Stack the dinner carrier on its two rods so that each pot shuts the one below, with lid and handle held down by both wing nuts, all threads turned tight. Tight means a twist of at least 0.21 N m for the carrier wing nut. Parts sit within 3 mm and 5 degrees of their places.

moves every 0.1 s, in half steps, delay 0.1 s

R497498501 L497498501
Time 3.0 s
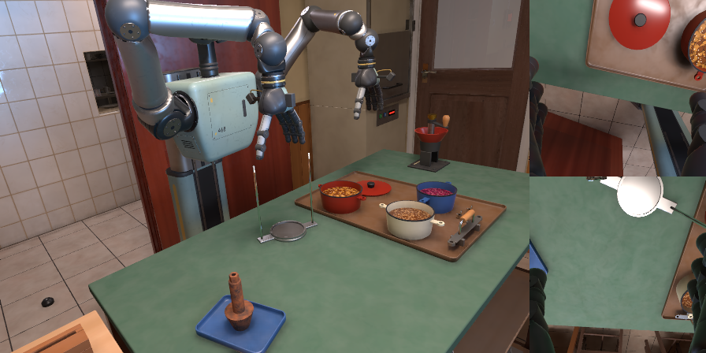C520 R501564468501600500563499578126t500425645i523574647m500574647r477574647e426482458 L583567564500600500437500422126t500576645i523426647m500426647r477426647e546486630

R497496501 L497496501
R497488501e503490499 L497488501e502488496
R497476501e503478499 L497476501e502476496
R497466501e503466499 L497464501e502466496
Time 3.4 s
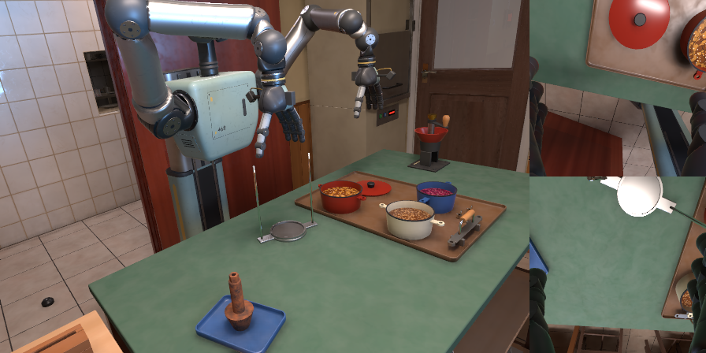C520 R501562468501600500563499578126t500425645i523574647m500574647r477574647e426481458 L583565564499600500437500422126t500576645i523426647m500426647r477426647e546485630

R497458501e504460502 L497456501e502460496
R497450501e503456504 L497448501e498456495
R497452501e504458502 L497450501e498456495
R497454501e504460502 L497454501e501456494
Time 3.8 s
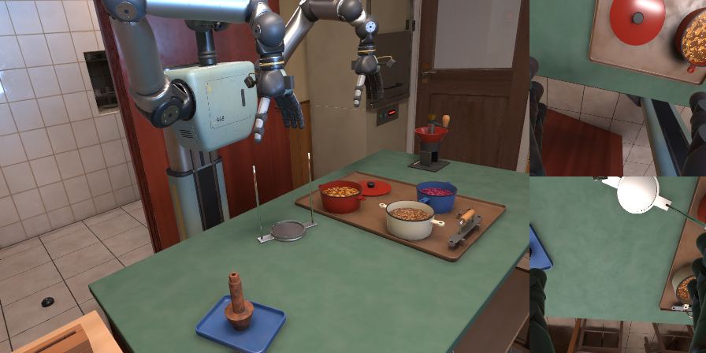C520 R501552468501600500563499578126t500425645i523574647m500574647r477574647e425472458 L583555564500600500437500422126t500576645i523426647m500426647r477426647e545476630

R497456501e503460499 L497456501e501458494
R497460501e503462499 L497460501e503460495
R497462501e503462499 L497460501e503462495
R497460501e504462500 L497460501e503462495
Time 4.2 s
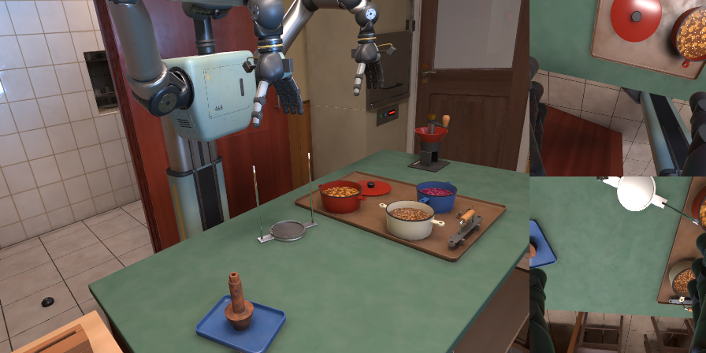C520 R501543468501600500563499578126t500425645i523574647m500574647r477574647e425463458 L583546564499600500437500422126t500576645i523426647m500426647r477426647e545467629

R497460501e504462500 L496460500e502462496
R497462501e503462499 L496462500e503462495
R496460500e503462499 L497460501e503460495
R496458500e503462499 L497458501e503460495
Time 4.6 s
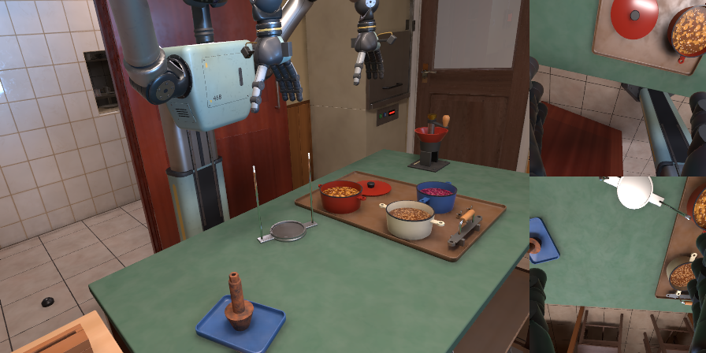C520 R501534468501600500563499578126t500425645i523574647m500574647r477574647e425455459 L583537564499600500437500422126t500576645i523426647m500426647r477426647e545458629

R497458501e504460500 L497458501e503460495
R497460501e504460500 L497458501e501460494
R497460501e504460500 L497458501e503460495
R497460501e504460500 L497458501e503460495
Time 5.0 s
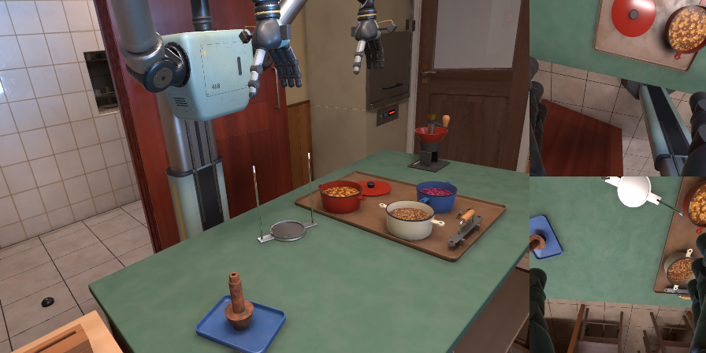C520 R501525468501600500563499578126t500425645i523574647m500574647r477574647e425446458 L583528564499600500437500422126t500576645i523426647m500426647r477426647e545449629

R497460501e504462500 L497460501e503460495
R497460501e504462500 L497460501e503460495
R497466501e505464496 L496466500e505462496
R496478500e505472494 L496476500e506470497
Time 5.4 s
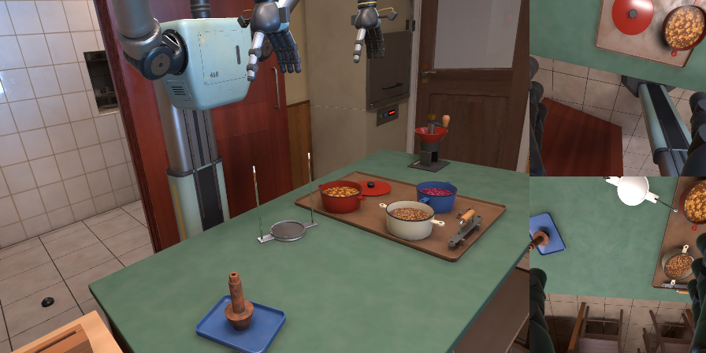C520 R501516468501600500563499578126t500425645i523574647m500574647r477574647e425437458 L583520564500600500437500422126t500576645i523426647m500426647r477426647e545440629

R497488501e504484497
hold
hold
hold
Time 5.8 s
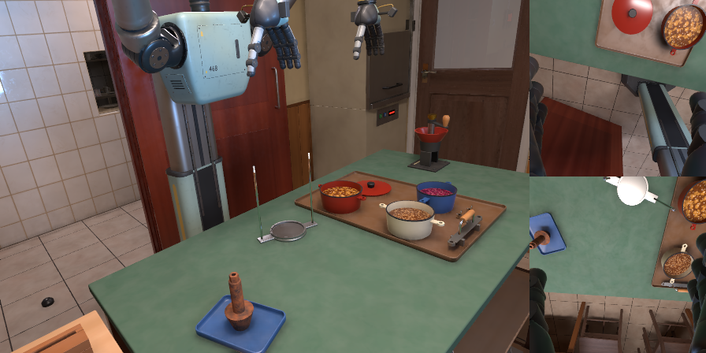C520 R501515468501600500563499578126t500425645i523574647m500574647r477574647e426433458 L583518564499600500437500422126t500576645i523426647m500426647r477426647e546436630

hold
R496498500
B501502494
B503506480
B505511462
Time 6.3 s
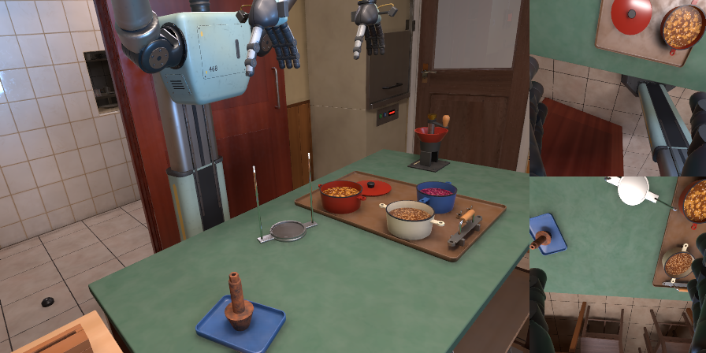C520 R500514467501600500564499577126t500425645i523574647m500574647r477574647e425433458 L583518562500600500436500423126t500576645i523426647m500426647r477426647e546436629

B507514449
B509516441
B510517438
B509517441
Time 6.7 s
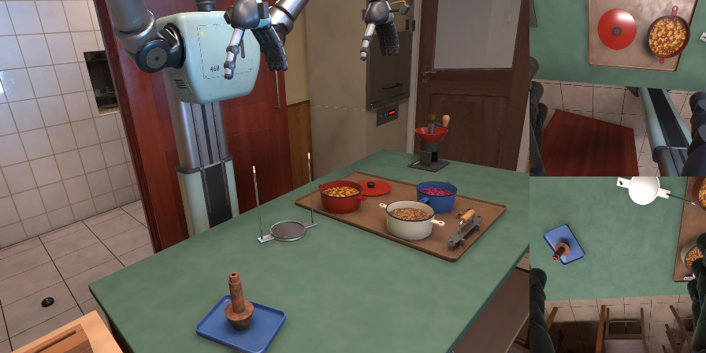C520 R490514461501600500576499565126t500425645i523574647m500574647r477574647e415433463 L587518541499600500424500435126t500576645i523426647m500426647r477426647e560436615

B507514450
B505510463
B502505481
hold
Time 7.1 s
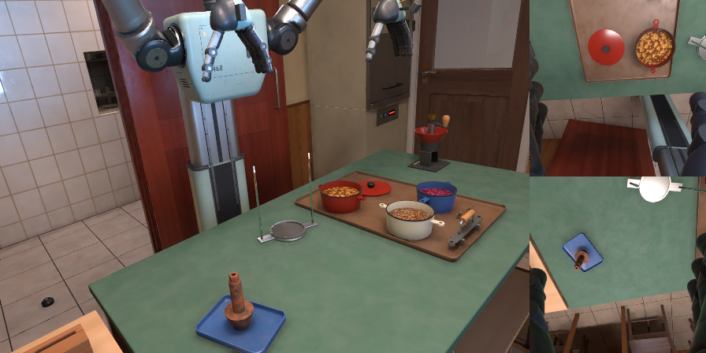C520 R480514458501600500584499554126t500425645i523574647m500574647r477574647e405433471 L588518524499600500416500446126t500576645i523426647m500426647r477426647e571436599

hold
hold
hold
hold
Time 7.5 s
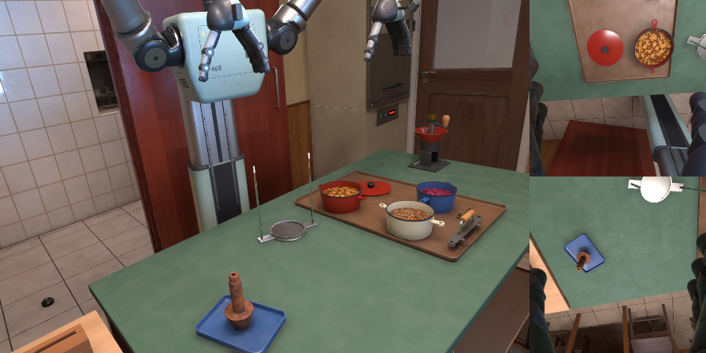C520 R479514458501600500584499554126t500425645i523574647m500574647r477574647e405433471 L587518524500600500416500446126t500576645i523426647m500426647r477426647e572436598

hold
hold
hold
hold
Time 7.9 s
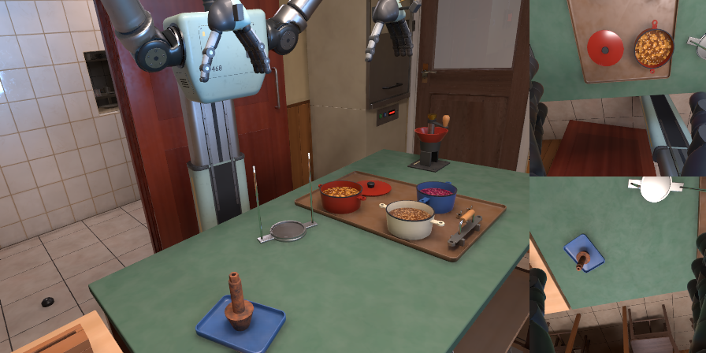C520 R480514458501600500584499554126t500425645i523574647m500574647r477574647e405433471 L587518523499600500416500446126t500576645i523426647m500426647r477426647e572436598

Lt500505497i500495497m500495497r500495497
Lt500515491i500485492m500485492r500485492
Lt500522484i500478487m500478487r500478487
Lt500523482i500477485m500477485r500477485
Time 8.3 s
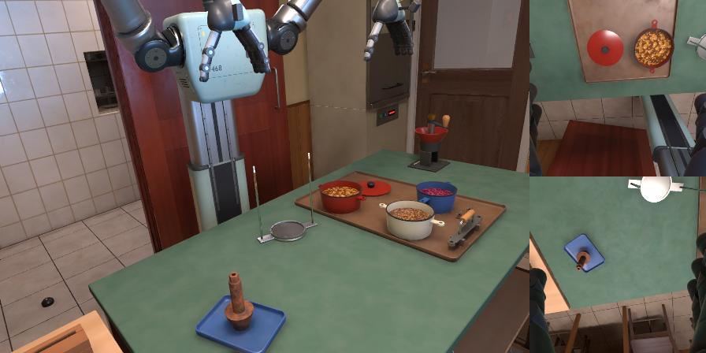C520 R480514458501600500584499554126t500425645i523574647m500574647r477574647e405433471 L587518524499600500416500446126t500583641i523418642m500418642r477418642e572436598

Li500484488m500484488r500484488
hold
hold
hold
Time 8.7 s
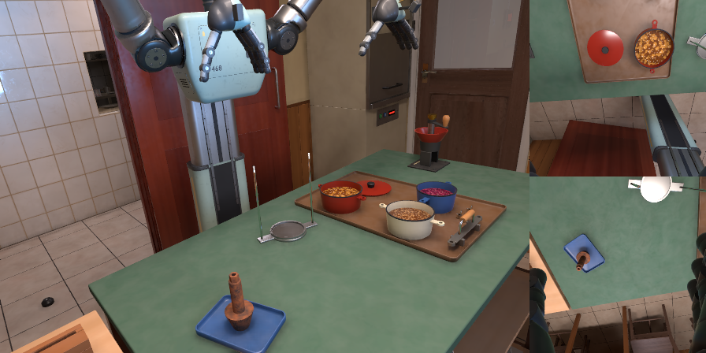C520 R480514458501600500584499554126t500425645i523574647m500574647r477574647e405433471 L587518524499600500416500446126t500601626i523399629m500399629r477399629e572436598

R482504486
R462510469
R442516451
R429520438
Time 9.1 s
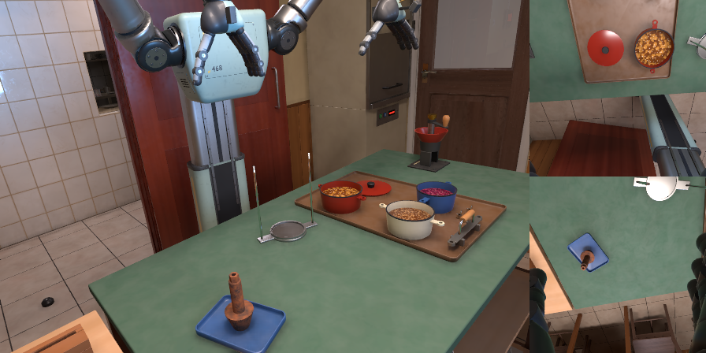C520 R475516453501600500584499554126t500425645i523574647m500574647r477574647e402434470 L587518524499600500416499446126t500602625i523399630m500399630r477399630e572436598

R421522431e456518493
R419522430e459516497
R421520431499500502500
R423520432
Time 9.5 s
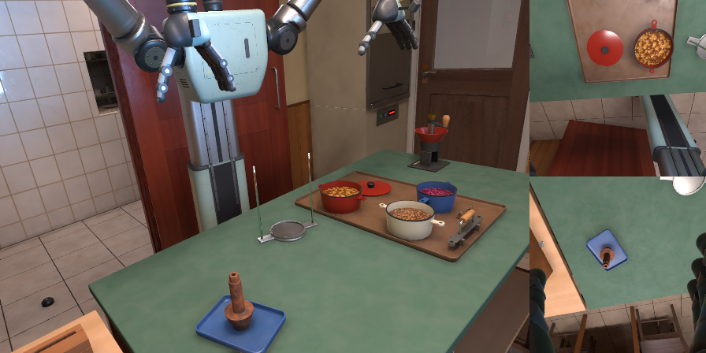C520 R458521437501600501584499554126t500425645i523574647m500574647r477574647e391439469 L587518523499600500416500446126t500602625i523399630m500399630r477399630e572436598

R423522432
R423522432e477518492
R423522432e481522490
R432518440e483530484
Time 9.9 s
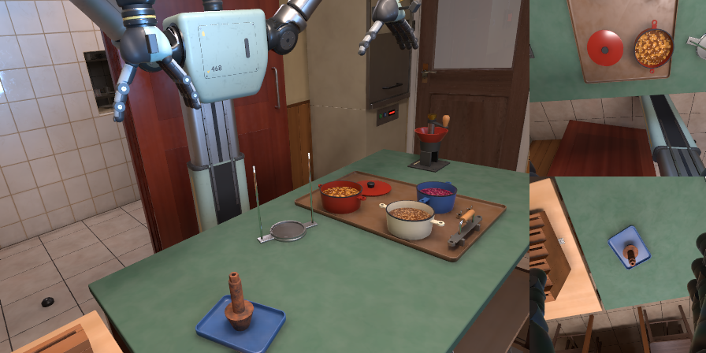C520 R441526421501600501584499554126t500425645i523574647m500574647r477574647e383444467 L587518523499600500416500446126t500602625i523399630m500399630r477399630e572436598

R445514453e489528483
R464508470e496518487
R483504489e502508492
R496500500e505502496
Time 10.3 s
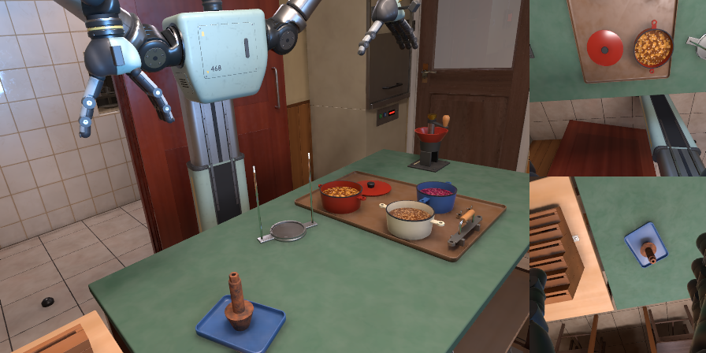C520 R431530412501600501584499554126t500425645i523574647m500574647r477574647e379449464 L587518523500600500416500446126t500602625i523399630m500399630r477399630e572436598

Re508500497
R500496504499500502500
hold
R501498503
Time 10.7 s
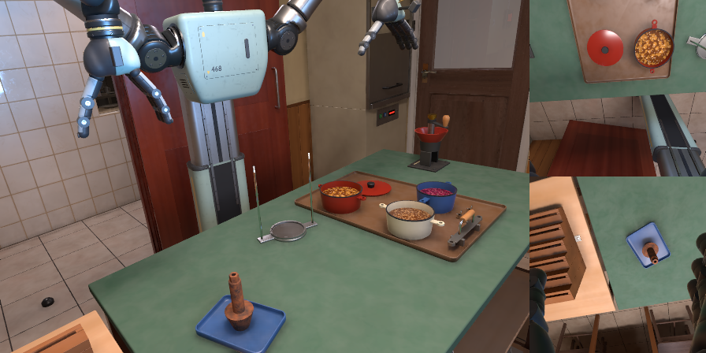C520 R430529412500600500584500554126t500425645i523574647m500574647r477574647e379450464 L587518523500600500416500446126t500602625i523399630m500399630r477399630e572437598

hold
L502498505498496499500
L506498510497494501500
L510496515495490502500
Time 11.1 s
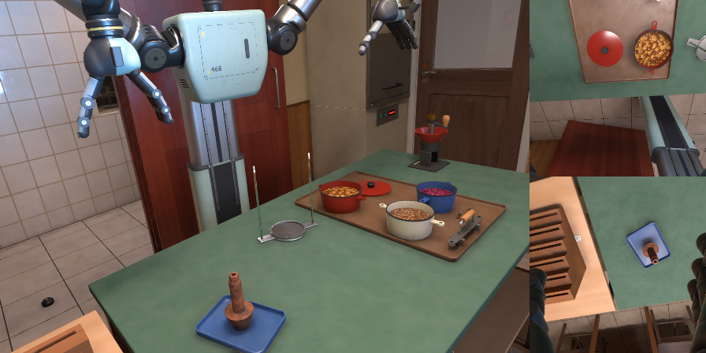C520 R431530412500600500584500554126t500425645i523574647m500574647r477574647e379449464 L587518524500600499417499444126t500602625i523399630m500399630r477399630e572437598

L513494518495486502500e502504522
L514494521495484502500e500504525
L516494522492482503500e504508531
L517496524489478503500e506514537
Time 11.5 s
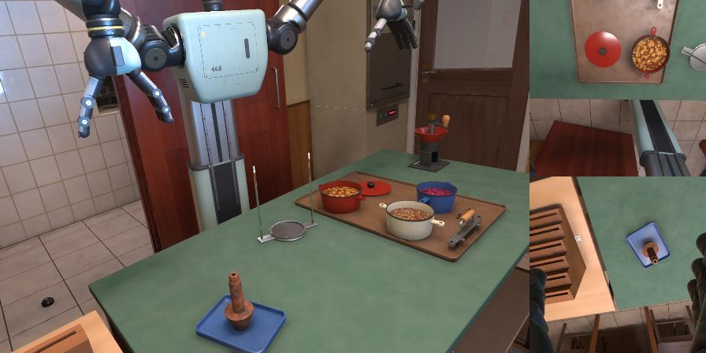C520 R431529412500600500584500554126t500425645i523574647m500574647r477574647e379449464 L590517527498600495424495436126t500602625i523399630m500399630r477399630e573438604

L517498527488476505500e505518541
L518500530487474507500e507524547
L516502529486472509500e509528548
L516506526487470511500e509534548
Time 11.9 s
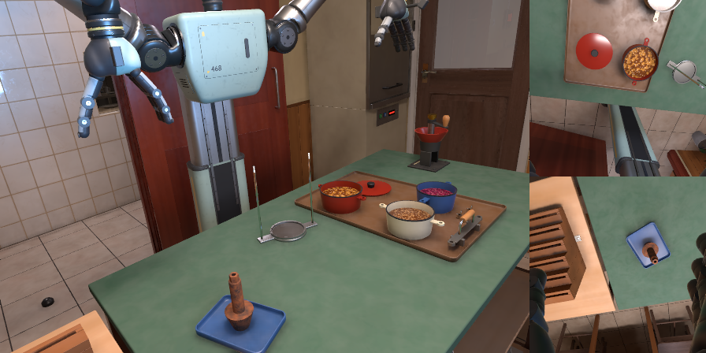C520 R431529412500600500584500554126t500425645i523574647m500574647r477574647e379449464 L595517533496599485438485423126t500602625i523399630m500399630r477399630e574442614

L512510524486468513500e509540548
L509514521484466517500e510546550
L504518518484466518500e511552549
L498522512484466521500e513560543
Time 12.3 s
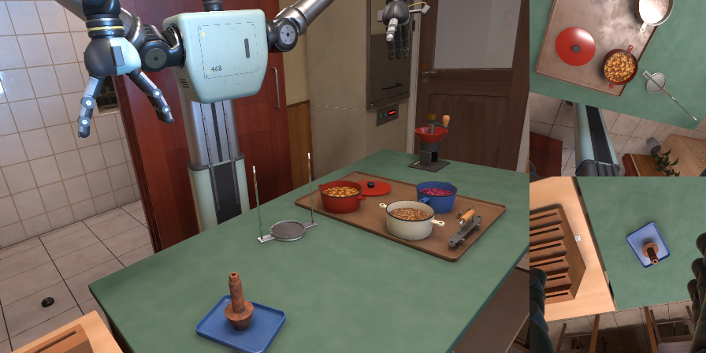C520 R431529412500600500584500554126t500425645i523574647m500574647r477574647e379449464 L597519537490595472461470413126t500602625i523399630m500399630r477399630e576452627

L493526505485468524500e516566538
L488530498487466529500e518570530
R497500501 L483532489488466532500e519576524
L474534480489468535500e520580513
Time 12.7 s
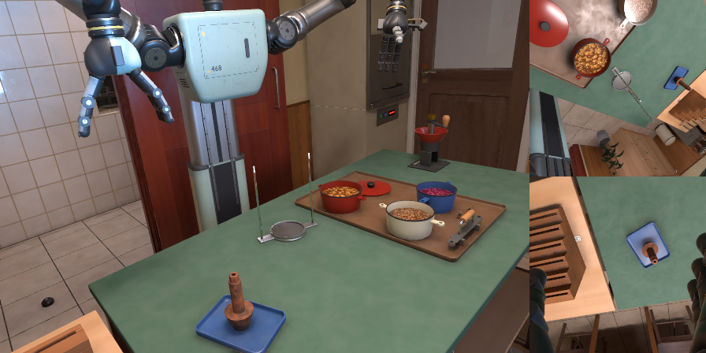C520 R431529412500600500584500554126t500425645i523574647m500574647r477574647e379449464 L596526537480588458492456411126t500602625i523399630m500399630r477399630e579467636

L464536470492472537500e523582503
L455534461495474540500e526584489
L446532452497476541500e526584480
L438526442499480540500
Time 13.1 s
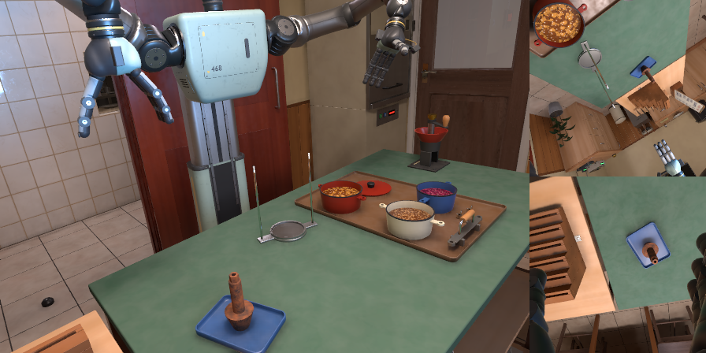C520 R431529412500600500584500554126t500425645i523574647m500574647r477574647e379449464 L588533529465578447526454415126t500602625i523399630m500399630r477399630e584485637

L425520436504486540500e530578452
L414514432506490539500e533574438
L407506428508494536500e529564427
L401502430512496533500e528552417
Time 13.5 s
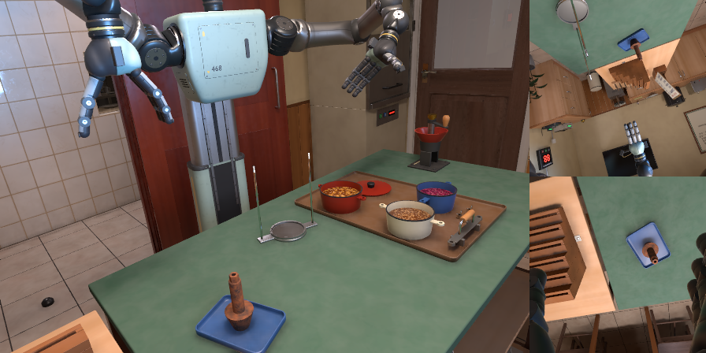C520 R431530412500600500584500554126t500425645i523574647m500574647r477574647e379449464 L571538514449567446546468417126t500602625i523399630m500399630r477399630e590501628

L393494433516500531500e527536406
L389490440518502525500e522522403
L386490447521504520500e517510398
L385490458524506515500e512496396
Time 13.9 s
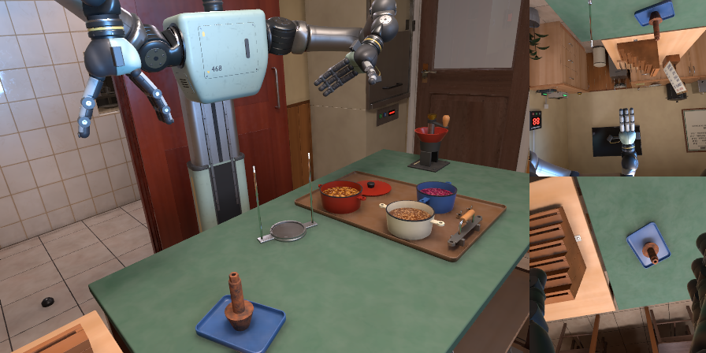C520 R431530412500600500584500554126t500425645i523574647m500574647r477574647e379449464 L547537499435561455551491414126t500602625i523399630m500399630r477399630e596510608

L388490468525506509500e506482397
L390492476527504505500e501472399
L393496485528504499500e496460396
L402502494529504493500e489452397
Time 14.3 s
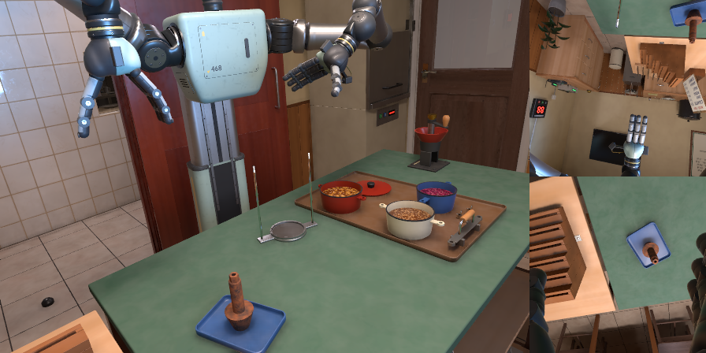C520 R431530412500600500584500554126t500425645i523574647m500574647r477574647e379449464 L522536492430565470548512413126t500602625i523399630m500399630r477399630e597506586

L416508501527500487500e483448408
L426514508526498484500e476438417
L439520513525496482500e471432426
L450524517525494479500e466428432
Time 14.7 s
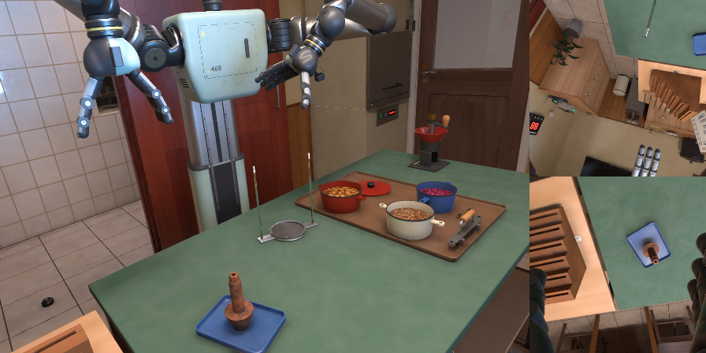C520 R430530412500600500584500554126t500425645i523574647m500574647r477574647e379449464 L504539492437576485549525417126t500602625i523399630m500399630r477399630e594494565

L464526517522492475500e464426440
L476528517518490474500e458426446
L486528518517488473500e458430455
L498526517515486472500e455436461
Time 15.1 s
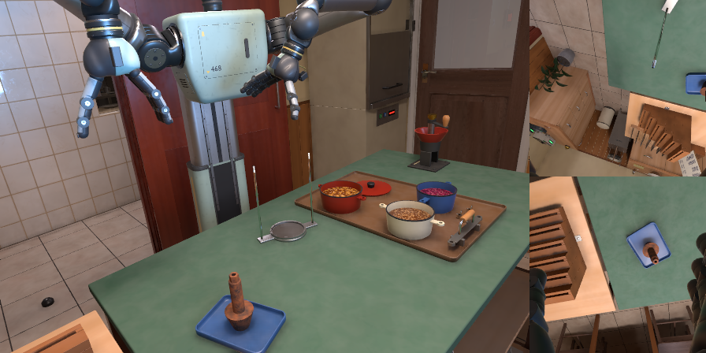C520 R430530412500600500584500554126t500425645i523574647m500574647r477574647e379449464 L497545495453588495560528425126t500602625i523399630m500399630r477399630e586478552

L508526515512484473500e454438467
L515524515509484473500e455440474
L519520512507484474500e455444479
L521516511506486476500e456452481
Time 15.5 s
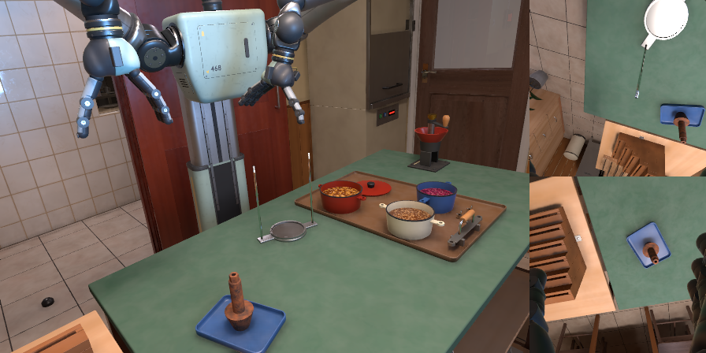C520 R430530412500600500584500554126t500425645i523574647m500574647r477574647e379449464 L499551497473596499574520436126t500602625i523399630m500399630r477399630e576464545

L525514509505486478500e458458485
L526512507502486479500e461462489
L526508507501488480500e466468491
L523506508501490485500e471472494
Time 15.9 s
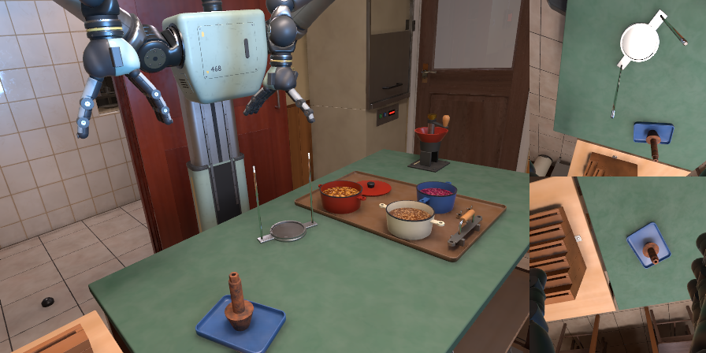C520 R430530412500600500584500554126t500425645i523574647m500574647r477574647e379449464 L505554498490599500583509444126t500602625i523399630m500399630r477399630e567454542

L520504506500490487500e476478494
L516502504498492490500e480484494
L512500504499496493500e487490495
L507500504500498496500e490494497
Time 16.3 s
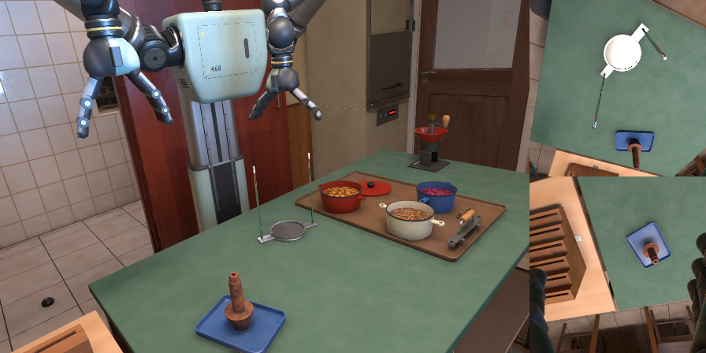C520 R430530412500600500584500554126t500425645i523574647m500574647r477574647e379449464 L509555499499600500587501450126t500602625i523399630m500399630r477399630e562449541

hold
hold
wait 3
L502498505
L501498507
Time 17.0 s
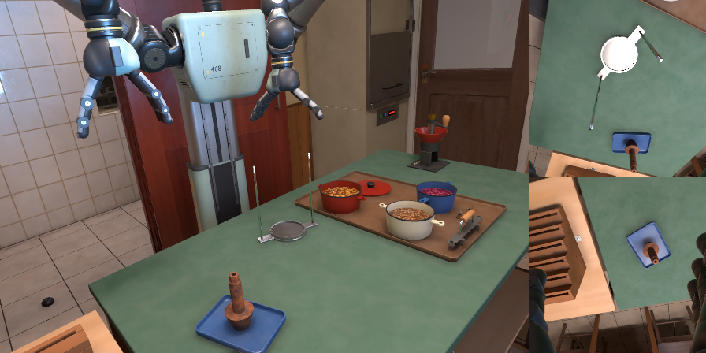C520 R430530412500600500584500554126t500425645i523574647m500574647r477574647e379449464 L509555499500600500587500451126t500602625i523399630m500399630r477399630e560448541

hold
hold
hold
L521506507500498500500t500497503i500504502m500504502r500504502
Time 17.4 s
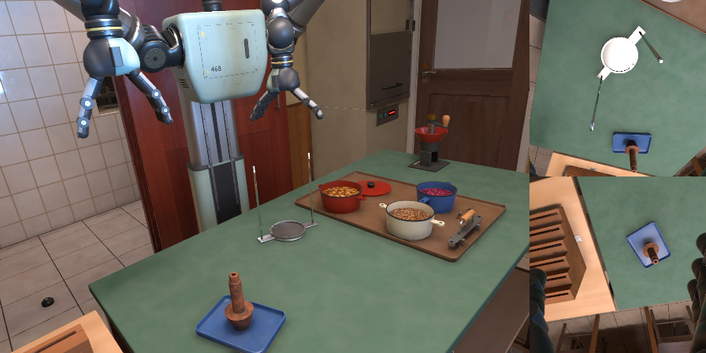C520 R430530412500600500584500554126t500425645i523574647m500574647r477574647e379449464 L509555499500600500587500451126t500602625i523399630m500399630r477399630e561448542

L544514507500496500500t500493506i500508504m500508504r500508504
L570524509500494500500t500490508i500510506m500510506r500510506
L587530510500494500500t500488510i500510507m500510507r500510507
L595534512500494500500t500489509i500511508m500511508r500511508e550526538
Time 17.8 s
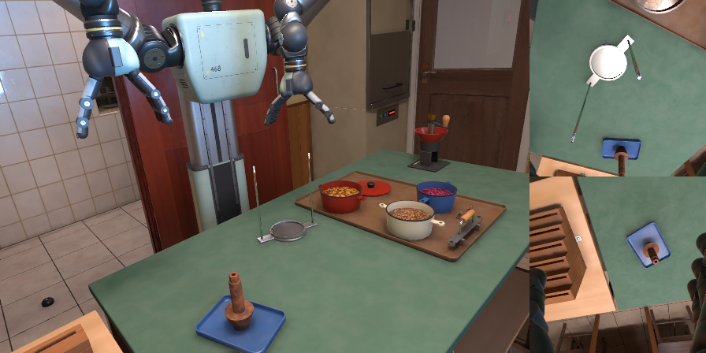C520 R430530412500600500584500554126t500425645i523574647m500574647r477574647e379449464 L521560500500600500589500453126t500596630i523408635m500408635r477408635e566450545

L598536511498492499500t500490508i500512508m500512508r500512508e547524540
L595536512498492499500t500490507i500506504m500506504r500506504e545530539
L596536510500492500500t500495503i500505503m500505503r500505503e553550541
L596538510500492500500t500495503i500503502m500503502r500503502e556568540
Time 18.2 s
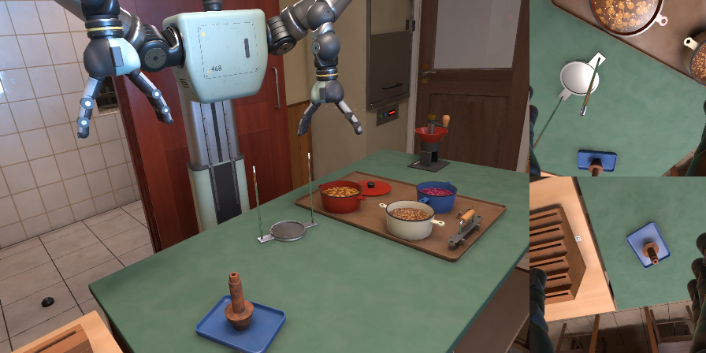C520 R430530412500600500584500554126t500425645i523574647m500574647r477574647e379449464 L543568502500600500591500458126t500585639i523419642m500419642r477419642e577457554

L595542512498492499500t500499500i500501500m500501500r500501500e548564541
L596542510499492497500t500493503i500503501m500503501r500503501e540558539
L596542510499492497500t500501500i500501501m500501501r500501501e532556535
L592544510498492499500t500499502e524548531
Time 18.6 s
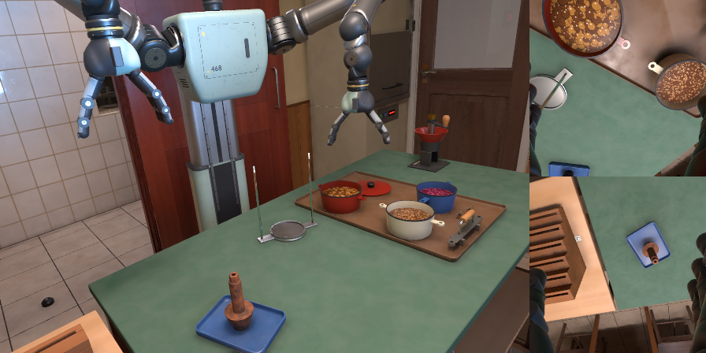C520 R431530412500600500584500554126t500425645i523574647m500574647r477574647e379449464 L564578504500600500593501464126t500581641i523422644m500422644r477422644e589470564

L592544510500492500500t500501500i500499500m500499500r500499500e522550527
L592546510501492498500t500487506i500507503m500507503r500507503e518550521
L592548510499492497500t500498501i500501500m500501500r500501500
L593546508498492499500e510540512
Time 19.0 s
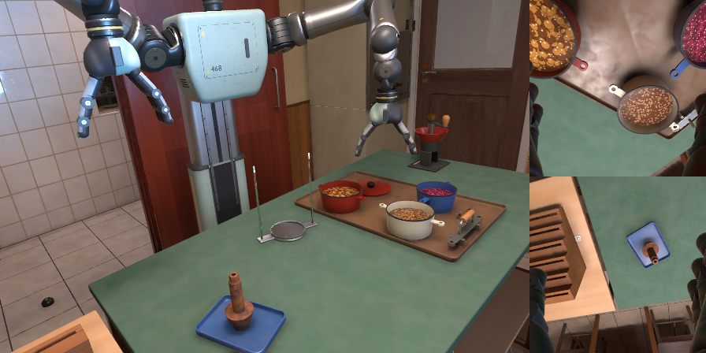C520 R431530412500600500584500554126t500425645i523574647m500574647r477574647e379449464 L585588507500600501595501470126t500577644i523424645m500424645r477424645e594482571

L592546510498494499500i500497499m500497499r500497499e508542506
L589546511500494500500
L592546510500492500500
L588546508499492497500
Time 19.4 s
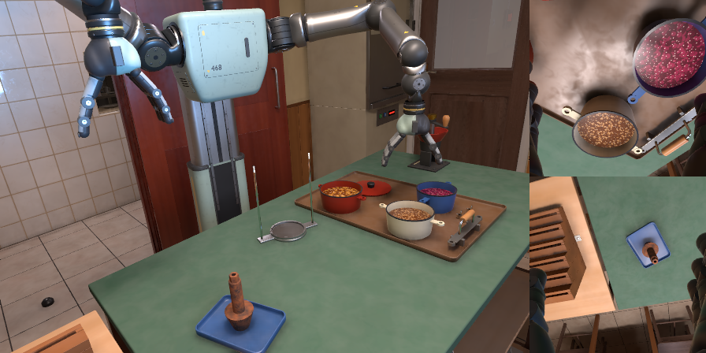C520 R431529412500600500584500554126t500425645i523574647m500574647r477574647e379449464 L606599509499600501597501475126t500580643i523422644m500422644r477422644e595490573

L582540507499494497500e498540478
L562530507499494497500e498538483
L538520504498496499500e494526486
L519508503e496510487
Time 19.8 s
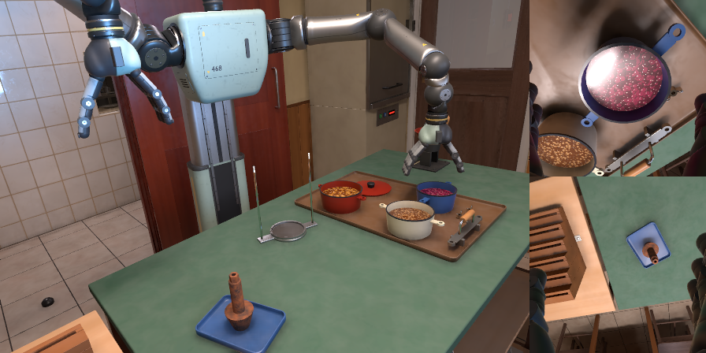C520 R431530412500600500584500554126t500425645i523574647m500574647r477574647e379449464 L622607510500600500598500480126t500580643i523422645m500422645r477422645e595498569

hold
hold
hold
hold
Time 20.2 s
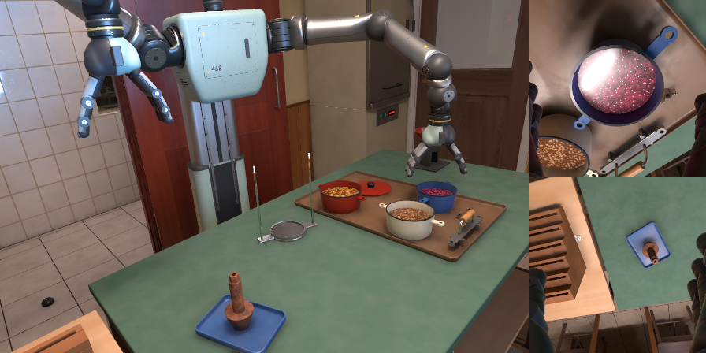C520 R431530412500600500584500554126t500425645i523574647m500574647r477574647e379449464 L624608510500600500598500480126t500580643i523422645m500422645r477422645e595499568

hold
hold
L497498501
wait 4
L497500501
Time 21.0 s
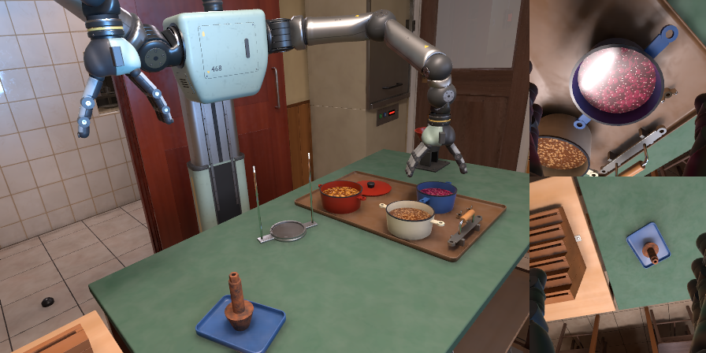C520 R431530412500600500584500554126t500425645i523574647m500574647r477574647e379449464 L623608510500600500598500480126t500580643i523422645m500422645r477422645e595499568

L496508491
L493520478
L492532476
L493540478
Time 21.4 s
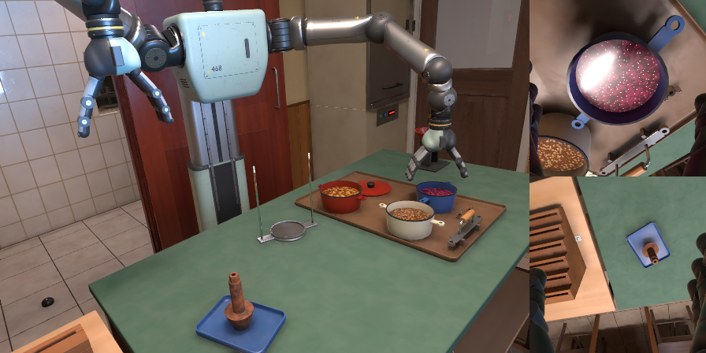C520 R431529412500600500584500554126t500425645i523574647m500574647r477574647e379449464 L623611507500600500598500480126t500580643i523422645m500422645r477422645e594500565

L495540488
L496536498
L498530504
L499520502
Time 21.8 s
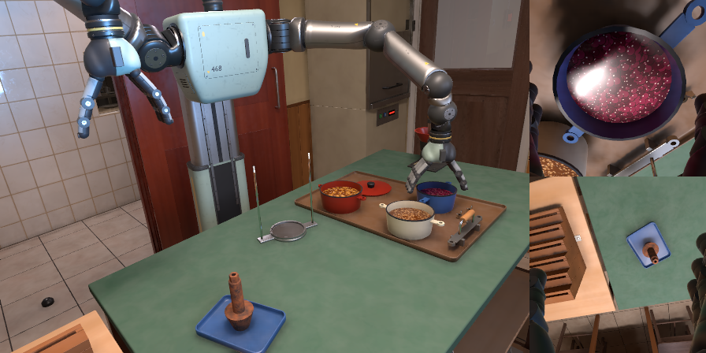C520 R431530412500600500584500554126t500425645i523574647m500574647r477574647e379449464 L622620504500600500598500480126t500580643i523422645m500422645r477422645e591506560

L499510502
hold
hold
hold
Lt500493502i500505502m500505502r500505502
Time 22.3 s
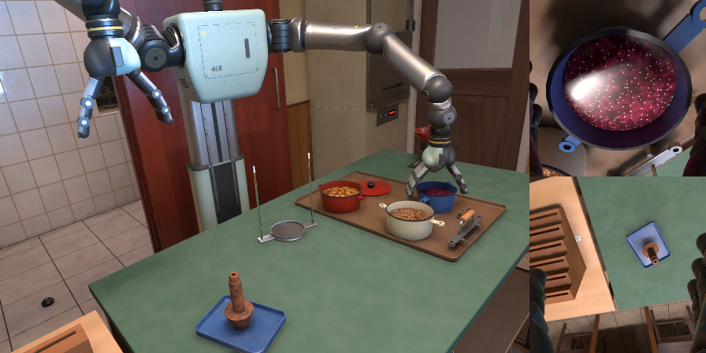C520 R431530412500600500584500554126t500425645i523574647m500574647r477574647e379449464 L622622504500600500598500480126t500580643i523422645m500422645r477422645e591509559

Lt500490502i500509502m500509502r500509502
Lt500487502i500512502m500512502r500512502
Lt500492501i500510501m500510501r500510501
Lt500497500i500509500m500509500r500509500
Lt500496500i500510500m500510500r500510500
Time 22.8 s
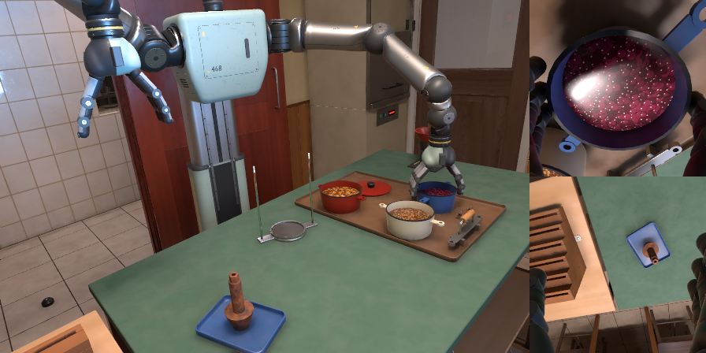C520 R431530412500600500584500554126t500425645i523574647m500574647r477574647e379449464 L622622504500600500598500480117t500568645i523434647m500434647r477434647e591508559

Lt500493500i500511500m500511500r500511500
Lt500492500i500511500m500499500r500511500
Lt500496501i500500501m500502500r500500501
Lt500486504i500504501m500509502r500504501
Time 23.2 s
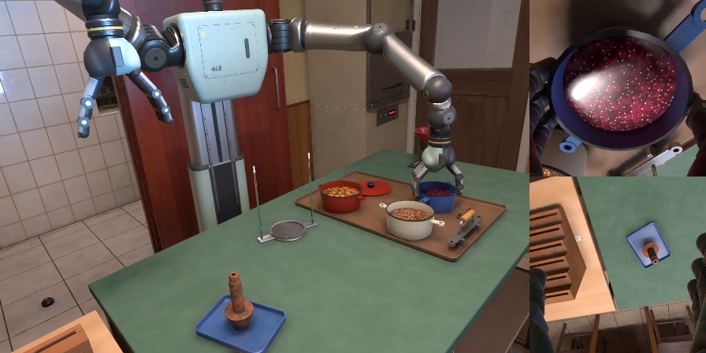C520 R431530412500600500584500554126t500425645i523574647m500574647r477574647e379449464 L622622504500600500598500480109t500566645i523444647m500439647r477444647e591509559

Lt500474504i500511501m500517502r500511501
Lt500470503i500514501m500518502r500514501
Lt500469501i500518500m500522501r500517500
Lt500469501r500517500
hold
Lt500469501m500522501
hold
L499486502
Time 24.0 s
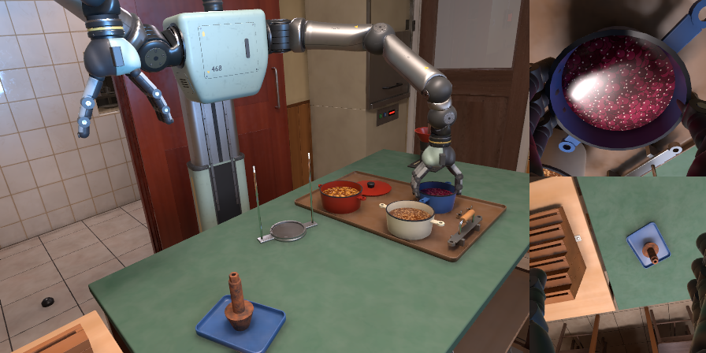C520 R431530412500600500584500554126t500425645i523574647m500574647r477574647e379449464 L622622504500600500598500480106t500563645i523444647m500440647r477444647e591509559

L499464502
L499440502
L497424501
L495418502501502498500
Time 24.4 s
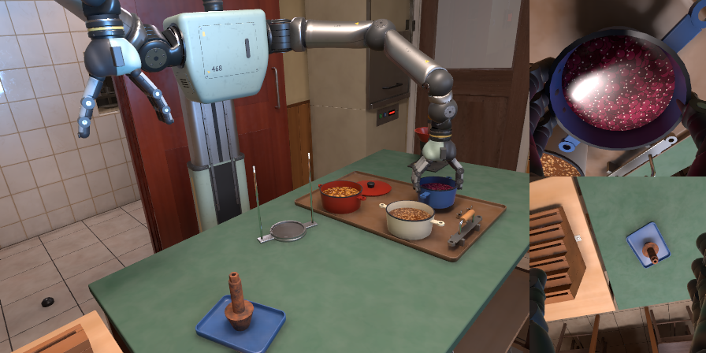C520 R431530412500600500584500554126t500425645i523574647m500574647r477574647e379449464 L622616504500600500598500480106t500563645i523444647m500439647r477444647e592504561

L487422500
L474422498
L458424494500502500500e502456513
L441426492500504500500e500458509
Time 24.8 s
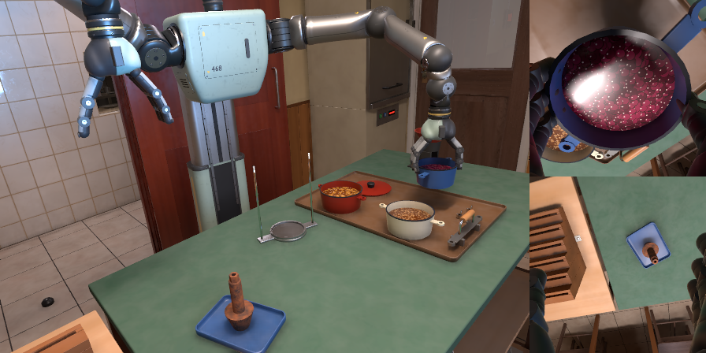C520 R431530412500600500584500554126t500425645i523574647m500574647r477574647e379449464 L619600504501600500598499479106t500563645i523444647m500439647r477444647e594495566

L421434490500506500500e498466504
L409438488500508500500e496466500
L407440487502506501500
L405442487501506503500
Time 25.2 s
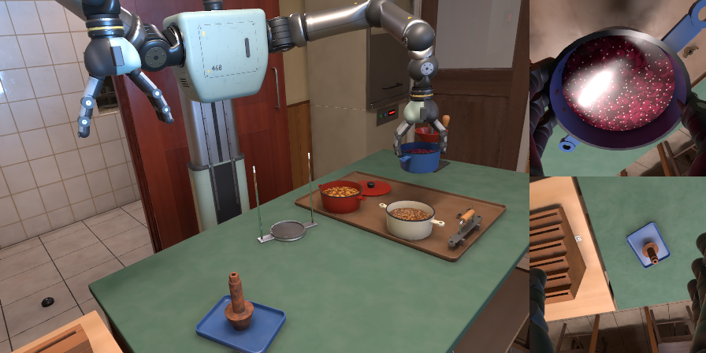C520 R431530412500600500584500554126t500425645i523574647m500574647r477574647e379449464 L604585501501600500597499475106t500563645i523444647m500439647r477444647e594486569

L405444487499506502500e486460479
L407444487500508500500e481452472
L407442487500508500500e476450467
L406446489501506503500e473450465
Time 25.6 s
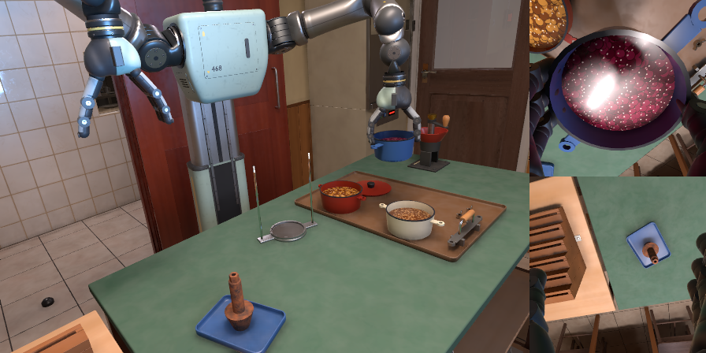C520 R431530412500600500584500554126t500425645i523574647m500574647r477574647e379449464 L583573497501600500595499470106t500563645i523444647m500439647r477444647e591478567

L403448487501506503500e469452461
L401454486500508500500e463450458
L401458486500508500500e461456457
L398464487500508500500e462468453
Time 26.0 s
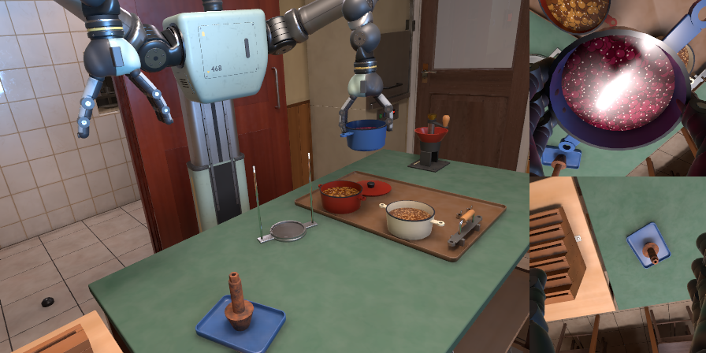C520 R431530412500600500584500554126t500425645i523574647m500574647r477574647e379449464 L562563494501600500594499465106t500563645i523444647m500439647r477444647e585466559

L396470488501508503500e462478451
L395478485501508503500e459484445
L395484485500506500500e453490439
L396492488500506500500e452494441
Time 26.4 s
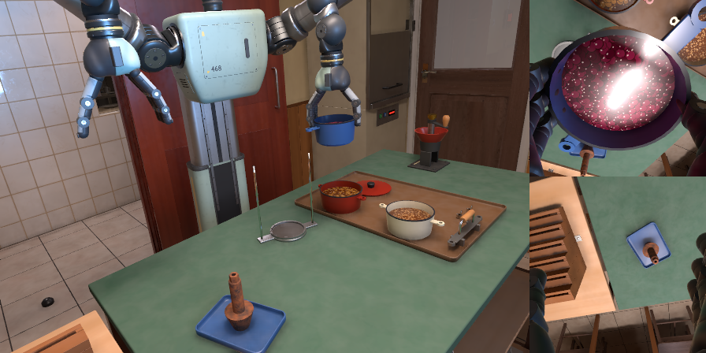C520 R430530412500600500584500554126t500425645i523574647m500574647r477574647e379449464 L539557490500600500591500460106t500563645i523444647m500439647r477444647e576460549

L394498487499508502500e447498438
L395504485499508502500e442502438
L403510487499508502500e440506442
L423514491499506502500
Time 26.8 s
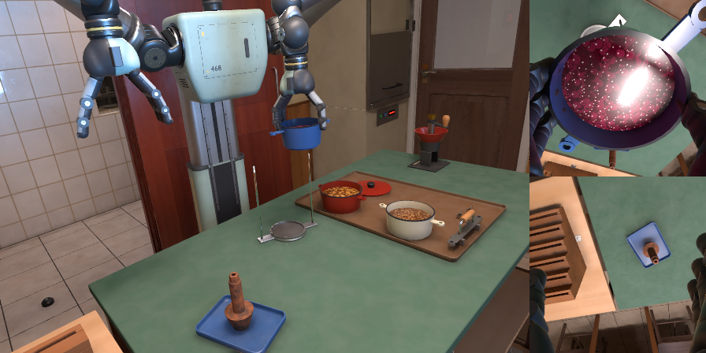C520 R430530412500600500584500554126t500425645i523574647m500574647r477574647e379449464 L515557486501600501589500455106t500563645i523444647m500439647r477444647e564460535

L451518495499504502500
L475516500
L494506503
hold
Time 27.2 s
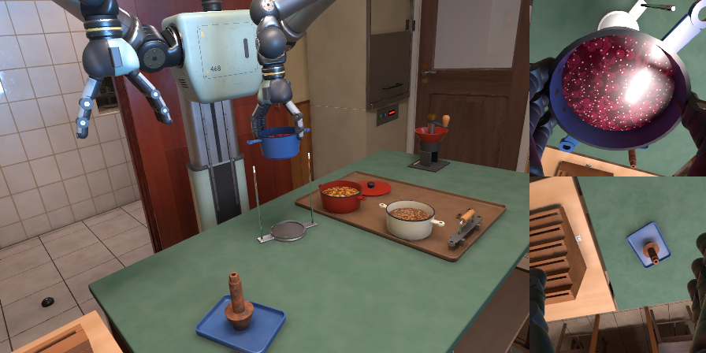C520 R430530411500600500584500554126t500425645i523574647m500574647r477574647e379449464 L503561484500600501588500452106t500563645i523444647m500439647r477444647e556462527

hold
hold
hold
L502516501
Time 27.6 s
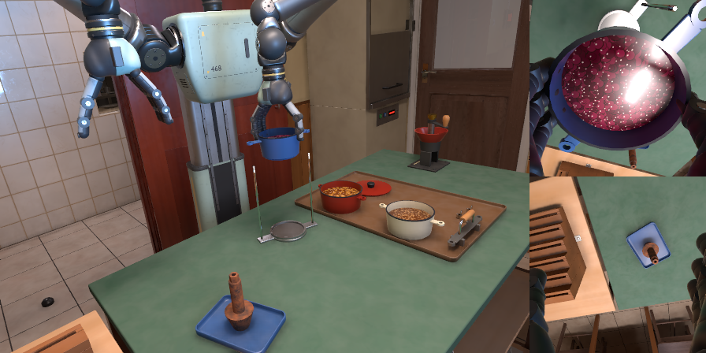C520 R431530412500600500584500554126t500425645i523574647m500574647r477574647e379449464 L503561484500600500588500452106t500563645i523444647m500439647r477444647e557462527

L504534502
L504542502
L504540500499500502500
L503532504
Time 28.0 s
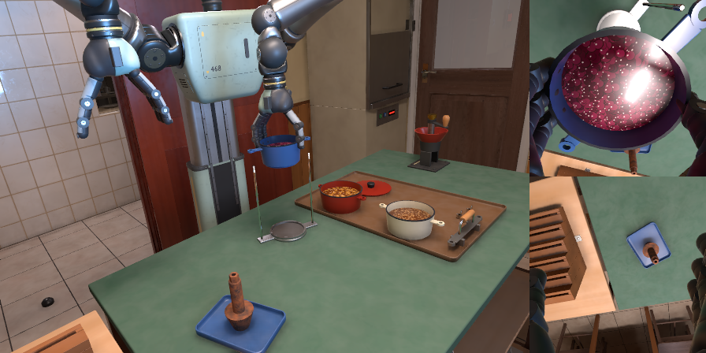C520 R430530412500600500584500554126t500425645i523574647m500574647r477574647e379449464 L503568483500600501588500452106t500563645i523444647m500439647r477444647e557467525

L502524505
L500512504
hold
hold
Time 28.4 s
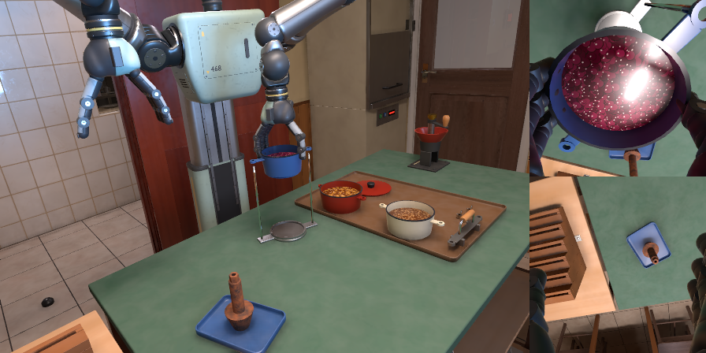C520 R430530412500600500584500554126t500425645i523574647m500574647r477574647e379449464 L504575483500600500588501452106t500563645i523444647m500439647r477444647e557471524

L501496503
hold
hold
L502496505
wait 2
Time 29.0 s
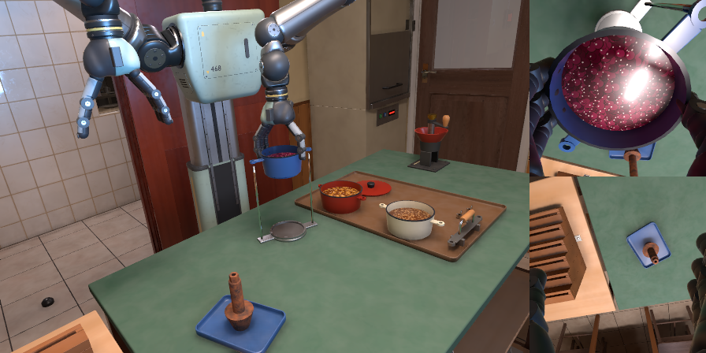C520 R430530412500600500584500554126t500425645i523574647m500574647r477574647e379449464 L504575483499600500588501452106t500563645i523444647m500439647r477444647e557471524

hold
L503498504500498500500
L503500506
L503504508
L501504507
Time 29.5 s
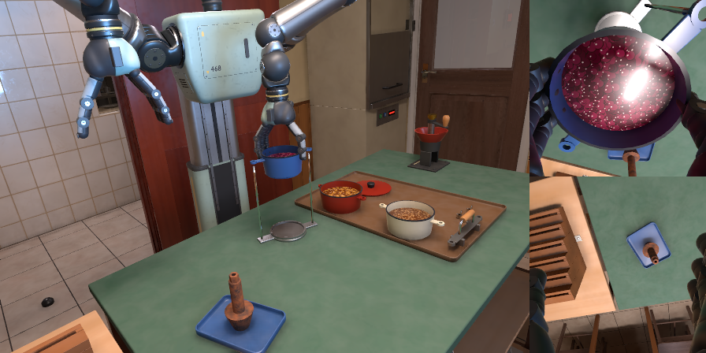C520 R430530412500600500584500554126t500425645i523574647m500574647r477574647e379449464 L504575484500600501588501453106t500563645i523444647m500439647r477444647e558471524

L500504504
L501504503
L501506503
L500506504
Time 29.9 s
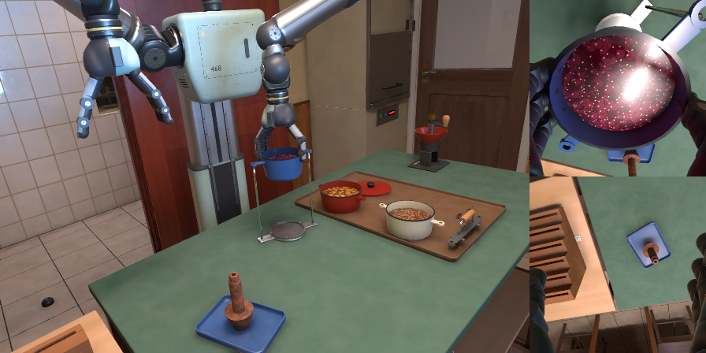C520 R430530412500600500584500554126t500425645i523574647m500574647r477574647e379449464 L504577484500600501588501453106t500563645i523444647m500439647r477444647e558472523

L500506504
L500506504
hold
L502498505
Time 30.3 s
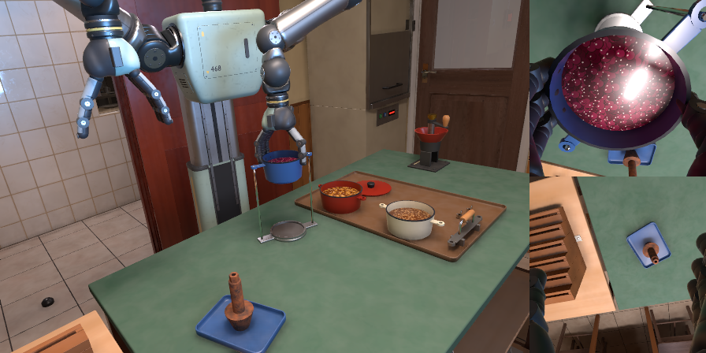C520 R430530412500600500584500554126t500425645i523574647m500574647r477574647e379449464 L504579484500600501588501452106t500563645i523444647m500439647r477444647e558474523

hold
hold
L501498503
hold
L500508504
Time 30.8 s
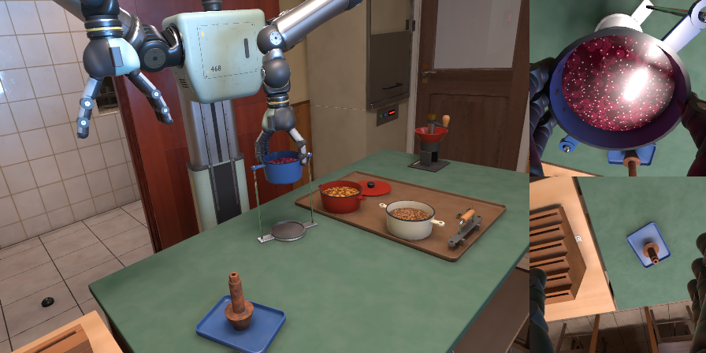C520 R430530412500600500584500554126t500425645i523574647m500574647r477574647e379449464 L504579484500600500588501452106t500563645i523444647m500439647r477444647e558474523

L500526504
L500546504e491528486
L498562504e490536484
L498568504
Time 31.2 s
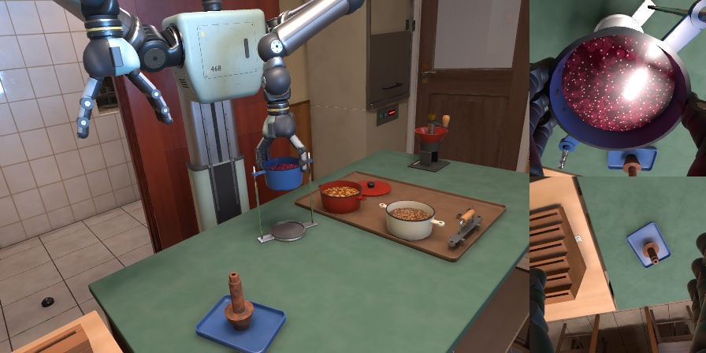C520 R430530412500600500584500554126t500425645i523574647m500574647r477574647e379449464 L504586484500600501588501453106t500563645i523444647m500439647r477444647e557478521

L500570504499500502500
L500568504
L498570504
L498568504
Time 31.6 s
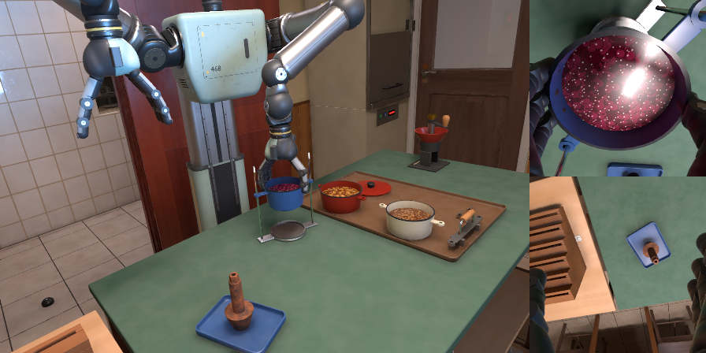C520 R430530412500600500584500554126t500425645i523574647m500574647r477574647e379449464 L504602484499600501588501453106t500563645i523444647m500439647r477444647e556489518

L498566504e488544489
L498558504
L498540504
L499524502
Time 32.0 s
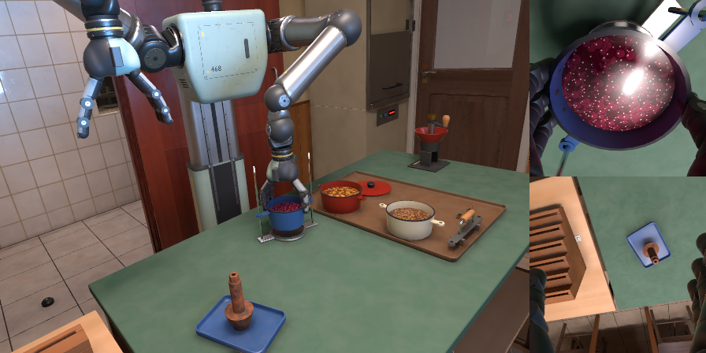C520 R430530412500600500584500554126t500425645i523574647m500574647r477574647e379449464 L504617484500600501588501452106t500563645i523444647m500439647r477444647e553499516

L500514504
L500506504
hold
hold
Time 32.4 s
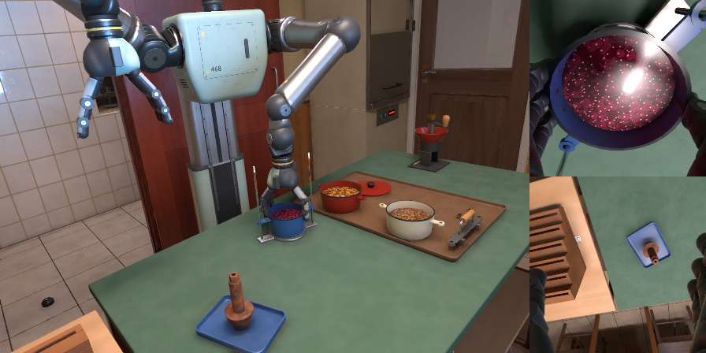C520 R430530412500600500584500554126t500425645i523574647m500574647r477574647e379449464 L504622484499600500588501452106t500563645i523444647m500439647r477444647e552502516

L499500502t500477502i500513501m500517501r500513501
L499498502t500492502i500504501m500506501r500504501
L501496503t500501500i500499500m500499500r500499500
L501496503
L501494503i500499500m500499500r500499500
Lt500500501i500499500m500499500r500499500
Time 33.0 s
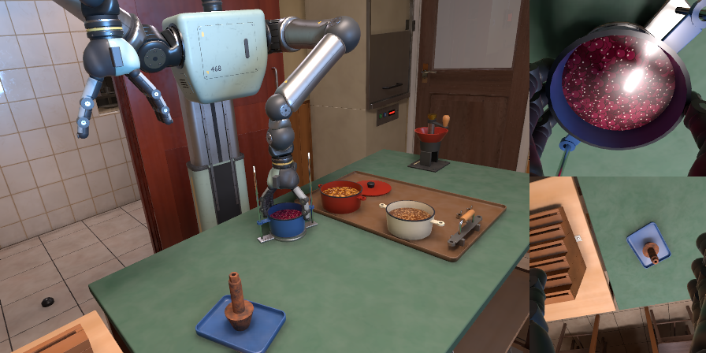C520 R430530412500600500584500554126t500425645i523574647m500574647r477574647e379449464 L504622484500600500588501452110t500566645i523442647m500438646r477442647e552502516

L501492503t500502500i500497500m500497500r500497500
L500490504t500505500i500491500m500493500r500491500
L500482504t500506500i500489500m500492500r500489500
L501470503t500509500i500488500m500490500r500488500
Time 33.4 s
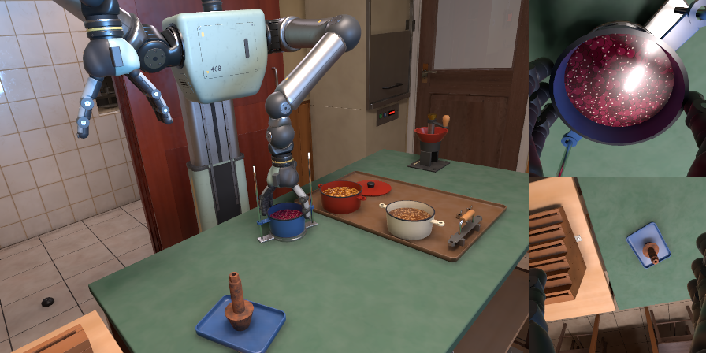C520 R430530412500600500584500554126t500425645i523574647m500574647r477574647e379449464 L504620485499600500588501452119t500569645i523436647m500432646r477436647e553502516

L502444501t500511497i500489497m500490497r500488497
L504420502t500511495i500489495m500490495r500489495e511442508
L503406504t500513493i500489494m500489494r500489494e512432511
L501404503t500510494i500490494m500491494r500490494e509434514
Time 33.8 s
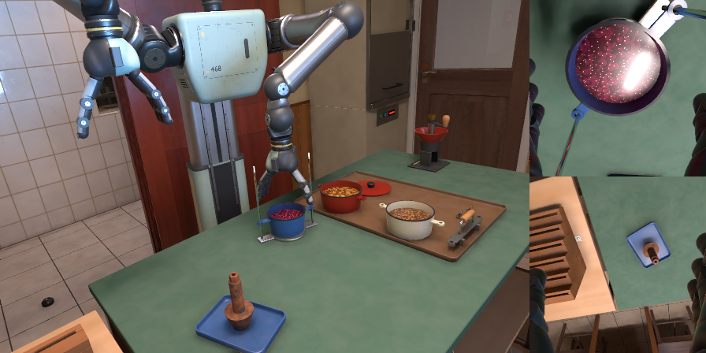C520 R430530412500600500584500554126t500425645i523574647m500574647r477574647e379449464 L504606484499600500588501452126t500580642i523422644m500421643r477422644e555493517

L503404504t500506496m500495497
L503404504
L504402502
L503406506
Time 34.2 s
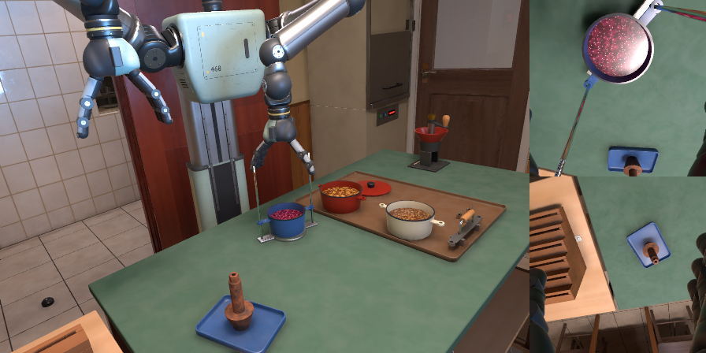C520 R430530412500600500584500554126t500425645i523574647m500574647r477574647e379449464 L504584484499600500588501452126t500587638i523414639m500414639r477414639e558479521

L511412522501500498500e511440531
L521418538
L530440554
L535458563
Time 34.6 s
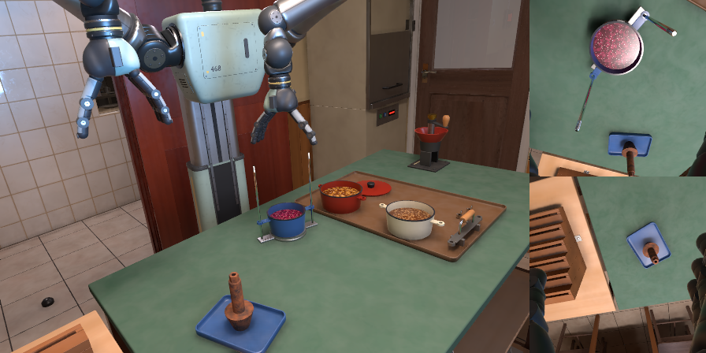C520 R430530412500600500584500554126t500425645i523574647m500574647r477574647e379449464 L507566490499600500588500452126t500588637i523414639m500414639r477414639e561466529

L528476553
L517488536
L509496518
hold
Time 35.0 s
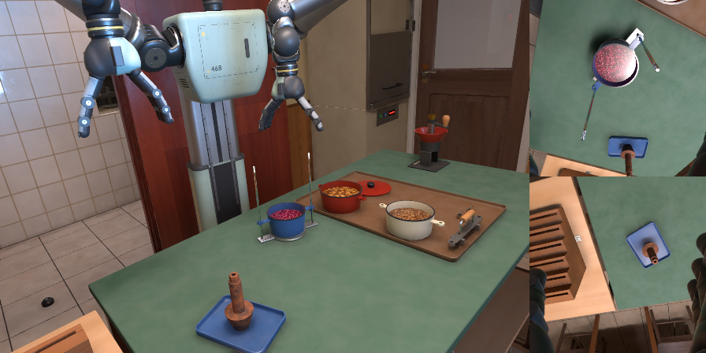C520 R431529412500600500584500554126t500425645i523574647m500574647r477574647e379449464 L512561500499600500588501453126t500588637i523414639m500414639r477414639e569462538

hold
hold
L522502496500510500500
L547504488498520499500
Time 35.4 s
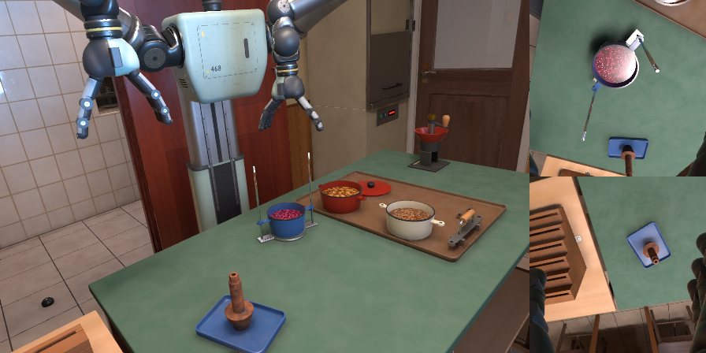C520 R430530412500600500584500554126t500425645i523574647m500574647r477574647e379449464 L513561499499600501587501451126t500588637i523414639m500414639r477414639e569462538

L570508478498530499500e521500525
L590512470500538500500
L596514467500542500500
L598518468501544498500
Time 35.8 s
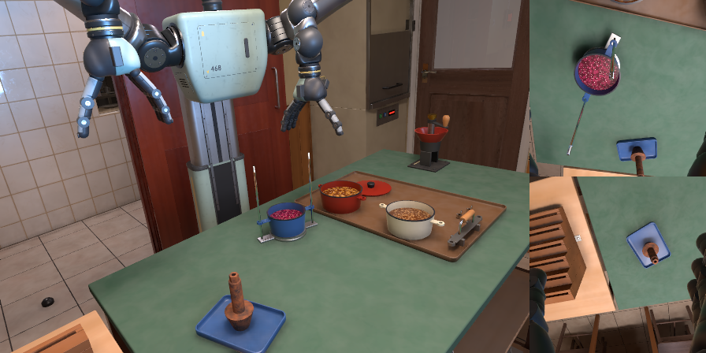C520 R431530412500600500584500554126t500425645i523574647m500574647r477574647e379449464 L530564493499600500573501431126t500588637i523414639m500414639r477414639e574462544

L595524469499544497500
L593530470498542499500e509514505
L591536469498540499500e505516498
L591542469498540499500e505524491
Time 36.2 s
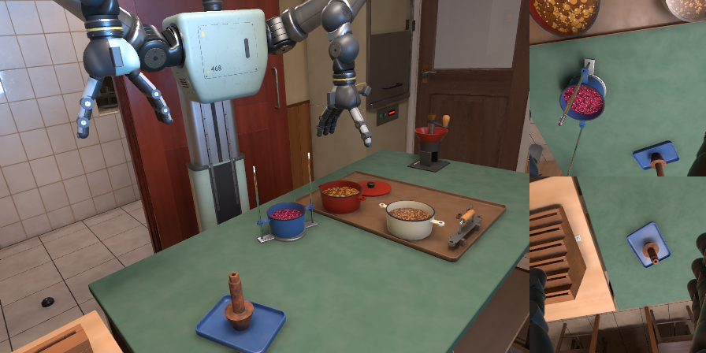C520 R430530412500600500584500554126t500425645i523574647m500574647r477574647e379449464 L551570486499600501546501411126t500588637i523414639m500414639r477414639e578465547

L588550469498540499500e511544488
L585558472498538499500e511556483
L581566475499536497500e508564480
L577568475499534497500e505572478
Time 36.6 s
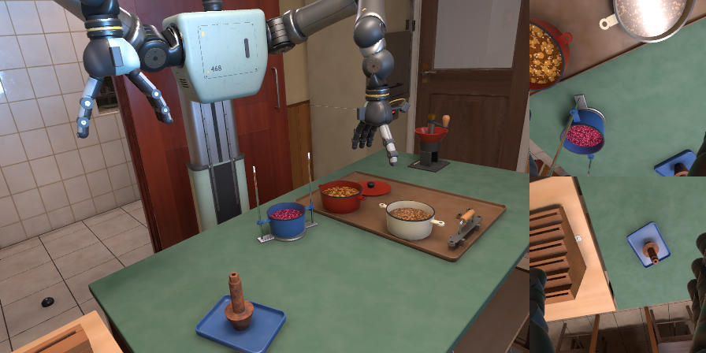C520 R430530412500600500584500554126t500425645i523574647m500574647r477574647e379449464 L571582479500600501518501402126t500588637i523414639m500414639r477414639e580474545

L572570475498532499500e498572474
L572572475498534499500e491572470
L569568475498532499500e484572467
L563564479498528499500e478570464
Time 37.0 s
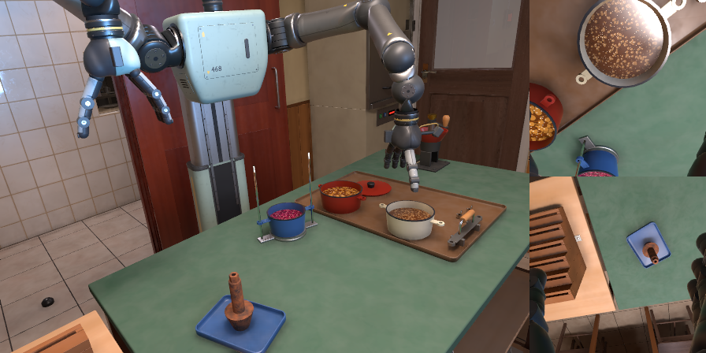C520 R430530412500600500584500554126t500425645i523574647m500574647r477574647e379450464 L588598473500600501493500400126t500588637i523414639m500414639r477414639e580489540

L547550484498522499500e476560467
L531530489498516499500e477542475
L513514496
L504502502
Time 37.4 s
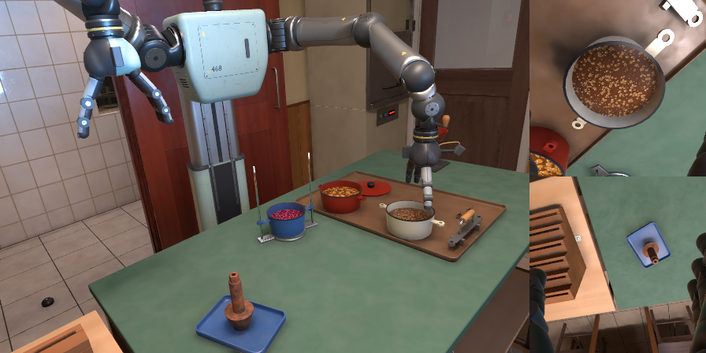C520 R431530412500600500584500554126t500425645i523574647m500574647r477574647e379449464 L597607470500600500478500402126t500588637i523414639m500414639r477414639e576501534

hold
hold
hold
hold
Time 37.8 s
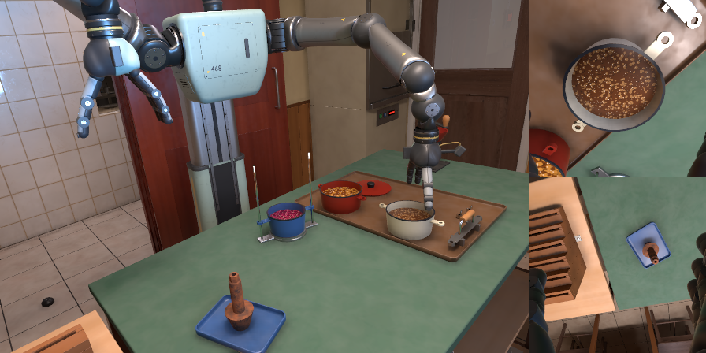C520 R430530412500600500584500554126t500425645i523574647m500574647r477574647e379449464 L597607470500600500478500402126t500588637i523414639m500414639r477414639e576501534

L484510505
L470520509500502500500
L465530511
L469538508
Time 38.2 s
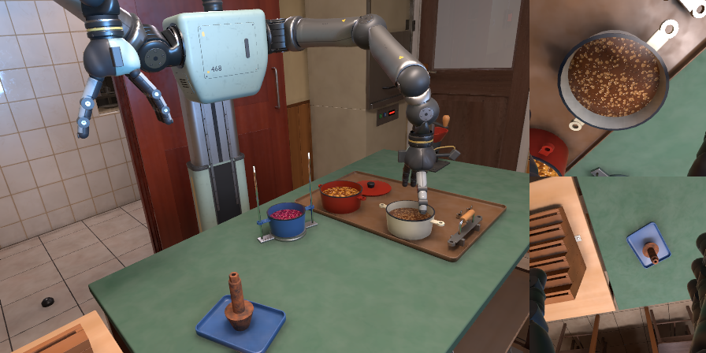C520 R430530412500600500584500554126t500425645i523574647m500574647r477574647e379449464 L593611470500600500477500403126t500588637i523414639m500414639r477414639e576502535

L481542506
L494540503
L500532504
L500522504
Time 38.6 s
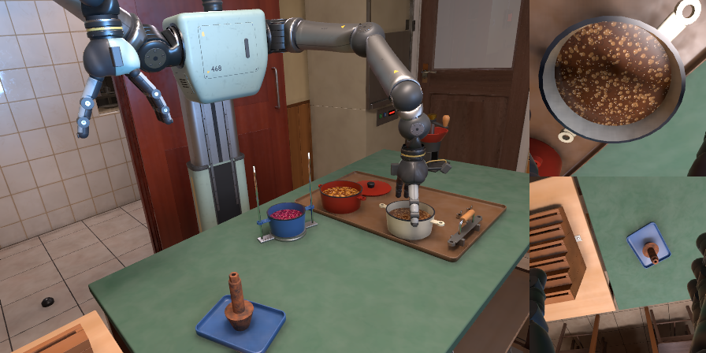C520 R430530412500600500584500554126t500425645i523574647m500574647r477574647e379449464 L590620471500600500477500403126t500588637i523414639m500414639r477414639e575508534

L501510503
hold
hold
hold
Lt500498501i500501500m500502501r500502501
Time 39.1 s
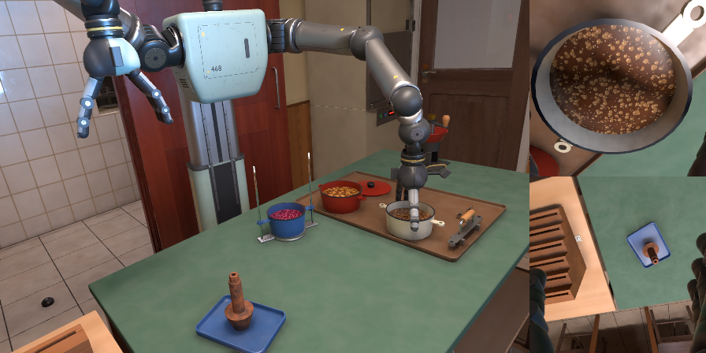C520 R430530412500600500584500554126t500425645i523574647m500574647r477574647e379449464 L590622471500600500477500403126t500588637i523414639m500414639r477414639e574510533

Lt500495503i500504503m500506503r500505503
Lt500492505i500507505m500509505r500508505
Lt500490507i500510507m500511507r500511507
Lt500490506i500511506m500510505r500510506
Lt500489504i500512504m500510503r500511504
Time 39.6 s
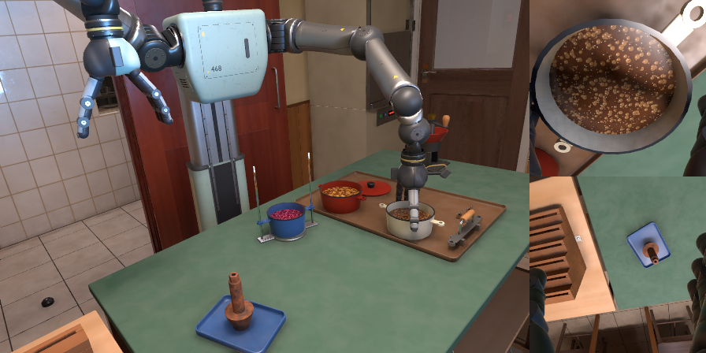C520 R430530412500600500584500554126t500425645i523574647m500574647r477574647e379449464 L590622471500600500477500403126t500581642i523421644m500423645r477422644e574510533

Lt500488501i500512501m500499499r500511501
Lt500492500i500511500m500497499r500512500
Lt500497499i500510499r500510499
Lt500501501i500505500m500510502r500504500
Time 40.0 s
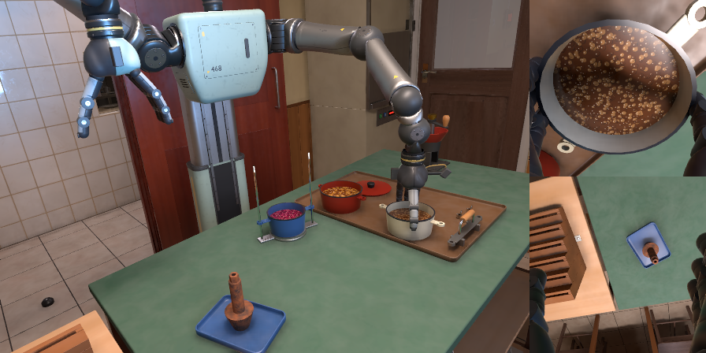C520 R431530412500600500584500554126t500425645i523574647m500574647r477574647e379449464 L590622471500600500477500403126t500570645i523435646m500424645r477435647e574510533

Lt500489506i500509502m500518504r500508502
Lt500475508i500513503m500523505r500512503
Lt500469507i500515503m500517503r500514503
Lt500468506i500516502m500517502r500516502
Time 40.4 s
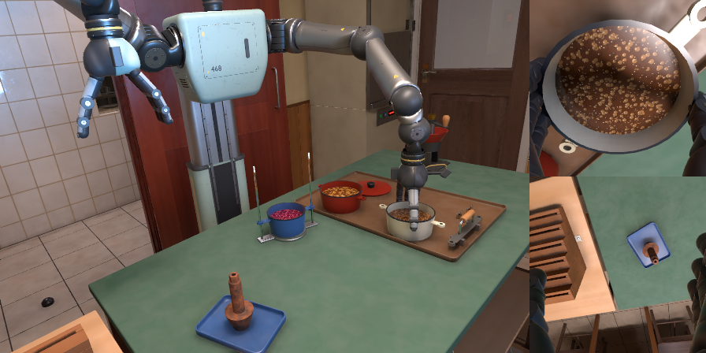C520 R430530412500600500584500554126t500425645i523574647m500574647r477574647e379449464 L590622471500600499477499403121t500572646i523437647m500433647r477437647e574510533

R501498503 Lt500468506
Lt500469506i500517502
L499500506m500518503
hold
L500496504
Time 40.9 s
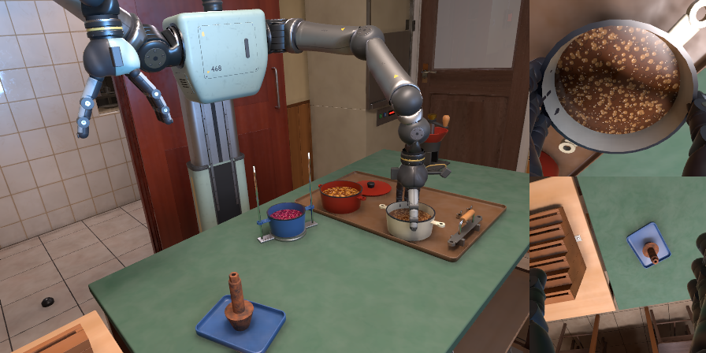C520 R430530412500600500584500554126t500425645i523574647m500574647r477574647e379449464 L590622471500600499477499403121t500572646i523437647m500433646r477437647e574510534

L500478504
L500456504
L499432502
L497420501
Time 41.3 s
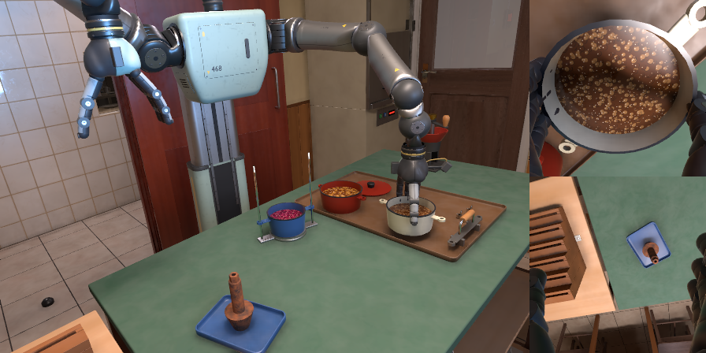C520 R431530411500600500584500554126t500425645i523574647m500574647r477574647e379449464 L590616471500600500477500403121t500572646i523437647m500433646r477437647e576507534

L495416502500498500500
L488420505500494500500
L478422507500490500500
L468418506500486500500
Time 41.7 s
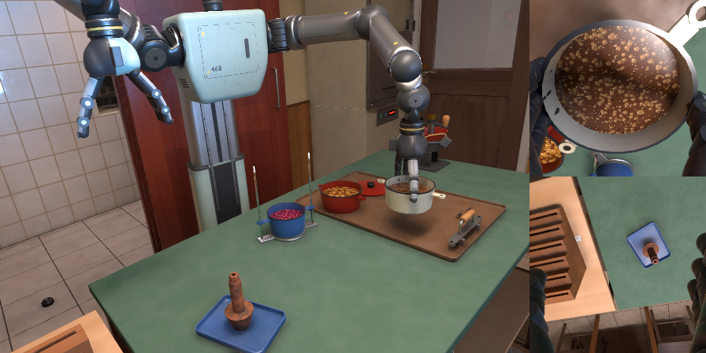C520 R430530412500600500584500554126t500425645i523574647m500574647r477574647e379449464 L588600471501600500480500402121t500572646i523437647m500433646r477437647e579496538

L450416510502480501500
L437414512502474501500
L430416513500470500500e495454504
L427418514500468500500t500470506e486432502
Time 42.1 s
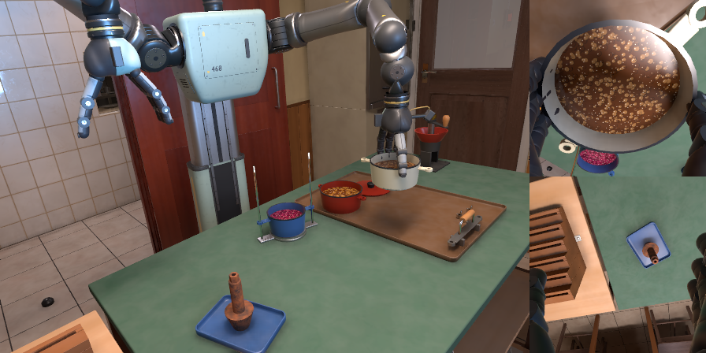C520 R431530412500600500584500554126t500425645i523574647m500574647r477574647e379449464 L577582472500600500497500400121t500572646i523437647m500433646r477437647e581487542

L424422516500466500500e479428498
L422428515502466501500e475436496
L417434515501466503500e474448493
L417444515501464503500e471450491
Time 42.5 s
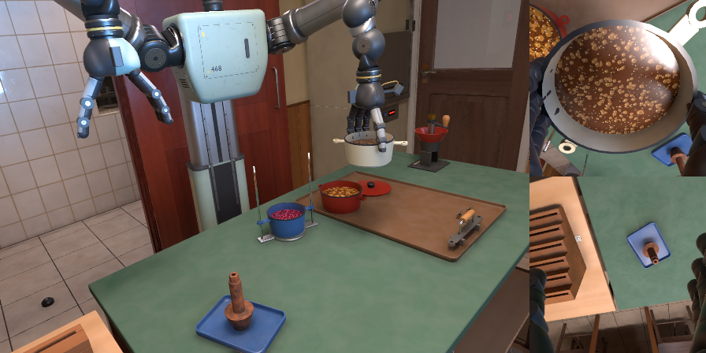C520 R430530412500600500584500554126t500425645i523574647m500574647r477574647e379449464 L560566475501600500523500403121t500572646i523437647m500433646r477437647e578472543

L417454515500464500500e471458487
L419462516500464500500e467462485
L416472517500464500500e469472482
L421482517502466501500e475490478
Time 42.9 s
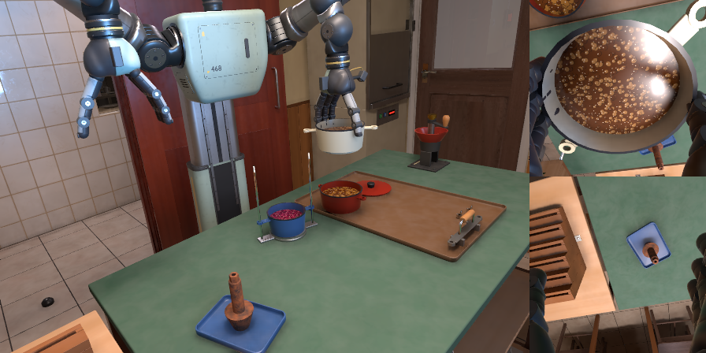C520 R430530412500600500584500554126t500425645i523574647m500574647r477574647e379449464 L541557477501600500549500413121t500572646i523437647m500433646r477437647e572462541

L420490515501464503500e473494474
L422496515499464502500e466486475
L419498516500466500500e465490472
L418500518500466500500e467502469
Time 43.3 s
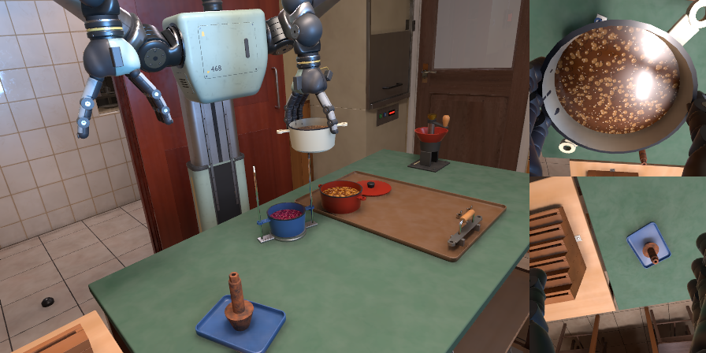C520 R431530411500600500584500554126t500425645i523574647m500574647r477574647e379449464 L523556480501600501571500429121t500572646i523438647m500433646r477437647e566459537

L421506517499466502500e468512465
L429512515499468502500e470516466
L449516512500476500500
L470518509500486500500
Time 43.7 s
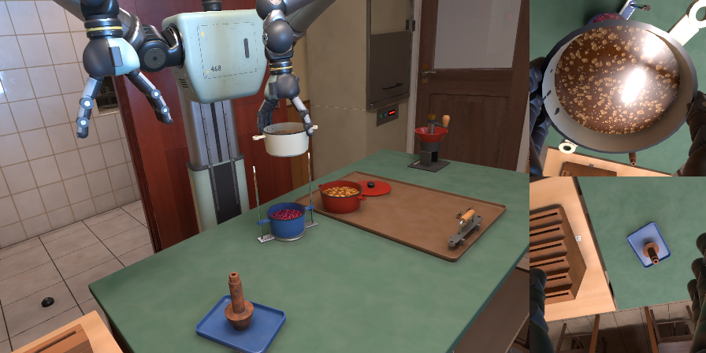C520 R430530412500600500584500554126t500425645i523574647m500574647r477574647e379449464 L506559483501600501586500449121t500572646i523437647m500433646r477437647e558460530

L487510507499494502500
hold
hold
hold
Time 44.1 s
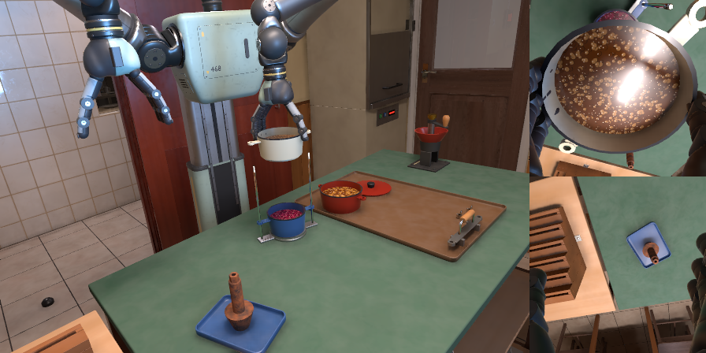C520 R431530412500600500584500554126t500425645i523574647m500574647r477574647e379449464 L504561483500600501588500453121t500572646i523438647m500433646r477437647e557463527

L498514504
L497534505499500497500
L499542506
L499540506
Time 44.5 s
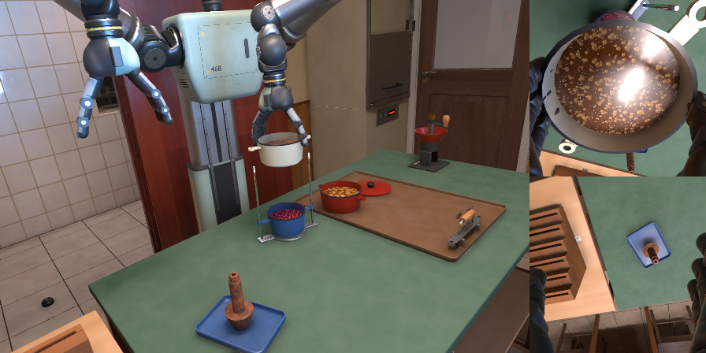C520 R430530412500600500584500554126t500425645i523574647m500574647r477574647e379449464 L503566484502600501588499453121t500572646i523438647m500433646r477437647e556465526

L499534506498500499500
L499526506
L500510504
hold
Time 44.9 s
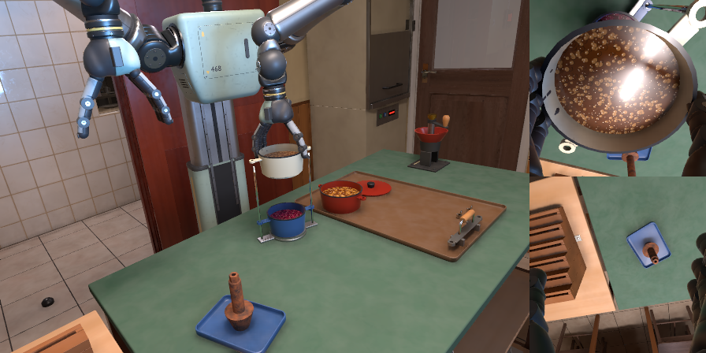C520 R431530412500600500584500554126t500425645i523574647m500574647r477574647e379449464 L503574484502600500588498453121t500572646i523438647m500433646r477437647e556470523

L501496503
hold
Lt500471506r500516502
L503498506
L504500509
L504502509
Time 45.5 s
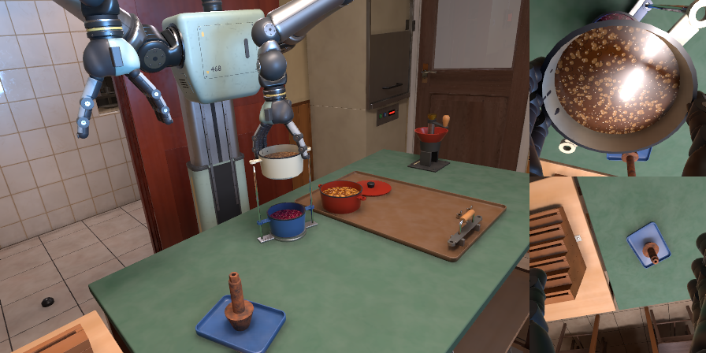C520 R430530412500600500584500554126t500425645i523574647m500574647r477574647e379449464 L504574484502600500588498453121t500572646i523438647m500433646r477437647e556471523

L505504507
L503506506
L500506504
L498504504
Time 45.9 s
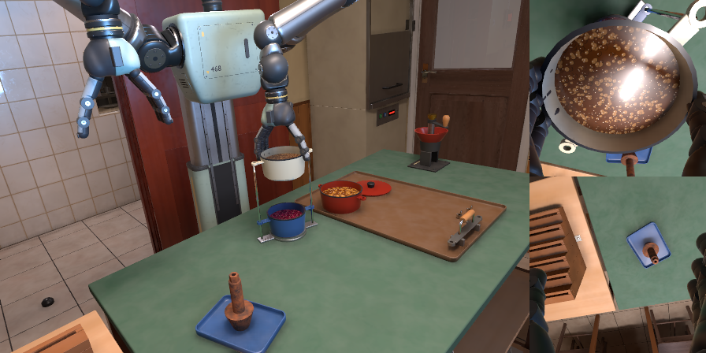C520 R430530412500600500584500554126t500425645i523574647m500574647r477574647e379449464 L504576485502600500588498453121t500572646i523438647m500433646r477437647e557472523

L501496503
Lt500472506m500518503
hold
hold
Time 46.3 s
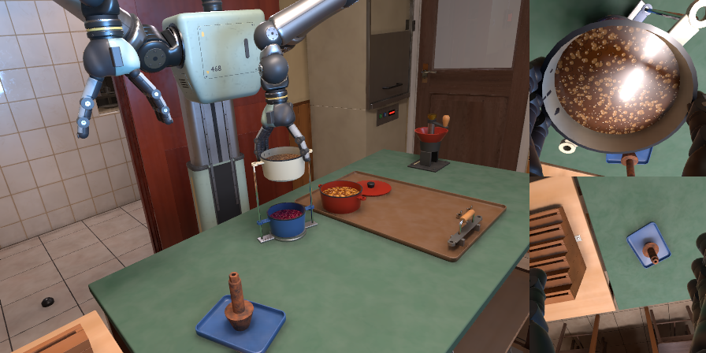C520 R430530412500600500584500554126t500425645i523574647m500574647r477574647e379449464 L504576485502600500588498453121t500572646i523438647m500433646r477437647e557472523

hold
L500496504
hold
L499492502
L497490501
L496492500
L496498500498502499500
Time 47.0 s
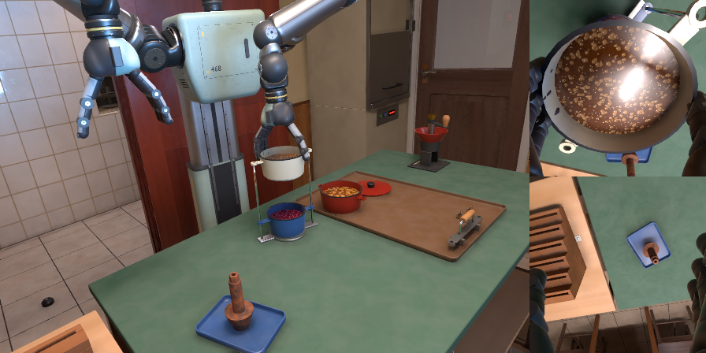C520 R430530412500600500584500554126t500425645i523574647m500574647r477574647e379449464 L504576485502600500588498453121t500572646i523438647m500433646r477438647e557472523

L497502501
L499506502
L501506503
L501506503
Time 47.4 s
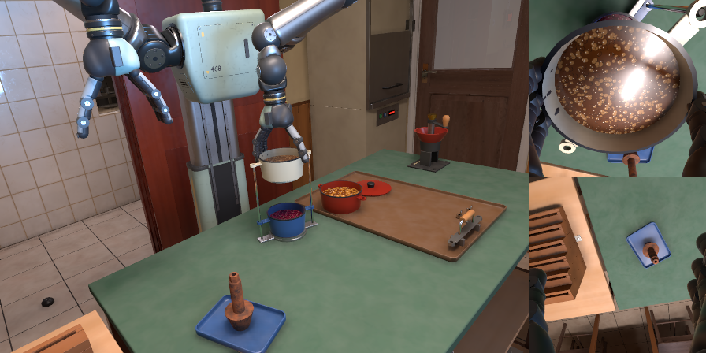C520 R430530412500600500584500554126t500425645i523574647m500574647r477574647e379449464 L503577484503600500588498452121t500572646i523438647m500433646r477438647e556472522

L501504503
L500504504
hold
hold
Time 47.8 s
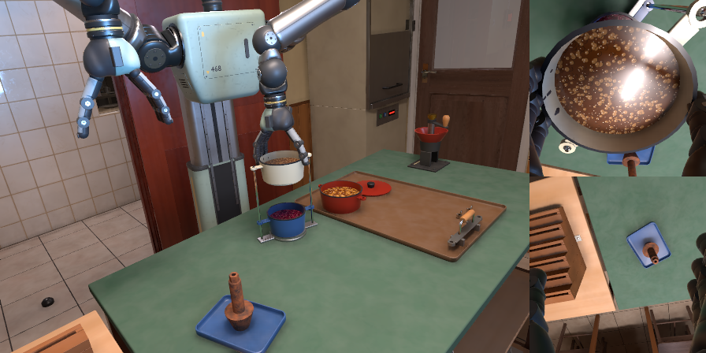C520 R430530412500600500584500554126t500425645i523574647m500574647r477574647e379449464 L504579484503600500588498452121t500572646i523438647m500433646r477438647e556474522

hold
L501518503
L501542503
L500558504
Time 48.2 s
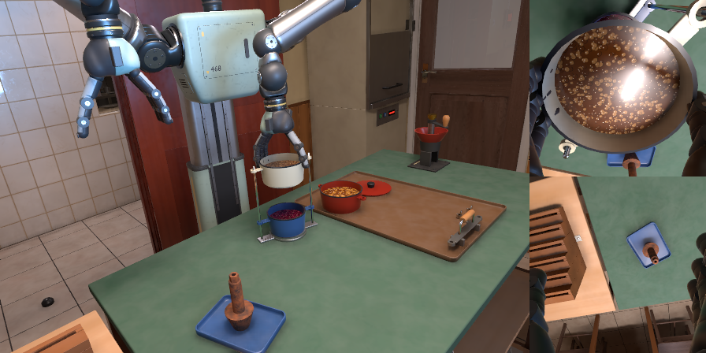C520 R430530412500600500584500554126t500425645i523574647m500574647r477574647e379449464 L503583484503600500588498452121t500572646i523438647m500433646r477438647e556475521

L501564503
L500568504
L498566504e490544485
L500550504e488530489
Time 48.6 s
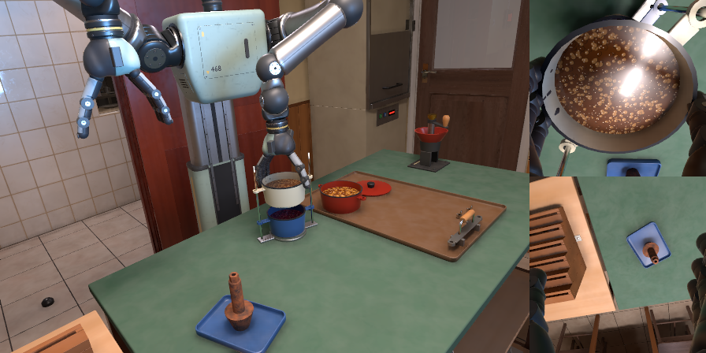C520 R430530411500600500584500554126t500425645i523574647m500574647r477574647e379449464 L504598484503600500588497452121t500572646i523438647m500433646r477438647e555486518

L498532504
L498520504
L499512502t500474505i500517502r500517502
hold
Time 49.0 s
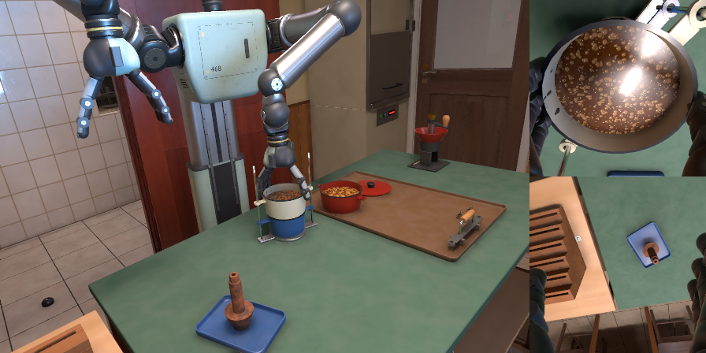C520 R430530412500600500584500554126t500425645i523574647m500574647r477574647e379449464 L504606484503600500588497452121t500572646i523438647m500433646r477438647e553491516

Lt500473505
hold
hold
L500498504
L500502504
L501496503
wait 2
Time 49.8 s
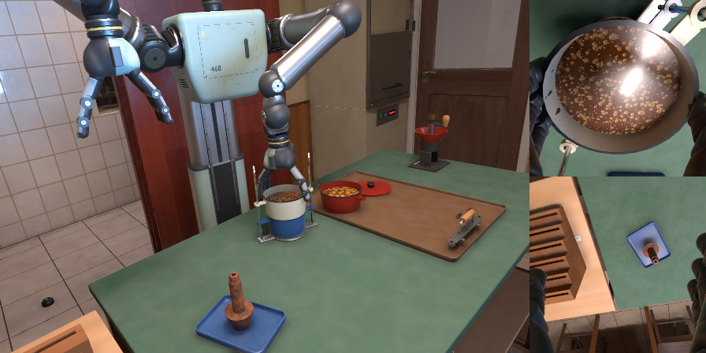C520 R430530412500600500584500554126t500425645i523574647m500574647r477574647e379449464 L504606484502600500588498452121t500572645i523438647m500434646r477438647e553492516

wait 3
Lt500474506i500516502m500517503r500515502
Lt500488504i500507501m500508502r500507501
Lt500501500i500500501m500500501r500500501
Li500499500m500499500r500499500
L501494503
L500494504t500500501i500499500m500499500r500499500
L500494504t500501500i500499500m500499500r500499500
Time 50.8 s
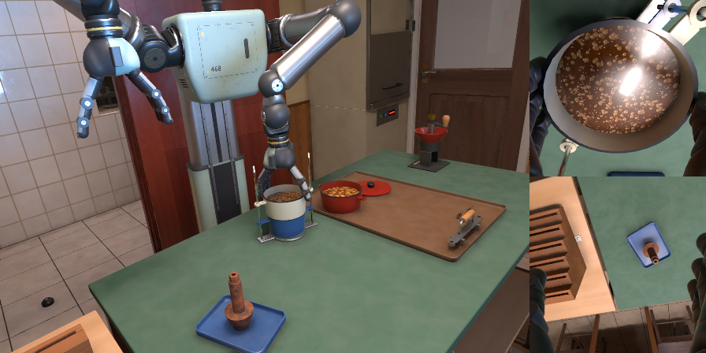C520 R430530412500600500584500554126t500425645i523574647m500574647r477574647e379449464 L504606484503600500588497452125t500575645i523436647m500432646r477436647e553492516

L501494503t500504499i500494500m500494500r500494500
L501490503t500507496i500488499m500492499r500490499
L501480503t500509495i500486497m500490497r500486497
L501464503t500511493i500486495m500490495r500486495
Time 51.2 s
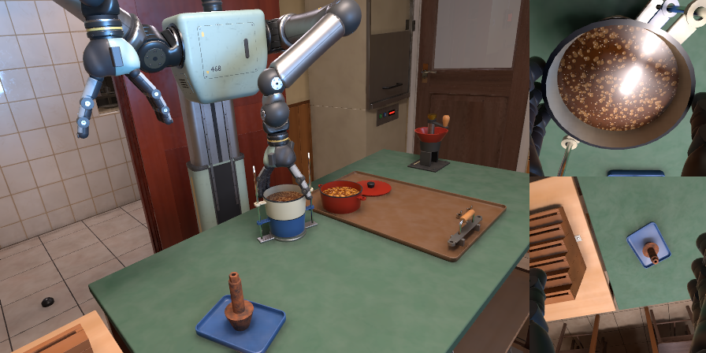C520 R430530412500600500584500554126t500425645i523574647m500574647r477574647e379449464 L504605484503600499588497452126t500578644i523430646m500426646r477430647e553491516

L501438503t500512492i500488493m500489493r500487493
L501412503t500513490i500488491m500488491r500488491
L500398504t500513489i500488491m500488491r500487491
L503394508t500508492e506430523
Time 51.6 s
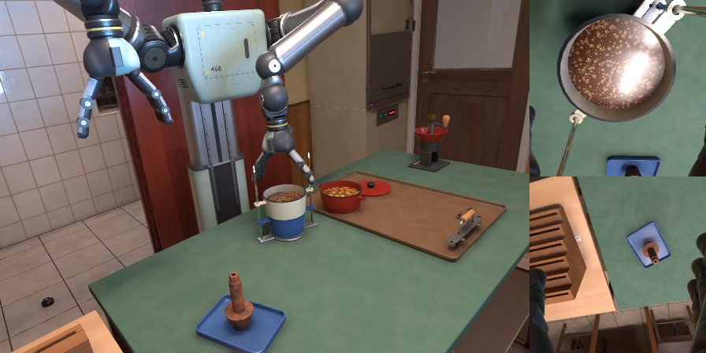C520 R430530412500600500584500554126t500425645i523574647m500574647r477574647e379449464 L503592484503600499588497452126t500590636i523415640m500414640r477415640e555483519

L512400520t500504496i500494496e513432532
L521404534502498501500t500500499e527438543
L529426552t500499501m500498499
L535446562501498503500
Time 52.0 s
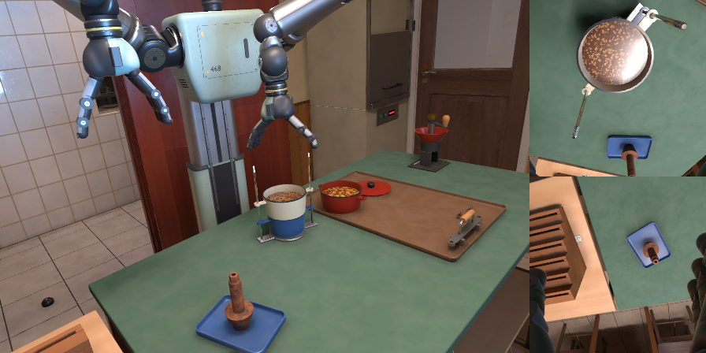C520 R430530412500600500584500554126t500425645i523574647m500574647r477574647e379449464 L505569488502600499588498452126t500597630i523406633m500407634r477406634e559467527

L532466555
L522480541501500503500
L509492521
hold
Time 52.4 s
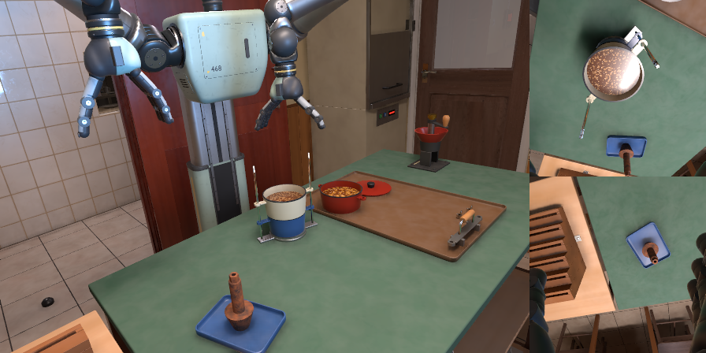C520 R431529412500600500584500554126t500425645i523574647m500574647r477574647e379449464 L512561499500600499588499453126t500596631i523406633m500406633r477405634e569463537

L499500502
hold
L503496506500502500500
L517490511500512500500
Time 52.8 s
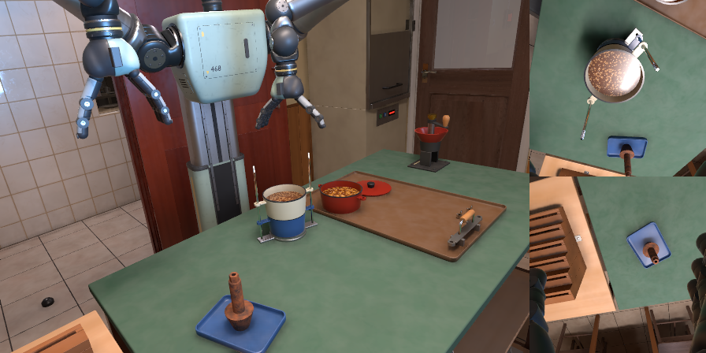C520 R430530411500600500584500554126t500425645i523574647m500574647r477574647e379449464 L512561499500600500588500453126t500596631i523406633m500406633r477405634e569463538

L535486516500526500500
L554486522500542500500
L569490527501554498500e537490558
L576494531501558498500e535492562
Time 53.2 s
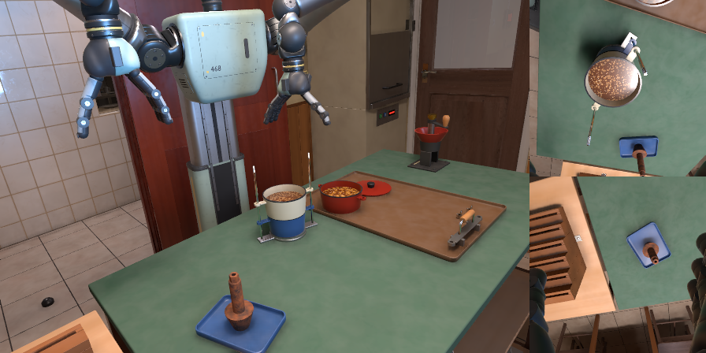C520 R430530412500600500584500554126t500425645i523574647m500574647r477574647e379449464 L519559502500600500578500437126t500596631i523406633m500406633r477405634e574461544

L578500532500562500500e539498568
L578514532500564500500
L576530531501560498500
L571552528501556498500
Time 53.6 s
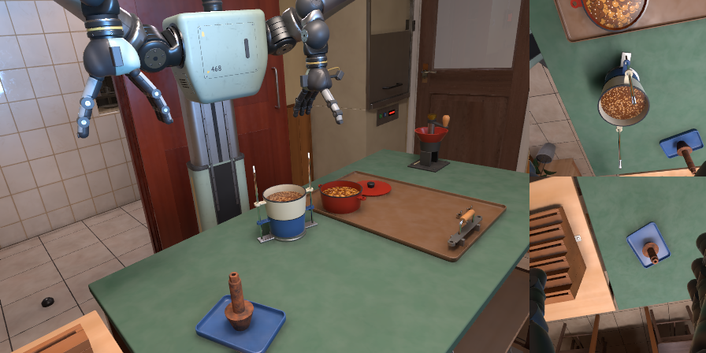C520 R430530412500600500584500554126t500425645i523574647m500574647r477574647e379449464 L536559508500600500541500409126t500596631i523406633m500406633r477405634e583461559

L562574524500550500500
L550588522500542500500
L538592518500532500500e519550503
L531598514498526499500
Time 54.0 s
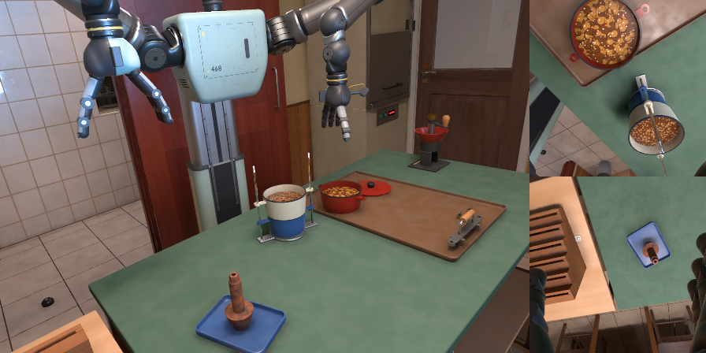C520 R431530412500600500584500554126t500425645i523574647m500574647r477574647e379450464 L550575513499600501504501400126t500596631i523406633m500406633r477405634e590471566

L526596511498522499500e514572494
L521592511498518499500e514578498
L521586511498516499500e512580504
L516564508498512499500e507558504
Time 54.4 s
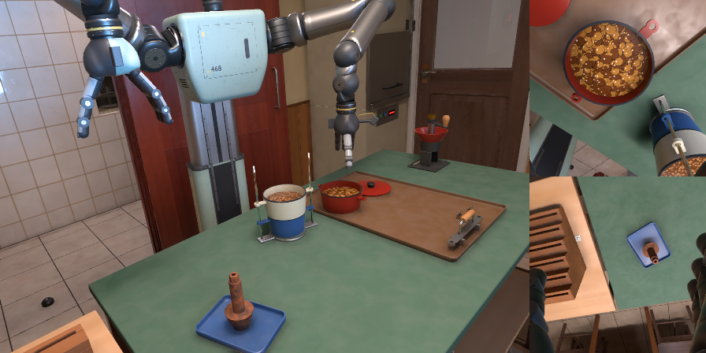C520 R430530412500600500584500554126t500425645i523574647m500574647r477574647e379449464 L556597516500600501486501401126t500596631i523406633m500406633r477405634e593486566

L510544507498508499500e501536498
L504520505
L499504502500502500500
hold
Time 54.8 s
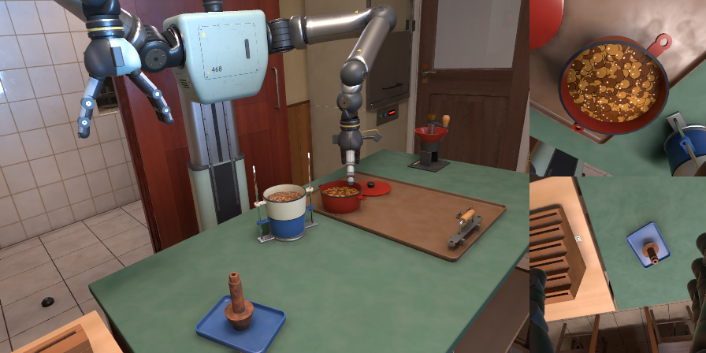C520 R431530412500600500584500554126t500425645i523574647m500574647r477574647e379450464 L559608517500600501479501402126t500596631i523406633m500406633r477405634e594495567

hold
hold
hold
L485508503
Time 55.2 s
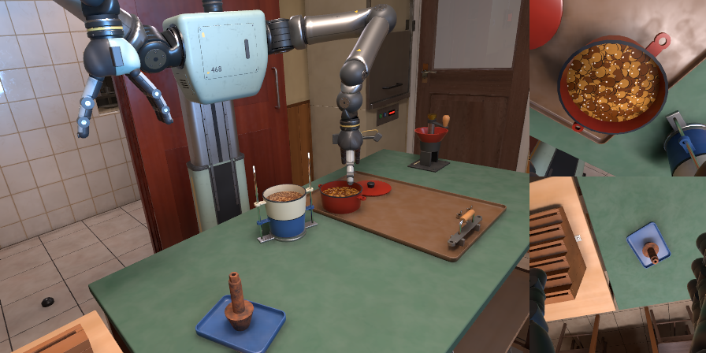C520 R431530412500600500584500554126t500425645i523574647m500574647r477574647e379450464 L559608517500600501479501402126t500596631i523406633m500406633r477405634e594495567

L469520504
L461532505
L466540505497500501500
L480544503
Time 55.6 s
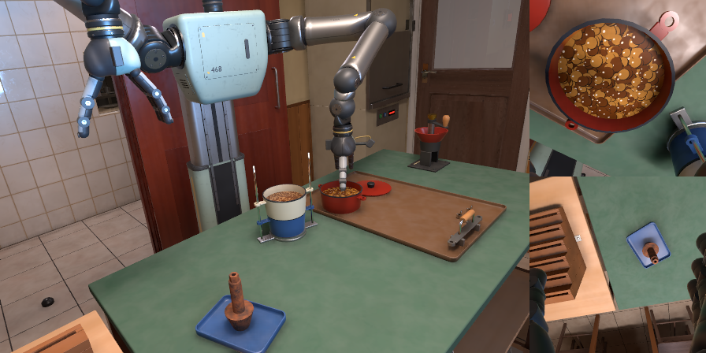C520 R431530412500600500584500554126t500425645i523574647m500574647r477574647e379450464 L552613517500600501479501402126t500596631i523406633m500406633r477405634e593498563

L492542503
L498532504
L501522503
L501512503
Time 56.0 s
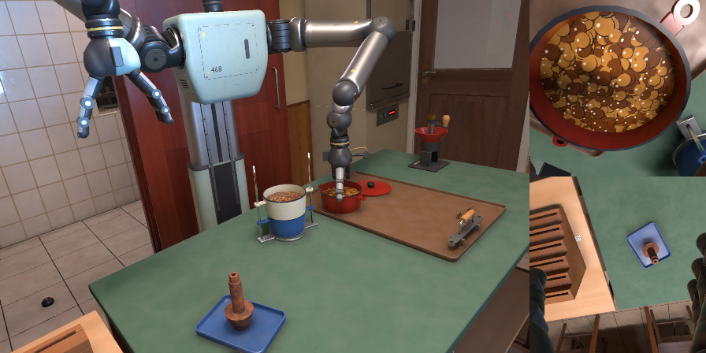C520 R431530412500600500584500554126t500425645i523574647m500574647r477574647e379450464 L551622518500600500479500402126t500596631i523406633m500406633r477405634e592504560

hold
hold
L499498502
hold
hold
L499498502
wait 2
L500498500t500498502i500504503m500504503r500502501
Lt500495504i500507505m500507505r500506503
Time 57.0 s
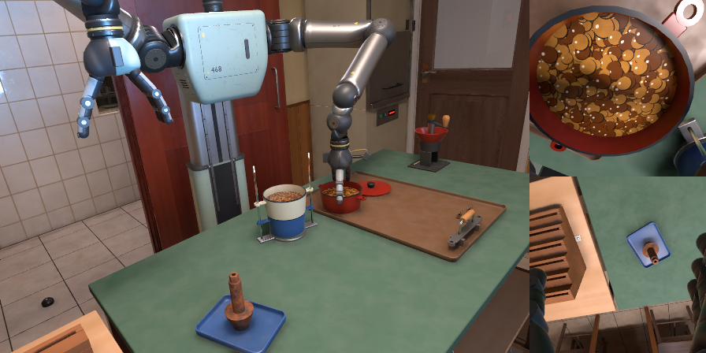C520 R431530412500600500584500554126t500425645i523574647m500574647r477574647e379450464 L551623518500600500479500402126t500596631i523406633m500406633r477405634e592505560

L499500502t500491507i500511507m500511507r500509506
Lt500489508i500510507m500510507r500511507
Lt500490508i500511507m500511507r500511508
Lt500490507i500511507m500499500r500512508
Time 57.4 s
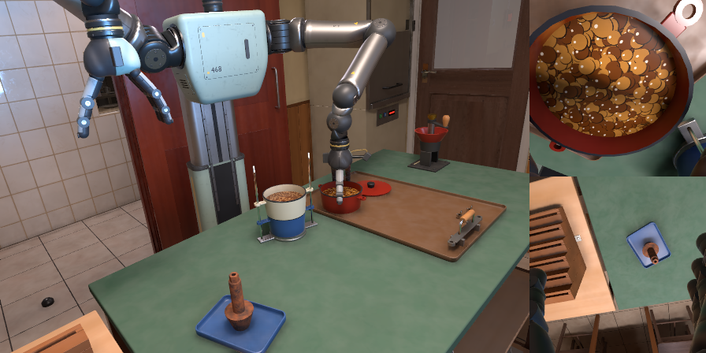C520 R431530412500600500584500554126t500425645i523574647m500574647r477574647e379450464 L551623517500600500479500402126t500589636i523415640m500413639r477413639e591505560

Lt500489507i500499499r500511506
Lt500488505r500502501
Lt500488503
Lt500491501
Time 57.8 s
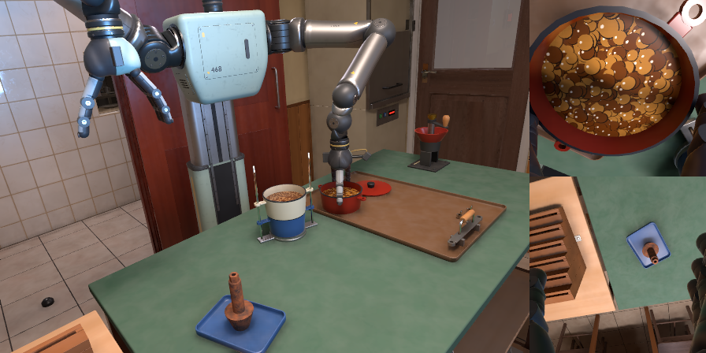C520 R431530412500600500584500554126t500425645i523574647m500574647r477574647e379450464 L551623518500600500479500402126t500578644i523418642m500413639r477421644e591505560

Lt500496500m500500499r500501500
Lt500502500
Li500505502m500508504r500508503
Lt500491504i500511505m500513507r500514506
Lt500478506i500515506m500518508r500518507
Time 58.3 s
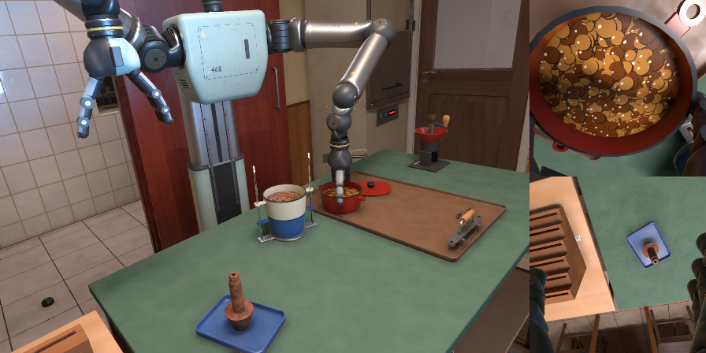C520 R431530412500600500584500554126t500425645i523574647m500574647r477574647e379450464 L551623517500600500479500402126t500572645i523416640m500414639r477419643e591505560

L500498500m500514506
Lt500478505i500511504m500514506r500517506
Lt500478505i500510504
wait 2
L499478502
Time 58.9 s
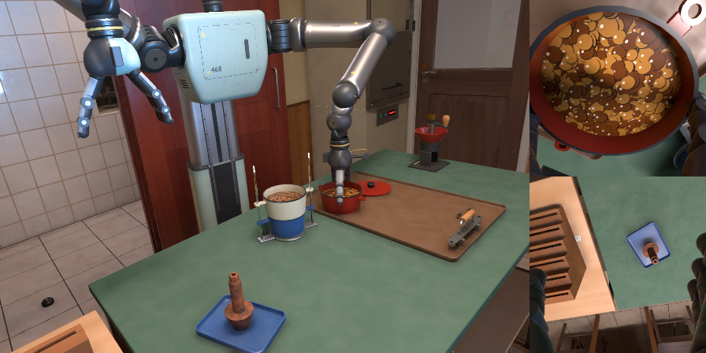C520 R431530412500600500584500554126t500425645i523574647m500574647r477574647e379450464 L551622518500600500479500402126t500570646i523422643m500419642r477423645e591505560

L499454502
L500432500e505454507
L499416502501498498500
L496412503501496498500
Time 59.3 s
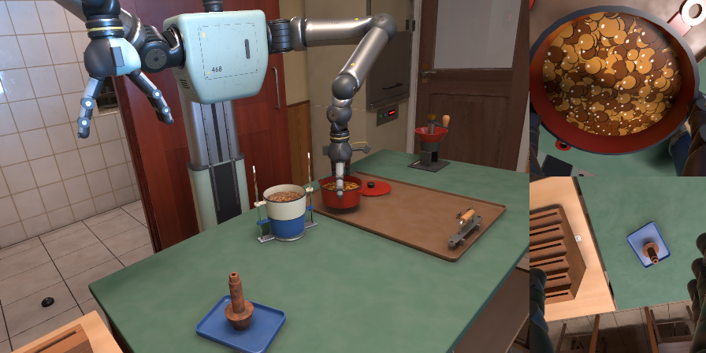C520 R431530411500600500584500554126t500425645i523574647m500574647r477574647e379450464 L551614517500600499479499402126t500571646i523423644m500420643r477424645e592500561

L493414501500496500500
L491404495500494500500t500475505i500508503m500512504r500515505
L489394492500490500500
L487388491500488500500e487434502
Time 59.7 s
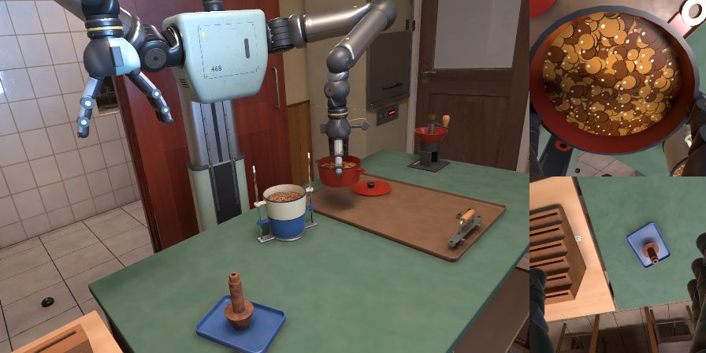C520 R431530412500600500584500554126t500425645i523574647m500574647r477574647e379449464 L549595517500600499483499402126t500572646i523423644m500420643r477424645e593489565

L484390492503488499500e485430499
L481390490502486501500e476418499
L478388486500484500500e470412500
L472392481500478500500e460408495
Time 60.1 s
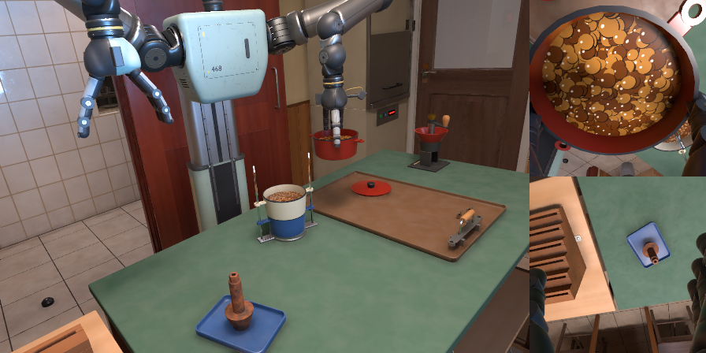C520 R431530412500600500584500554126t500425645i523574647m500574647r477574647e379449464 L546571514500600500493500400126t500571646i523423644m500420642r477423645e590473566

L465402477502472501500e459422488
L459422471502468501500e459442474
L456446468500464500500e456448468
L454466467500464500500e457462462
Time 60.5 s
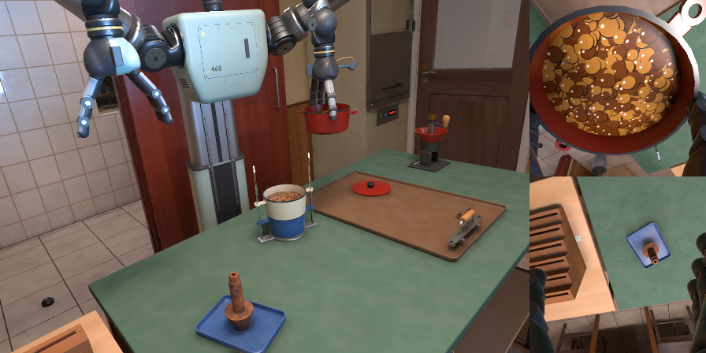C520 R430529412500600500584500554126t500425645i523574647m500574647r477574647e379449464 L538551508500600500513500401126t500571646i523423643m500420642r477423645e582456564

L455482470500464500500e466484457
L455490470499464502500e470496453
L455494470499464502500e471500451
L455496470497464501500e469502452
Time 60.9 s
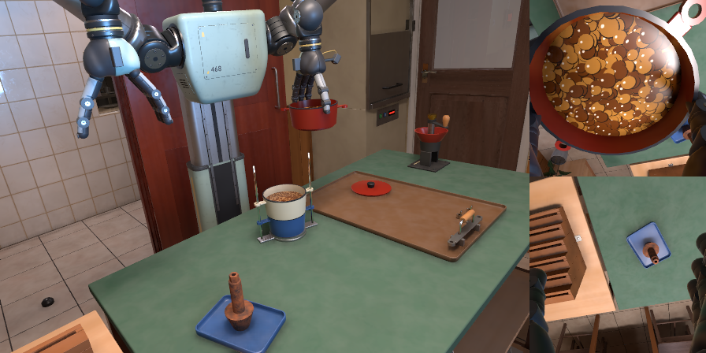C520 R430530411500600500584500554126t500425645i523574647m500574647r477574647e379449464 L528546501500600500541500409126t500571646i523423643m500420642r477423645e574451555

L455496470498464499500e468504454
L455496470500462500500e466506453
L455500470499464502500e468508454
L455506470499466502500e468512454
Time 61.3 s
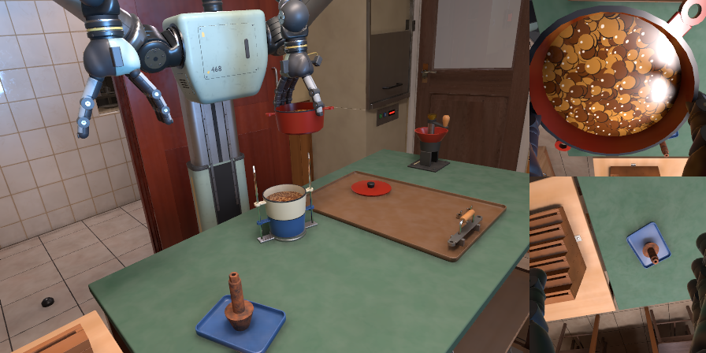C520 R430530412500600500584500554126t500425645i523574647m500574647r477574647e379450464 L518547493501600500565500424126t500571646i523423643m500420642r477423645e566451544

L457516471499464502500e466518453
L459536471499466502500e468530449
L463552476499470502500e472538449
L478550486498480499500e482536461
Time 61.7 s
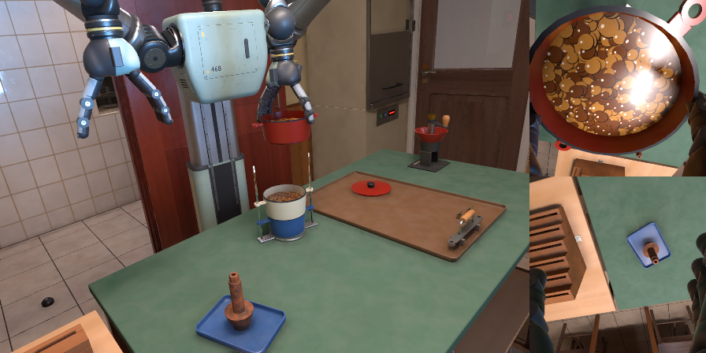C520 R430530412500600500584500554126t500425645i523574647m500574647r477574647e379449464 L508552485500600500583500444126t500571646i523423643m500420642r477423645e559456533

L488538496498490499500e491528477
L496518503e497516489
L500500504499500502500t500475505m500511504e499504497
Le500498500
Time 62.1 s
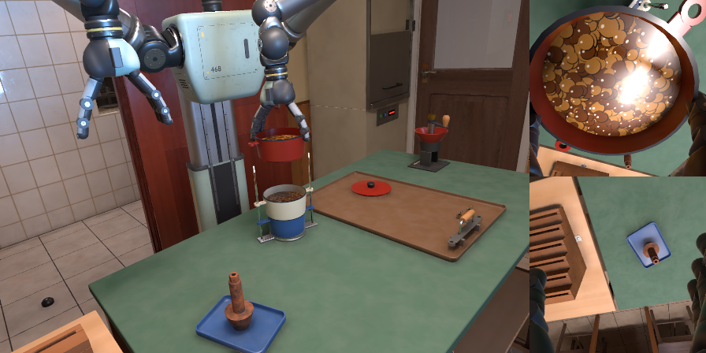C520 R430530411500600500584500554126t500425645i523574647m500574647r477574647e379449464 L505561483501600500588499453126t500571646i523423643m500420642r477423645e557462528

hold
hold
hold
L500514504
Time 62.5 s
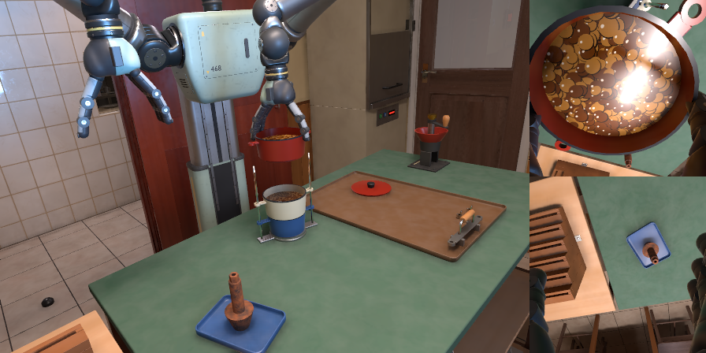C520 R430530412500600500584500554126t500425645i523574647m500574647r477574647e379449464 L505561483500600500588500453126t500571646i523422643m500420642r477423645e557462528

L499534506500502500500
L499542506
L498538504
L498530504
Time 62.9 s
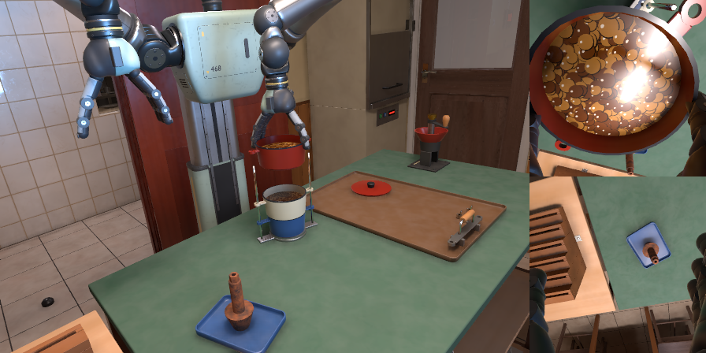C520 R430530412500600500584500554126t500425645i523574647m500574647r477574647e379449464 L505568483501600500588500452126t500571646i523422643m500419642r477423645e557466525

L500522504
L499510506
hold
hold
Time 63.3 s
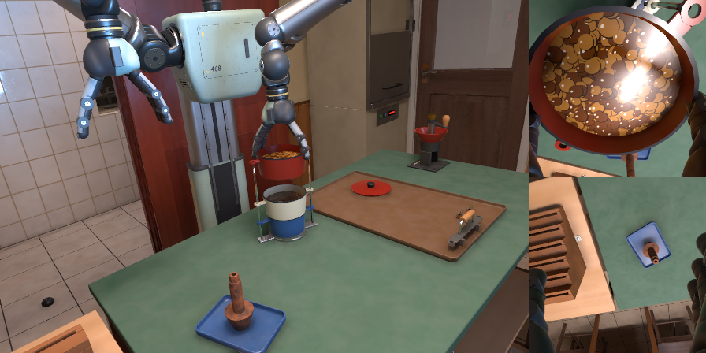C520 R430530411500600500584500554126t500425645i523574647m500574647r477574647e379449464 L504574483501600500588500452126t500571646i523422643m500419642r477423645e557470524

hold
L501494503
Lt500474505i500508503
L503494504
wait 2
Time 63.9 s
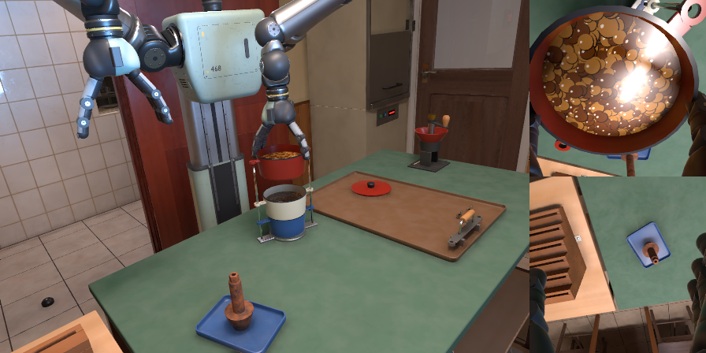C520 R430530411500600500584500554126t500425645i523574647m500574647r477574647e379449464 L505574483501600500588500452126t500571646i523422643m500419642r477423645e557470524

hold
L500496504501500498500
L501500503501502498500
L499504502
L498506504
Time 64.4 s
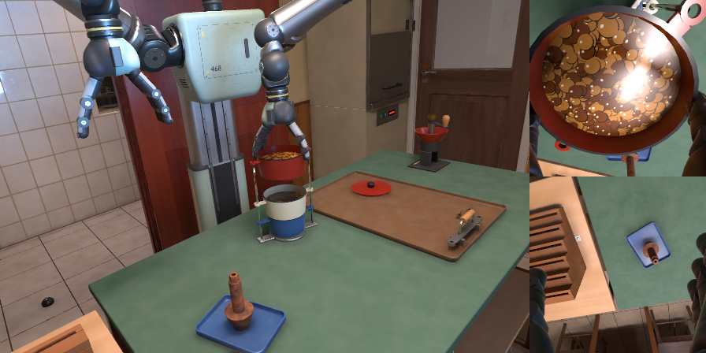C520 R430530412500600500584500554126t500425645i523574647m500574647r477574647e379449464 L505575483501600501587499452126t500571646i523422643m500419642r477423645e556470523

L500506504
L503506504
L501506503
L501504503
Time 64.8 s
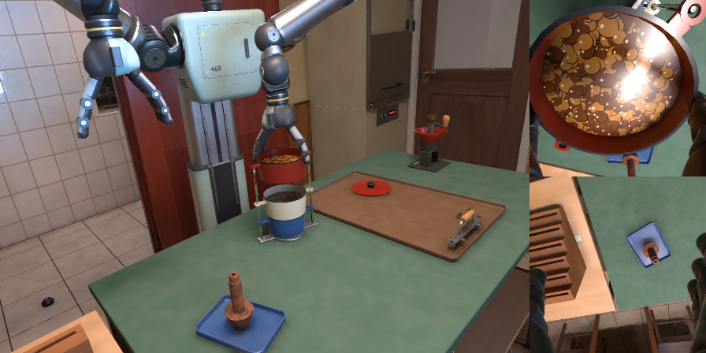C520 R430530412500600500584500554126t500425645i523574647m500574647r477574647e379449464 L505578483502600501587499452126t500571646i523422643m500419642r477423645e556471522

L500502504
hold
hold
hold
L501510503e496506495
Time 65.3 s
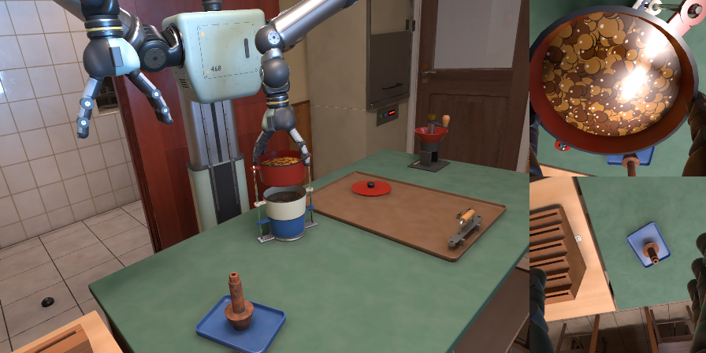C520 R430530412500600500584500554126t500425645i523574647m500574647r477574647e379449464 L505579483502600501587499452126t500571646i523422643m500419642r477423645e556473522

L499526502e494518490
L498536504e495526488
L500538504e497528489
L501528503e497522492
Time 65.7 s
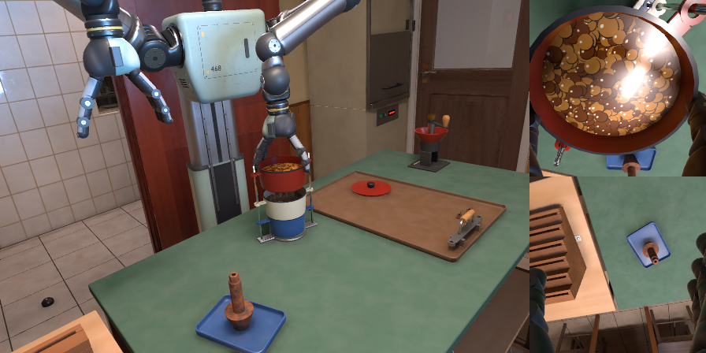C520 R430530412500600500584500554126t500425645i523574647m500574647r477574647e379449464 L505585483502600501588499452126t500571646i523422643m500419642r477423645e555476520

L501516503e494510495
L500508504
L500504504
L500500504
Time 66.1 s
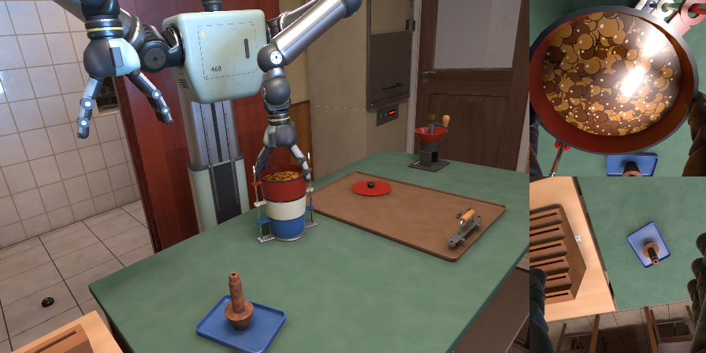C520 R430530412500600500584500554126t500425645i523574647m500574647r477574647e379450464 L505590483502600501587499452126t500571646i523422643m500419642r477423645e554479519

L501498503
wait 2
L500500504t500487504i500504502m500505503r500508503
L501498503t500501500i500500501m500500501r500500501
L501496503i500499500m500500499r500499500
L501496503i500500499m500500499
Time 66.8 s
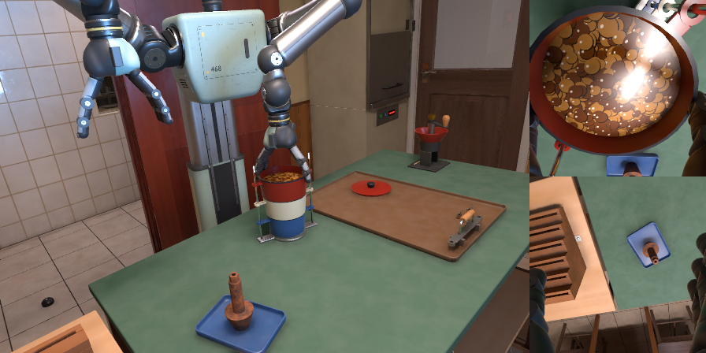C520 R430530412500600500584500554126t500425645i523574647m500574647r477574647e379449464 L505591483502600501587499452126t500572646i523420643m500417642r477421644e554480519

L501494503t500500501i500500499m500500499r500500499
L501494503i500499499m500498499
L500494504t500505498i500494496m500495496r500495496
L500492504t500514492i500488493m500490494r500491494
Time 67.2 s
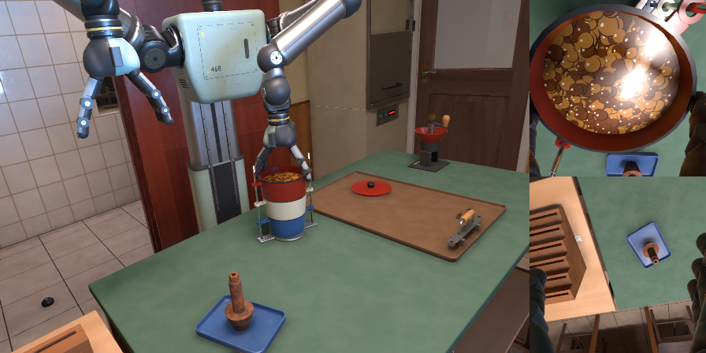C520 R430530412500600500584500554126t500425645i523574647m500574647r477574647e379449464 L505590483502600501587499452126t500574646i523420642m500417640r477421643e554479519

L501482503t500519487i500485491m500486492r500489492
L503468504t500518487i500484490m500486492r500488492
L502442505t500513490i500489493m500489493r500491494
L503420511i500494496m500495496r500495497
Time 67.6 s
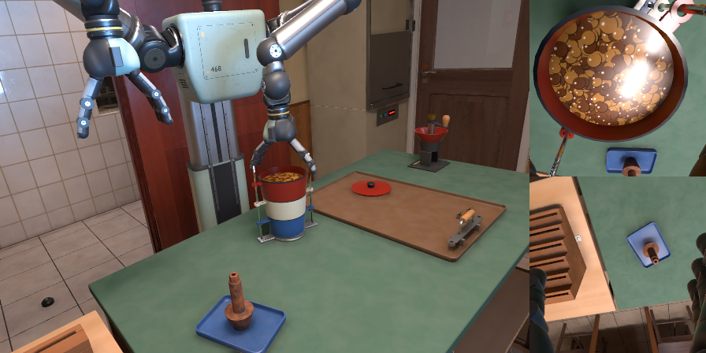C520 R430530412500600500584500554126t500425645i523574647m500574647r477574647e379449464 L505585483502600501587499452126t500590635i523403632m500402632r477409635e555477520

L511412526i500499499m500499499
L519418542t500502499i500501501m500501501e527444543
L527434557499498502500i500502501m500502501e536452553
L529454565i500502502m500503502
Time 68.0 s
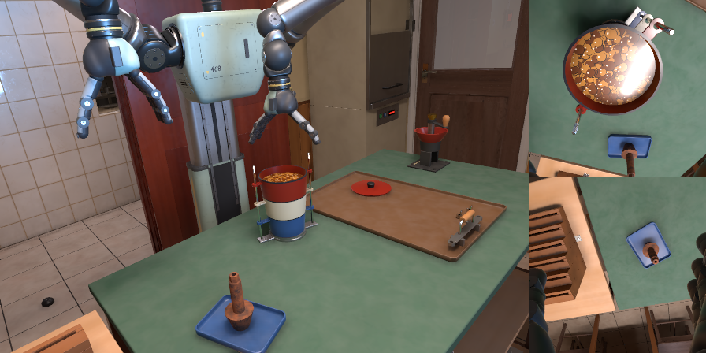C520 R430530412500600500584500554126t500425645i523574647m500574647r477574647e379449464 L507567489501600500588499452126t500596631i523401631m500400630r477406633e560465528

L524472553i500503502m500503502
L517482536i500503502m500503502
L508492520502500501500m500503502
hold
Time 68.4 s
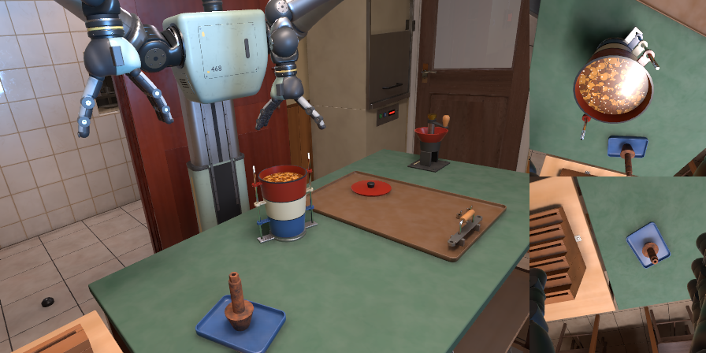C520 R431529412500600500584500554126t500425645i523574647m500574647r477574647e379449464 L512561499500600500588500452126t500596631i523404633m500403632r477406633e567460538

hold
hold
Lm500501500
hold
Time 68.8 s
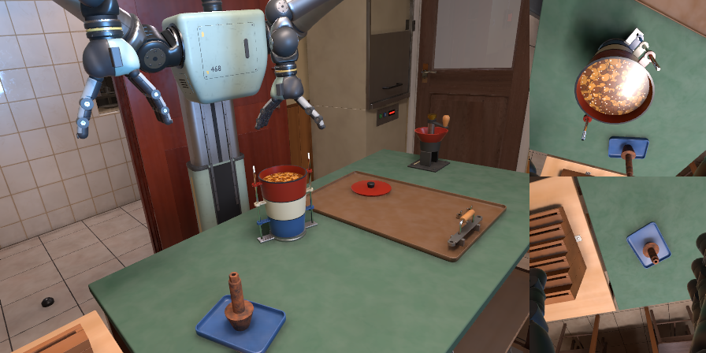C520 R430530411500600500584500554126t500425645i523574647m500574647r477574647e379449464 L512561499500600500588500452126t500596631i523405634m500405633r477406633e568460538

L502498505
L502500505
hold
hold
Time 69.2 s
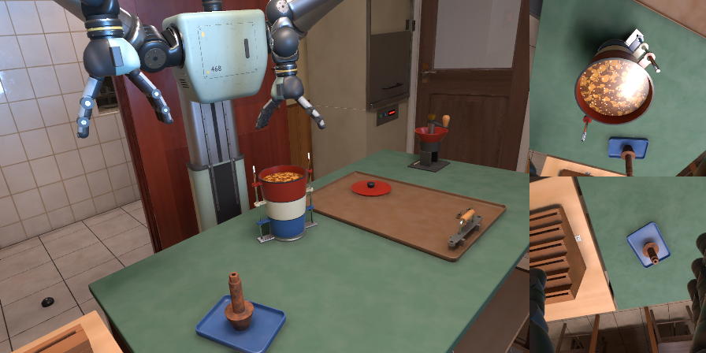C520 R430530412500600500584500554126t500425645i523574647m500574647r477574647e379449464 L512561499500600500588500452126t500596631i523405634m500406634r477406633e568460538

hold
L520502508t500495504i500502501m500504503r500504502
L544508514t500492506i500506503m500507505r500507505
L569514523t500489508i500509506m500511507r500510507
L585520531t500488508i500511507m500511507r500511508
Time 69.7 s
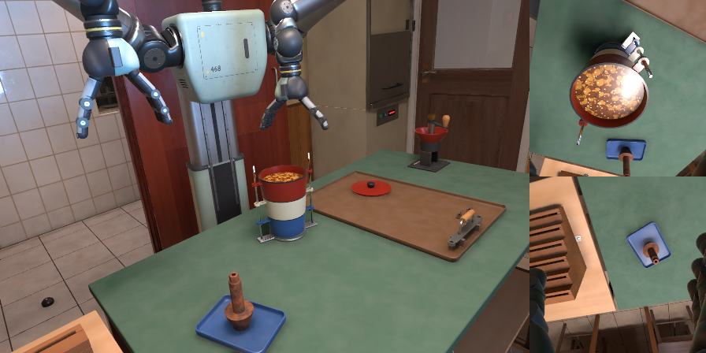C520 R430530411500600500584500554126t500425645i523574647m500574647r477574647e379449464 L516562500500600500588500452126t500593633i523407635m500409636r477408635e571461541

L591524537t500488508i500511508m500511508r500512508e552516565
L590528540t500488507i500512507m500511507r500512507
L586532543t500489505i500512506m500511505r500513505
L582536545t500489503i500512504m500512503r500512503
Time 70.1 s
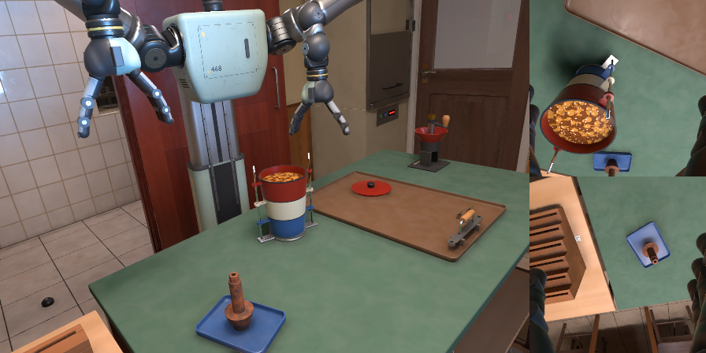C520 R431530412500600500584500554126t500425645i523574647m500574647r477574647e379449464 L536568508499600500588501452126t500581642i523419643m500421644r477421644e583465556

L579540548i500510502m500511501r500511501
L573544550i500509501m500511500r500510500e531532566
L570548552499498497500i500509500m500510499r500510499e526532566
L567550553t500497500i500510500m500510500r500510500
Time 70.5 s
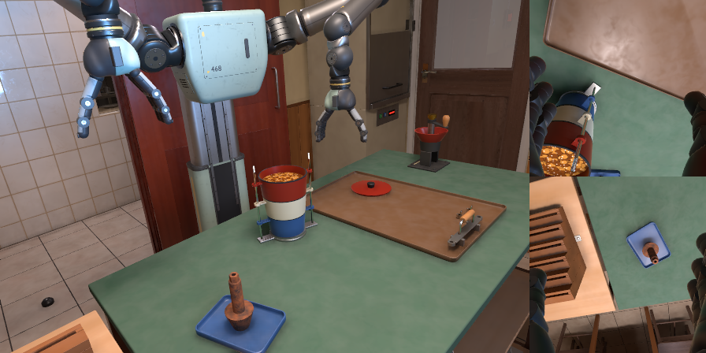C520 R431530412500600500584500554126t500425645i523574647m500574647r477574647e379449464 L553577518499600500588501452117t500570645i523433647m500436647r477436647e592473572

L563554556t500494500i500511500m500510500r500511500e525560574
L559554556t500491500i500511500m500511500r500511500e517562570
L559558560t500489500i500511500m500511500r500511500e512564576
L555556558t500489500i500511500m500511500r500511500e507556578
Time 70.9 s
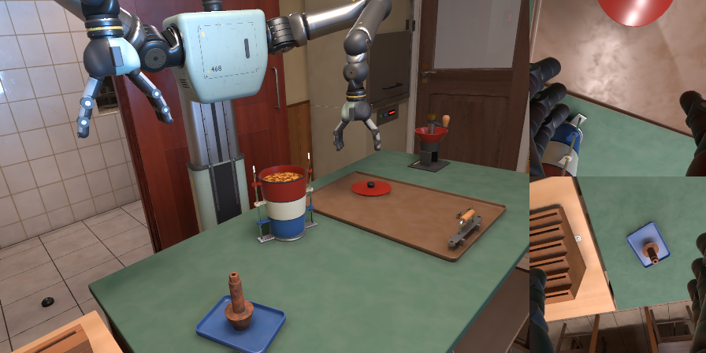C520 R431530412500600500584500554126t500425645i523574647m500574647r477574647e379450464 L568590530500600500588500453100t500565645i523446647m500448647r477449647e597485589

L554556565t500490500i500511500m500511500r500511500e499552579
L551556567t500490500i500511500m500512500r500512500e494544576
L545554564t500489500i500512500m500512500r500512500e491538570
Re505504498 L542548563t500489500i500512500m500506500r500505500e486530561
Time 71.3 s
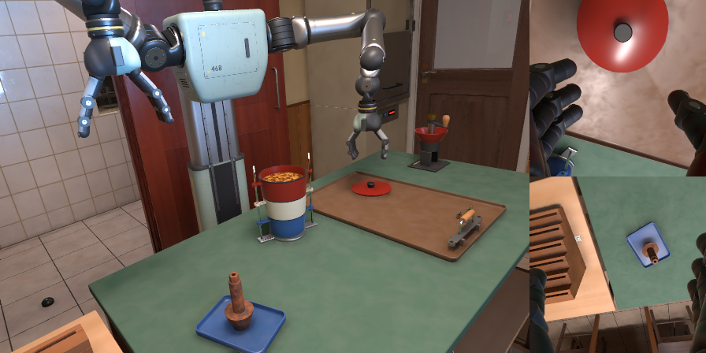C520 R431529412500600500584500554126t500425645i523574647m500574647r477574647e379449464 L580602544500600500588500453075t500554646i523458647m500461647r477462647e597496606

L530536550t500489500i500505500m500505500r500505500
L519524533t500489500i500505500m500504500r500503500
L508512515t500490500i500503500
Lt500489500r500502500
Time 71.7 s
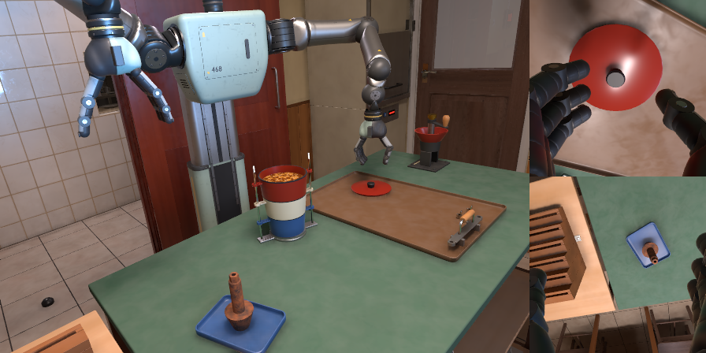C520 R431529412500600500584500554126t500425645i523574647m500574647r477574647e379450464 L587611555500600500588500453056t500542646i523468647m500469647r477469647e594501617

Lt500497499i500503499m500503499r500503499
Lt500489497i500507498m500507498r500507498
L499498502t500497499i500501500m500500499r500501500
Lt500495499i500501500m500501500r500501500
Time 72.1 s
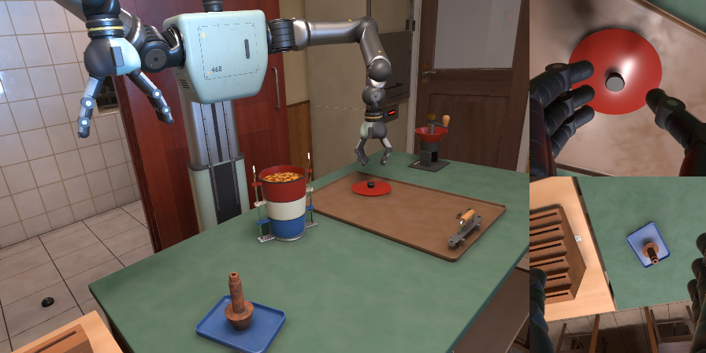C520 R431530412500600500584500554126t500425645i523574647m500574647r477574647e379450464 L587612555500600500588500453043t500534645i523472646m500473646r477473646e594501618

L496506495t500500501i500497501m500496501r500497501
L491522486m500498501
L486538479
L483550473e511522449
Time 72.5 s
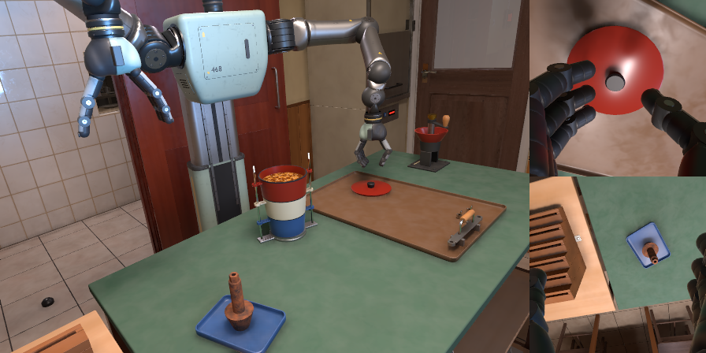C520 R431529412500600500584500554126t500425645i523574647m500574647r477574647e379450464 L587614554500600500588500453041t500531645i523472647m500472646r477472646e595501615

L485552476499500502500e507528456
L489548490
L496538498
L499528502
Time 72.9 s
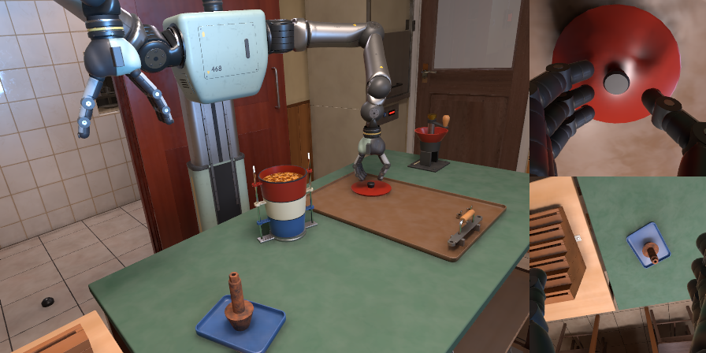C520 R431530412500600500584500554126t500425645i523574647m500574647r477574647e379450464 L584625549499600500588501453042t500531645i523471647m500471647r477472647e596506606

L498518504
hold
hold
hold
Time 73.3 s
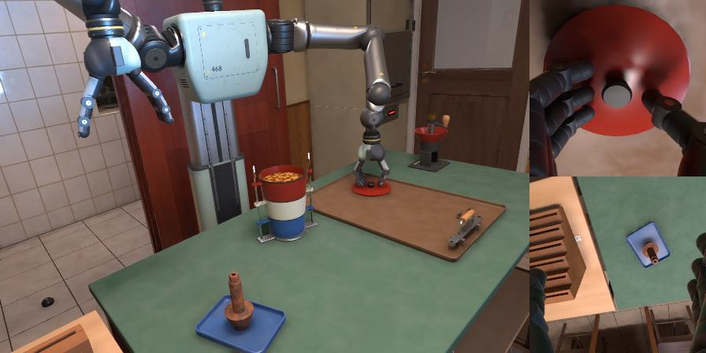C520 R431529412500600500584500554126t500425645i523574647m500574647r477574647e379450464 L584630549500600500588500453042t500531645i523471647m500471647r477472647e597508604

hold
L497498501
L496498500
L496498498
hold
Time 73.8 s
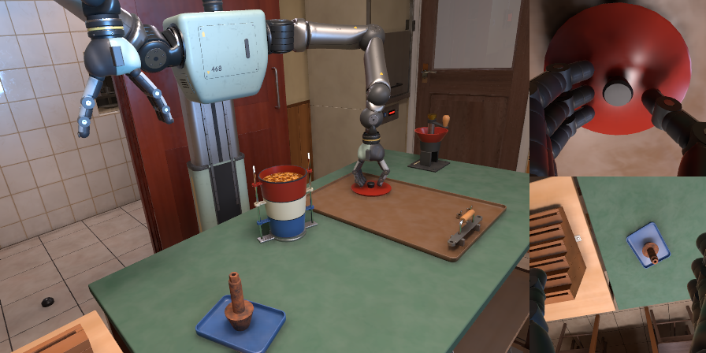C520 R431529412500600500584500554126t500425645i523574647m500574647r477574647e379450464 L584630549500600500588500453042t500531645i523471647m500471647r477472647e597508604

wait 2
L499500502
L499504502
L497508501
L497508501
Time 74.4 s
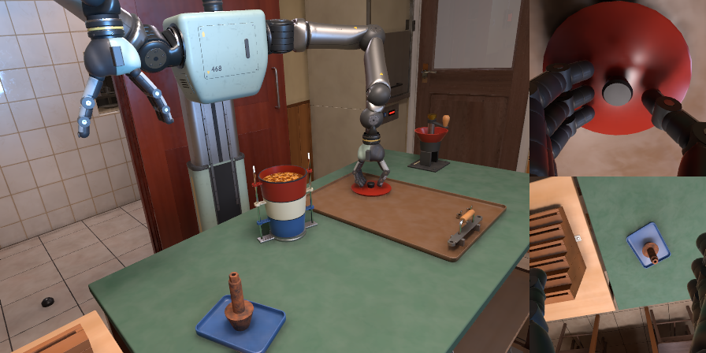C520 R431529412500600500584500554126t500425645i523574647m500574647r477574647e379450464 L584630549500600500588500453042t500531645i523471647m500471647r477472647e597509603

L499508502
L499498502
hold
hold
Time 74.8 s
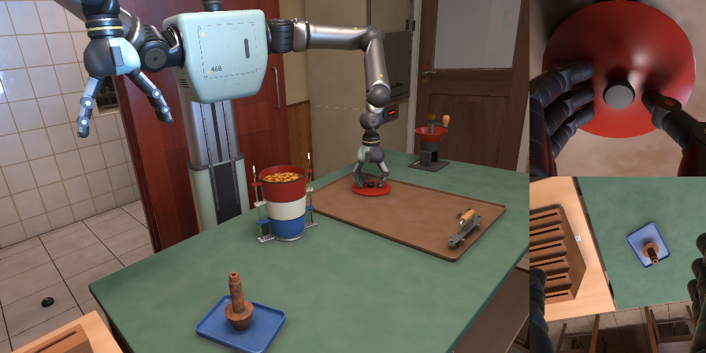C520 R431530412500600500584500554126t500425645i523574647m500574647r477574647e379450464 L583631549500600500588500453042t500531645i523471647m500471647r477472647e597509603

hold
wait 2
Lt500498500i500502500m500502500r500502500
Lt500495500i500505500m500505500r500505500
Lt500491500i500509500m500509500r500509500
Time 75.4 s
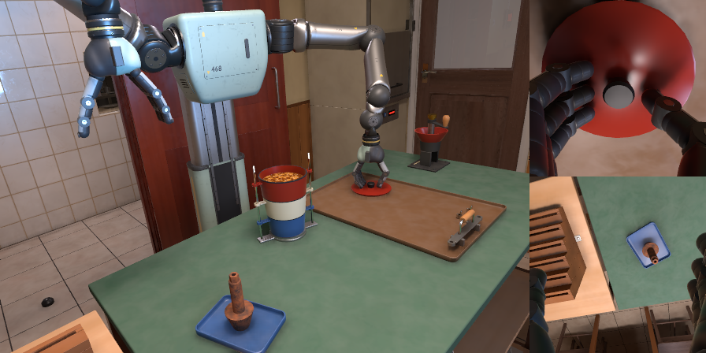C520 R431529412500600500584500554126t500425645i523574647m500574647r477574647e379450464 L583631549500600500588500453041t500530645i523471647m500472647r477472647e597509603

Lt500489500i500511500m500511500r500511500
Lt500498500i500501500m500501500r500501500
Lt500493498i500504499m500503499r500503499
Lt500488496i500506498m500506498r500506498
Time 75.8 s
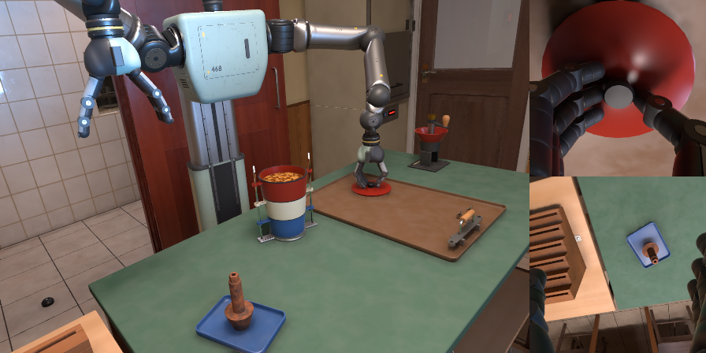C520 R431530412500600500584500554126t500425645i523574647m500574647r477574647e379450464 L584631549500600500588500453026t500523645i523479647m500480647r477480647e597509603

Lt500483493i500509497m500510497r500509497
L499498502t500486495i500507498
Li500505499m500511497r500505499
Lm500512497
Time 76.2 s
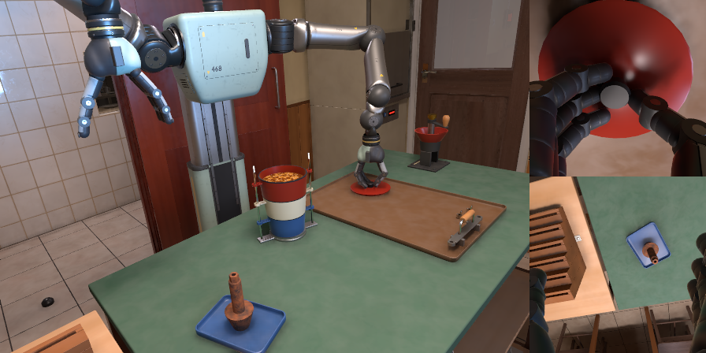C520 R431529412500600500584500554126t500425645i523574647m500574647r477574647e379450464 L584631549500600500588500453021t500517643i523487644m500479646r477488644e597509603

Lm500513497
Lt500489496m500514496
L499496502
L497478501
L493458496
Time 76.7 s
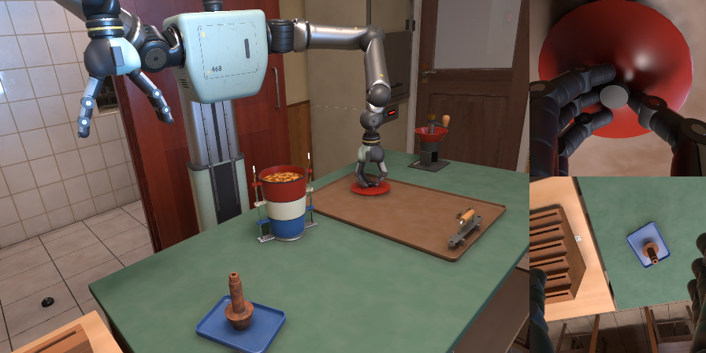C520 R431530412500600500584500554126t500425645i523574647m500574647r477574647e379450464 L584630549499600500588501453020t500517643i523489644m500478647r477490644e597509603

L483440489t500489496i500502499m500516495r500501500
L475430483
L461426471
L449422460
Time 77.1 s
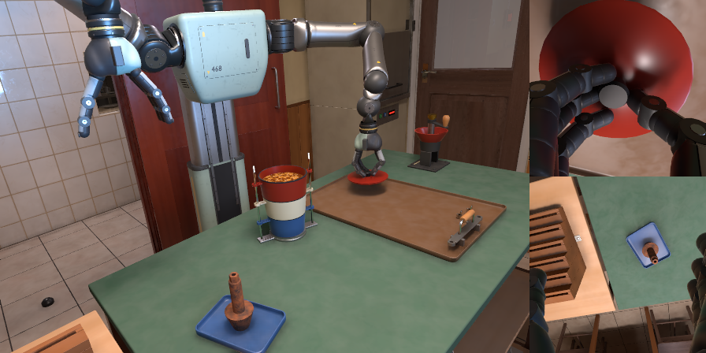C520 R431529412500600500584500554126t500425645i523574647m500574647r477574647e379450464 L579617545500600500588500453020t500516643i523490644m500478647r477490644e597505605

L442424456e506474445
L440426455
L440428455
L438426454
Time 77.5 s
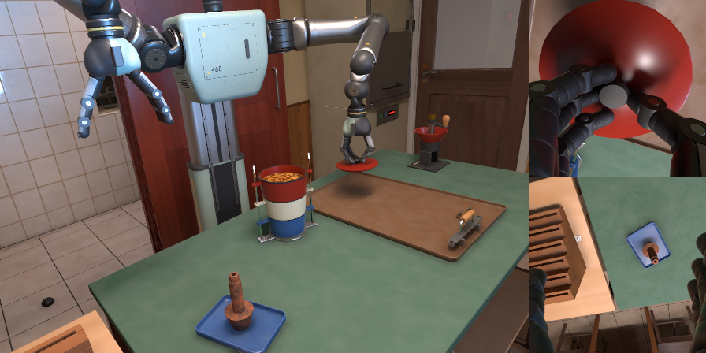C520 R431530412500600500584500554126t500425645i523574647m500574647r477574647e379450464 L567601535500600500588500453020t500516643i523490644m500478647r477491644e598500596

L440428455e493450419
L440430455e486424416
L440430455e477420418
L436428453e467422417
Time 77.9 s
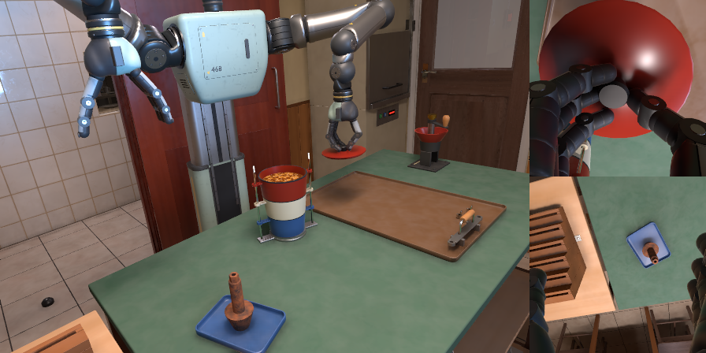C520 R431529412500600500584500554126t500425645i523574647m500574647r477574647e379450464 L554585524500600500588500453020t500516643i523490644m500478647r477491644e596489580

L435434452e462432421
L434440450500500500500i500501501m500517495e458446421
L429448445e449440421
L426454443e442444422
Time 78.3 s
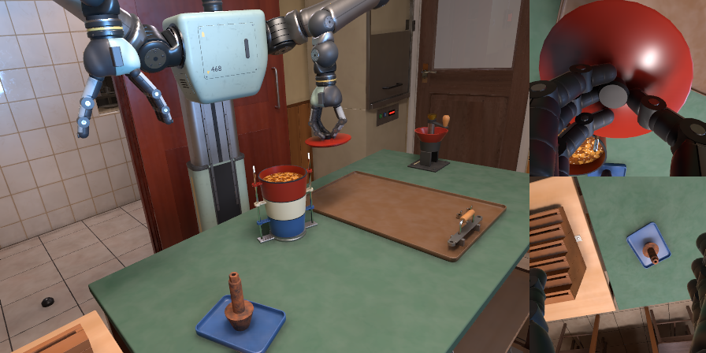C520 R431530412500600500584500554126t500425645i523574647m500574647r477574647e379450464 L539571513501600500588500453020t500516643i523490644m500478647r477491644e589473562

L424466442e442466422
L420478438i500501499m500518494r500501500e439484418
L420490438e436496419
L422498439e434504423
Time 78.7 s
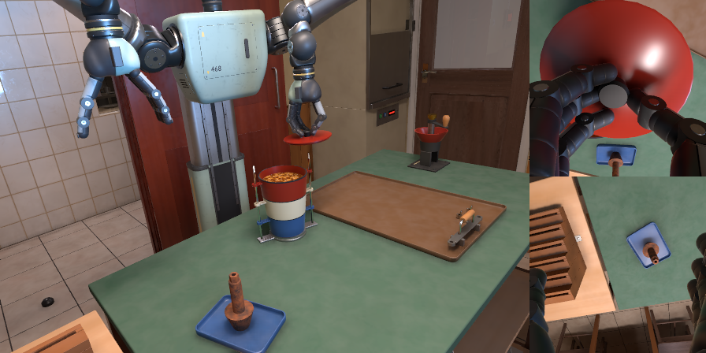C520 R430530412500600500584500554126t500425645i523574647m500574647r477574647e379450464 L522564498501600500588500453020t500516644i523490644m500478647r477491644e575464544

L426508443e435508430
L430514448
L451520465
L472522481
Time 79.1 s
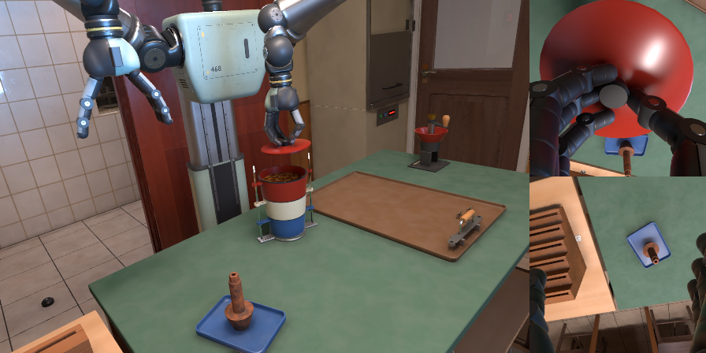C520 R430530411500600500584500554126t500425645i523574647m500574647r477574647e379450464 L506567485501600500588500453020t500516644i523490644m500478647r477491644e560466528

L490512493
L499502502
hold
hold
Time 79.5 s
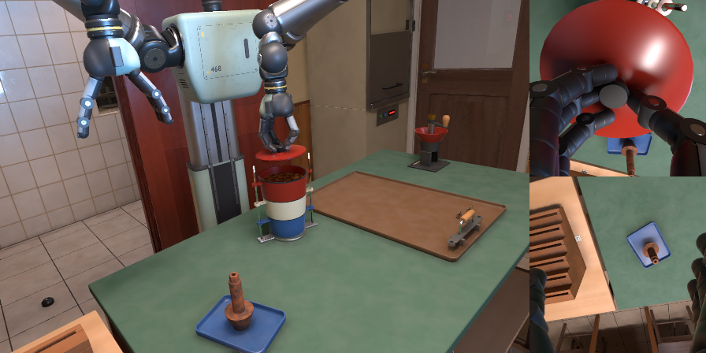C520 R431530412500600500584500554126t500425645i523574647m500574647r477574647e379450464 L504570483500600500588500453020t500516644i523490644m500478647r477491644e557468525

hold
hold
hold
L503498504
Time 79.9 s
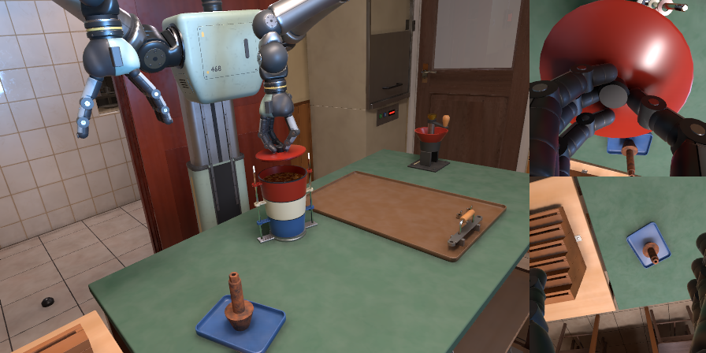C520 R430530412500600500584500554126t500425645i523574647m500574647r477574647e379450464 L503570483500600500588500453020t500516644i523490644m500478647r477491644e557468525

hold
hold
Lt500490497m500519493
hold
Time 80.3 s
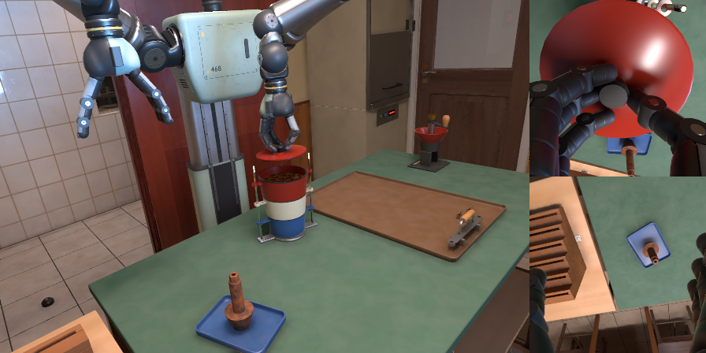C520 R430530412500600500584500554126t500425645i523574647m500574647r477574647e379450464 L504570483500600500588500453020t500516644i523490644m500478647r477491644e557468525

L501506503503500504500
L502518501505500507500
L503530499505500507500
L503536499502500505500
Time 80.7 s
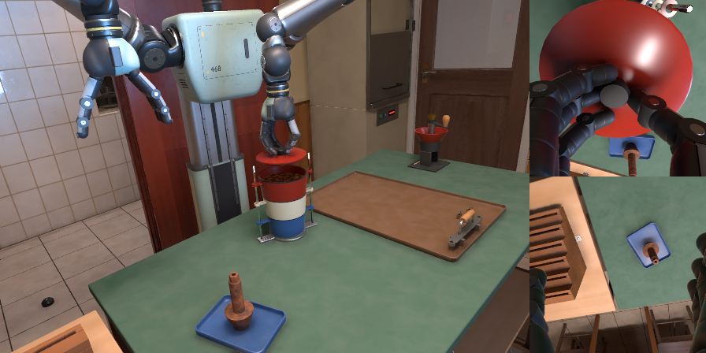C520 R430530412500600500584500554126t500425645i523574647m500574647r477574647e379450464 L504573483497600502588504453020t500517644i523490644m500479647r477491644e558470525

L501538503501500503500t500490497m500518494
L500536504t500491497
L498528504
L500518504t500491497i500499500m500517494r500499500
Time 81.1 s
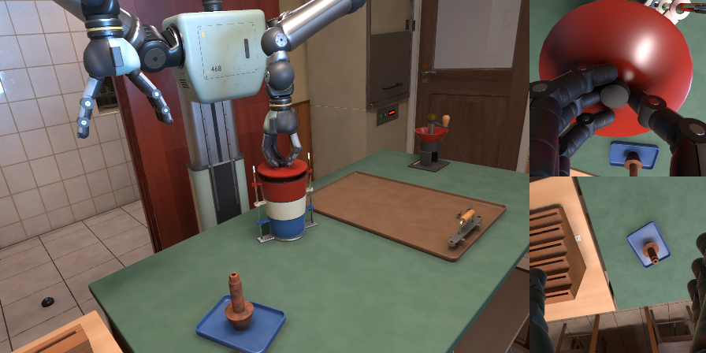C520 R430530412500600500584500554126t500425645i523574647m500574647r477574647e379450464 L504581483495600504588506453020t500517645i523491644m500479647r477491644e559476523

L501512503t500492498i500499501m500516495r500499501
L501510503
L501508503
Lt500493497m500514495r500499500
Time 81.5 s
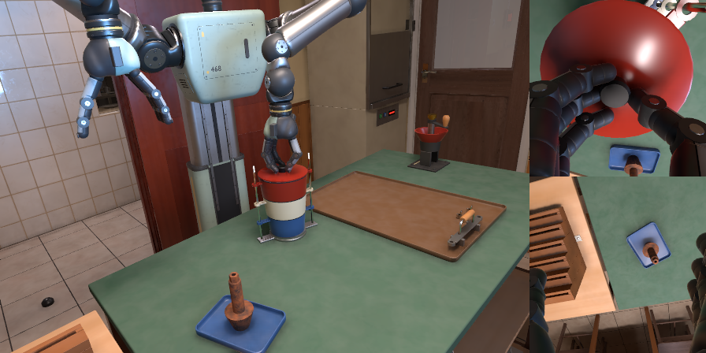C520 R430530412500600500584500554126t500425645i523574647m500574647r477574647e379450464 L504584483496600503588505453021t500517645i523489645m500479647r477490645e559479522

Lt500494498i500499500m500513496
Lt500496498m500512496r500498500
Lt500496499
Lt500498499m500506498r500499500
Lt500499500i500501500m500500501r500501500
L503498504t500501500i500500501m500499500r500501500
Li500499500r500499500
L500496504t500501500m500500499
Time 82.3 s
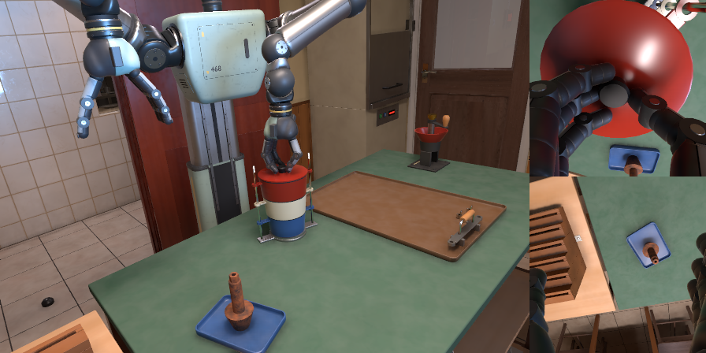C520 R430530412500600500584500554126t500425645i523574647m500574647r477574647e379450464 L504585483496600503588505453023t500518645i523488645m500477648r477489645e559479522

Lt500502500i500498499m500499499r500498500
L501484503t500506500i500494500m500495499r500495500
L501468503t500510500i500489501m500492499r500488501
L509446505i500489501m500494499r500488501e505462516
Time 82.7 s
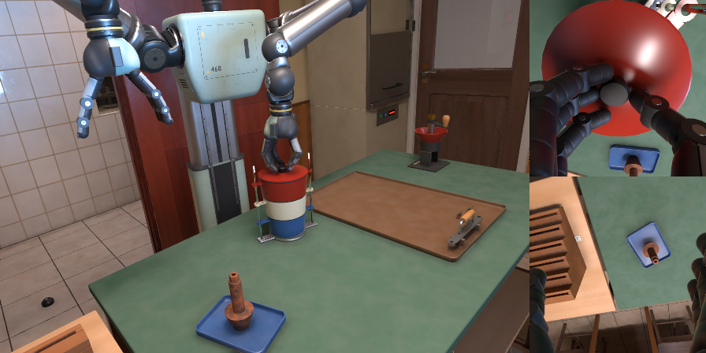C520 R430530412500600500584500554126t500425645i523574647m500574647r477574647e379450464 L504583483495600503588506453027t500520645i523486645m500475647r477487645e559478522

L521424507t500505500i500491501m500499499
L545426510500502500500i500495501m500502500r500495501
L577448513500504500500m500504500
L597472517500506500500
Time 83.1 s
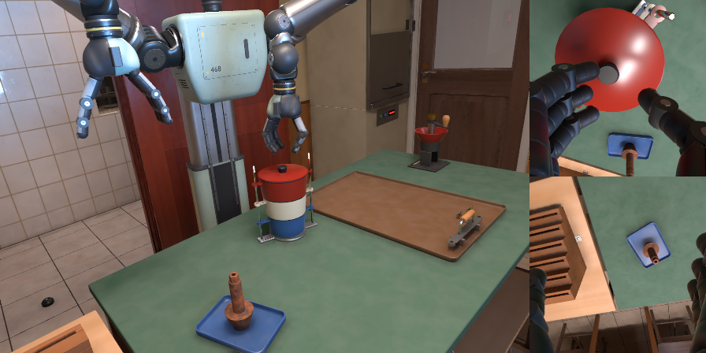C520 R430530412500600500584500554126t500425645i523574647m500574647r477574647e379450464 L509569484495600503588505453039t500528645i523475646m500471646r477476646e563469529

L608488518498506499500
L608498518499504497500e544492555
L608502518499504497500e538494552
L604500516499506497500e537500551
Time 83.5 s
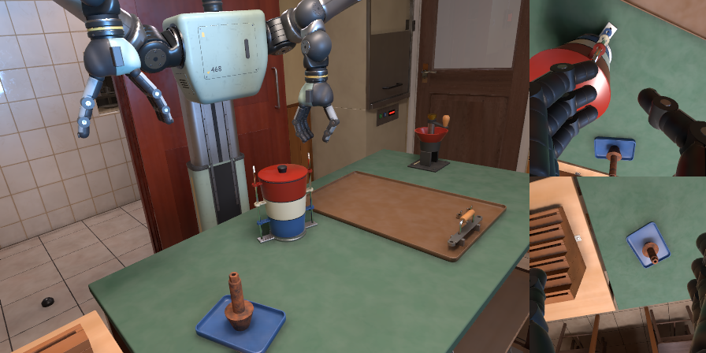C520 R431530412500600500584500554126t500425645i523574647m500574647r477574647e379450464 L532566487496600503586505449036t500528645i523474647m500474646r477475646e574466542

L606502517499506497500e535504550
L607502520e530504547
L605502519498504499500e523504542
L608504518498506499500
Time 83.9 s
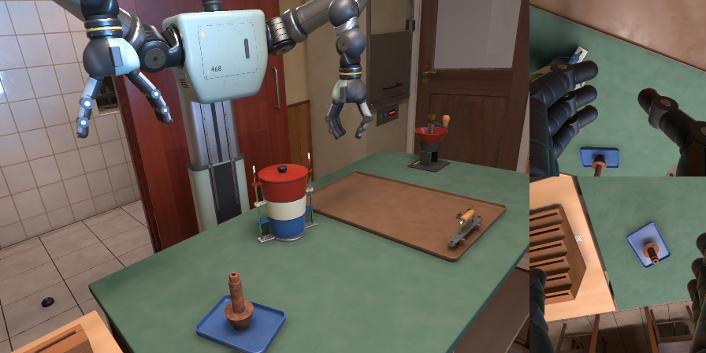C520 R430530412500600500584500554126t500425645i523574647m500574647r477574647e379450464 L555566491497600502584504446036t500528645i523474647m500474646r477475646e582466554

L606504517499506497500
L603504518499506497500
L603506518499506497500
L606506517499504497500
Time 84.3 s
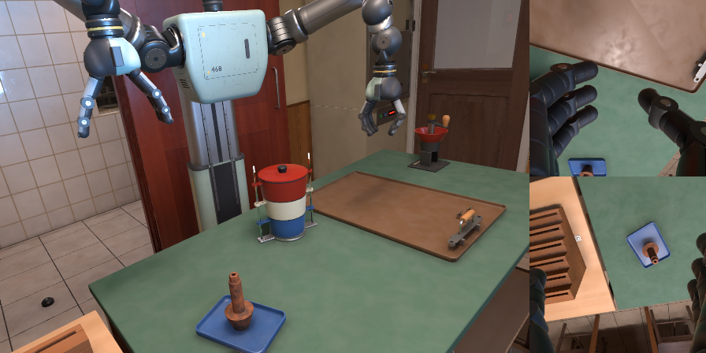C520 R431530412500600500584500554126t500425645i523574647m500574647r477574647e379450464 L579567494497600501581503442036t500528645i523474647m500474646r477475646e587468563

L606506517499504497500
L606508517499506497500e510524503
L604508516e505522494
L603508518498504499500e501518485
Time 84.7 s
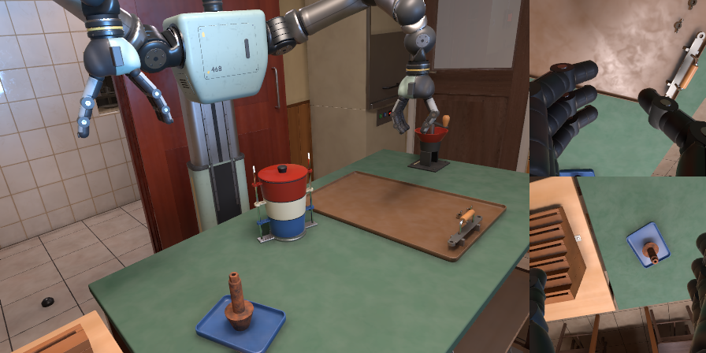C520 R431529412500600500584500554126t500425645i523574647m500574647r477574647e379450464 L603569498498600501579502439036t500528645i523474647m500474646r477475646e590472566

L596504514499506497500e501526480
L583504514e500530478
L557504512501502498500
L532500508
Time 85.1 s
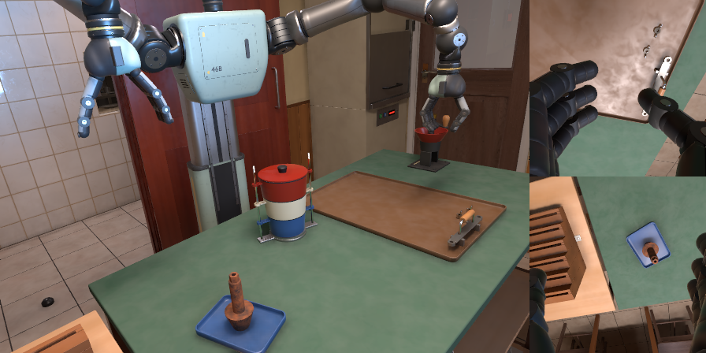C520 R431529412500600500584500554126t500425645i523574647m500574647r477574647e379450464 L624571501498600500577501436036t500528645i523474647m500474646r477475646e590477564

L512498504498502499500
hold
hold
hold
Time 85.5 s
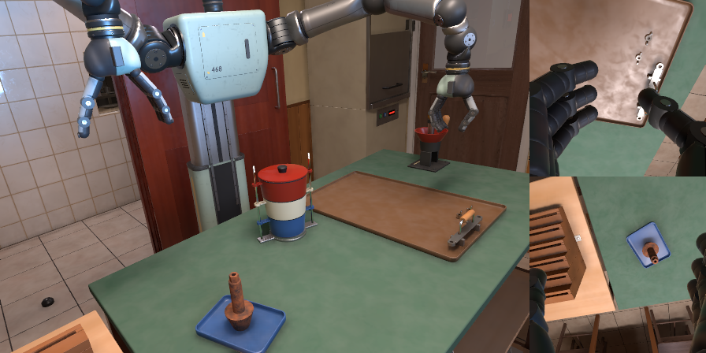C520 R431530412500600500584500554126t500425645i523574647m500574647r477574647e379450464 L628571502499600500576501435036t500528645i523474647m500474646r477475646e590477563

hold
hold
L497500501
hold
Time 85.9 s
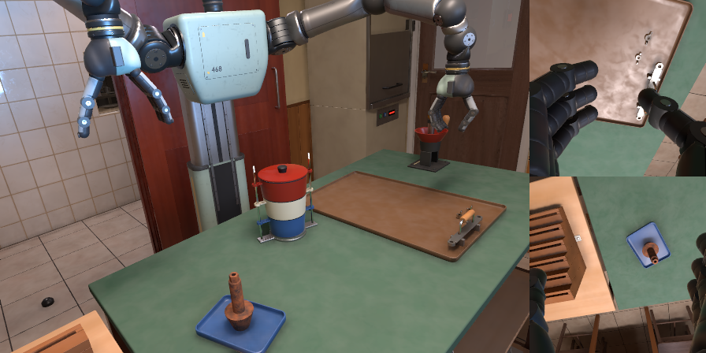C520 R431530412500600500584500554126t500425645i523574647m500574647r477574647e379450464 L628571502499600500576501435036t500528645i523474647m500474646r477475646e590477563

hold
L498498504
hold
B501500499
B507502491
B519505478
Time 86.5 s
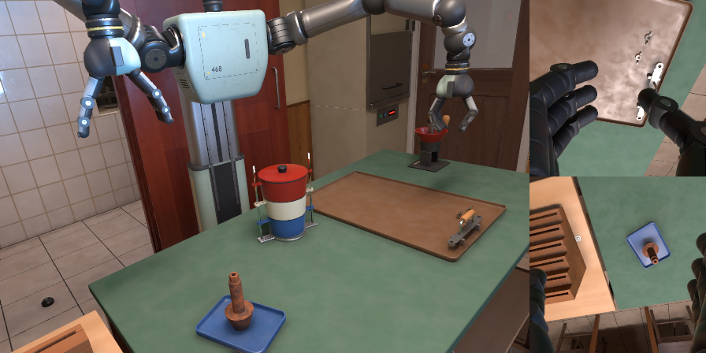C520 R431529412500600500584500554126t500425645i523574647m500574647r477574647e379450464 L628571501499600500576501435036t500528645i523474647m500474646r477475646e590478562

B530507467
B535508461
B532508464
B524506474
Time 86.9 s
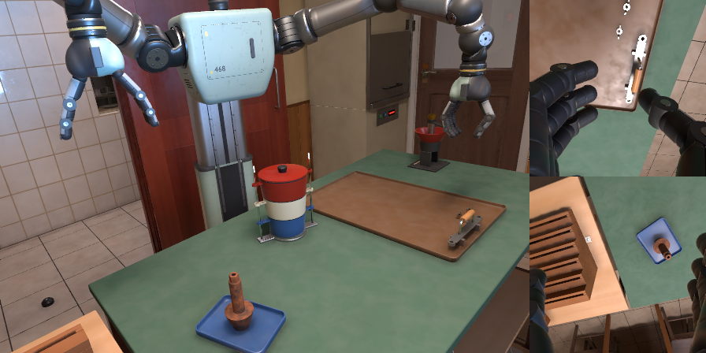C520 R424529406500600500589500546126t500425645i523574647m500574647r477574647e378450463 L629571477499600500570501429036t500528645i523474647m500474646r477475646e596478541

B512503487
hold
hold
hold
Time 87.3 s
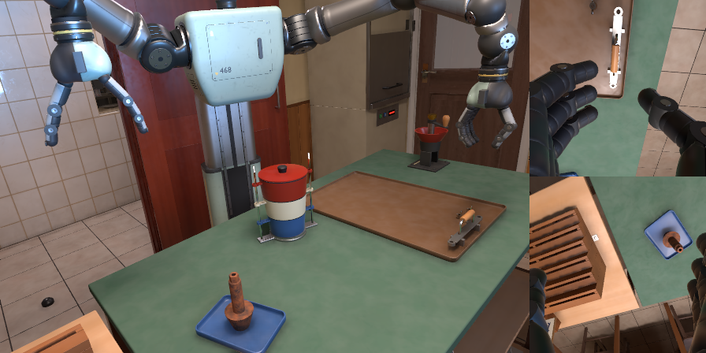C520 R421530402500600500591500542126t500425645i523574647m500574647r477574647e376450463 L629571464499600500566501425036t500528645i523474647m500474646r477475646e600477531

hold
hold
hold
hold
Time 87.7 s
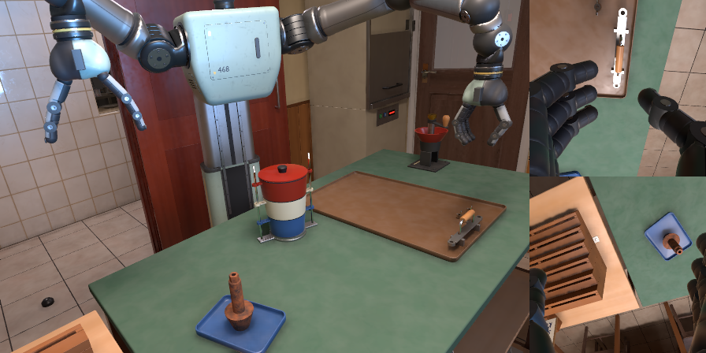C520 R421530403500600500591500542126t500425645i523574647m500574647r477574647e377450462 L629571465499600500567501425036t500528645i523474647m500474646r477475646e599478530

hold
hold
L497516505
L498540499
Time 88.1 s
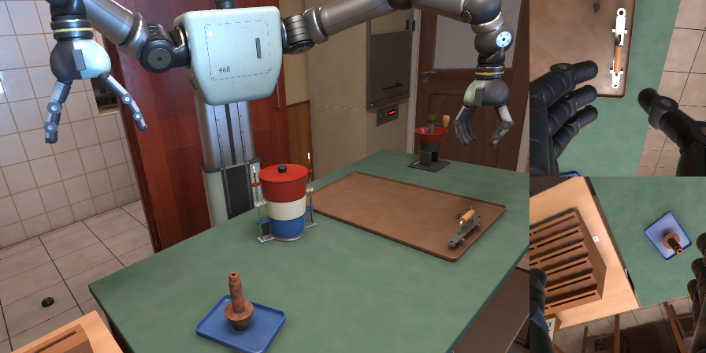C520 R421529404500600500591500542126t500425645i523574647m500574647r477574647e376450463 L629571465499600500567501425036t500528645i523474647m500474646r477475646e600477531

L501562498e504546488
L499576502e506558489
L497586505e506562492
L497586505e501560485
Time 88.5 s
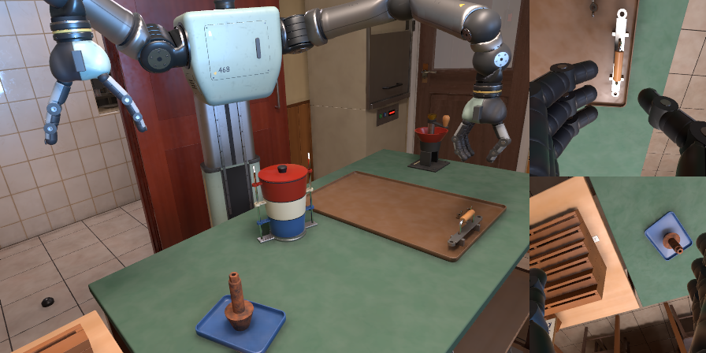C520 R421530403500600500591500542126t500425645i523574647m500574647r477574647e377450462 L629584464499600501566501425036t500528645i523474647m500474646r477475646e601486529

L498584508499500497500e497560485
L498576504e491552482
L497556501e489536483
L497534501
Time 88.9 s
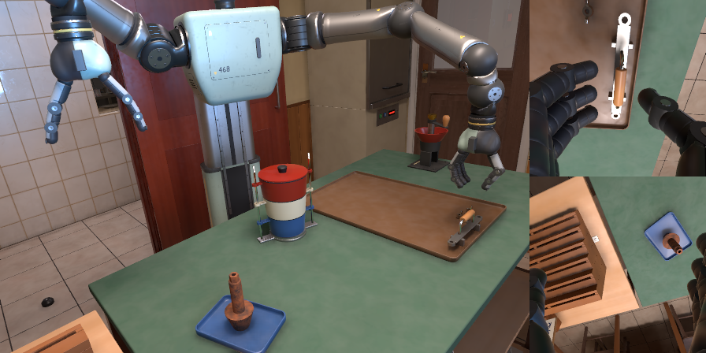C520 R421530403500600500591500542126t500425645i523574647m500574647r477574647e377450462 L629603465500600501566500425036t500528645i523474647m500474646r477475646e600498527

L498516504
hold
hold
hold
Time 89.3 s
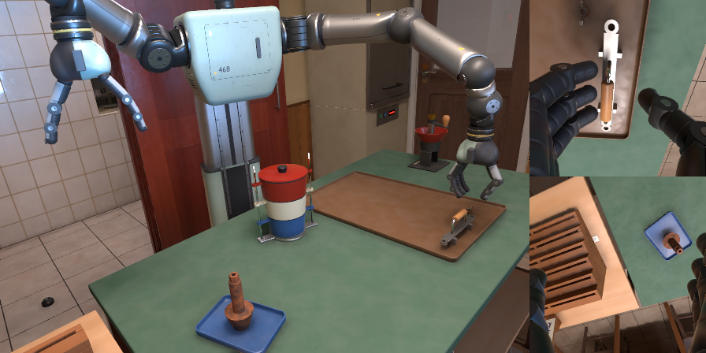C520 R421530403500600500591500542126t500425645i523574647m500574647r477574647e377450462 L629608465500600500566500425036t500528645i523474647m500474646r477475646e600501526

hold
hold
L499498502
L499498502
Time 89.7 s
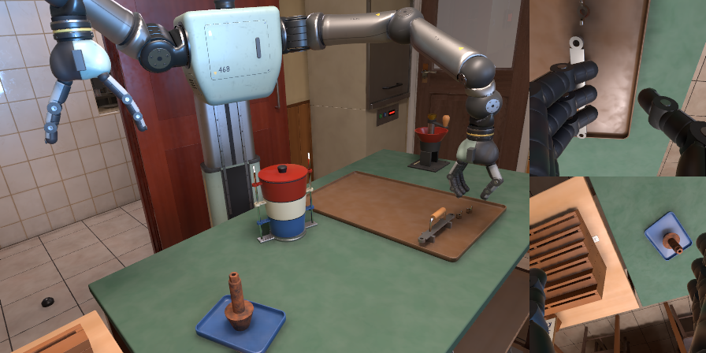C520 R421530403500600500591500542126t500425645i523574647m500574647r477574647e377450462 L629607465500600500566500425036t500528645i523474647m500474646r477475646e600501526

hold
hold
L483498511
L465496520
L448496529497498501500
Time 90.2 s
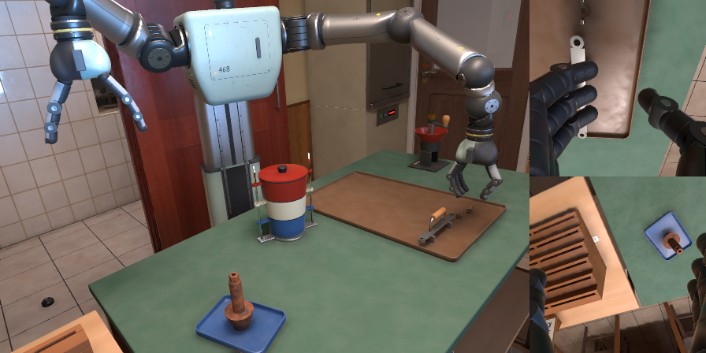C520 R421530403500600500591500542126t500425645i523574647m500574647r477574647e377450462 L627608466500600500566500425036t500528645i523474647m500474646r477475646e601500527

L441498535
L450498530
L466498521
R500500500 L483500511
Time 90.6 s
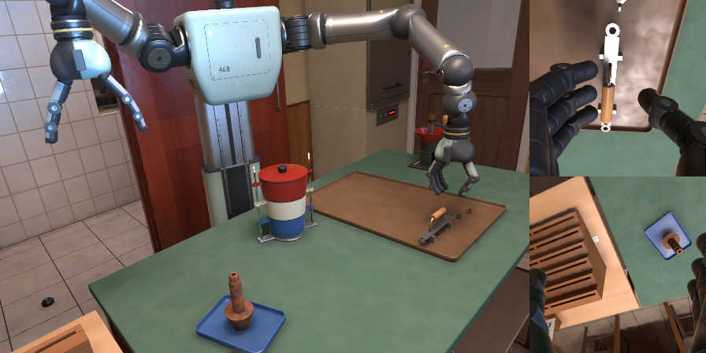C520 R421529403500600500591500542126t500425645i523574647m500574647r477574647e377450462 L616607472500600499567499426036t500528645i523474647m500474646r477475646e605498536

L494500503
hold
hold
hold
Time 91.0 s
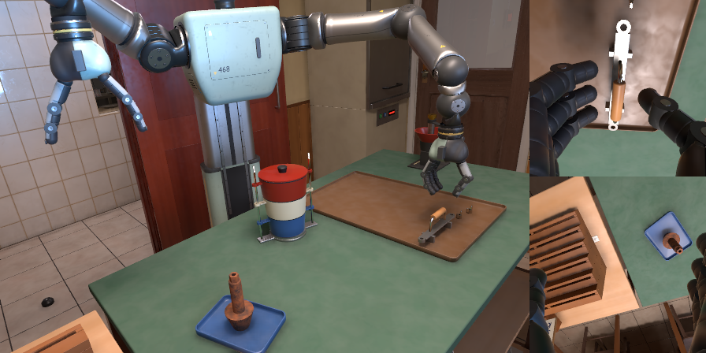C520 R421530403500600500591500542126t500425645i523574647m500574647r477574647e377450462 L614608473500600499567500426036t500528645i523474647m500474646r477475646e606498537

hold
hold
L501498503
hold
hold
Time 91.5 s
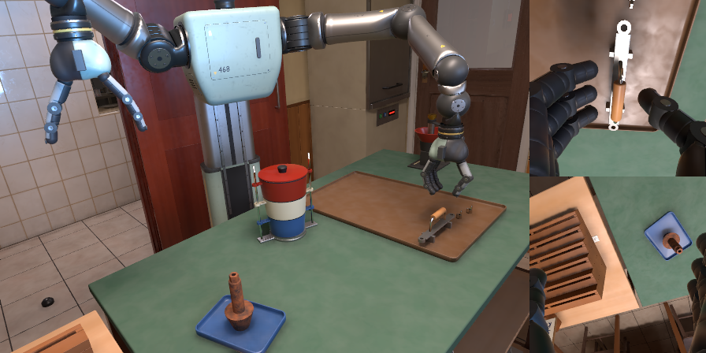C520 R421530403500600500591500542126t500425645i523574647m500574647r477574647e377450462 L614608473500600499567500426036t500528645i523474647m500474646r477475646e606498537

L498498504
hold
L492500494
L481506481
L470516471501502498500
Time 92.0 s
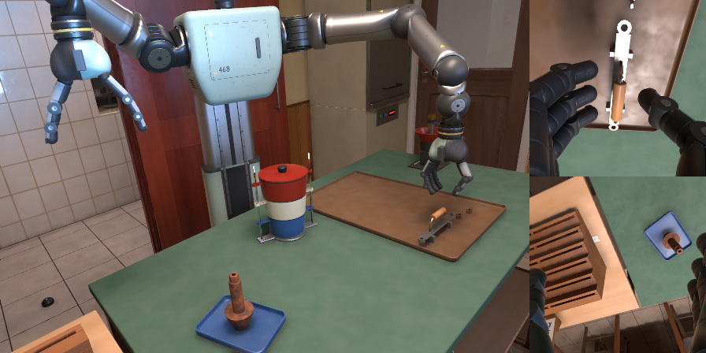C520 R421529403500600500591500542126t500425645i523574647m500574647r477574647e377450462 L614608472500600499567500426036t500528645i523474647m500474646r477475646e606498537

L465526464
L470534471502502501500
L486540488
L496538500
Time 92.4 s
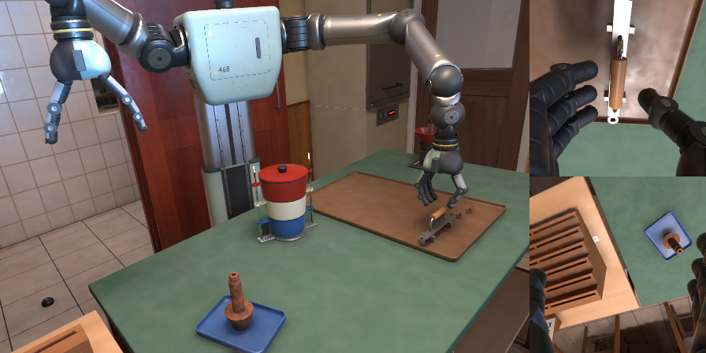C520 R421530403500600500591500542126t500425645i523574647m500574647r477574647e377450462 L607613465500600501566501425036t500528645i523474647m500474646r477475646e601502528

L500530504498500499500
L500518504
L501506503
L499500502
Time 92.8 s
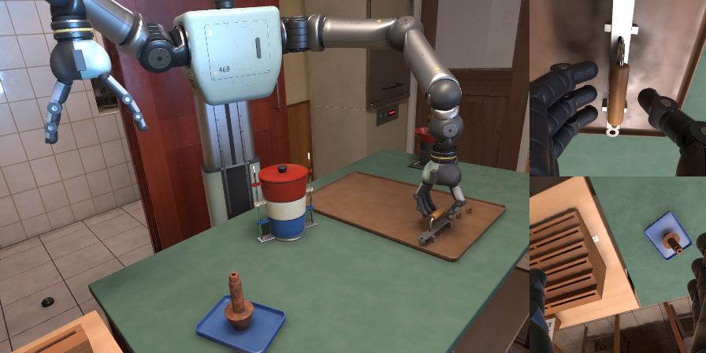C520 R421529403500600500591500542126t500425645i523574647m500574647r477574647e377450462 L607620465500600500566500425036t500528645i523474647m500474646r477475646e600507527

hold
hold
Lt500497500i500503500m500503500r500503500
Lt500493500i500507500m500507500r500507500
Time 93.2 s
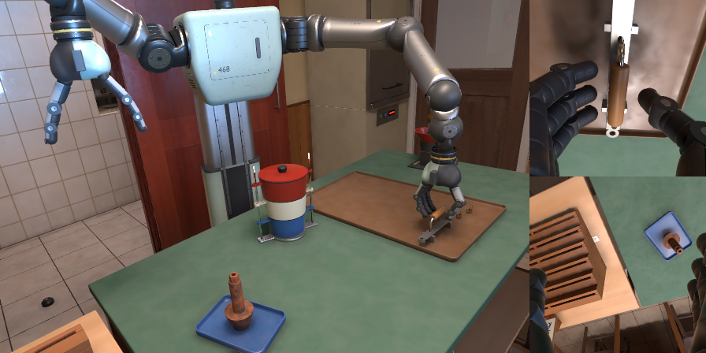C520 R421530403500600500591500542126t500425645i523574647m500574647r477574647e377450462 L607621465500600500566500425036t500528645i523474647m500474646r477475646e600507527

Lt500490500i500510500m500510500r500510500
Lt500488500i500511500m500511500r500511500
Lt500497500i500502500m500501500r500501500
Lt500491497i500505499m500505499r500505499
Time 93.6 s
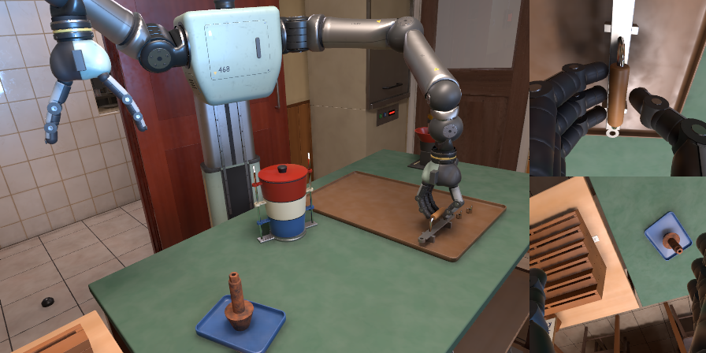C520 R421530403500600500591500542126t500425645i523574647m500574647r477574647e377450462 L607621465500600500566500425016t500518645i523484647m500484647r477484647e600507527

Lt500498500i500502500m500502500r500502500
Lt500499500i500501500m500501500r500501500
Lt500492497i500505498m500503499r500504498
Lt500484493i500509497m500507497r500508497
Lt500481491i500510496m500509496r500510496
Li500510496
Lt500482492i500511496m500510497r500511496
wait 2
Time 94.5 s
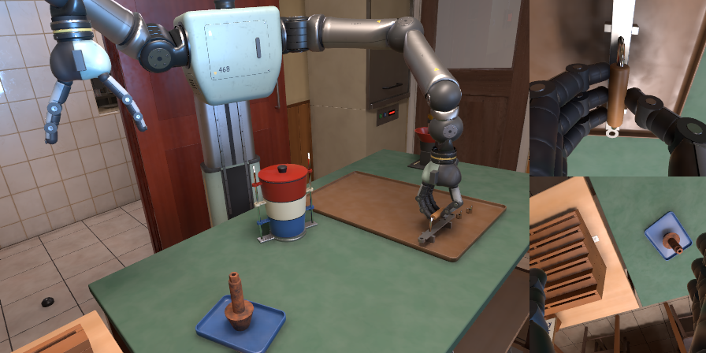C520 R421530403500600500591500542126t500425645i523574647m500574647r477574647e377450462 L607621465500600500566500425010t500514644i523486646m500486646r477486646e600507527

L496476503
L495452502
L487436502500502500500e505462507
L476428503500504500500e506456505
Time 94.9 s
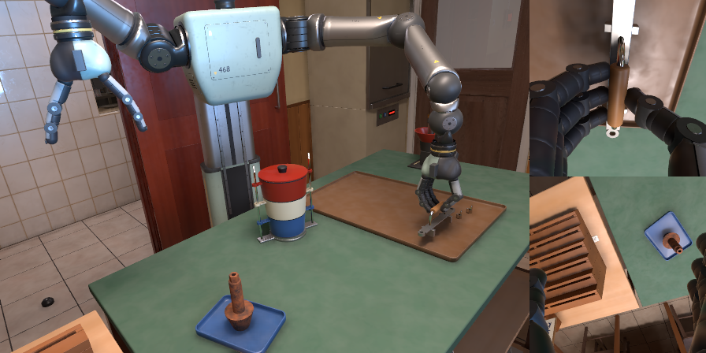C520 R421530403500600500591500542126t500425645i523574647m500574647r477574647e377450462 L606614465500600500566500425010t500514644i523486646m500486646r477486646e601504528

L461420502500504500500e505454507
L443418502500506500500
L431422502500508500500
L422422502500510500500
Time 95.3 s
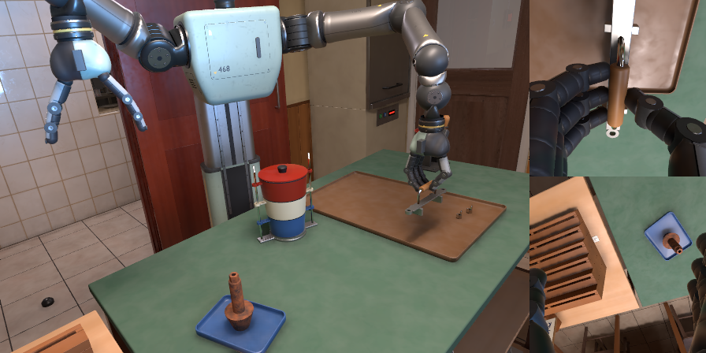C520 R421530403500600500591500542126t500425645i523574647m500574647r477574647e377450462 L596597465500600500563500422010t500514644i523486646m500486646r477486646e603494531

L419424503502510501500
L419426503502508501500e484458483
L421426504500508500500e477444479
L421426504502510501500e474440477
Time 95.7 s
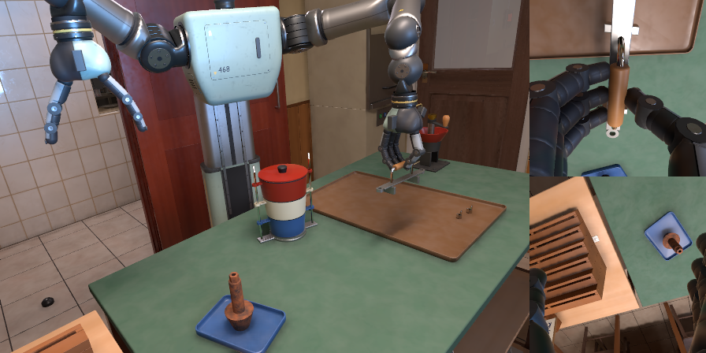C520 R421530403500600500591500542126t500425645i523574647m500574647r477574647e377450462 L578581465500600500557499418010t500514644i523486646m500486646r477486646e601485530

L419428503502510501500e467434476
L417430504500508500500e464440474
L415434503500510500500e459442474
L410440503501510503500e454444471
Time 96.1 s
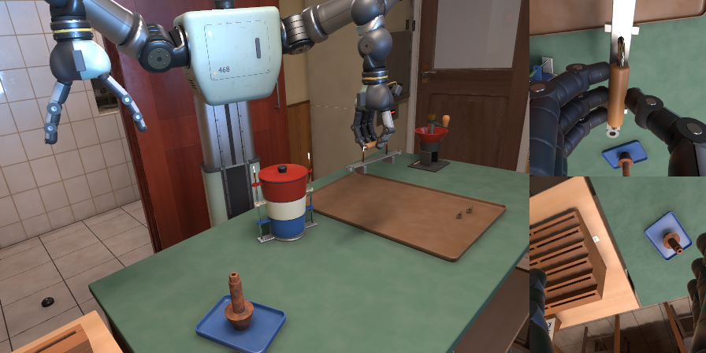C520 R421530403500600500591500542126t500425645i523574647m500574647r477574647e377450462 L560566465501600500551499414010t500514644i523486646m500486646r477486646e595471526

L406450503502510501500e454456467
L402460503500512500500e452470462
L399470503499512502500e452480459
L394478503501512503500e447486454
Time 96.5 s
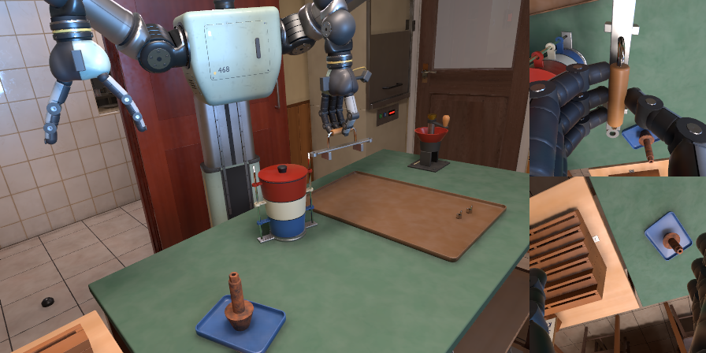C520 R421530403500600500591500542126t500425645i523574647m500574647r477574647e377450462 L539556465501600500544499410010t500514644i523486646m500486646r477486646e585461520

L394490503500512500500e441492449
L394498503500512500500e437496449
L399506503499512502500e436502450
L410512505499510502500e442508456
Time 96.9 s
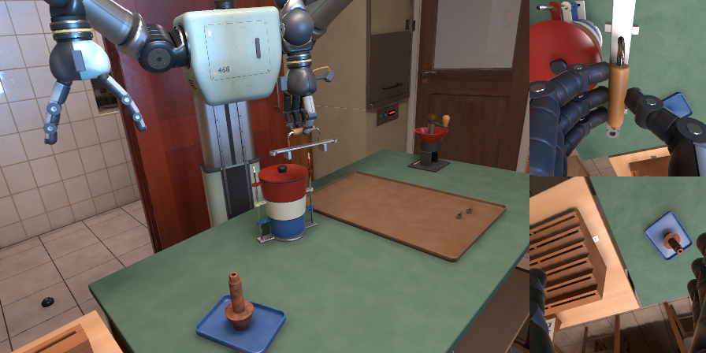C520 R420530403500600500591500542126t500425645i523574647m500574647r477574647e377450462 L516554464501600500535500406010t500514644i523486646m500486646r477486646e572458509

L435516504501508503500e455512465
L462516503
L485510503499502502500
hold
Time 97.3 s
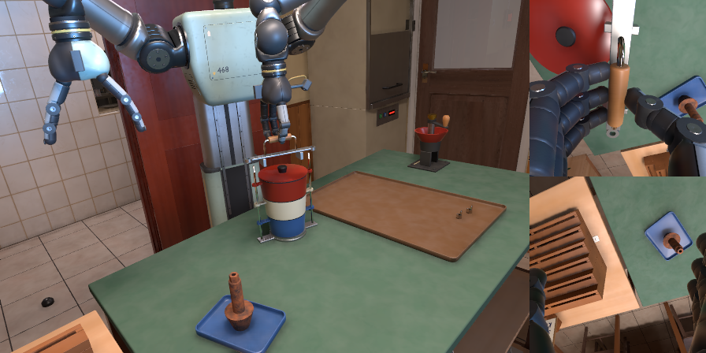C520 R420530403500600500591500542126t500425645i523574647m500574647r477574647e377450462 L502558464500600500531500405010t500514644i523486646m500486646r477486646e562460502

hold
hold
B499500501
B491498511
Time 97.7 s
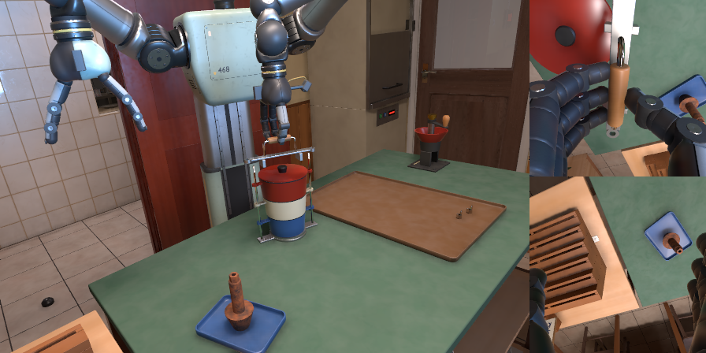C520 R421530403500600500591500542126t500425645i523574647m500574647r477574647e377450462 L503558464500600500531500405010t500514644i523486646m500486646r477486646e562461501

B477494527
B465490540
B462489542
B469491535
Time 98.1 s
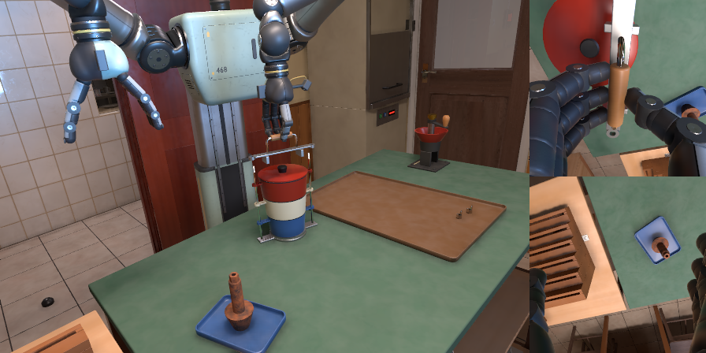C520 R428530408500600500587500550126t500425645i523574647m500574647r477574647e378450464 L504559476499600500539500408010t500514644i523486646m500486646r477486646e560460516

B482495520
hold
hold
hold
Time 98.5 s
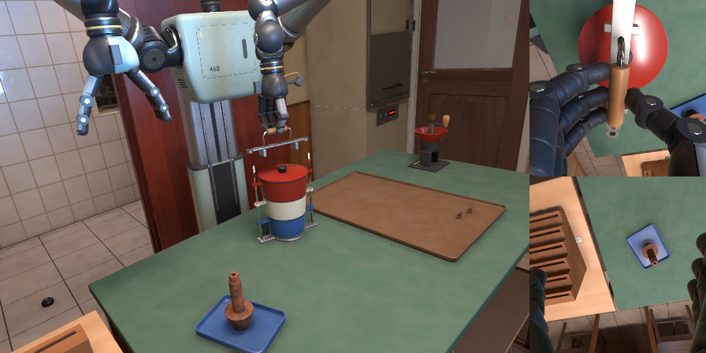C520 R430529413500600500584500554126t500425645i523574647m500574647r477574647e380450464 L502558485500600500544500410010t500514644i523486646m500486646r477486646e557461529

hold
hold
hold
hold
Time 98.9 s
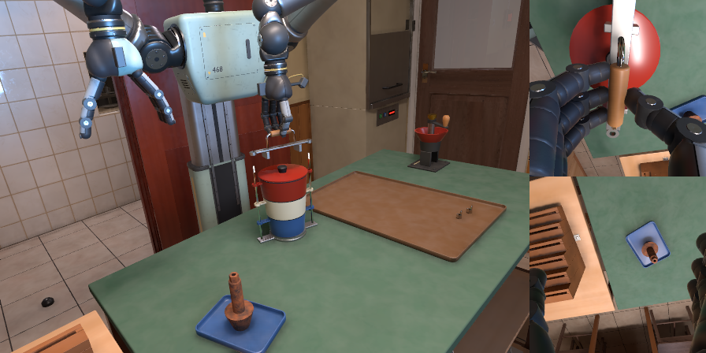C520 R431529412500600500584500554126t500425645i523574647m500574647r477574647e379450464 L504558484500600500544500410010t500514644i523486646m500486646r477486646e557460529

hold
L505502496
hold
L502500505
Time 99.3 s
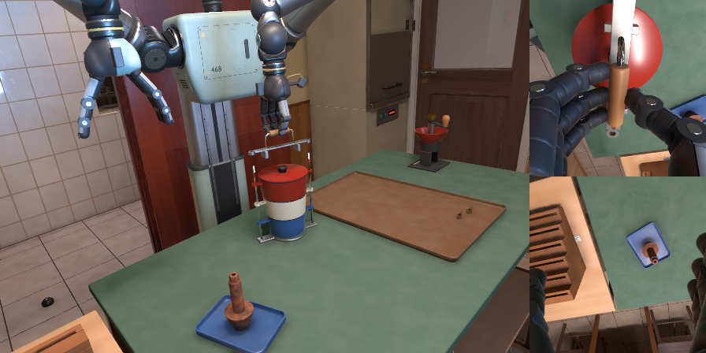C520 R431530411500600500584500554126t500425645i523574647m500574647r477574647e380450464 L504558484500600500544500410010t500514644i523486646m500486646r477486646e557461529

R497494510 L498502508
L499506506
L501508503
L503508499
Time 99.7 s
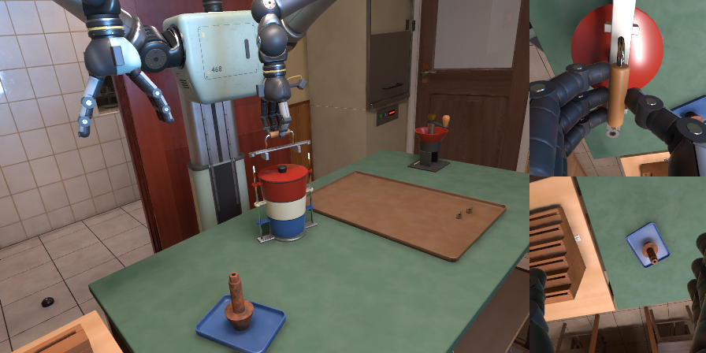C520 R431529412500600500584500554126t500425645i523574647m500574647r477574647e379450465 L503560484500600500544500410010t500514644i523486646m500486646r477486646e557461528

L503510499
L502510501
L501508503501500498500
L500506504
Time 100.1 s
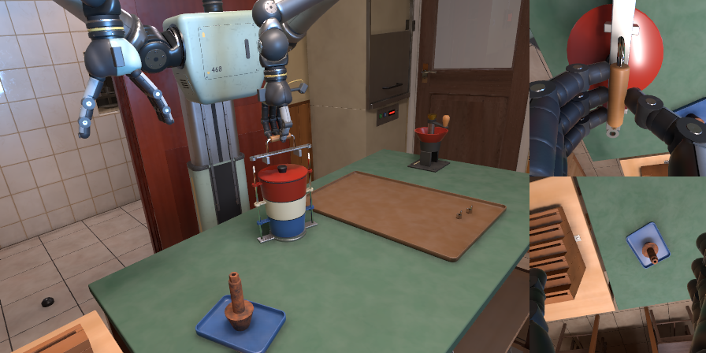C520 R431530412500600500584500554126t500425645i523574647m500574647r477574647e379450464 L504562483500600500544500410010t500514644i523486646m500486646r477486646e557463528

L499506502
L500508500
L502510501
L503508504
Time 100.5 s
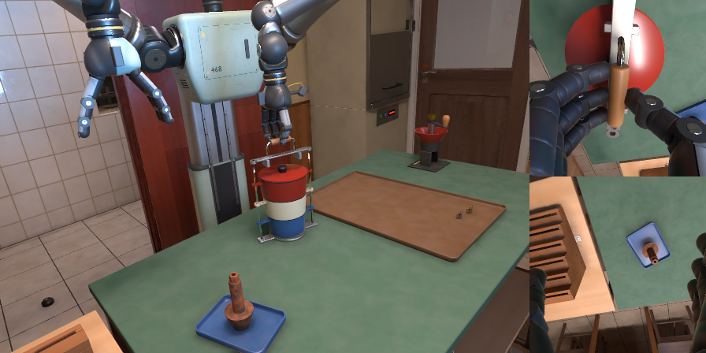C520 R431530412500600500584500554126t500425645i523574647m500574647r477574647e379450464 L504565483501600501544500410010t500514644i523486646m500486646r477486646e556464526

L503508504
L500508504
L500508504
L500508504m500510496r500510497
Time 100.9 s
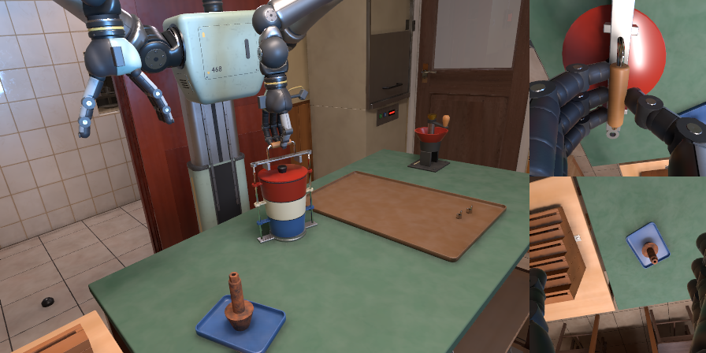C520 R431530412500600500584500554126t500425645i523574647m500574647r477574647e379450464 L504567483500600501544500410010t500514644i523486646m500486646r477486646e556466526

L501508503
L501494503
hold
hold
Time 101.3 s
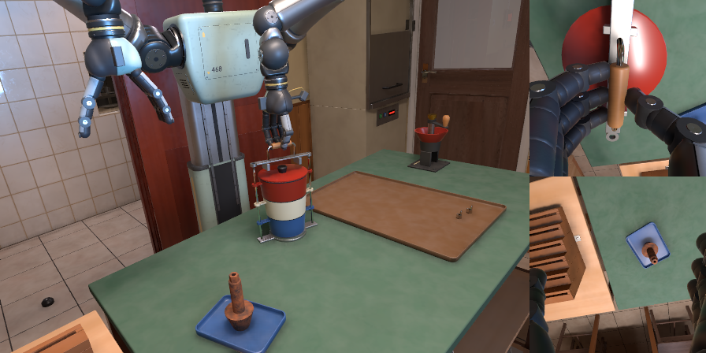C520 R431530412500600500584500554126t500425645i523574647m500574647r477574647e379450464 L504567483500600501544500410010t500514644i523486646m500486646r477486647e557466526

hold
L500498504
hold
hold
L500494504
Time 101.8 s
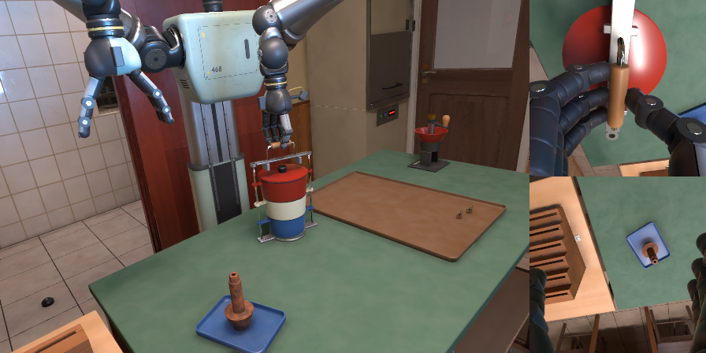C520 R431530412500600500584500554126t500425645i523574647m500574647r477574647e379450464 L504567483500600501544500410010t500514644i523486646m500486646r477486647e557466526

L498492504501500498500
L498494504
L499498506500502496500
L499498506
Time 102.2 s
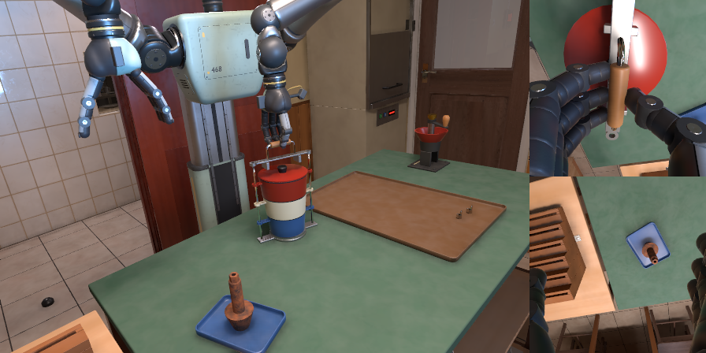C520 R431530412500600500584500554126t500425645i523574647m500574647r477574647e379450464 L504566483502600501544500410010t500514644i523486646m500486646r477486647e556465525

L497500505499500497500
L500502504
L500506504
L500508504
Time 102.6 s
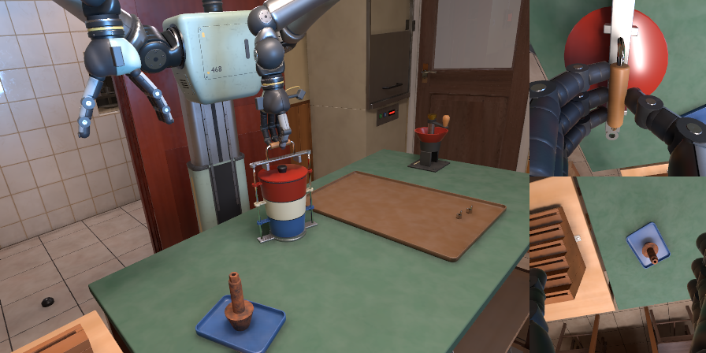C520 R431530412500600500584500554126t500425645i523574647m500574647r477574647e379450464 L503567484504600501543499410010t500514644i523486646m500486646r477486647e554465524

L500508504
L501508503
L501508503
L500508504
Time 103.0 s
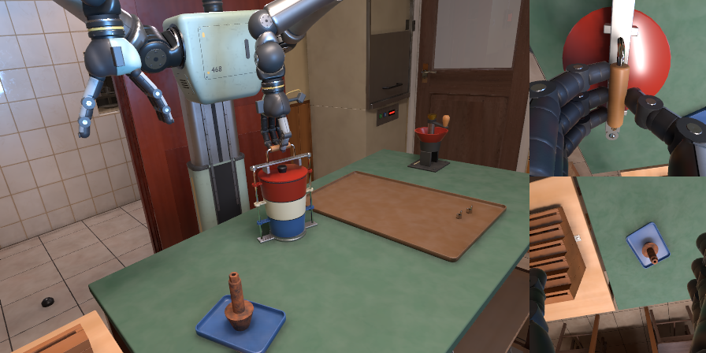C520 R431530412500600500584500554126t500425645i523574647m500574647r477574647e379450464 L503570484504600501543499410010t500514644i523486646m500486646r477486647e554467524

L500508504
L501508503
L501508503
L500508504
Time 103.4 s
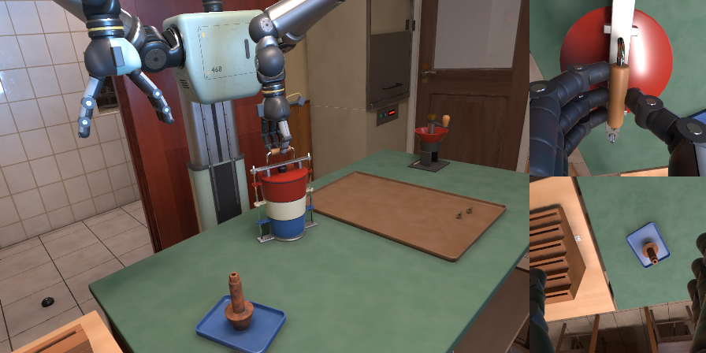C520 R431530412500600500584500554126t500425645i523574647m500574647r477574647e379450464 L503572484504600501543499410010t500514644i523486646m500486646r477486647e554468523

L500506504
L500496504
hold
L501498503
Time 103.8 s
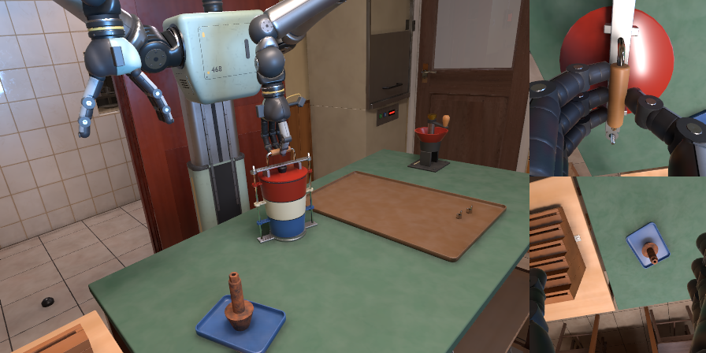C520 R431530412500600500584500554126t500425645i523574647m500574647r477574647e379450464 L503572484504600501543499410010t500514644i523486646m500486646r477486647e554469523

hold
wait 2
Lt500487495i500505498m500506498r500505498
Lt500502503i500488505m500490504r500485504
Lt500531508i500451504m500472506r500453504
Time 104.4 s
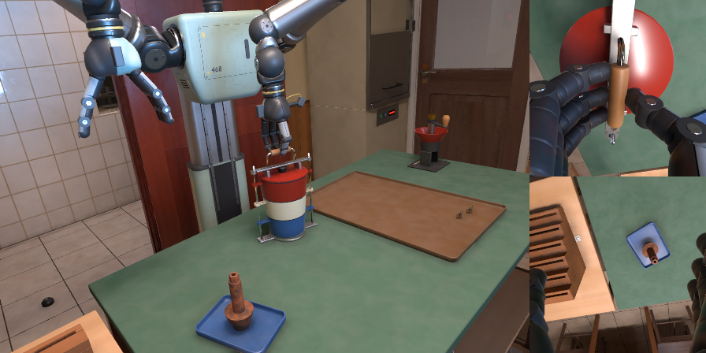C520 R431530412500600500584500554126t500425645i523574647m500574647r477574647e379450464 L503572484504600501543499410011t500514644i523486647m500486646r477486647e554469523

Lt500552504i500428492m500455503r500420487
L500500504t500555499i500428481m500450497r500428480
Li500459483m500464495
Lt500522494
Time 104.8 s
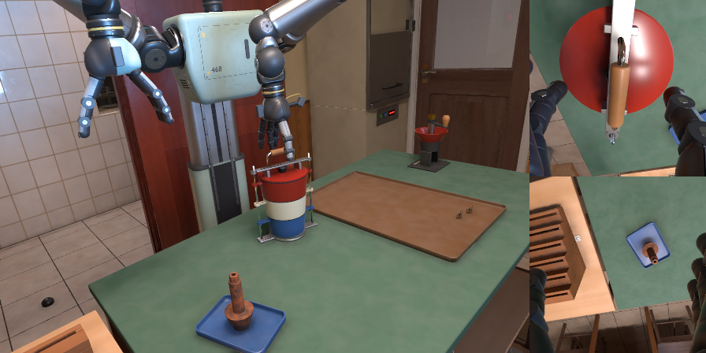C520 R431530412500600500584500554126t500425645i523574647m500574647r477574647e379450464 L503572484504600501543499410103t500560650i523413641m500439650r477410639e554469523

Lt500511496i500494495r500492493
Li500493495m500497499
L503488504t500500498i500489491m500502499r500497498
L506466505500496500500t500495499m500506500
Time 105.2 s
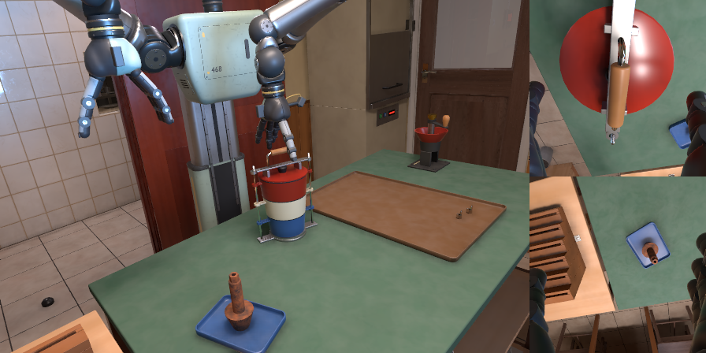C520 R431530412500600500584500554126t500425645i523574647m500574647r477574647e379450464 L503572484504600501543499410126t500574646i523404635m500427647r477398630e554469523

L526452511498482499500t500492500m500510500
L553452519498462499500t500490500m500511500e539474541
L574464527498446499500t500490500m500511500e546466554
L585480531497440501500t500492499m500510499e551476558
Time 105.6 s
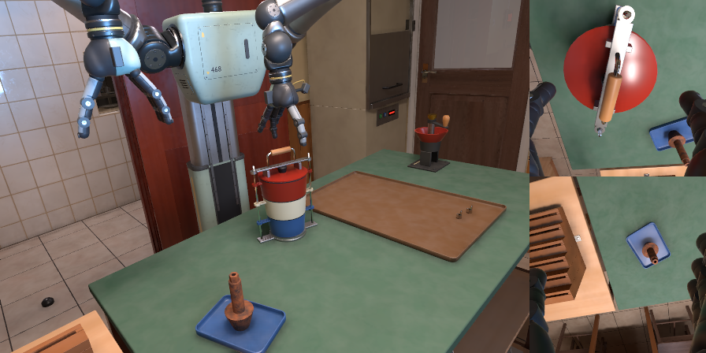C520 R431530412500600500584500554126t500425645i523574647m500574647r477574647e379450464 L511563486504600501561498420108t500565646i523397629m500439647r477397629e559464529

L586494529497438501500t500494499m500511499e557498555
L586498529497436501500t500495500m500511500e557512555
L586498529498436499500t500494500m500511500e554514556
L588498530498436499500t500492500m500511501e551514558
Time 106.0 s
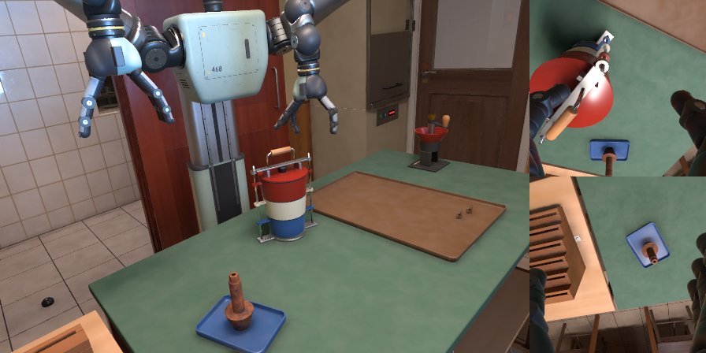C520 R431530412500600500584500554126t500425645i523574647m500574647r477574647e379450464 L530561493503600500591497458089t500558645i523397629m500451646r477397629e572462542

L584500530498438499500t500491500m500512500e540504557
L584500530498438499500t500491500m500512500e530492559
L585498531497438501500t500491500m500512500e529498560
L586498529497438501500t500491500m500512500
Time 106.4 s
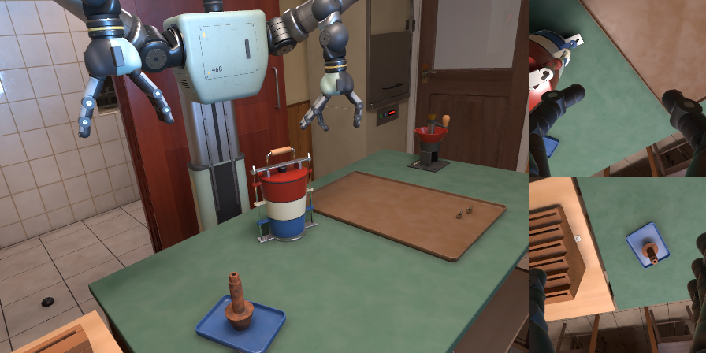C520 R431530412500600500584500554126t500425645i523574647m500574647r477574647e379450464 L549562499503600501600497505066t500549645i523397629m500465647r477397629e581462556

L588500530498436499500t500491500m500512500
L586500529500438500500t500491500m500507500
L586500529497436501500t500491500m500505500
L584500530498438499500t500489500m500504500e518514548
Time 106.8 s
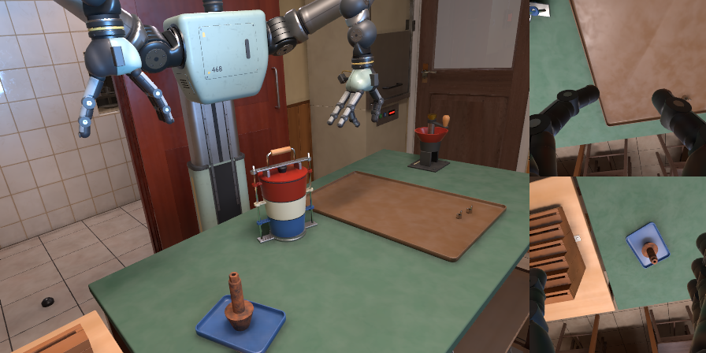C520 R431530412500600500584500554126t500425645i523574647m500574647r477574647e379450464 L568562505502600501586498551045t500539645i523397629m500476647r477397629e589466569

L585498531498438499500t500488500e513512540
L584498528498438499500t500487500e514516539
L586500529498436499500t500497499m500505499e511516535
L586500529500436500500t500489497i500502502m500517494r500502502
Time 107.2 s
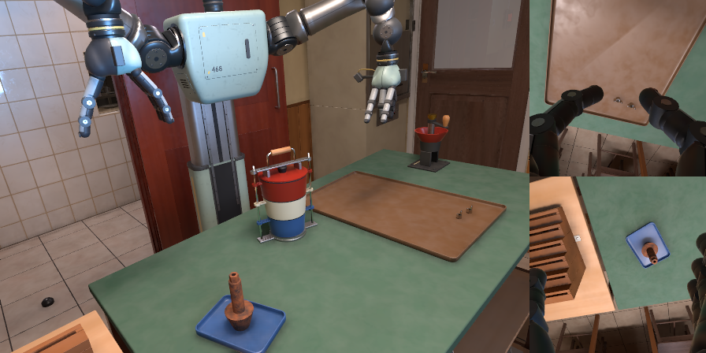C520 R431529412500600500584500554126t500425645i523574647m500574647r477574647e379450464 L587562511501600500552499585030t500527646i523397629m500480647r477397629e592470581

L586498529500436500500t500497500i500501500m500499500r500501500
L584500530498438499500t500496500m500501500
L584500530498438499500i500499499m500491503r500499499
L582500529498440499500i500496496r500496496
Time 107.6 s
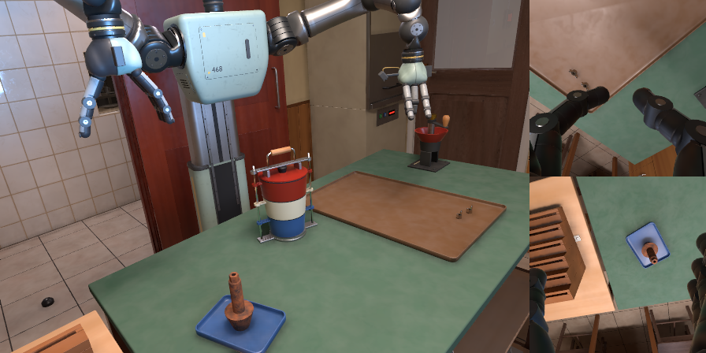C520 R431530412500600500584500554126t500425645i523574647m500574647r477574647e379450464 L606562518500600500505500600020t500523645i523401632m500485646r477401632e594474588

L584500528498436499500i500496496r500496496e503508499
L584500528500436500500i500496496r500496496e501504489
L583498528501440498500i500498498r500498498
L578500527501442498500
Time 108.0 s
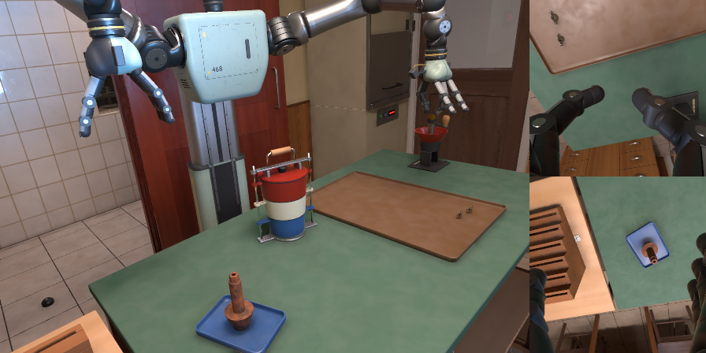C520 R431529412500600500584500554126t500425645i523574647m500574647r477574647e379450464 L625562524500600500458500591024t500522645i523400632m500480647r477401632e595476589

L563500522498452499500
L544498516498466499500
L526496511501478498500
L508498506
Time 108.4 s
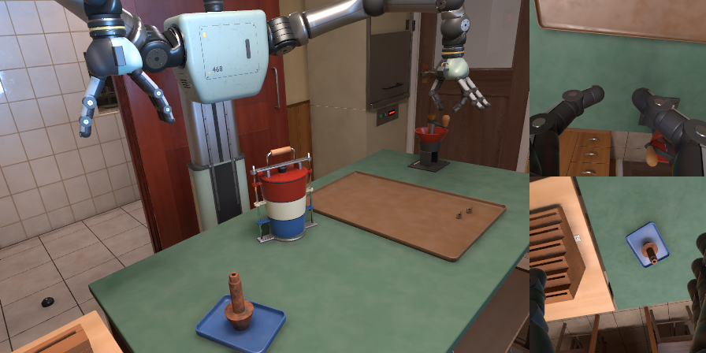C520 R431529412500600500584500554126t500425645i523574647m500574647r477574647e379450464 L638563528500600500431500572024t500522645i523401632m500480647r477401632e596478587

hold
L497498501r500497498
Li500497498
Lr500496496 B499503496
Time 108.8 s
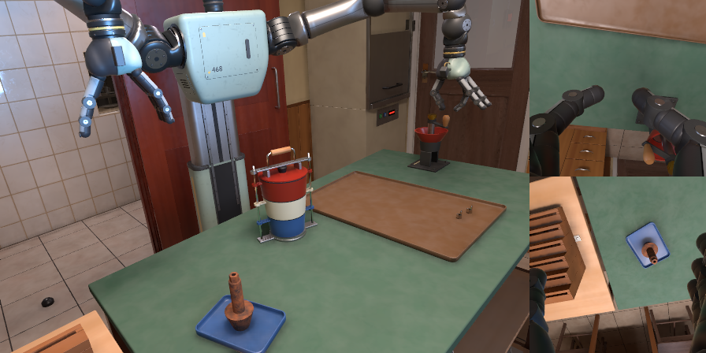C520 R431529412500600500584500554126t500425645i523574647m500574647r477574647e379450464 L639563528500600501429500571024t500522645i523401633m500480647r477400632e596478586

Li500496496r500498498 B496512485
Li500498498 B492525470
B488537455
B485546443
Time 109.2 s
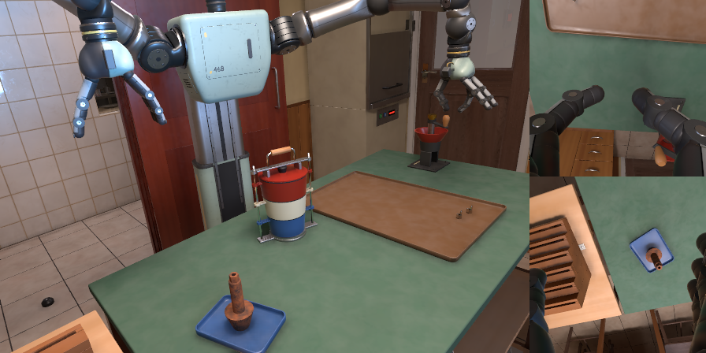C520 R424530419500600501587500549126t500425645i523574647m500574647r477574647e378450472 L639562521501600501434500576024t500522645i523398630m500480647r477398629e599478584

B484553436
B483556432
B483555432
B485550438
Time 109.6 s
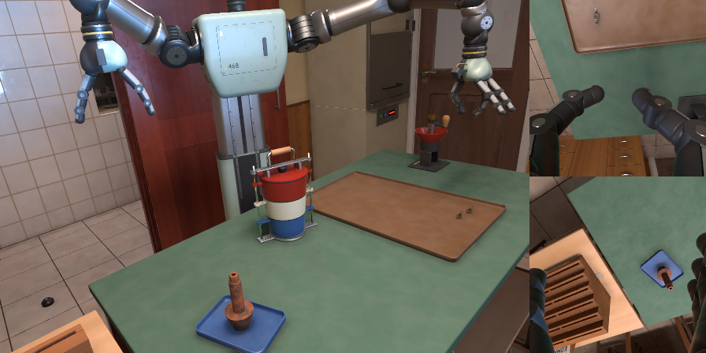C520 R412529447500600500595500530126t500425645i523574647m500574647r477574647e375450506 L643563505500600500451500587024t500522645i523398629m500480647r477398629e614478573

B487544446
B490534457
B493521472
B497509489
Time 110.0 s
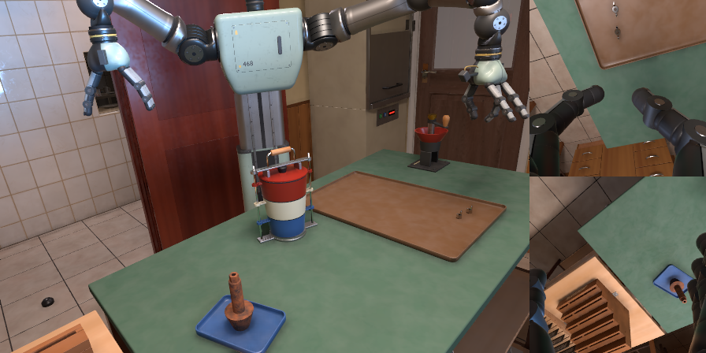C520 R406529468500600500599500516126t500425645i523574647m500574647r477574647e379450534 L643563490500600501464500593024t500522645i523398629m500480647r477398629e625478560

hold
hold
hold
hold
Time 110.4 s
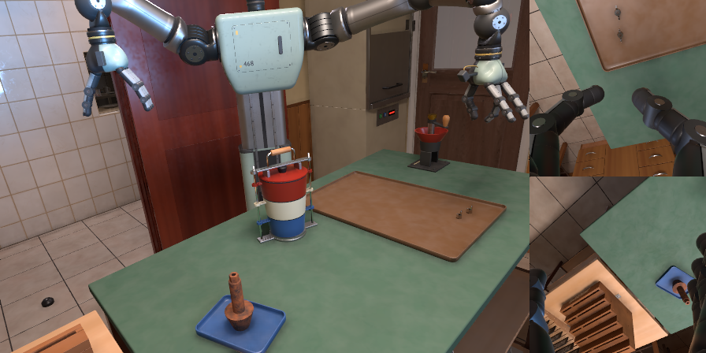C520 R404530468500600500599500515126t500425645i523574647m500574647r477574647e379450537 L641563488501600501465500594024t500522645i523398629m500480647r477398629e626478559

hold
hold
hold
hold
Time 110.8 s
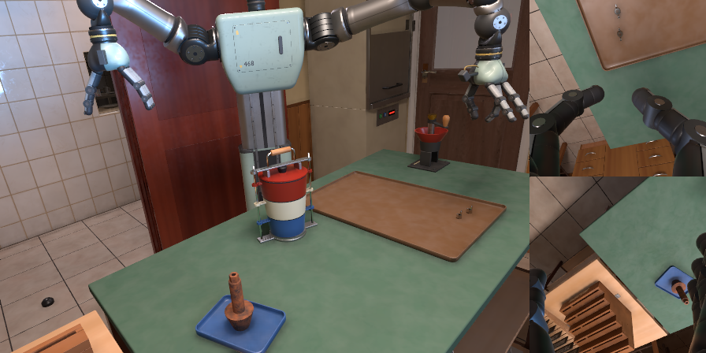C520 R405529469500600500599500515126t500425645i523574647m500574647r477574647e379450538 L642563489500600500465500594024t500522645i523398629m500480647r477398629e626478560

hold
L496518503
L498540504
L500564504
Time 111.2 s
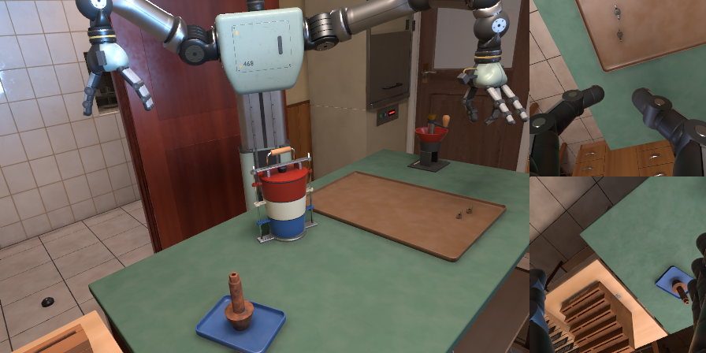C520 R405530468500600500599500515126t500425645i523574647m500574647r477574647e379450538 L642566489501600501465500594024t500522645i523398629m500480647r477398629e626479559

L498582504
L496596503
L496598500
L496594500497500501500
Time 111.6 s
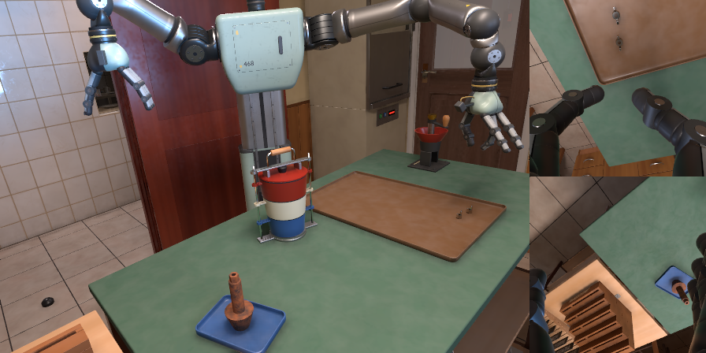C520 R405529469500600500599500515126t500425645i523574647m500574647r477574647e379450538 L642585489501600501465499594024t500522645i523398629m500480647r477398629e627487557

L496598503
L497598505497498501500
L496594503
L496590503
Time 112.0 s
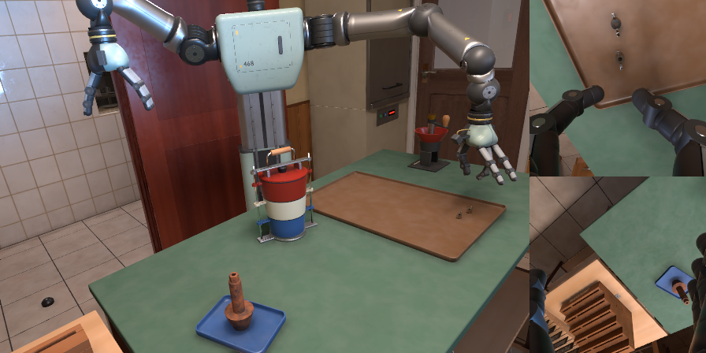C520 R405529469500600500599500515126t500425645i523574647m500574647r477574647e379450538 L642607489500600500464500593024t500522645i523398629m500480647r477398629e626498554

L496582503
L496564503
L498540504
L498518504
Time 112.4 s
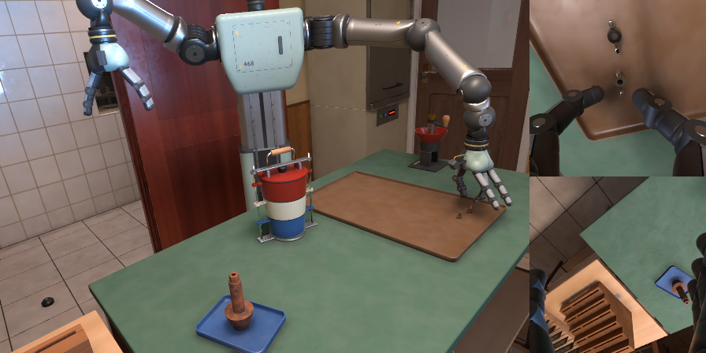C520 R405530468500600500599500515126t500425645i523574647m500574647r477574647e379450538 L641623489500600500464500593024t500522645i523398629m500480647r477398629e622509550

hold
L499498502500500500500
L499496502
hold
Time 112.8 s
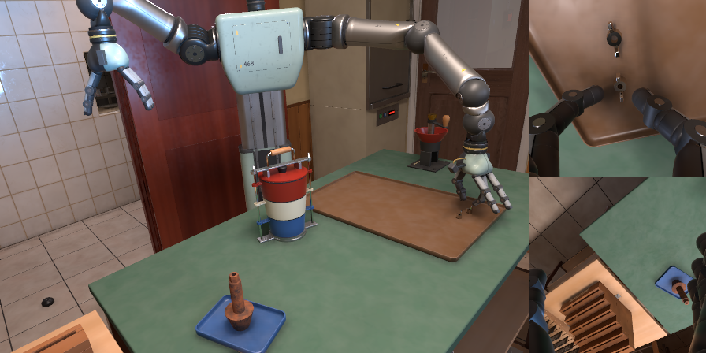C520 R405529469500600500599500515126t500425645i523574647m500574647r477574647e379450538 L641625489500600500465500594024t500522645i523398629m500480647r477398629e622510549

L501498503
L503502504500498500500
L502506505500494500500
L502508505500494500500
L502508505500494500500
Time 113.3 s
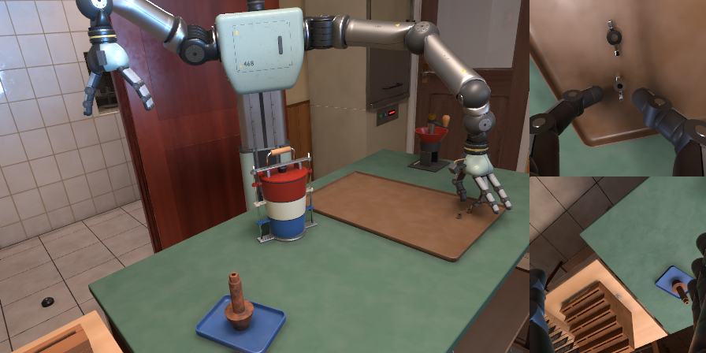C520 R405529469500600500599500515126t500425645i523574647m500574647r477574647e379450538 L641626490500600500463500593024t500522645i523398629m500480647r477398629e621511549

L502508505500494500500
L503508504500494500500
L504508505
L502508505497496501500
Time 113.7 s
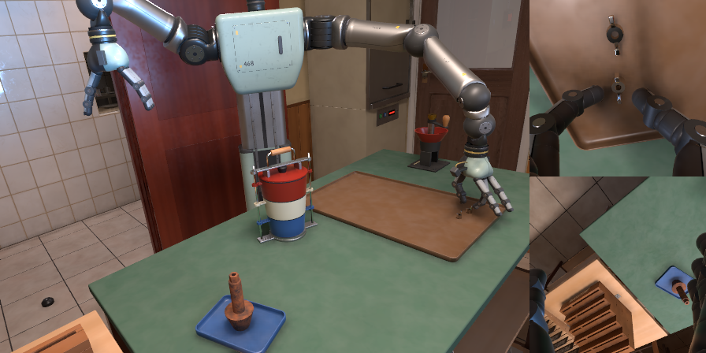C520 R405529469500600500599500515126t500425645i523574647m500574647r477574647e379450538 L642628490500600501458500591024t500522645i523398629m500480647r477398629e621513549

L500508504497496501500
L500508504500496500500
L500508504
L499508502
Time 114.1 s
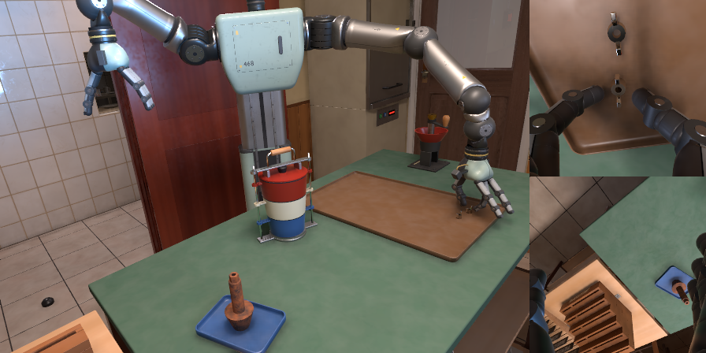C520 R405529469500600500599500515126t500425645i523574647m500574647r477574647e379450538 L643630491500600500456500590024t500522645i523398629m500480647r477398629e621515549

L499510502
L499510502
L500508504
L498508504
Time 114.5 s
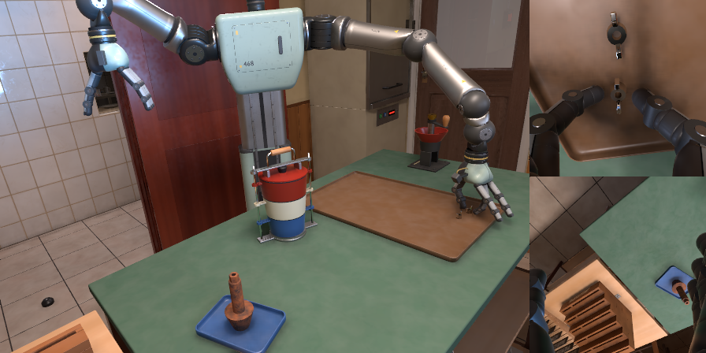C520 R405529468500600500599500515126t500425645i523574647m500574647r477574647e379450538 L643633491500600500456500590024t500522645i523398629m500480647r477398629e620516548

L498498504
hold
hold
hold
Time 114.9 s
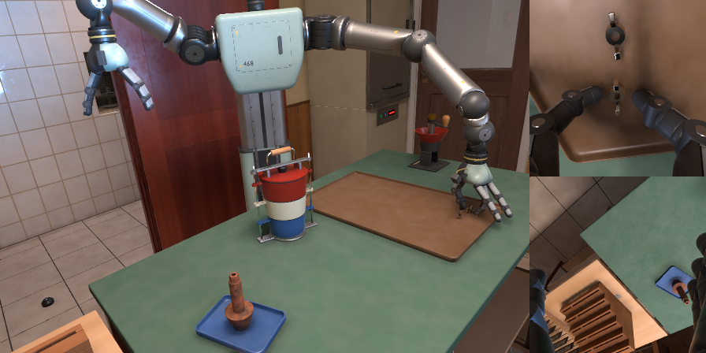C520 R405530469500600500599500515126t500425645i523574647m500574647r477574647e379450538 L643633491500600500456500590024t500522645i523398629m500480647r477398629e620517548

hold
hold
hold
L499500502
L499504502
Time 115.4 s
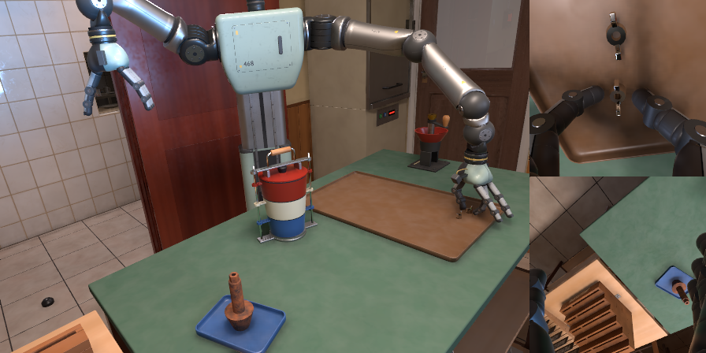C520 R405529469500600500599500515126t500425645i523574647m500574647r477574647e379450538 L643633491500600500456500590024t500522645i523398629m500480647r477398629e620517548

L499498502m500499500
hold
hold
hold
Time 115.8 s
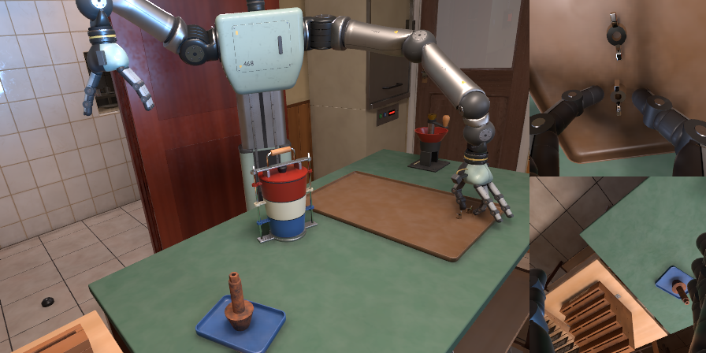C520 R405530468500600500599500515126t500425645i523574647m500574647r477574647e379450538 L643633491500600500456500590024t500522645i523398629m500480646r477398629e619517548

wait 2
Lt500499500m500501500
Lt500496500m500505500
hold
Lt500496500m500505500
Lt500496500m500505500
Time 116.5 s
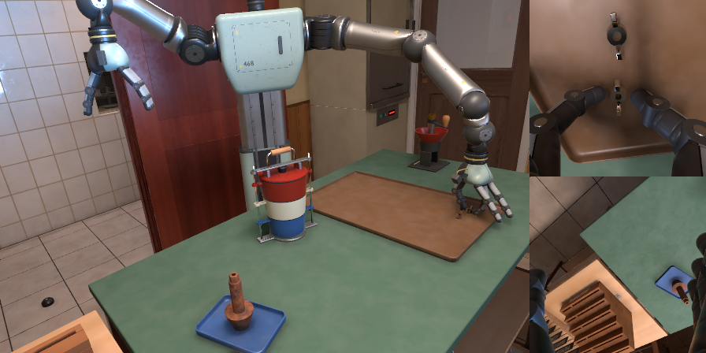C520 R405529469500600500599500515126t500425645i523574647m500574647r477574647e379450538 L643633491500600500456500590019t500520645i523398629m500483647r477398629e619517548

Lt500496500m500505500
Lt500496500m500505500
Lt500498500m500501500
Lt500497499i500501501m500506498r500501501
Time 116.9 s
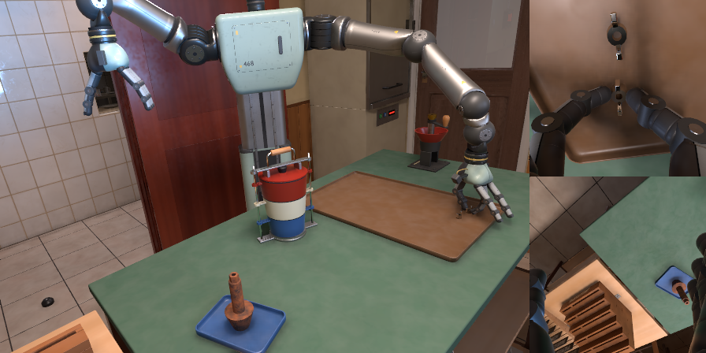C520 R405529469500600500599500515126t500425645i523574647m500574647r477574647e379450538 L643633491500600500456500590012t500516645i523398629m500487647r477398629e620517548

Lt500494497i500506505m500511495r500506505
Lt500491496m500516493
Lt500491496i500506505m500514493r500506505
Lt500491497i500506505m500514494r500506505
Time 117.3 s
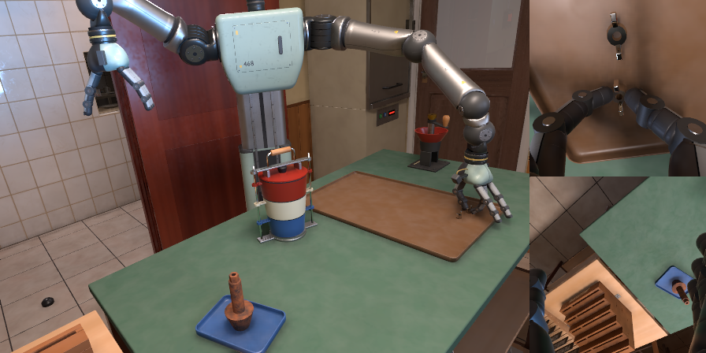C520 R405529469500600500599500515126t500425645i523574647m500574647r477574647e379450538 L643633491500600500456500590009t500515644i523402633m500489646r477402633e620517548

Li500507505r500507505
Li500507505r500507505
L498496504i500507504r500507504
L496478503500502500500i500507504r500507504
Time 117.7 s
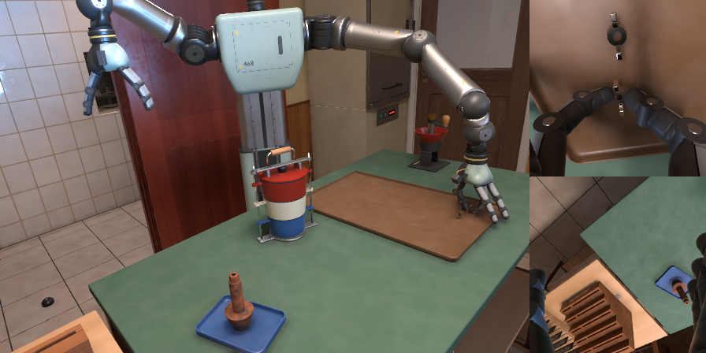C520 R405529469500600500599500515126t500425645i523574647m500574647r477574647e379450538 L643633491500600500456500590008t500515644i523409638m500489646r477409638e620517548

L492458503500504500500
L482444504500510500500t500491496i500507504r500506503
L469438504500518500500
L449434503500528500500i500505502r500505502
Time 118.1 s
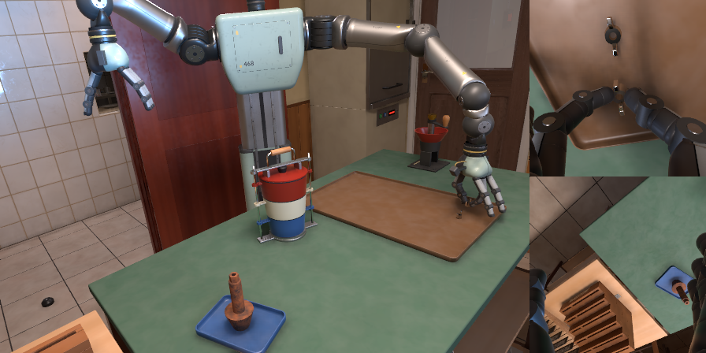C520 R405529468500600500599500515126t500425645i523574647m500574647r477574647e379450538 L641626491500600500459500591008t500515644i523416642m500489646r477416642e623511551

L430432504500538500500r500505502
L419432505501546498500e506452505
L414434505501550498500i500502501
L412438504500548500500
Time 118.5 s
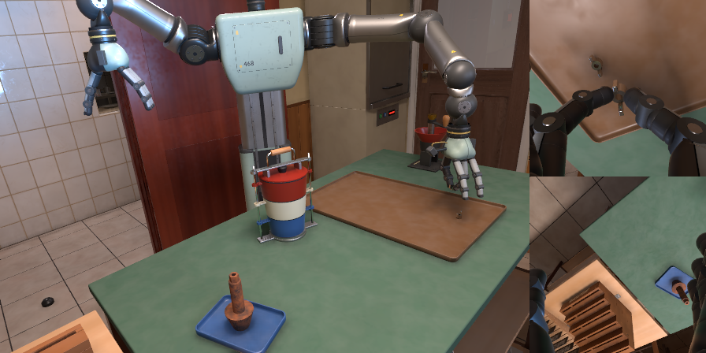C520 R405529469500600500599500515126t500425645i523574647m500574647r477574647e379450538 L627611491500600499486501599008t500515644i523421644m500489646r477422645e627501556

L411438505502548501500
L411436505502550501500
L411436505502550501500
L413438506502548501500e483464477
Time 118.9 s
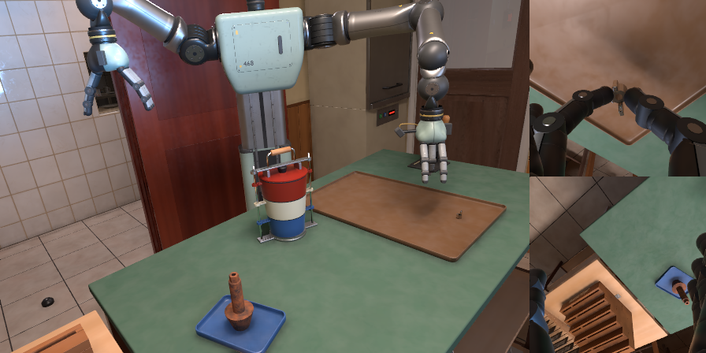C520 R405529469500600500599500515126t500425645i523574647m500574647r477574647e379450537 L607598491500600499524501597008t500515644i523422645m500489646r477422645e627494555

L412438504500548500500e476460472
L410436503500550500500
L414438505503548499500
L414438505502548501500e460448463
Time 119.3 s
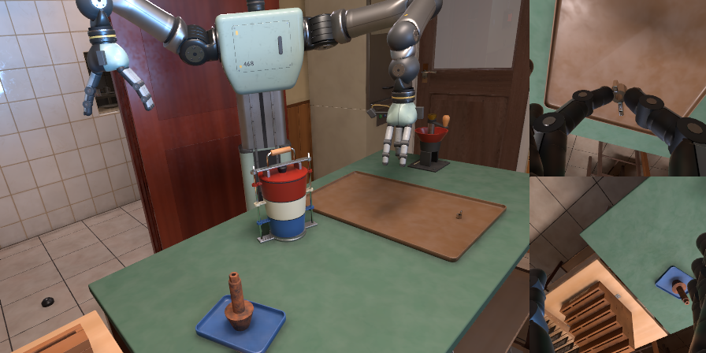C520 R405530468500600500599500515126t500425645i523574647m500574647r477574647e379450538 L587584492500600499558500581008t500515644i523422645m500489646r477422645e623486551

L413442506500548500500e457440466
L409442506500550500500e453450464
L407446505502552501500e450460462
L405452504502554501500e436448462
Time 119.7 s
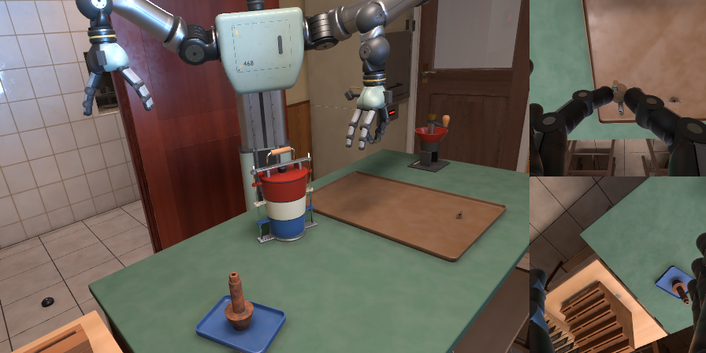C520 R405530469500600500599500515126t500425645i523574647m500574647r477574647e379450537 L568571492500600500584500554008t500515644i523422645m500489646r477422645e614474544

L402460505500554500500e429446463
L400472506500556500500e430464461
L397484507502558501500e427480457
L398496505502556501500e426492457
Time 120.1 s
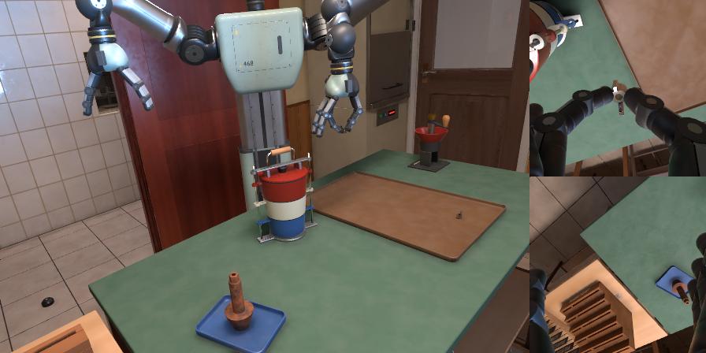C520 R405530468500600500599500515126t500425645i523574647m500574647r477574647e379450538 L546562493501600500599499514008t500515644i523422645m500489646r477422645e600464536

L405504504500554500500e426494461
L428510503499542502500e441498471
L455510504499526502500
L481508506499512502500
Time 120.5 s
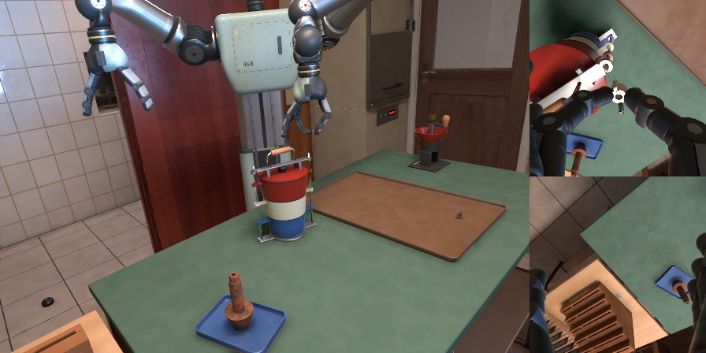C520 R404530468500600500599500515126t500425645i523574647m500574647r477574647e379450538 L525563493501600500597499476008t500515644i523422645m500489646r477422645e584462528

L495502504
hold
hold
hold
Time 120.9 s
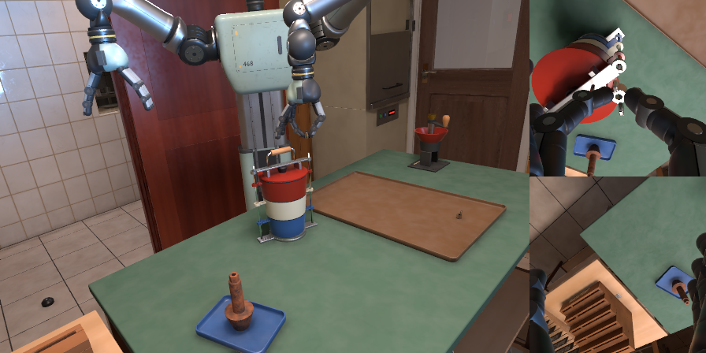C520 R405529469500600500599500515126t500425645i523574647m500574647r477574647e379450538 L523564493500600500595500470008t500515644i523422645m500489646r477422645e582462527

hold
L504516502
L505530503
L505532503
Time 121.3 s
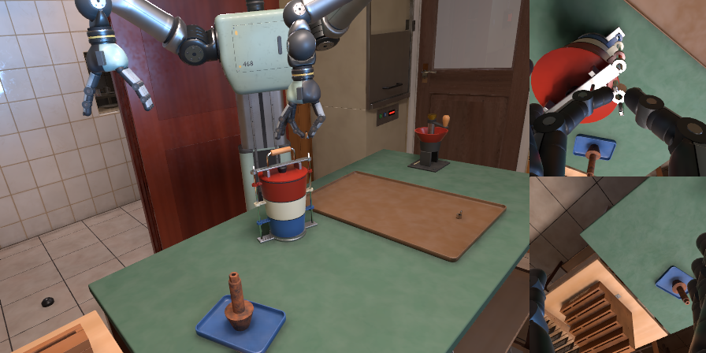C520 R404530469500600500599500515126t500425645i523574647m500574647r477574647e379450538 L522565493500600500596500470008t500515644i523422645m500489646r477422645e582463526

L504528502500500500500
L501526503
L501520503
L501510503
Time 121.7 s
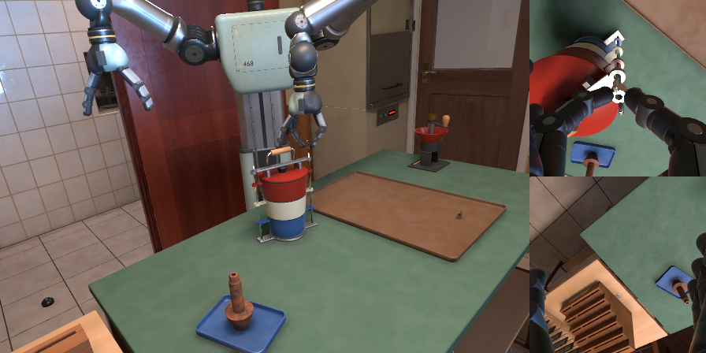C520 R405530468500600500599500515126t500425645i523574647m500574647r477574647e379450538 L523572493500600500596500470008t500515644i523422645m500489646r477422645e582468524

hold
hold
L503498504
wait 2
L504500502
hold
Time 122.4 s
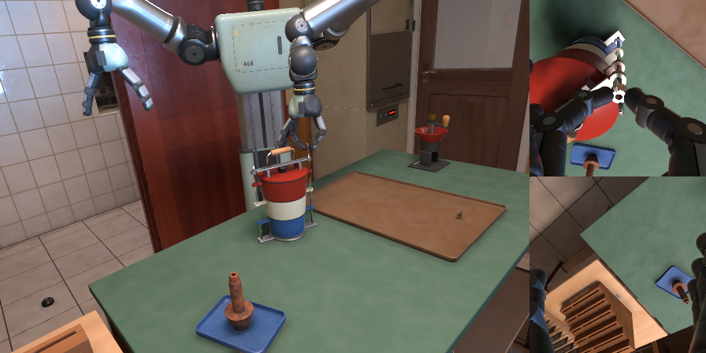C520 R404530468500600500599500515126t500425645i523574647m500574647r477574647e379450538 L523574493500600500596500470008t500515644i523422645m500489646r477422645e582469524

L503498504
hold
L503498504
L503502504
L501504503
L501506503
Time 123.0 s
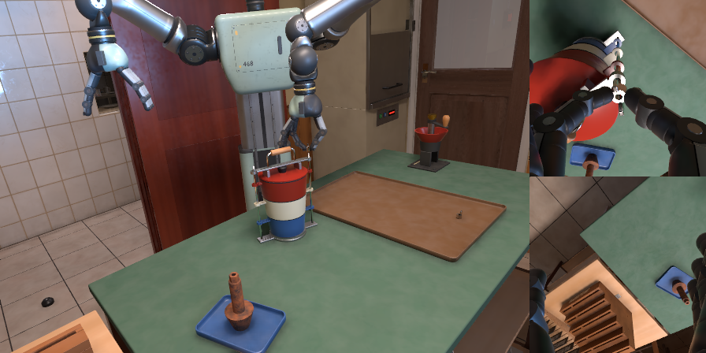C520 R404530468500600500599500515126t500425645i523574647m500574647r477574647e379450538 L523574493500600500596500470008t500515644i523422645m500489646r477422645e582469524

L501508503
L501508503
L501508503
L503508504
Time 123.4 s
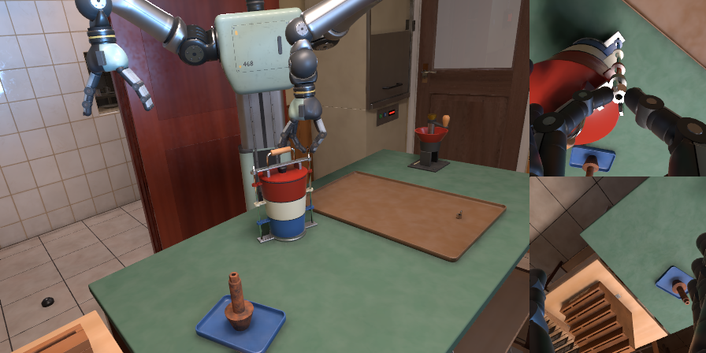C520 R404530468500600500599500515126t500425645i523574647m500574647r477574647e379450538 L523576493500600500596500470008t500515644i523422645m500489646r477422645e582470523

L503508504
L501508503
L501508503
hold
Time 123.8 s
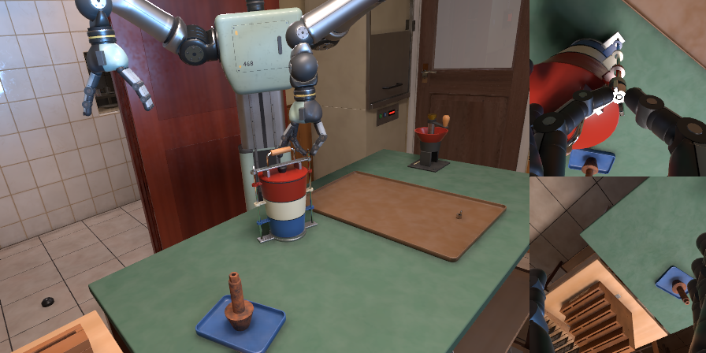C520 R405530468500600500599500515126t500425645i523574647m500574647r477574647e379450538 L523578493500600500596500471008t500515644i523422645m500489646r477422645e581471523

L503498504
hold
hold
hold
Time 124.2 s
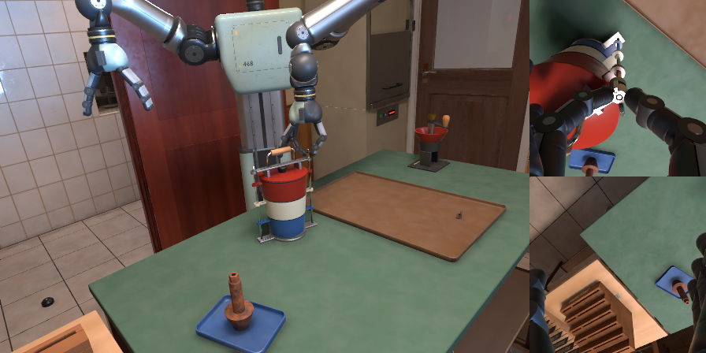C520 R404530468500600500599500515126t500425645i523574647m500574647r477574647e379450538 L523578493500600500596500470008t500515644i523422645m500489646r477422645e582471523

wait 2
Lt500495498m500508497
Lt500499500m500501500
Lt500501500m500499500
hold
Lt500501500m500499500
Lt500501500
L501496503500510500500
L503492504500528500500
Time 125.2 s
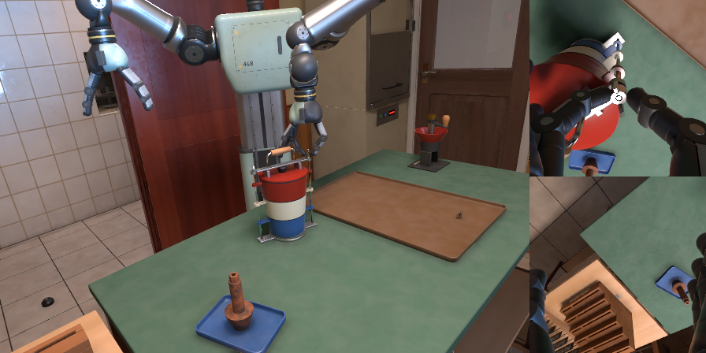C520 R404530468500600500599500515126t500425645i523574647m500574647r477574647e379450538 L523578493500600500595500469013t500517644i523422645m500487646r477422645e582471523

L503492504499550502500
L503492504499576502500
L504494502500596500500t500499500i500497499m500499500r500497499e485476503
L504498502500610500500i500487493m500498500r500488493
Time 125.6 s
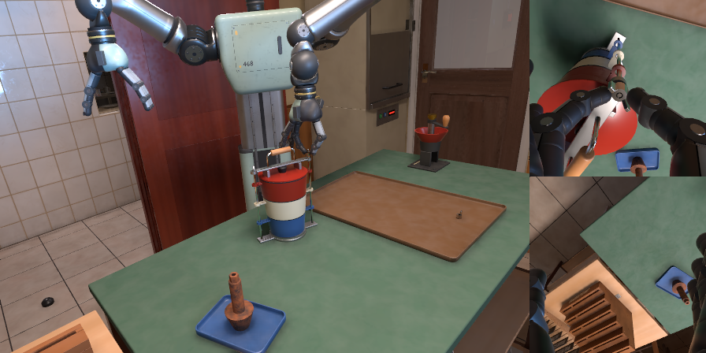C520 R405530468500600500599500515126t500425645i523574647m500574647r477574647e379450538 L523577493500600500571500430013t500517644i523422645m500487646r477422645e582469524

L501500503500616500500t500500501i500486492m500498500r500486493e479474505
L501498503500618500500t500500501i500488493m500498500r500488493
L503498504500616500500t500499500r500493496
L502500505500618500500e478474504
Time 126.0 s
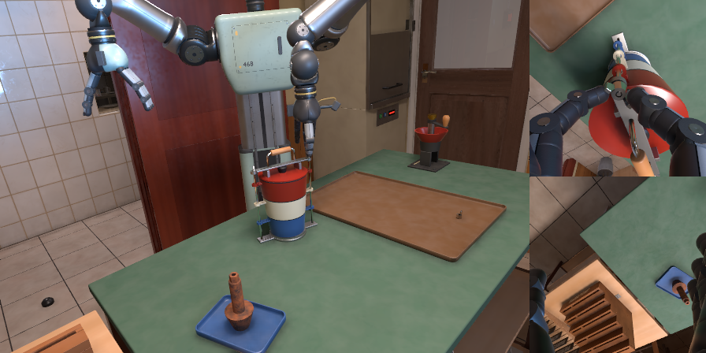C520 R404530468500600500599500515126t500425645i523574647m500574647r477574647e379450538 L523576493500600501491501400016t500518645i523408638m500484647r477408638e578463525

L500500504499616502500t500499499
L500500504500616500500m500501500
L502500505500616500500e472476506
L502500505499620502500
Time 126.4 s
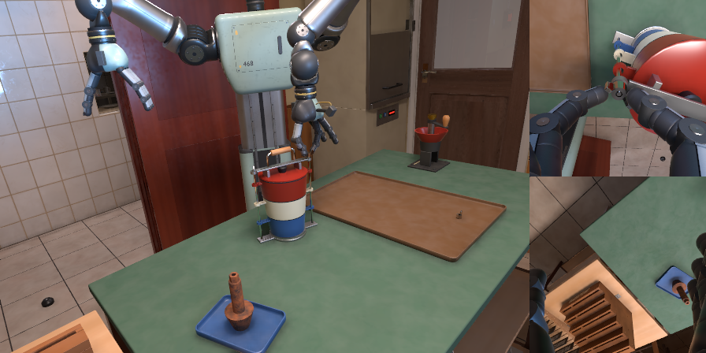C520 R405530468500600500599500515126t500425645i523574647m500574647r477574647e379450538 L523577493500600501417500444015t500517645i523407637m500484647r477406636e573457526

L502500505499616502500e485490503
L502498505500614500500e490496502
L503498506500614500500e496500498
L503500504500612500500e496500498
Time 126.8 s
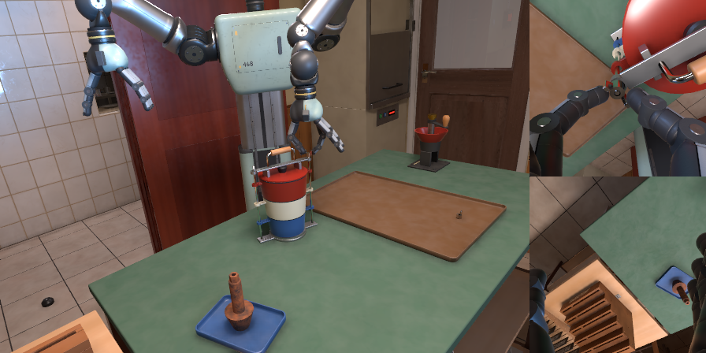C520 R404530468500600500599500515126t500425645i523574647m500574647r477574647e379450538 L523577493500600500404500529015t500517645i523407637m500485647r477406636e569453528

L503500504500598500500
L503498504500558500500e496500500
L503496504500508500500e520518492
L504488502499446502500e547540488
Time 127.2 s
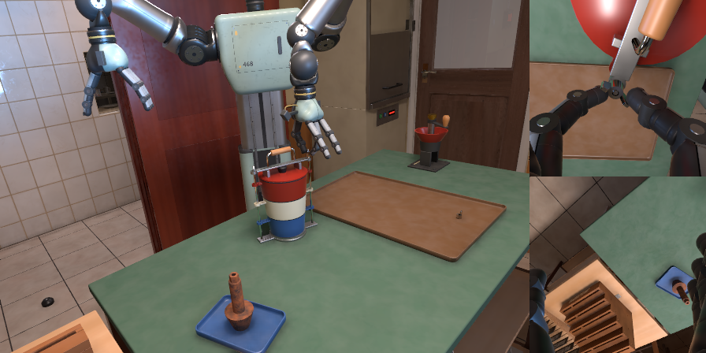C520 R404530469500600500599500515126t500425645i523574647m500574647r477574647e379450538 L523576493500600501435500576015t500517644i523407637m500484647r477406636e568452528

L504482502499402502500e546538490
L504482502500386500500i500497498r500497498
L502484501501386498500t500501500i500494495m500499500r500494496
L499488502500382500500i500493494r500494495
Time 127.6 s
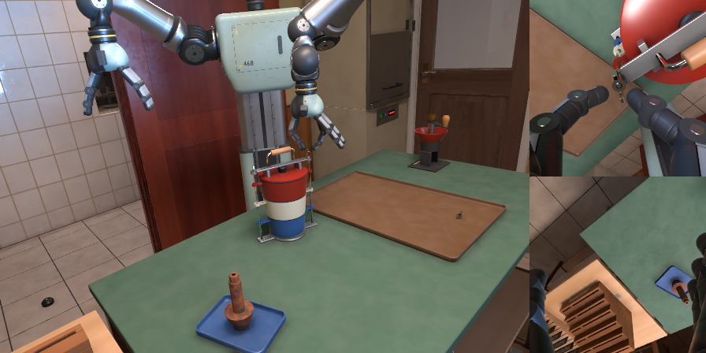C520 R405529468500600500599500515126t500425645i523574647m500574647r477574647e379450537 L524573493499600500401499515015t500517644i523405635m500484647r477404635e577459526

L499492502500382500500r500495496
L501496503500384500500i500495495r500496496
L504498502500384500500r500496496e510524494
L503498504500384500500r500496496
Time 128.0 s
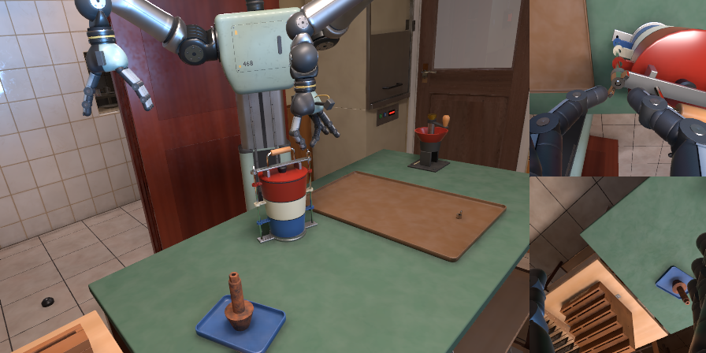C520 R404530468500600500599500515126t500425645i523574647m500574647r477574647e379450538 L523572493499600500427500432017t500518645i523403634m500483647r477401632e581465525

L501498503500382500500i500495495r500498498
L501498503500384500500e503516495
L501500503500382500500e500510496
L501498503500384500500r500498498
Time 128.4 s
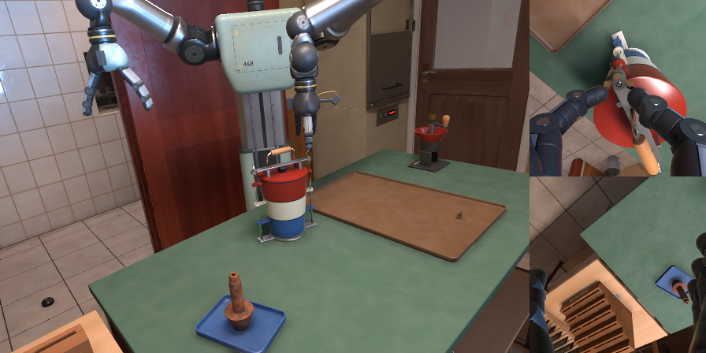C520 R405530468500600500599500515126t500425645i523574647m500574647r477574647e379450538 L523572493500600500508500400017t500518645i523402634m500483647r477402633e583469524

L502500501502384501500
L504504502500386500500e505524494
L503508504500404500500r500497498
L501514503500466500500
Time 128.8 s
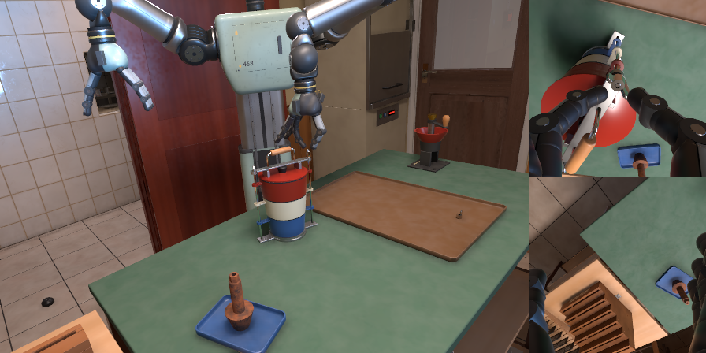C520 R405530468500600500599500515126t500425645i523574647m500574647r477574647e379450538 L523573493500600500581500442017t500518645i523402634m500483647r477404635e585474523

L501518503500528500500r500496497
L501514503500572500500r500495496
L501508503500594500500e488482501
L503504504499608502500e492482503
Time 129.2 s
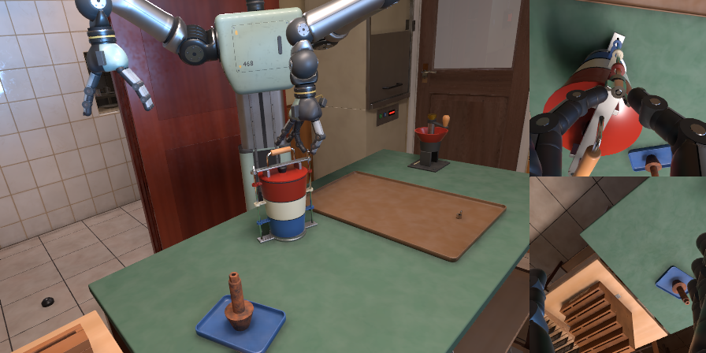C520 R404530468500600500599500515126t500425645i523574647m500574647r477574647e379450538 L523576493500600501563500422017t500518645i523402633m500483647r477399631e584476522

L501500503499616502500
L501500503500618500500m500501500
L502500505498616499500t500499501
L500500504500618500500
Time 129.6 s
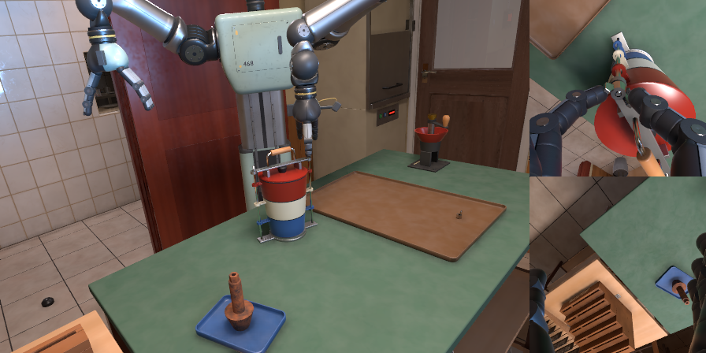C520 R405530468500600500599500515126t500425645i523574647m500574647r477574647e379450538 L523577493500600500481500402017t500518645i523402633m500483647r477397629e582471523

L500500504500616500500
L503500504500618500500e482474504
L502500505500618500500
L502498505499616502500
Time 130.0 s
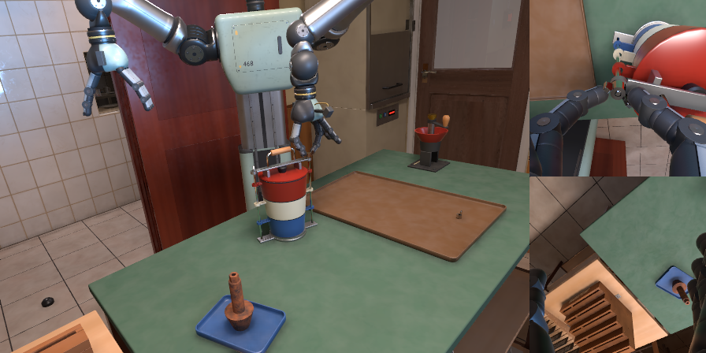C520 R404530468500600500599500515126t500425645i523574647m500574647r477574647e379450538 L523577493500600501411500454017t500518646i523402633m500484647r477397629e579466524

L503498504499616502500t500499499
L503500504500616500500t500499499e477472506
L503500504500614500500e480480503
L503498504500602500500e496498500
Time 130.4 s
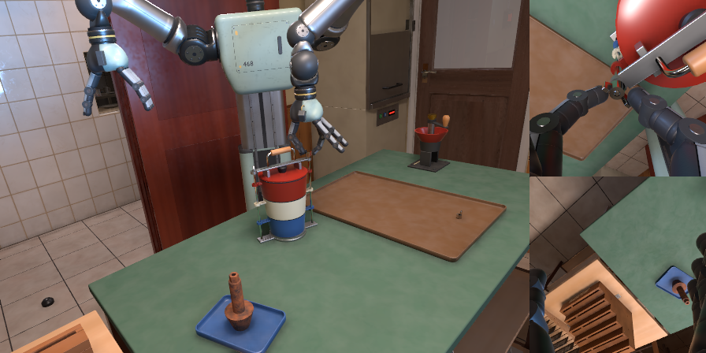C520 R405530468500600500599500515126t500425645i523574647m500574647r477574647e379450538 L523577493500600501409500540016t500518645i523402633m500484647r477397629e576460525

L503496504500564500500
L503488504500486500500
L504480502500414500500
L504482502500386500500
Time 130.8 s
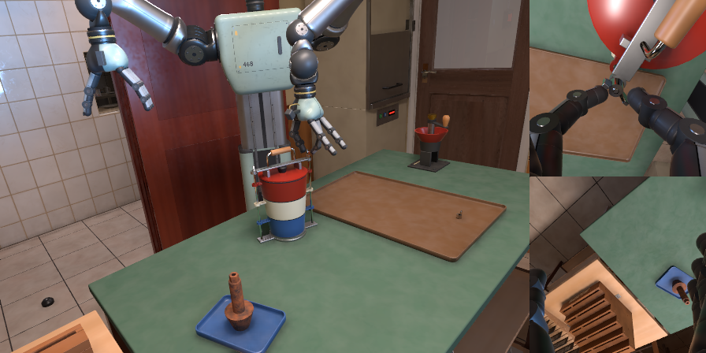C520 R404530468500600500599500515126t500425645i523574647m500574647r477574647e379450538 L523575493500600501417499555016t500518645i523402633m500484647r477397629e575460526

L501486503498384499500
L501488503498382499500
L502492501500384500500e513518496
L502496501500382500500
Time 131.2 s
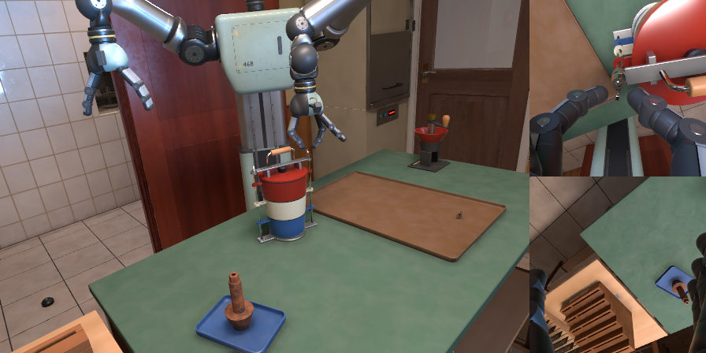C520 R405530468500600500599500515126t500425645i523574647m500574647r477574647e379450538 L523573493500600500404500470016t500518645i523402633m500484647r477397629e580464525

L499498502500382500500
L501498503500380500500
L504498502499382502500e506514497
L504498502500384500500
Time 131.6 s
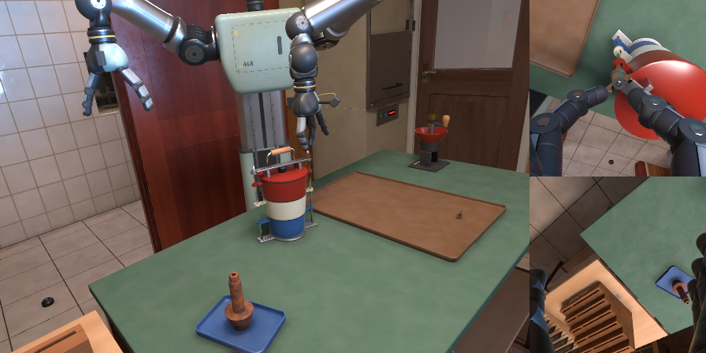C520 R404530468500600500599500515126t500425645i523574647m500574647r477574647e379450538 L523572493500600500465500406016t500518645i523402633m500484647r477397629e583470524

L501498503500384500500
L501500503500384500500e505522496
L501500503500384500500
L503502504500386500500e496502498
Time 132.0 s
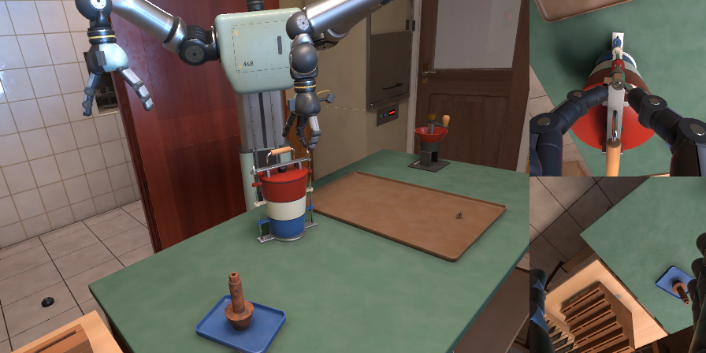C520 R404530468500600500599500515126t500425645i523574647m500574647r477574647e379450538 L523572493500600500550500414016t500518645i523402633m500484647r477397629e585473523

L503502504500398500500
L501500503500442500500
hold
hold
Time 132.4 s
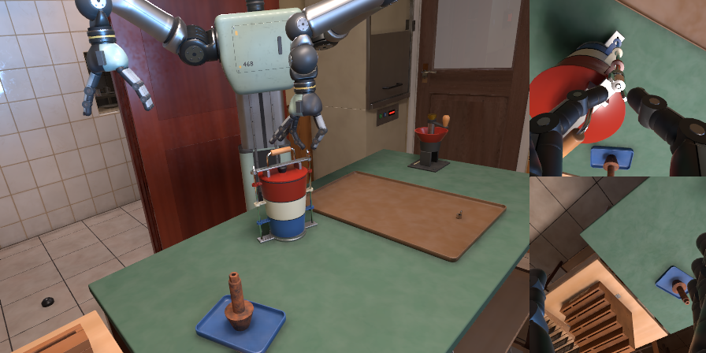C520 R404530469500600500599500515126t500425645i523574647m500574647r477574647e379450538 L523573493500600500590500456016t500518645i523402633m500484647r477397629e585474523

L503510504499512502500
L503520504499528502500e496502498
L504518502500558500500
L502510501498588499500
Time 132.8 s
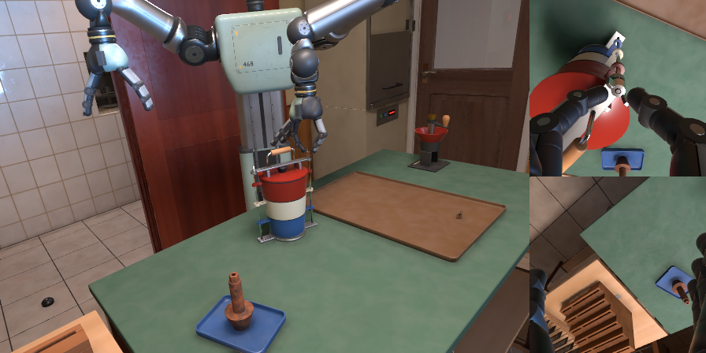C520 R405530468500600500599500515126t500425645i523574647m500574647r477574647e379450538 L524576493500600500582501442016t500518645i523402633m500484647r477397629e585475523

L501504503498604499500
L502500505500612500500t500501500e486476502
L503500504500614500500
L501500503500616500500
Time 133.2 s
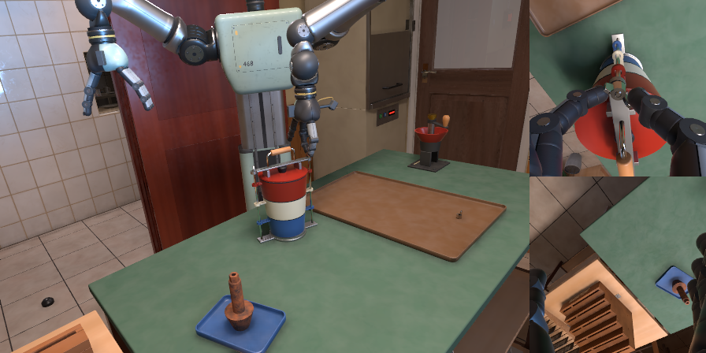C520 R404529468500600500599500515126t500425645i523574647m500574647r477574647e379450538 L523577493500600500515500401017t500518645i523402633m500484647r477397629e582471523

L501500503500618500500e482476504
L501498503497618501500t500499500
L503498504498618499500m500500499
L503500504500616500500e478474504
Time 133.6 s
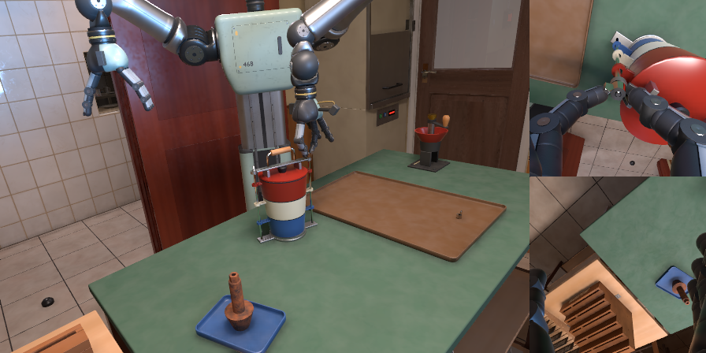C520 R404530468500600500599500515126t500425645i523574647m500574647r477574647e379450538 L523577493500600500432499427017t500519645i523402633m500484647r477397629e579465524

L503500504500616500500
L502498505500616500500t500498500
L502500505500618500500
L503500504500618500500
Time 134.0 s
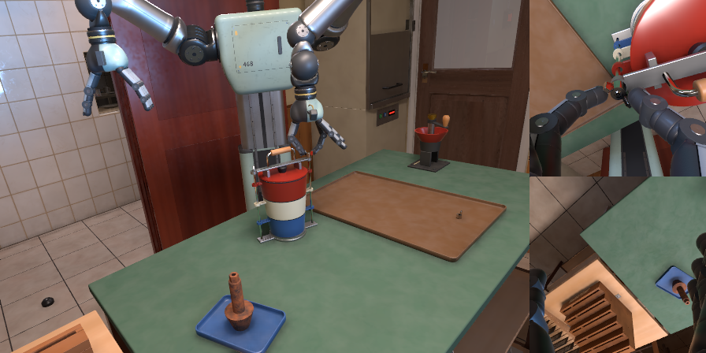C520 R404530468500600500599500515126t500425645i523574647m500574647r477574647e379450538 L523577493500600500400500507017t500518645i523402633m500484646r477397629e575460526

L503498504500612500500m500500501e501504498
L503496504500588500500e514518494
L505490503500506500500
L504484502500426500500m500501500
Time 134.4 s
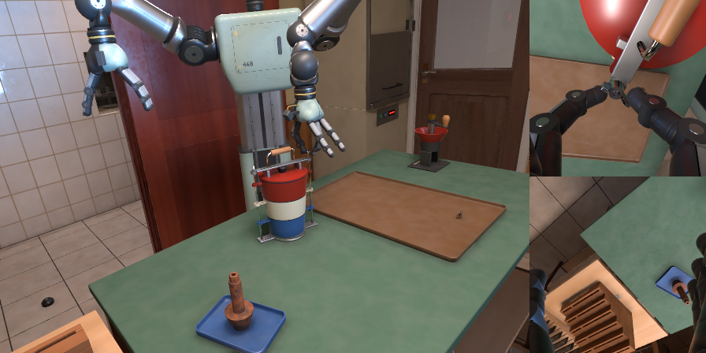C520 R404530468500600500599500515126t500425645i523574647m500574647r477574647e379450538 L523577493500600500428500570017t500518645i523402633m500483647r477397629e575459526

L501482503499390502500
L501482503499382502500
L501488503500384500500t500501500
L502492501500382500500e505518494
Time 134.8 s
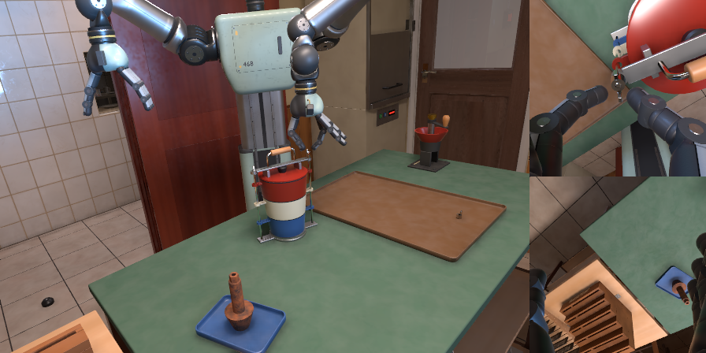C520 R405530469500600500599500515126t500425645i523574647m500574647r477574647e379450538 L523573493499600500400499495016t500517645i523402633m500484647r477397629e580463526

L502496501500382500500
L502496501500384500500
L501498503502384501500
L501498503502384501500e505520494
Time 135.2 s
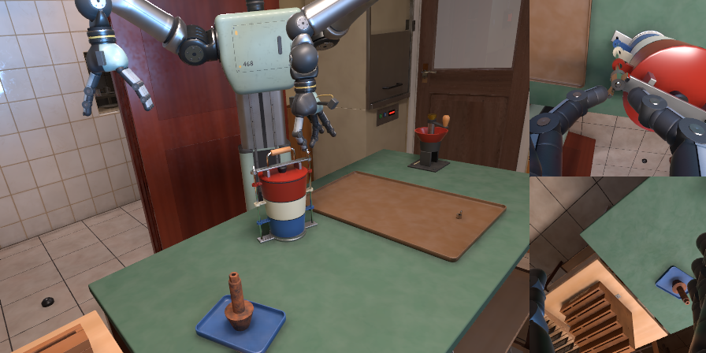C520 R404530468500600500599500515126t500425645i523574647m500574647r477574647e379450538 L523572493500600500442500419017t500518645i523402633m500484647r477397629e583467525

L503498504500384500500e502510496
L501498503500384500500
L501500503500382500500
L502500501500384500500e503520495
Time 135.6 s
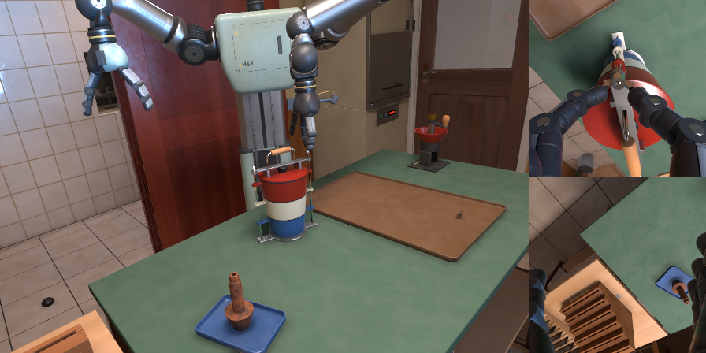C520 R404530469500600500599500515126t500425645i523574647m500574647r477574647e379450538 L523572493500600500528500404017t500518645i523402633m500484647r477397629e584471524

L502502501499384502500e507530495
L501504503499398502500
L503512504500454500500
L503518504500516500500
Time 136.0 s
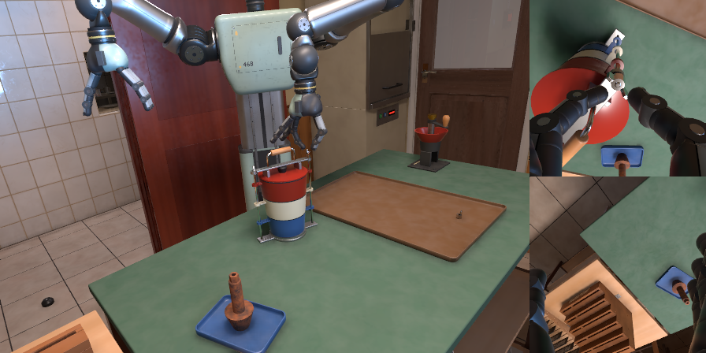C520 R405530468500600500599500515126t500425645i523574647m500574647r477574647e379450538 L523573493500600500587500451017t500518645i523402633m500484647r477397629e586478523

L501518503500564500500
L501512503500592500500
L501504503498606499500
L503500504498614499500e490478502
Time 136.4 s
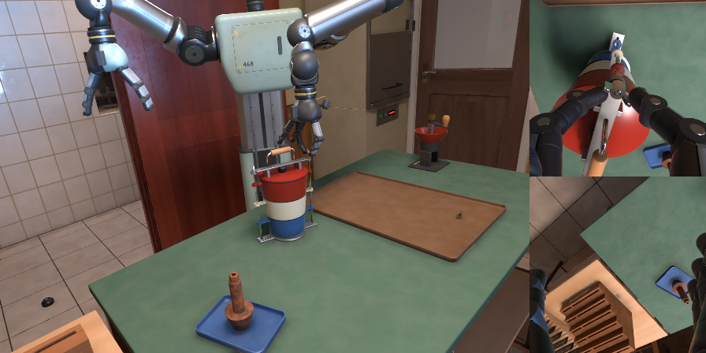C520 R404530468500600500599500515126t500425645i523574647m500574647r477574647e379450538 L523577493500600500550500414017t500519645i523402633m500484647r477397629e585478522

L503498504500616500500t500499499
L503500504500618500500e485470503
L503500504500618500500
L503498504498616499500
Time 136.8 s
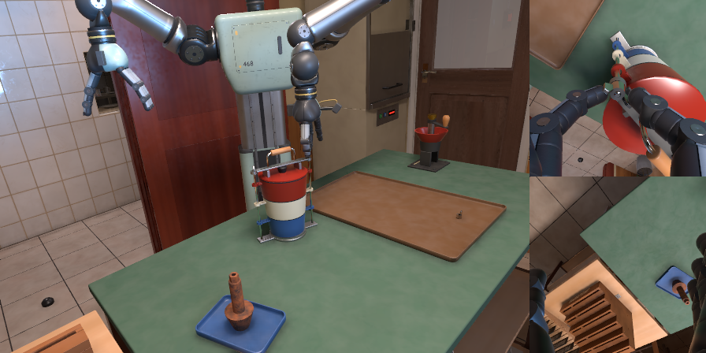C520 R404530468500600500599500515126t500425645i523574647m500574647r477574647e379450538 L523577493500600500465500406017t500519645i523402633m500483647r477397629e583472523

L503498504498618499500m500501499
L503500504500618500500t500498500
L503500504500616500500e482474504
L503500504500618500500
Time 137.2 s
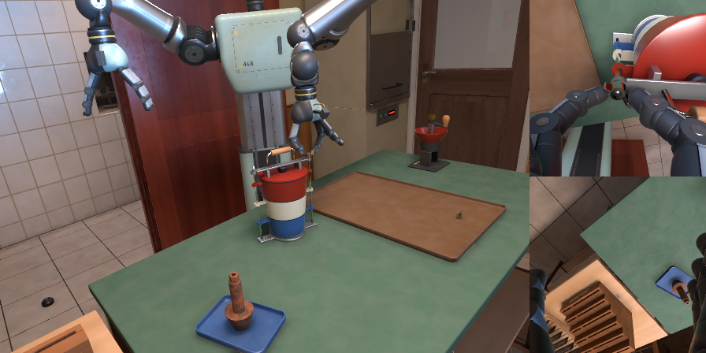C520 R404530468500600500599500515126t500425645i523574647m500574647r477574647e379450538 L523577493500600500405500469017t500519645i523402633m500484646r477397629e581468524

L502498505500616500500
L502498505498614499500
L503500504498604499500
L503498504500580500500e482480504
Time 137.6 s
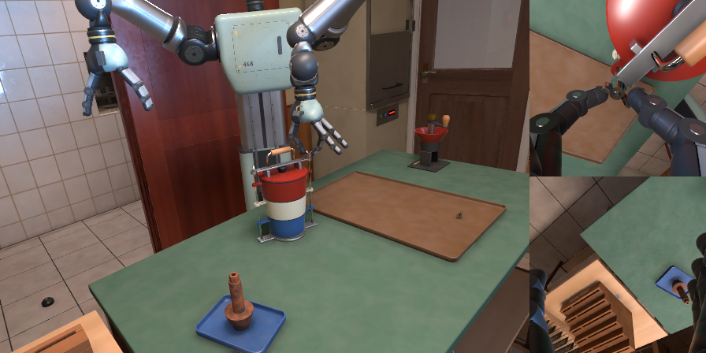C520 R404530468500600500599500515126t500425645i523574647m500574647r477574647e379450538 L523577493500600500415500553016t500518645i523402633m500484646r477397629e577462525

L503490504500502500500m500500501
L504482502499424502500
L504482502499388502500
L504484502500382500500t500501500
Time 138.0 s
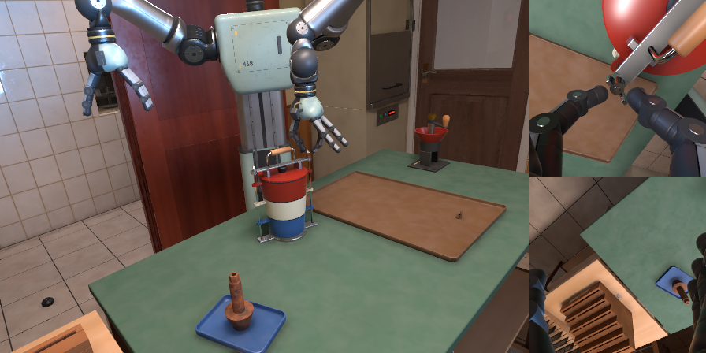C520 R404530469500600500599500515126t500425645i523574647m500574647r477574647e379450538 L523575493500600500408500538016t500517645i523402633m500484647r477397629e577460526

L502488501502384501500e512518495
L499490502500382500500
L501494503500384500500
L501498503499382502500
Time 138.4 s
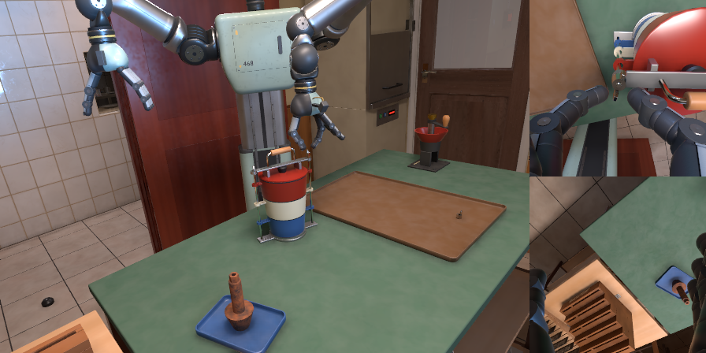C520 R405530468500600500599500515126t500425645i523574647m500574647r477574647e379450538 L523573493500600500412500452016t500518645i523402633m500484647r477397629e580464525

L501500503499384502500
L502498501500384500500e505520494
L502498501502384501500e499508497
L501498503502382501500
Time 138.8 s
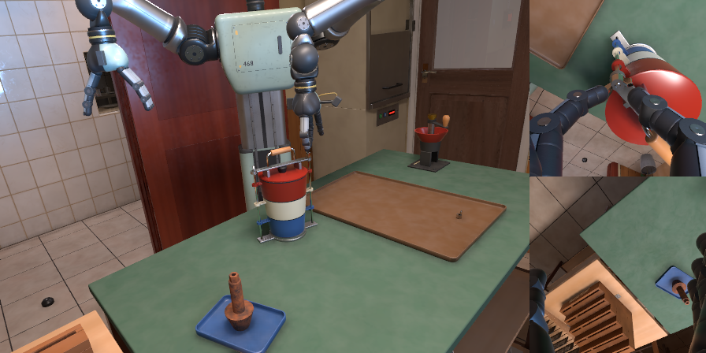C520 R405530468500600500599500515126t500425645i523574647m500574647r477574647e379450538 L524573493500600500483500401017t500518645i523402633m500484647r477397629e584470524

L501498503500384500500
L501500503500382500500e505522494
L503502504500386500500
L503504504500392500500e496502498
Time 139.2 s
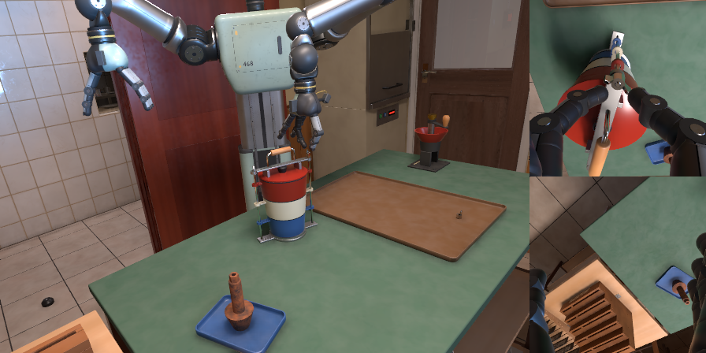C520 R404530468500600500599500515126t500425645i523574647m500574647r477574647e379450538 L523573493500600500567500425017t500518645i523402633m500484647r477397629e585473523

L503502504499436502500
L501498503499476502500
hold
hold
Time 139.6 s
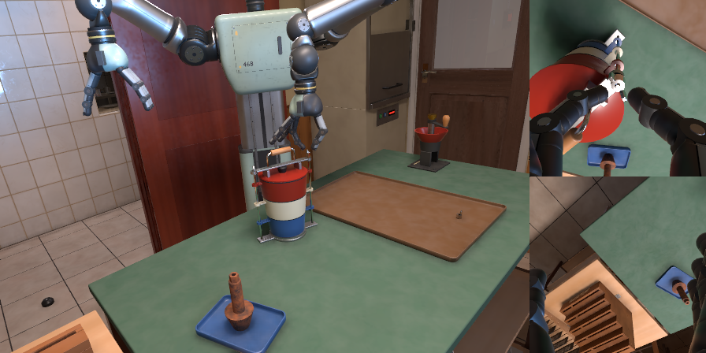C520 R404530468500600500599500515126t500425645i523574647m500574647r477574647e379450538 L523573493499600500591500458017t500518645i523402633m500484647r477397629e585474523

L502510501501520498500
L502518501501544498500e485496494
L501516503501570498500
L501510503500590500500
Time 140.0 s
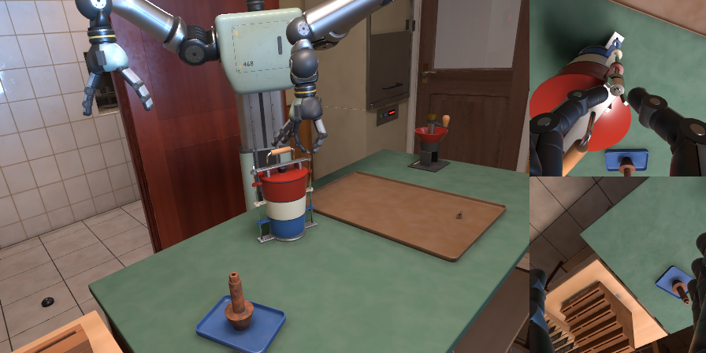C520 R405530468500600500599500515126t500425645i523574647m500574647r477574647e379450538 L523576493500600500579500439017t500518645i523402633m500484647r477397629e584474523

L502504505500606500500
L502500505500614500500m500500499e485474503
L503500504500618500500t500499500
L503500504500616500500
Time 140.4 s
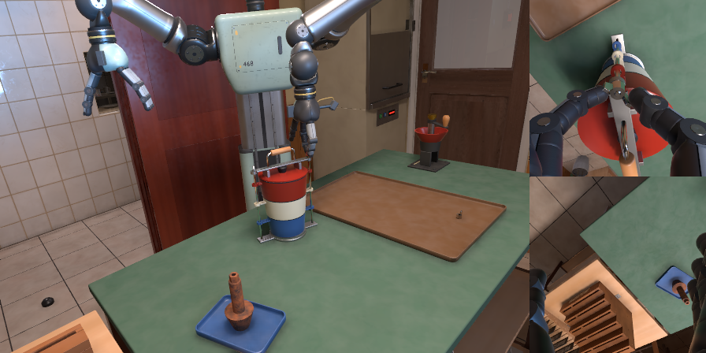C520 R405530468500600500599500515126t500425645i523574647m500574647r477574647e379450538 L523577493500600500509500400017t500519645i523402633m500484647r477397629e581470523

L503500504500618500500e484474505
L503500504500616500500t500498500
L503498504500616500500
L503498504500616500500t500498499e479476505
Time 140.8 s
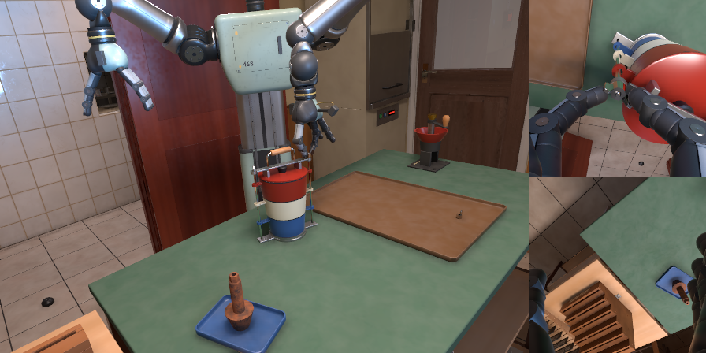C520 R404530468500600500599500515126t500425645i523574647m500574647r477574647e379450538 L523577493501600500428500431017t500519645i523402633m500484646r477397629e578464524

L503500504502618501500
L503500504500618500500t500498499
L503500504500618500500e472474506
L502498505500614500500
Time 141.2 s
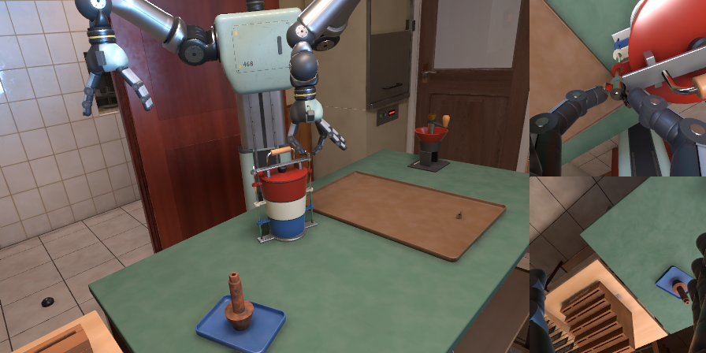C520 R404530468500600500599500515126t500425645i523574647m500574647r477574647e379450538 L523577493500600500401500513017t500518645i523402633m500484646r477397629e574458526

L503498504500606500500e501502498
L503498504500580500500e520524492
L504490502500500500500
L504482502500422500500
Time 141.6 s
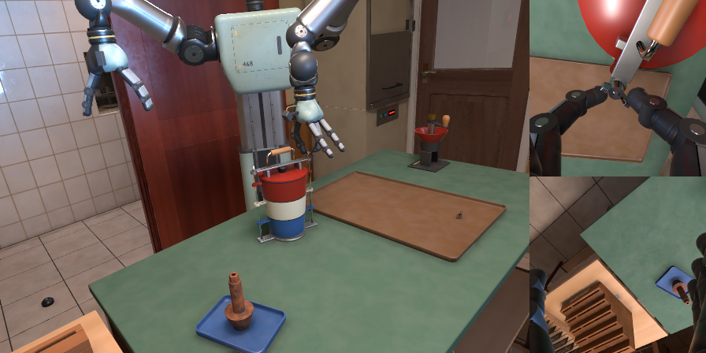C520 R404530468500600500599500515126t500425645i523574647m500574647r477574647e379450538 L523577493501600500429500570017t500518645i523402633m500483646r477397629e573458526

L501480503499390502500
L501484503499382502500t500500501
L502488501500384500500t500501500
L502492501500382500500e510520494
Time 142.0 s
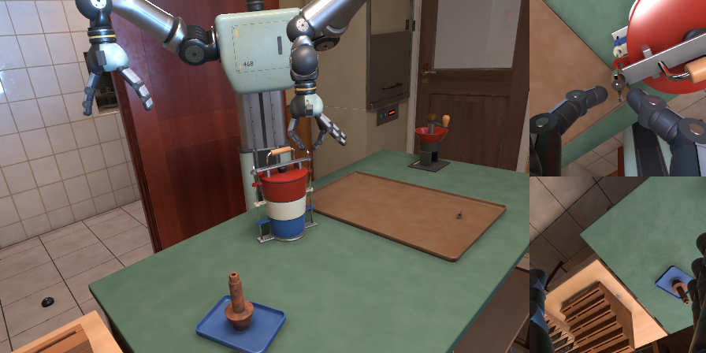C520 R405530469500600500599500515126t500425645i523574647m500574647r477574647e379450538 L523573493500600500400500496016t500517645i523402633m500483646r477397629e578461526

L502494501500382500500
L501496503500382500500
L501498503500382500500
L501500503500382500500
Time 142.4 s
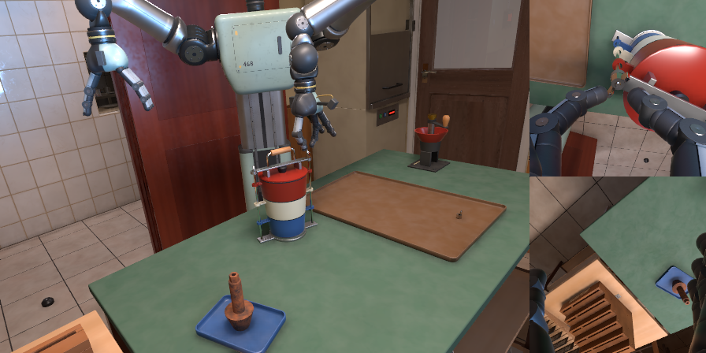C520 R404530468500600500599500515126t500425645i523574647m500574647r477574647e379450538 L523573493500600501441500419017t500518645i523402633m500483646r477397629e582466525

L504500502500384500500e500512496
L503498504500382500500
L501498503498384499500
L501500503500382500500e505524494
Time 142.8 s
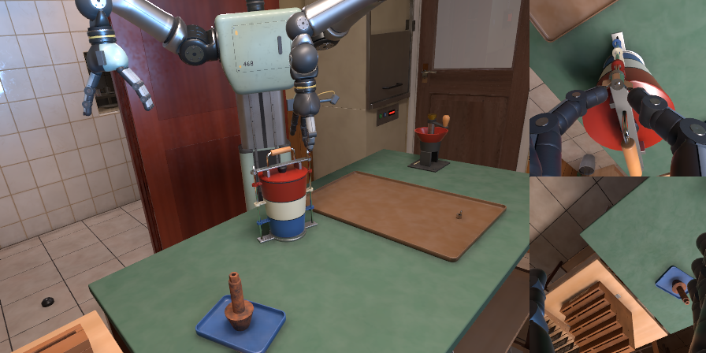C520 R404530468500600500599500515126t500425645i523574647m500574647r477574647e379450538 L523573493500600500526500404017t500518645i523402633m500483646r477397629e584470524

L502502501500382500500
L501506503500398500500
L501512503500452500500
L503518504500516500500
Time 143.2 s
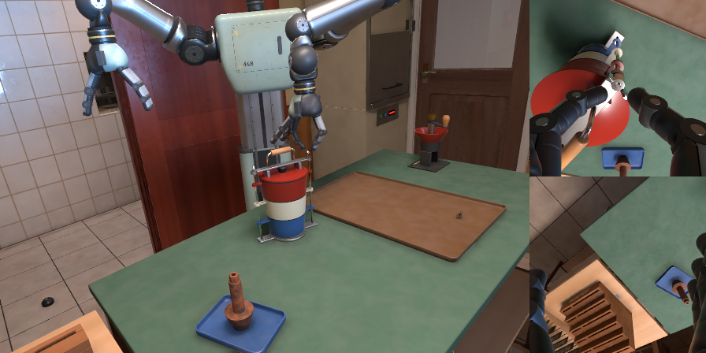C520 R404530468500600500599500515126t500425645i523574647m500574647r477574647e379450538 L523574493500600501587500450017t500518645i523402633m500483646r477397629e585476523

L503516504500564500500
L501510503500590500500
L501504503499608502500
L501502503499612502500
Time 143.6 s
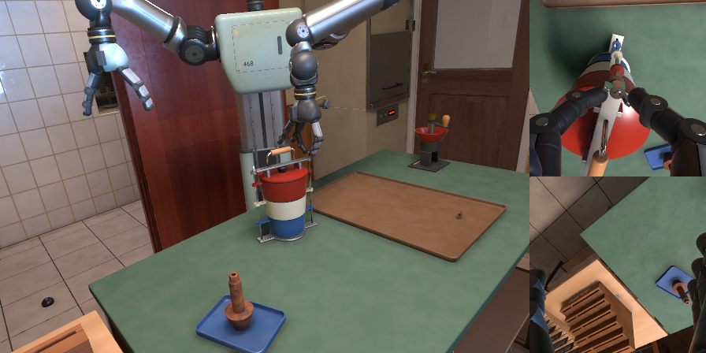C520 R404530468500600500599500515126t500425645i523574647m500574647r477574647e379450538 L523577493500600501550500413017t500518645i523402633m500483646r477397629e584476522

L503500504500616500500t500496499i500496497m500506498r500502502
L503500504500618500500t500493498i500499499m500510497r500505504e483474502
L501500503500618500500t500491497i500503503m500512496r500506505
L501498503500618500500t500493498i500507505m500509497r500506505
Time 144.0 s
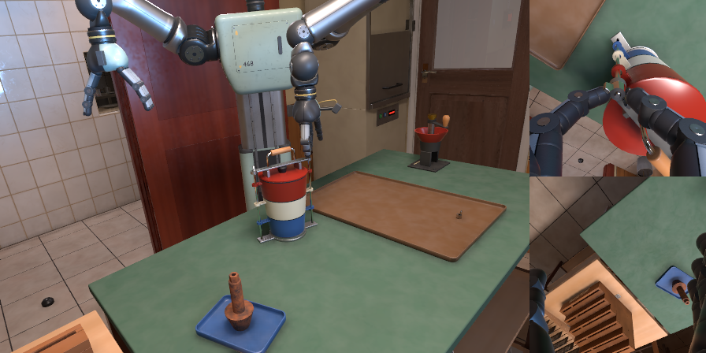C520 R404530468500600500599500515126t500425645i523574647m500574647r477574647e379450538 L523577493500600501465501406012t500516644i523401632m500487645r477400632e582472523

L501498503500618500500t500496499i500506505m500506498r500506505
L503498504500616500500t500498499i500507505m500503499r500506505e482474504
L503498504500616500500t500499500m500501500
L503498504500618500500t500499500i500500499m500500501r500500499
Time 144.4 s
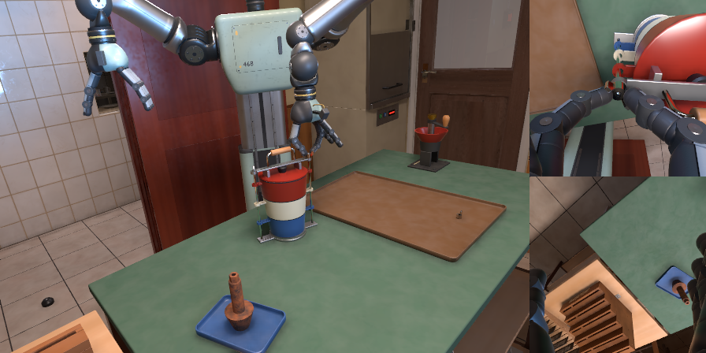C520 R405530468500600500599500515126t500425645i523574647m500574647r477574647e379450538 L523577493501600501405501469009t500515644i523409638m500488645r477407637e579466524

L503500504499618502500t500500501i500498498m500499500r500497497e479474505
L503500504499616502500m500499500r500495496
L503498504500604500500i500496497r500493495e494498499
L503498504500578500500i500496497r500493494
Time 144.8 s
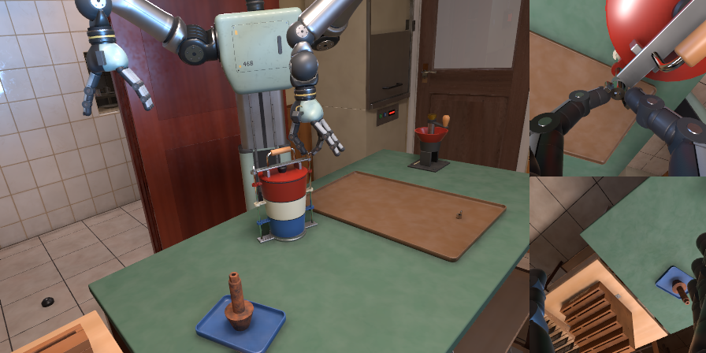C520 R404530469500600500599500515126t500425645i523574647m500574647r477574647e379450538 L523577493500600500416500554012t500516645i523408637m500486646r477408638e575460525

L503492504500502500500t500501500i500495497r500494495
L503482504500424500500i500496497r500496496
L501480503500388500500t500500499i500497498r500498499
L502484501500382500500t500502500i500495496m500498501r500496496
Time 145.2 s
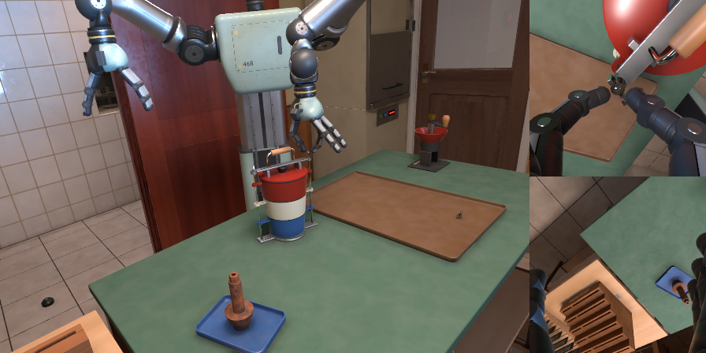C520 R404530468500600500599500515126t500425645i523574647m500574647r477574647e379450538 L523575493500600500408500539013t500516645i523402633m500486646r477401632e577461525

L502488501500384500500i500493494
L502492501500382500500i500496497
L502494501498382499500i500498498r500498499e510524494
L501498503498384499500
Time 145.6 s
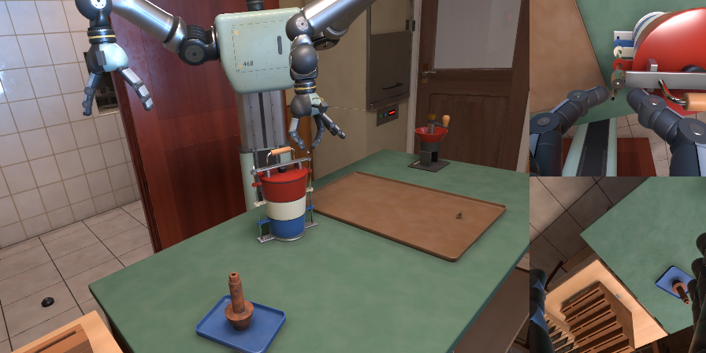C520 R404530468500600500599500515126t500425645i523574647m500574647r477574647e379450538 L523573493500600501412501452015t500517645i523398630m500484647r477398629e581467524

L503498504499384502500e504512497
L503498504499382502500
L501498503500382500500
L501500503500382500500e504524493
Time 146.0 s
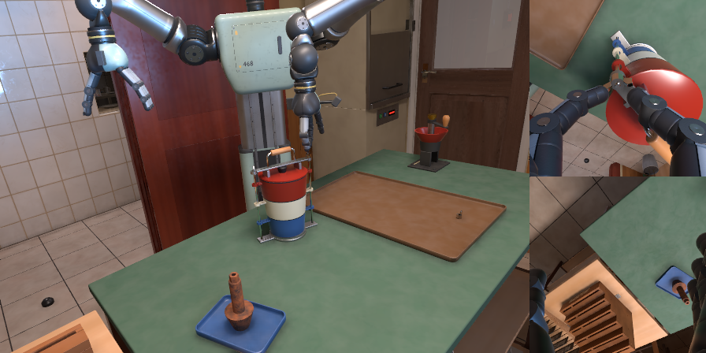C520 R404530469500600500599500515126t500425645i523574647m500574647r477574647e379450538 L523573493500600500481500402016t500518645i523398629m500484647r477397629e583470524

L502500501500382500500
L503500504500382500500e498502499
L503500504500382500500e494496499
L501502503500392500500
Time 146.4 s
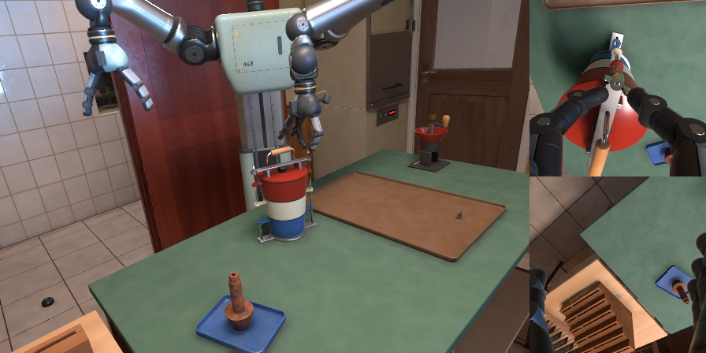C520 R405530468500600500599500515126t500425645i523574647m500574647r477574647e379450538 L524573493500600500566500425016t500518645i523397629m500484647r477397629e584473523

L501502503499436502500
L504500502499478502500
L504500502500496500500
hold
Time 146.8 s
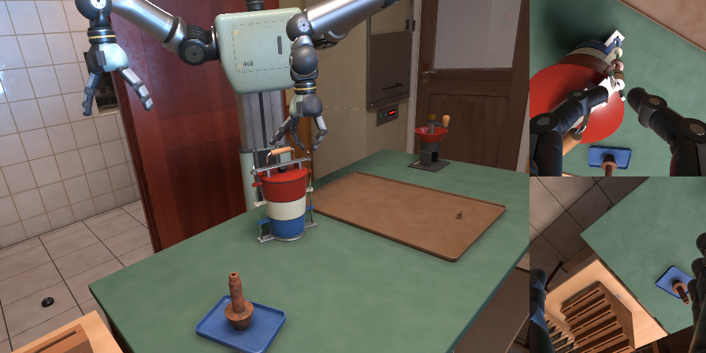C520 R405530468500600500599500515126t500425645i523574647m500574647r477574647e379450538 L523574493500600500590500457016t500518645i523397629m500484647r477397629e585475523

hold
L500506504498520499500
L502516505498544499500
L502516505500568500500
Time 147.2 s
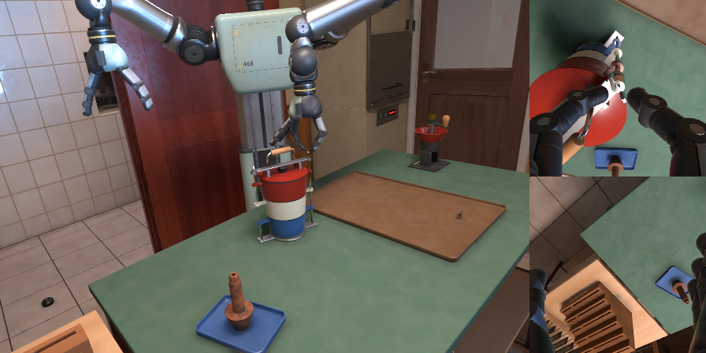C520 R404530468500600500599500515126t500425645i523574647m500574647r477574647e379450538 L523575493501600500585499448016t500518645i523397629m500484647r477397629e585475523

L503510504500590500500e493486501
L503504504500608500500e487476502
L500500504500612500500
L501500503500614500500
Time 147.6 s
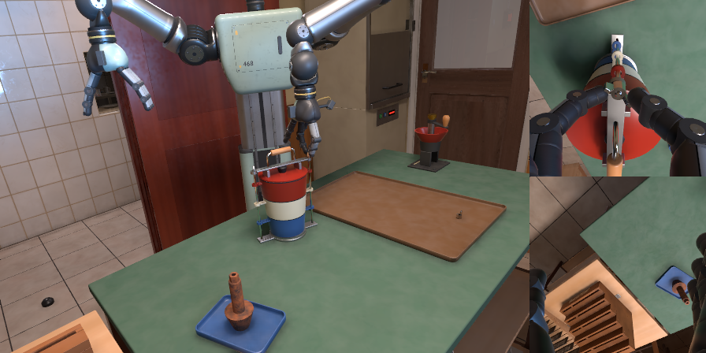C520 R405530468500600500599500515126t500425645i523574647m500574647r477574647e379450538 L523577493500600500529500404017t500518645i523397629m500484647r477397629e583473523

L501500503500616500500e485476503
L501500503500618500500
L500498504500616500500
L502498505500618500500e479472505
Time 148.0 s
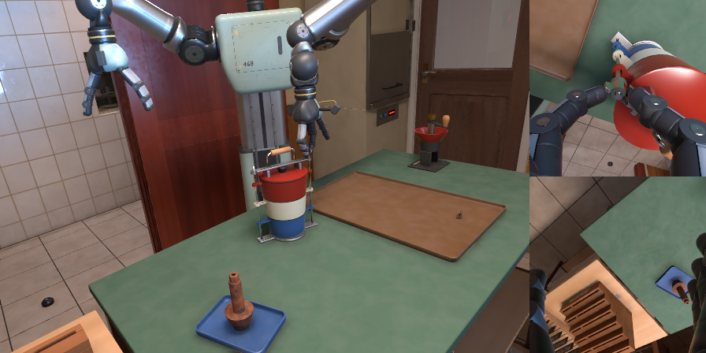C520 R405530468500600500599500515126t500425645i523574647m500574647r477574647e379450538 L523577493500600500445500416017t500518645i523397629m500484647r477397629e580467524

L502500505500620500500t500499500
L502500505500618500500
L502500505500618500500
L503498504500618500500
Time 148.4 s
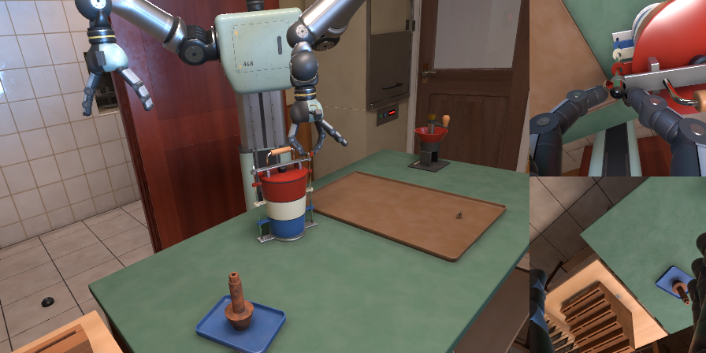C520 R404530468500600500599500515126t500425645i523574647m500574647r477574647e379450538 L523577493500600500400500492017t500518645i523397629m500484647r477397629e576462525

L504500505500614500500
L503498504498604499500e496500498
L503496504498576499500e512518495
L503490504500500500500t500499499
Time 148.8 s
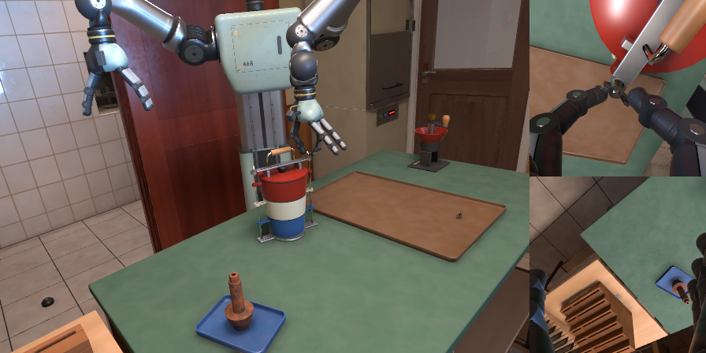C520 R404530469500600500599500515126t500425645i523574647m500574647r477574647e379450538 L523577493500600500425500566017t500518645i523397629m500483647r477397629e574458526

L504482502500424500500
L502480501499388502500
L501486503499384502500
L501488503500384500500t500501501
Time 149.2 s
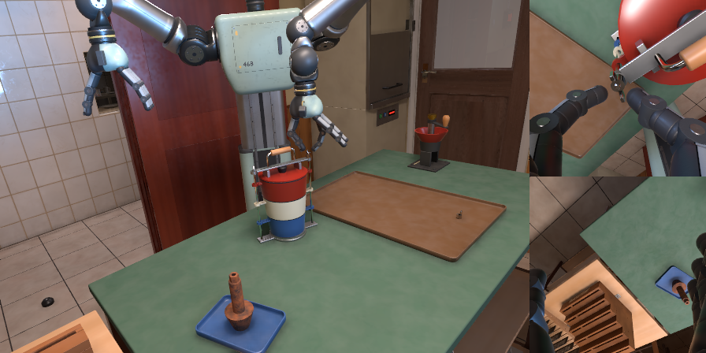C520 R405530468500600500599500515126t500425645i523574647m500574647r477574647e379450538 L523574493500600500401500516016t500517644i523397629m500483647r477397629e579462526

L502492501500386500500
L502494501500384500500e510520494
L501498503499382502500
L501498503499382502500e507520495
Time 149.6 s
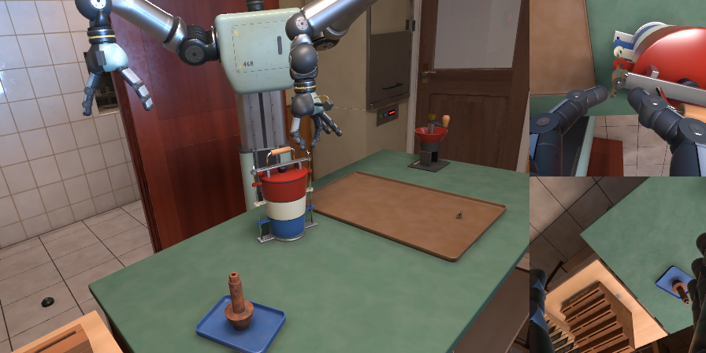C520 R404530468500600500599500515126t500425645i523574647m500574647r477574647e379450538 L523572493500600500425500433017t500518645i523397629m500483647r477397629e582467524

L503500504500384500500e502512496
L502498501500382500500
L501498503499384502500
L501498503499382502500e507522495
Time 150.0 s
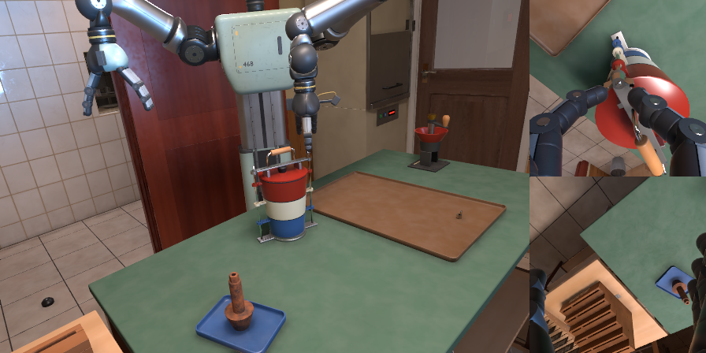C520 R404530469500600500599500515126t500425645i523574647m500574647r477574647e379450538 L523573493500600500505500400017t500518645i523397629m500483647r477397629e584471524

L503500504500382500500e497506496
L504502502500384500500e495500497
L501504503499396502500
L501512503499452502500
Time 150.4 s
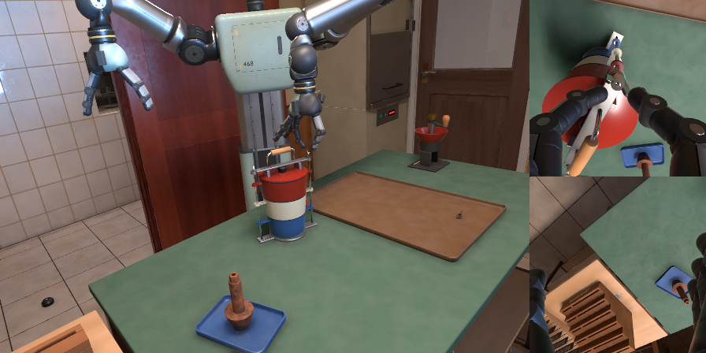C520 R404530468500600500599500515126t500425645i523574647m500574647r477574647e379450538 L523573493501600500580499440017t500518645i523397629m500483647r477397629e584473523

L503520504500518500500
L503518504500564500500e486494497
L501510503500590500500
L501502503500606500500
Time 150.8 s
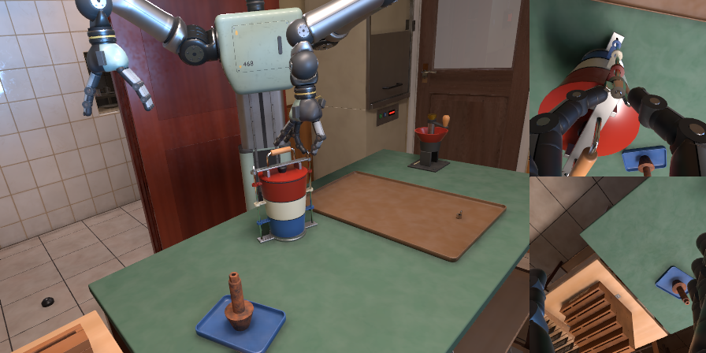C520 R405530468500600500599500515126t500425645i523574647m500574647r477574647e379450538 L523577493500600500567500426017t500518645i523397629m500483647r477397629e584475523

L501500503500614500500
L501500503500616500500t500499499
L501500503500616500500
L503500504501620498500
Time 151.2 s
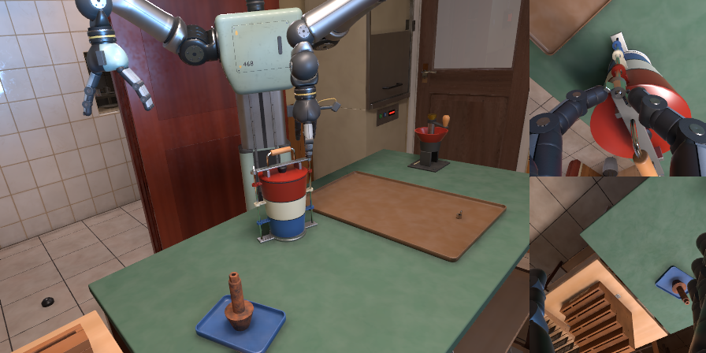C520 R405530468500600500599500515126t500425645i523574647m500574647r477574647e379450538 L523577493500600500487500401017t500518645i523397629m500483647r477397629e582471523

L502500505499616497500
L500500504500618500500
L502500505500616500500e482474504
L502498505500616500500
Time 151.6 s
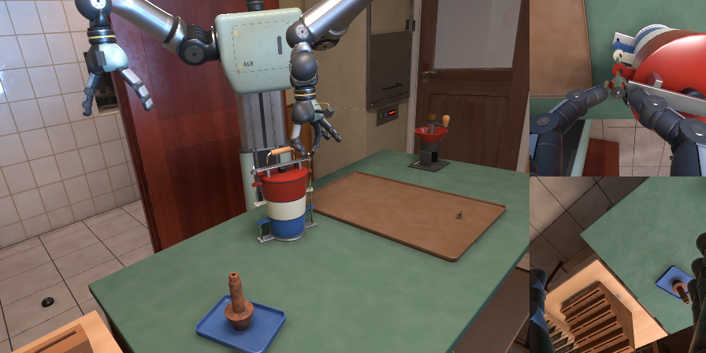C520 R404530468500600500599500515126t500425645i523574647m500574647r477574647e379450538 L523577493500600500414500448017t500518645i523397629m500483647r477397629e579466524

L502498505500618500500
L503500504500618500500
L503500504500616500500t500499500
L503500506500606500500e490492502
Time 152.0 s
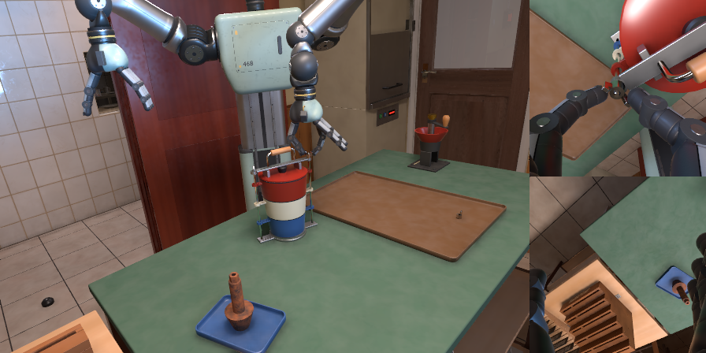C520 R404530468500600500599500515126t500425645i523574647m500574647r477574647e379450538 L523577493500600500406500535017t500518645i523397629m500483647r477397629e575461525

L504498505500584500500
L504498502500550500500
hold
Lt500499500
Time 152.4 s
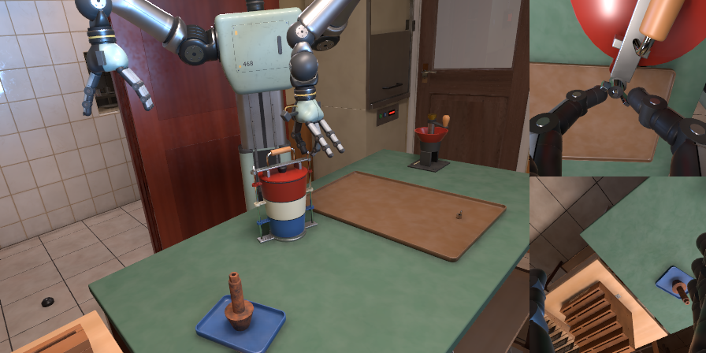C520 R404530468500600500599500515126t500425645i523574647m500574647r477574647e379450538 L523577493500600500436500577017t500518645i523397629m500483647r477397629e573458526

L503498504500500500500
L503498504500498500500t500501500m500499499
L503496504500484500500t500503500m500496499
L502492501500472500500t500504500m500497500
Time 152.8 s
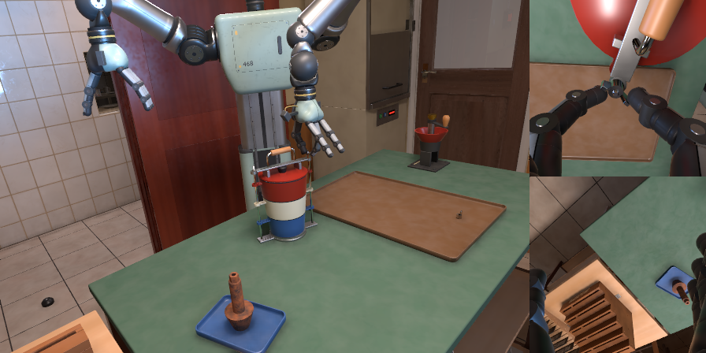C520 R404530468500600500599500515126t500425645i523574647m500574647r477574647e379450538 L523577493500600500434500575018t500519645i523397629m500483646r477397629e573458526

L501482503500472500500
L503470504500480500500
L505458503499488502500
L511450501500490500500
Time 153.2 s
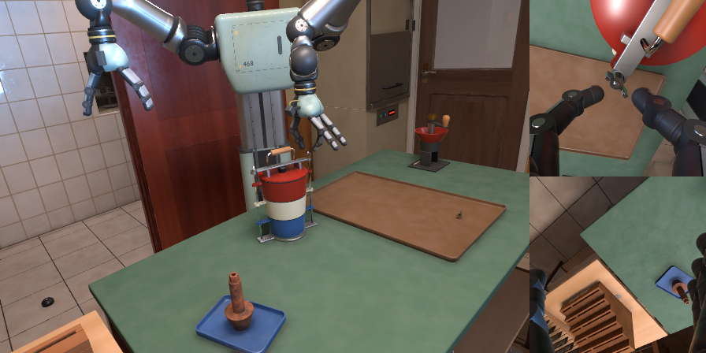C520 R405530468500600500599500515126t500425645i523574647m500574647r477574647e379450538 L523572493500600500422500562024t500522645i523397629m500480647r477397629e575457527

L531442501500478500500
L552438496498462499500
L570460496500448500500
L581484495500440500500
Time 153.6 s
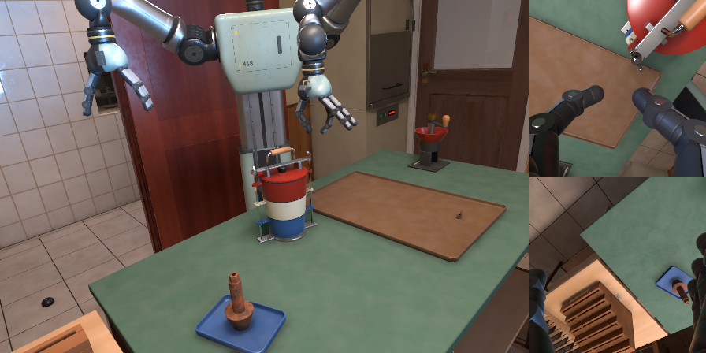C520 R404530469500600500599500515126t500425645i523574647m500574647r477574647e379450538 L531560492500600499410500543024t500522645i523397629m500480647r477397629e582451533

L584500494500438500500e563528517
L584510494500438500500e567540515
L582520494500438500500e558540515
L582528494500438500500e556548514
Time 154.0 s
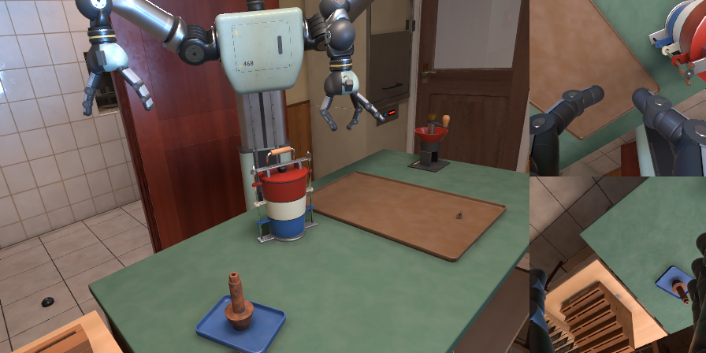C520 R405530468500600500599500515126t500425645i523574647m500574647r477574647e379450537 L550561491500600500400500497024t500522645i523397629m500480647r477397629e597456538

L581536495500438500500e556558514
L583544496500438500500
L584552494498438499500
L581556493498440499500
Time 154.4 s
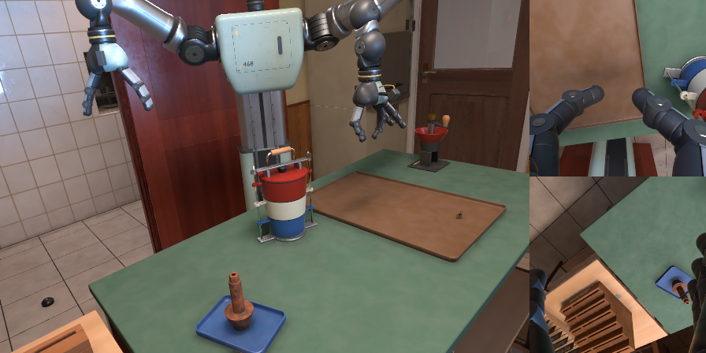C520 R405530469500600500599500515126t500425645i523574647m500574647r477574647e379450538 L568570489499600500413500450024t500522645i523397629m500480647r477397629e609467543

L580562494500438500500e536562512
L580564494500438500500e536564514
L581566495498438499500
L581566495498440499500
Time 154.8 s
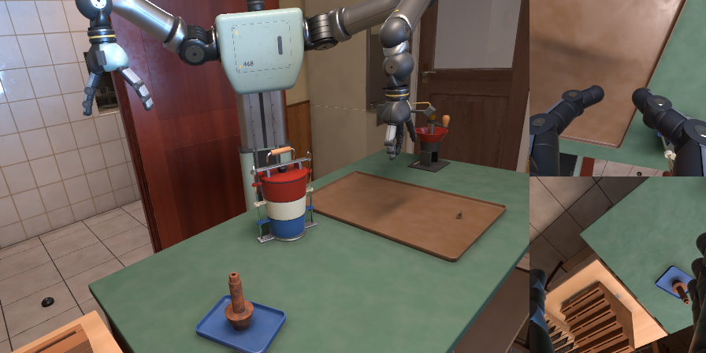C520 R405529468500600500599500515126t500425645i523574647m500574647r477574647e379450538 L586585488499600500446500416024t500522645i523397629m500480647r477397629e618480546

L581568495500440500500
L578566493500440500500
L580566494498438499500
L580564494498440499500
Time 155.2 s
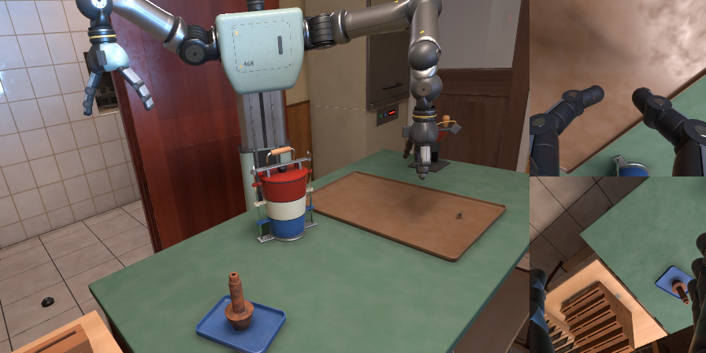C520 R405529469500600500599500515126t500425645i523574647m500574647r477574647e379450538 L604600486499600501490501401024t500522645i523397629m500480647r477397629e622490548

L580566494498438499500
L575566494498440499500
L573564495500444500500
L565560496500450500500
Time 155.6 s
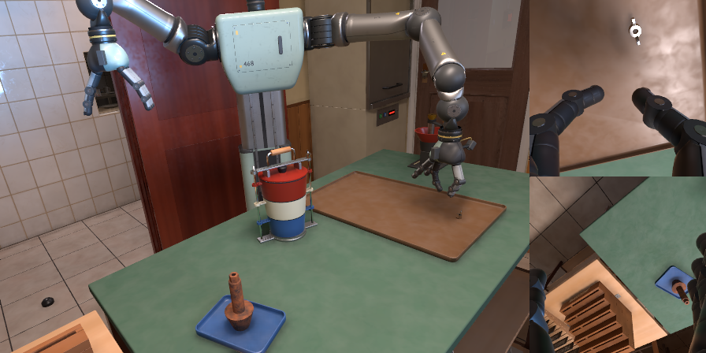C520 R405529469500600500599500515126t500425645i523574647m500574647r477574647e379450538 L622615485500600500536500407024t500522645i523397629m500480647r477397629e622501548

L547546497498462499500
L532532499498474499500
L515514501
L502502501498498499500
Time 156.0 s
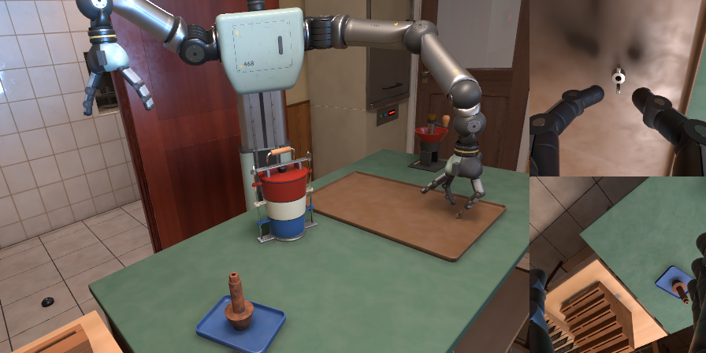C520 R405529468500600500599500515126t500425645i523574647m500574647r477574647e379450538 L632625484500600500559500419024t500522645i523397629m500480647r477397629e619510545

hold
hold
hold
hold
hold
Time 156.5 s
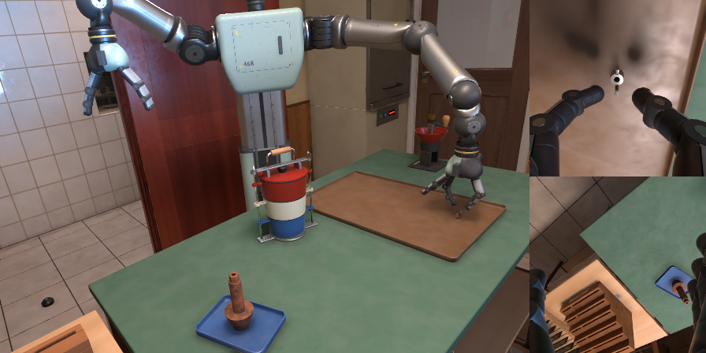C520 R405529468500600500599500515126t500425645i523574647m500574647r477574647e379450538 L632625484500600500559500419024t500522645i523397629m500480647r477397629e619510545

L497498501
hold
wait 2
L498500504
L498504504500498500500
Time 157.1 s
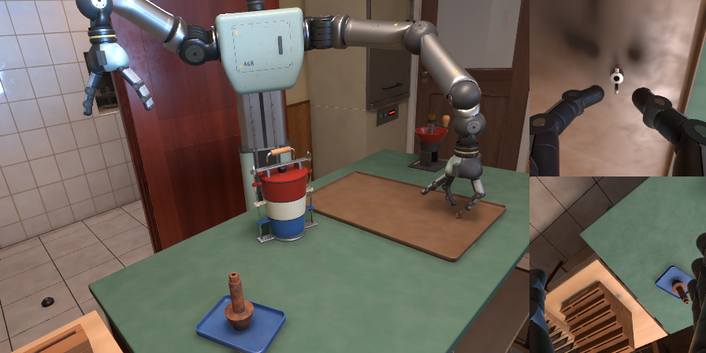C520 R405529469500600500599500515126t500425645i523574647m500574647r477574647e379450538 L632625484500600500559500419024t500522645i523397629m500480647r477397629e619510545

L500508504500496500500
L499508502500496500500
L499508502500496500500
L498508504
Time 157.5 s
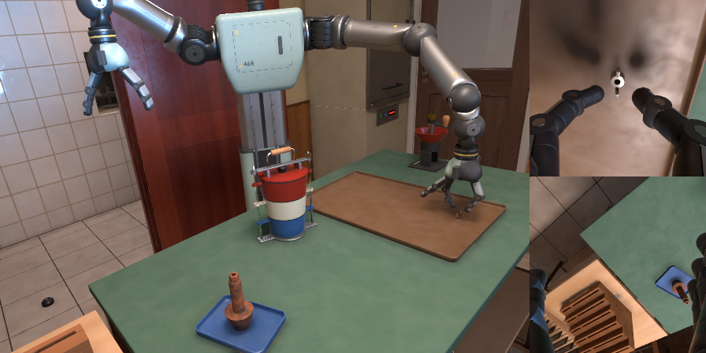C520 R405529469500600500599500515126t500425645i523574647m500574647r477574647e379450538 L632627484500600500561500420024t500522645i523397629m500480647r477397629e618512545

L498508504500498500500
L498508504500496500500
L498510504
L499510502
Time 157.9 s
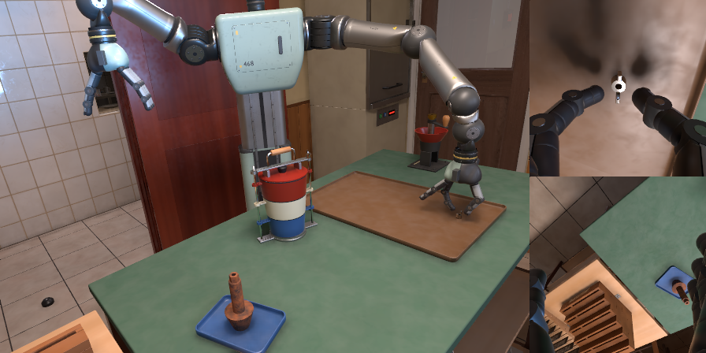C520 R405529469500600500599500515126t500425645i523574647m500574647r477574647e379450538 L632629484500600500563500422024t500522645i523397629m500480647r477397629e617513544

L499508502
L501508503
L500508504
L498508504
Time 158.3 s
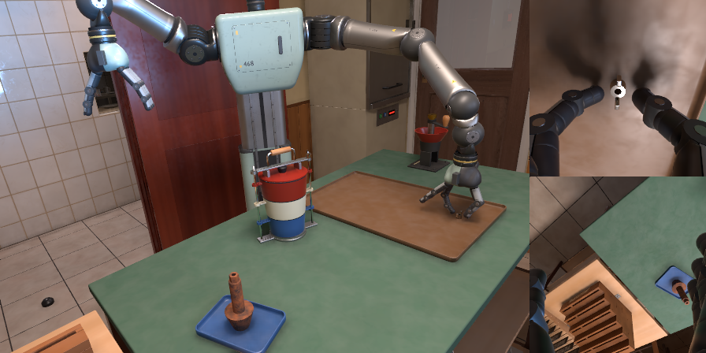C520 R405529468500600500599500515126t500425645i523574647m500574647r477574647e379450538 L632632484500600500563500422024t500522645i523397629m500480647r477397629e616515544

L499508502
L499508502
L499508502
L499498502
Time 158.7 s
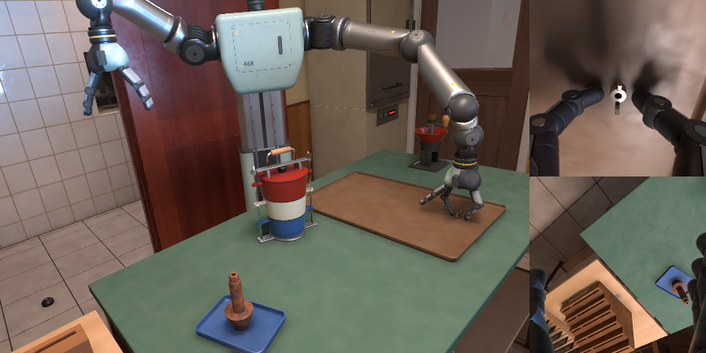C520 R405529469500600500599500515126t500425645i523574647m500574647r477574647e379450538 L632633484500600500563500422024t500522645i523397629m500480647r477397629e616516543

hold
hold
hold
hold
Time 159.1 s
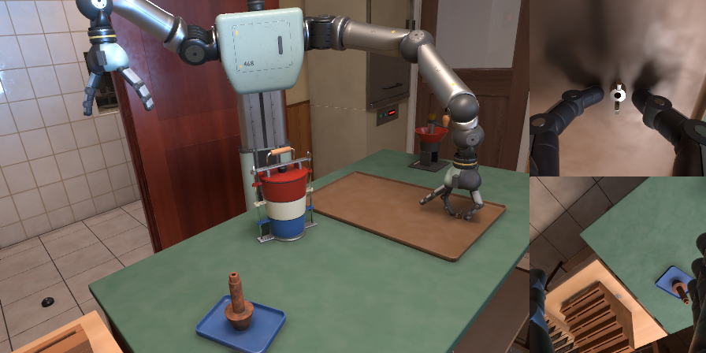C520 R405530468500600500599500515126t500425645i523574647m500574647r477574647e379450538 L632633484500600500563500422024t500522645i523397629m500480647r477397629e615516543

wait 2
L498502504
L498504504
L499498502
Lt500499500
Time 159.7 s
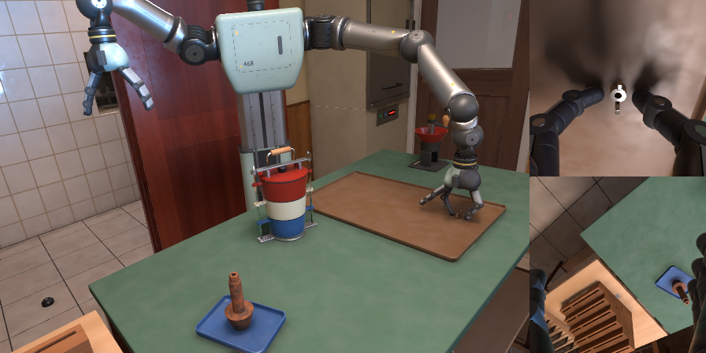C520 R405529469500600500599500515126t500425645i523574647m500574647r477574647e379450538 L632633484500600500563500422024t500522645i523397629m500480647r477397629e615517543

hold
L500498504
hold
hold
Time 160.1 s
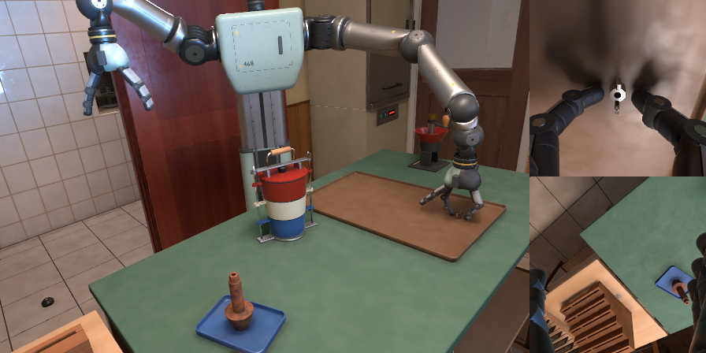C520 R405530468500600500599500515126t500425645i523574647m500574647r477574647e379450538 L632633484500600500563500422024t500522645i523397629m500480647r477397629e616516543

L500498504
L502498505
L503498504
hold
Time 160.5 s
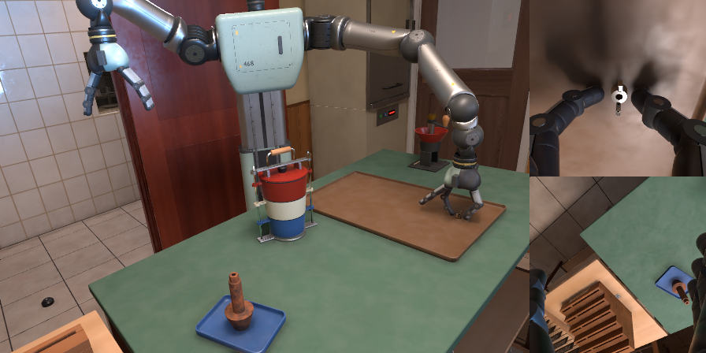C520 R405529469500600500599500515126t500425645i523574647m500574647r477574647e379450538 L632633484500600500563500422023t500521645i523397629m500480647r477397629e616516543

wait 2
Lt500497500m500504500
Lt500495500m500505500
Lm500505500
Lt500495500m500505500
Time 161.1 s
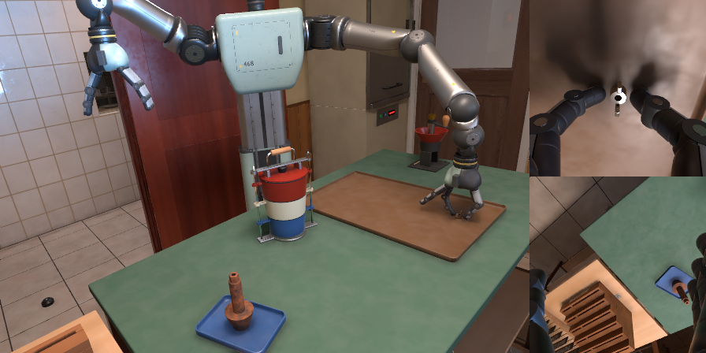C520 R405529469500600500599500515126t500425645i523574647m500574647r477574647e379450538 L632633484500600500563500422019t500519645i523397629m500483647r477397629e616516543

Lt500495500m500505500
Lt500495500m500505500
Lt500498499m500504498
Lt500495497i500504503m500510495r500502502
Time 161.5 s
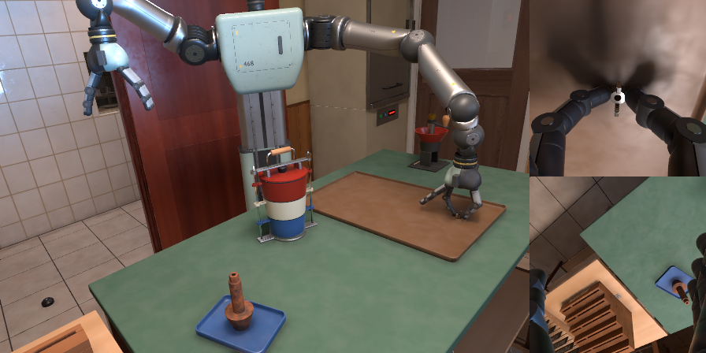C520 R405529469500600500599500515126t500425645i523574647m500574647r477574647e379450538 L632633484500600500563500422011t500515645i523397629m500486647r477397629e616516543

Lt500492496i500506505m500515493r500506505
Lt500494497i500506505m500510496r500507506
Lt500497499i500506505m500505498r500507505
Li500506505r500506505
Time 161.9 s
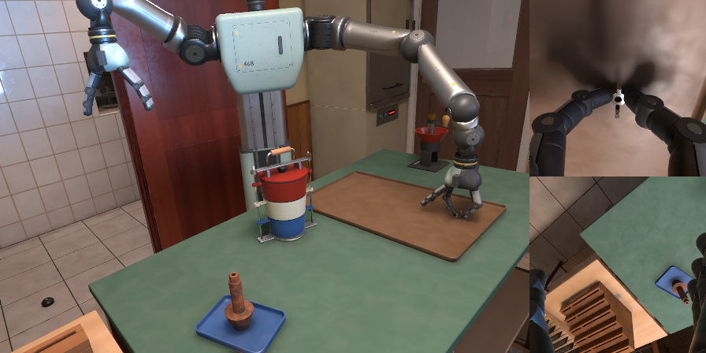C520 R405530468500600500599500515126t500425645i523574647m500574647r477574647e379450538 L632633484500600500563500422008t500515644i523402633m500488646r477402633e616516543

Li500507505r500506504
Lr500506504
Li500503502r500502502
R488504501 L498486504i500503502r500503502
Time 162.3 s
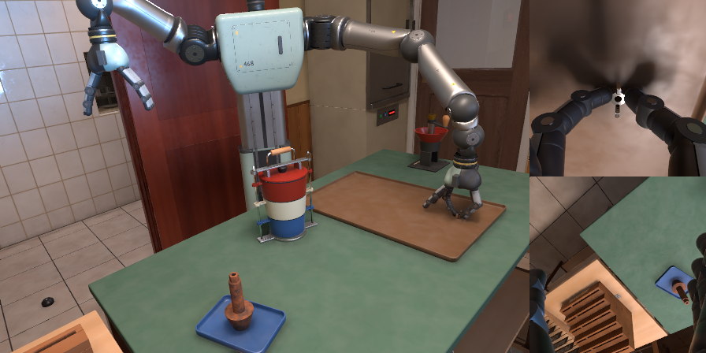C520 R405529469500600500599500515126t500425645i523574647m500574647r477574647e379450538 L632633484500600500563500422010t500515645i523409639m500488646r477409639e616516543

R471514499 L495466502500498500500
R446526494 L488450501500494500500i500502501r500501500
R423538491 L478440500500490500500
R413546488 L462434500500484500500r500501500
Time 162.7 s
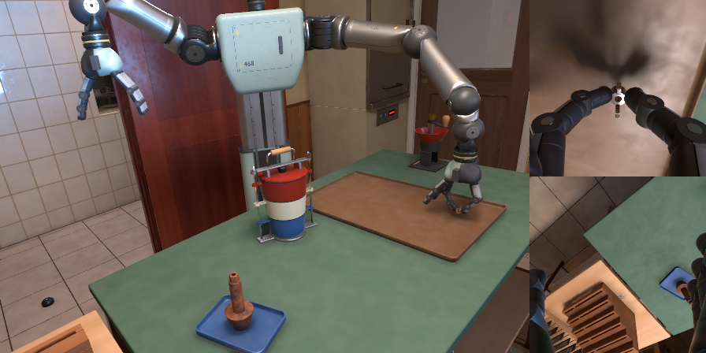C520 R399533467500600500599500515126t500425645i523574647m500574647r477574647e377453538 L631627484500600500564500423010t500515645i523412640m500488646r477412640e618512545

R412546488 L445430498500476500500i500501501r500503502
R426538491 L431428498500468500500
R446526494 L424430499500464500500t500495498i500502501m500507497r500503502
R471512499 L422432498502464501500t500494498i500501500m500508497r500504502
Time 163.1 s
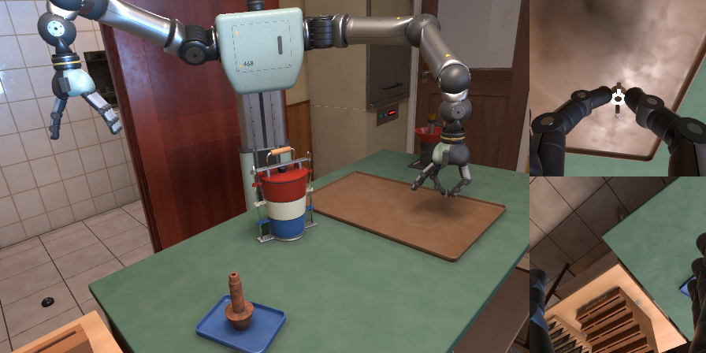C520 R380543464500600500599499515126t500425645i523574647m500574647r477574647e371462537 L619612483500600500577500436010t500515645i523413641m500488646r477413641e622505549

R490504502 L420432497502464501500t500493497i500501501m500510496
L420434497500464500500t500492497i500504502m500511496r500504502e486466479
L420434497500464500500t500492497i500504502m500513495r500504502e478448473
L420434498502462501500t500492497i500501500r500504502e475444471
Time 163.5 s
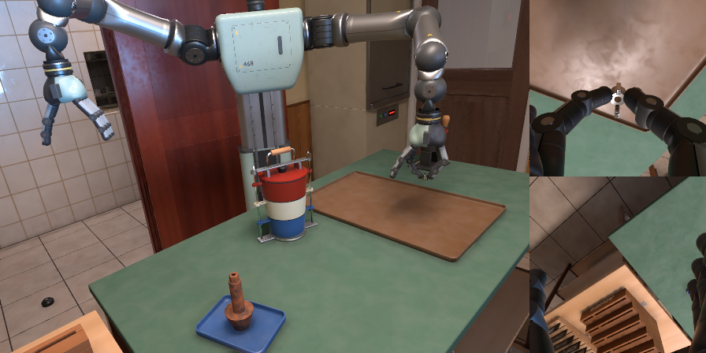C520 R377545464500600500599500515126t500425645i523574647m500574647r477574647e370464536 L602598482500600500592499460009t500514644i523414642m500488646r477417643e622499548

L420434498502462501500t500491496i500501500m500514494r500504501e470440471
R501498503 L420434498502462501500i500503501e464436470
L421434499500462500500e459442470
L420434498500462500500t500491497i500504502e457448471
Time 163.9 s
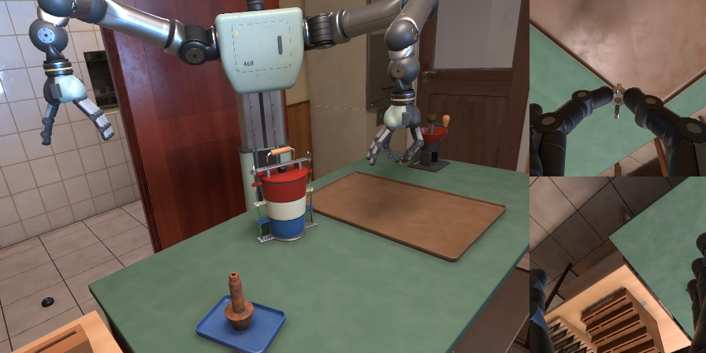C520 R377545463500600500599500515126t500425645i523574647m500574647r477574647e370464536 L584583481500600500599500488008t500514644i523418643m500489646r477422645e615485542

L418436498501462503500e452450470
L414442496501460503500e448454470
L410450496500458500500e440454468
L407456496500456500500e436462467
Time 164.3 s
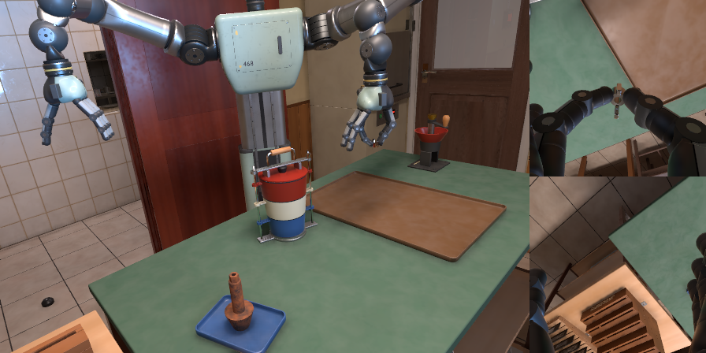C520 R377545463500600500599500515126t500425645i523574647m500574647r477574647e370464536 L565569480500600500599500517007t500514644i523422645m500489646r477422645e606474536

L404464497499456502500e434468467
L402472498499454502500e429476467
L400478497500452500500e426488465
L398486496502452501500e420490467
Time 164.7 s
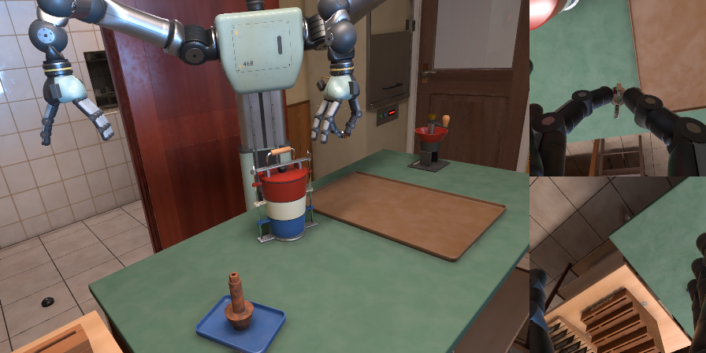C520 R376545463500600500599500515126t500425645i523574647m500574647r477574647e370464536 L543561478500600500587500549007t500514644i523422645m500489646r477422645e591466529

L400494497501454503500e416492470
L401498495499452502500e418504471
L398498496499452502500e416512472
L398500496499452502500e407506479
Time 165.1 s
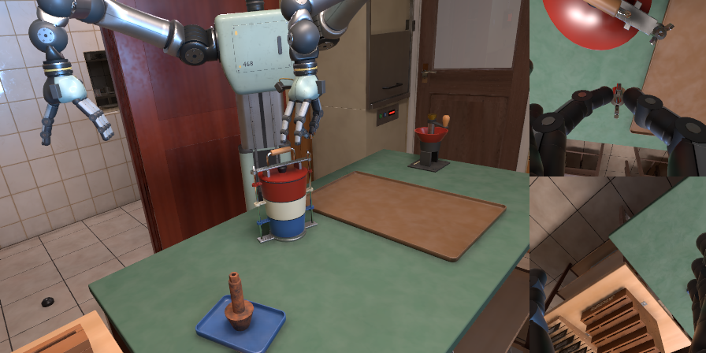C520 R376545463500600500599500515126t500425645i523574647m500574647r477574647e370464536 L520559476500600501563499577007t500514644i523422645m500489646r477422645e574464523

L400502497497452501500e403508483
L403504499498454499500e408520486
L406508498499456502500e410530487
L425514497499466502500
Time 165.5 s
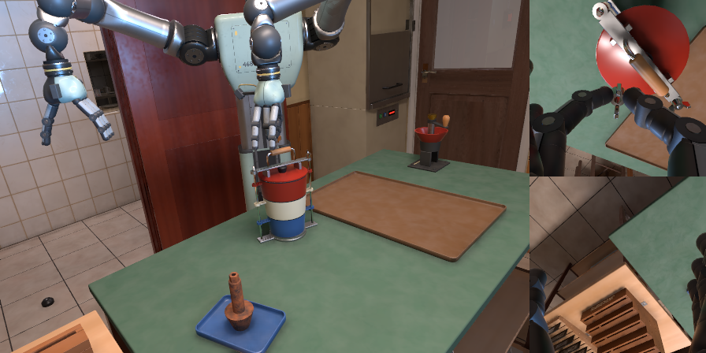C520 R376545463500600500599500515126t500425645i523574647m500574647r477574647e370464536 L497560475501600500532499595007t500514644i523422645m500489646r477422645e553467519

L453518500499478502500
L474514502499486502500t500493497m500511496r500500501
L495504502t500494498m500509497
Lt500497499i500499499m500505499r500499500
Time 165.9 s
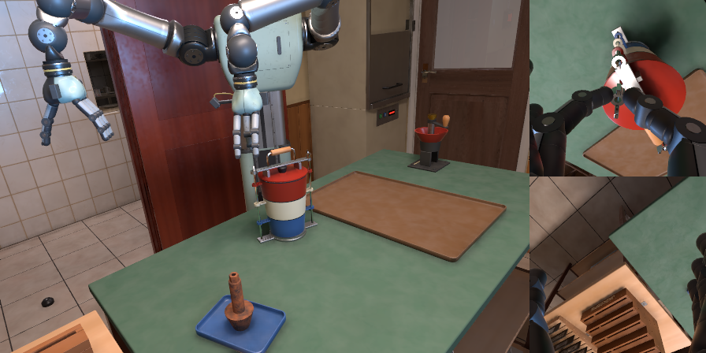C520 R376545463500600500599500515126t500425645i523574647m500574647r477574647e371464536 L484564474500600501512499599008t500514644i523422645m500488646r477422645e542472518

Li500497498r500497499
Li500495497m500506498r500495498
Li500495497m500507497r500495497
hold
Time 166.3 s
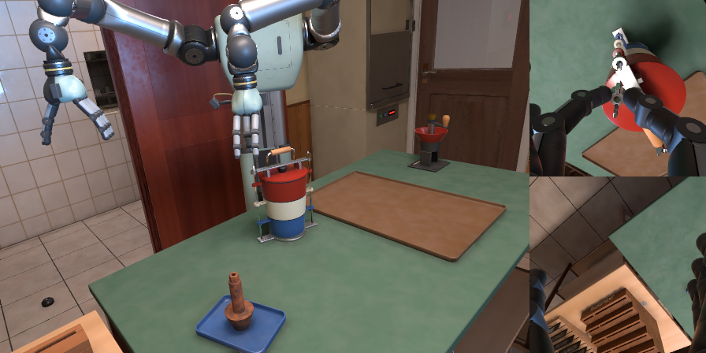C520 R377544463500600500599500515126t500425645i523574647m500574647r477574647e371464536 L484564474500600500512500599009t500514644i523420644m500487647r477419644e542472517

R503496506 L504500505
Li500498499r500498499
hold
hold
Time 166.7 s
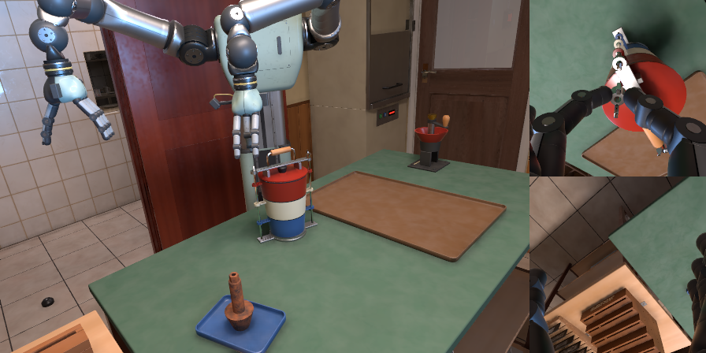C520 R377544464500600500599500515126t500425645i523574647m500574647r477574647e370464537 L485564474500600500512500599009t500514645i523417642m500488647r477416642e543472517

hold
L497514505
L495528506
L495530506
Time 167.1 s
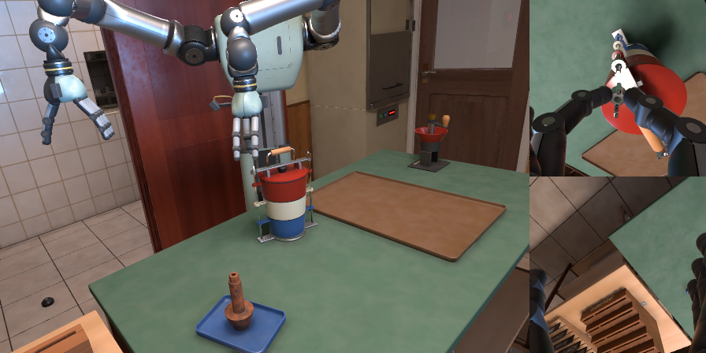C520 R377544464500600500599500515126t500425645i523574647m500574647r477574647e370464537 L484567474500600500512500599009t500514645i523416641m500488647r477415642e542473517

L498526504
L500526504
L503520504
hold
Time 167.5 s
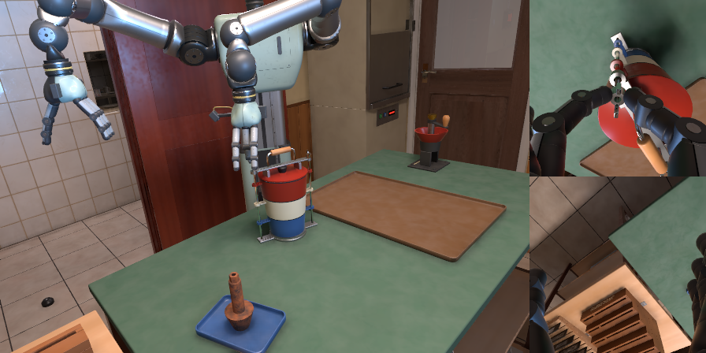C520 R377544464500600500599500515126t500425645i523574647m500574647r477574647e370464537 L483573475500600500512500599009t500514645i523416641m500488647r477415642e541477516

L503502504
hold
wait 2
L504502502
L504506502498500499500
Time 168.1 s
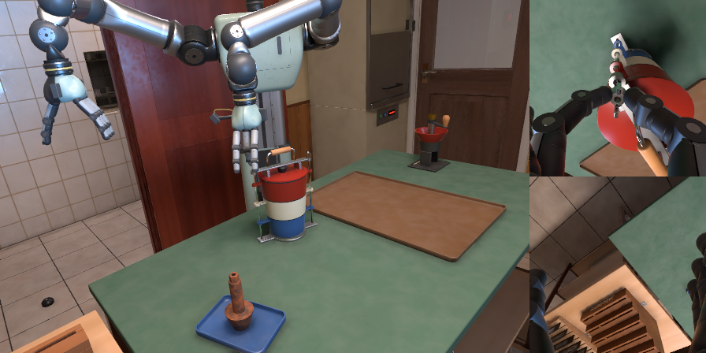C520 R377544464500600500599500515126t500425645i523574647m500574647r477574647e370464537 L483574475500600500512500599009t500514645i523416641m500488647r477415642e541478516

L503506504
L503506504
L503508504
L501508503
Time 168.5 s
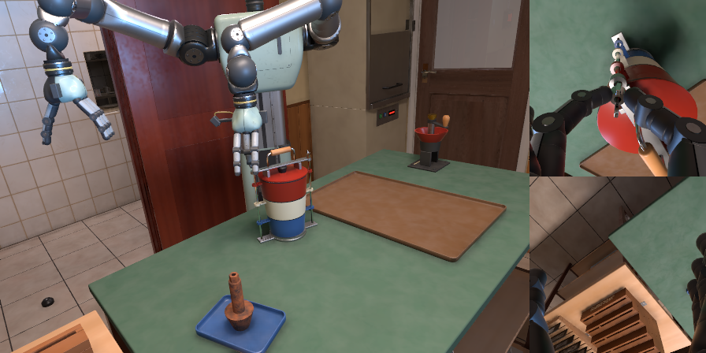C520 R377544464500600500599500515126t500425645i523574647m500574647r477574647e370464537 L483576474500600500512500599009t500514645i523416641m500488647r477415642e541479516

L501508503
L503508504
L503508504
L503506504
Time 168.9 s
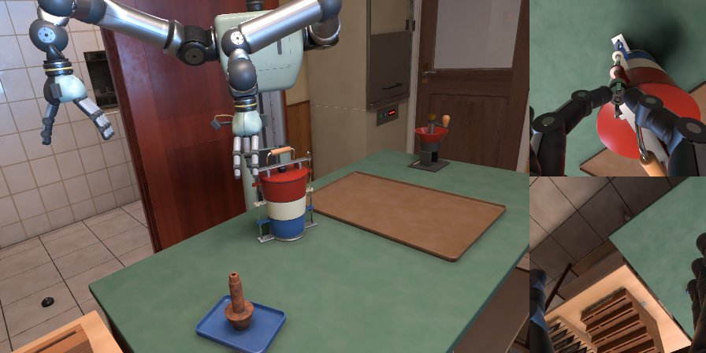C520 R377544464500600500599500515126t500425645i523574647m500574647r477574647e370464537 L483578474500600500512500599009t500514645i523416641m500488646r477415642e541481515

Lt500495498i500500501m500507497
L503498504t500494498i500502502m500509497r500503501
Li500505503r500505502
Lr500505503
Lr500504502
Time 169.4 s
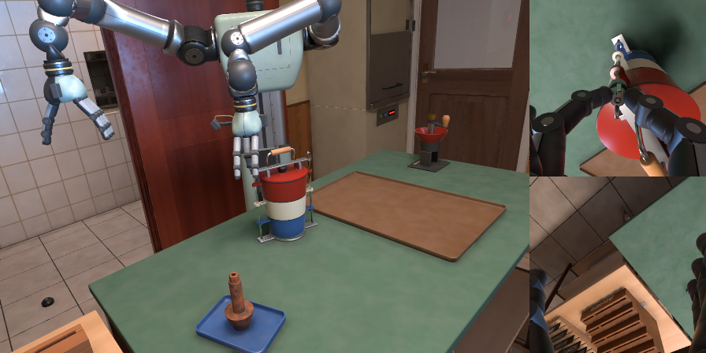C520 R377544464500600500599500515126t500425645i523574647m500574647r477574647e370464537 L483578474500600500512500599008t500514644i523417643m500488646r477418643e541481515

Li500503501m500508497
hold
Lt500497499i500501500m500504499r500499500
Lt500501500i500498499m500501500
Lm500499500
Lt500501500
Lt500501500m500499500
Lt500502500m500499500
L503498504
hold
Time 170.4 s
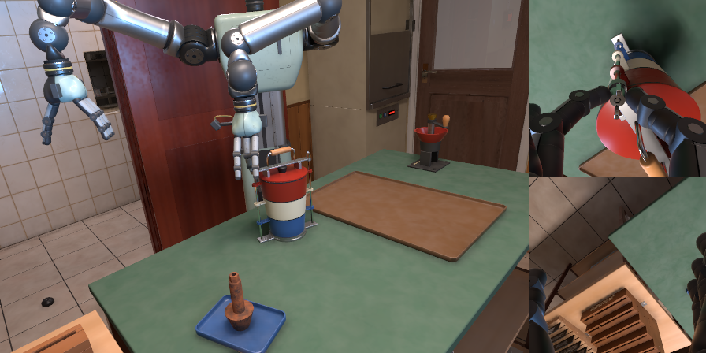C520 R377544464500600500599500515126t500425645i523574647m500574647r477574647e370464537 L483578474500600500512500599013t500516645i523420644m500486647r477420644e541481515

L504496502500510500500
L506492501502528501500t500499500
L505490503502554501500t500499500
L504492505500580500500t500500499i500490494m500499500r500489494
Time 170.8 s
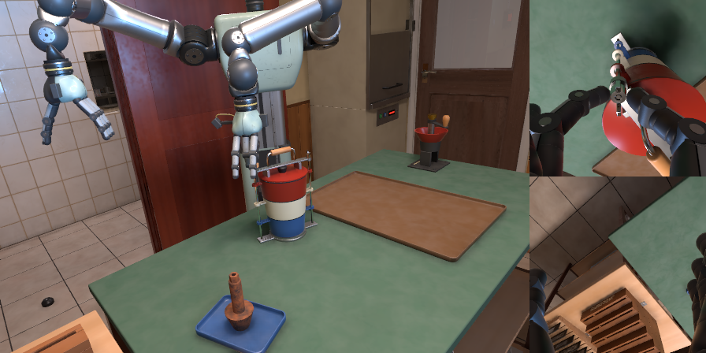C520 R377544464500600500599500515126t500425645i523574647m500574647r477574647e370464537 L484577474500600500527500596014t500517645i523420644m500485647r477420644e541480515

L503494504500600500500t500501500i500486492r500487492e485470510
L503498504500610500500i500484490r500484489
L503498504500614500500i500487491m500499500r500488491e480470512
L504498502500618500500i500491493r500490493
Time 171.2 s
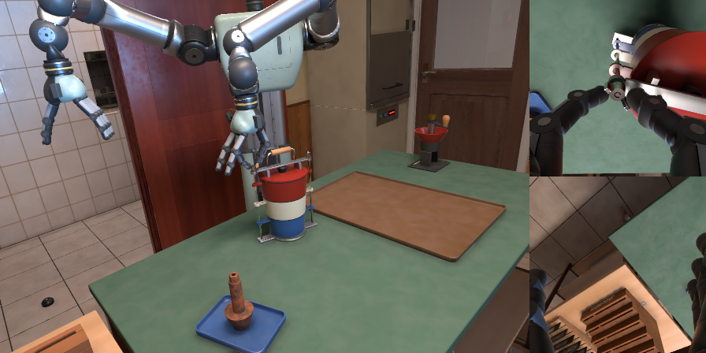C520 R377544464500600500599500515126t500425645i523574647m500574647r477574647e370464537 L484576474500600500587500549015t500517644i523406636m500484647r477407636e539474517

L503500504500614500500e476472515
L503500504502614501500r500497498
L503498504502610501500
L503498504499612502500e494496503
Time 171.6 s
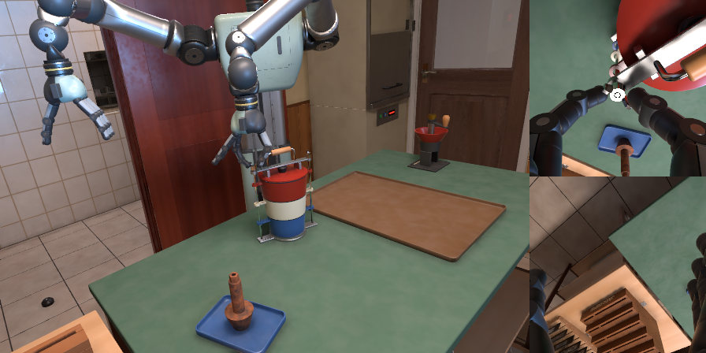C520 R377544464500600500599500515126t500425645i523574647m500574647r477574647e370464537 L484576474500600501594500465016t500518645i523399630m500484647r477398630e535467521

L503498504499612502500e499506497
L503500504500612500500e497510496
L503500504500610500500e494506499
L503500504500612500500e493504501
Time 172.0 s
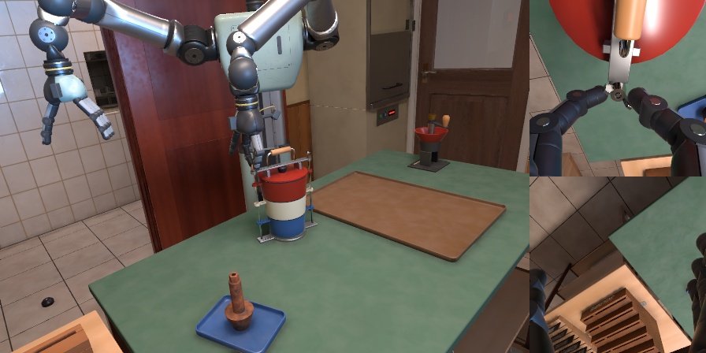C520 R377544464500600500599500515126t500425645i523574647m500574647r477574647e370464537 L484576474500600500535500406017t500518645i523399630m500484647r477398630e534466521

L503498504500606500500t500500501e496504500
L503498504500590500500e500512496
L501496503499552502500e510522489
L501488503499480502500t500499500e518536482
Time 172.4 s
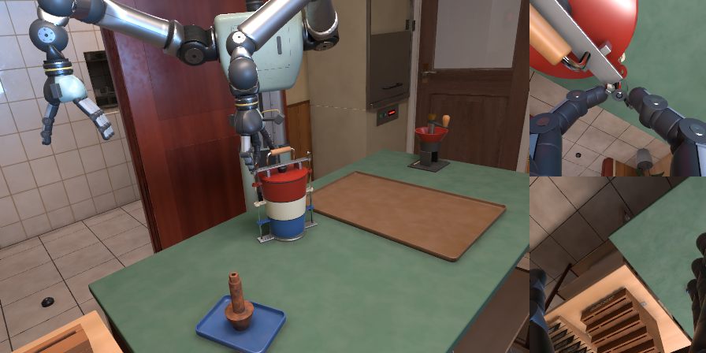C520 R376544464500600500599500515126t500425645i523574647m500574647r477574647e370464537 L484576474500600500465500406018t500519646i523399630m500484647r477398630e535466521

L501482503500414500500e520536483
L502480501500386500500t500498499
L502484501498382499500t500499499
L503488504501384498500i500499499r500499499e501522494
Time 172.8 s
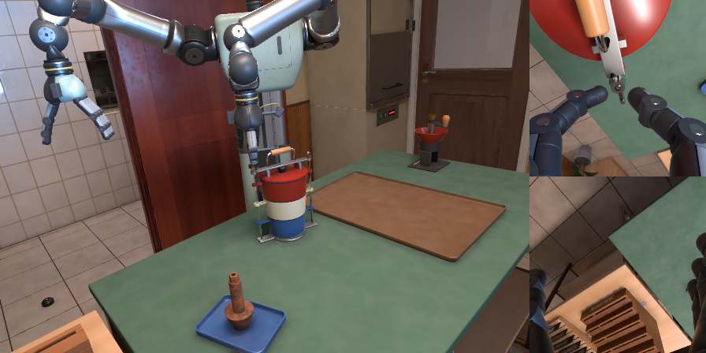C520 R377544464500600500599500515126t500425645i523574647m500574647r477574647e370464537 L484573474499600500527500404017t500518645i523399630m500484647r477398630e540473518

L503490504500388500500e498520495
L501494503500386500500e501524494
L501498503500384500500
L504498502500384500500r500498498e496520495
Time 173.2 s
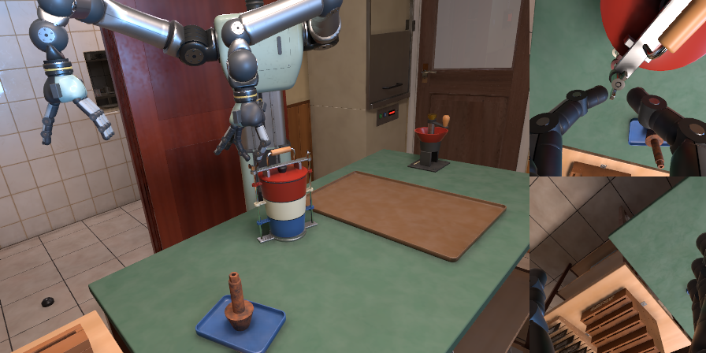C520 R377544464500600500599500515126t500425645i523574647m500574647r477574647e370464537 L484572474500600500591500459016t500517645i523398629m500484647r477399631e542477516

L504498502500388500500e494506499
L501498503500390500500e493502501
L502498505500390500500e493502501
L503498504500388500500e497502501
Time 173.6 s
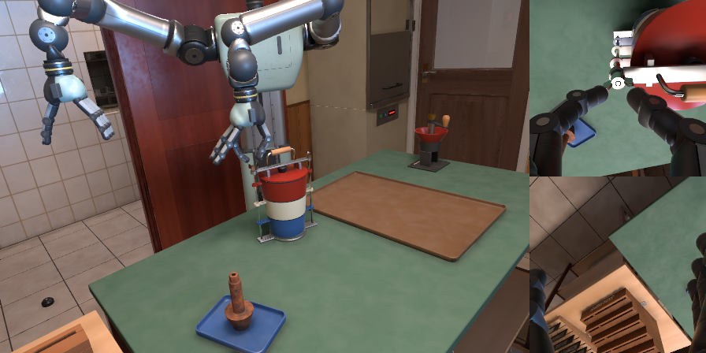C520 R377544464500600500599500515126t500425645i523574647m500574647r477574647e370464537 L484572474500600501591500542016t500517645i523398629m500484647r477399631e542479515

L501498503499390502500e496506498
L501500503499388502500
L503504504500386500500
L504510502500434500500
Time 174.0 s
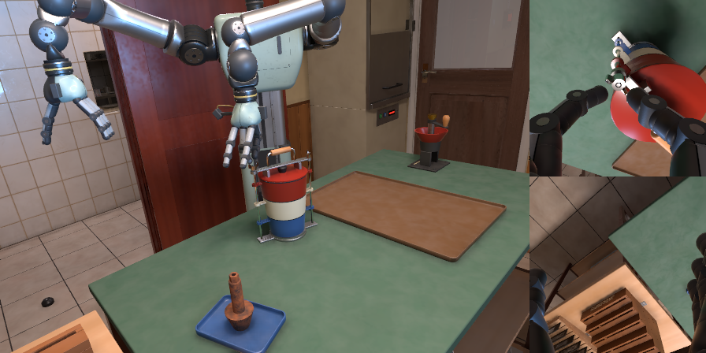C520 R377544464500600500599500515126t500425645i523574647m500574647r477574647e370464537 L484572474499600500528500596016t500517645i523398629m500484647r477399631e543481515

L501518503500498500500
L502518505500554500500
L502512505500586500500
L503504504500604500500
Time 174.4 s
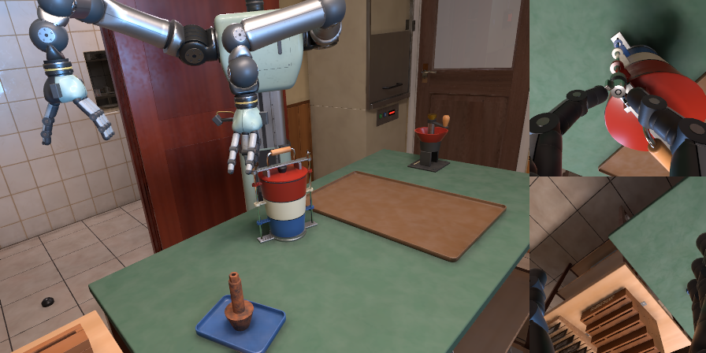C520 R377544464500600500599500515126t500425645i523574647m500574647r477574647e370464537 L484576474500600501535499594016t500518645i523398629m500484647r477399631e543485514

L503502504500614500500e485472508
L504500502499616502500
L504500502499614502500
L503500504500618500500e481470510
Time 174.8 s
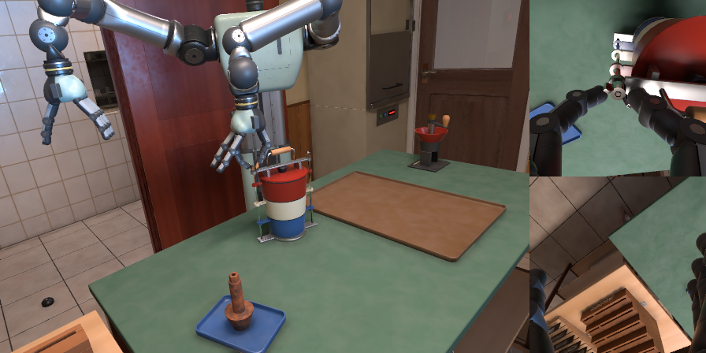C520 R377544464500600500599500515126t500425645i523574647m500574647r477574647e370464537 L484576474500600501594500535017t500518645i523398629m500483647r477399631e541479516

L503500504500618500500
L503500504500618500500
L503500504500616500500e476470515
L503500504500616500500
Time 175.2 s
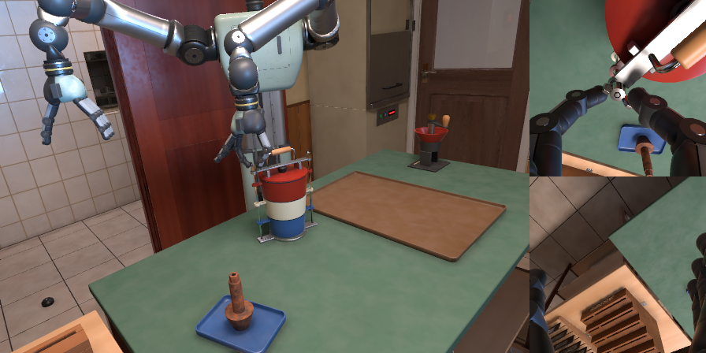C520 R377544464500600500599500515126t500425645i523574647m500574647r477574647e370464537 L484577474500600501585500448017t500518645i523398629m500483647r477399631e538472518

L503498504499616502500
L503498504499614502500m500501500
L503498504500614500500e488496505
L503498504500604500500e498512495
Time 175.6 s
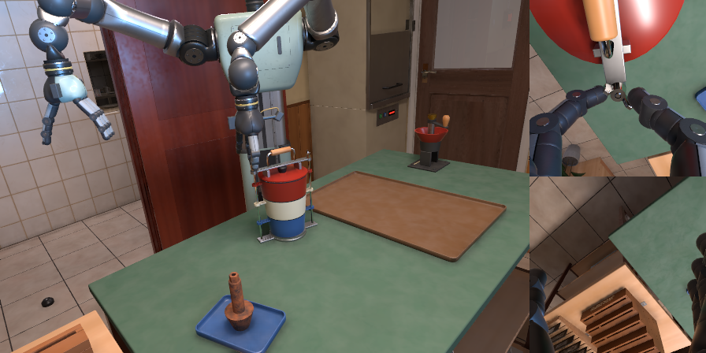C520 R377544464500600500599500515126t500425645i523574647m500574647r477574647e370464537 L484576474500600500514500401017t500518645i523398629m500483647r477399631e534465521

L503500504500594500500e505518491
L501492503499534502500t500499500e518536482
L501484503499448502500e527546478
L503480504500398500500
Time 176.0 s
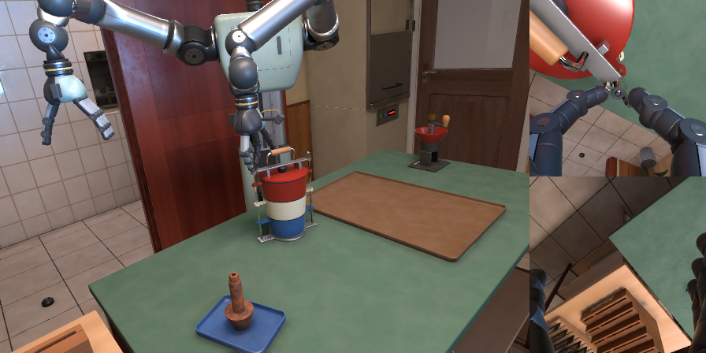C520 R377545464500600500599500515126t500425645i523574647m500574647r477574647e370464537 L484576474499600500473500404017t500518645i523398629m500484647r477399631e537469519

L504482502501384498500
L501486503500386500500e501522494
L499488502498388499500e500520496
L501492503500386500500e499526493
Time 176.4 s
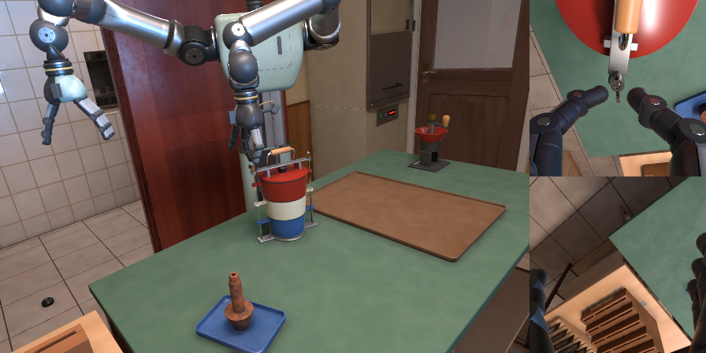C520 R377544464500600500599500515126t500425645i523574647m500574647r477574647e370464537 L484573474500600500556500417016t500518645i523398629m500484647r477399631e541475517

L504496502500388500500e499528493
L505498503500388500500e497516496
L503498504500388500500e494508499
L500498504500388500500e493504501
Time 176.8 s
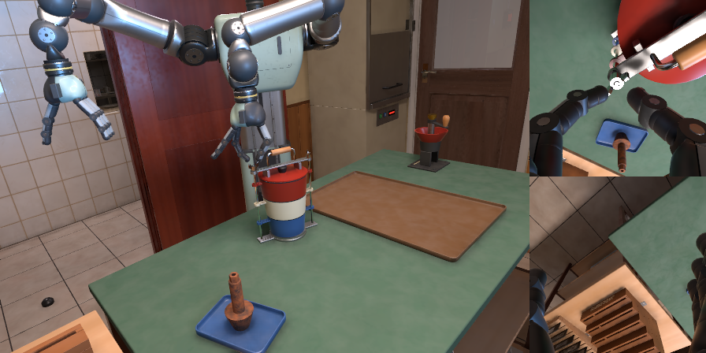C520 R377544464500600500599500515126t500425645i523574647m500574647r477574647e370464537 L484572474500600500599500488016t500518645i523398629m500484647r477399631e543480515

L500500504500390500500e495500502
L503498504500388500500e493500501
L503498504500388500500e496504500
L503500504499388502500e496502500
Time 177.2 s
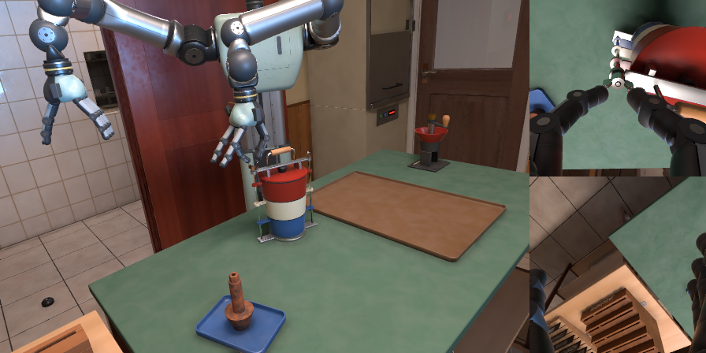C520 R376544464500600500599500515126t500425645i523574647m500574647r477574647e370464537 L484572474500600500574500568016t500518645i523398629m500484647r477399631e542480515

L504502502499388502500
L503502504500396500500
L503502504500440500500e495516497
L501500503500482500500
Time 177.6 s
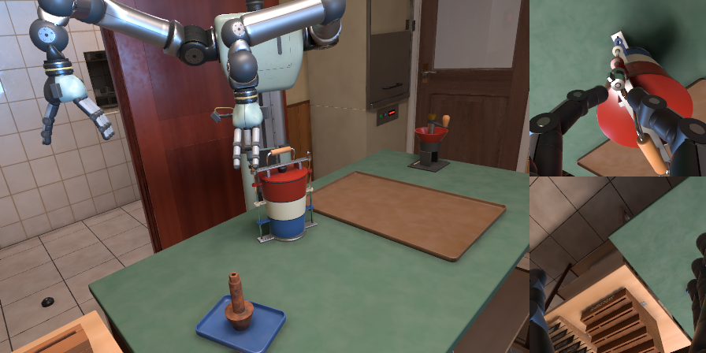C520 R377544464500600500599500515126t500425645i523574647m500574647r477574647e370464537 L484573474500600501505499600016t500518645i523398629m500484647r477399631e543483515

hold
hold
L503508504499518502500e492490503
L503518504497540501500e488482505
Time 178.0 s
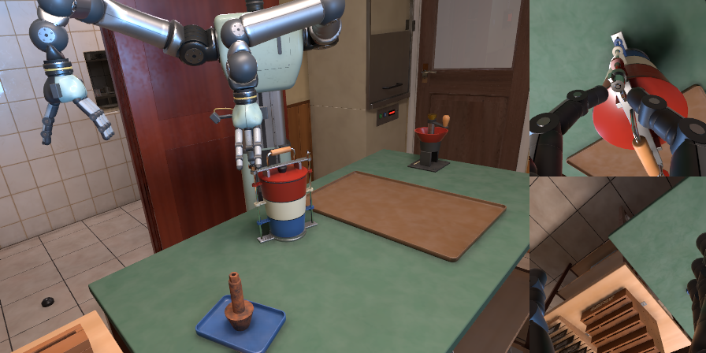C520 R376544464500600500599500515126t500425645i523574647m500574647r477574647e370464537 L484573474500600500504500600016t500518645i523398629m500484647r477399631e543483515

L502514505498566499500e486482506
L502508505500590500500e485490503
L503504504500606500500
L503502504500612500500
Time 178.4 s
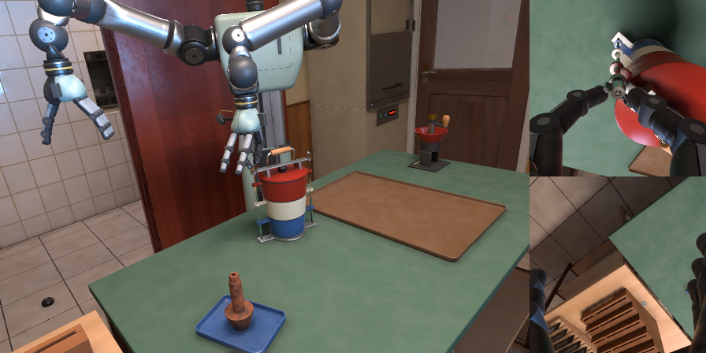C520 R377544464500600500599500515126t500425645i523574647m500574647r477574647e370464537 L484576475500600500556500583016t500518645i523398629m500484647r477399631e541479516

L503500504500618500500
L503500504500616500500e480470512
L503500504500618500500
L503500504500614500500
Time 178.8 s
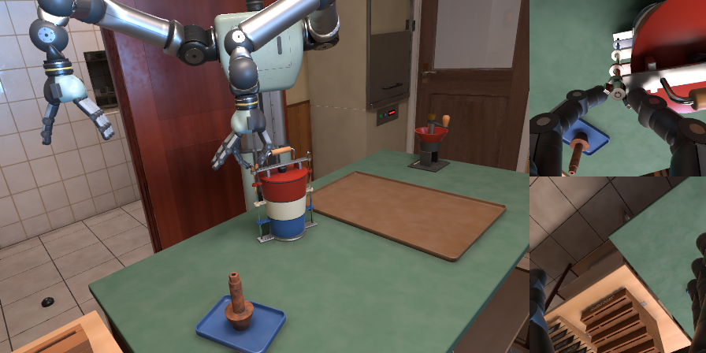C520 R377544464500600500599500515126t500425645i523574647m500574647r477574647e370464537 L484576474500600500600500508016t500518645i523398629m500484647r477399631e539473518

L503500504500616500500t500501500e474472516
L503500504500612500500
L503498504500610500500e486492506
L503498504500612500500e496504500
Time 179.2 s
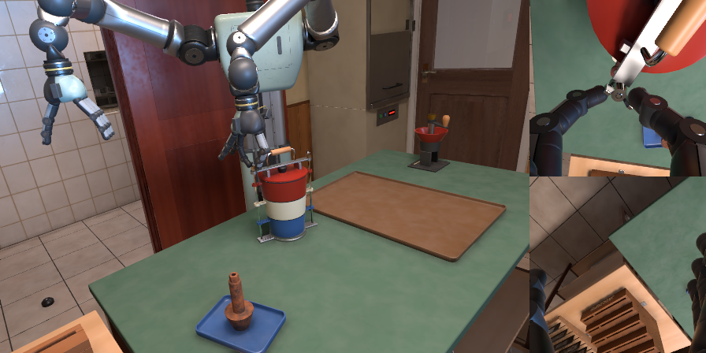C520 R377544464500600500599500515126t500425645i523574647m500574647r477574647e370464537 L484576475500600500570500428017t500519645i523398629m500484647r477399631e534466521

L504500502500612500500t500499500e499508497
L504498502500612500500m500500499e496508498
L501498503499600502500e501514494
L501498503497590501500e506522489
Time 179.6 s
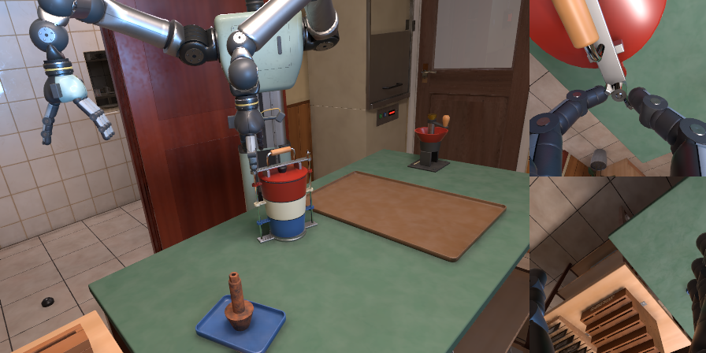C520 R377544464500600500599500515126t500425645i523574647m500574647r477574647e370464537 L484577474500600500493500400017t500519645i523398629m500484646r477399631e534466521

L501492503498526499500e516530486
L501482503500442500500t500499499
L501480503500394500500
L501482503500382500500t500499500m500500501
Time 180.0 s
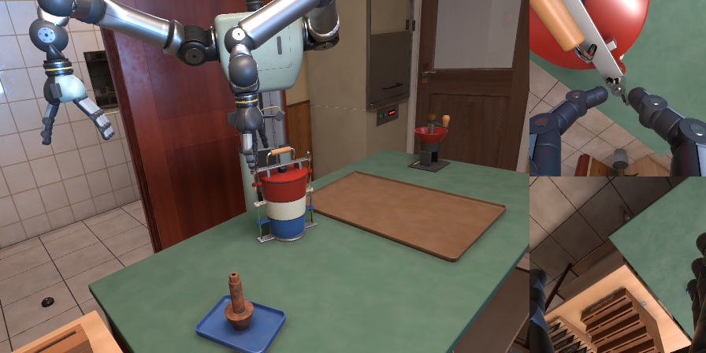C520 R377544464500600500599500515126t500425645i523574647m500574647r477574647e370464537 L484574474500600500499500400017t500518645i523398629m500484646r477399631e539471518

L503486504500386500500
L503490504500386500500e503520495
L502494501500386500500e500520496
L502496501500384500500
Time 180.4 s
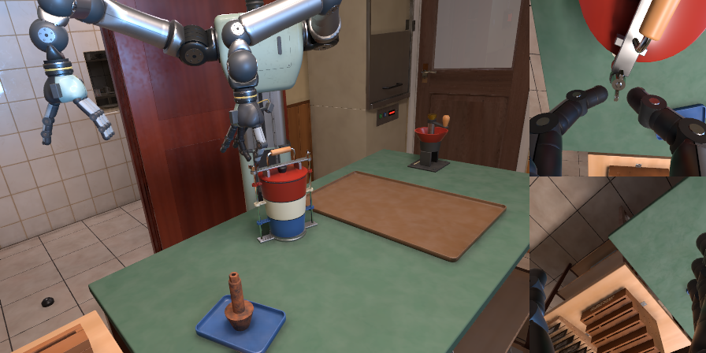C520 R377544464500600500599500515126t500425645i523574647m500574647r477574647e370464537 L484572474500600500576500435016t500518645i523398629m500483647r477399631e542476516

L503498504499386502500e503520495
L503498504499384502500e499512497
L501496503500390500500e493506501
L502498505500390500500e491504500
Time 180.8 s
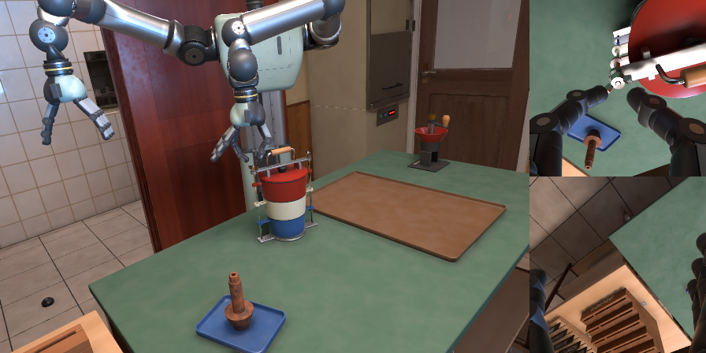C520 R377544464500600500599500515126t500425645i523574647m500574647r477574647e370464537 L484572474500600500598500517016t500517645i523398629m500484647r477399631e543480515

L502498505500390500500e496504500
L503500504501388503500e496500500
L504500502499386502500
L504500502499386502500
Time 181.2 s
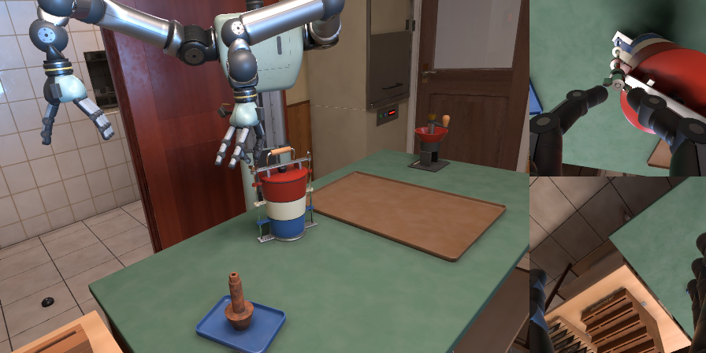C520 R376544464500600500599500515126t500425645i523574647m500574647r477574647e370464537 L484572474500600500552500585016t500517645i523398629m500484647r477399631e543480515

L501508503500410500500
L501516503500474500500
L500518504500534500500
L502514505500574500500
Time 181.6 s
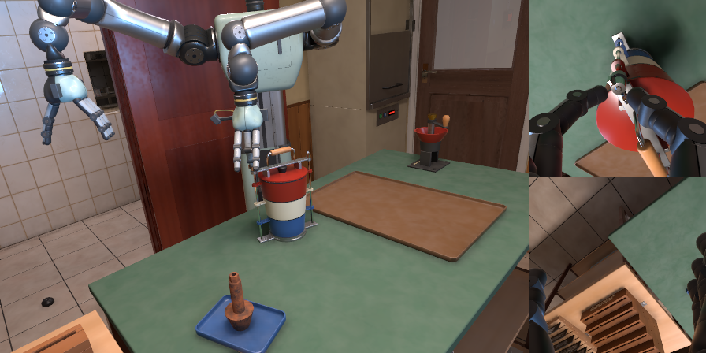C520 R377544464500600500599500515126t500425645i523574647m500574647r477574647e370464537 L484575474500600500512500599016t500517645i523398629m500484647r477399631e543485514

L503508504500598500500e488480505
L503502504500608500500e487472507
L503500504500616500500
L503500504500616500500t500501500
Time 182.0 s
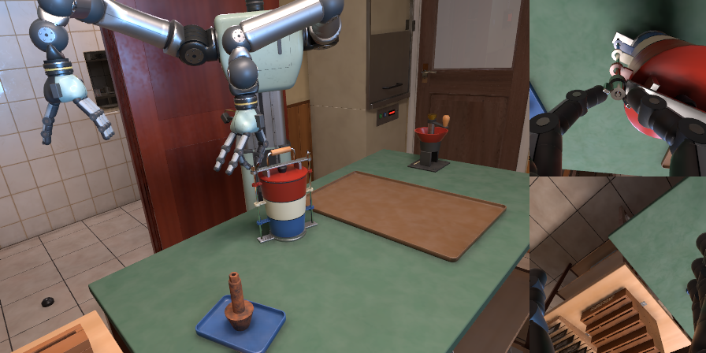C520 R377544464500600500599500515126t500425645i523574647m500574647r477574647e370464537 L484577475500600500576500565017t500518645i523398629m500483647r477399631e542481515

L504500502500618500500e481470510
L503500504500618500500m500501499
L503500504498618499500
L504500502500616500500e477470513
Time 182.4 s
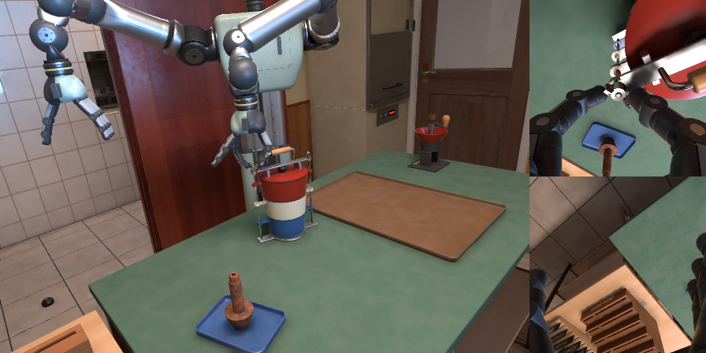C520 R377544464500600500599500515126t500425645i523574647m500574647r477574647e370464537 L484577475500600500598500480017t500519645i523398629m500483647r477399631e539475517

L503500504500618500500
L503498504500618500500t500499499
L503498504500616500500m500501500
L503500504500612500500e487492507
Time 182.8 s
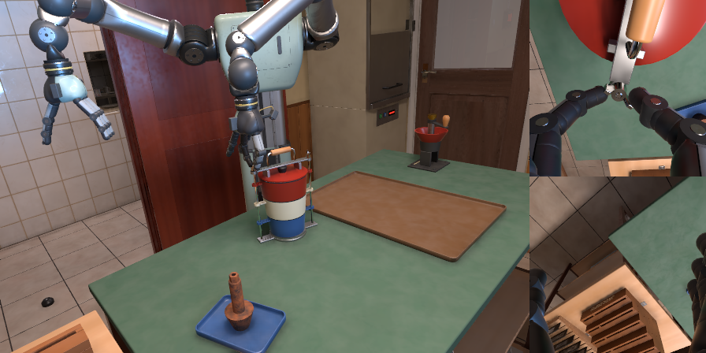C520 R377544464500600500599500515126t500425645i523574647m500574647r477574647e370464537 L484577475500600500546500411018t500519645i523398629m500484646r477399631e535468520

L503498504500610500500m500500501r500498498e496504500
L501498503500600500500t500497499i500501501m500504499r500499499e503514495
L501496503499564502500t500493498i500504504m500509497r500501501e512528486
L501486503499482502500t500492497i500506505m500511495r500505504e526542480
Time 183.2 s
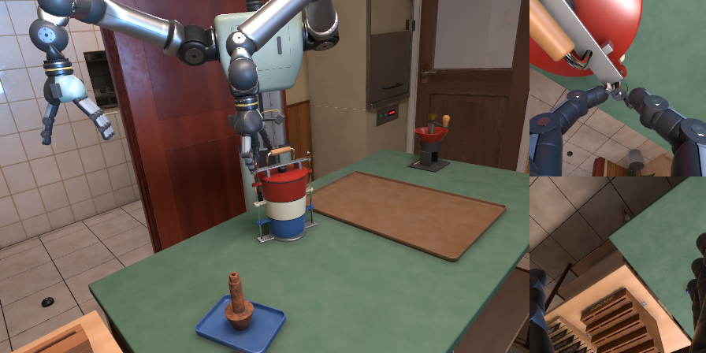C520 R377544464500600500599500515126t500425645i523574647m500574647r477574647e370464537 L484577474500600500470500404016t500519645i523398630m500485646r477400631e535467521

L501480503500414500500t500494498i500506505m500507497r500507506e523542483
L504480502500386500500t500497499i500506505m500502499r500507505
L504484502500384500500t500504502i500494495m500491504r500494495
L503488504500386500500t500505502e501520494
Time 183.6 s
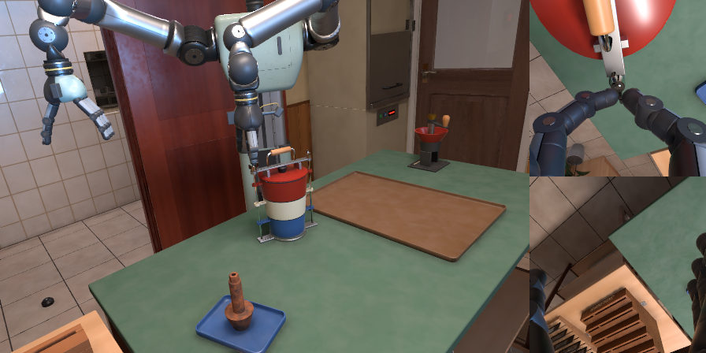C520 R377544464500600500599500515126t500425645i523574647m500574647r477574647e370464537 L484573474499600500532500405003t500513643i523404635m500492643r477407637e541474517

L501492503500388500500i500494495e498520495
L501494503500390500500e501526494
L503498504500390500500m500499500e496520495
L504498502500388500500r500499499e496512498
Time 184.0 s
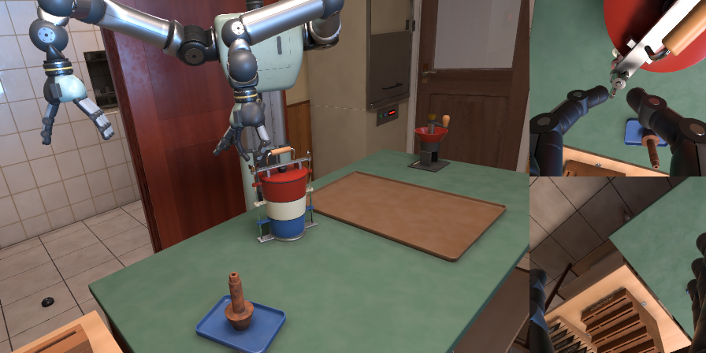C520 R376544464500600500599500515126t500425645i523574647m500574647r477574647e370464537 L484572475500600500592500462015t500517645i523398630m500484647r477398630e543479516

L501498503499388502500e494506499
L501500503499388502500e493500501
L503498504500390500500e493504501
L502498505502390501500e493502501
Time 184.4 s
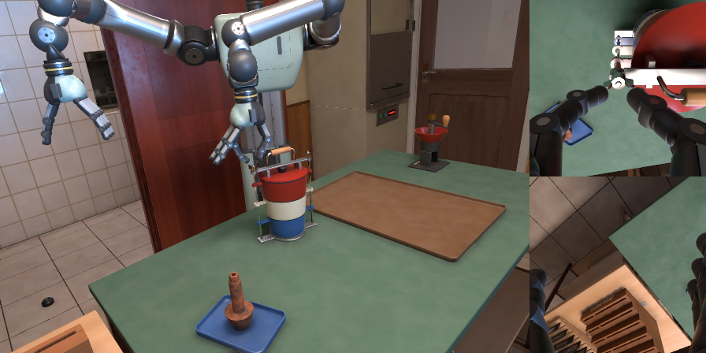C520 R377544464500600500599500515126t500425645i523574647m500574647r477574647e370464537 L484572474500600499590500544016t500518645i523397629m500484647r477398630e543480515

L503498504501388503500e494504499
L503500504499388502500e494504499
L503504504500390500500
L501502503500418500500
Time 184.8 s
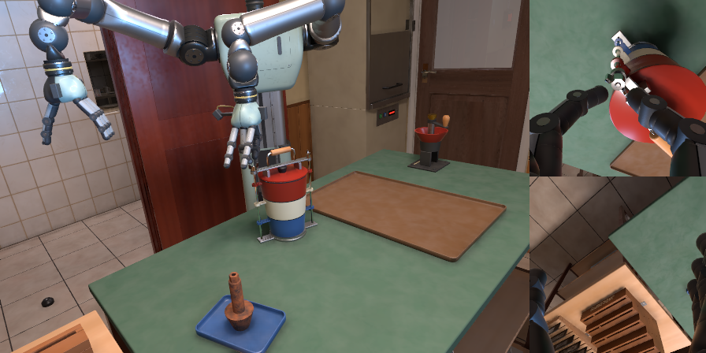C520 R377544464500600500599500515126t500425645i523574647m500574647r477574647e370464537 L484573475500600500525500597016t500518645i523397629m500484647r477399630e543480515

L501500503500464500500
hold
hold
L503508504499520502500
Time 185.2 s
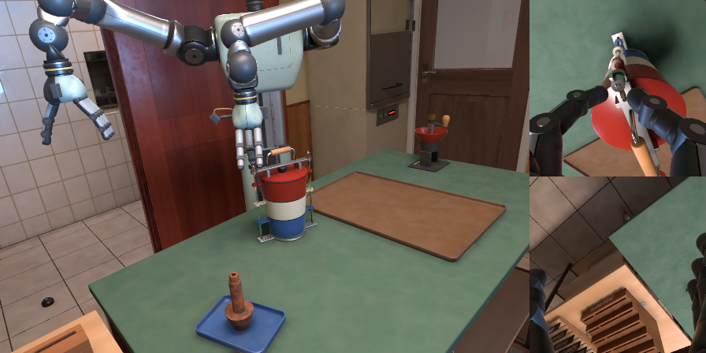C520 R377544464500600500599500515126t500425645i523574647m500574647r477574647e370464537 L484573474500600500499500600016t500518645i523397629m500484647r477399630e543483515

L503518504499544502500
L504518505500568500500e489490503
L503510504498590499500
L501502503498604499500
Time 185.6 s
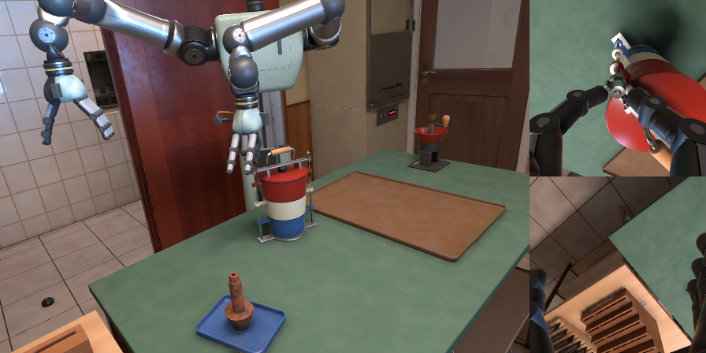C520 R377544464500600500599500515126t500425645i523574647m500574647r477574647e370464537 L484576475500600500538500593016t500518645i523397629m500484647r477399630e543482515

L503500504500614500500
L503500504500618500500e479470509
L503500504500618500500
L503500504500618500500
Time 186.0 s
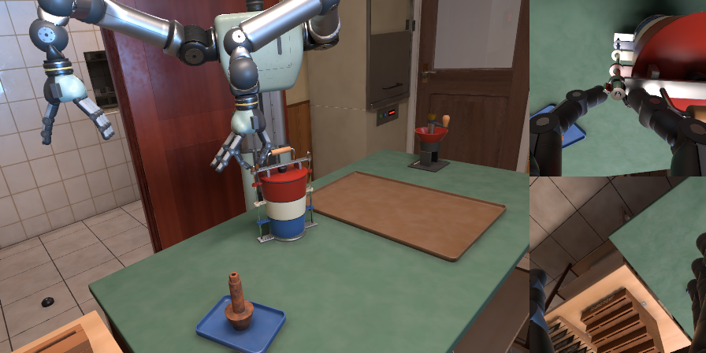C520 R377544464500600500599500515126t500425645i523574647m500574647r477574647e370464537 L484577474500600500595500531017t500518645i523397629m500483647r477399630e540476517

L503500504500618500500e476470515
L503500504498616499500
L503500504498614499500
L503498504500614500500m500501500
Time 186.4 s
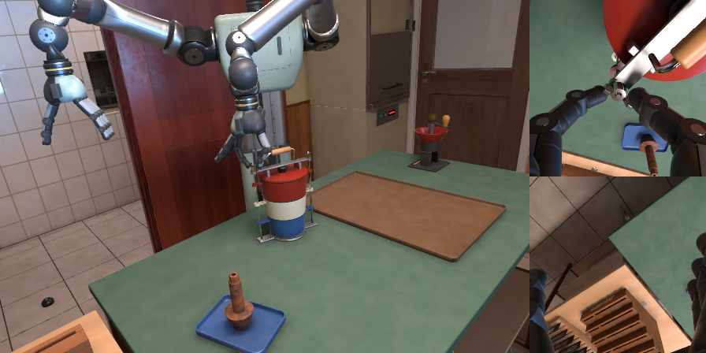C520 R377544464500600500599500515126t500425645i523574647m500574647r477574647e370464537 L484577475500600499584500445017t500518645i523397629m500483647r477399630e536469520

L503498504500614500500e489496503
L503500504500610500500e497508496
L503500504500608500500t500499500e496506498
L501498503500602500500e499510497
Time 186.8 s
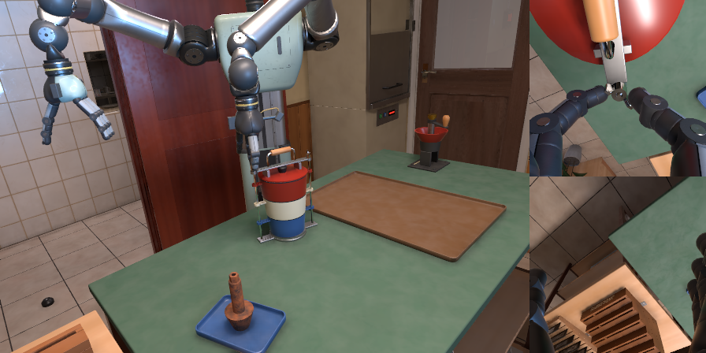C520 R377544464500600500599500515126t500425645i523574647m500574647r477574647e370464537 L484577475500600500513500401017t500519645i523397629m500484647r477399630e535466521

L501498503498588499500e506518492
L501492503497516501500t500498500e518534482
L501482503499438502500e524538481
L502480501502392501500
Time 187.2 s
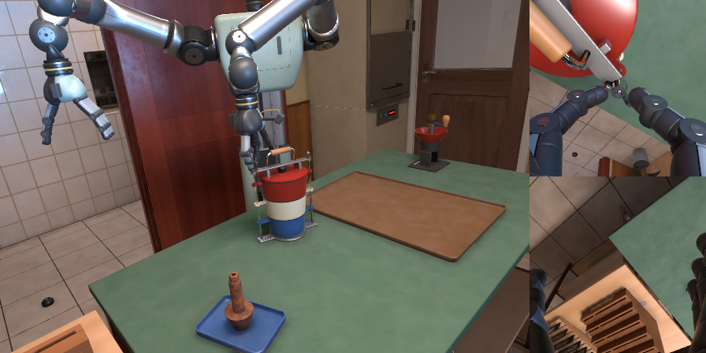C520 R376544464500600500599500515126t500425645i523574647m500574647r477574647e370464537 L484576475499600499479499402017t500518645i523397629m500484647r477399630e537469519

L503482504502382501500
L503486504500382500500t500501500e504524493
L503490504500386500500t500501500e498520495
L501492503500388500500e501524494
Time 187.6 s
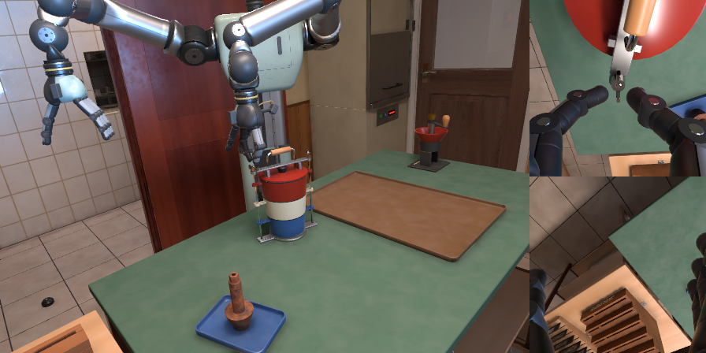C520 R377544464500600500599500515126t500425645i523574647m500574647r477574647e370464537 L484573475499600500563500422016t500517645i523397629m500484647r477399630e542475517

L502496501500386500500e502532492
L504498502500386500500e497518496
L503500504502386501500e496512498
L500498504501388503500e494504499
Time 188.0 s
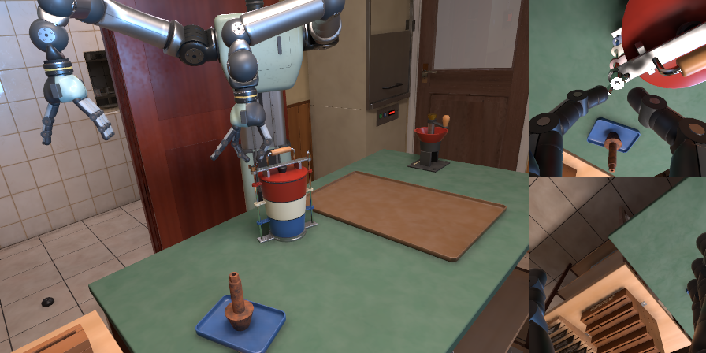C520 R377544464500600500599500515126t500425645i523574647m500574647r477574647e370464537 L484572474500600500600500498016t500518645i523397629m500484647r477399630e543480515

L501498503499390502500e494506499
L503498504500388500500e496506500
L503498504500388500500e495500502
L503498504500386500500e494508499
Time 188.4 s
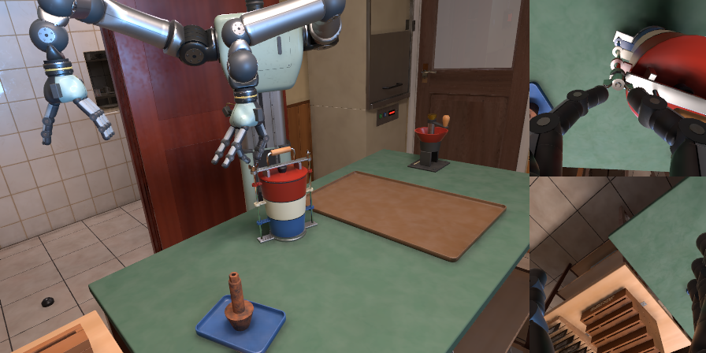C520 R377544464500600500599500515126t500425645i523574647m500574647r477574647e370464537 L484572475500600500568500574016t500518645i523397629m500484647r477399630e543481515

L501502503499386502500
L502508501499416502500
L504516502500482500500
L503518504500540500500
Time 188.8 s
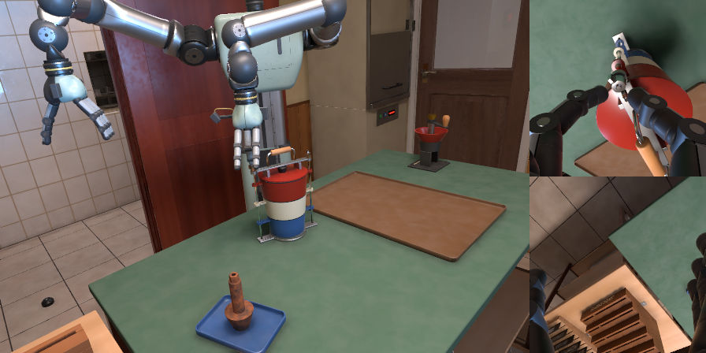C520 R377544464500600500599500515126t500425645i523574647m500574647r477574647e370464537 L484574474500600499506501600016t500518645i523397629m500484647r477399630e544484514

L502514505500576500500
L502508505500598500500
L503504504500608500500
L503500504498616499500e485470508
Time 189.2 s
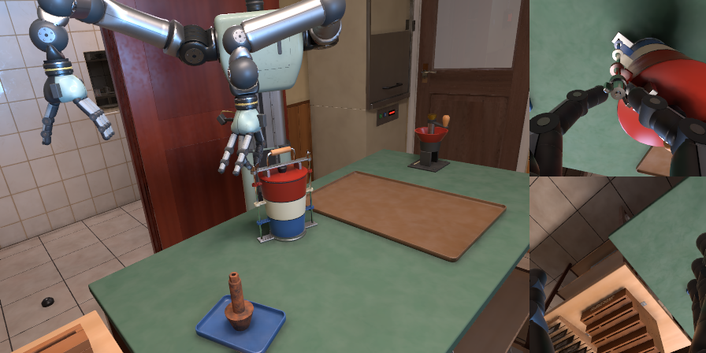C520 R377544464500600500599500515126t500425645i523574647m500574647r477574647e370464537 L484577475500600500562500578017t500518645i523397629m500484647r477399630e543484515

L503500504498618499500
L503500504500618500500
L503498504500616500500e478468511
L503498504500616500500t500499500
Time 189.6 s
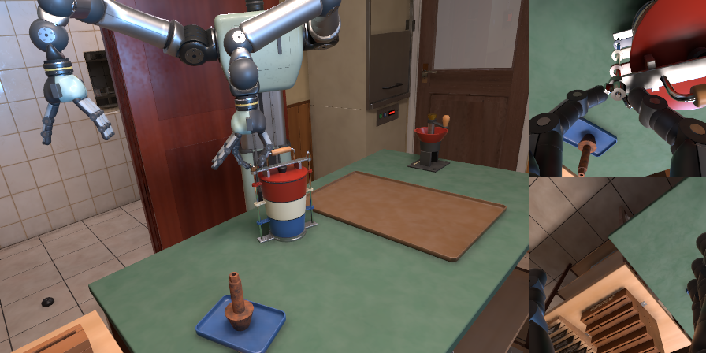C520 R377544464500600500599500515126t500425645i523574647m500574647r477574647e370464537 L484577475499600500600501501017t500518645i523397629m500484647r477399630e541477516

L503500504498618499500
L503500504498618499500t500499499
L503500504500618500500e471470516
L503500504500614500500t500499499m500500499e477480513
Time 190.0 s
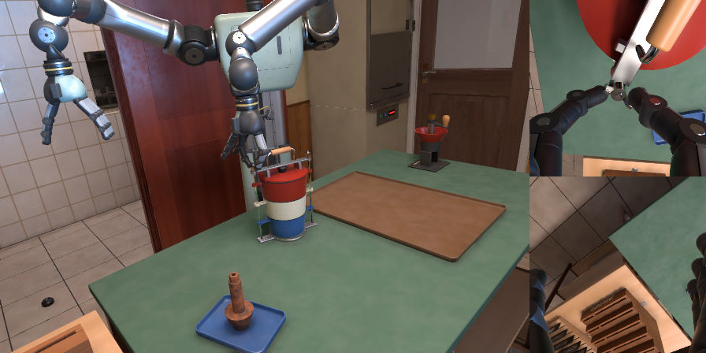C520 R377544464500600500599500515126t500425645i523574647m500574647r477574647e370464537 L484577474500600499562500422017t500518645i523397629m500484647r477399630e537469519

L503498504500612500500e488496505
L503498504500608500500t500498500e496504500
L501498503498598499500e503512495
L501494503498558499500e515530485
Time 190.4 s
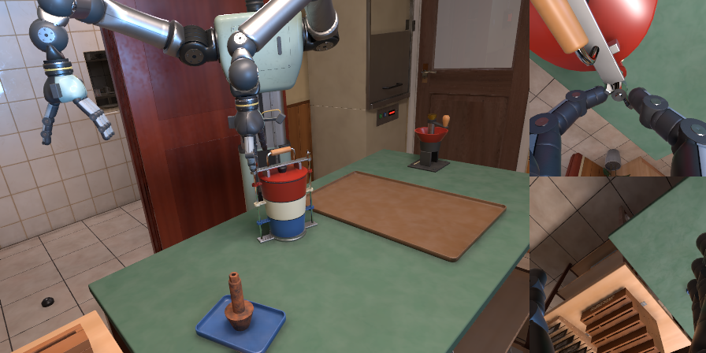C520 R377544464500600500599500515126t500425645i523574647m500574647r477574647e370464537 L484577474500600500483500401017t500519645i523397629m500483646r477399630e535466521

L501486503500474500500e525546479
L501480503499410502500m500500501
L503480504500386500500
L503484504502382501500t500501500e505526491
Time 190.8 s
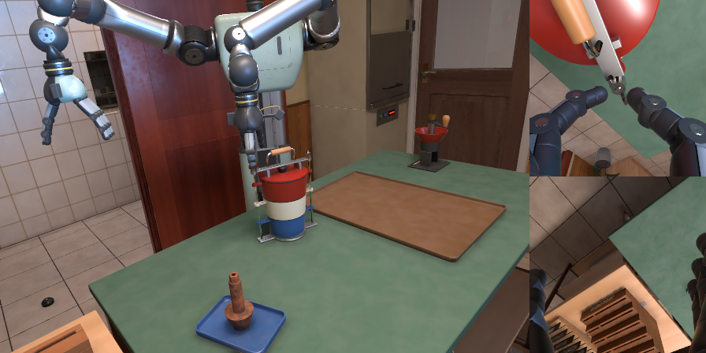C520 R377544464500600500599500515126t500425645i523574647m500574647r477574647e370464537 L484574474499600499511499401016t500517645i523397629m500483646r477399630e540473518

L501490503502386501500t500501500e501522494
L502492501500388500500e501524494
L504494502500388500500e501526494
L503498504500388500500e497520496
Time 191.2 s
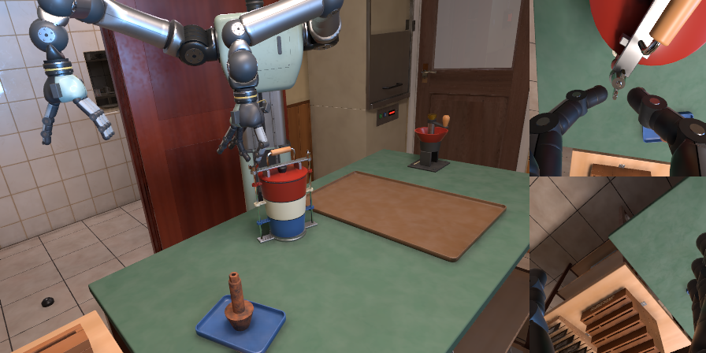C520 R376544464500600500599500515126t500425645i523574647m500574647r477574647e370464537 L484572475499600500583500445017t500518645i523397629m500483647r477399630e542478516

L503498504500388500500e496512498
L500498504499390502500e494504499
L501498503499388502500e493498501
L503498504502390501500e496506500
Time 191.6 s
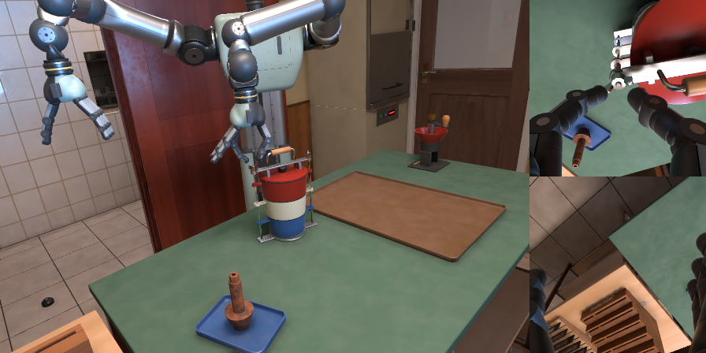C520 R377544464500600500599500515126t500425645i523574647m500574647r477574647e370464537 L484572475500600499596501527017t500518645i523397629m500483647r477399630e543480515

L503498504502388501500e491506500
L504500502500390500500e493502501
L504500502499388502500e494504499
L503502504499390502500
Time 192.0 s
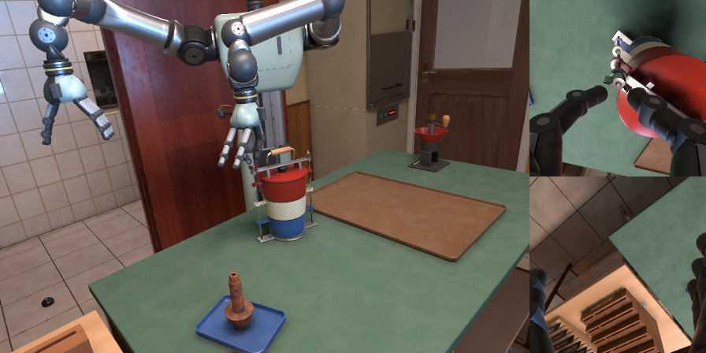C520 R377544464500600500599500515126t500425645i523574647m500574647r477574647e370464537 L484573474500600500543500590017t500518645i523397629m500483647r477399630e543480515

L503502504499424502500
L501500503500468500500
L501498503500494500500
hold
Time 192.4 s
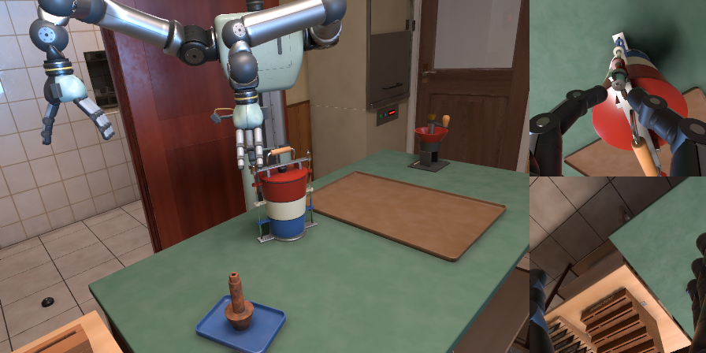C520 R377544464500600500599500515126t500425645i523574647m500574647r477574647e370464537 L484573474500600500499500600017t500518645i523397629m500483647r477399630e544483515

hold
hold
L503510504500516500500
L503520504501538498500
L502518505501566498500e485492503
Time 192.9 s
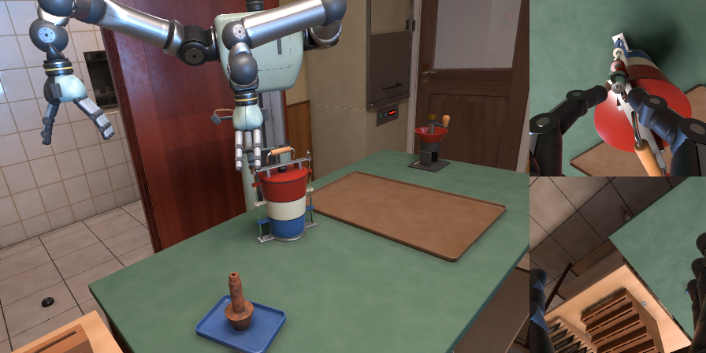C520 R377544464500600500599500515126t500425645i523574647m500574647r477574647e370464537 L484575475500600500508500600017t500518645i523397629m500483647r477399630e543484514

L503510504500588500500e488480505
L504502505500604500500e487476507
L503500506500614500500
L503500504500618500500m500501499e484472510
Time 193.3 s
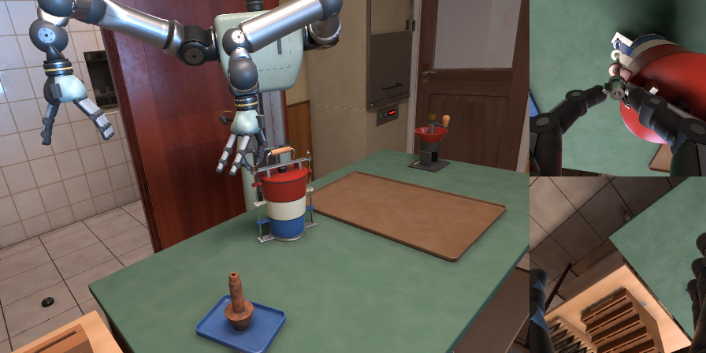C520 R377545464500600500599500515126t500425645i523574647m500574647r477574647e370464537 L484577475500600500571500570018t500518645i523397629m500483647r477399630e541480515

L503500504500616500500m500502499
L503500504500618500500e476470512
L503500504500616500500t500499500
L503500504500618500500
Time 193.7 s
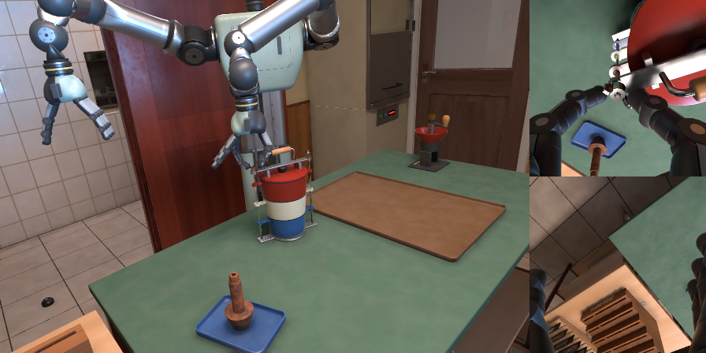C520 R377544464500600500599500515126t500425645i523574647m500574647r477574647e370464537 L484577475500600500599500489018t500518645i523397629m500483646r477399630e539473518

L503500504500618500500e474472516
L504500505500616500500e476480512
L503498504500610500500m500502500e489498503
L503498504500610500500e496506498
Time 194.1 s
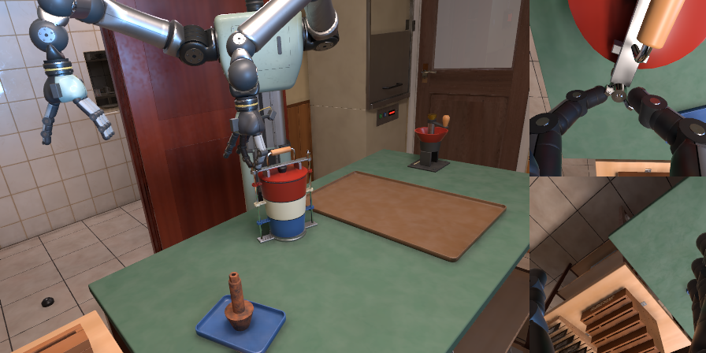C520 R376544464500600500599500515126t500425645i523574647m500574647r477574647e370464537 L484577475500600500554500416017t500518645i523397629m500484646r477399630e534466521

L503498504500610500500m500501500e496504500
L501498503499608502500e498512495
L501498503499590502500e511524488
L501490503500522500500e516536483
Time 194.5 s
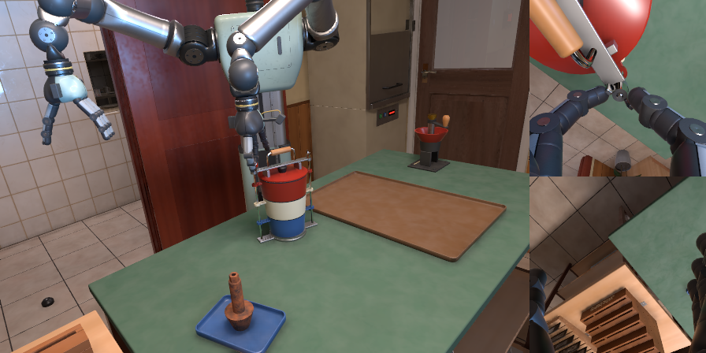C520 R377544464500600500599500515126t500425645i523574647m500574647r477574647e370464537 L484577475500600500477500403016t500518645i523397629m500484646r477399630e535467521

L501482503500438500500m500499500
L501480503500392500500t500498499
L501482503500384500500t500499499
L503486504500386500500e504522493
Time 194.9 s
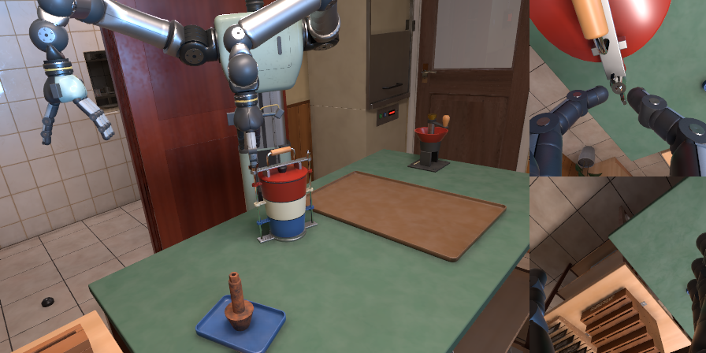C520 R377544464500600500599500515126t500425645i523574647m500574647r477574647e370464537 L484574475500600500523500403016t500517645i523397629m500484647r477399630e540473518

L504490502500388500500t500501500e498518495
L502494501500386500500
L501498503500384500500
L503498504500384500500e496520495
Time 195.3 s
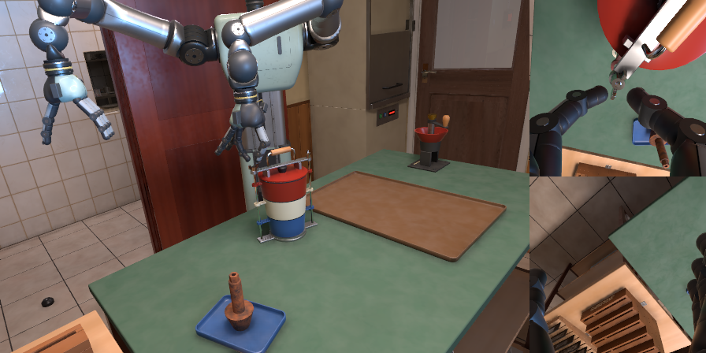C520 R377544464500600500599500515126t500425645i523574647m500574647r477574647e370464537 L484573475500600500589500455016t500518644i523397629m500484647r477399630e542478516

L503498504500386500500e494508499
L503498504500390500500e491504500
L503498504500390500500e493500501
L503498504499388502500e496500500
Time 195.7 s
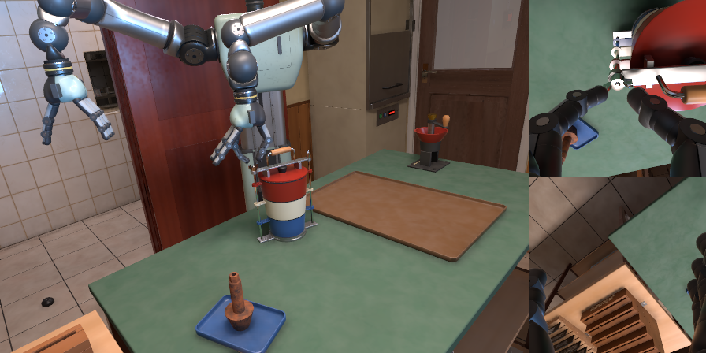C520 R377544464500600500599500515126t500425645i523574647m500574647r477574647e370464537 L484573475500600500592500540016t500518645i523397629m500484647r477399630e543480515

L503498504499390502500e496502500
L501500503500388500500
L501502503500388500500
L503508504499416502500
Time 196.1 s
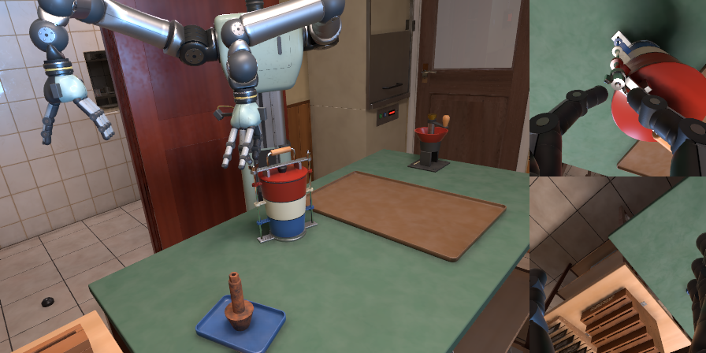C520 R377544464500600500599500515126t500425645i523574647m500574647r477574647e370464537 L484573475500600500531500595016t500518645i523397629m500484647r477399630e543481515

L503516504499478502500
L503518504500538500500
L503512504500576500500
L501506503500598500500
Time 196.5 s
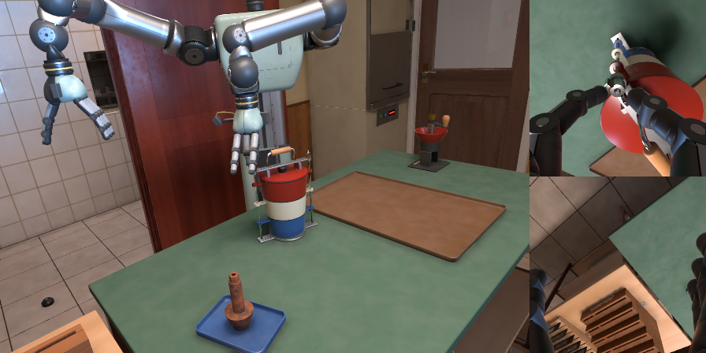C520 R377544464500600500599500515126t500425645i523574647m500574647r477574647e370464537 L484577475500600500528500596016t500518645i523397629m500484647r477399630e543486514

L503504504498610499500e481474506
L503502504498616499500
L503500504500618500500m500501500
L503500504500616500500e481468510
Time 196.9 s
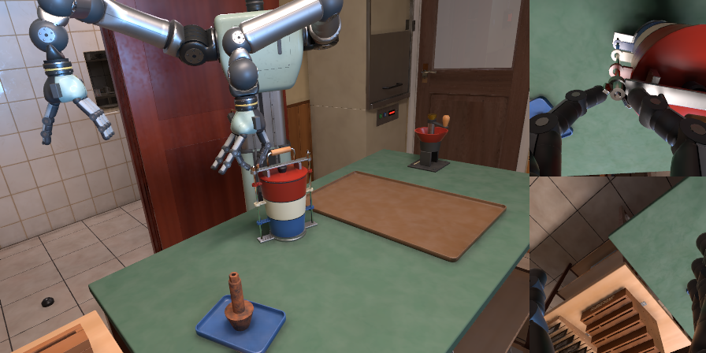C520 R377544464500600500599500515126t500425645i523574647m500574647r477574647e370464537 L484577475500600500590500543017t500518645i523397629m500483647r477399630e542480515

L503500504500616500500
L503498504500618500500
L503500504500618500500t500499501
L503500504500618500500e475472514
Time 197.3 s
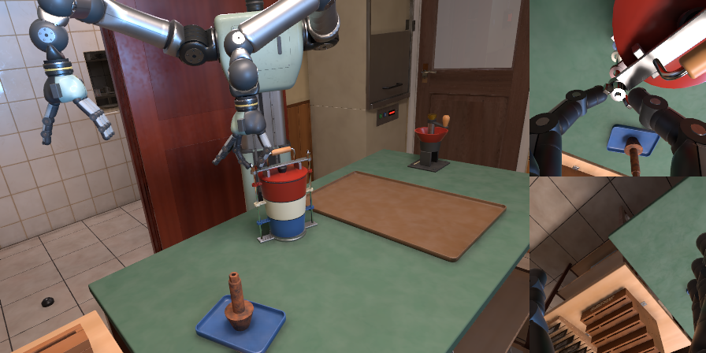C520 R377544464500600500599500515126t500425645i523574647m500574647r477574647e370464537 L484577475500600500590500457018t500518645i523397629m500483647r477399630e539473518

L503500504500618500500m500502500
L503498504500616500500t500499500
L503498504500614500500e488494505
L503498504500608500500e499508497
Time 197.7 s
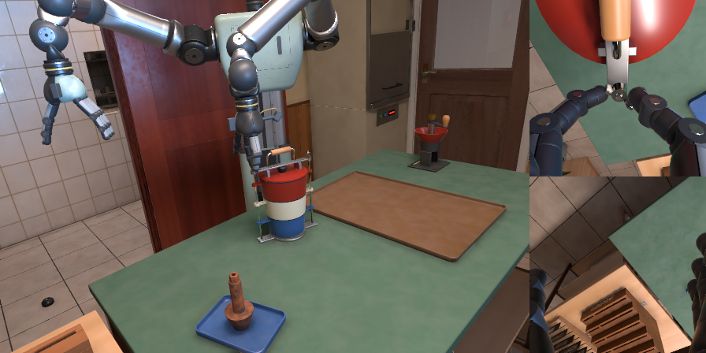C520 R377544464500600500599500515126t500425645i523574647m500574647r477574647e370464537 L484577475500600500523500403017t500519646i523397629m500484647r477399630e534466521

L503498504500598500500e504516493
L501494503499556502500t500498499e515530485
L499486502499474502500e522544480
L501480503500410500500m500500499e520542483
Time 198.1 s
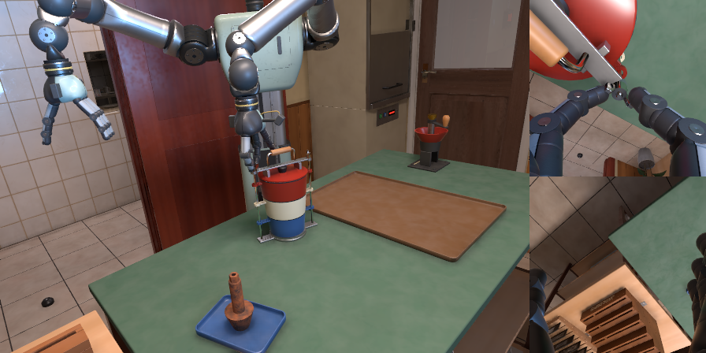C520 R377544464500600500599500515126t500425645i523574647m500574647r477574647e370464537 L484577474500600500472500404016t500519646i523397629m500484647r477399630e537469519

L503482504500386500500m500499500e511534488
L503484504500384500500t500500499e504522493
L503488504500386500500e498518495
L502492501500386500500t500501500
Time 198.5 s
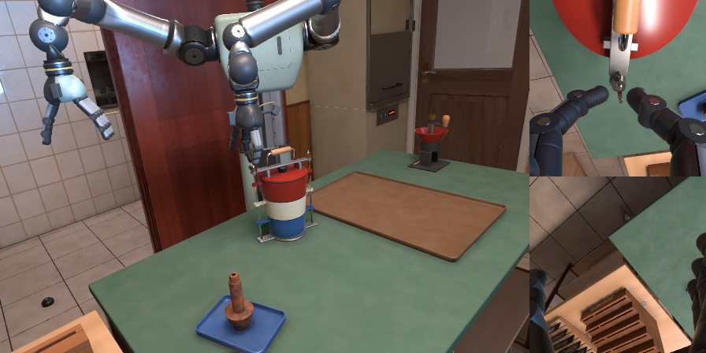C520 R377544464500600500599500515126t500425645i523574647m500574647r477574647e370464537 L484573475500600500553500415015t500517645i523397629m500484647r477399630e541476517

L502496501500388500500
L503498504500388500500e497518496
L503498504500390500500e494508499
L503498504500388500500e491504500
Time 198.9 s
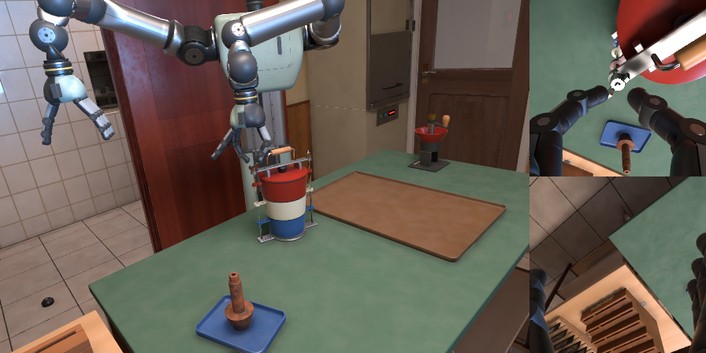C520 R377544464500600500599500515126t500425645i523574647m500574647r477574647e370464537 L484573474500600500599500485016t500518645i523397629m500484647r477399630e543480515

L502498505500388500500e493500501
L503498504499390502500e496502500
L501498503499388502500e496502500
L503498504500386500500e496506500
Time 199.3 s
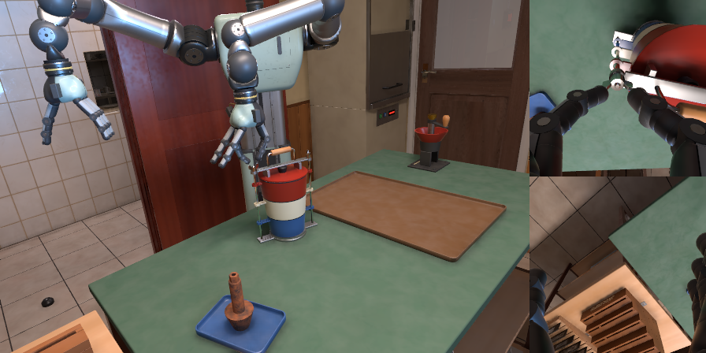C520 R376545464500600500599500515126t500425645i523574647m500574647r477574647e370464537 L484573475500600500577500564016t500518645i523397629m500484647r477399630e543480515

L503500504500388500500e494508499
L501504503500392500500
L502510501499428502500
L503520504499480502500
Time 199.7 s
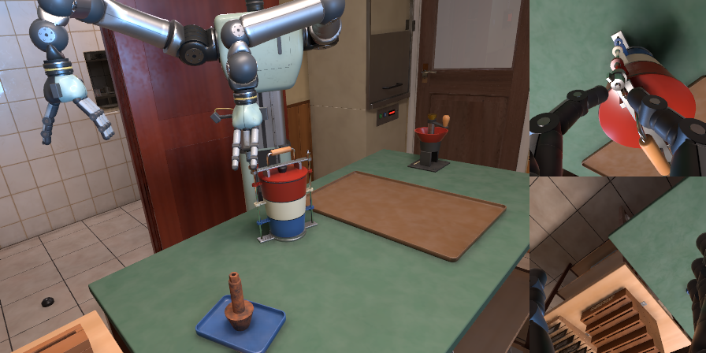C520 R377544464500600500599500515126t500425645i523574647m500574647r477574647e370464537 L484574475500600500507500600016t500518645i523397629m500484647r477399630e543482515

L503518504500508500500
L502512505500512500500
L501506503500508500500
hold
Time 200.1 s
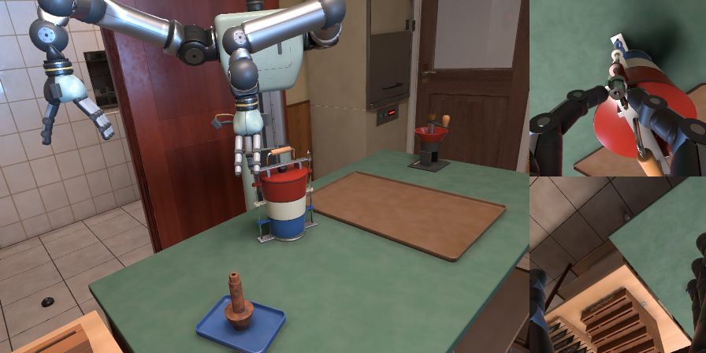C520 R377544464500600500599500515126t500425645i523574647m500574647r477574647e370464537 L484577475500600500509500600016t500518645i523397629m500484647r477399630e543485514

L503498504
hold
hold
hold
L501498503500516500500t500498500m500502500
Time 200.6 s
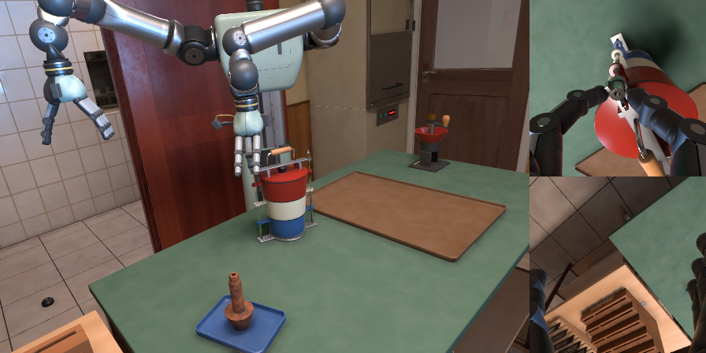C520 R377544464500600500599500515126t500425645i523574647m500574647r477574647e370464537 L484578475500600500509500600016t500518645i523397629m500484647r477399630e543486514

L501498503498536499500t500497499m500506498r500499499e489488503
L501498503498566499500t500499500m500501500
L503498504500592500500t500499500r500498498e487474507
L503498504500604500500
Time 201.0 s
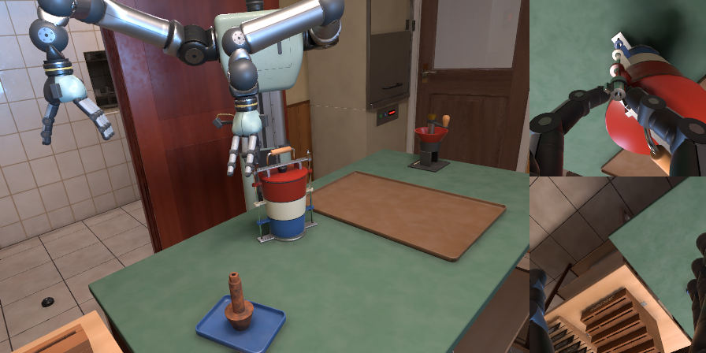C520 R377544464500600500599500515126t500425645i523574647m500574647r477574647e370464537 L484578474500600500537500593013t500517645i523397629m500486646r477399631e542483515

L504498505500608500500
L503500504500606500500e484472510
L503500504500610500500m500501500
L503498504500608500500
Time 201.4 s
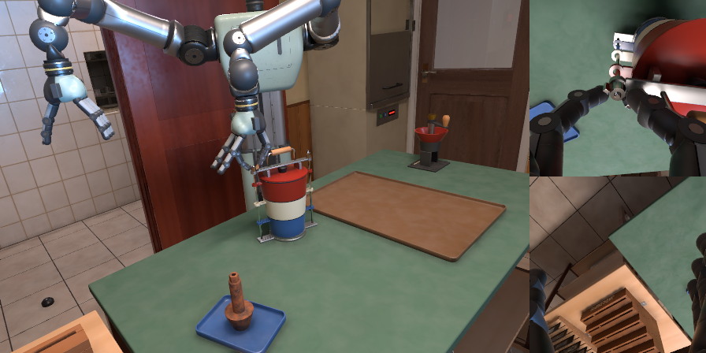C520 R377544464500600500599500515126t500425645i523574647m500574647r477574647e370464537 L484578475500600500593500538014t500517645i523397629m500485647r477399631e540476517

L503498504500604500500t500499500e486488506
L503498504500606500500m500502499e491502500
L503500504500606500500t500498500e494506499
L503500504500608500500e493502501
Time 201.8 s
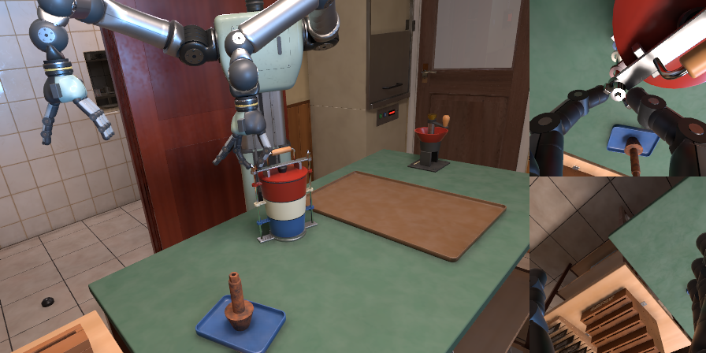C520 R376544464500600500599500515126t500425645i523574647m500574647r477574647e370464537 L484577475500600500591500458015t500517645i523397629m500485647r477399631e538472518

L503498504498604499500e491504500
L501498503498592499500e494506499
L501498503500576500500m500503499
L501498503500570500500e493502501
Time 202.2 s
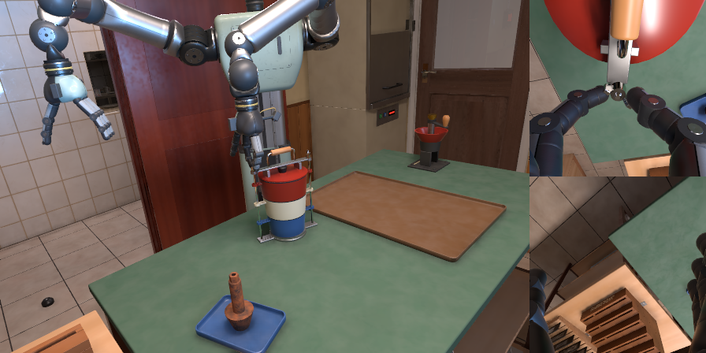C520 R377544464500600500599500515126t500425645i523574647m500574647r477574647e370464537 L484577474500600499536500407015t500517645i523397629m500484647r477399631e538472518

L502498505500568500500t500497499e495508497
L503500504500568500500e496508498
L501500503500564500500m500504499
L500498504500538500500e493504501
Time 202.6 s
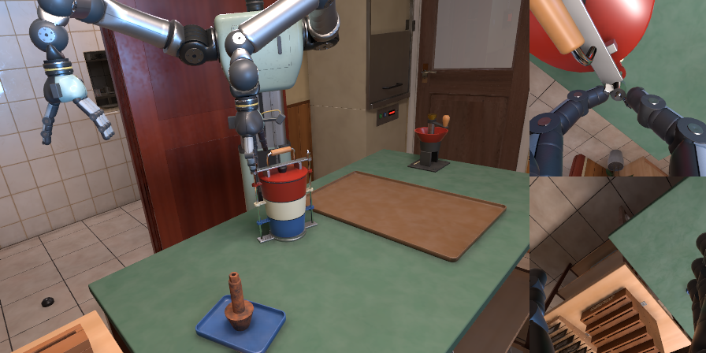C520 R377544464500600500599500515126t500425645i523574647m500574647r477574647e370464537 L484577474500600500484500401015t500517645i523397629m500484647r477399631e538472518

L502498505500514500500t500497499
Lt500496499m500505499
hold
hold
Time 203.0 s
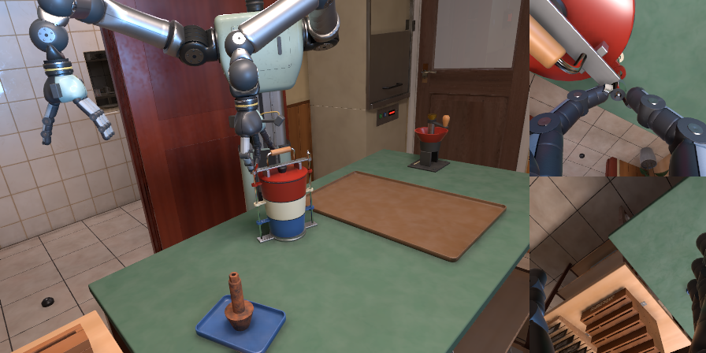C520 R377544464500600500599500515126t500425645i523574647m500574647r477574647e370464537 L484577474500600500467500406015t500517645i523397629m500484647r477399631e538472518

L503498504500512500500
L503500504500524500500m500506498e494506499
L503500504500528500500e497512496
L503498504500526500500t500495498
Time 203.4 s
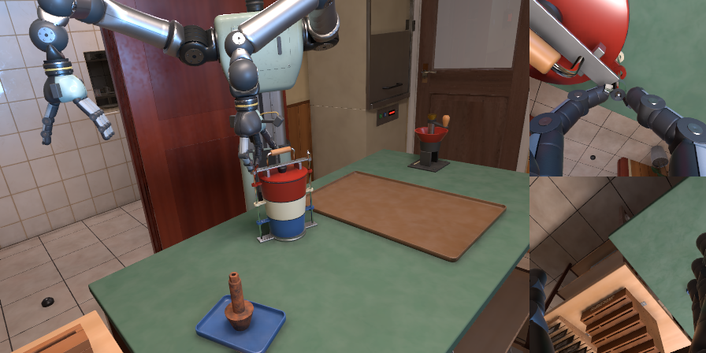C520 R376544464500600500599500515126t500425645i523574647m500574647r477574647e370464537 L484577475500600500457500410015t500517645i523397629m500485647r477399631e538472518

L501498503500516500500
hold
L503498504
Lm500507497
L503498504498500499500t500497498m500505497
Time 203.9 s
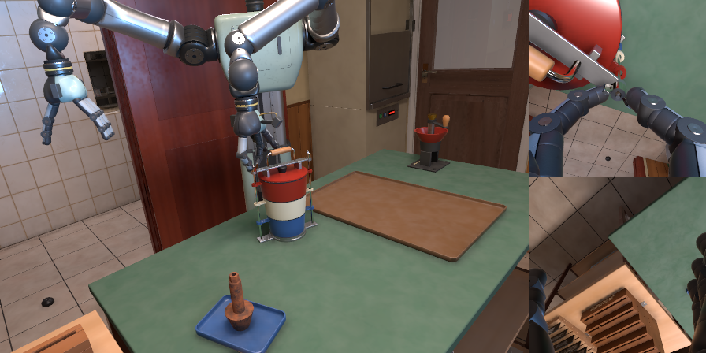C520 R377544464500600500599500515126t500425645i523574647m500574647r477574647e370464537 L484577475500600500449500414015t500517645i523397629m500484647r477399631e538472518

L503496504498488499500
L503490504499474502500
L502480501499472502500m500504498
L504468502500480500500m500503499
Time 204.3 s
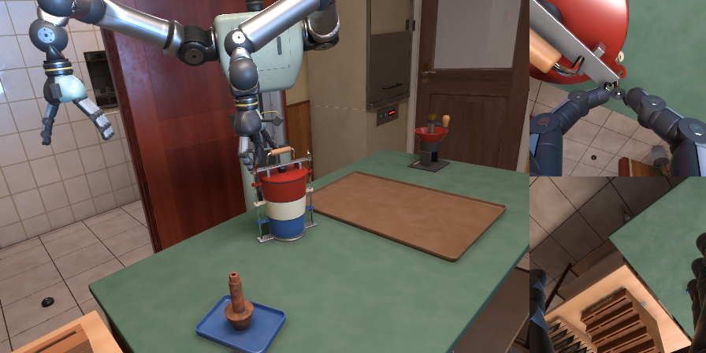C520 R377544464500600500599500515126t500425645i523574647m500574647r477574647e370464537 L484577475500600500461500408013t500516644i523397629m500486646r477399631e539473518

L503456504500490500500t500499499
L504448505500494500500t500502501m500498501
L519434510500482500500t500503502m500496502
L534426518500466500500
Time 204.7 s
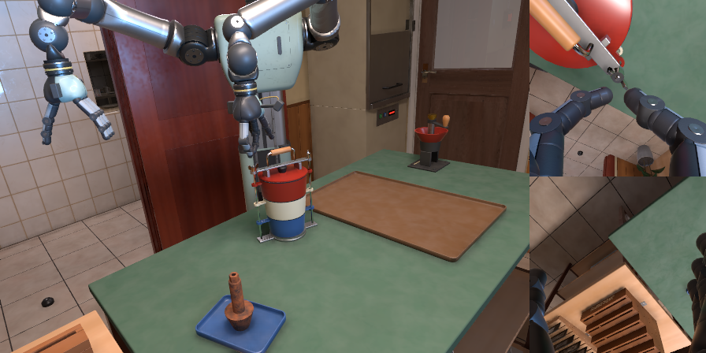C520 R376544464500600500599500515126t500425645i523574647m500574647r477574647e370464537 L484566475500600500470499405010t500515644i523397629m500487645r477399631e540468519

L550446522500452500500t500502501
L560476527500442500500
L564494529500438500500m500499500
L562498528500436500500e558496506
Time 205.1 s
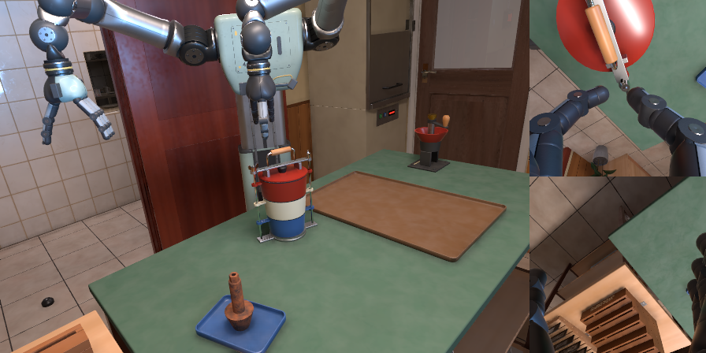C520 R377544464500600500599500515126t500425645i523574647m500574647r477574647e370464537 L495557480500600499509499400015t500518645i523397629m500484647r477399631e553463520

L559498529502436501500e551488511
L558498531502436501500e555496511
L561498530500436500500e558504510
L562500528500438500500e552494516
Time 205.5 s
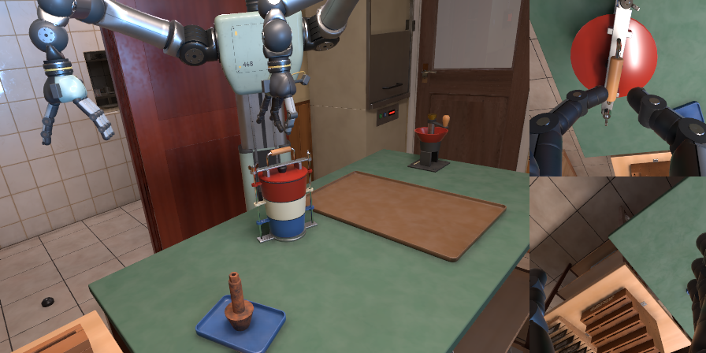C520 R376544464500600500599500515126t500425645i523574647m500574647r477574647e370464537 L508557486500600499555499416016t500518645i523397629m500484647r477399630e568462523

L562508528500436500500e552496516
L558518528502438501500e551512511
L545540521502454501500
L528560515500470500500
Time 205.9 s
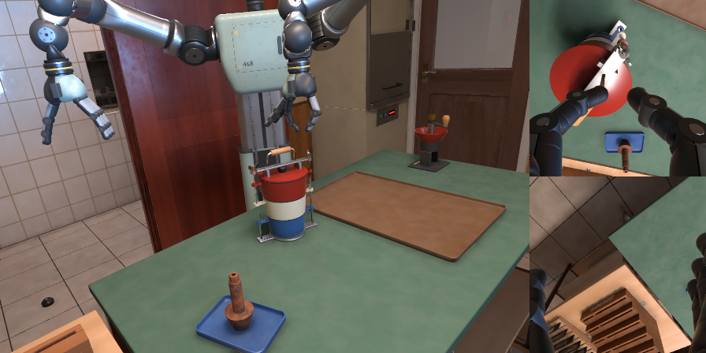C520 R377544464500600500599500515126t500425645i523574647m500574647r477574647e370464537 L521560491500600499587500450016t500518645i523397629m500484647r477399630e581462526

L514556507500484500500
L504542505
L503522504
L503506504
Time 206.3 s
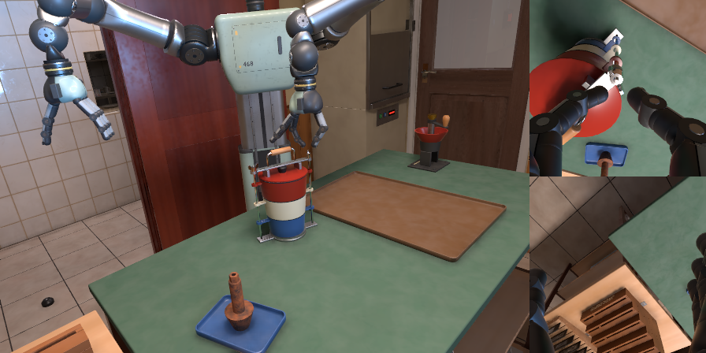C520 R377545464500600500599500515126t500425645i523574647m500574647r477574647e370464537 L524572492500600500591500459016t500518645i523397629m500484647r477399630e584470524

hold
L503498504
L501500503500502500500
L500506504500512500500
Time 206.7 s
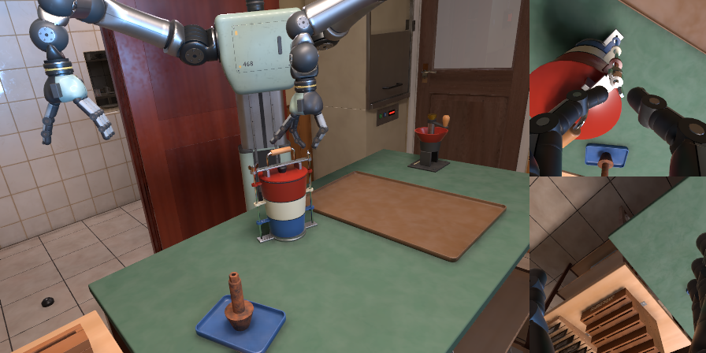C520 R377544464500600500599500515126t500425645i523574647m500574647r477574647e370464537 L524572492500600500591500459016t500518645i523397629m500484647r477399630e584470524

L501512507500522500500
L502518505500518500500
L501518503
L501514503
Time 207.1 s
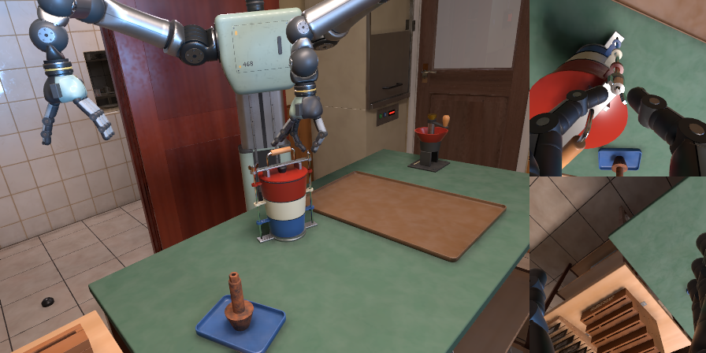C520 R377544464500600500599500515126t500425645i523574647m500574647r477574647e370464537 L524575493500600500586500449016t500518645i523397629m500484647r477399630e584472523

L503510504
hold
hold
hold
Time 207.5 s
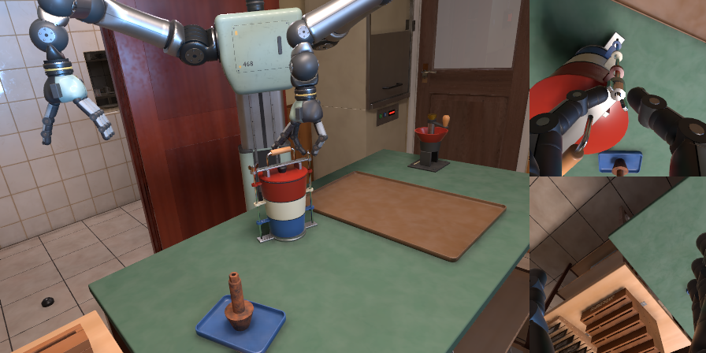C520 R377544464500600500599500515126t500425645i523574647m500574647r477574647e370464537 L524577493500600500586500449016t500518645i523397629m500484647r477399630e583473523

L501500503499516502500t500498499m500502499r500499499
L501500503499534502500t500495498i500501501m500507497r500500499e493490501
L504500502500550500500t500498500i500500499m500501500r500499499
L501498503500562500500t500495498i500501501m500506498r500499499
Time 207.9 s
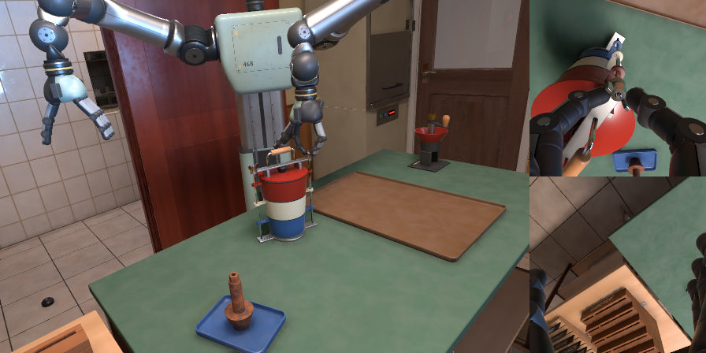C520 R377544464500600500599500515126t500425645i523574647m500574647r477574647e370464537 L523578493499600500575500434011t500516644i523398630m500487645r477400632e583472523

L501498503500566500500t500492497i500504503m500512496r500501501
L501498503500568500500t500491496i500506505m500515494r500505504
L503498504498568499500t500495498i500507506m500507497r500507505e486482502
L501498503498564499500t500498499i500506505m500502499
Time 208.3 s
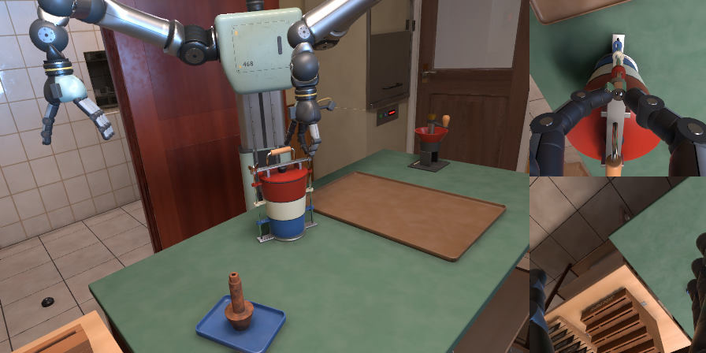C520 R377544464500600500599500515126t500425645i523574647m500574647r477574647e370464537 L524578493500600500533500406009t500515644i523403634m500488645r477404635e582470523

L501498503500556500500i500504503
L501498503500548500500t500497499m500504499r500504502
L501498503500542500500t500494498m500508497r500505503
L501498503500542500500t500492497i500501500m500511496r500507504
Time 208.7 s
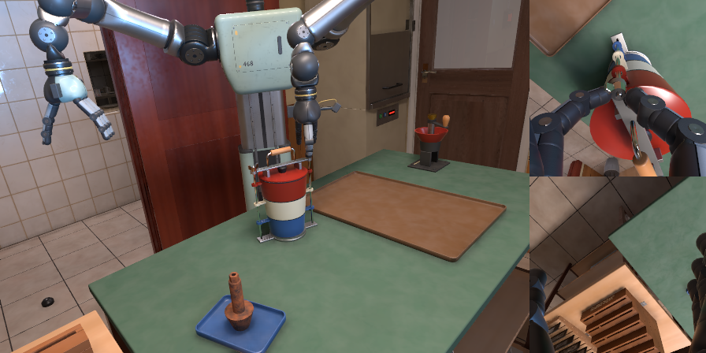C520 R377544464500600500599500515126t500425645i523574647m500574647r477574647e370464537 L524578493500600500494500400011t500516644i523409639m500487646r477410639e580466524

L501498503500542500500t500491497i500501500m500512495r500507504
L500498504500540500500r500507504e490488502
L502498505499538502500t500492497i500499499m500510496r500506503
L502498505499532502500t500493498m500509497r500505502
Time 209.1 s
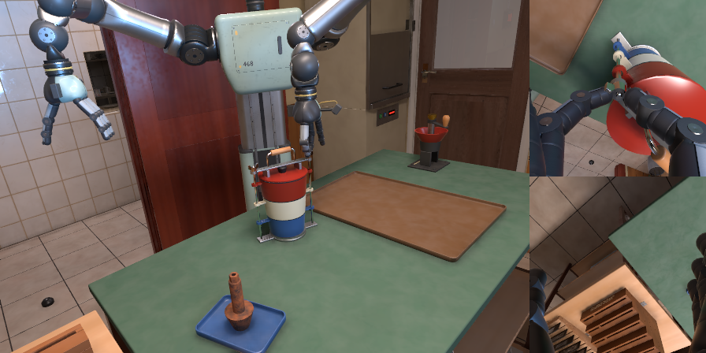C520 R377544464500600500599500515126t500425645i523574647m500574647r477574647e370464537 L524578493500600500464500407009t500515644i523415642m500488645r477418643e578464524

L500498504500520500500t500494498m500507497
Lt500495498r500502501
Lt500495498m500506498
Lt500496498i500494496m500505498r500499500
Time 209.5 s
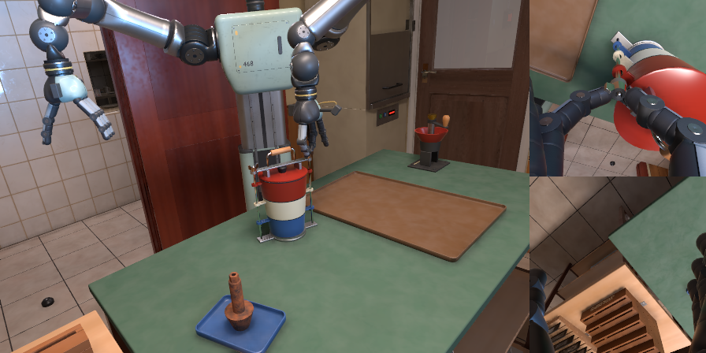C520 R377544464500600500599500515126t500425645i523574647m500574647r477574647e370464537 L524577493500600500453500412010t500515644i523416643m500487645r477422645e578463525

L500500504500502500500r500498499
L502500505500510500500t500496499i500493496
L502498505500520500500t500495499m500507498r500498499
L500498504500526500500t500493498i500496497m500509497r500499500
L500500504500528500500i500499499r500501500
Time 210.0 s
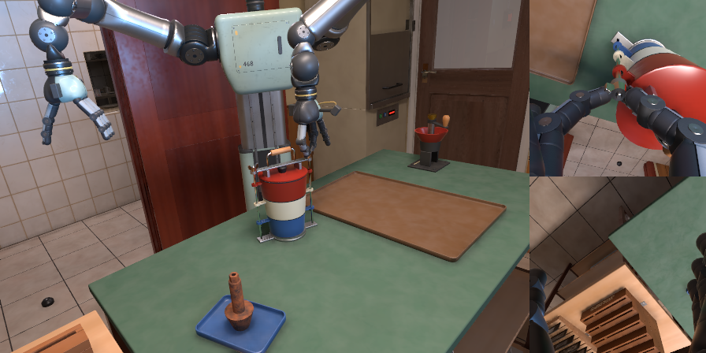C520 R377544464500600500599500515126t500425645i523574647m500574647r477574647e370464537 L524577493500600500446500416011t500516645i523412640m500487645r477420644e577463525

L502500505500526500500t500494498i500502501m500508497r500502501
L502500505500524500500t500496499i500504502m500506498
L502500505500516500500t500497499i500503502m500504499r500498499
Lt500498499i500501501m500503499r500495498
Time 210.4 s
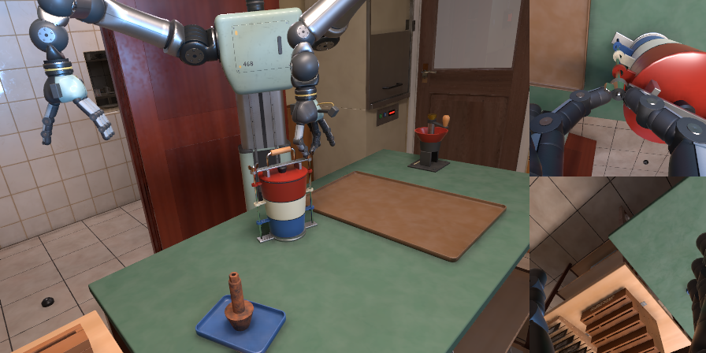C520 R377544464500600500599500515126t500425645i523574647m500574647r477574647e370464537 L524577492500600500431500428011t500515645i523412640m500487646r477421645e576462525

Lt500498499i500499499m500502499r500493496
Lt500499499i500496497m500501499r500492495
L500500504500502500500t500498499i500494496r500492495
L500500504500510500500t500496498i500497498m500505498r500495497e491496500
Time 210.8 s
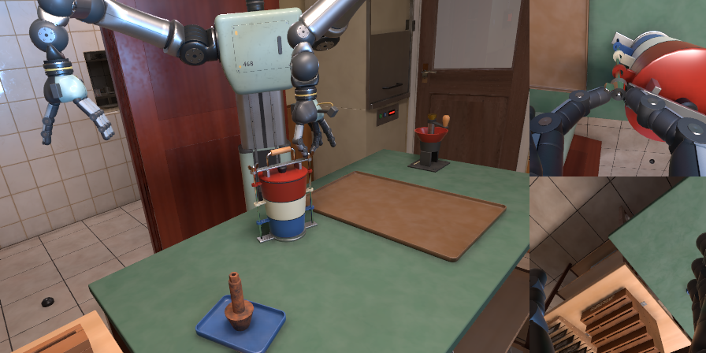C520 R377544464500600500599500515126t500425645i523574647m500574647r477574647e370464537 L524577492500600500429500429012t500516645i523413641m500486646r477415641e576462525

L502500505500516500500t500493498i500502501m500509497r500500501e493494501
L502500505500520500500t500490496m500514494r500506503
L502498505500520500500i500505503m500515494r500507504
L502498505500520500500i500506504m500514494e502508496
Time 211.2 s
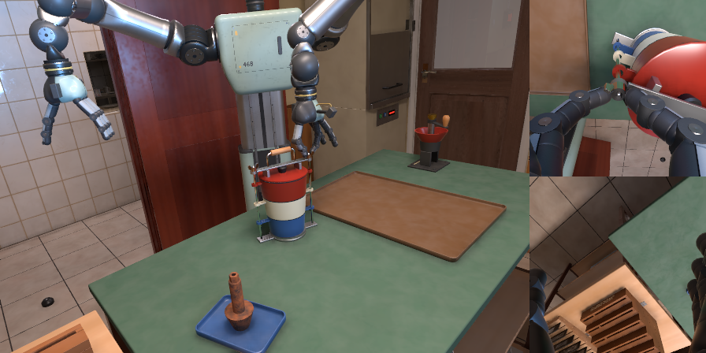C520 R377544464500600500599500515126t500425645i523574647m500574647r477574647e370464537 L524578492500600500423500436011t500515644i523412640m500487645r477412640e575460525

L502498505500520500500t500491497i500507504m500513495r500506503e510518494
L502498505500514500500t500492497i500505502m500511495
Li500502501m500511496r500505502
Li500502501m500510496
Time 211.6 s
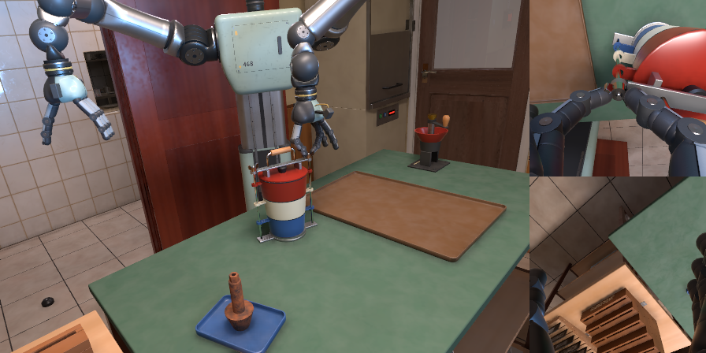C520 R377544464500600500599500515126t500425645i523574647m500574647r477574647e370464537 L524578492500600500415500447010t500515644i523419644m500488645r477419644e577462525

Lt500493497i500503501
L502498505500498500500t500495498i500502501m500508497
L502496505500484500500t500498499i500499500m500503499r500499500
L500492504499472502500t500501500i500497499m500499500
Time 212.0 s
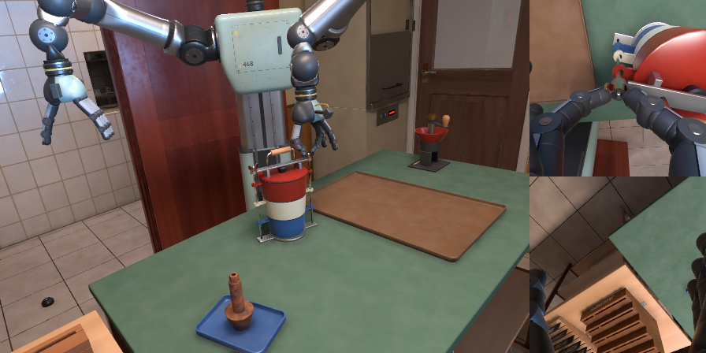C520 R377544464500600500599500515126t500425645i523574647m500574647r477574647e370464537 L524577492500600500417500445011t500516644i523421645m500487645r477422645e577462525

L500480504499474502500
L502468505500480500500t500501500m500499500
L503458506t500501500m500498500
L503452508500496500500t500505500i500490494m500494500r500489494
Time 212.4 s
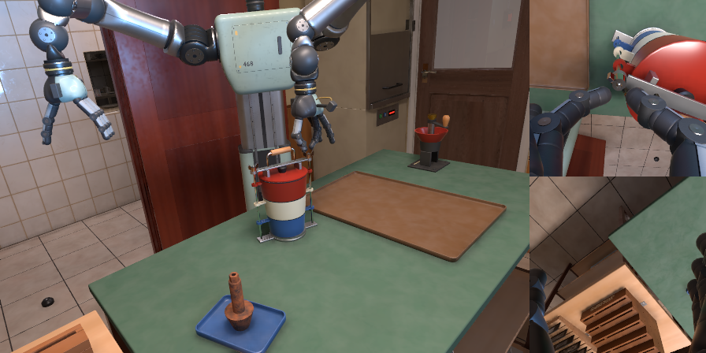C520 R377544464500600500599500515126t500425645i523574647m500574647r477574647e370464537 L523573493500600500427500431012t500517644i523419644m500486645r477421645e579461526

L500436518t500509500i500485490m500490501r500485491
L498424533t500512500i500484489m500487501r500484490
L496428550t500512500i500488491m500488501r500486490e509454534
L496440559i500492494
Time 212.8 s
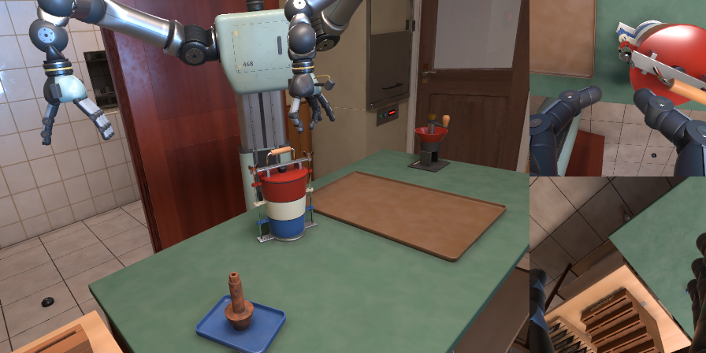C520 R377544464500600500599500515126t500425645i523574647m500574647r477574647e370464537 L523558498499600500428499430031t500525645i523404635m500476646r477407636e581454531

L495456552i500495496r500493495
L497476537r500496497
L500488518i500499499
L502496505m500499500
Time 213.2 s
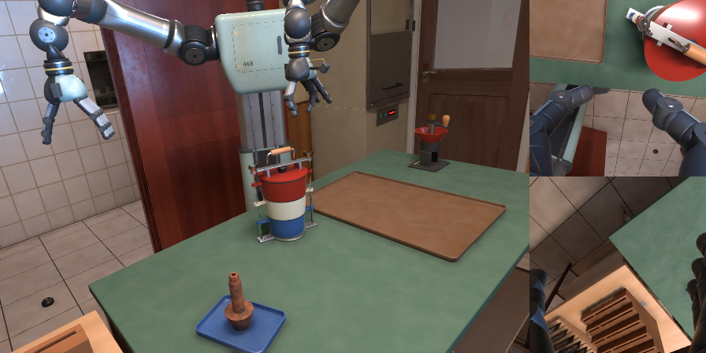C520 R377544464500600500599500515126t500425645i523574647m500574647r477574647e370464537 L521550508499600499428499431043t500532645i523398630m500470646r477398629e584447537

hold
L503500504i500498498
hold
hold
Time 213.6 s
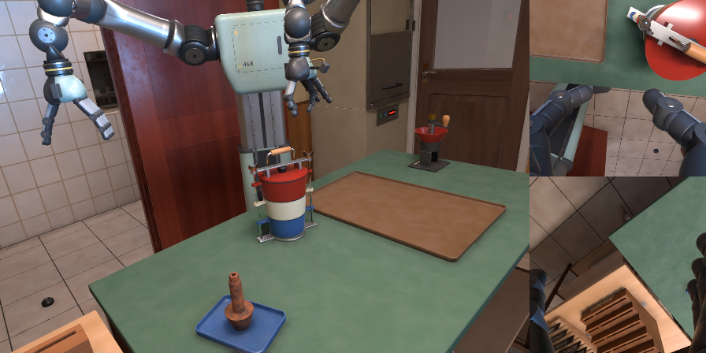C520 R377544464500600500599500515126t500425645i523574647m500574647r477574647e370464536 L521550508499600500428500430044t500532644i523399631m500470646r477397629e584447538

hold
hold
L503500504
hold
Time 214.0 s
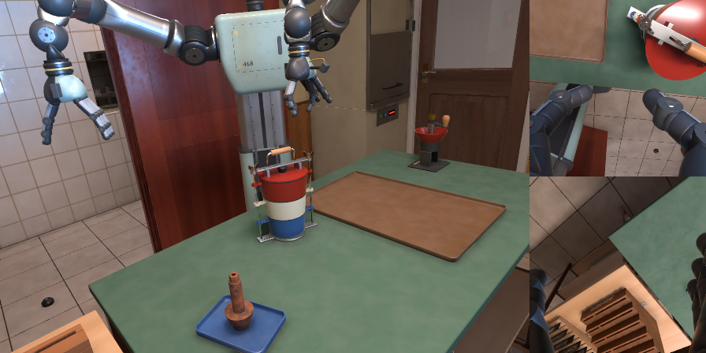C520 R377544464500600500599500515126t500425645i523574647m500574647r477574647e370464536 L521550508499600500428500430044t500532644i523399631m500470646r477397629e584447538

hold
hold
L501498503
hold
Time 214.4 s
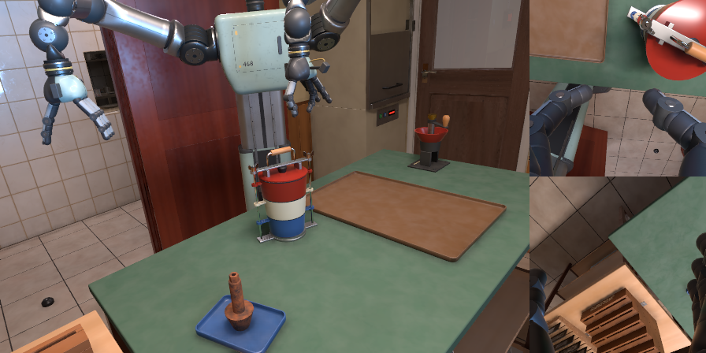C520 R377544464500600500599500515126t500425645i523574647m500574647r477574647e370464536 L521550508499600500428500430044t500532644i523399631m500470646r477397629e584447538

done
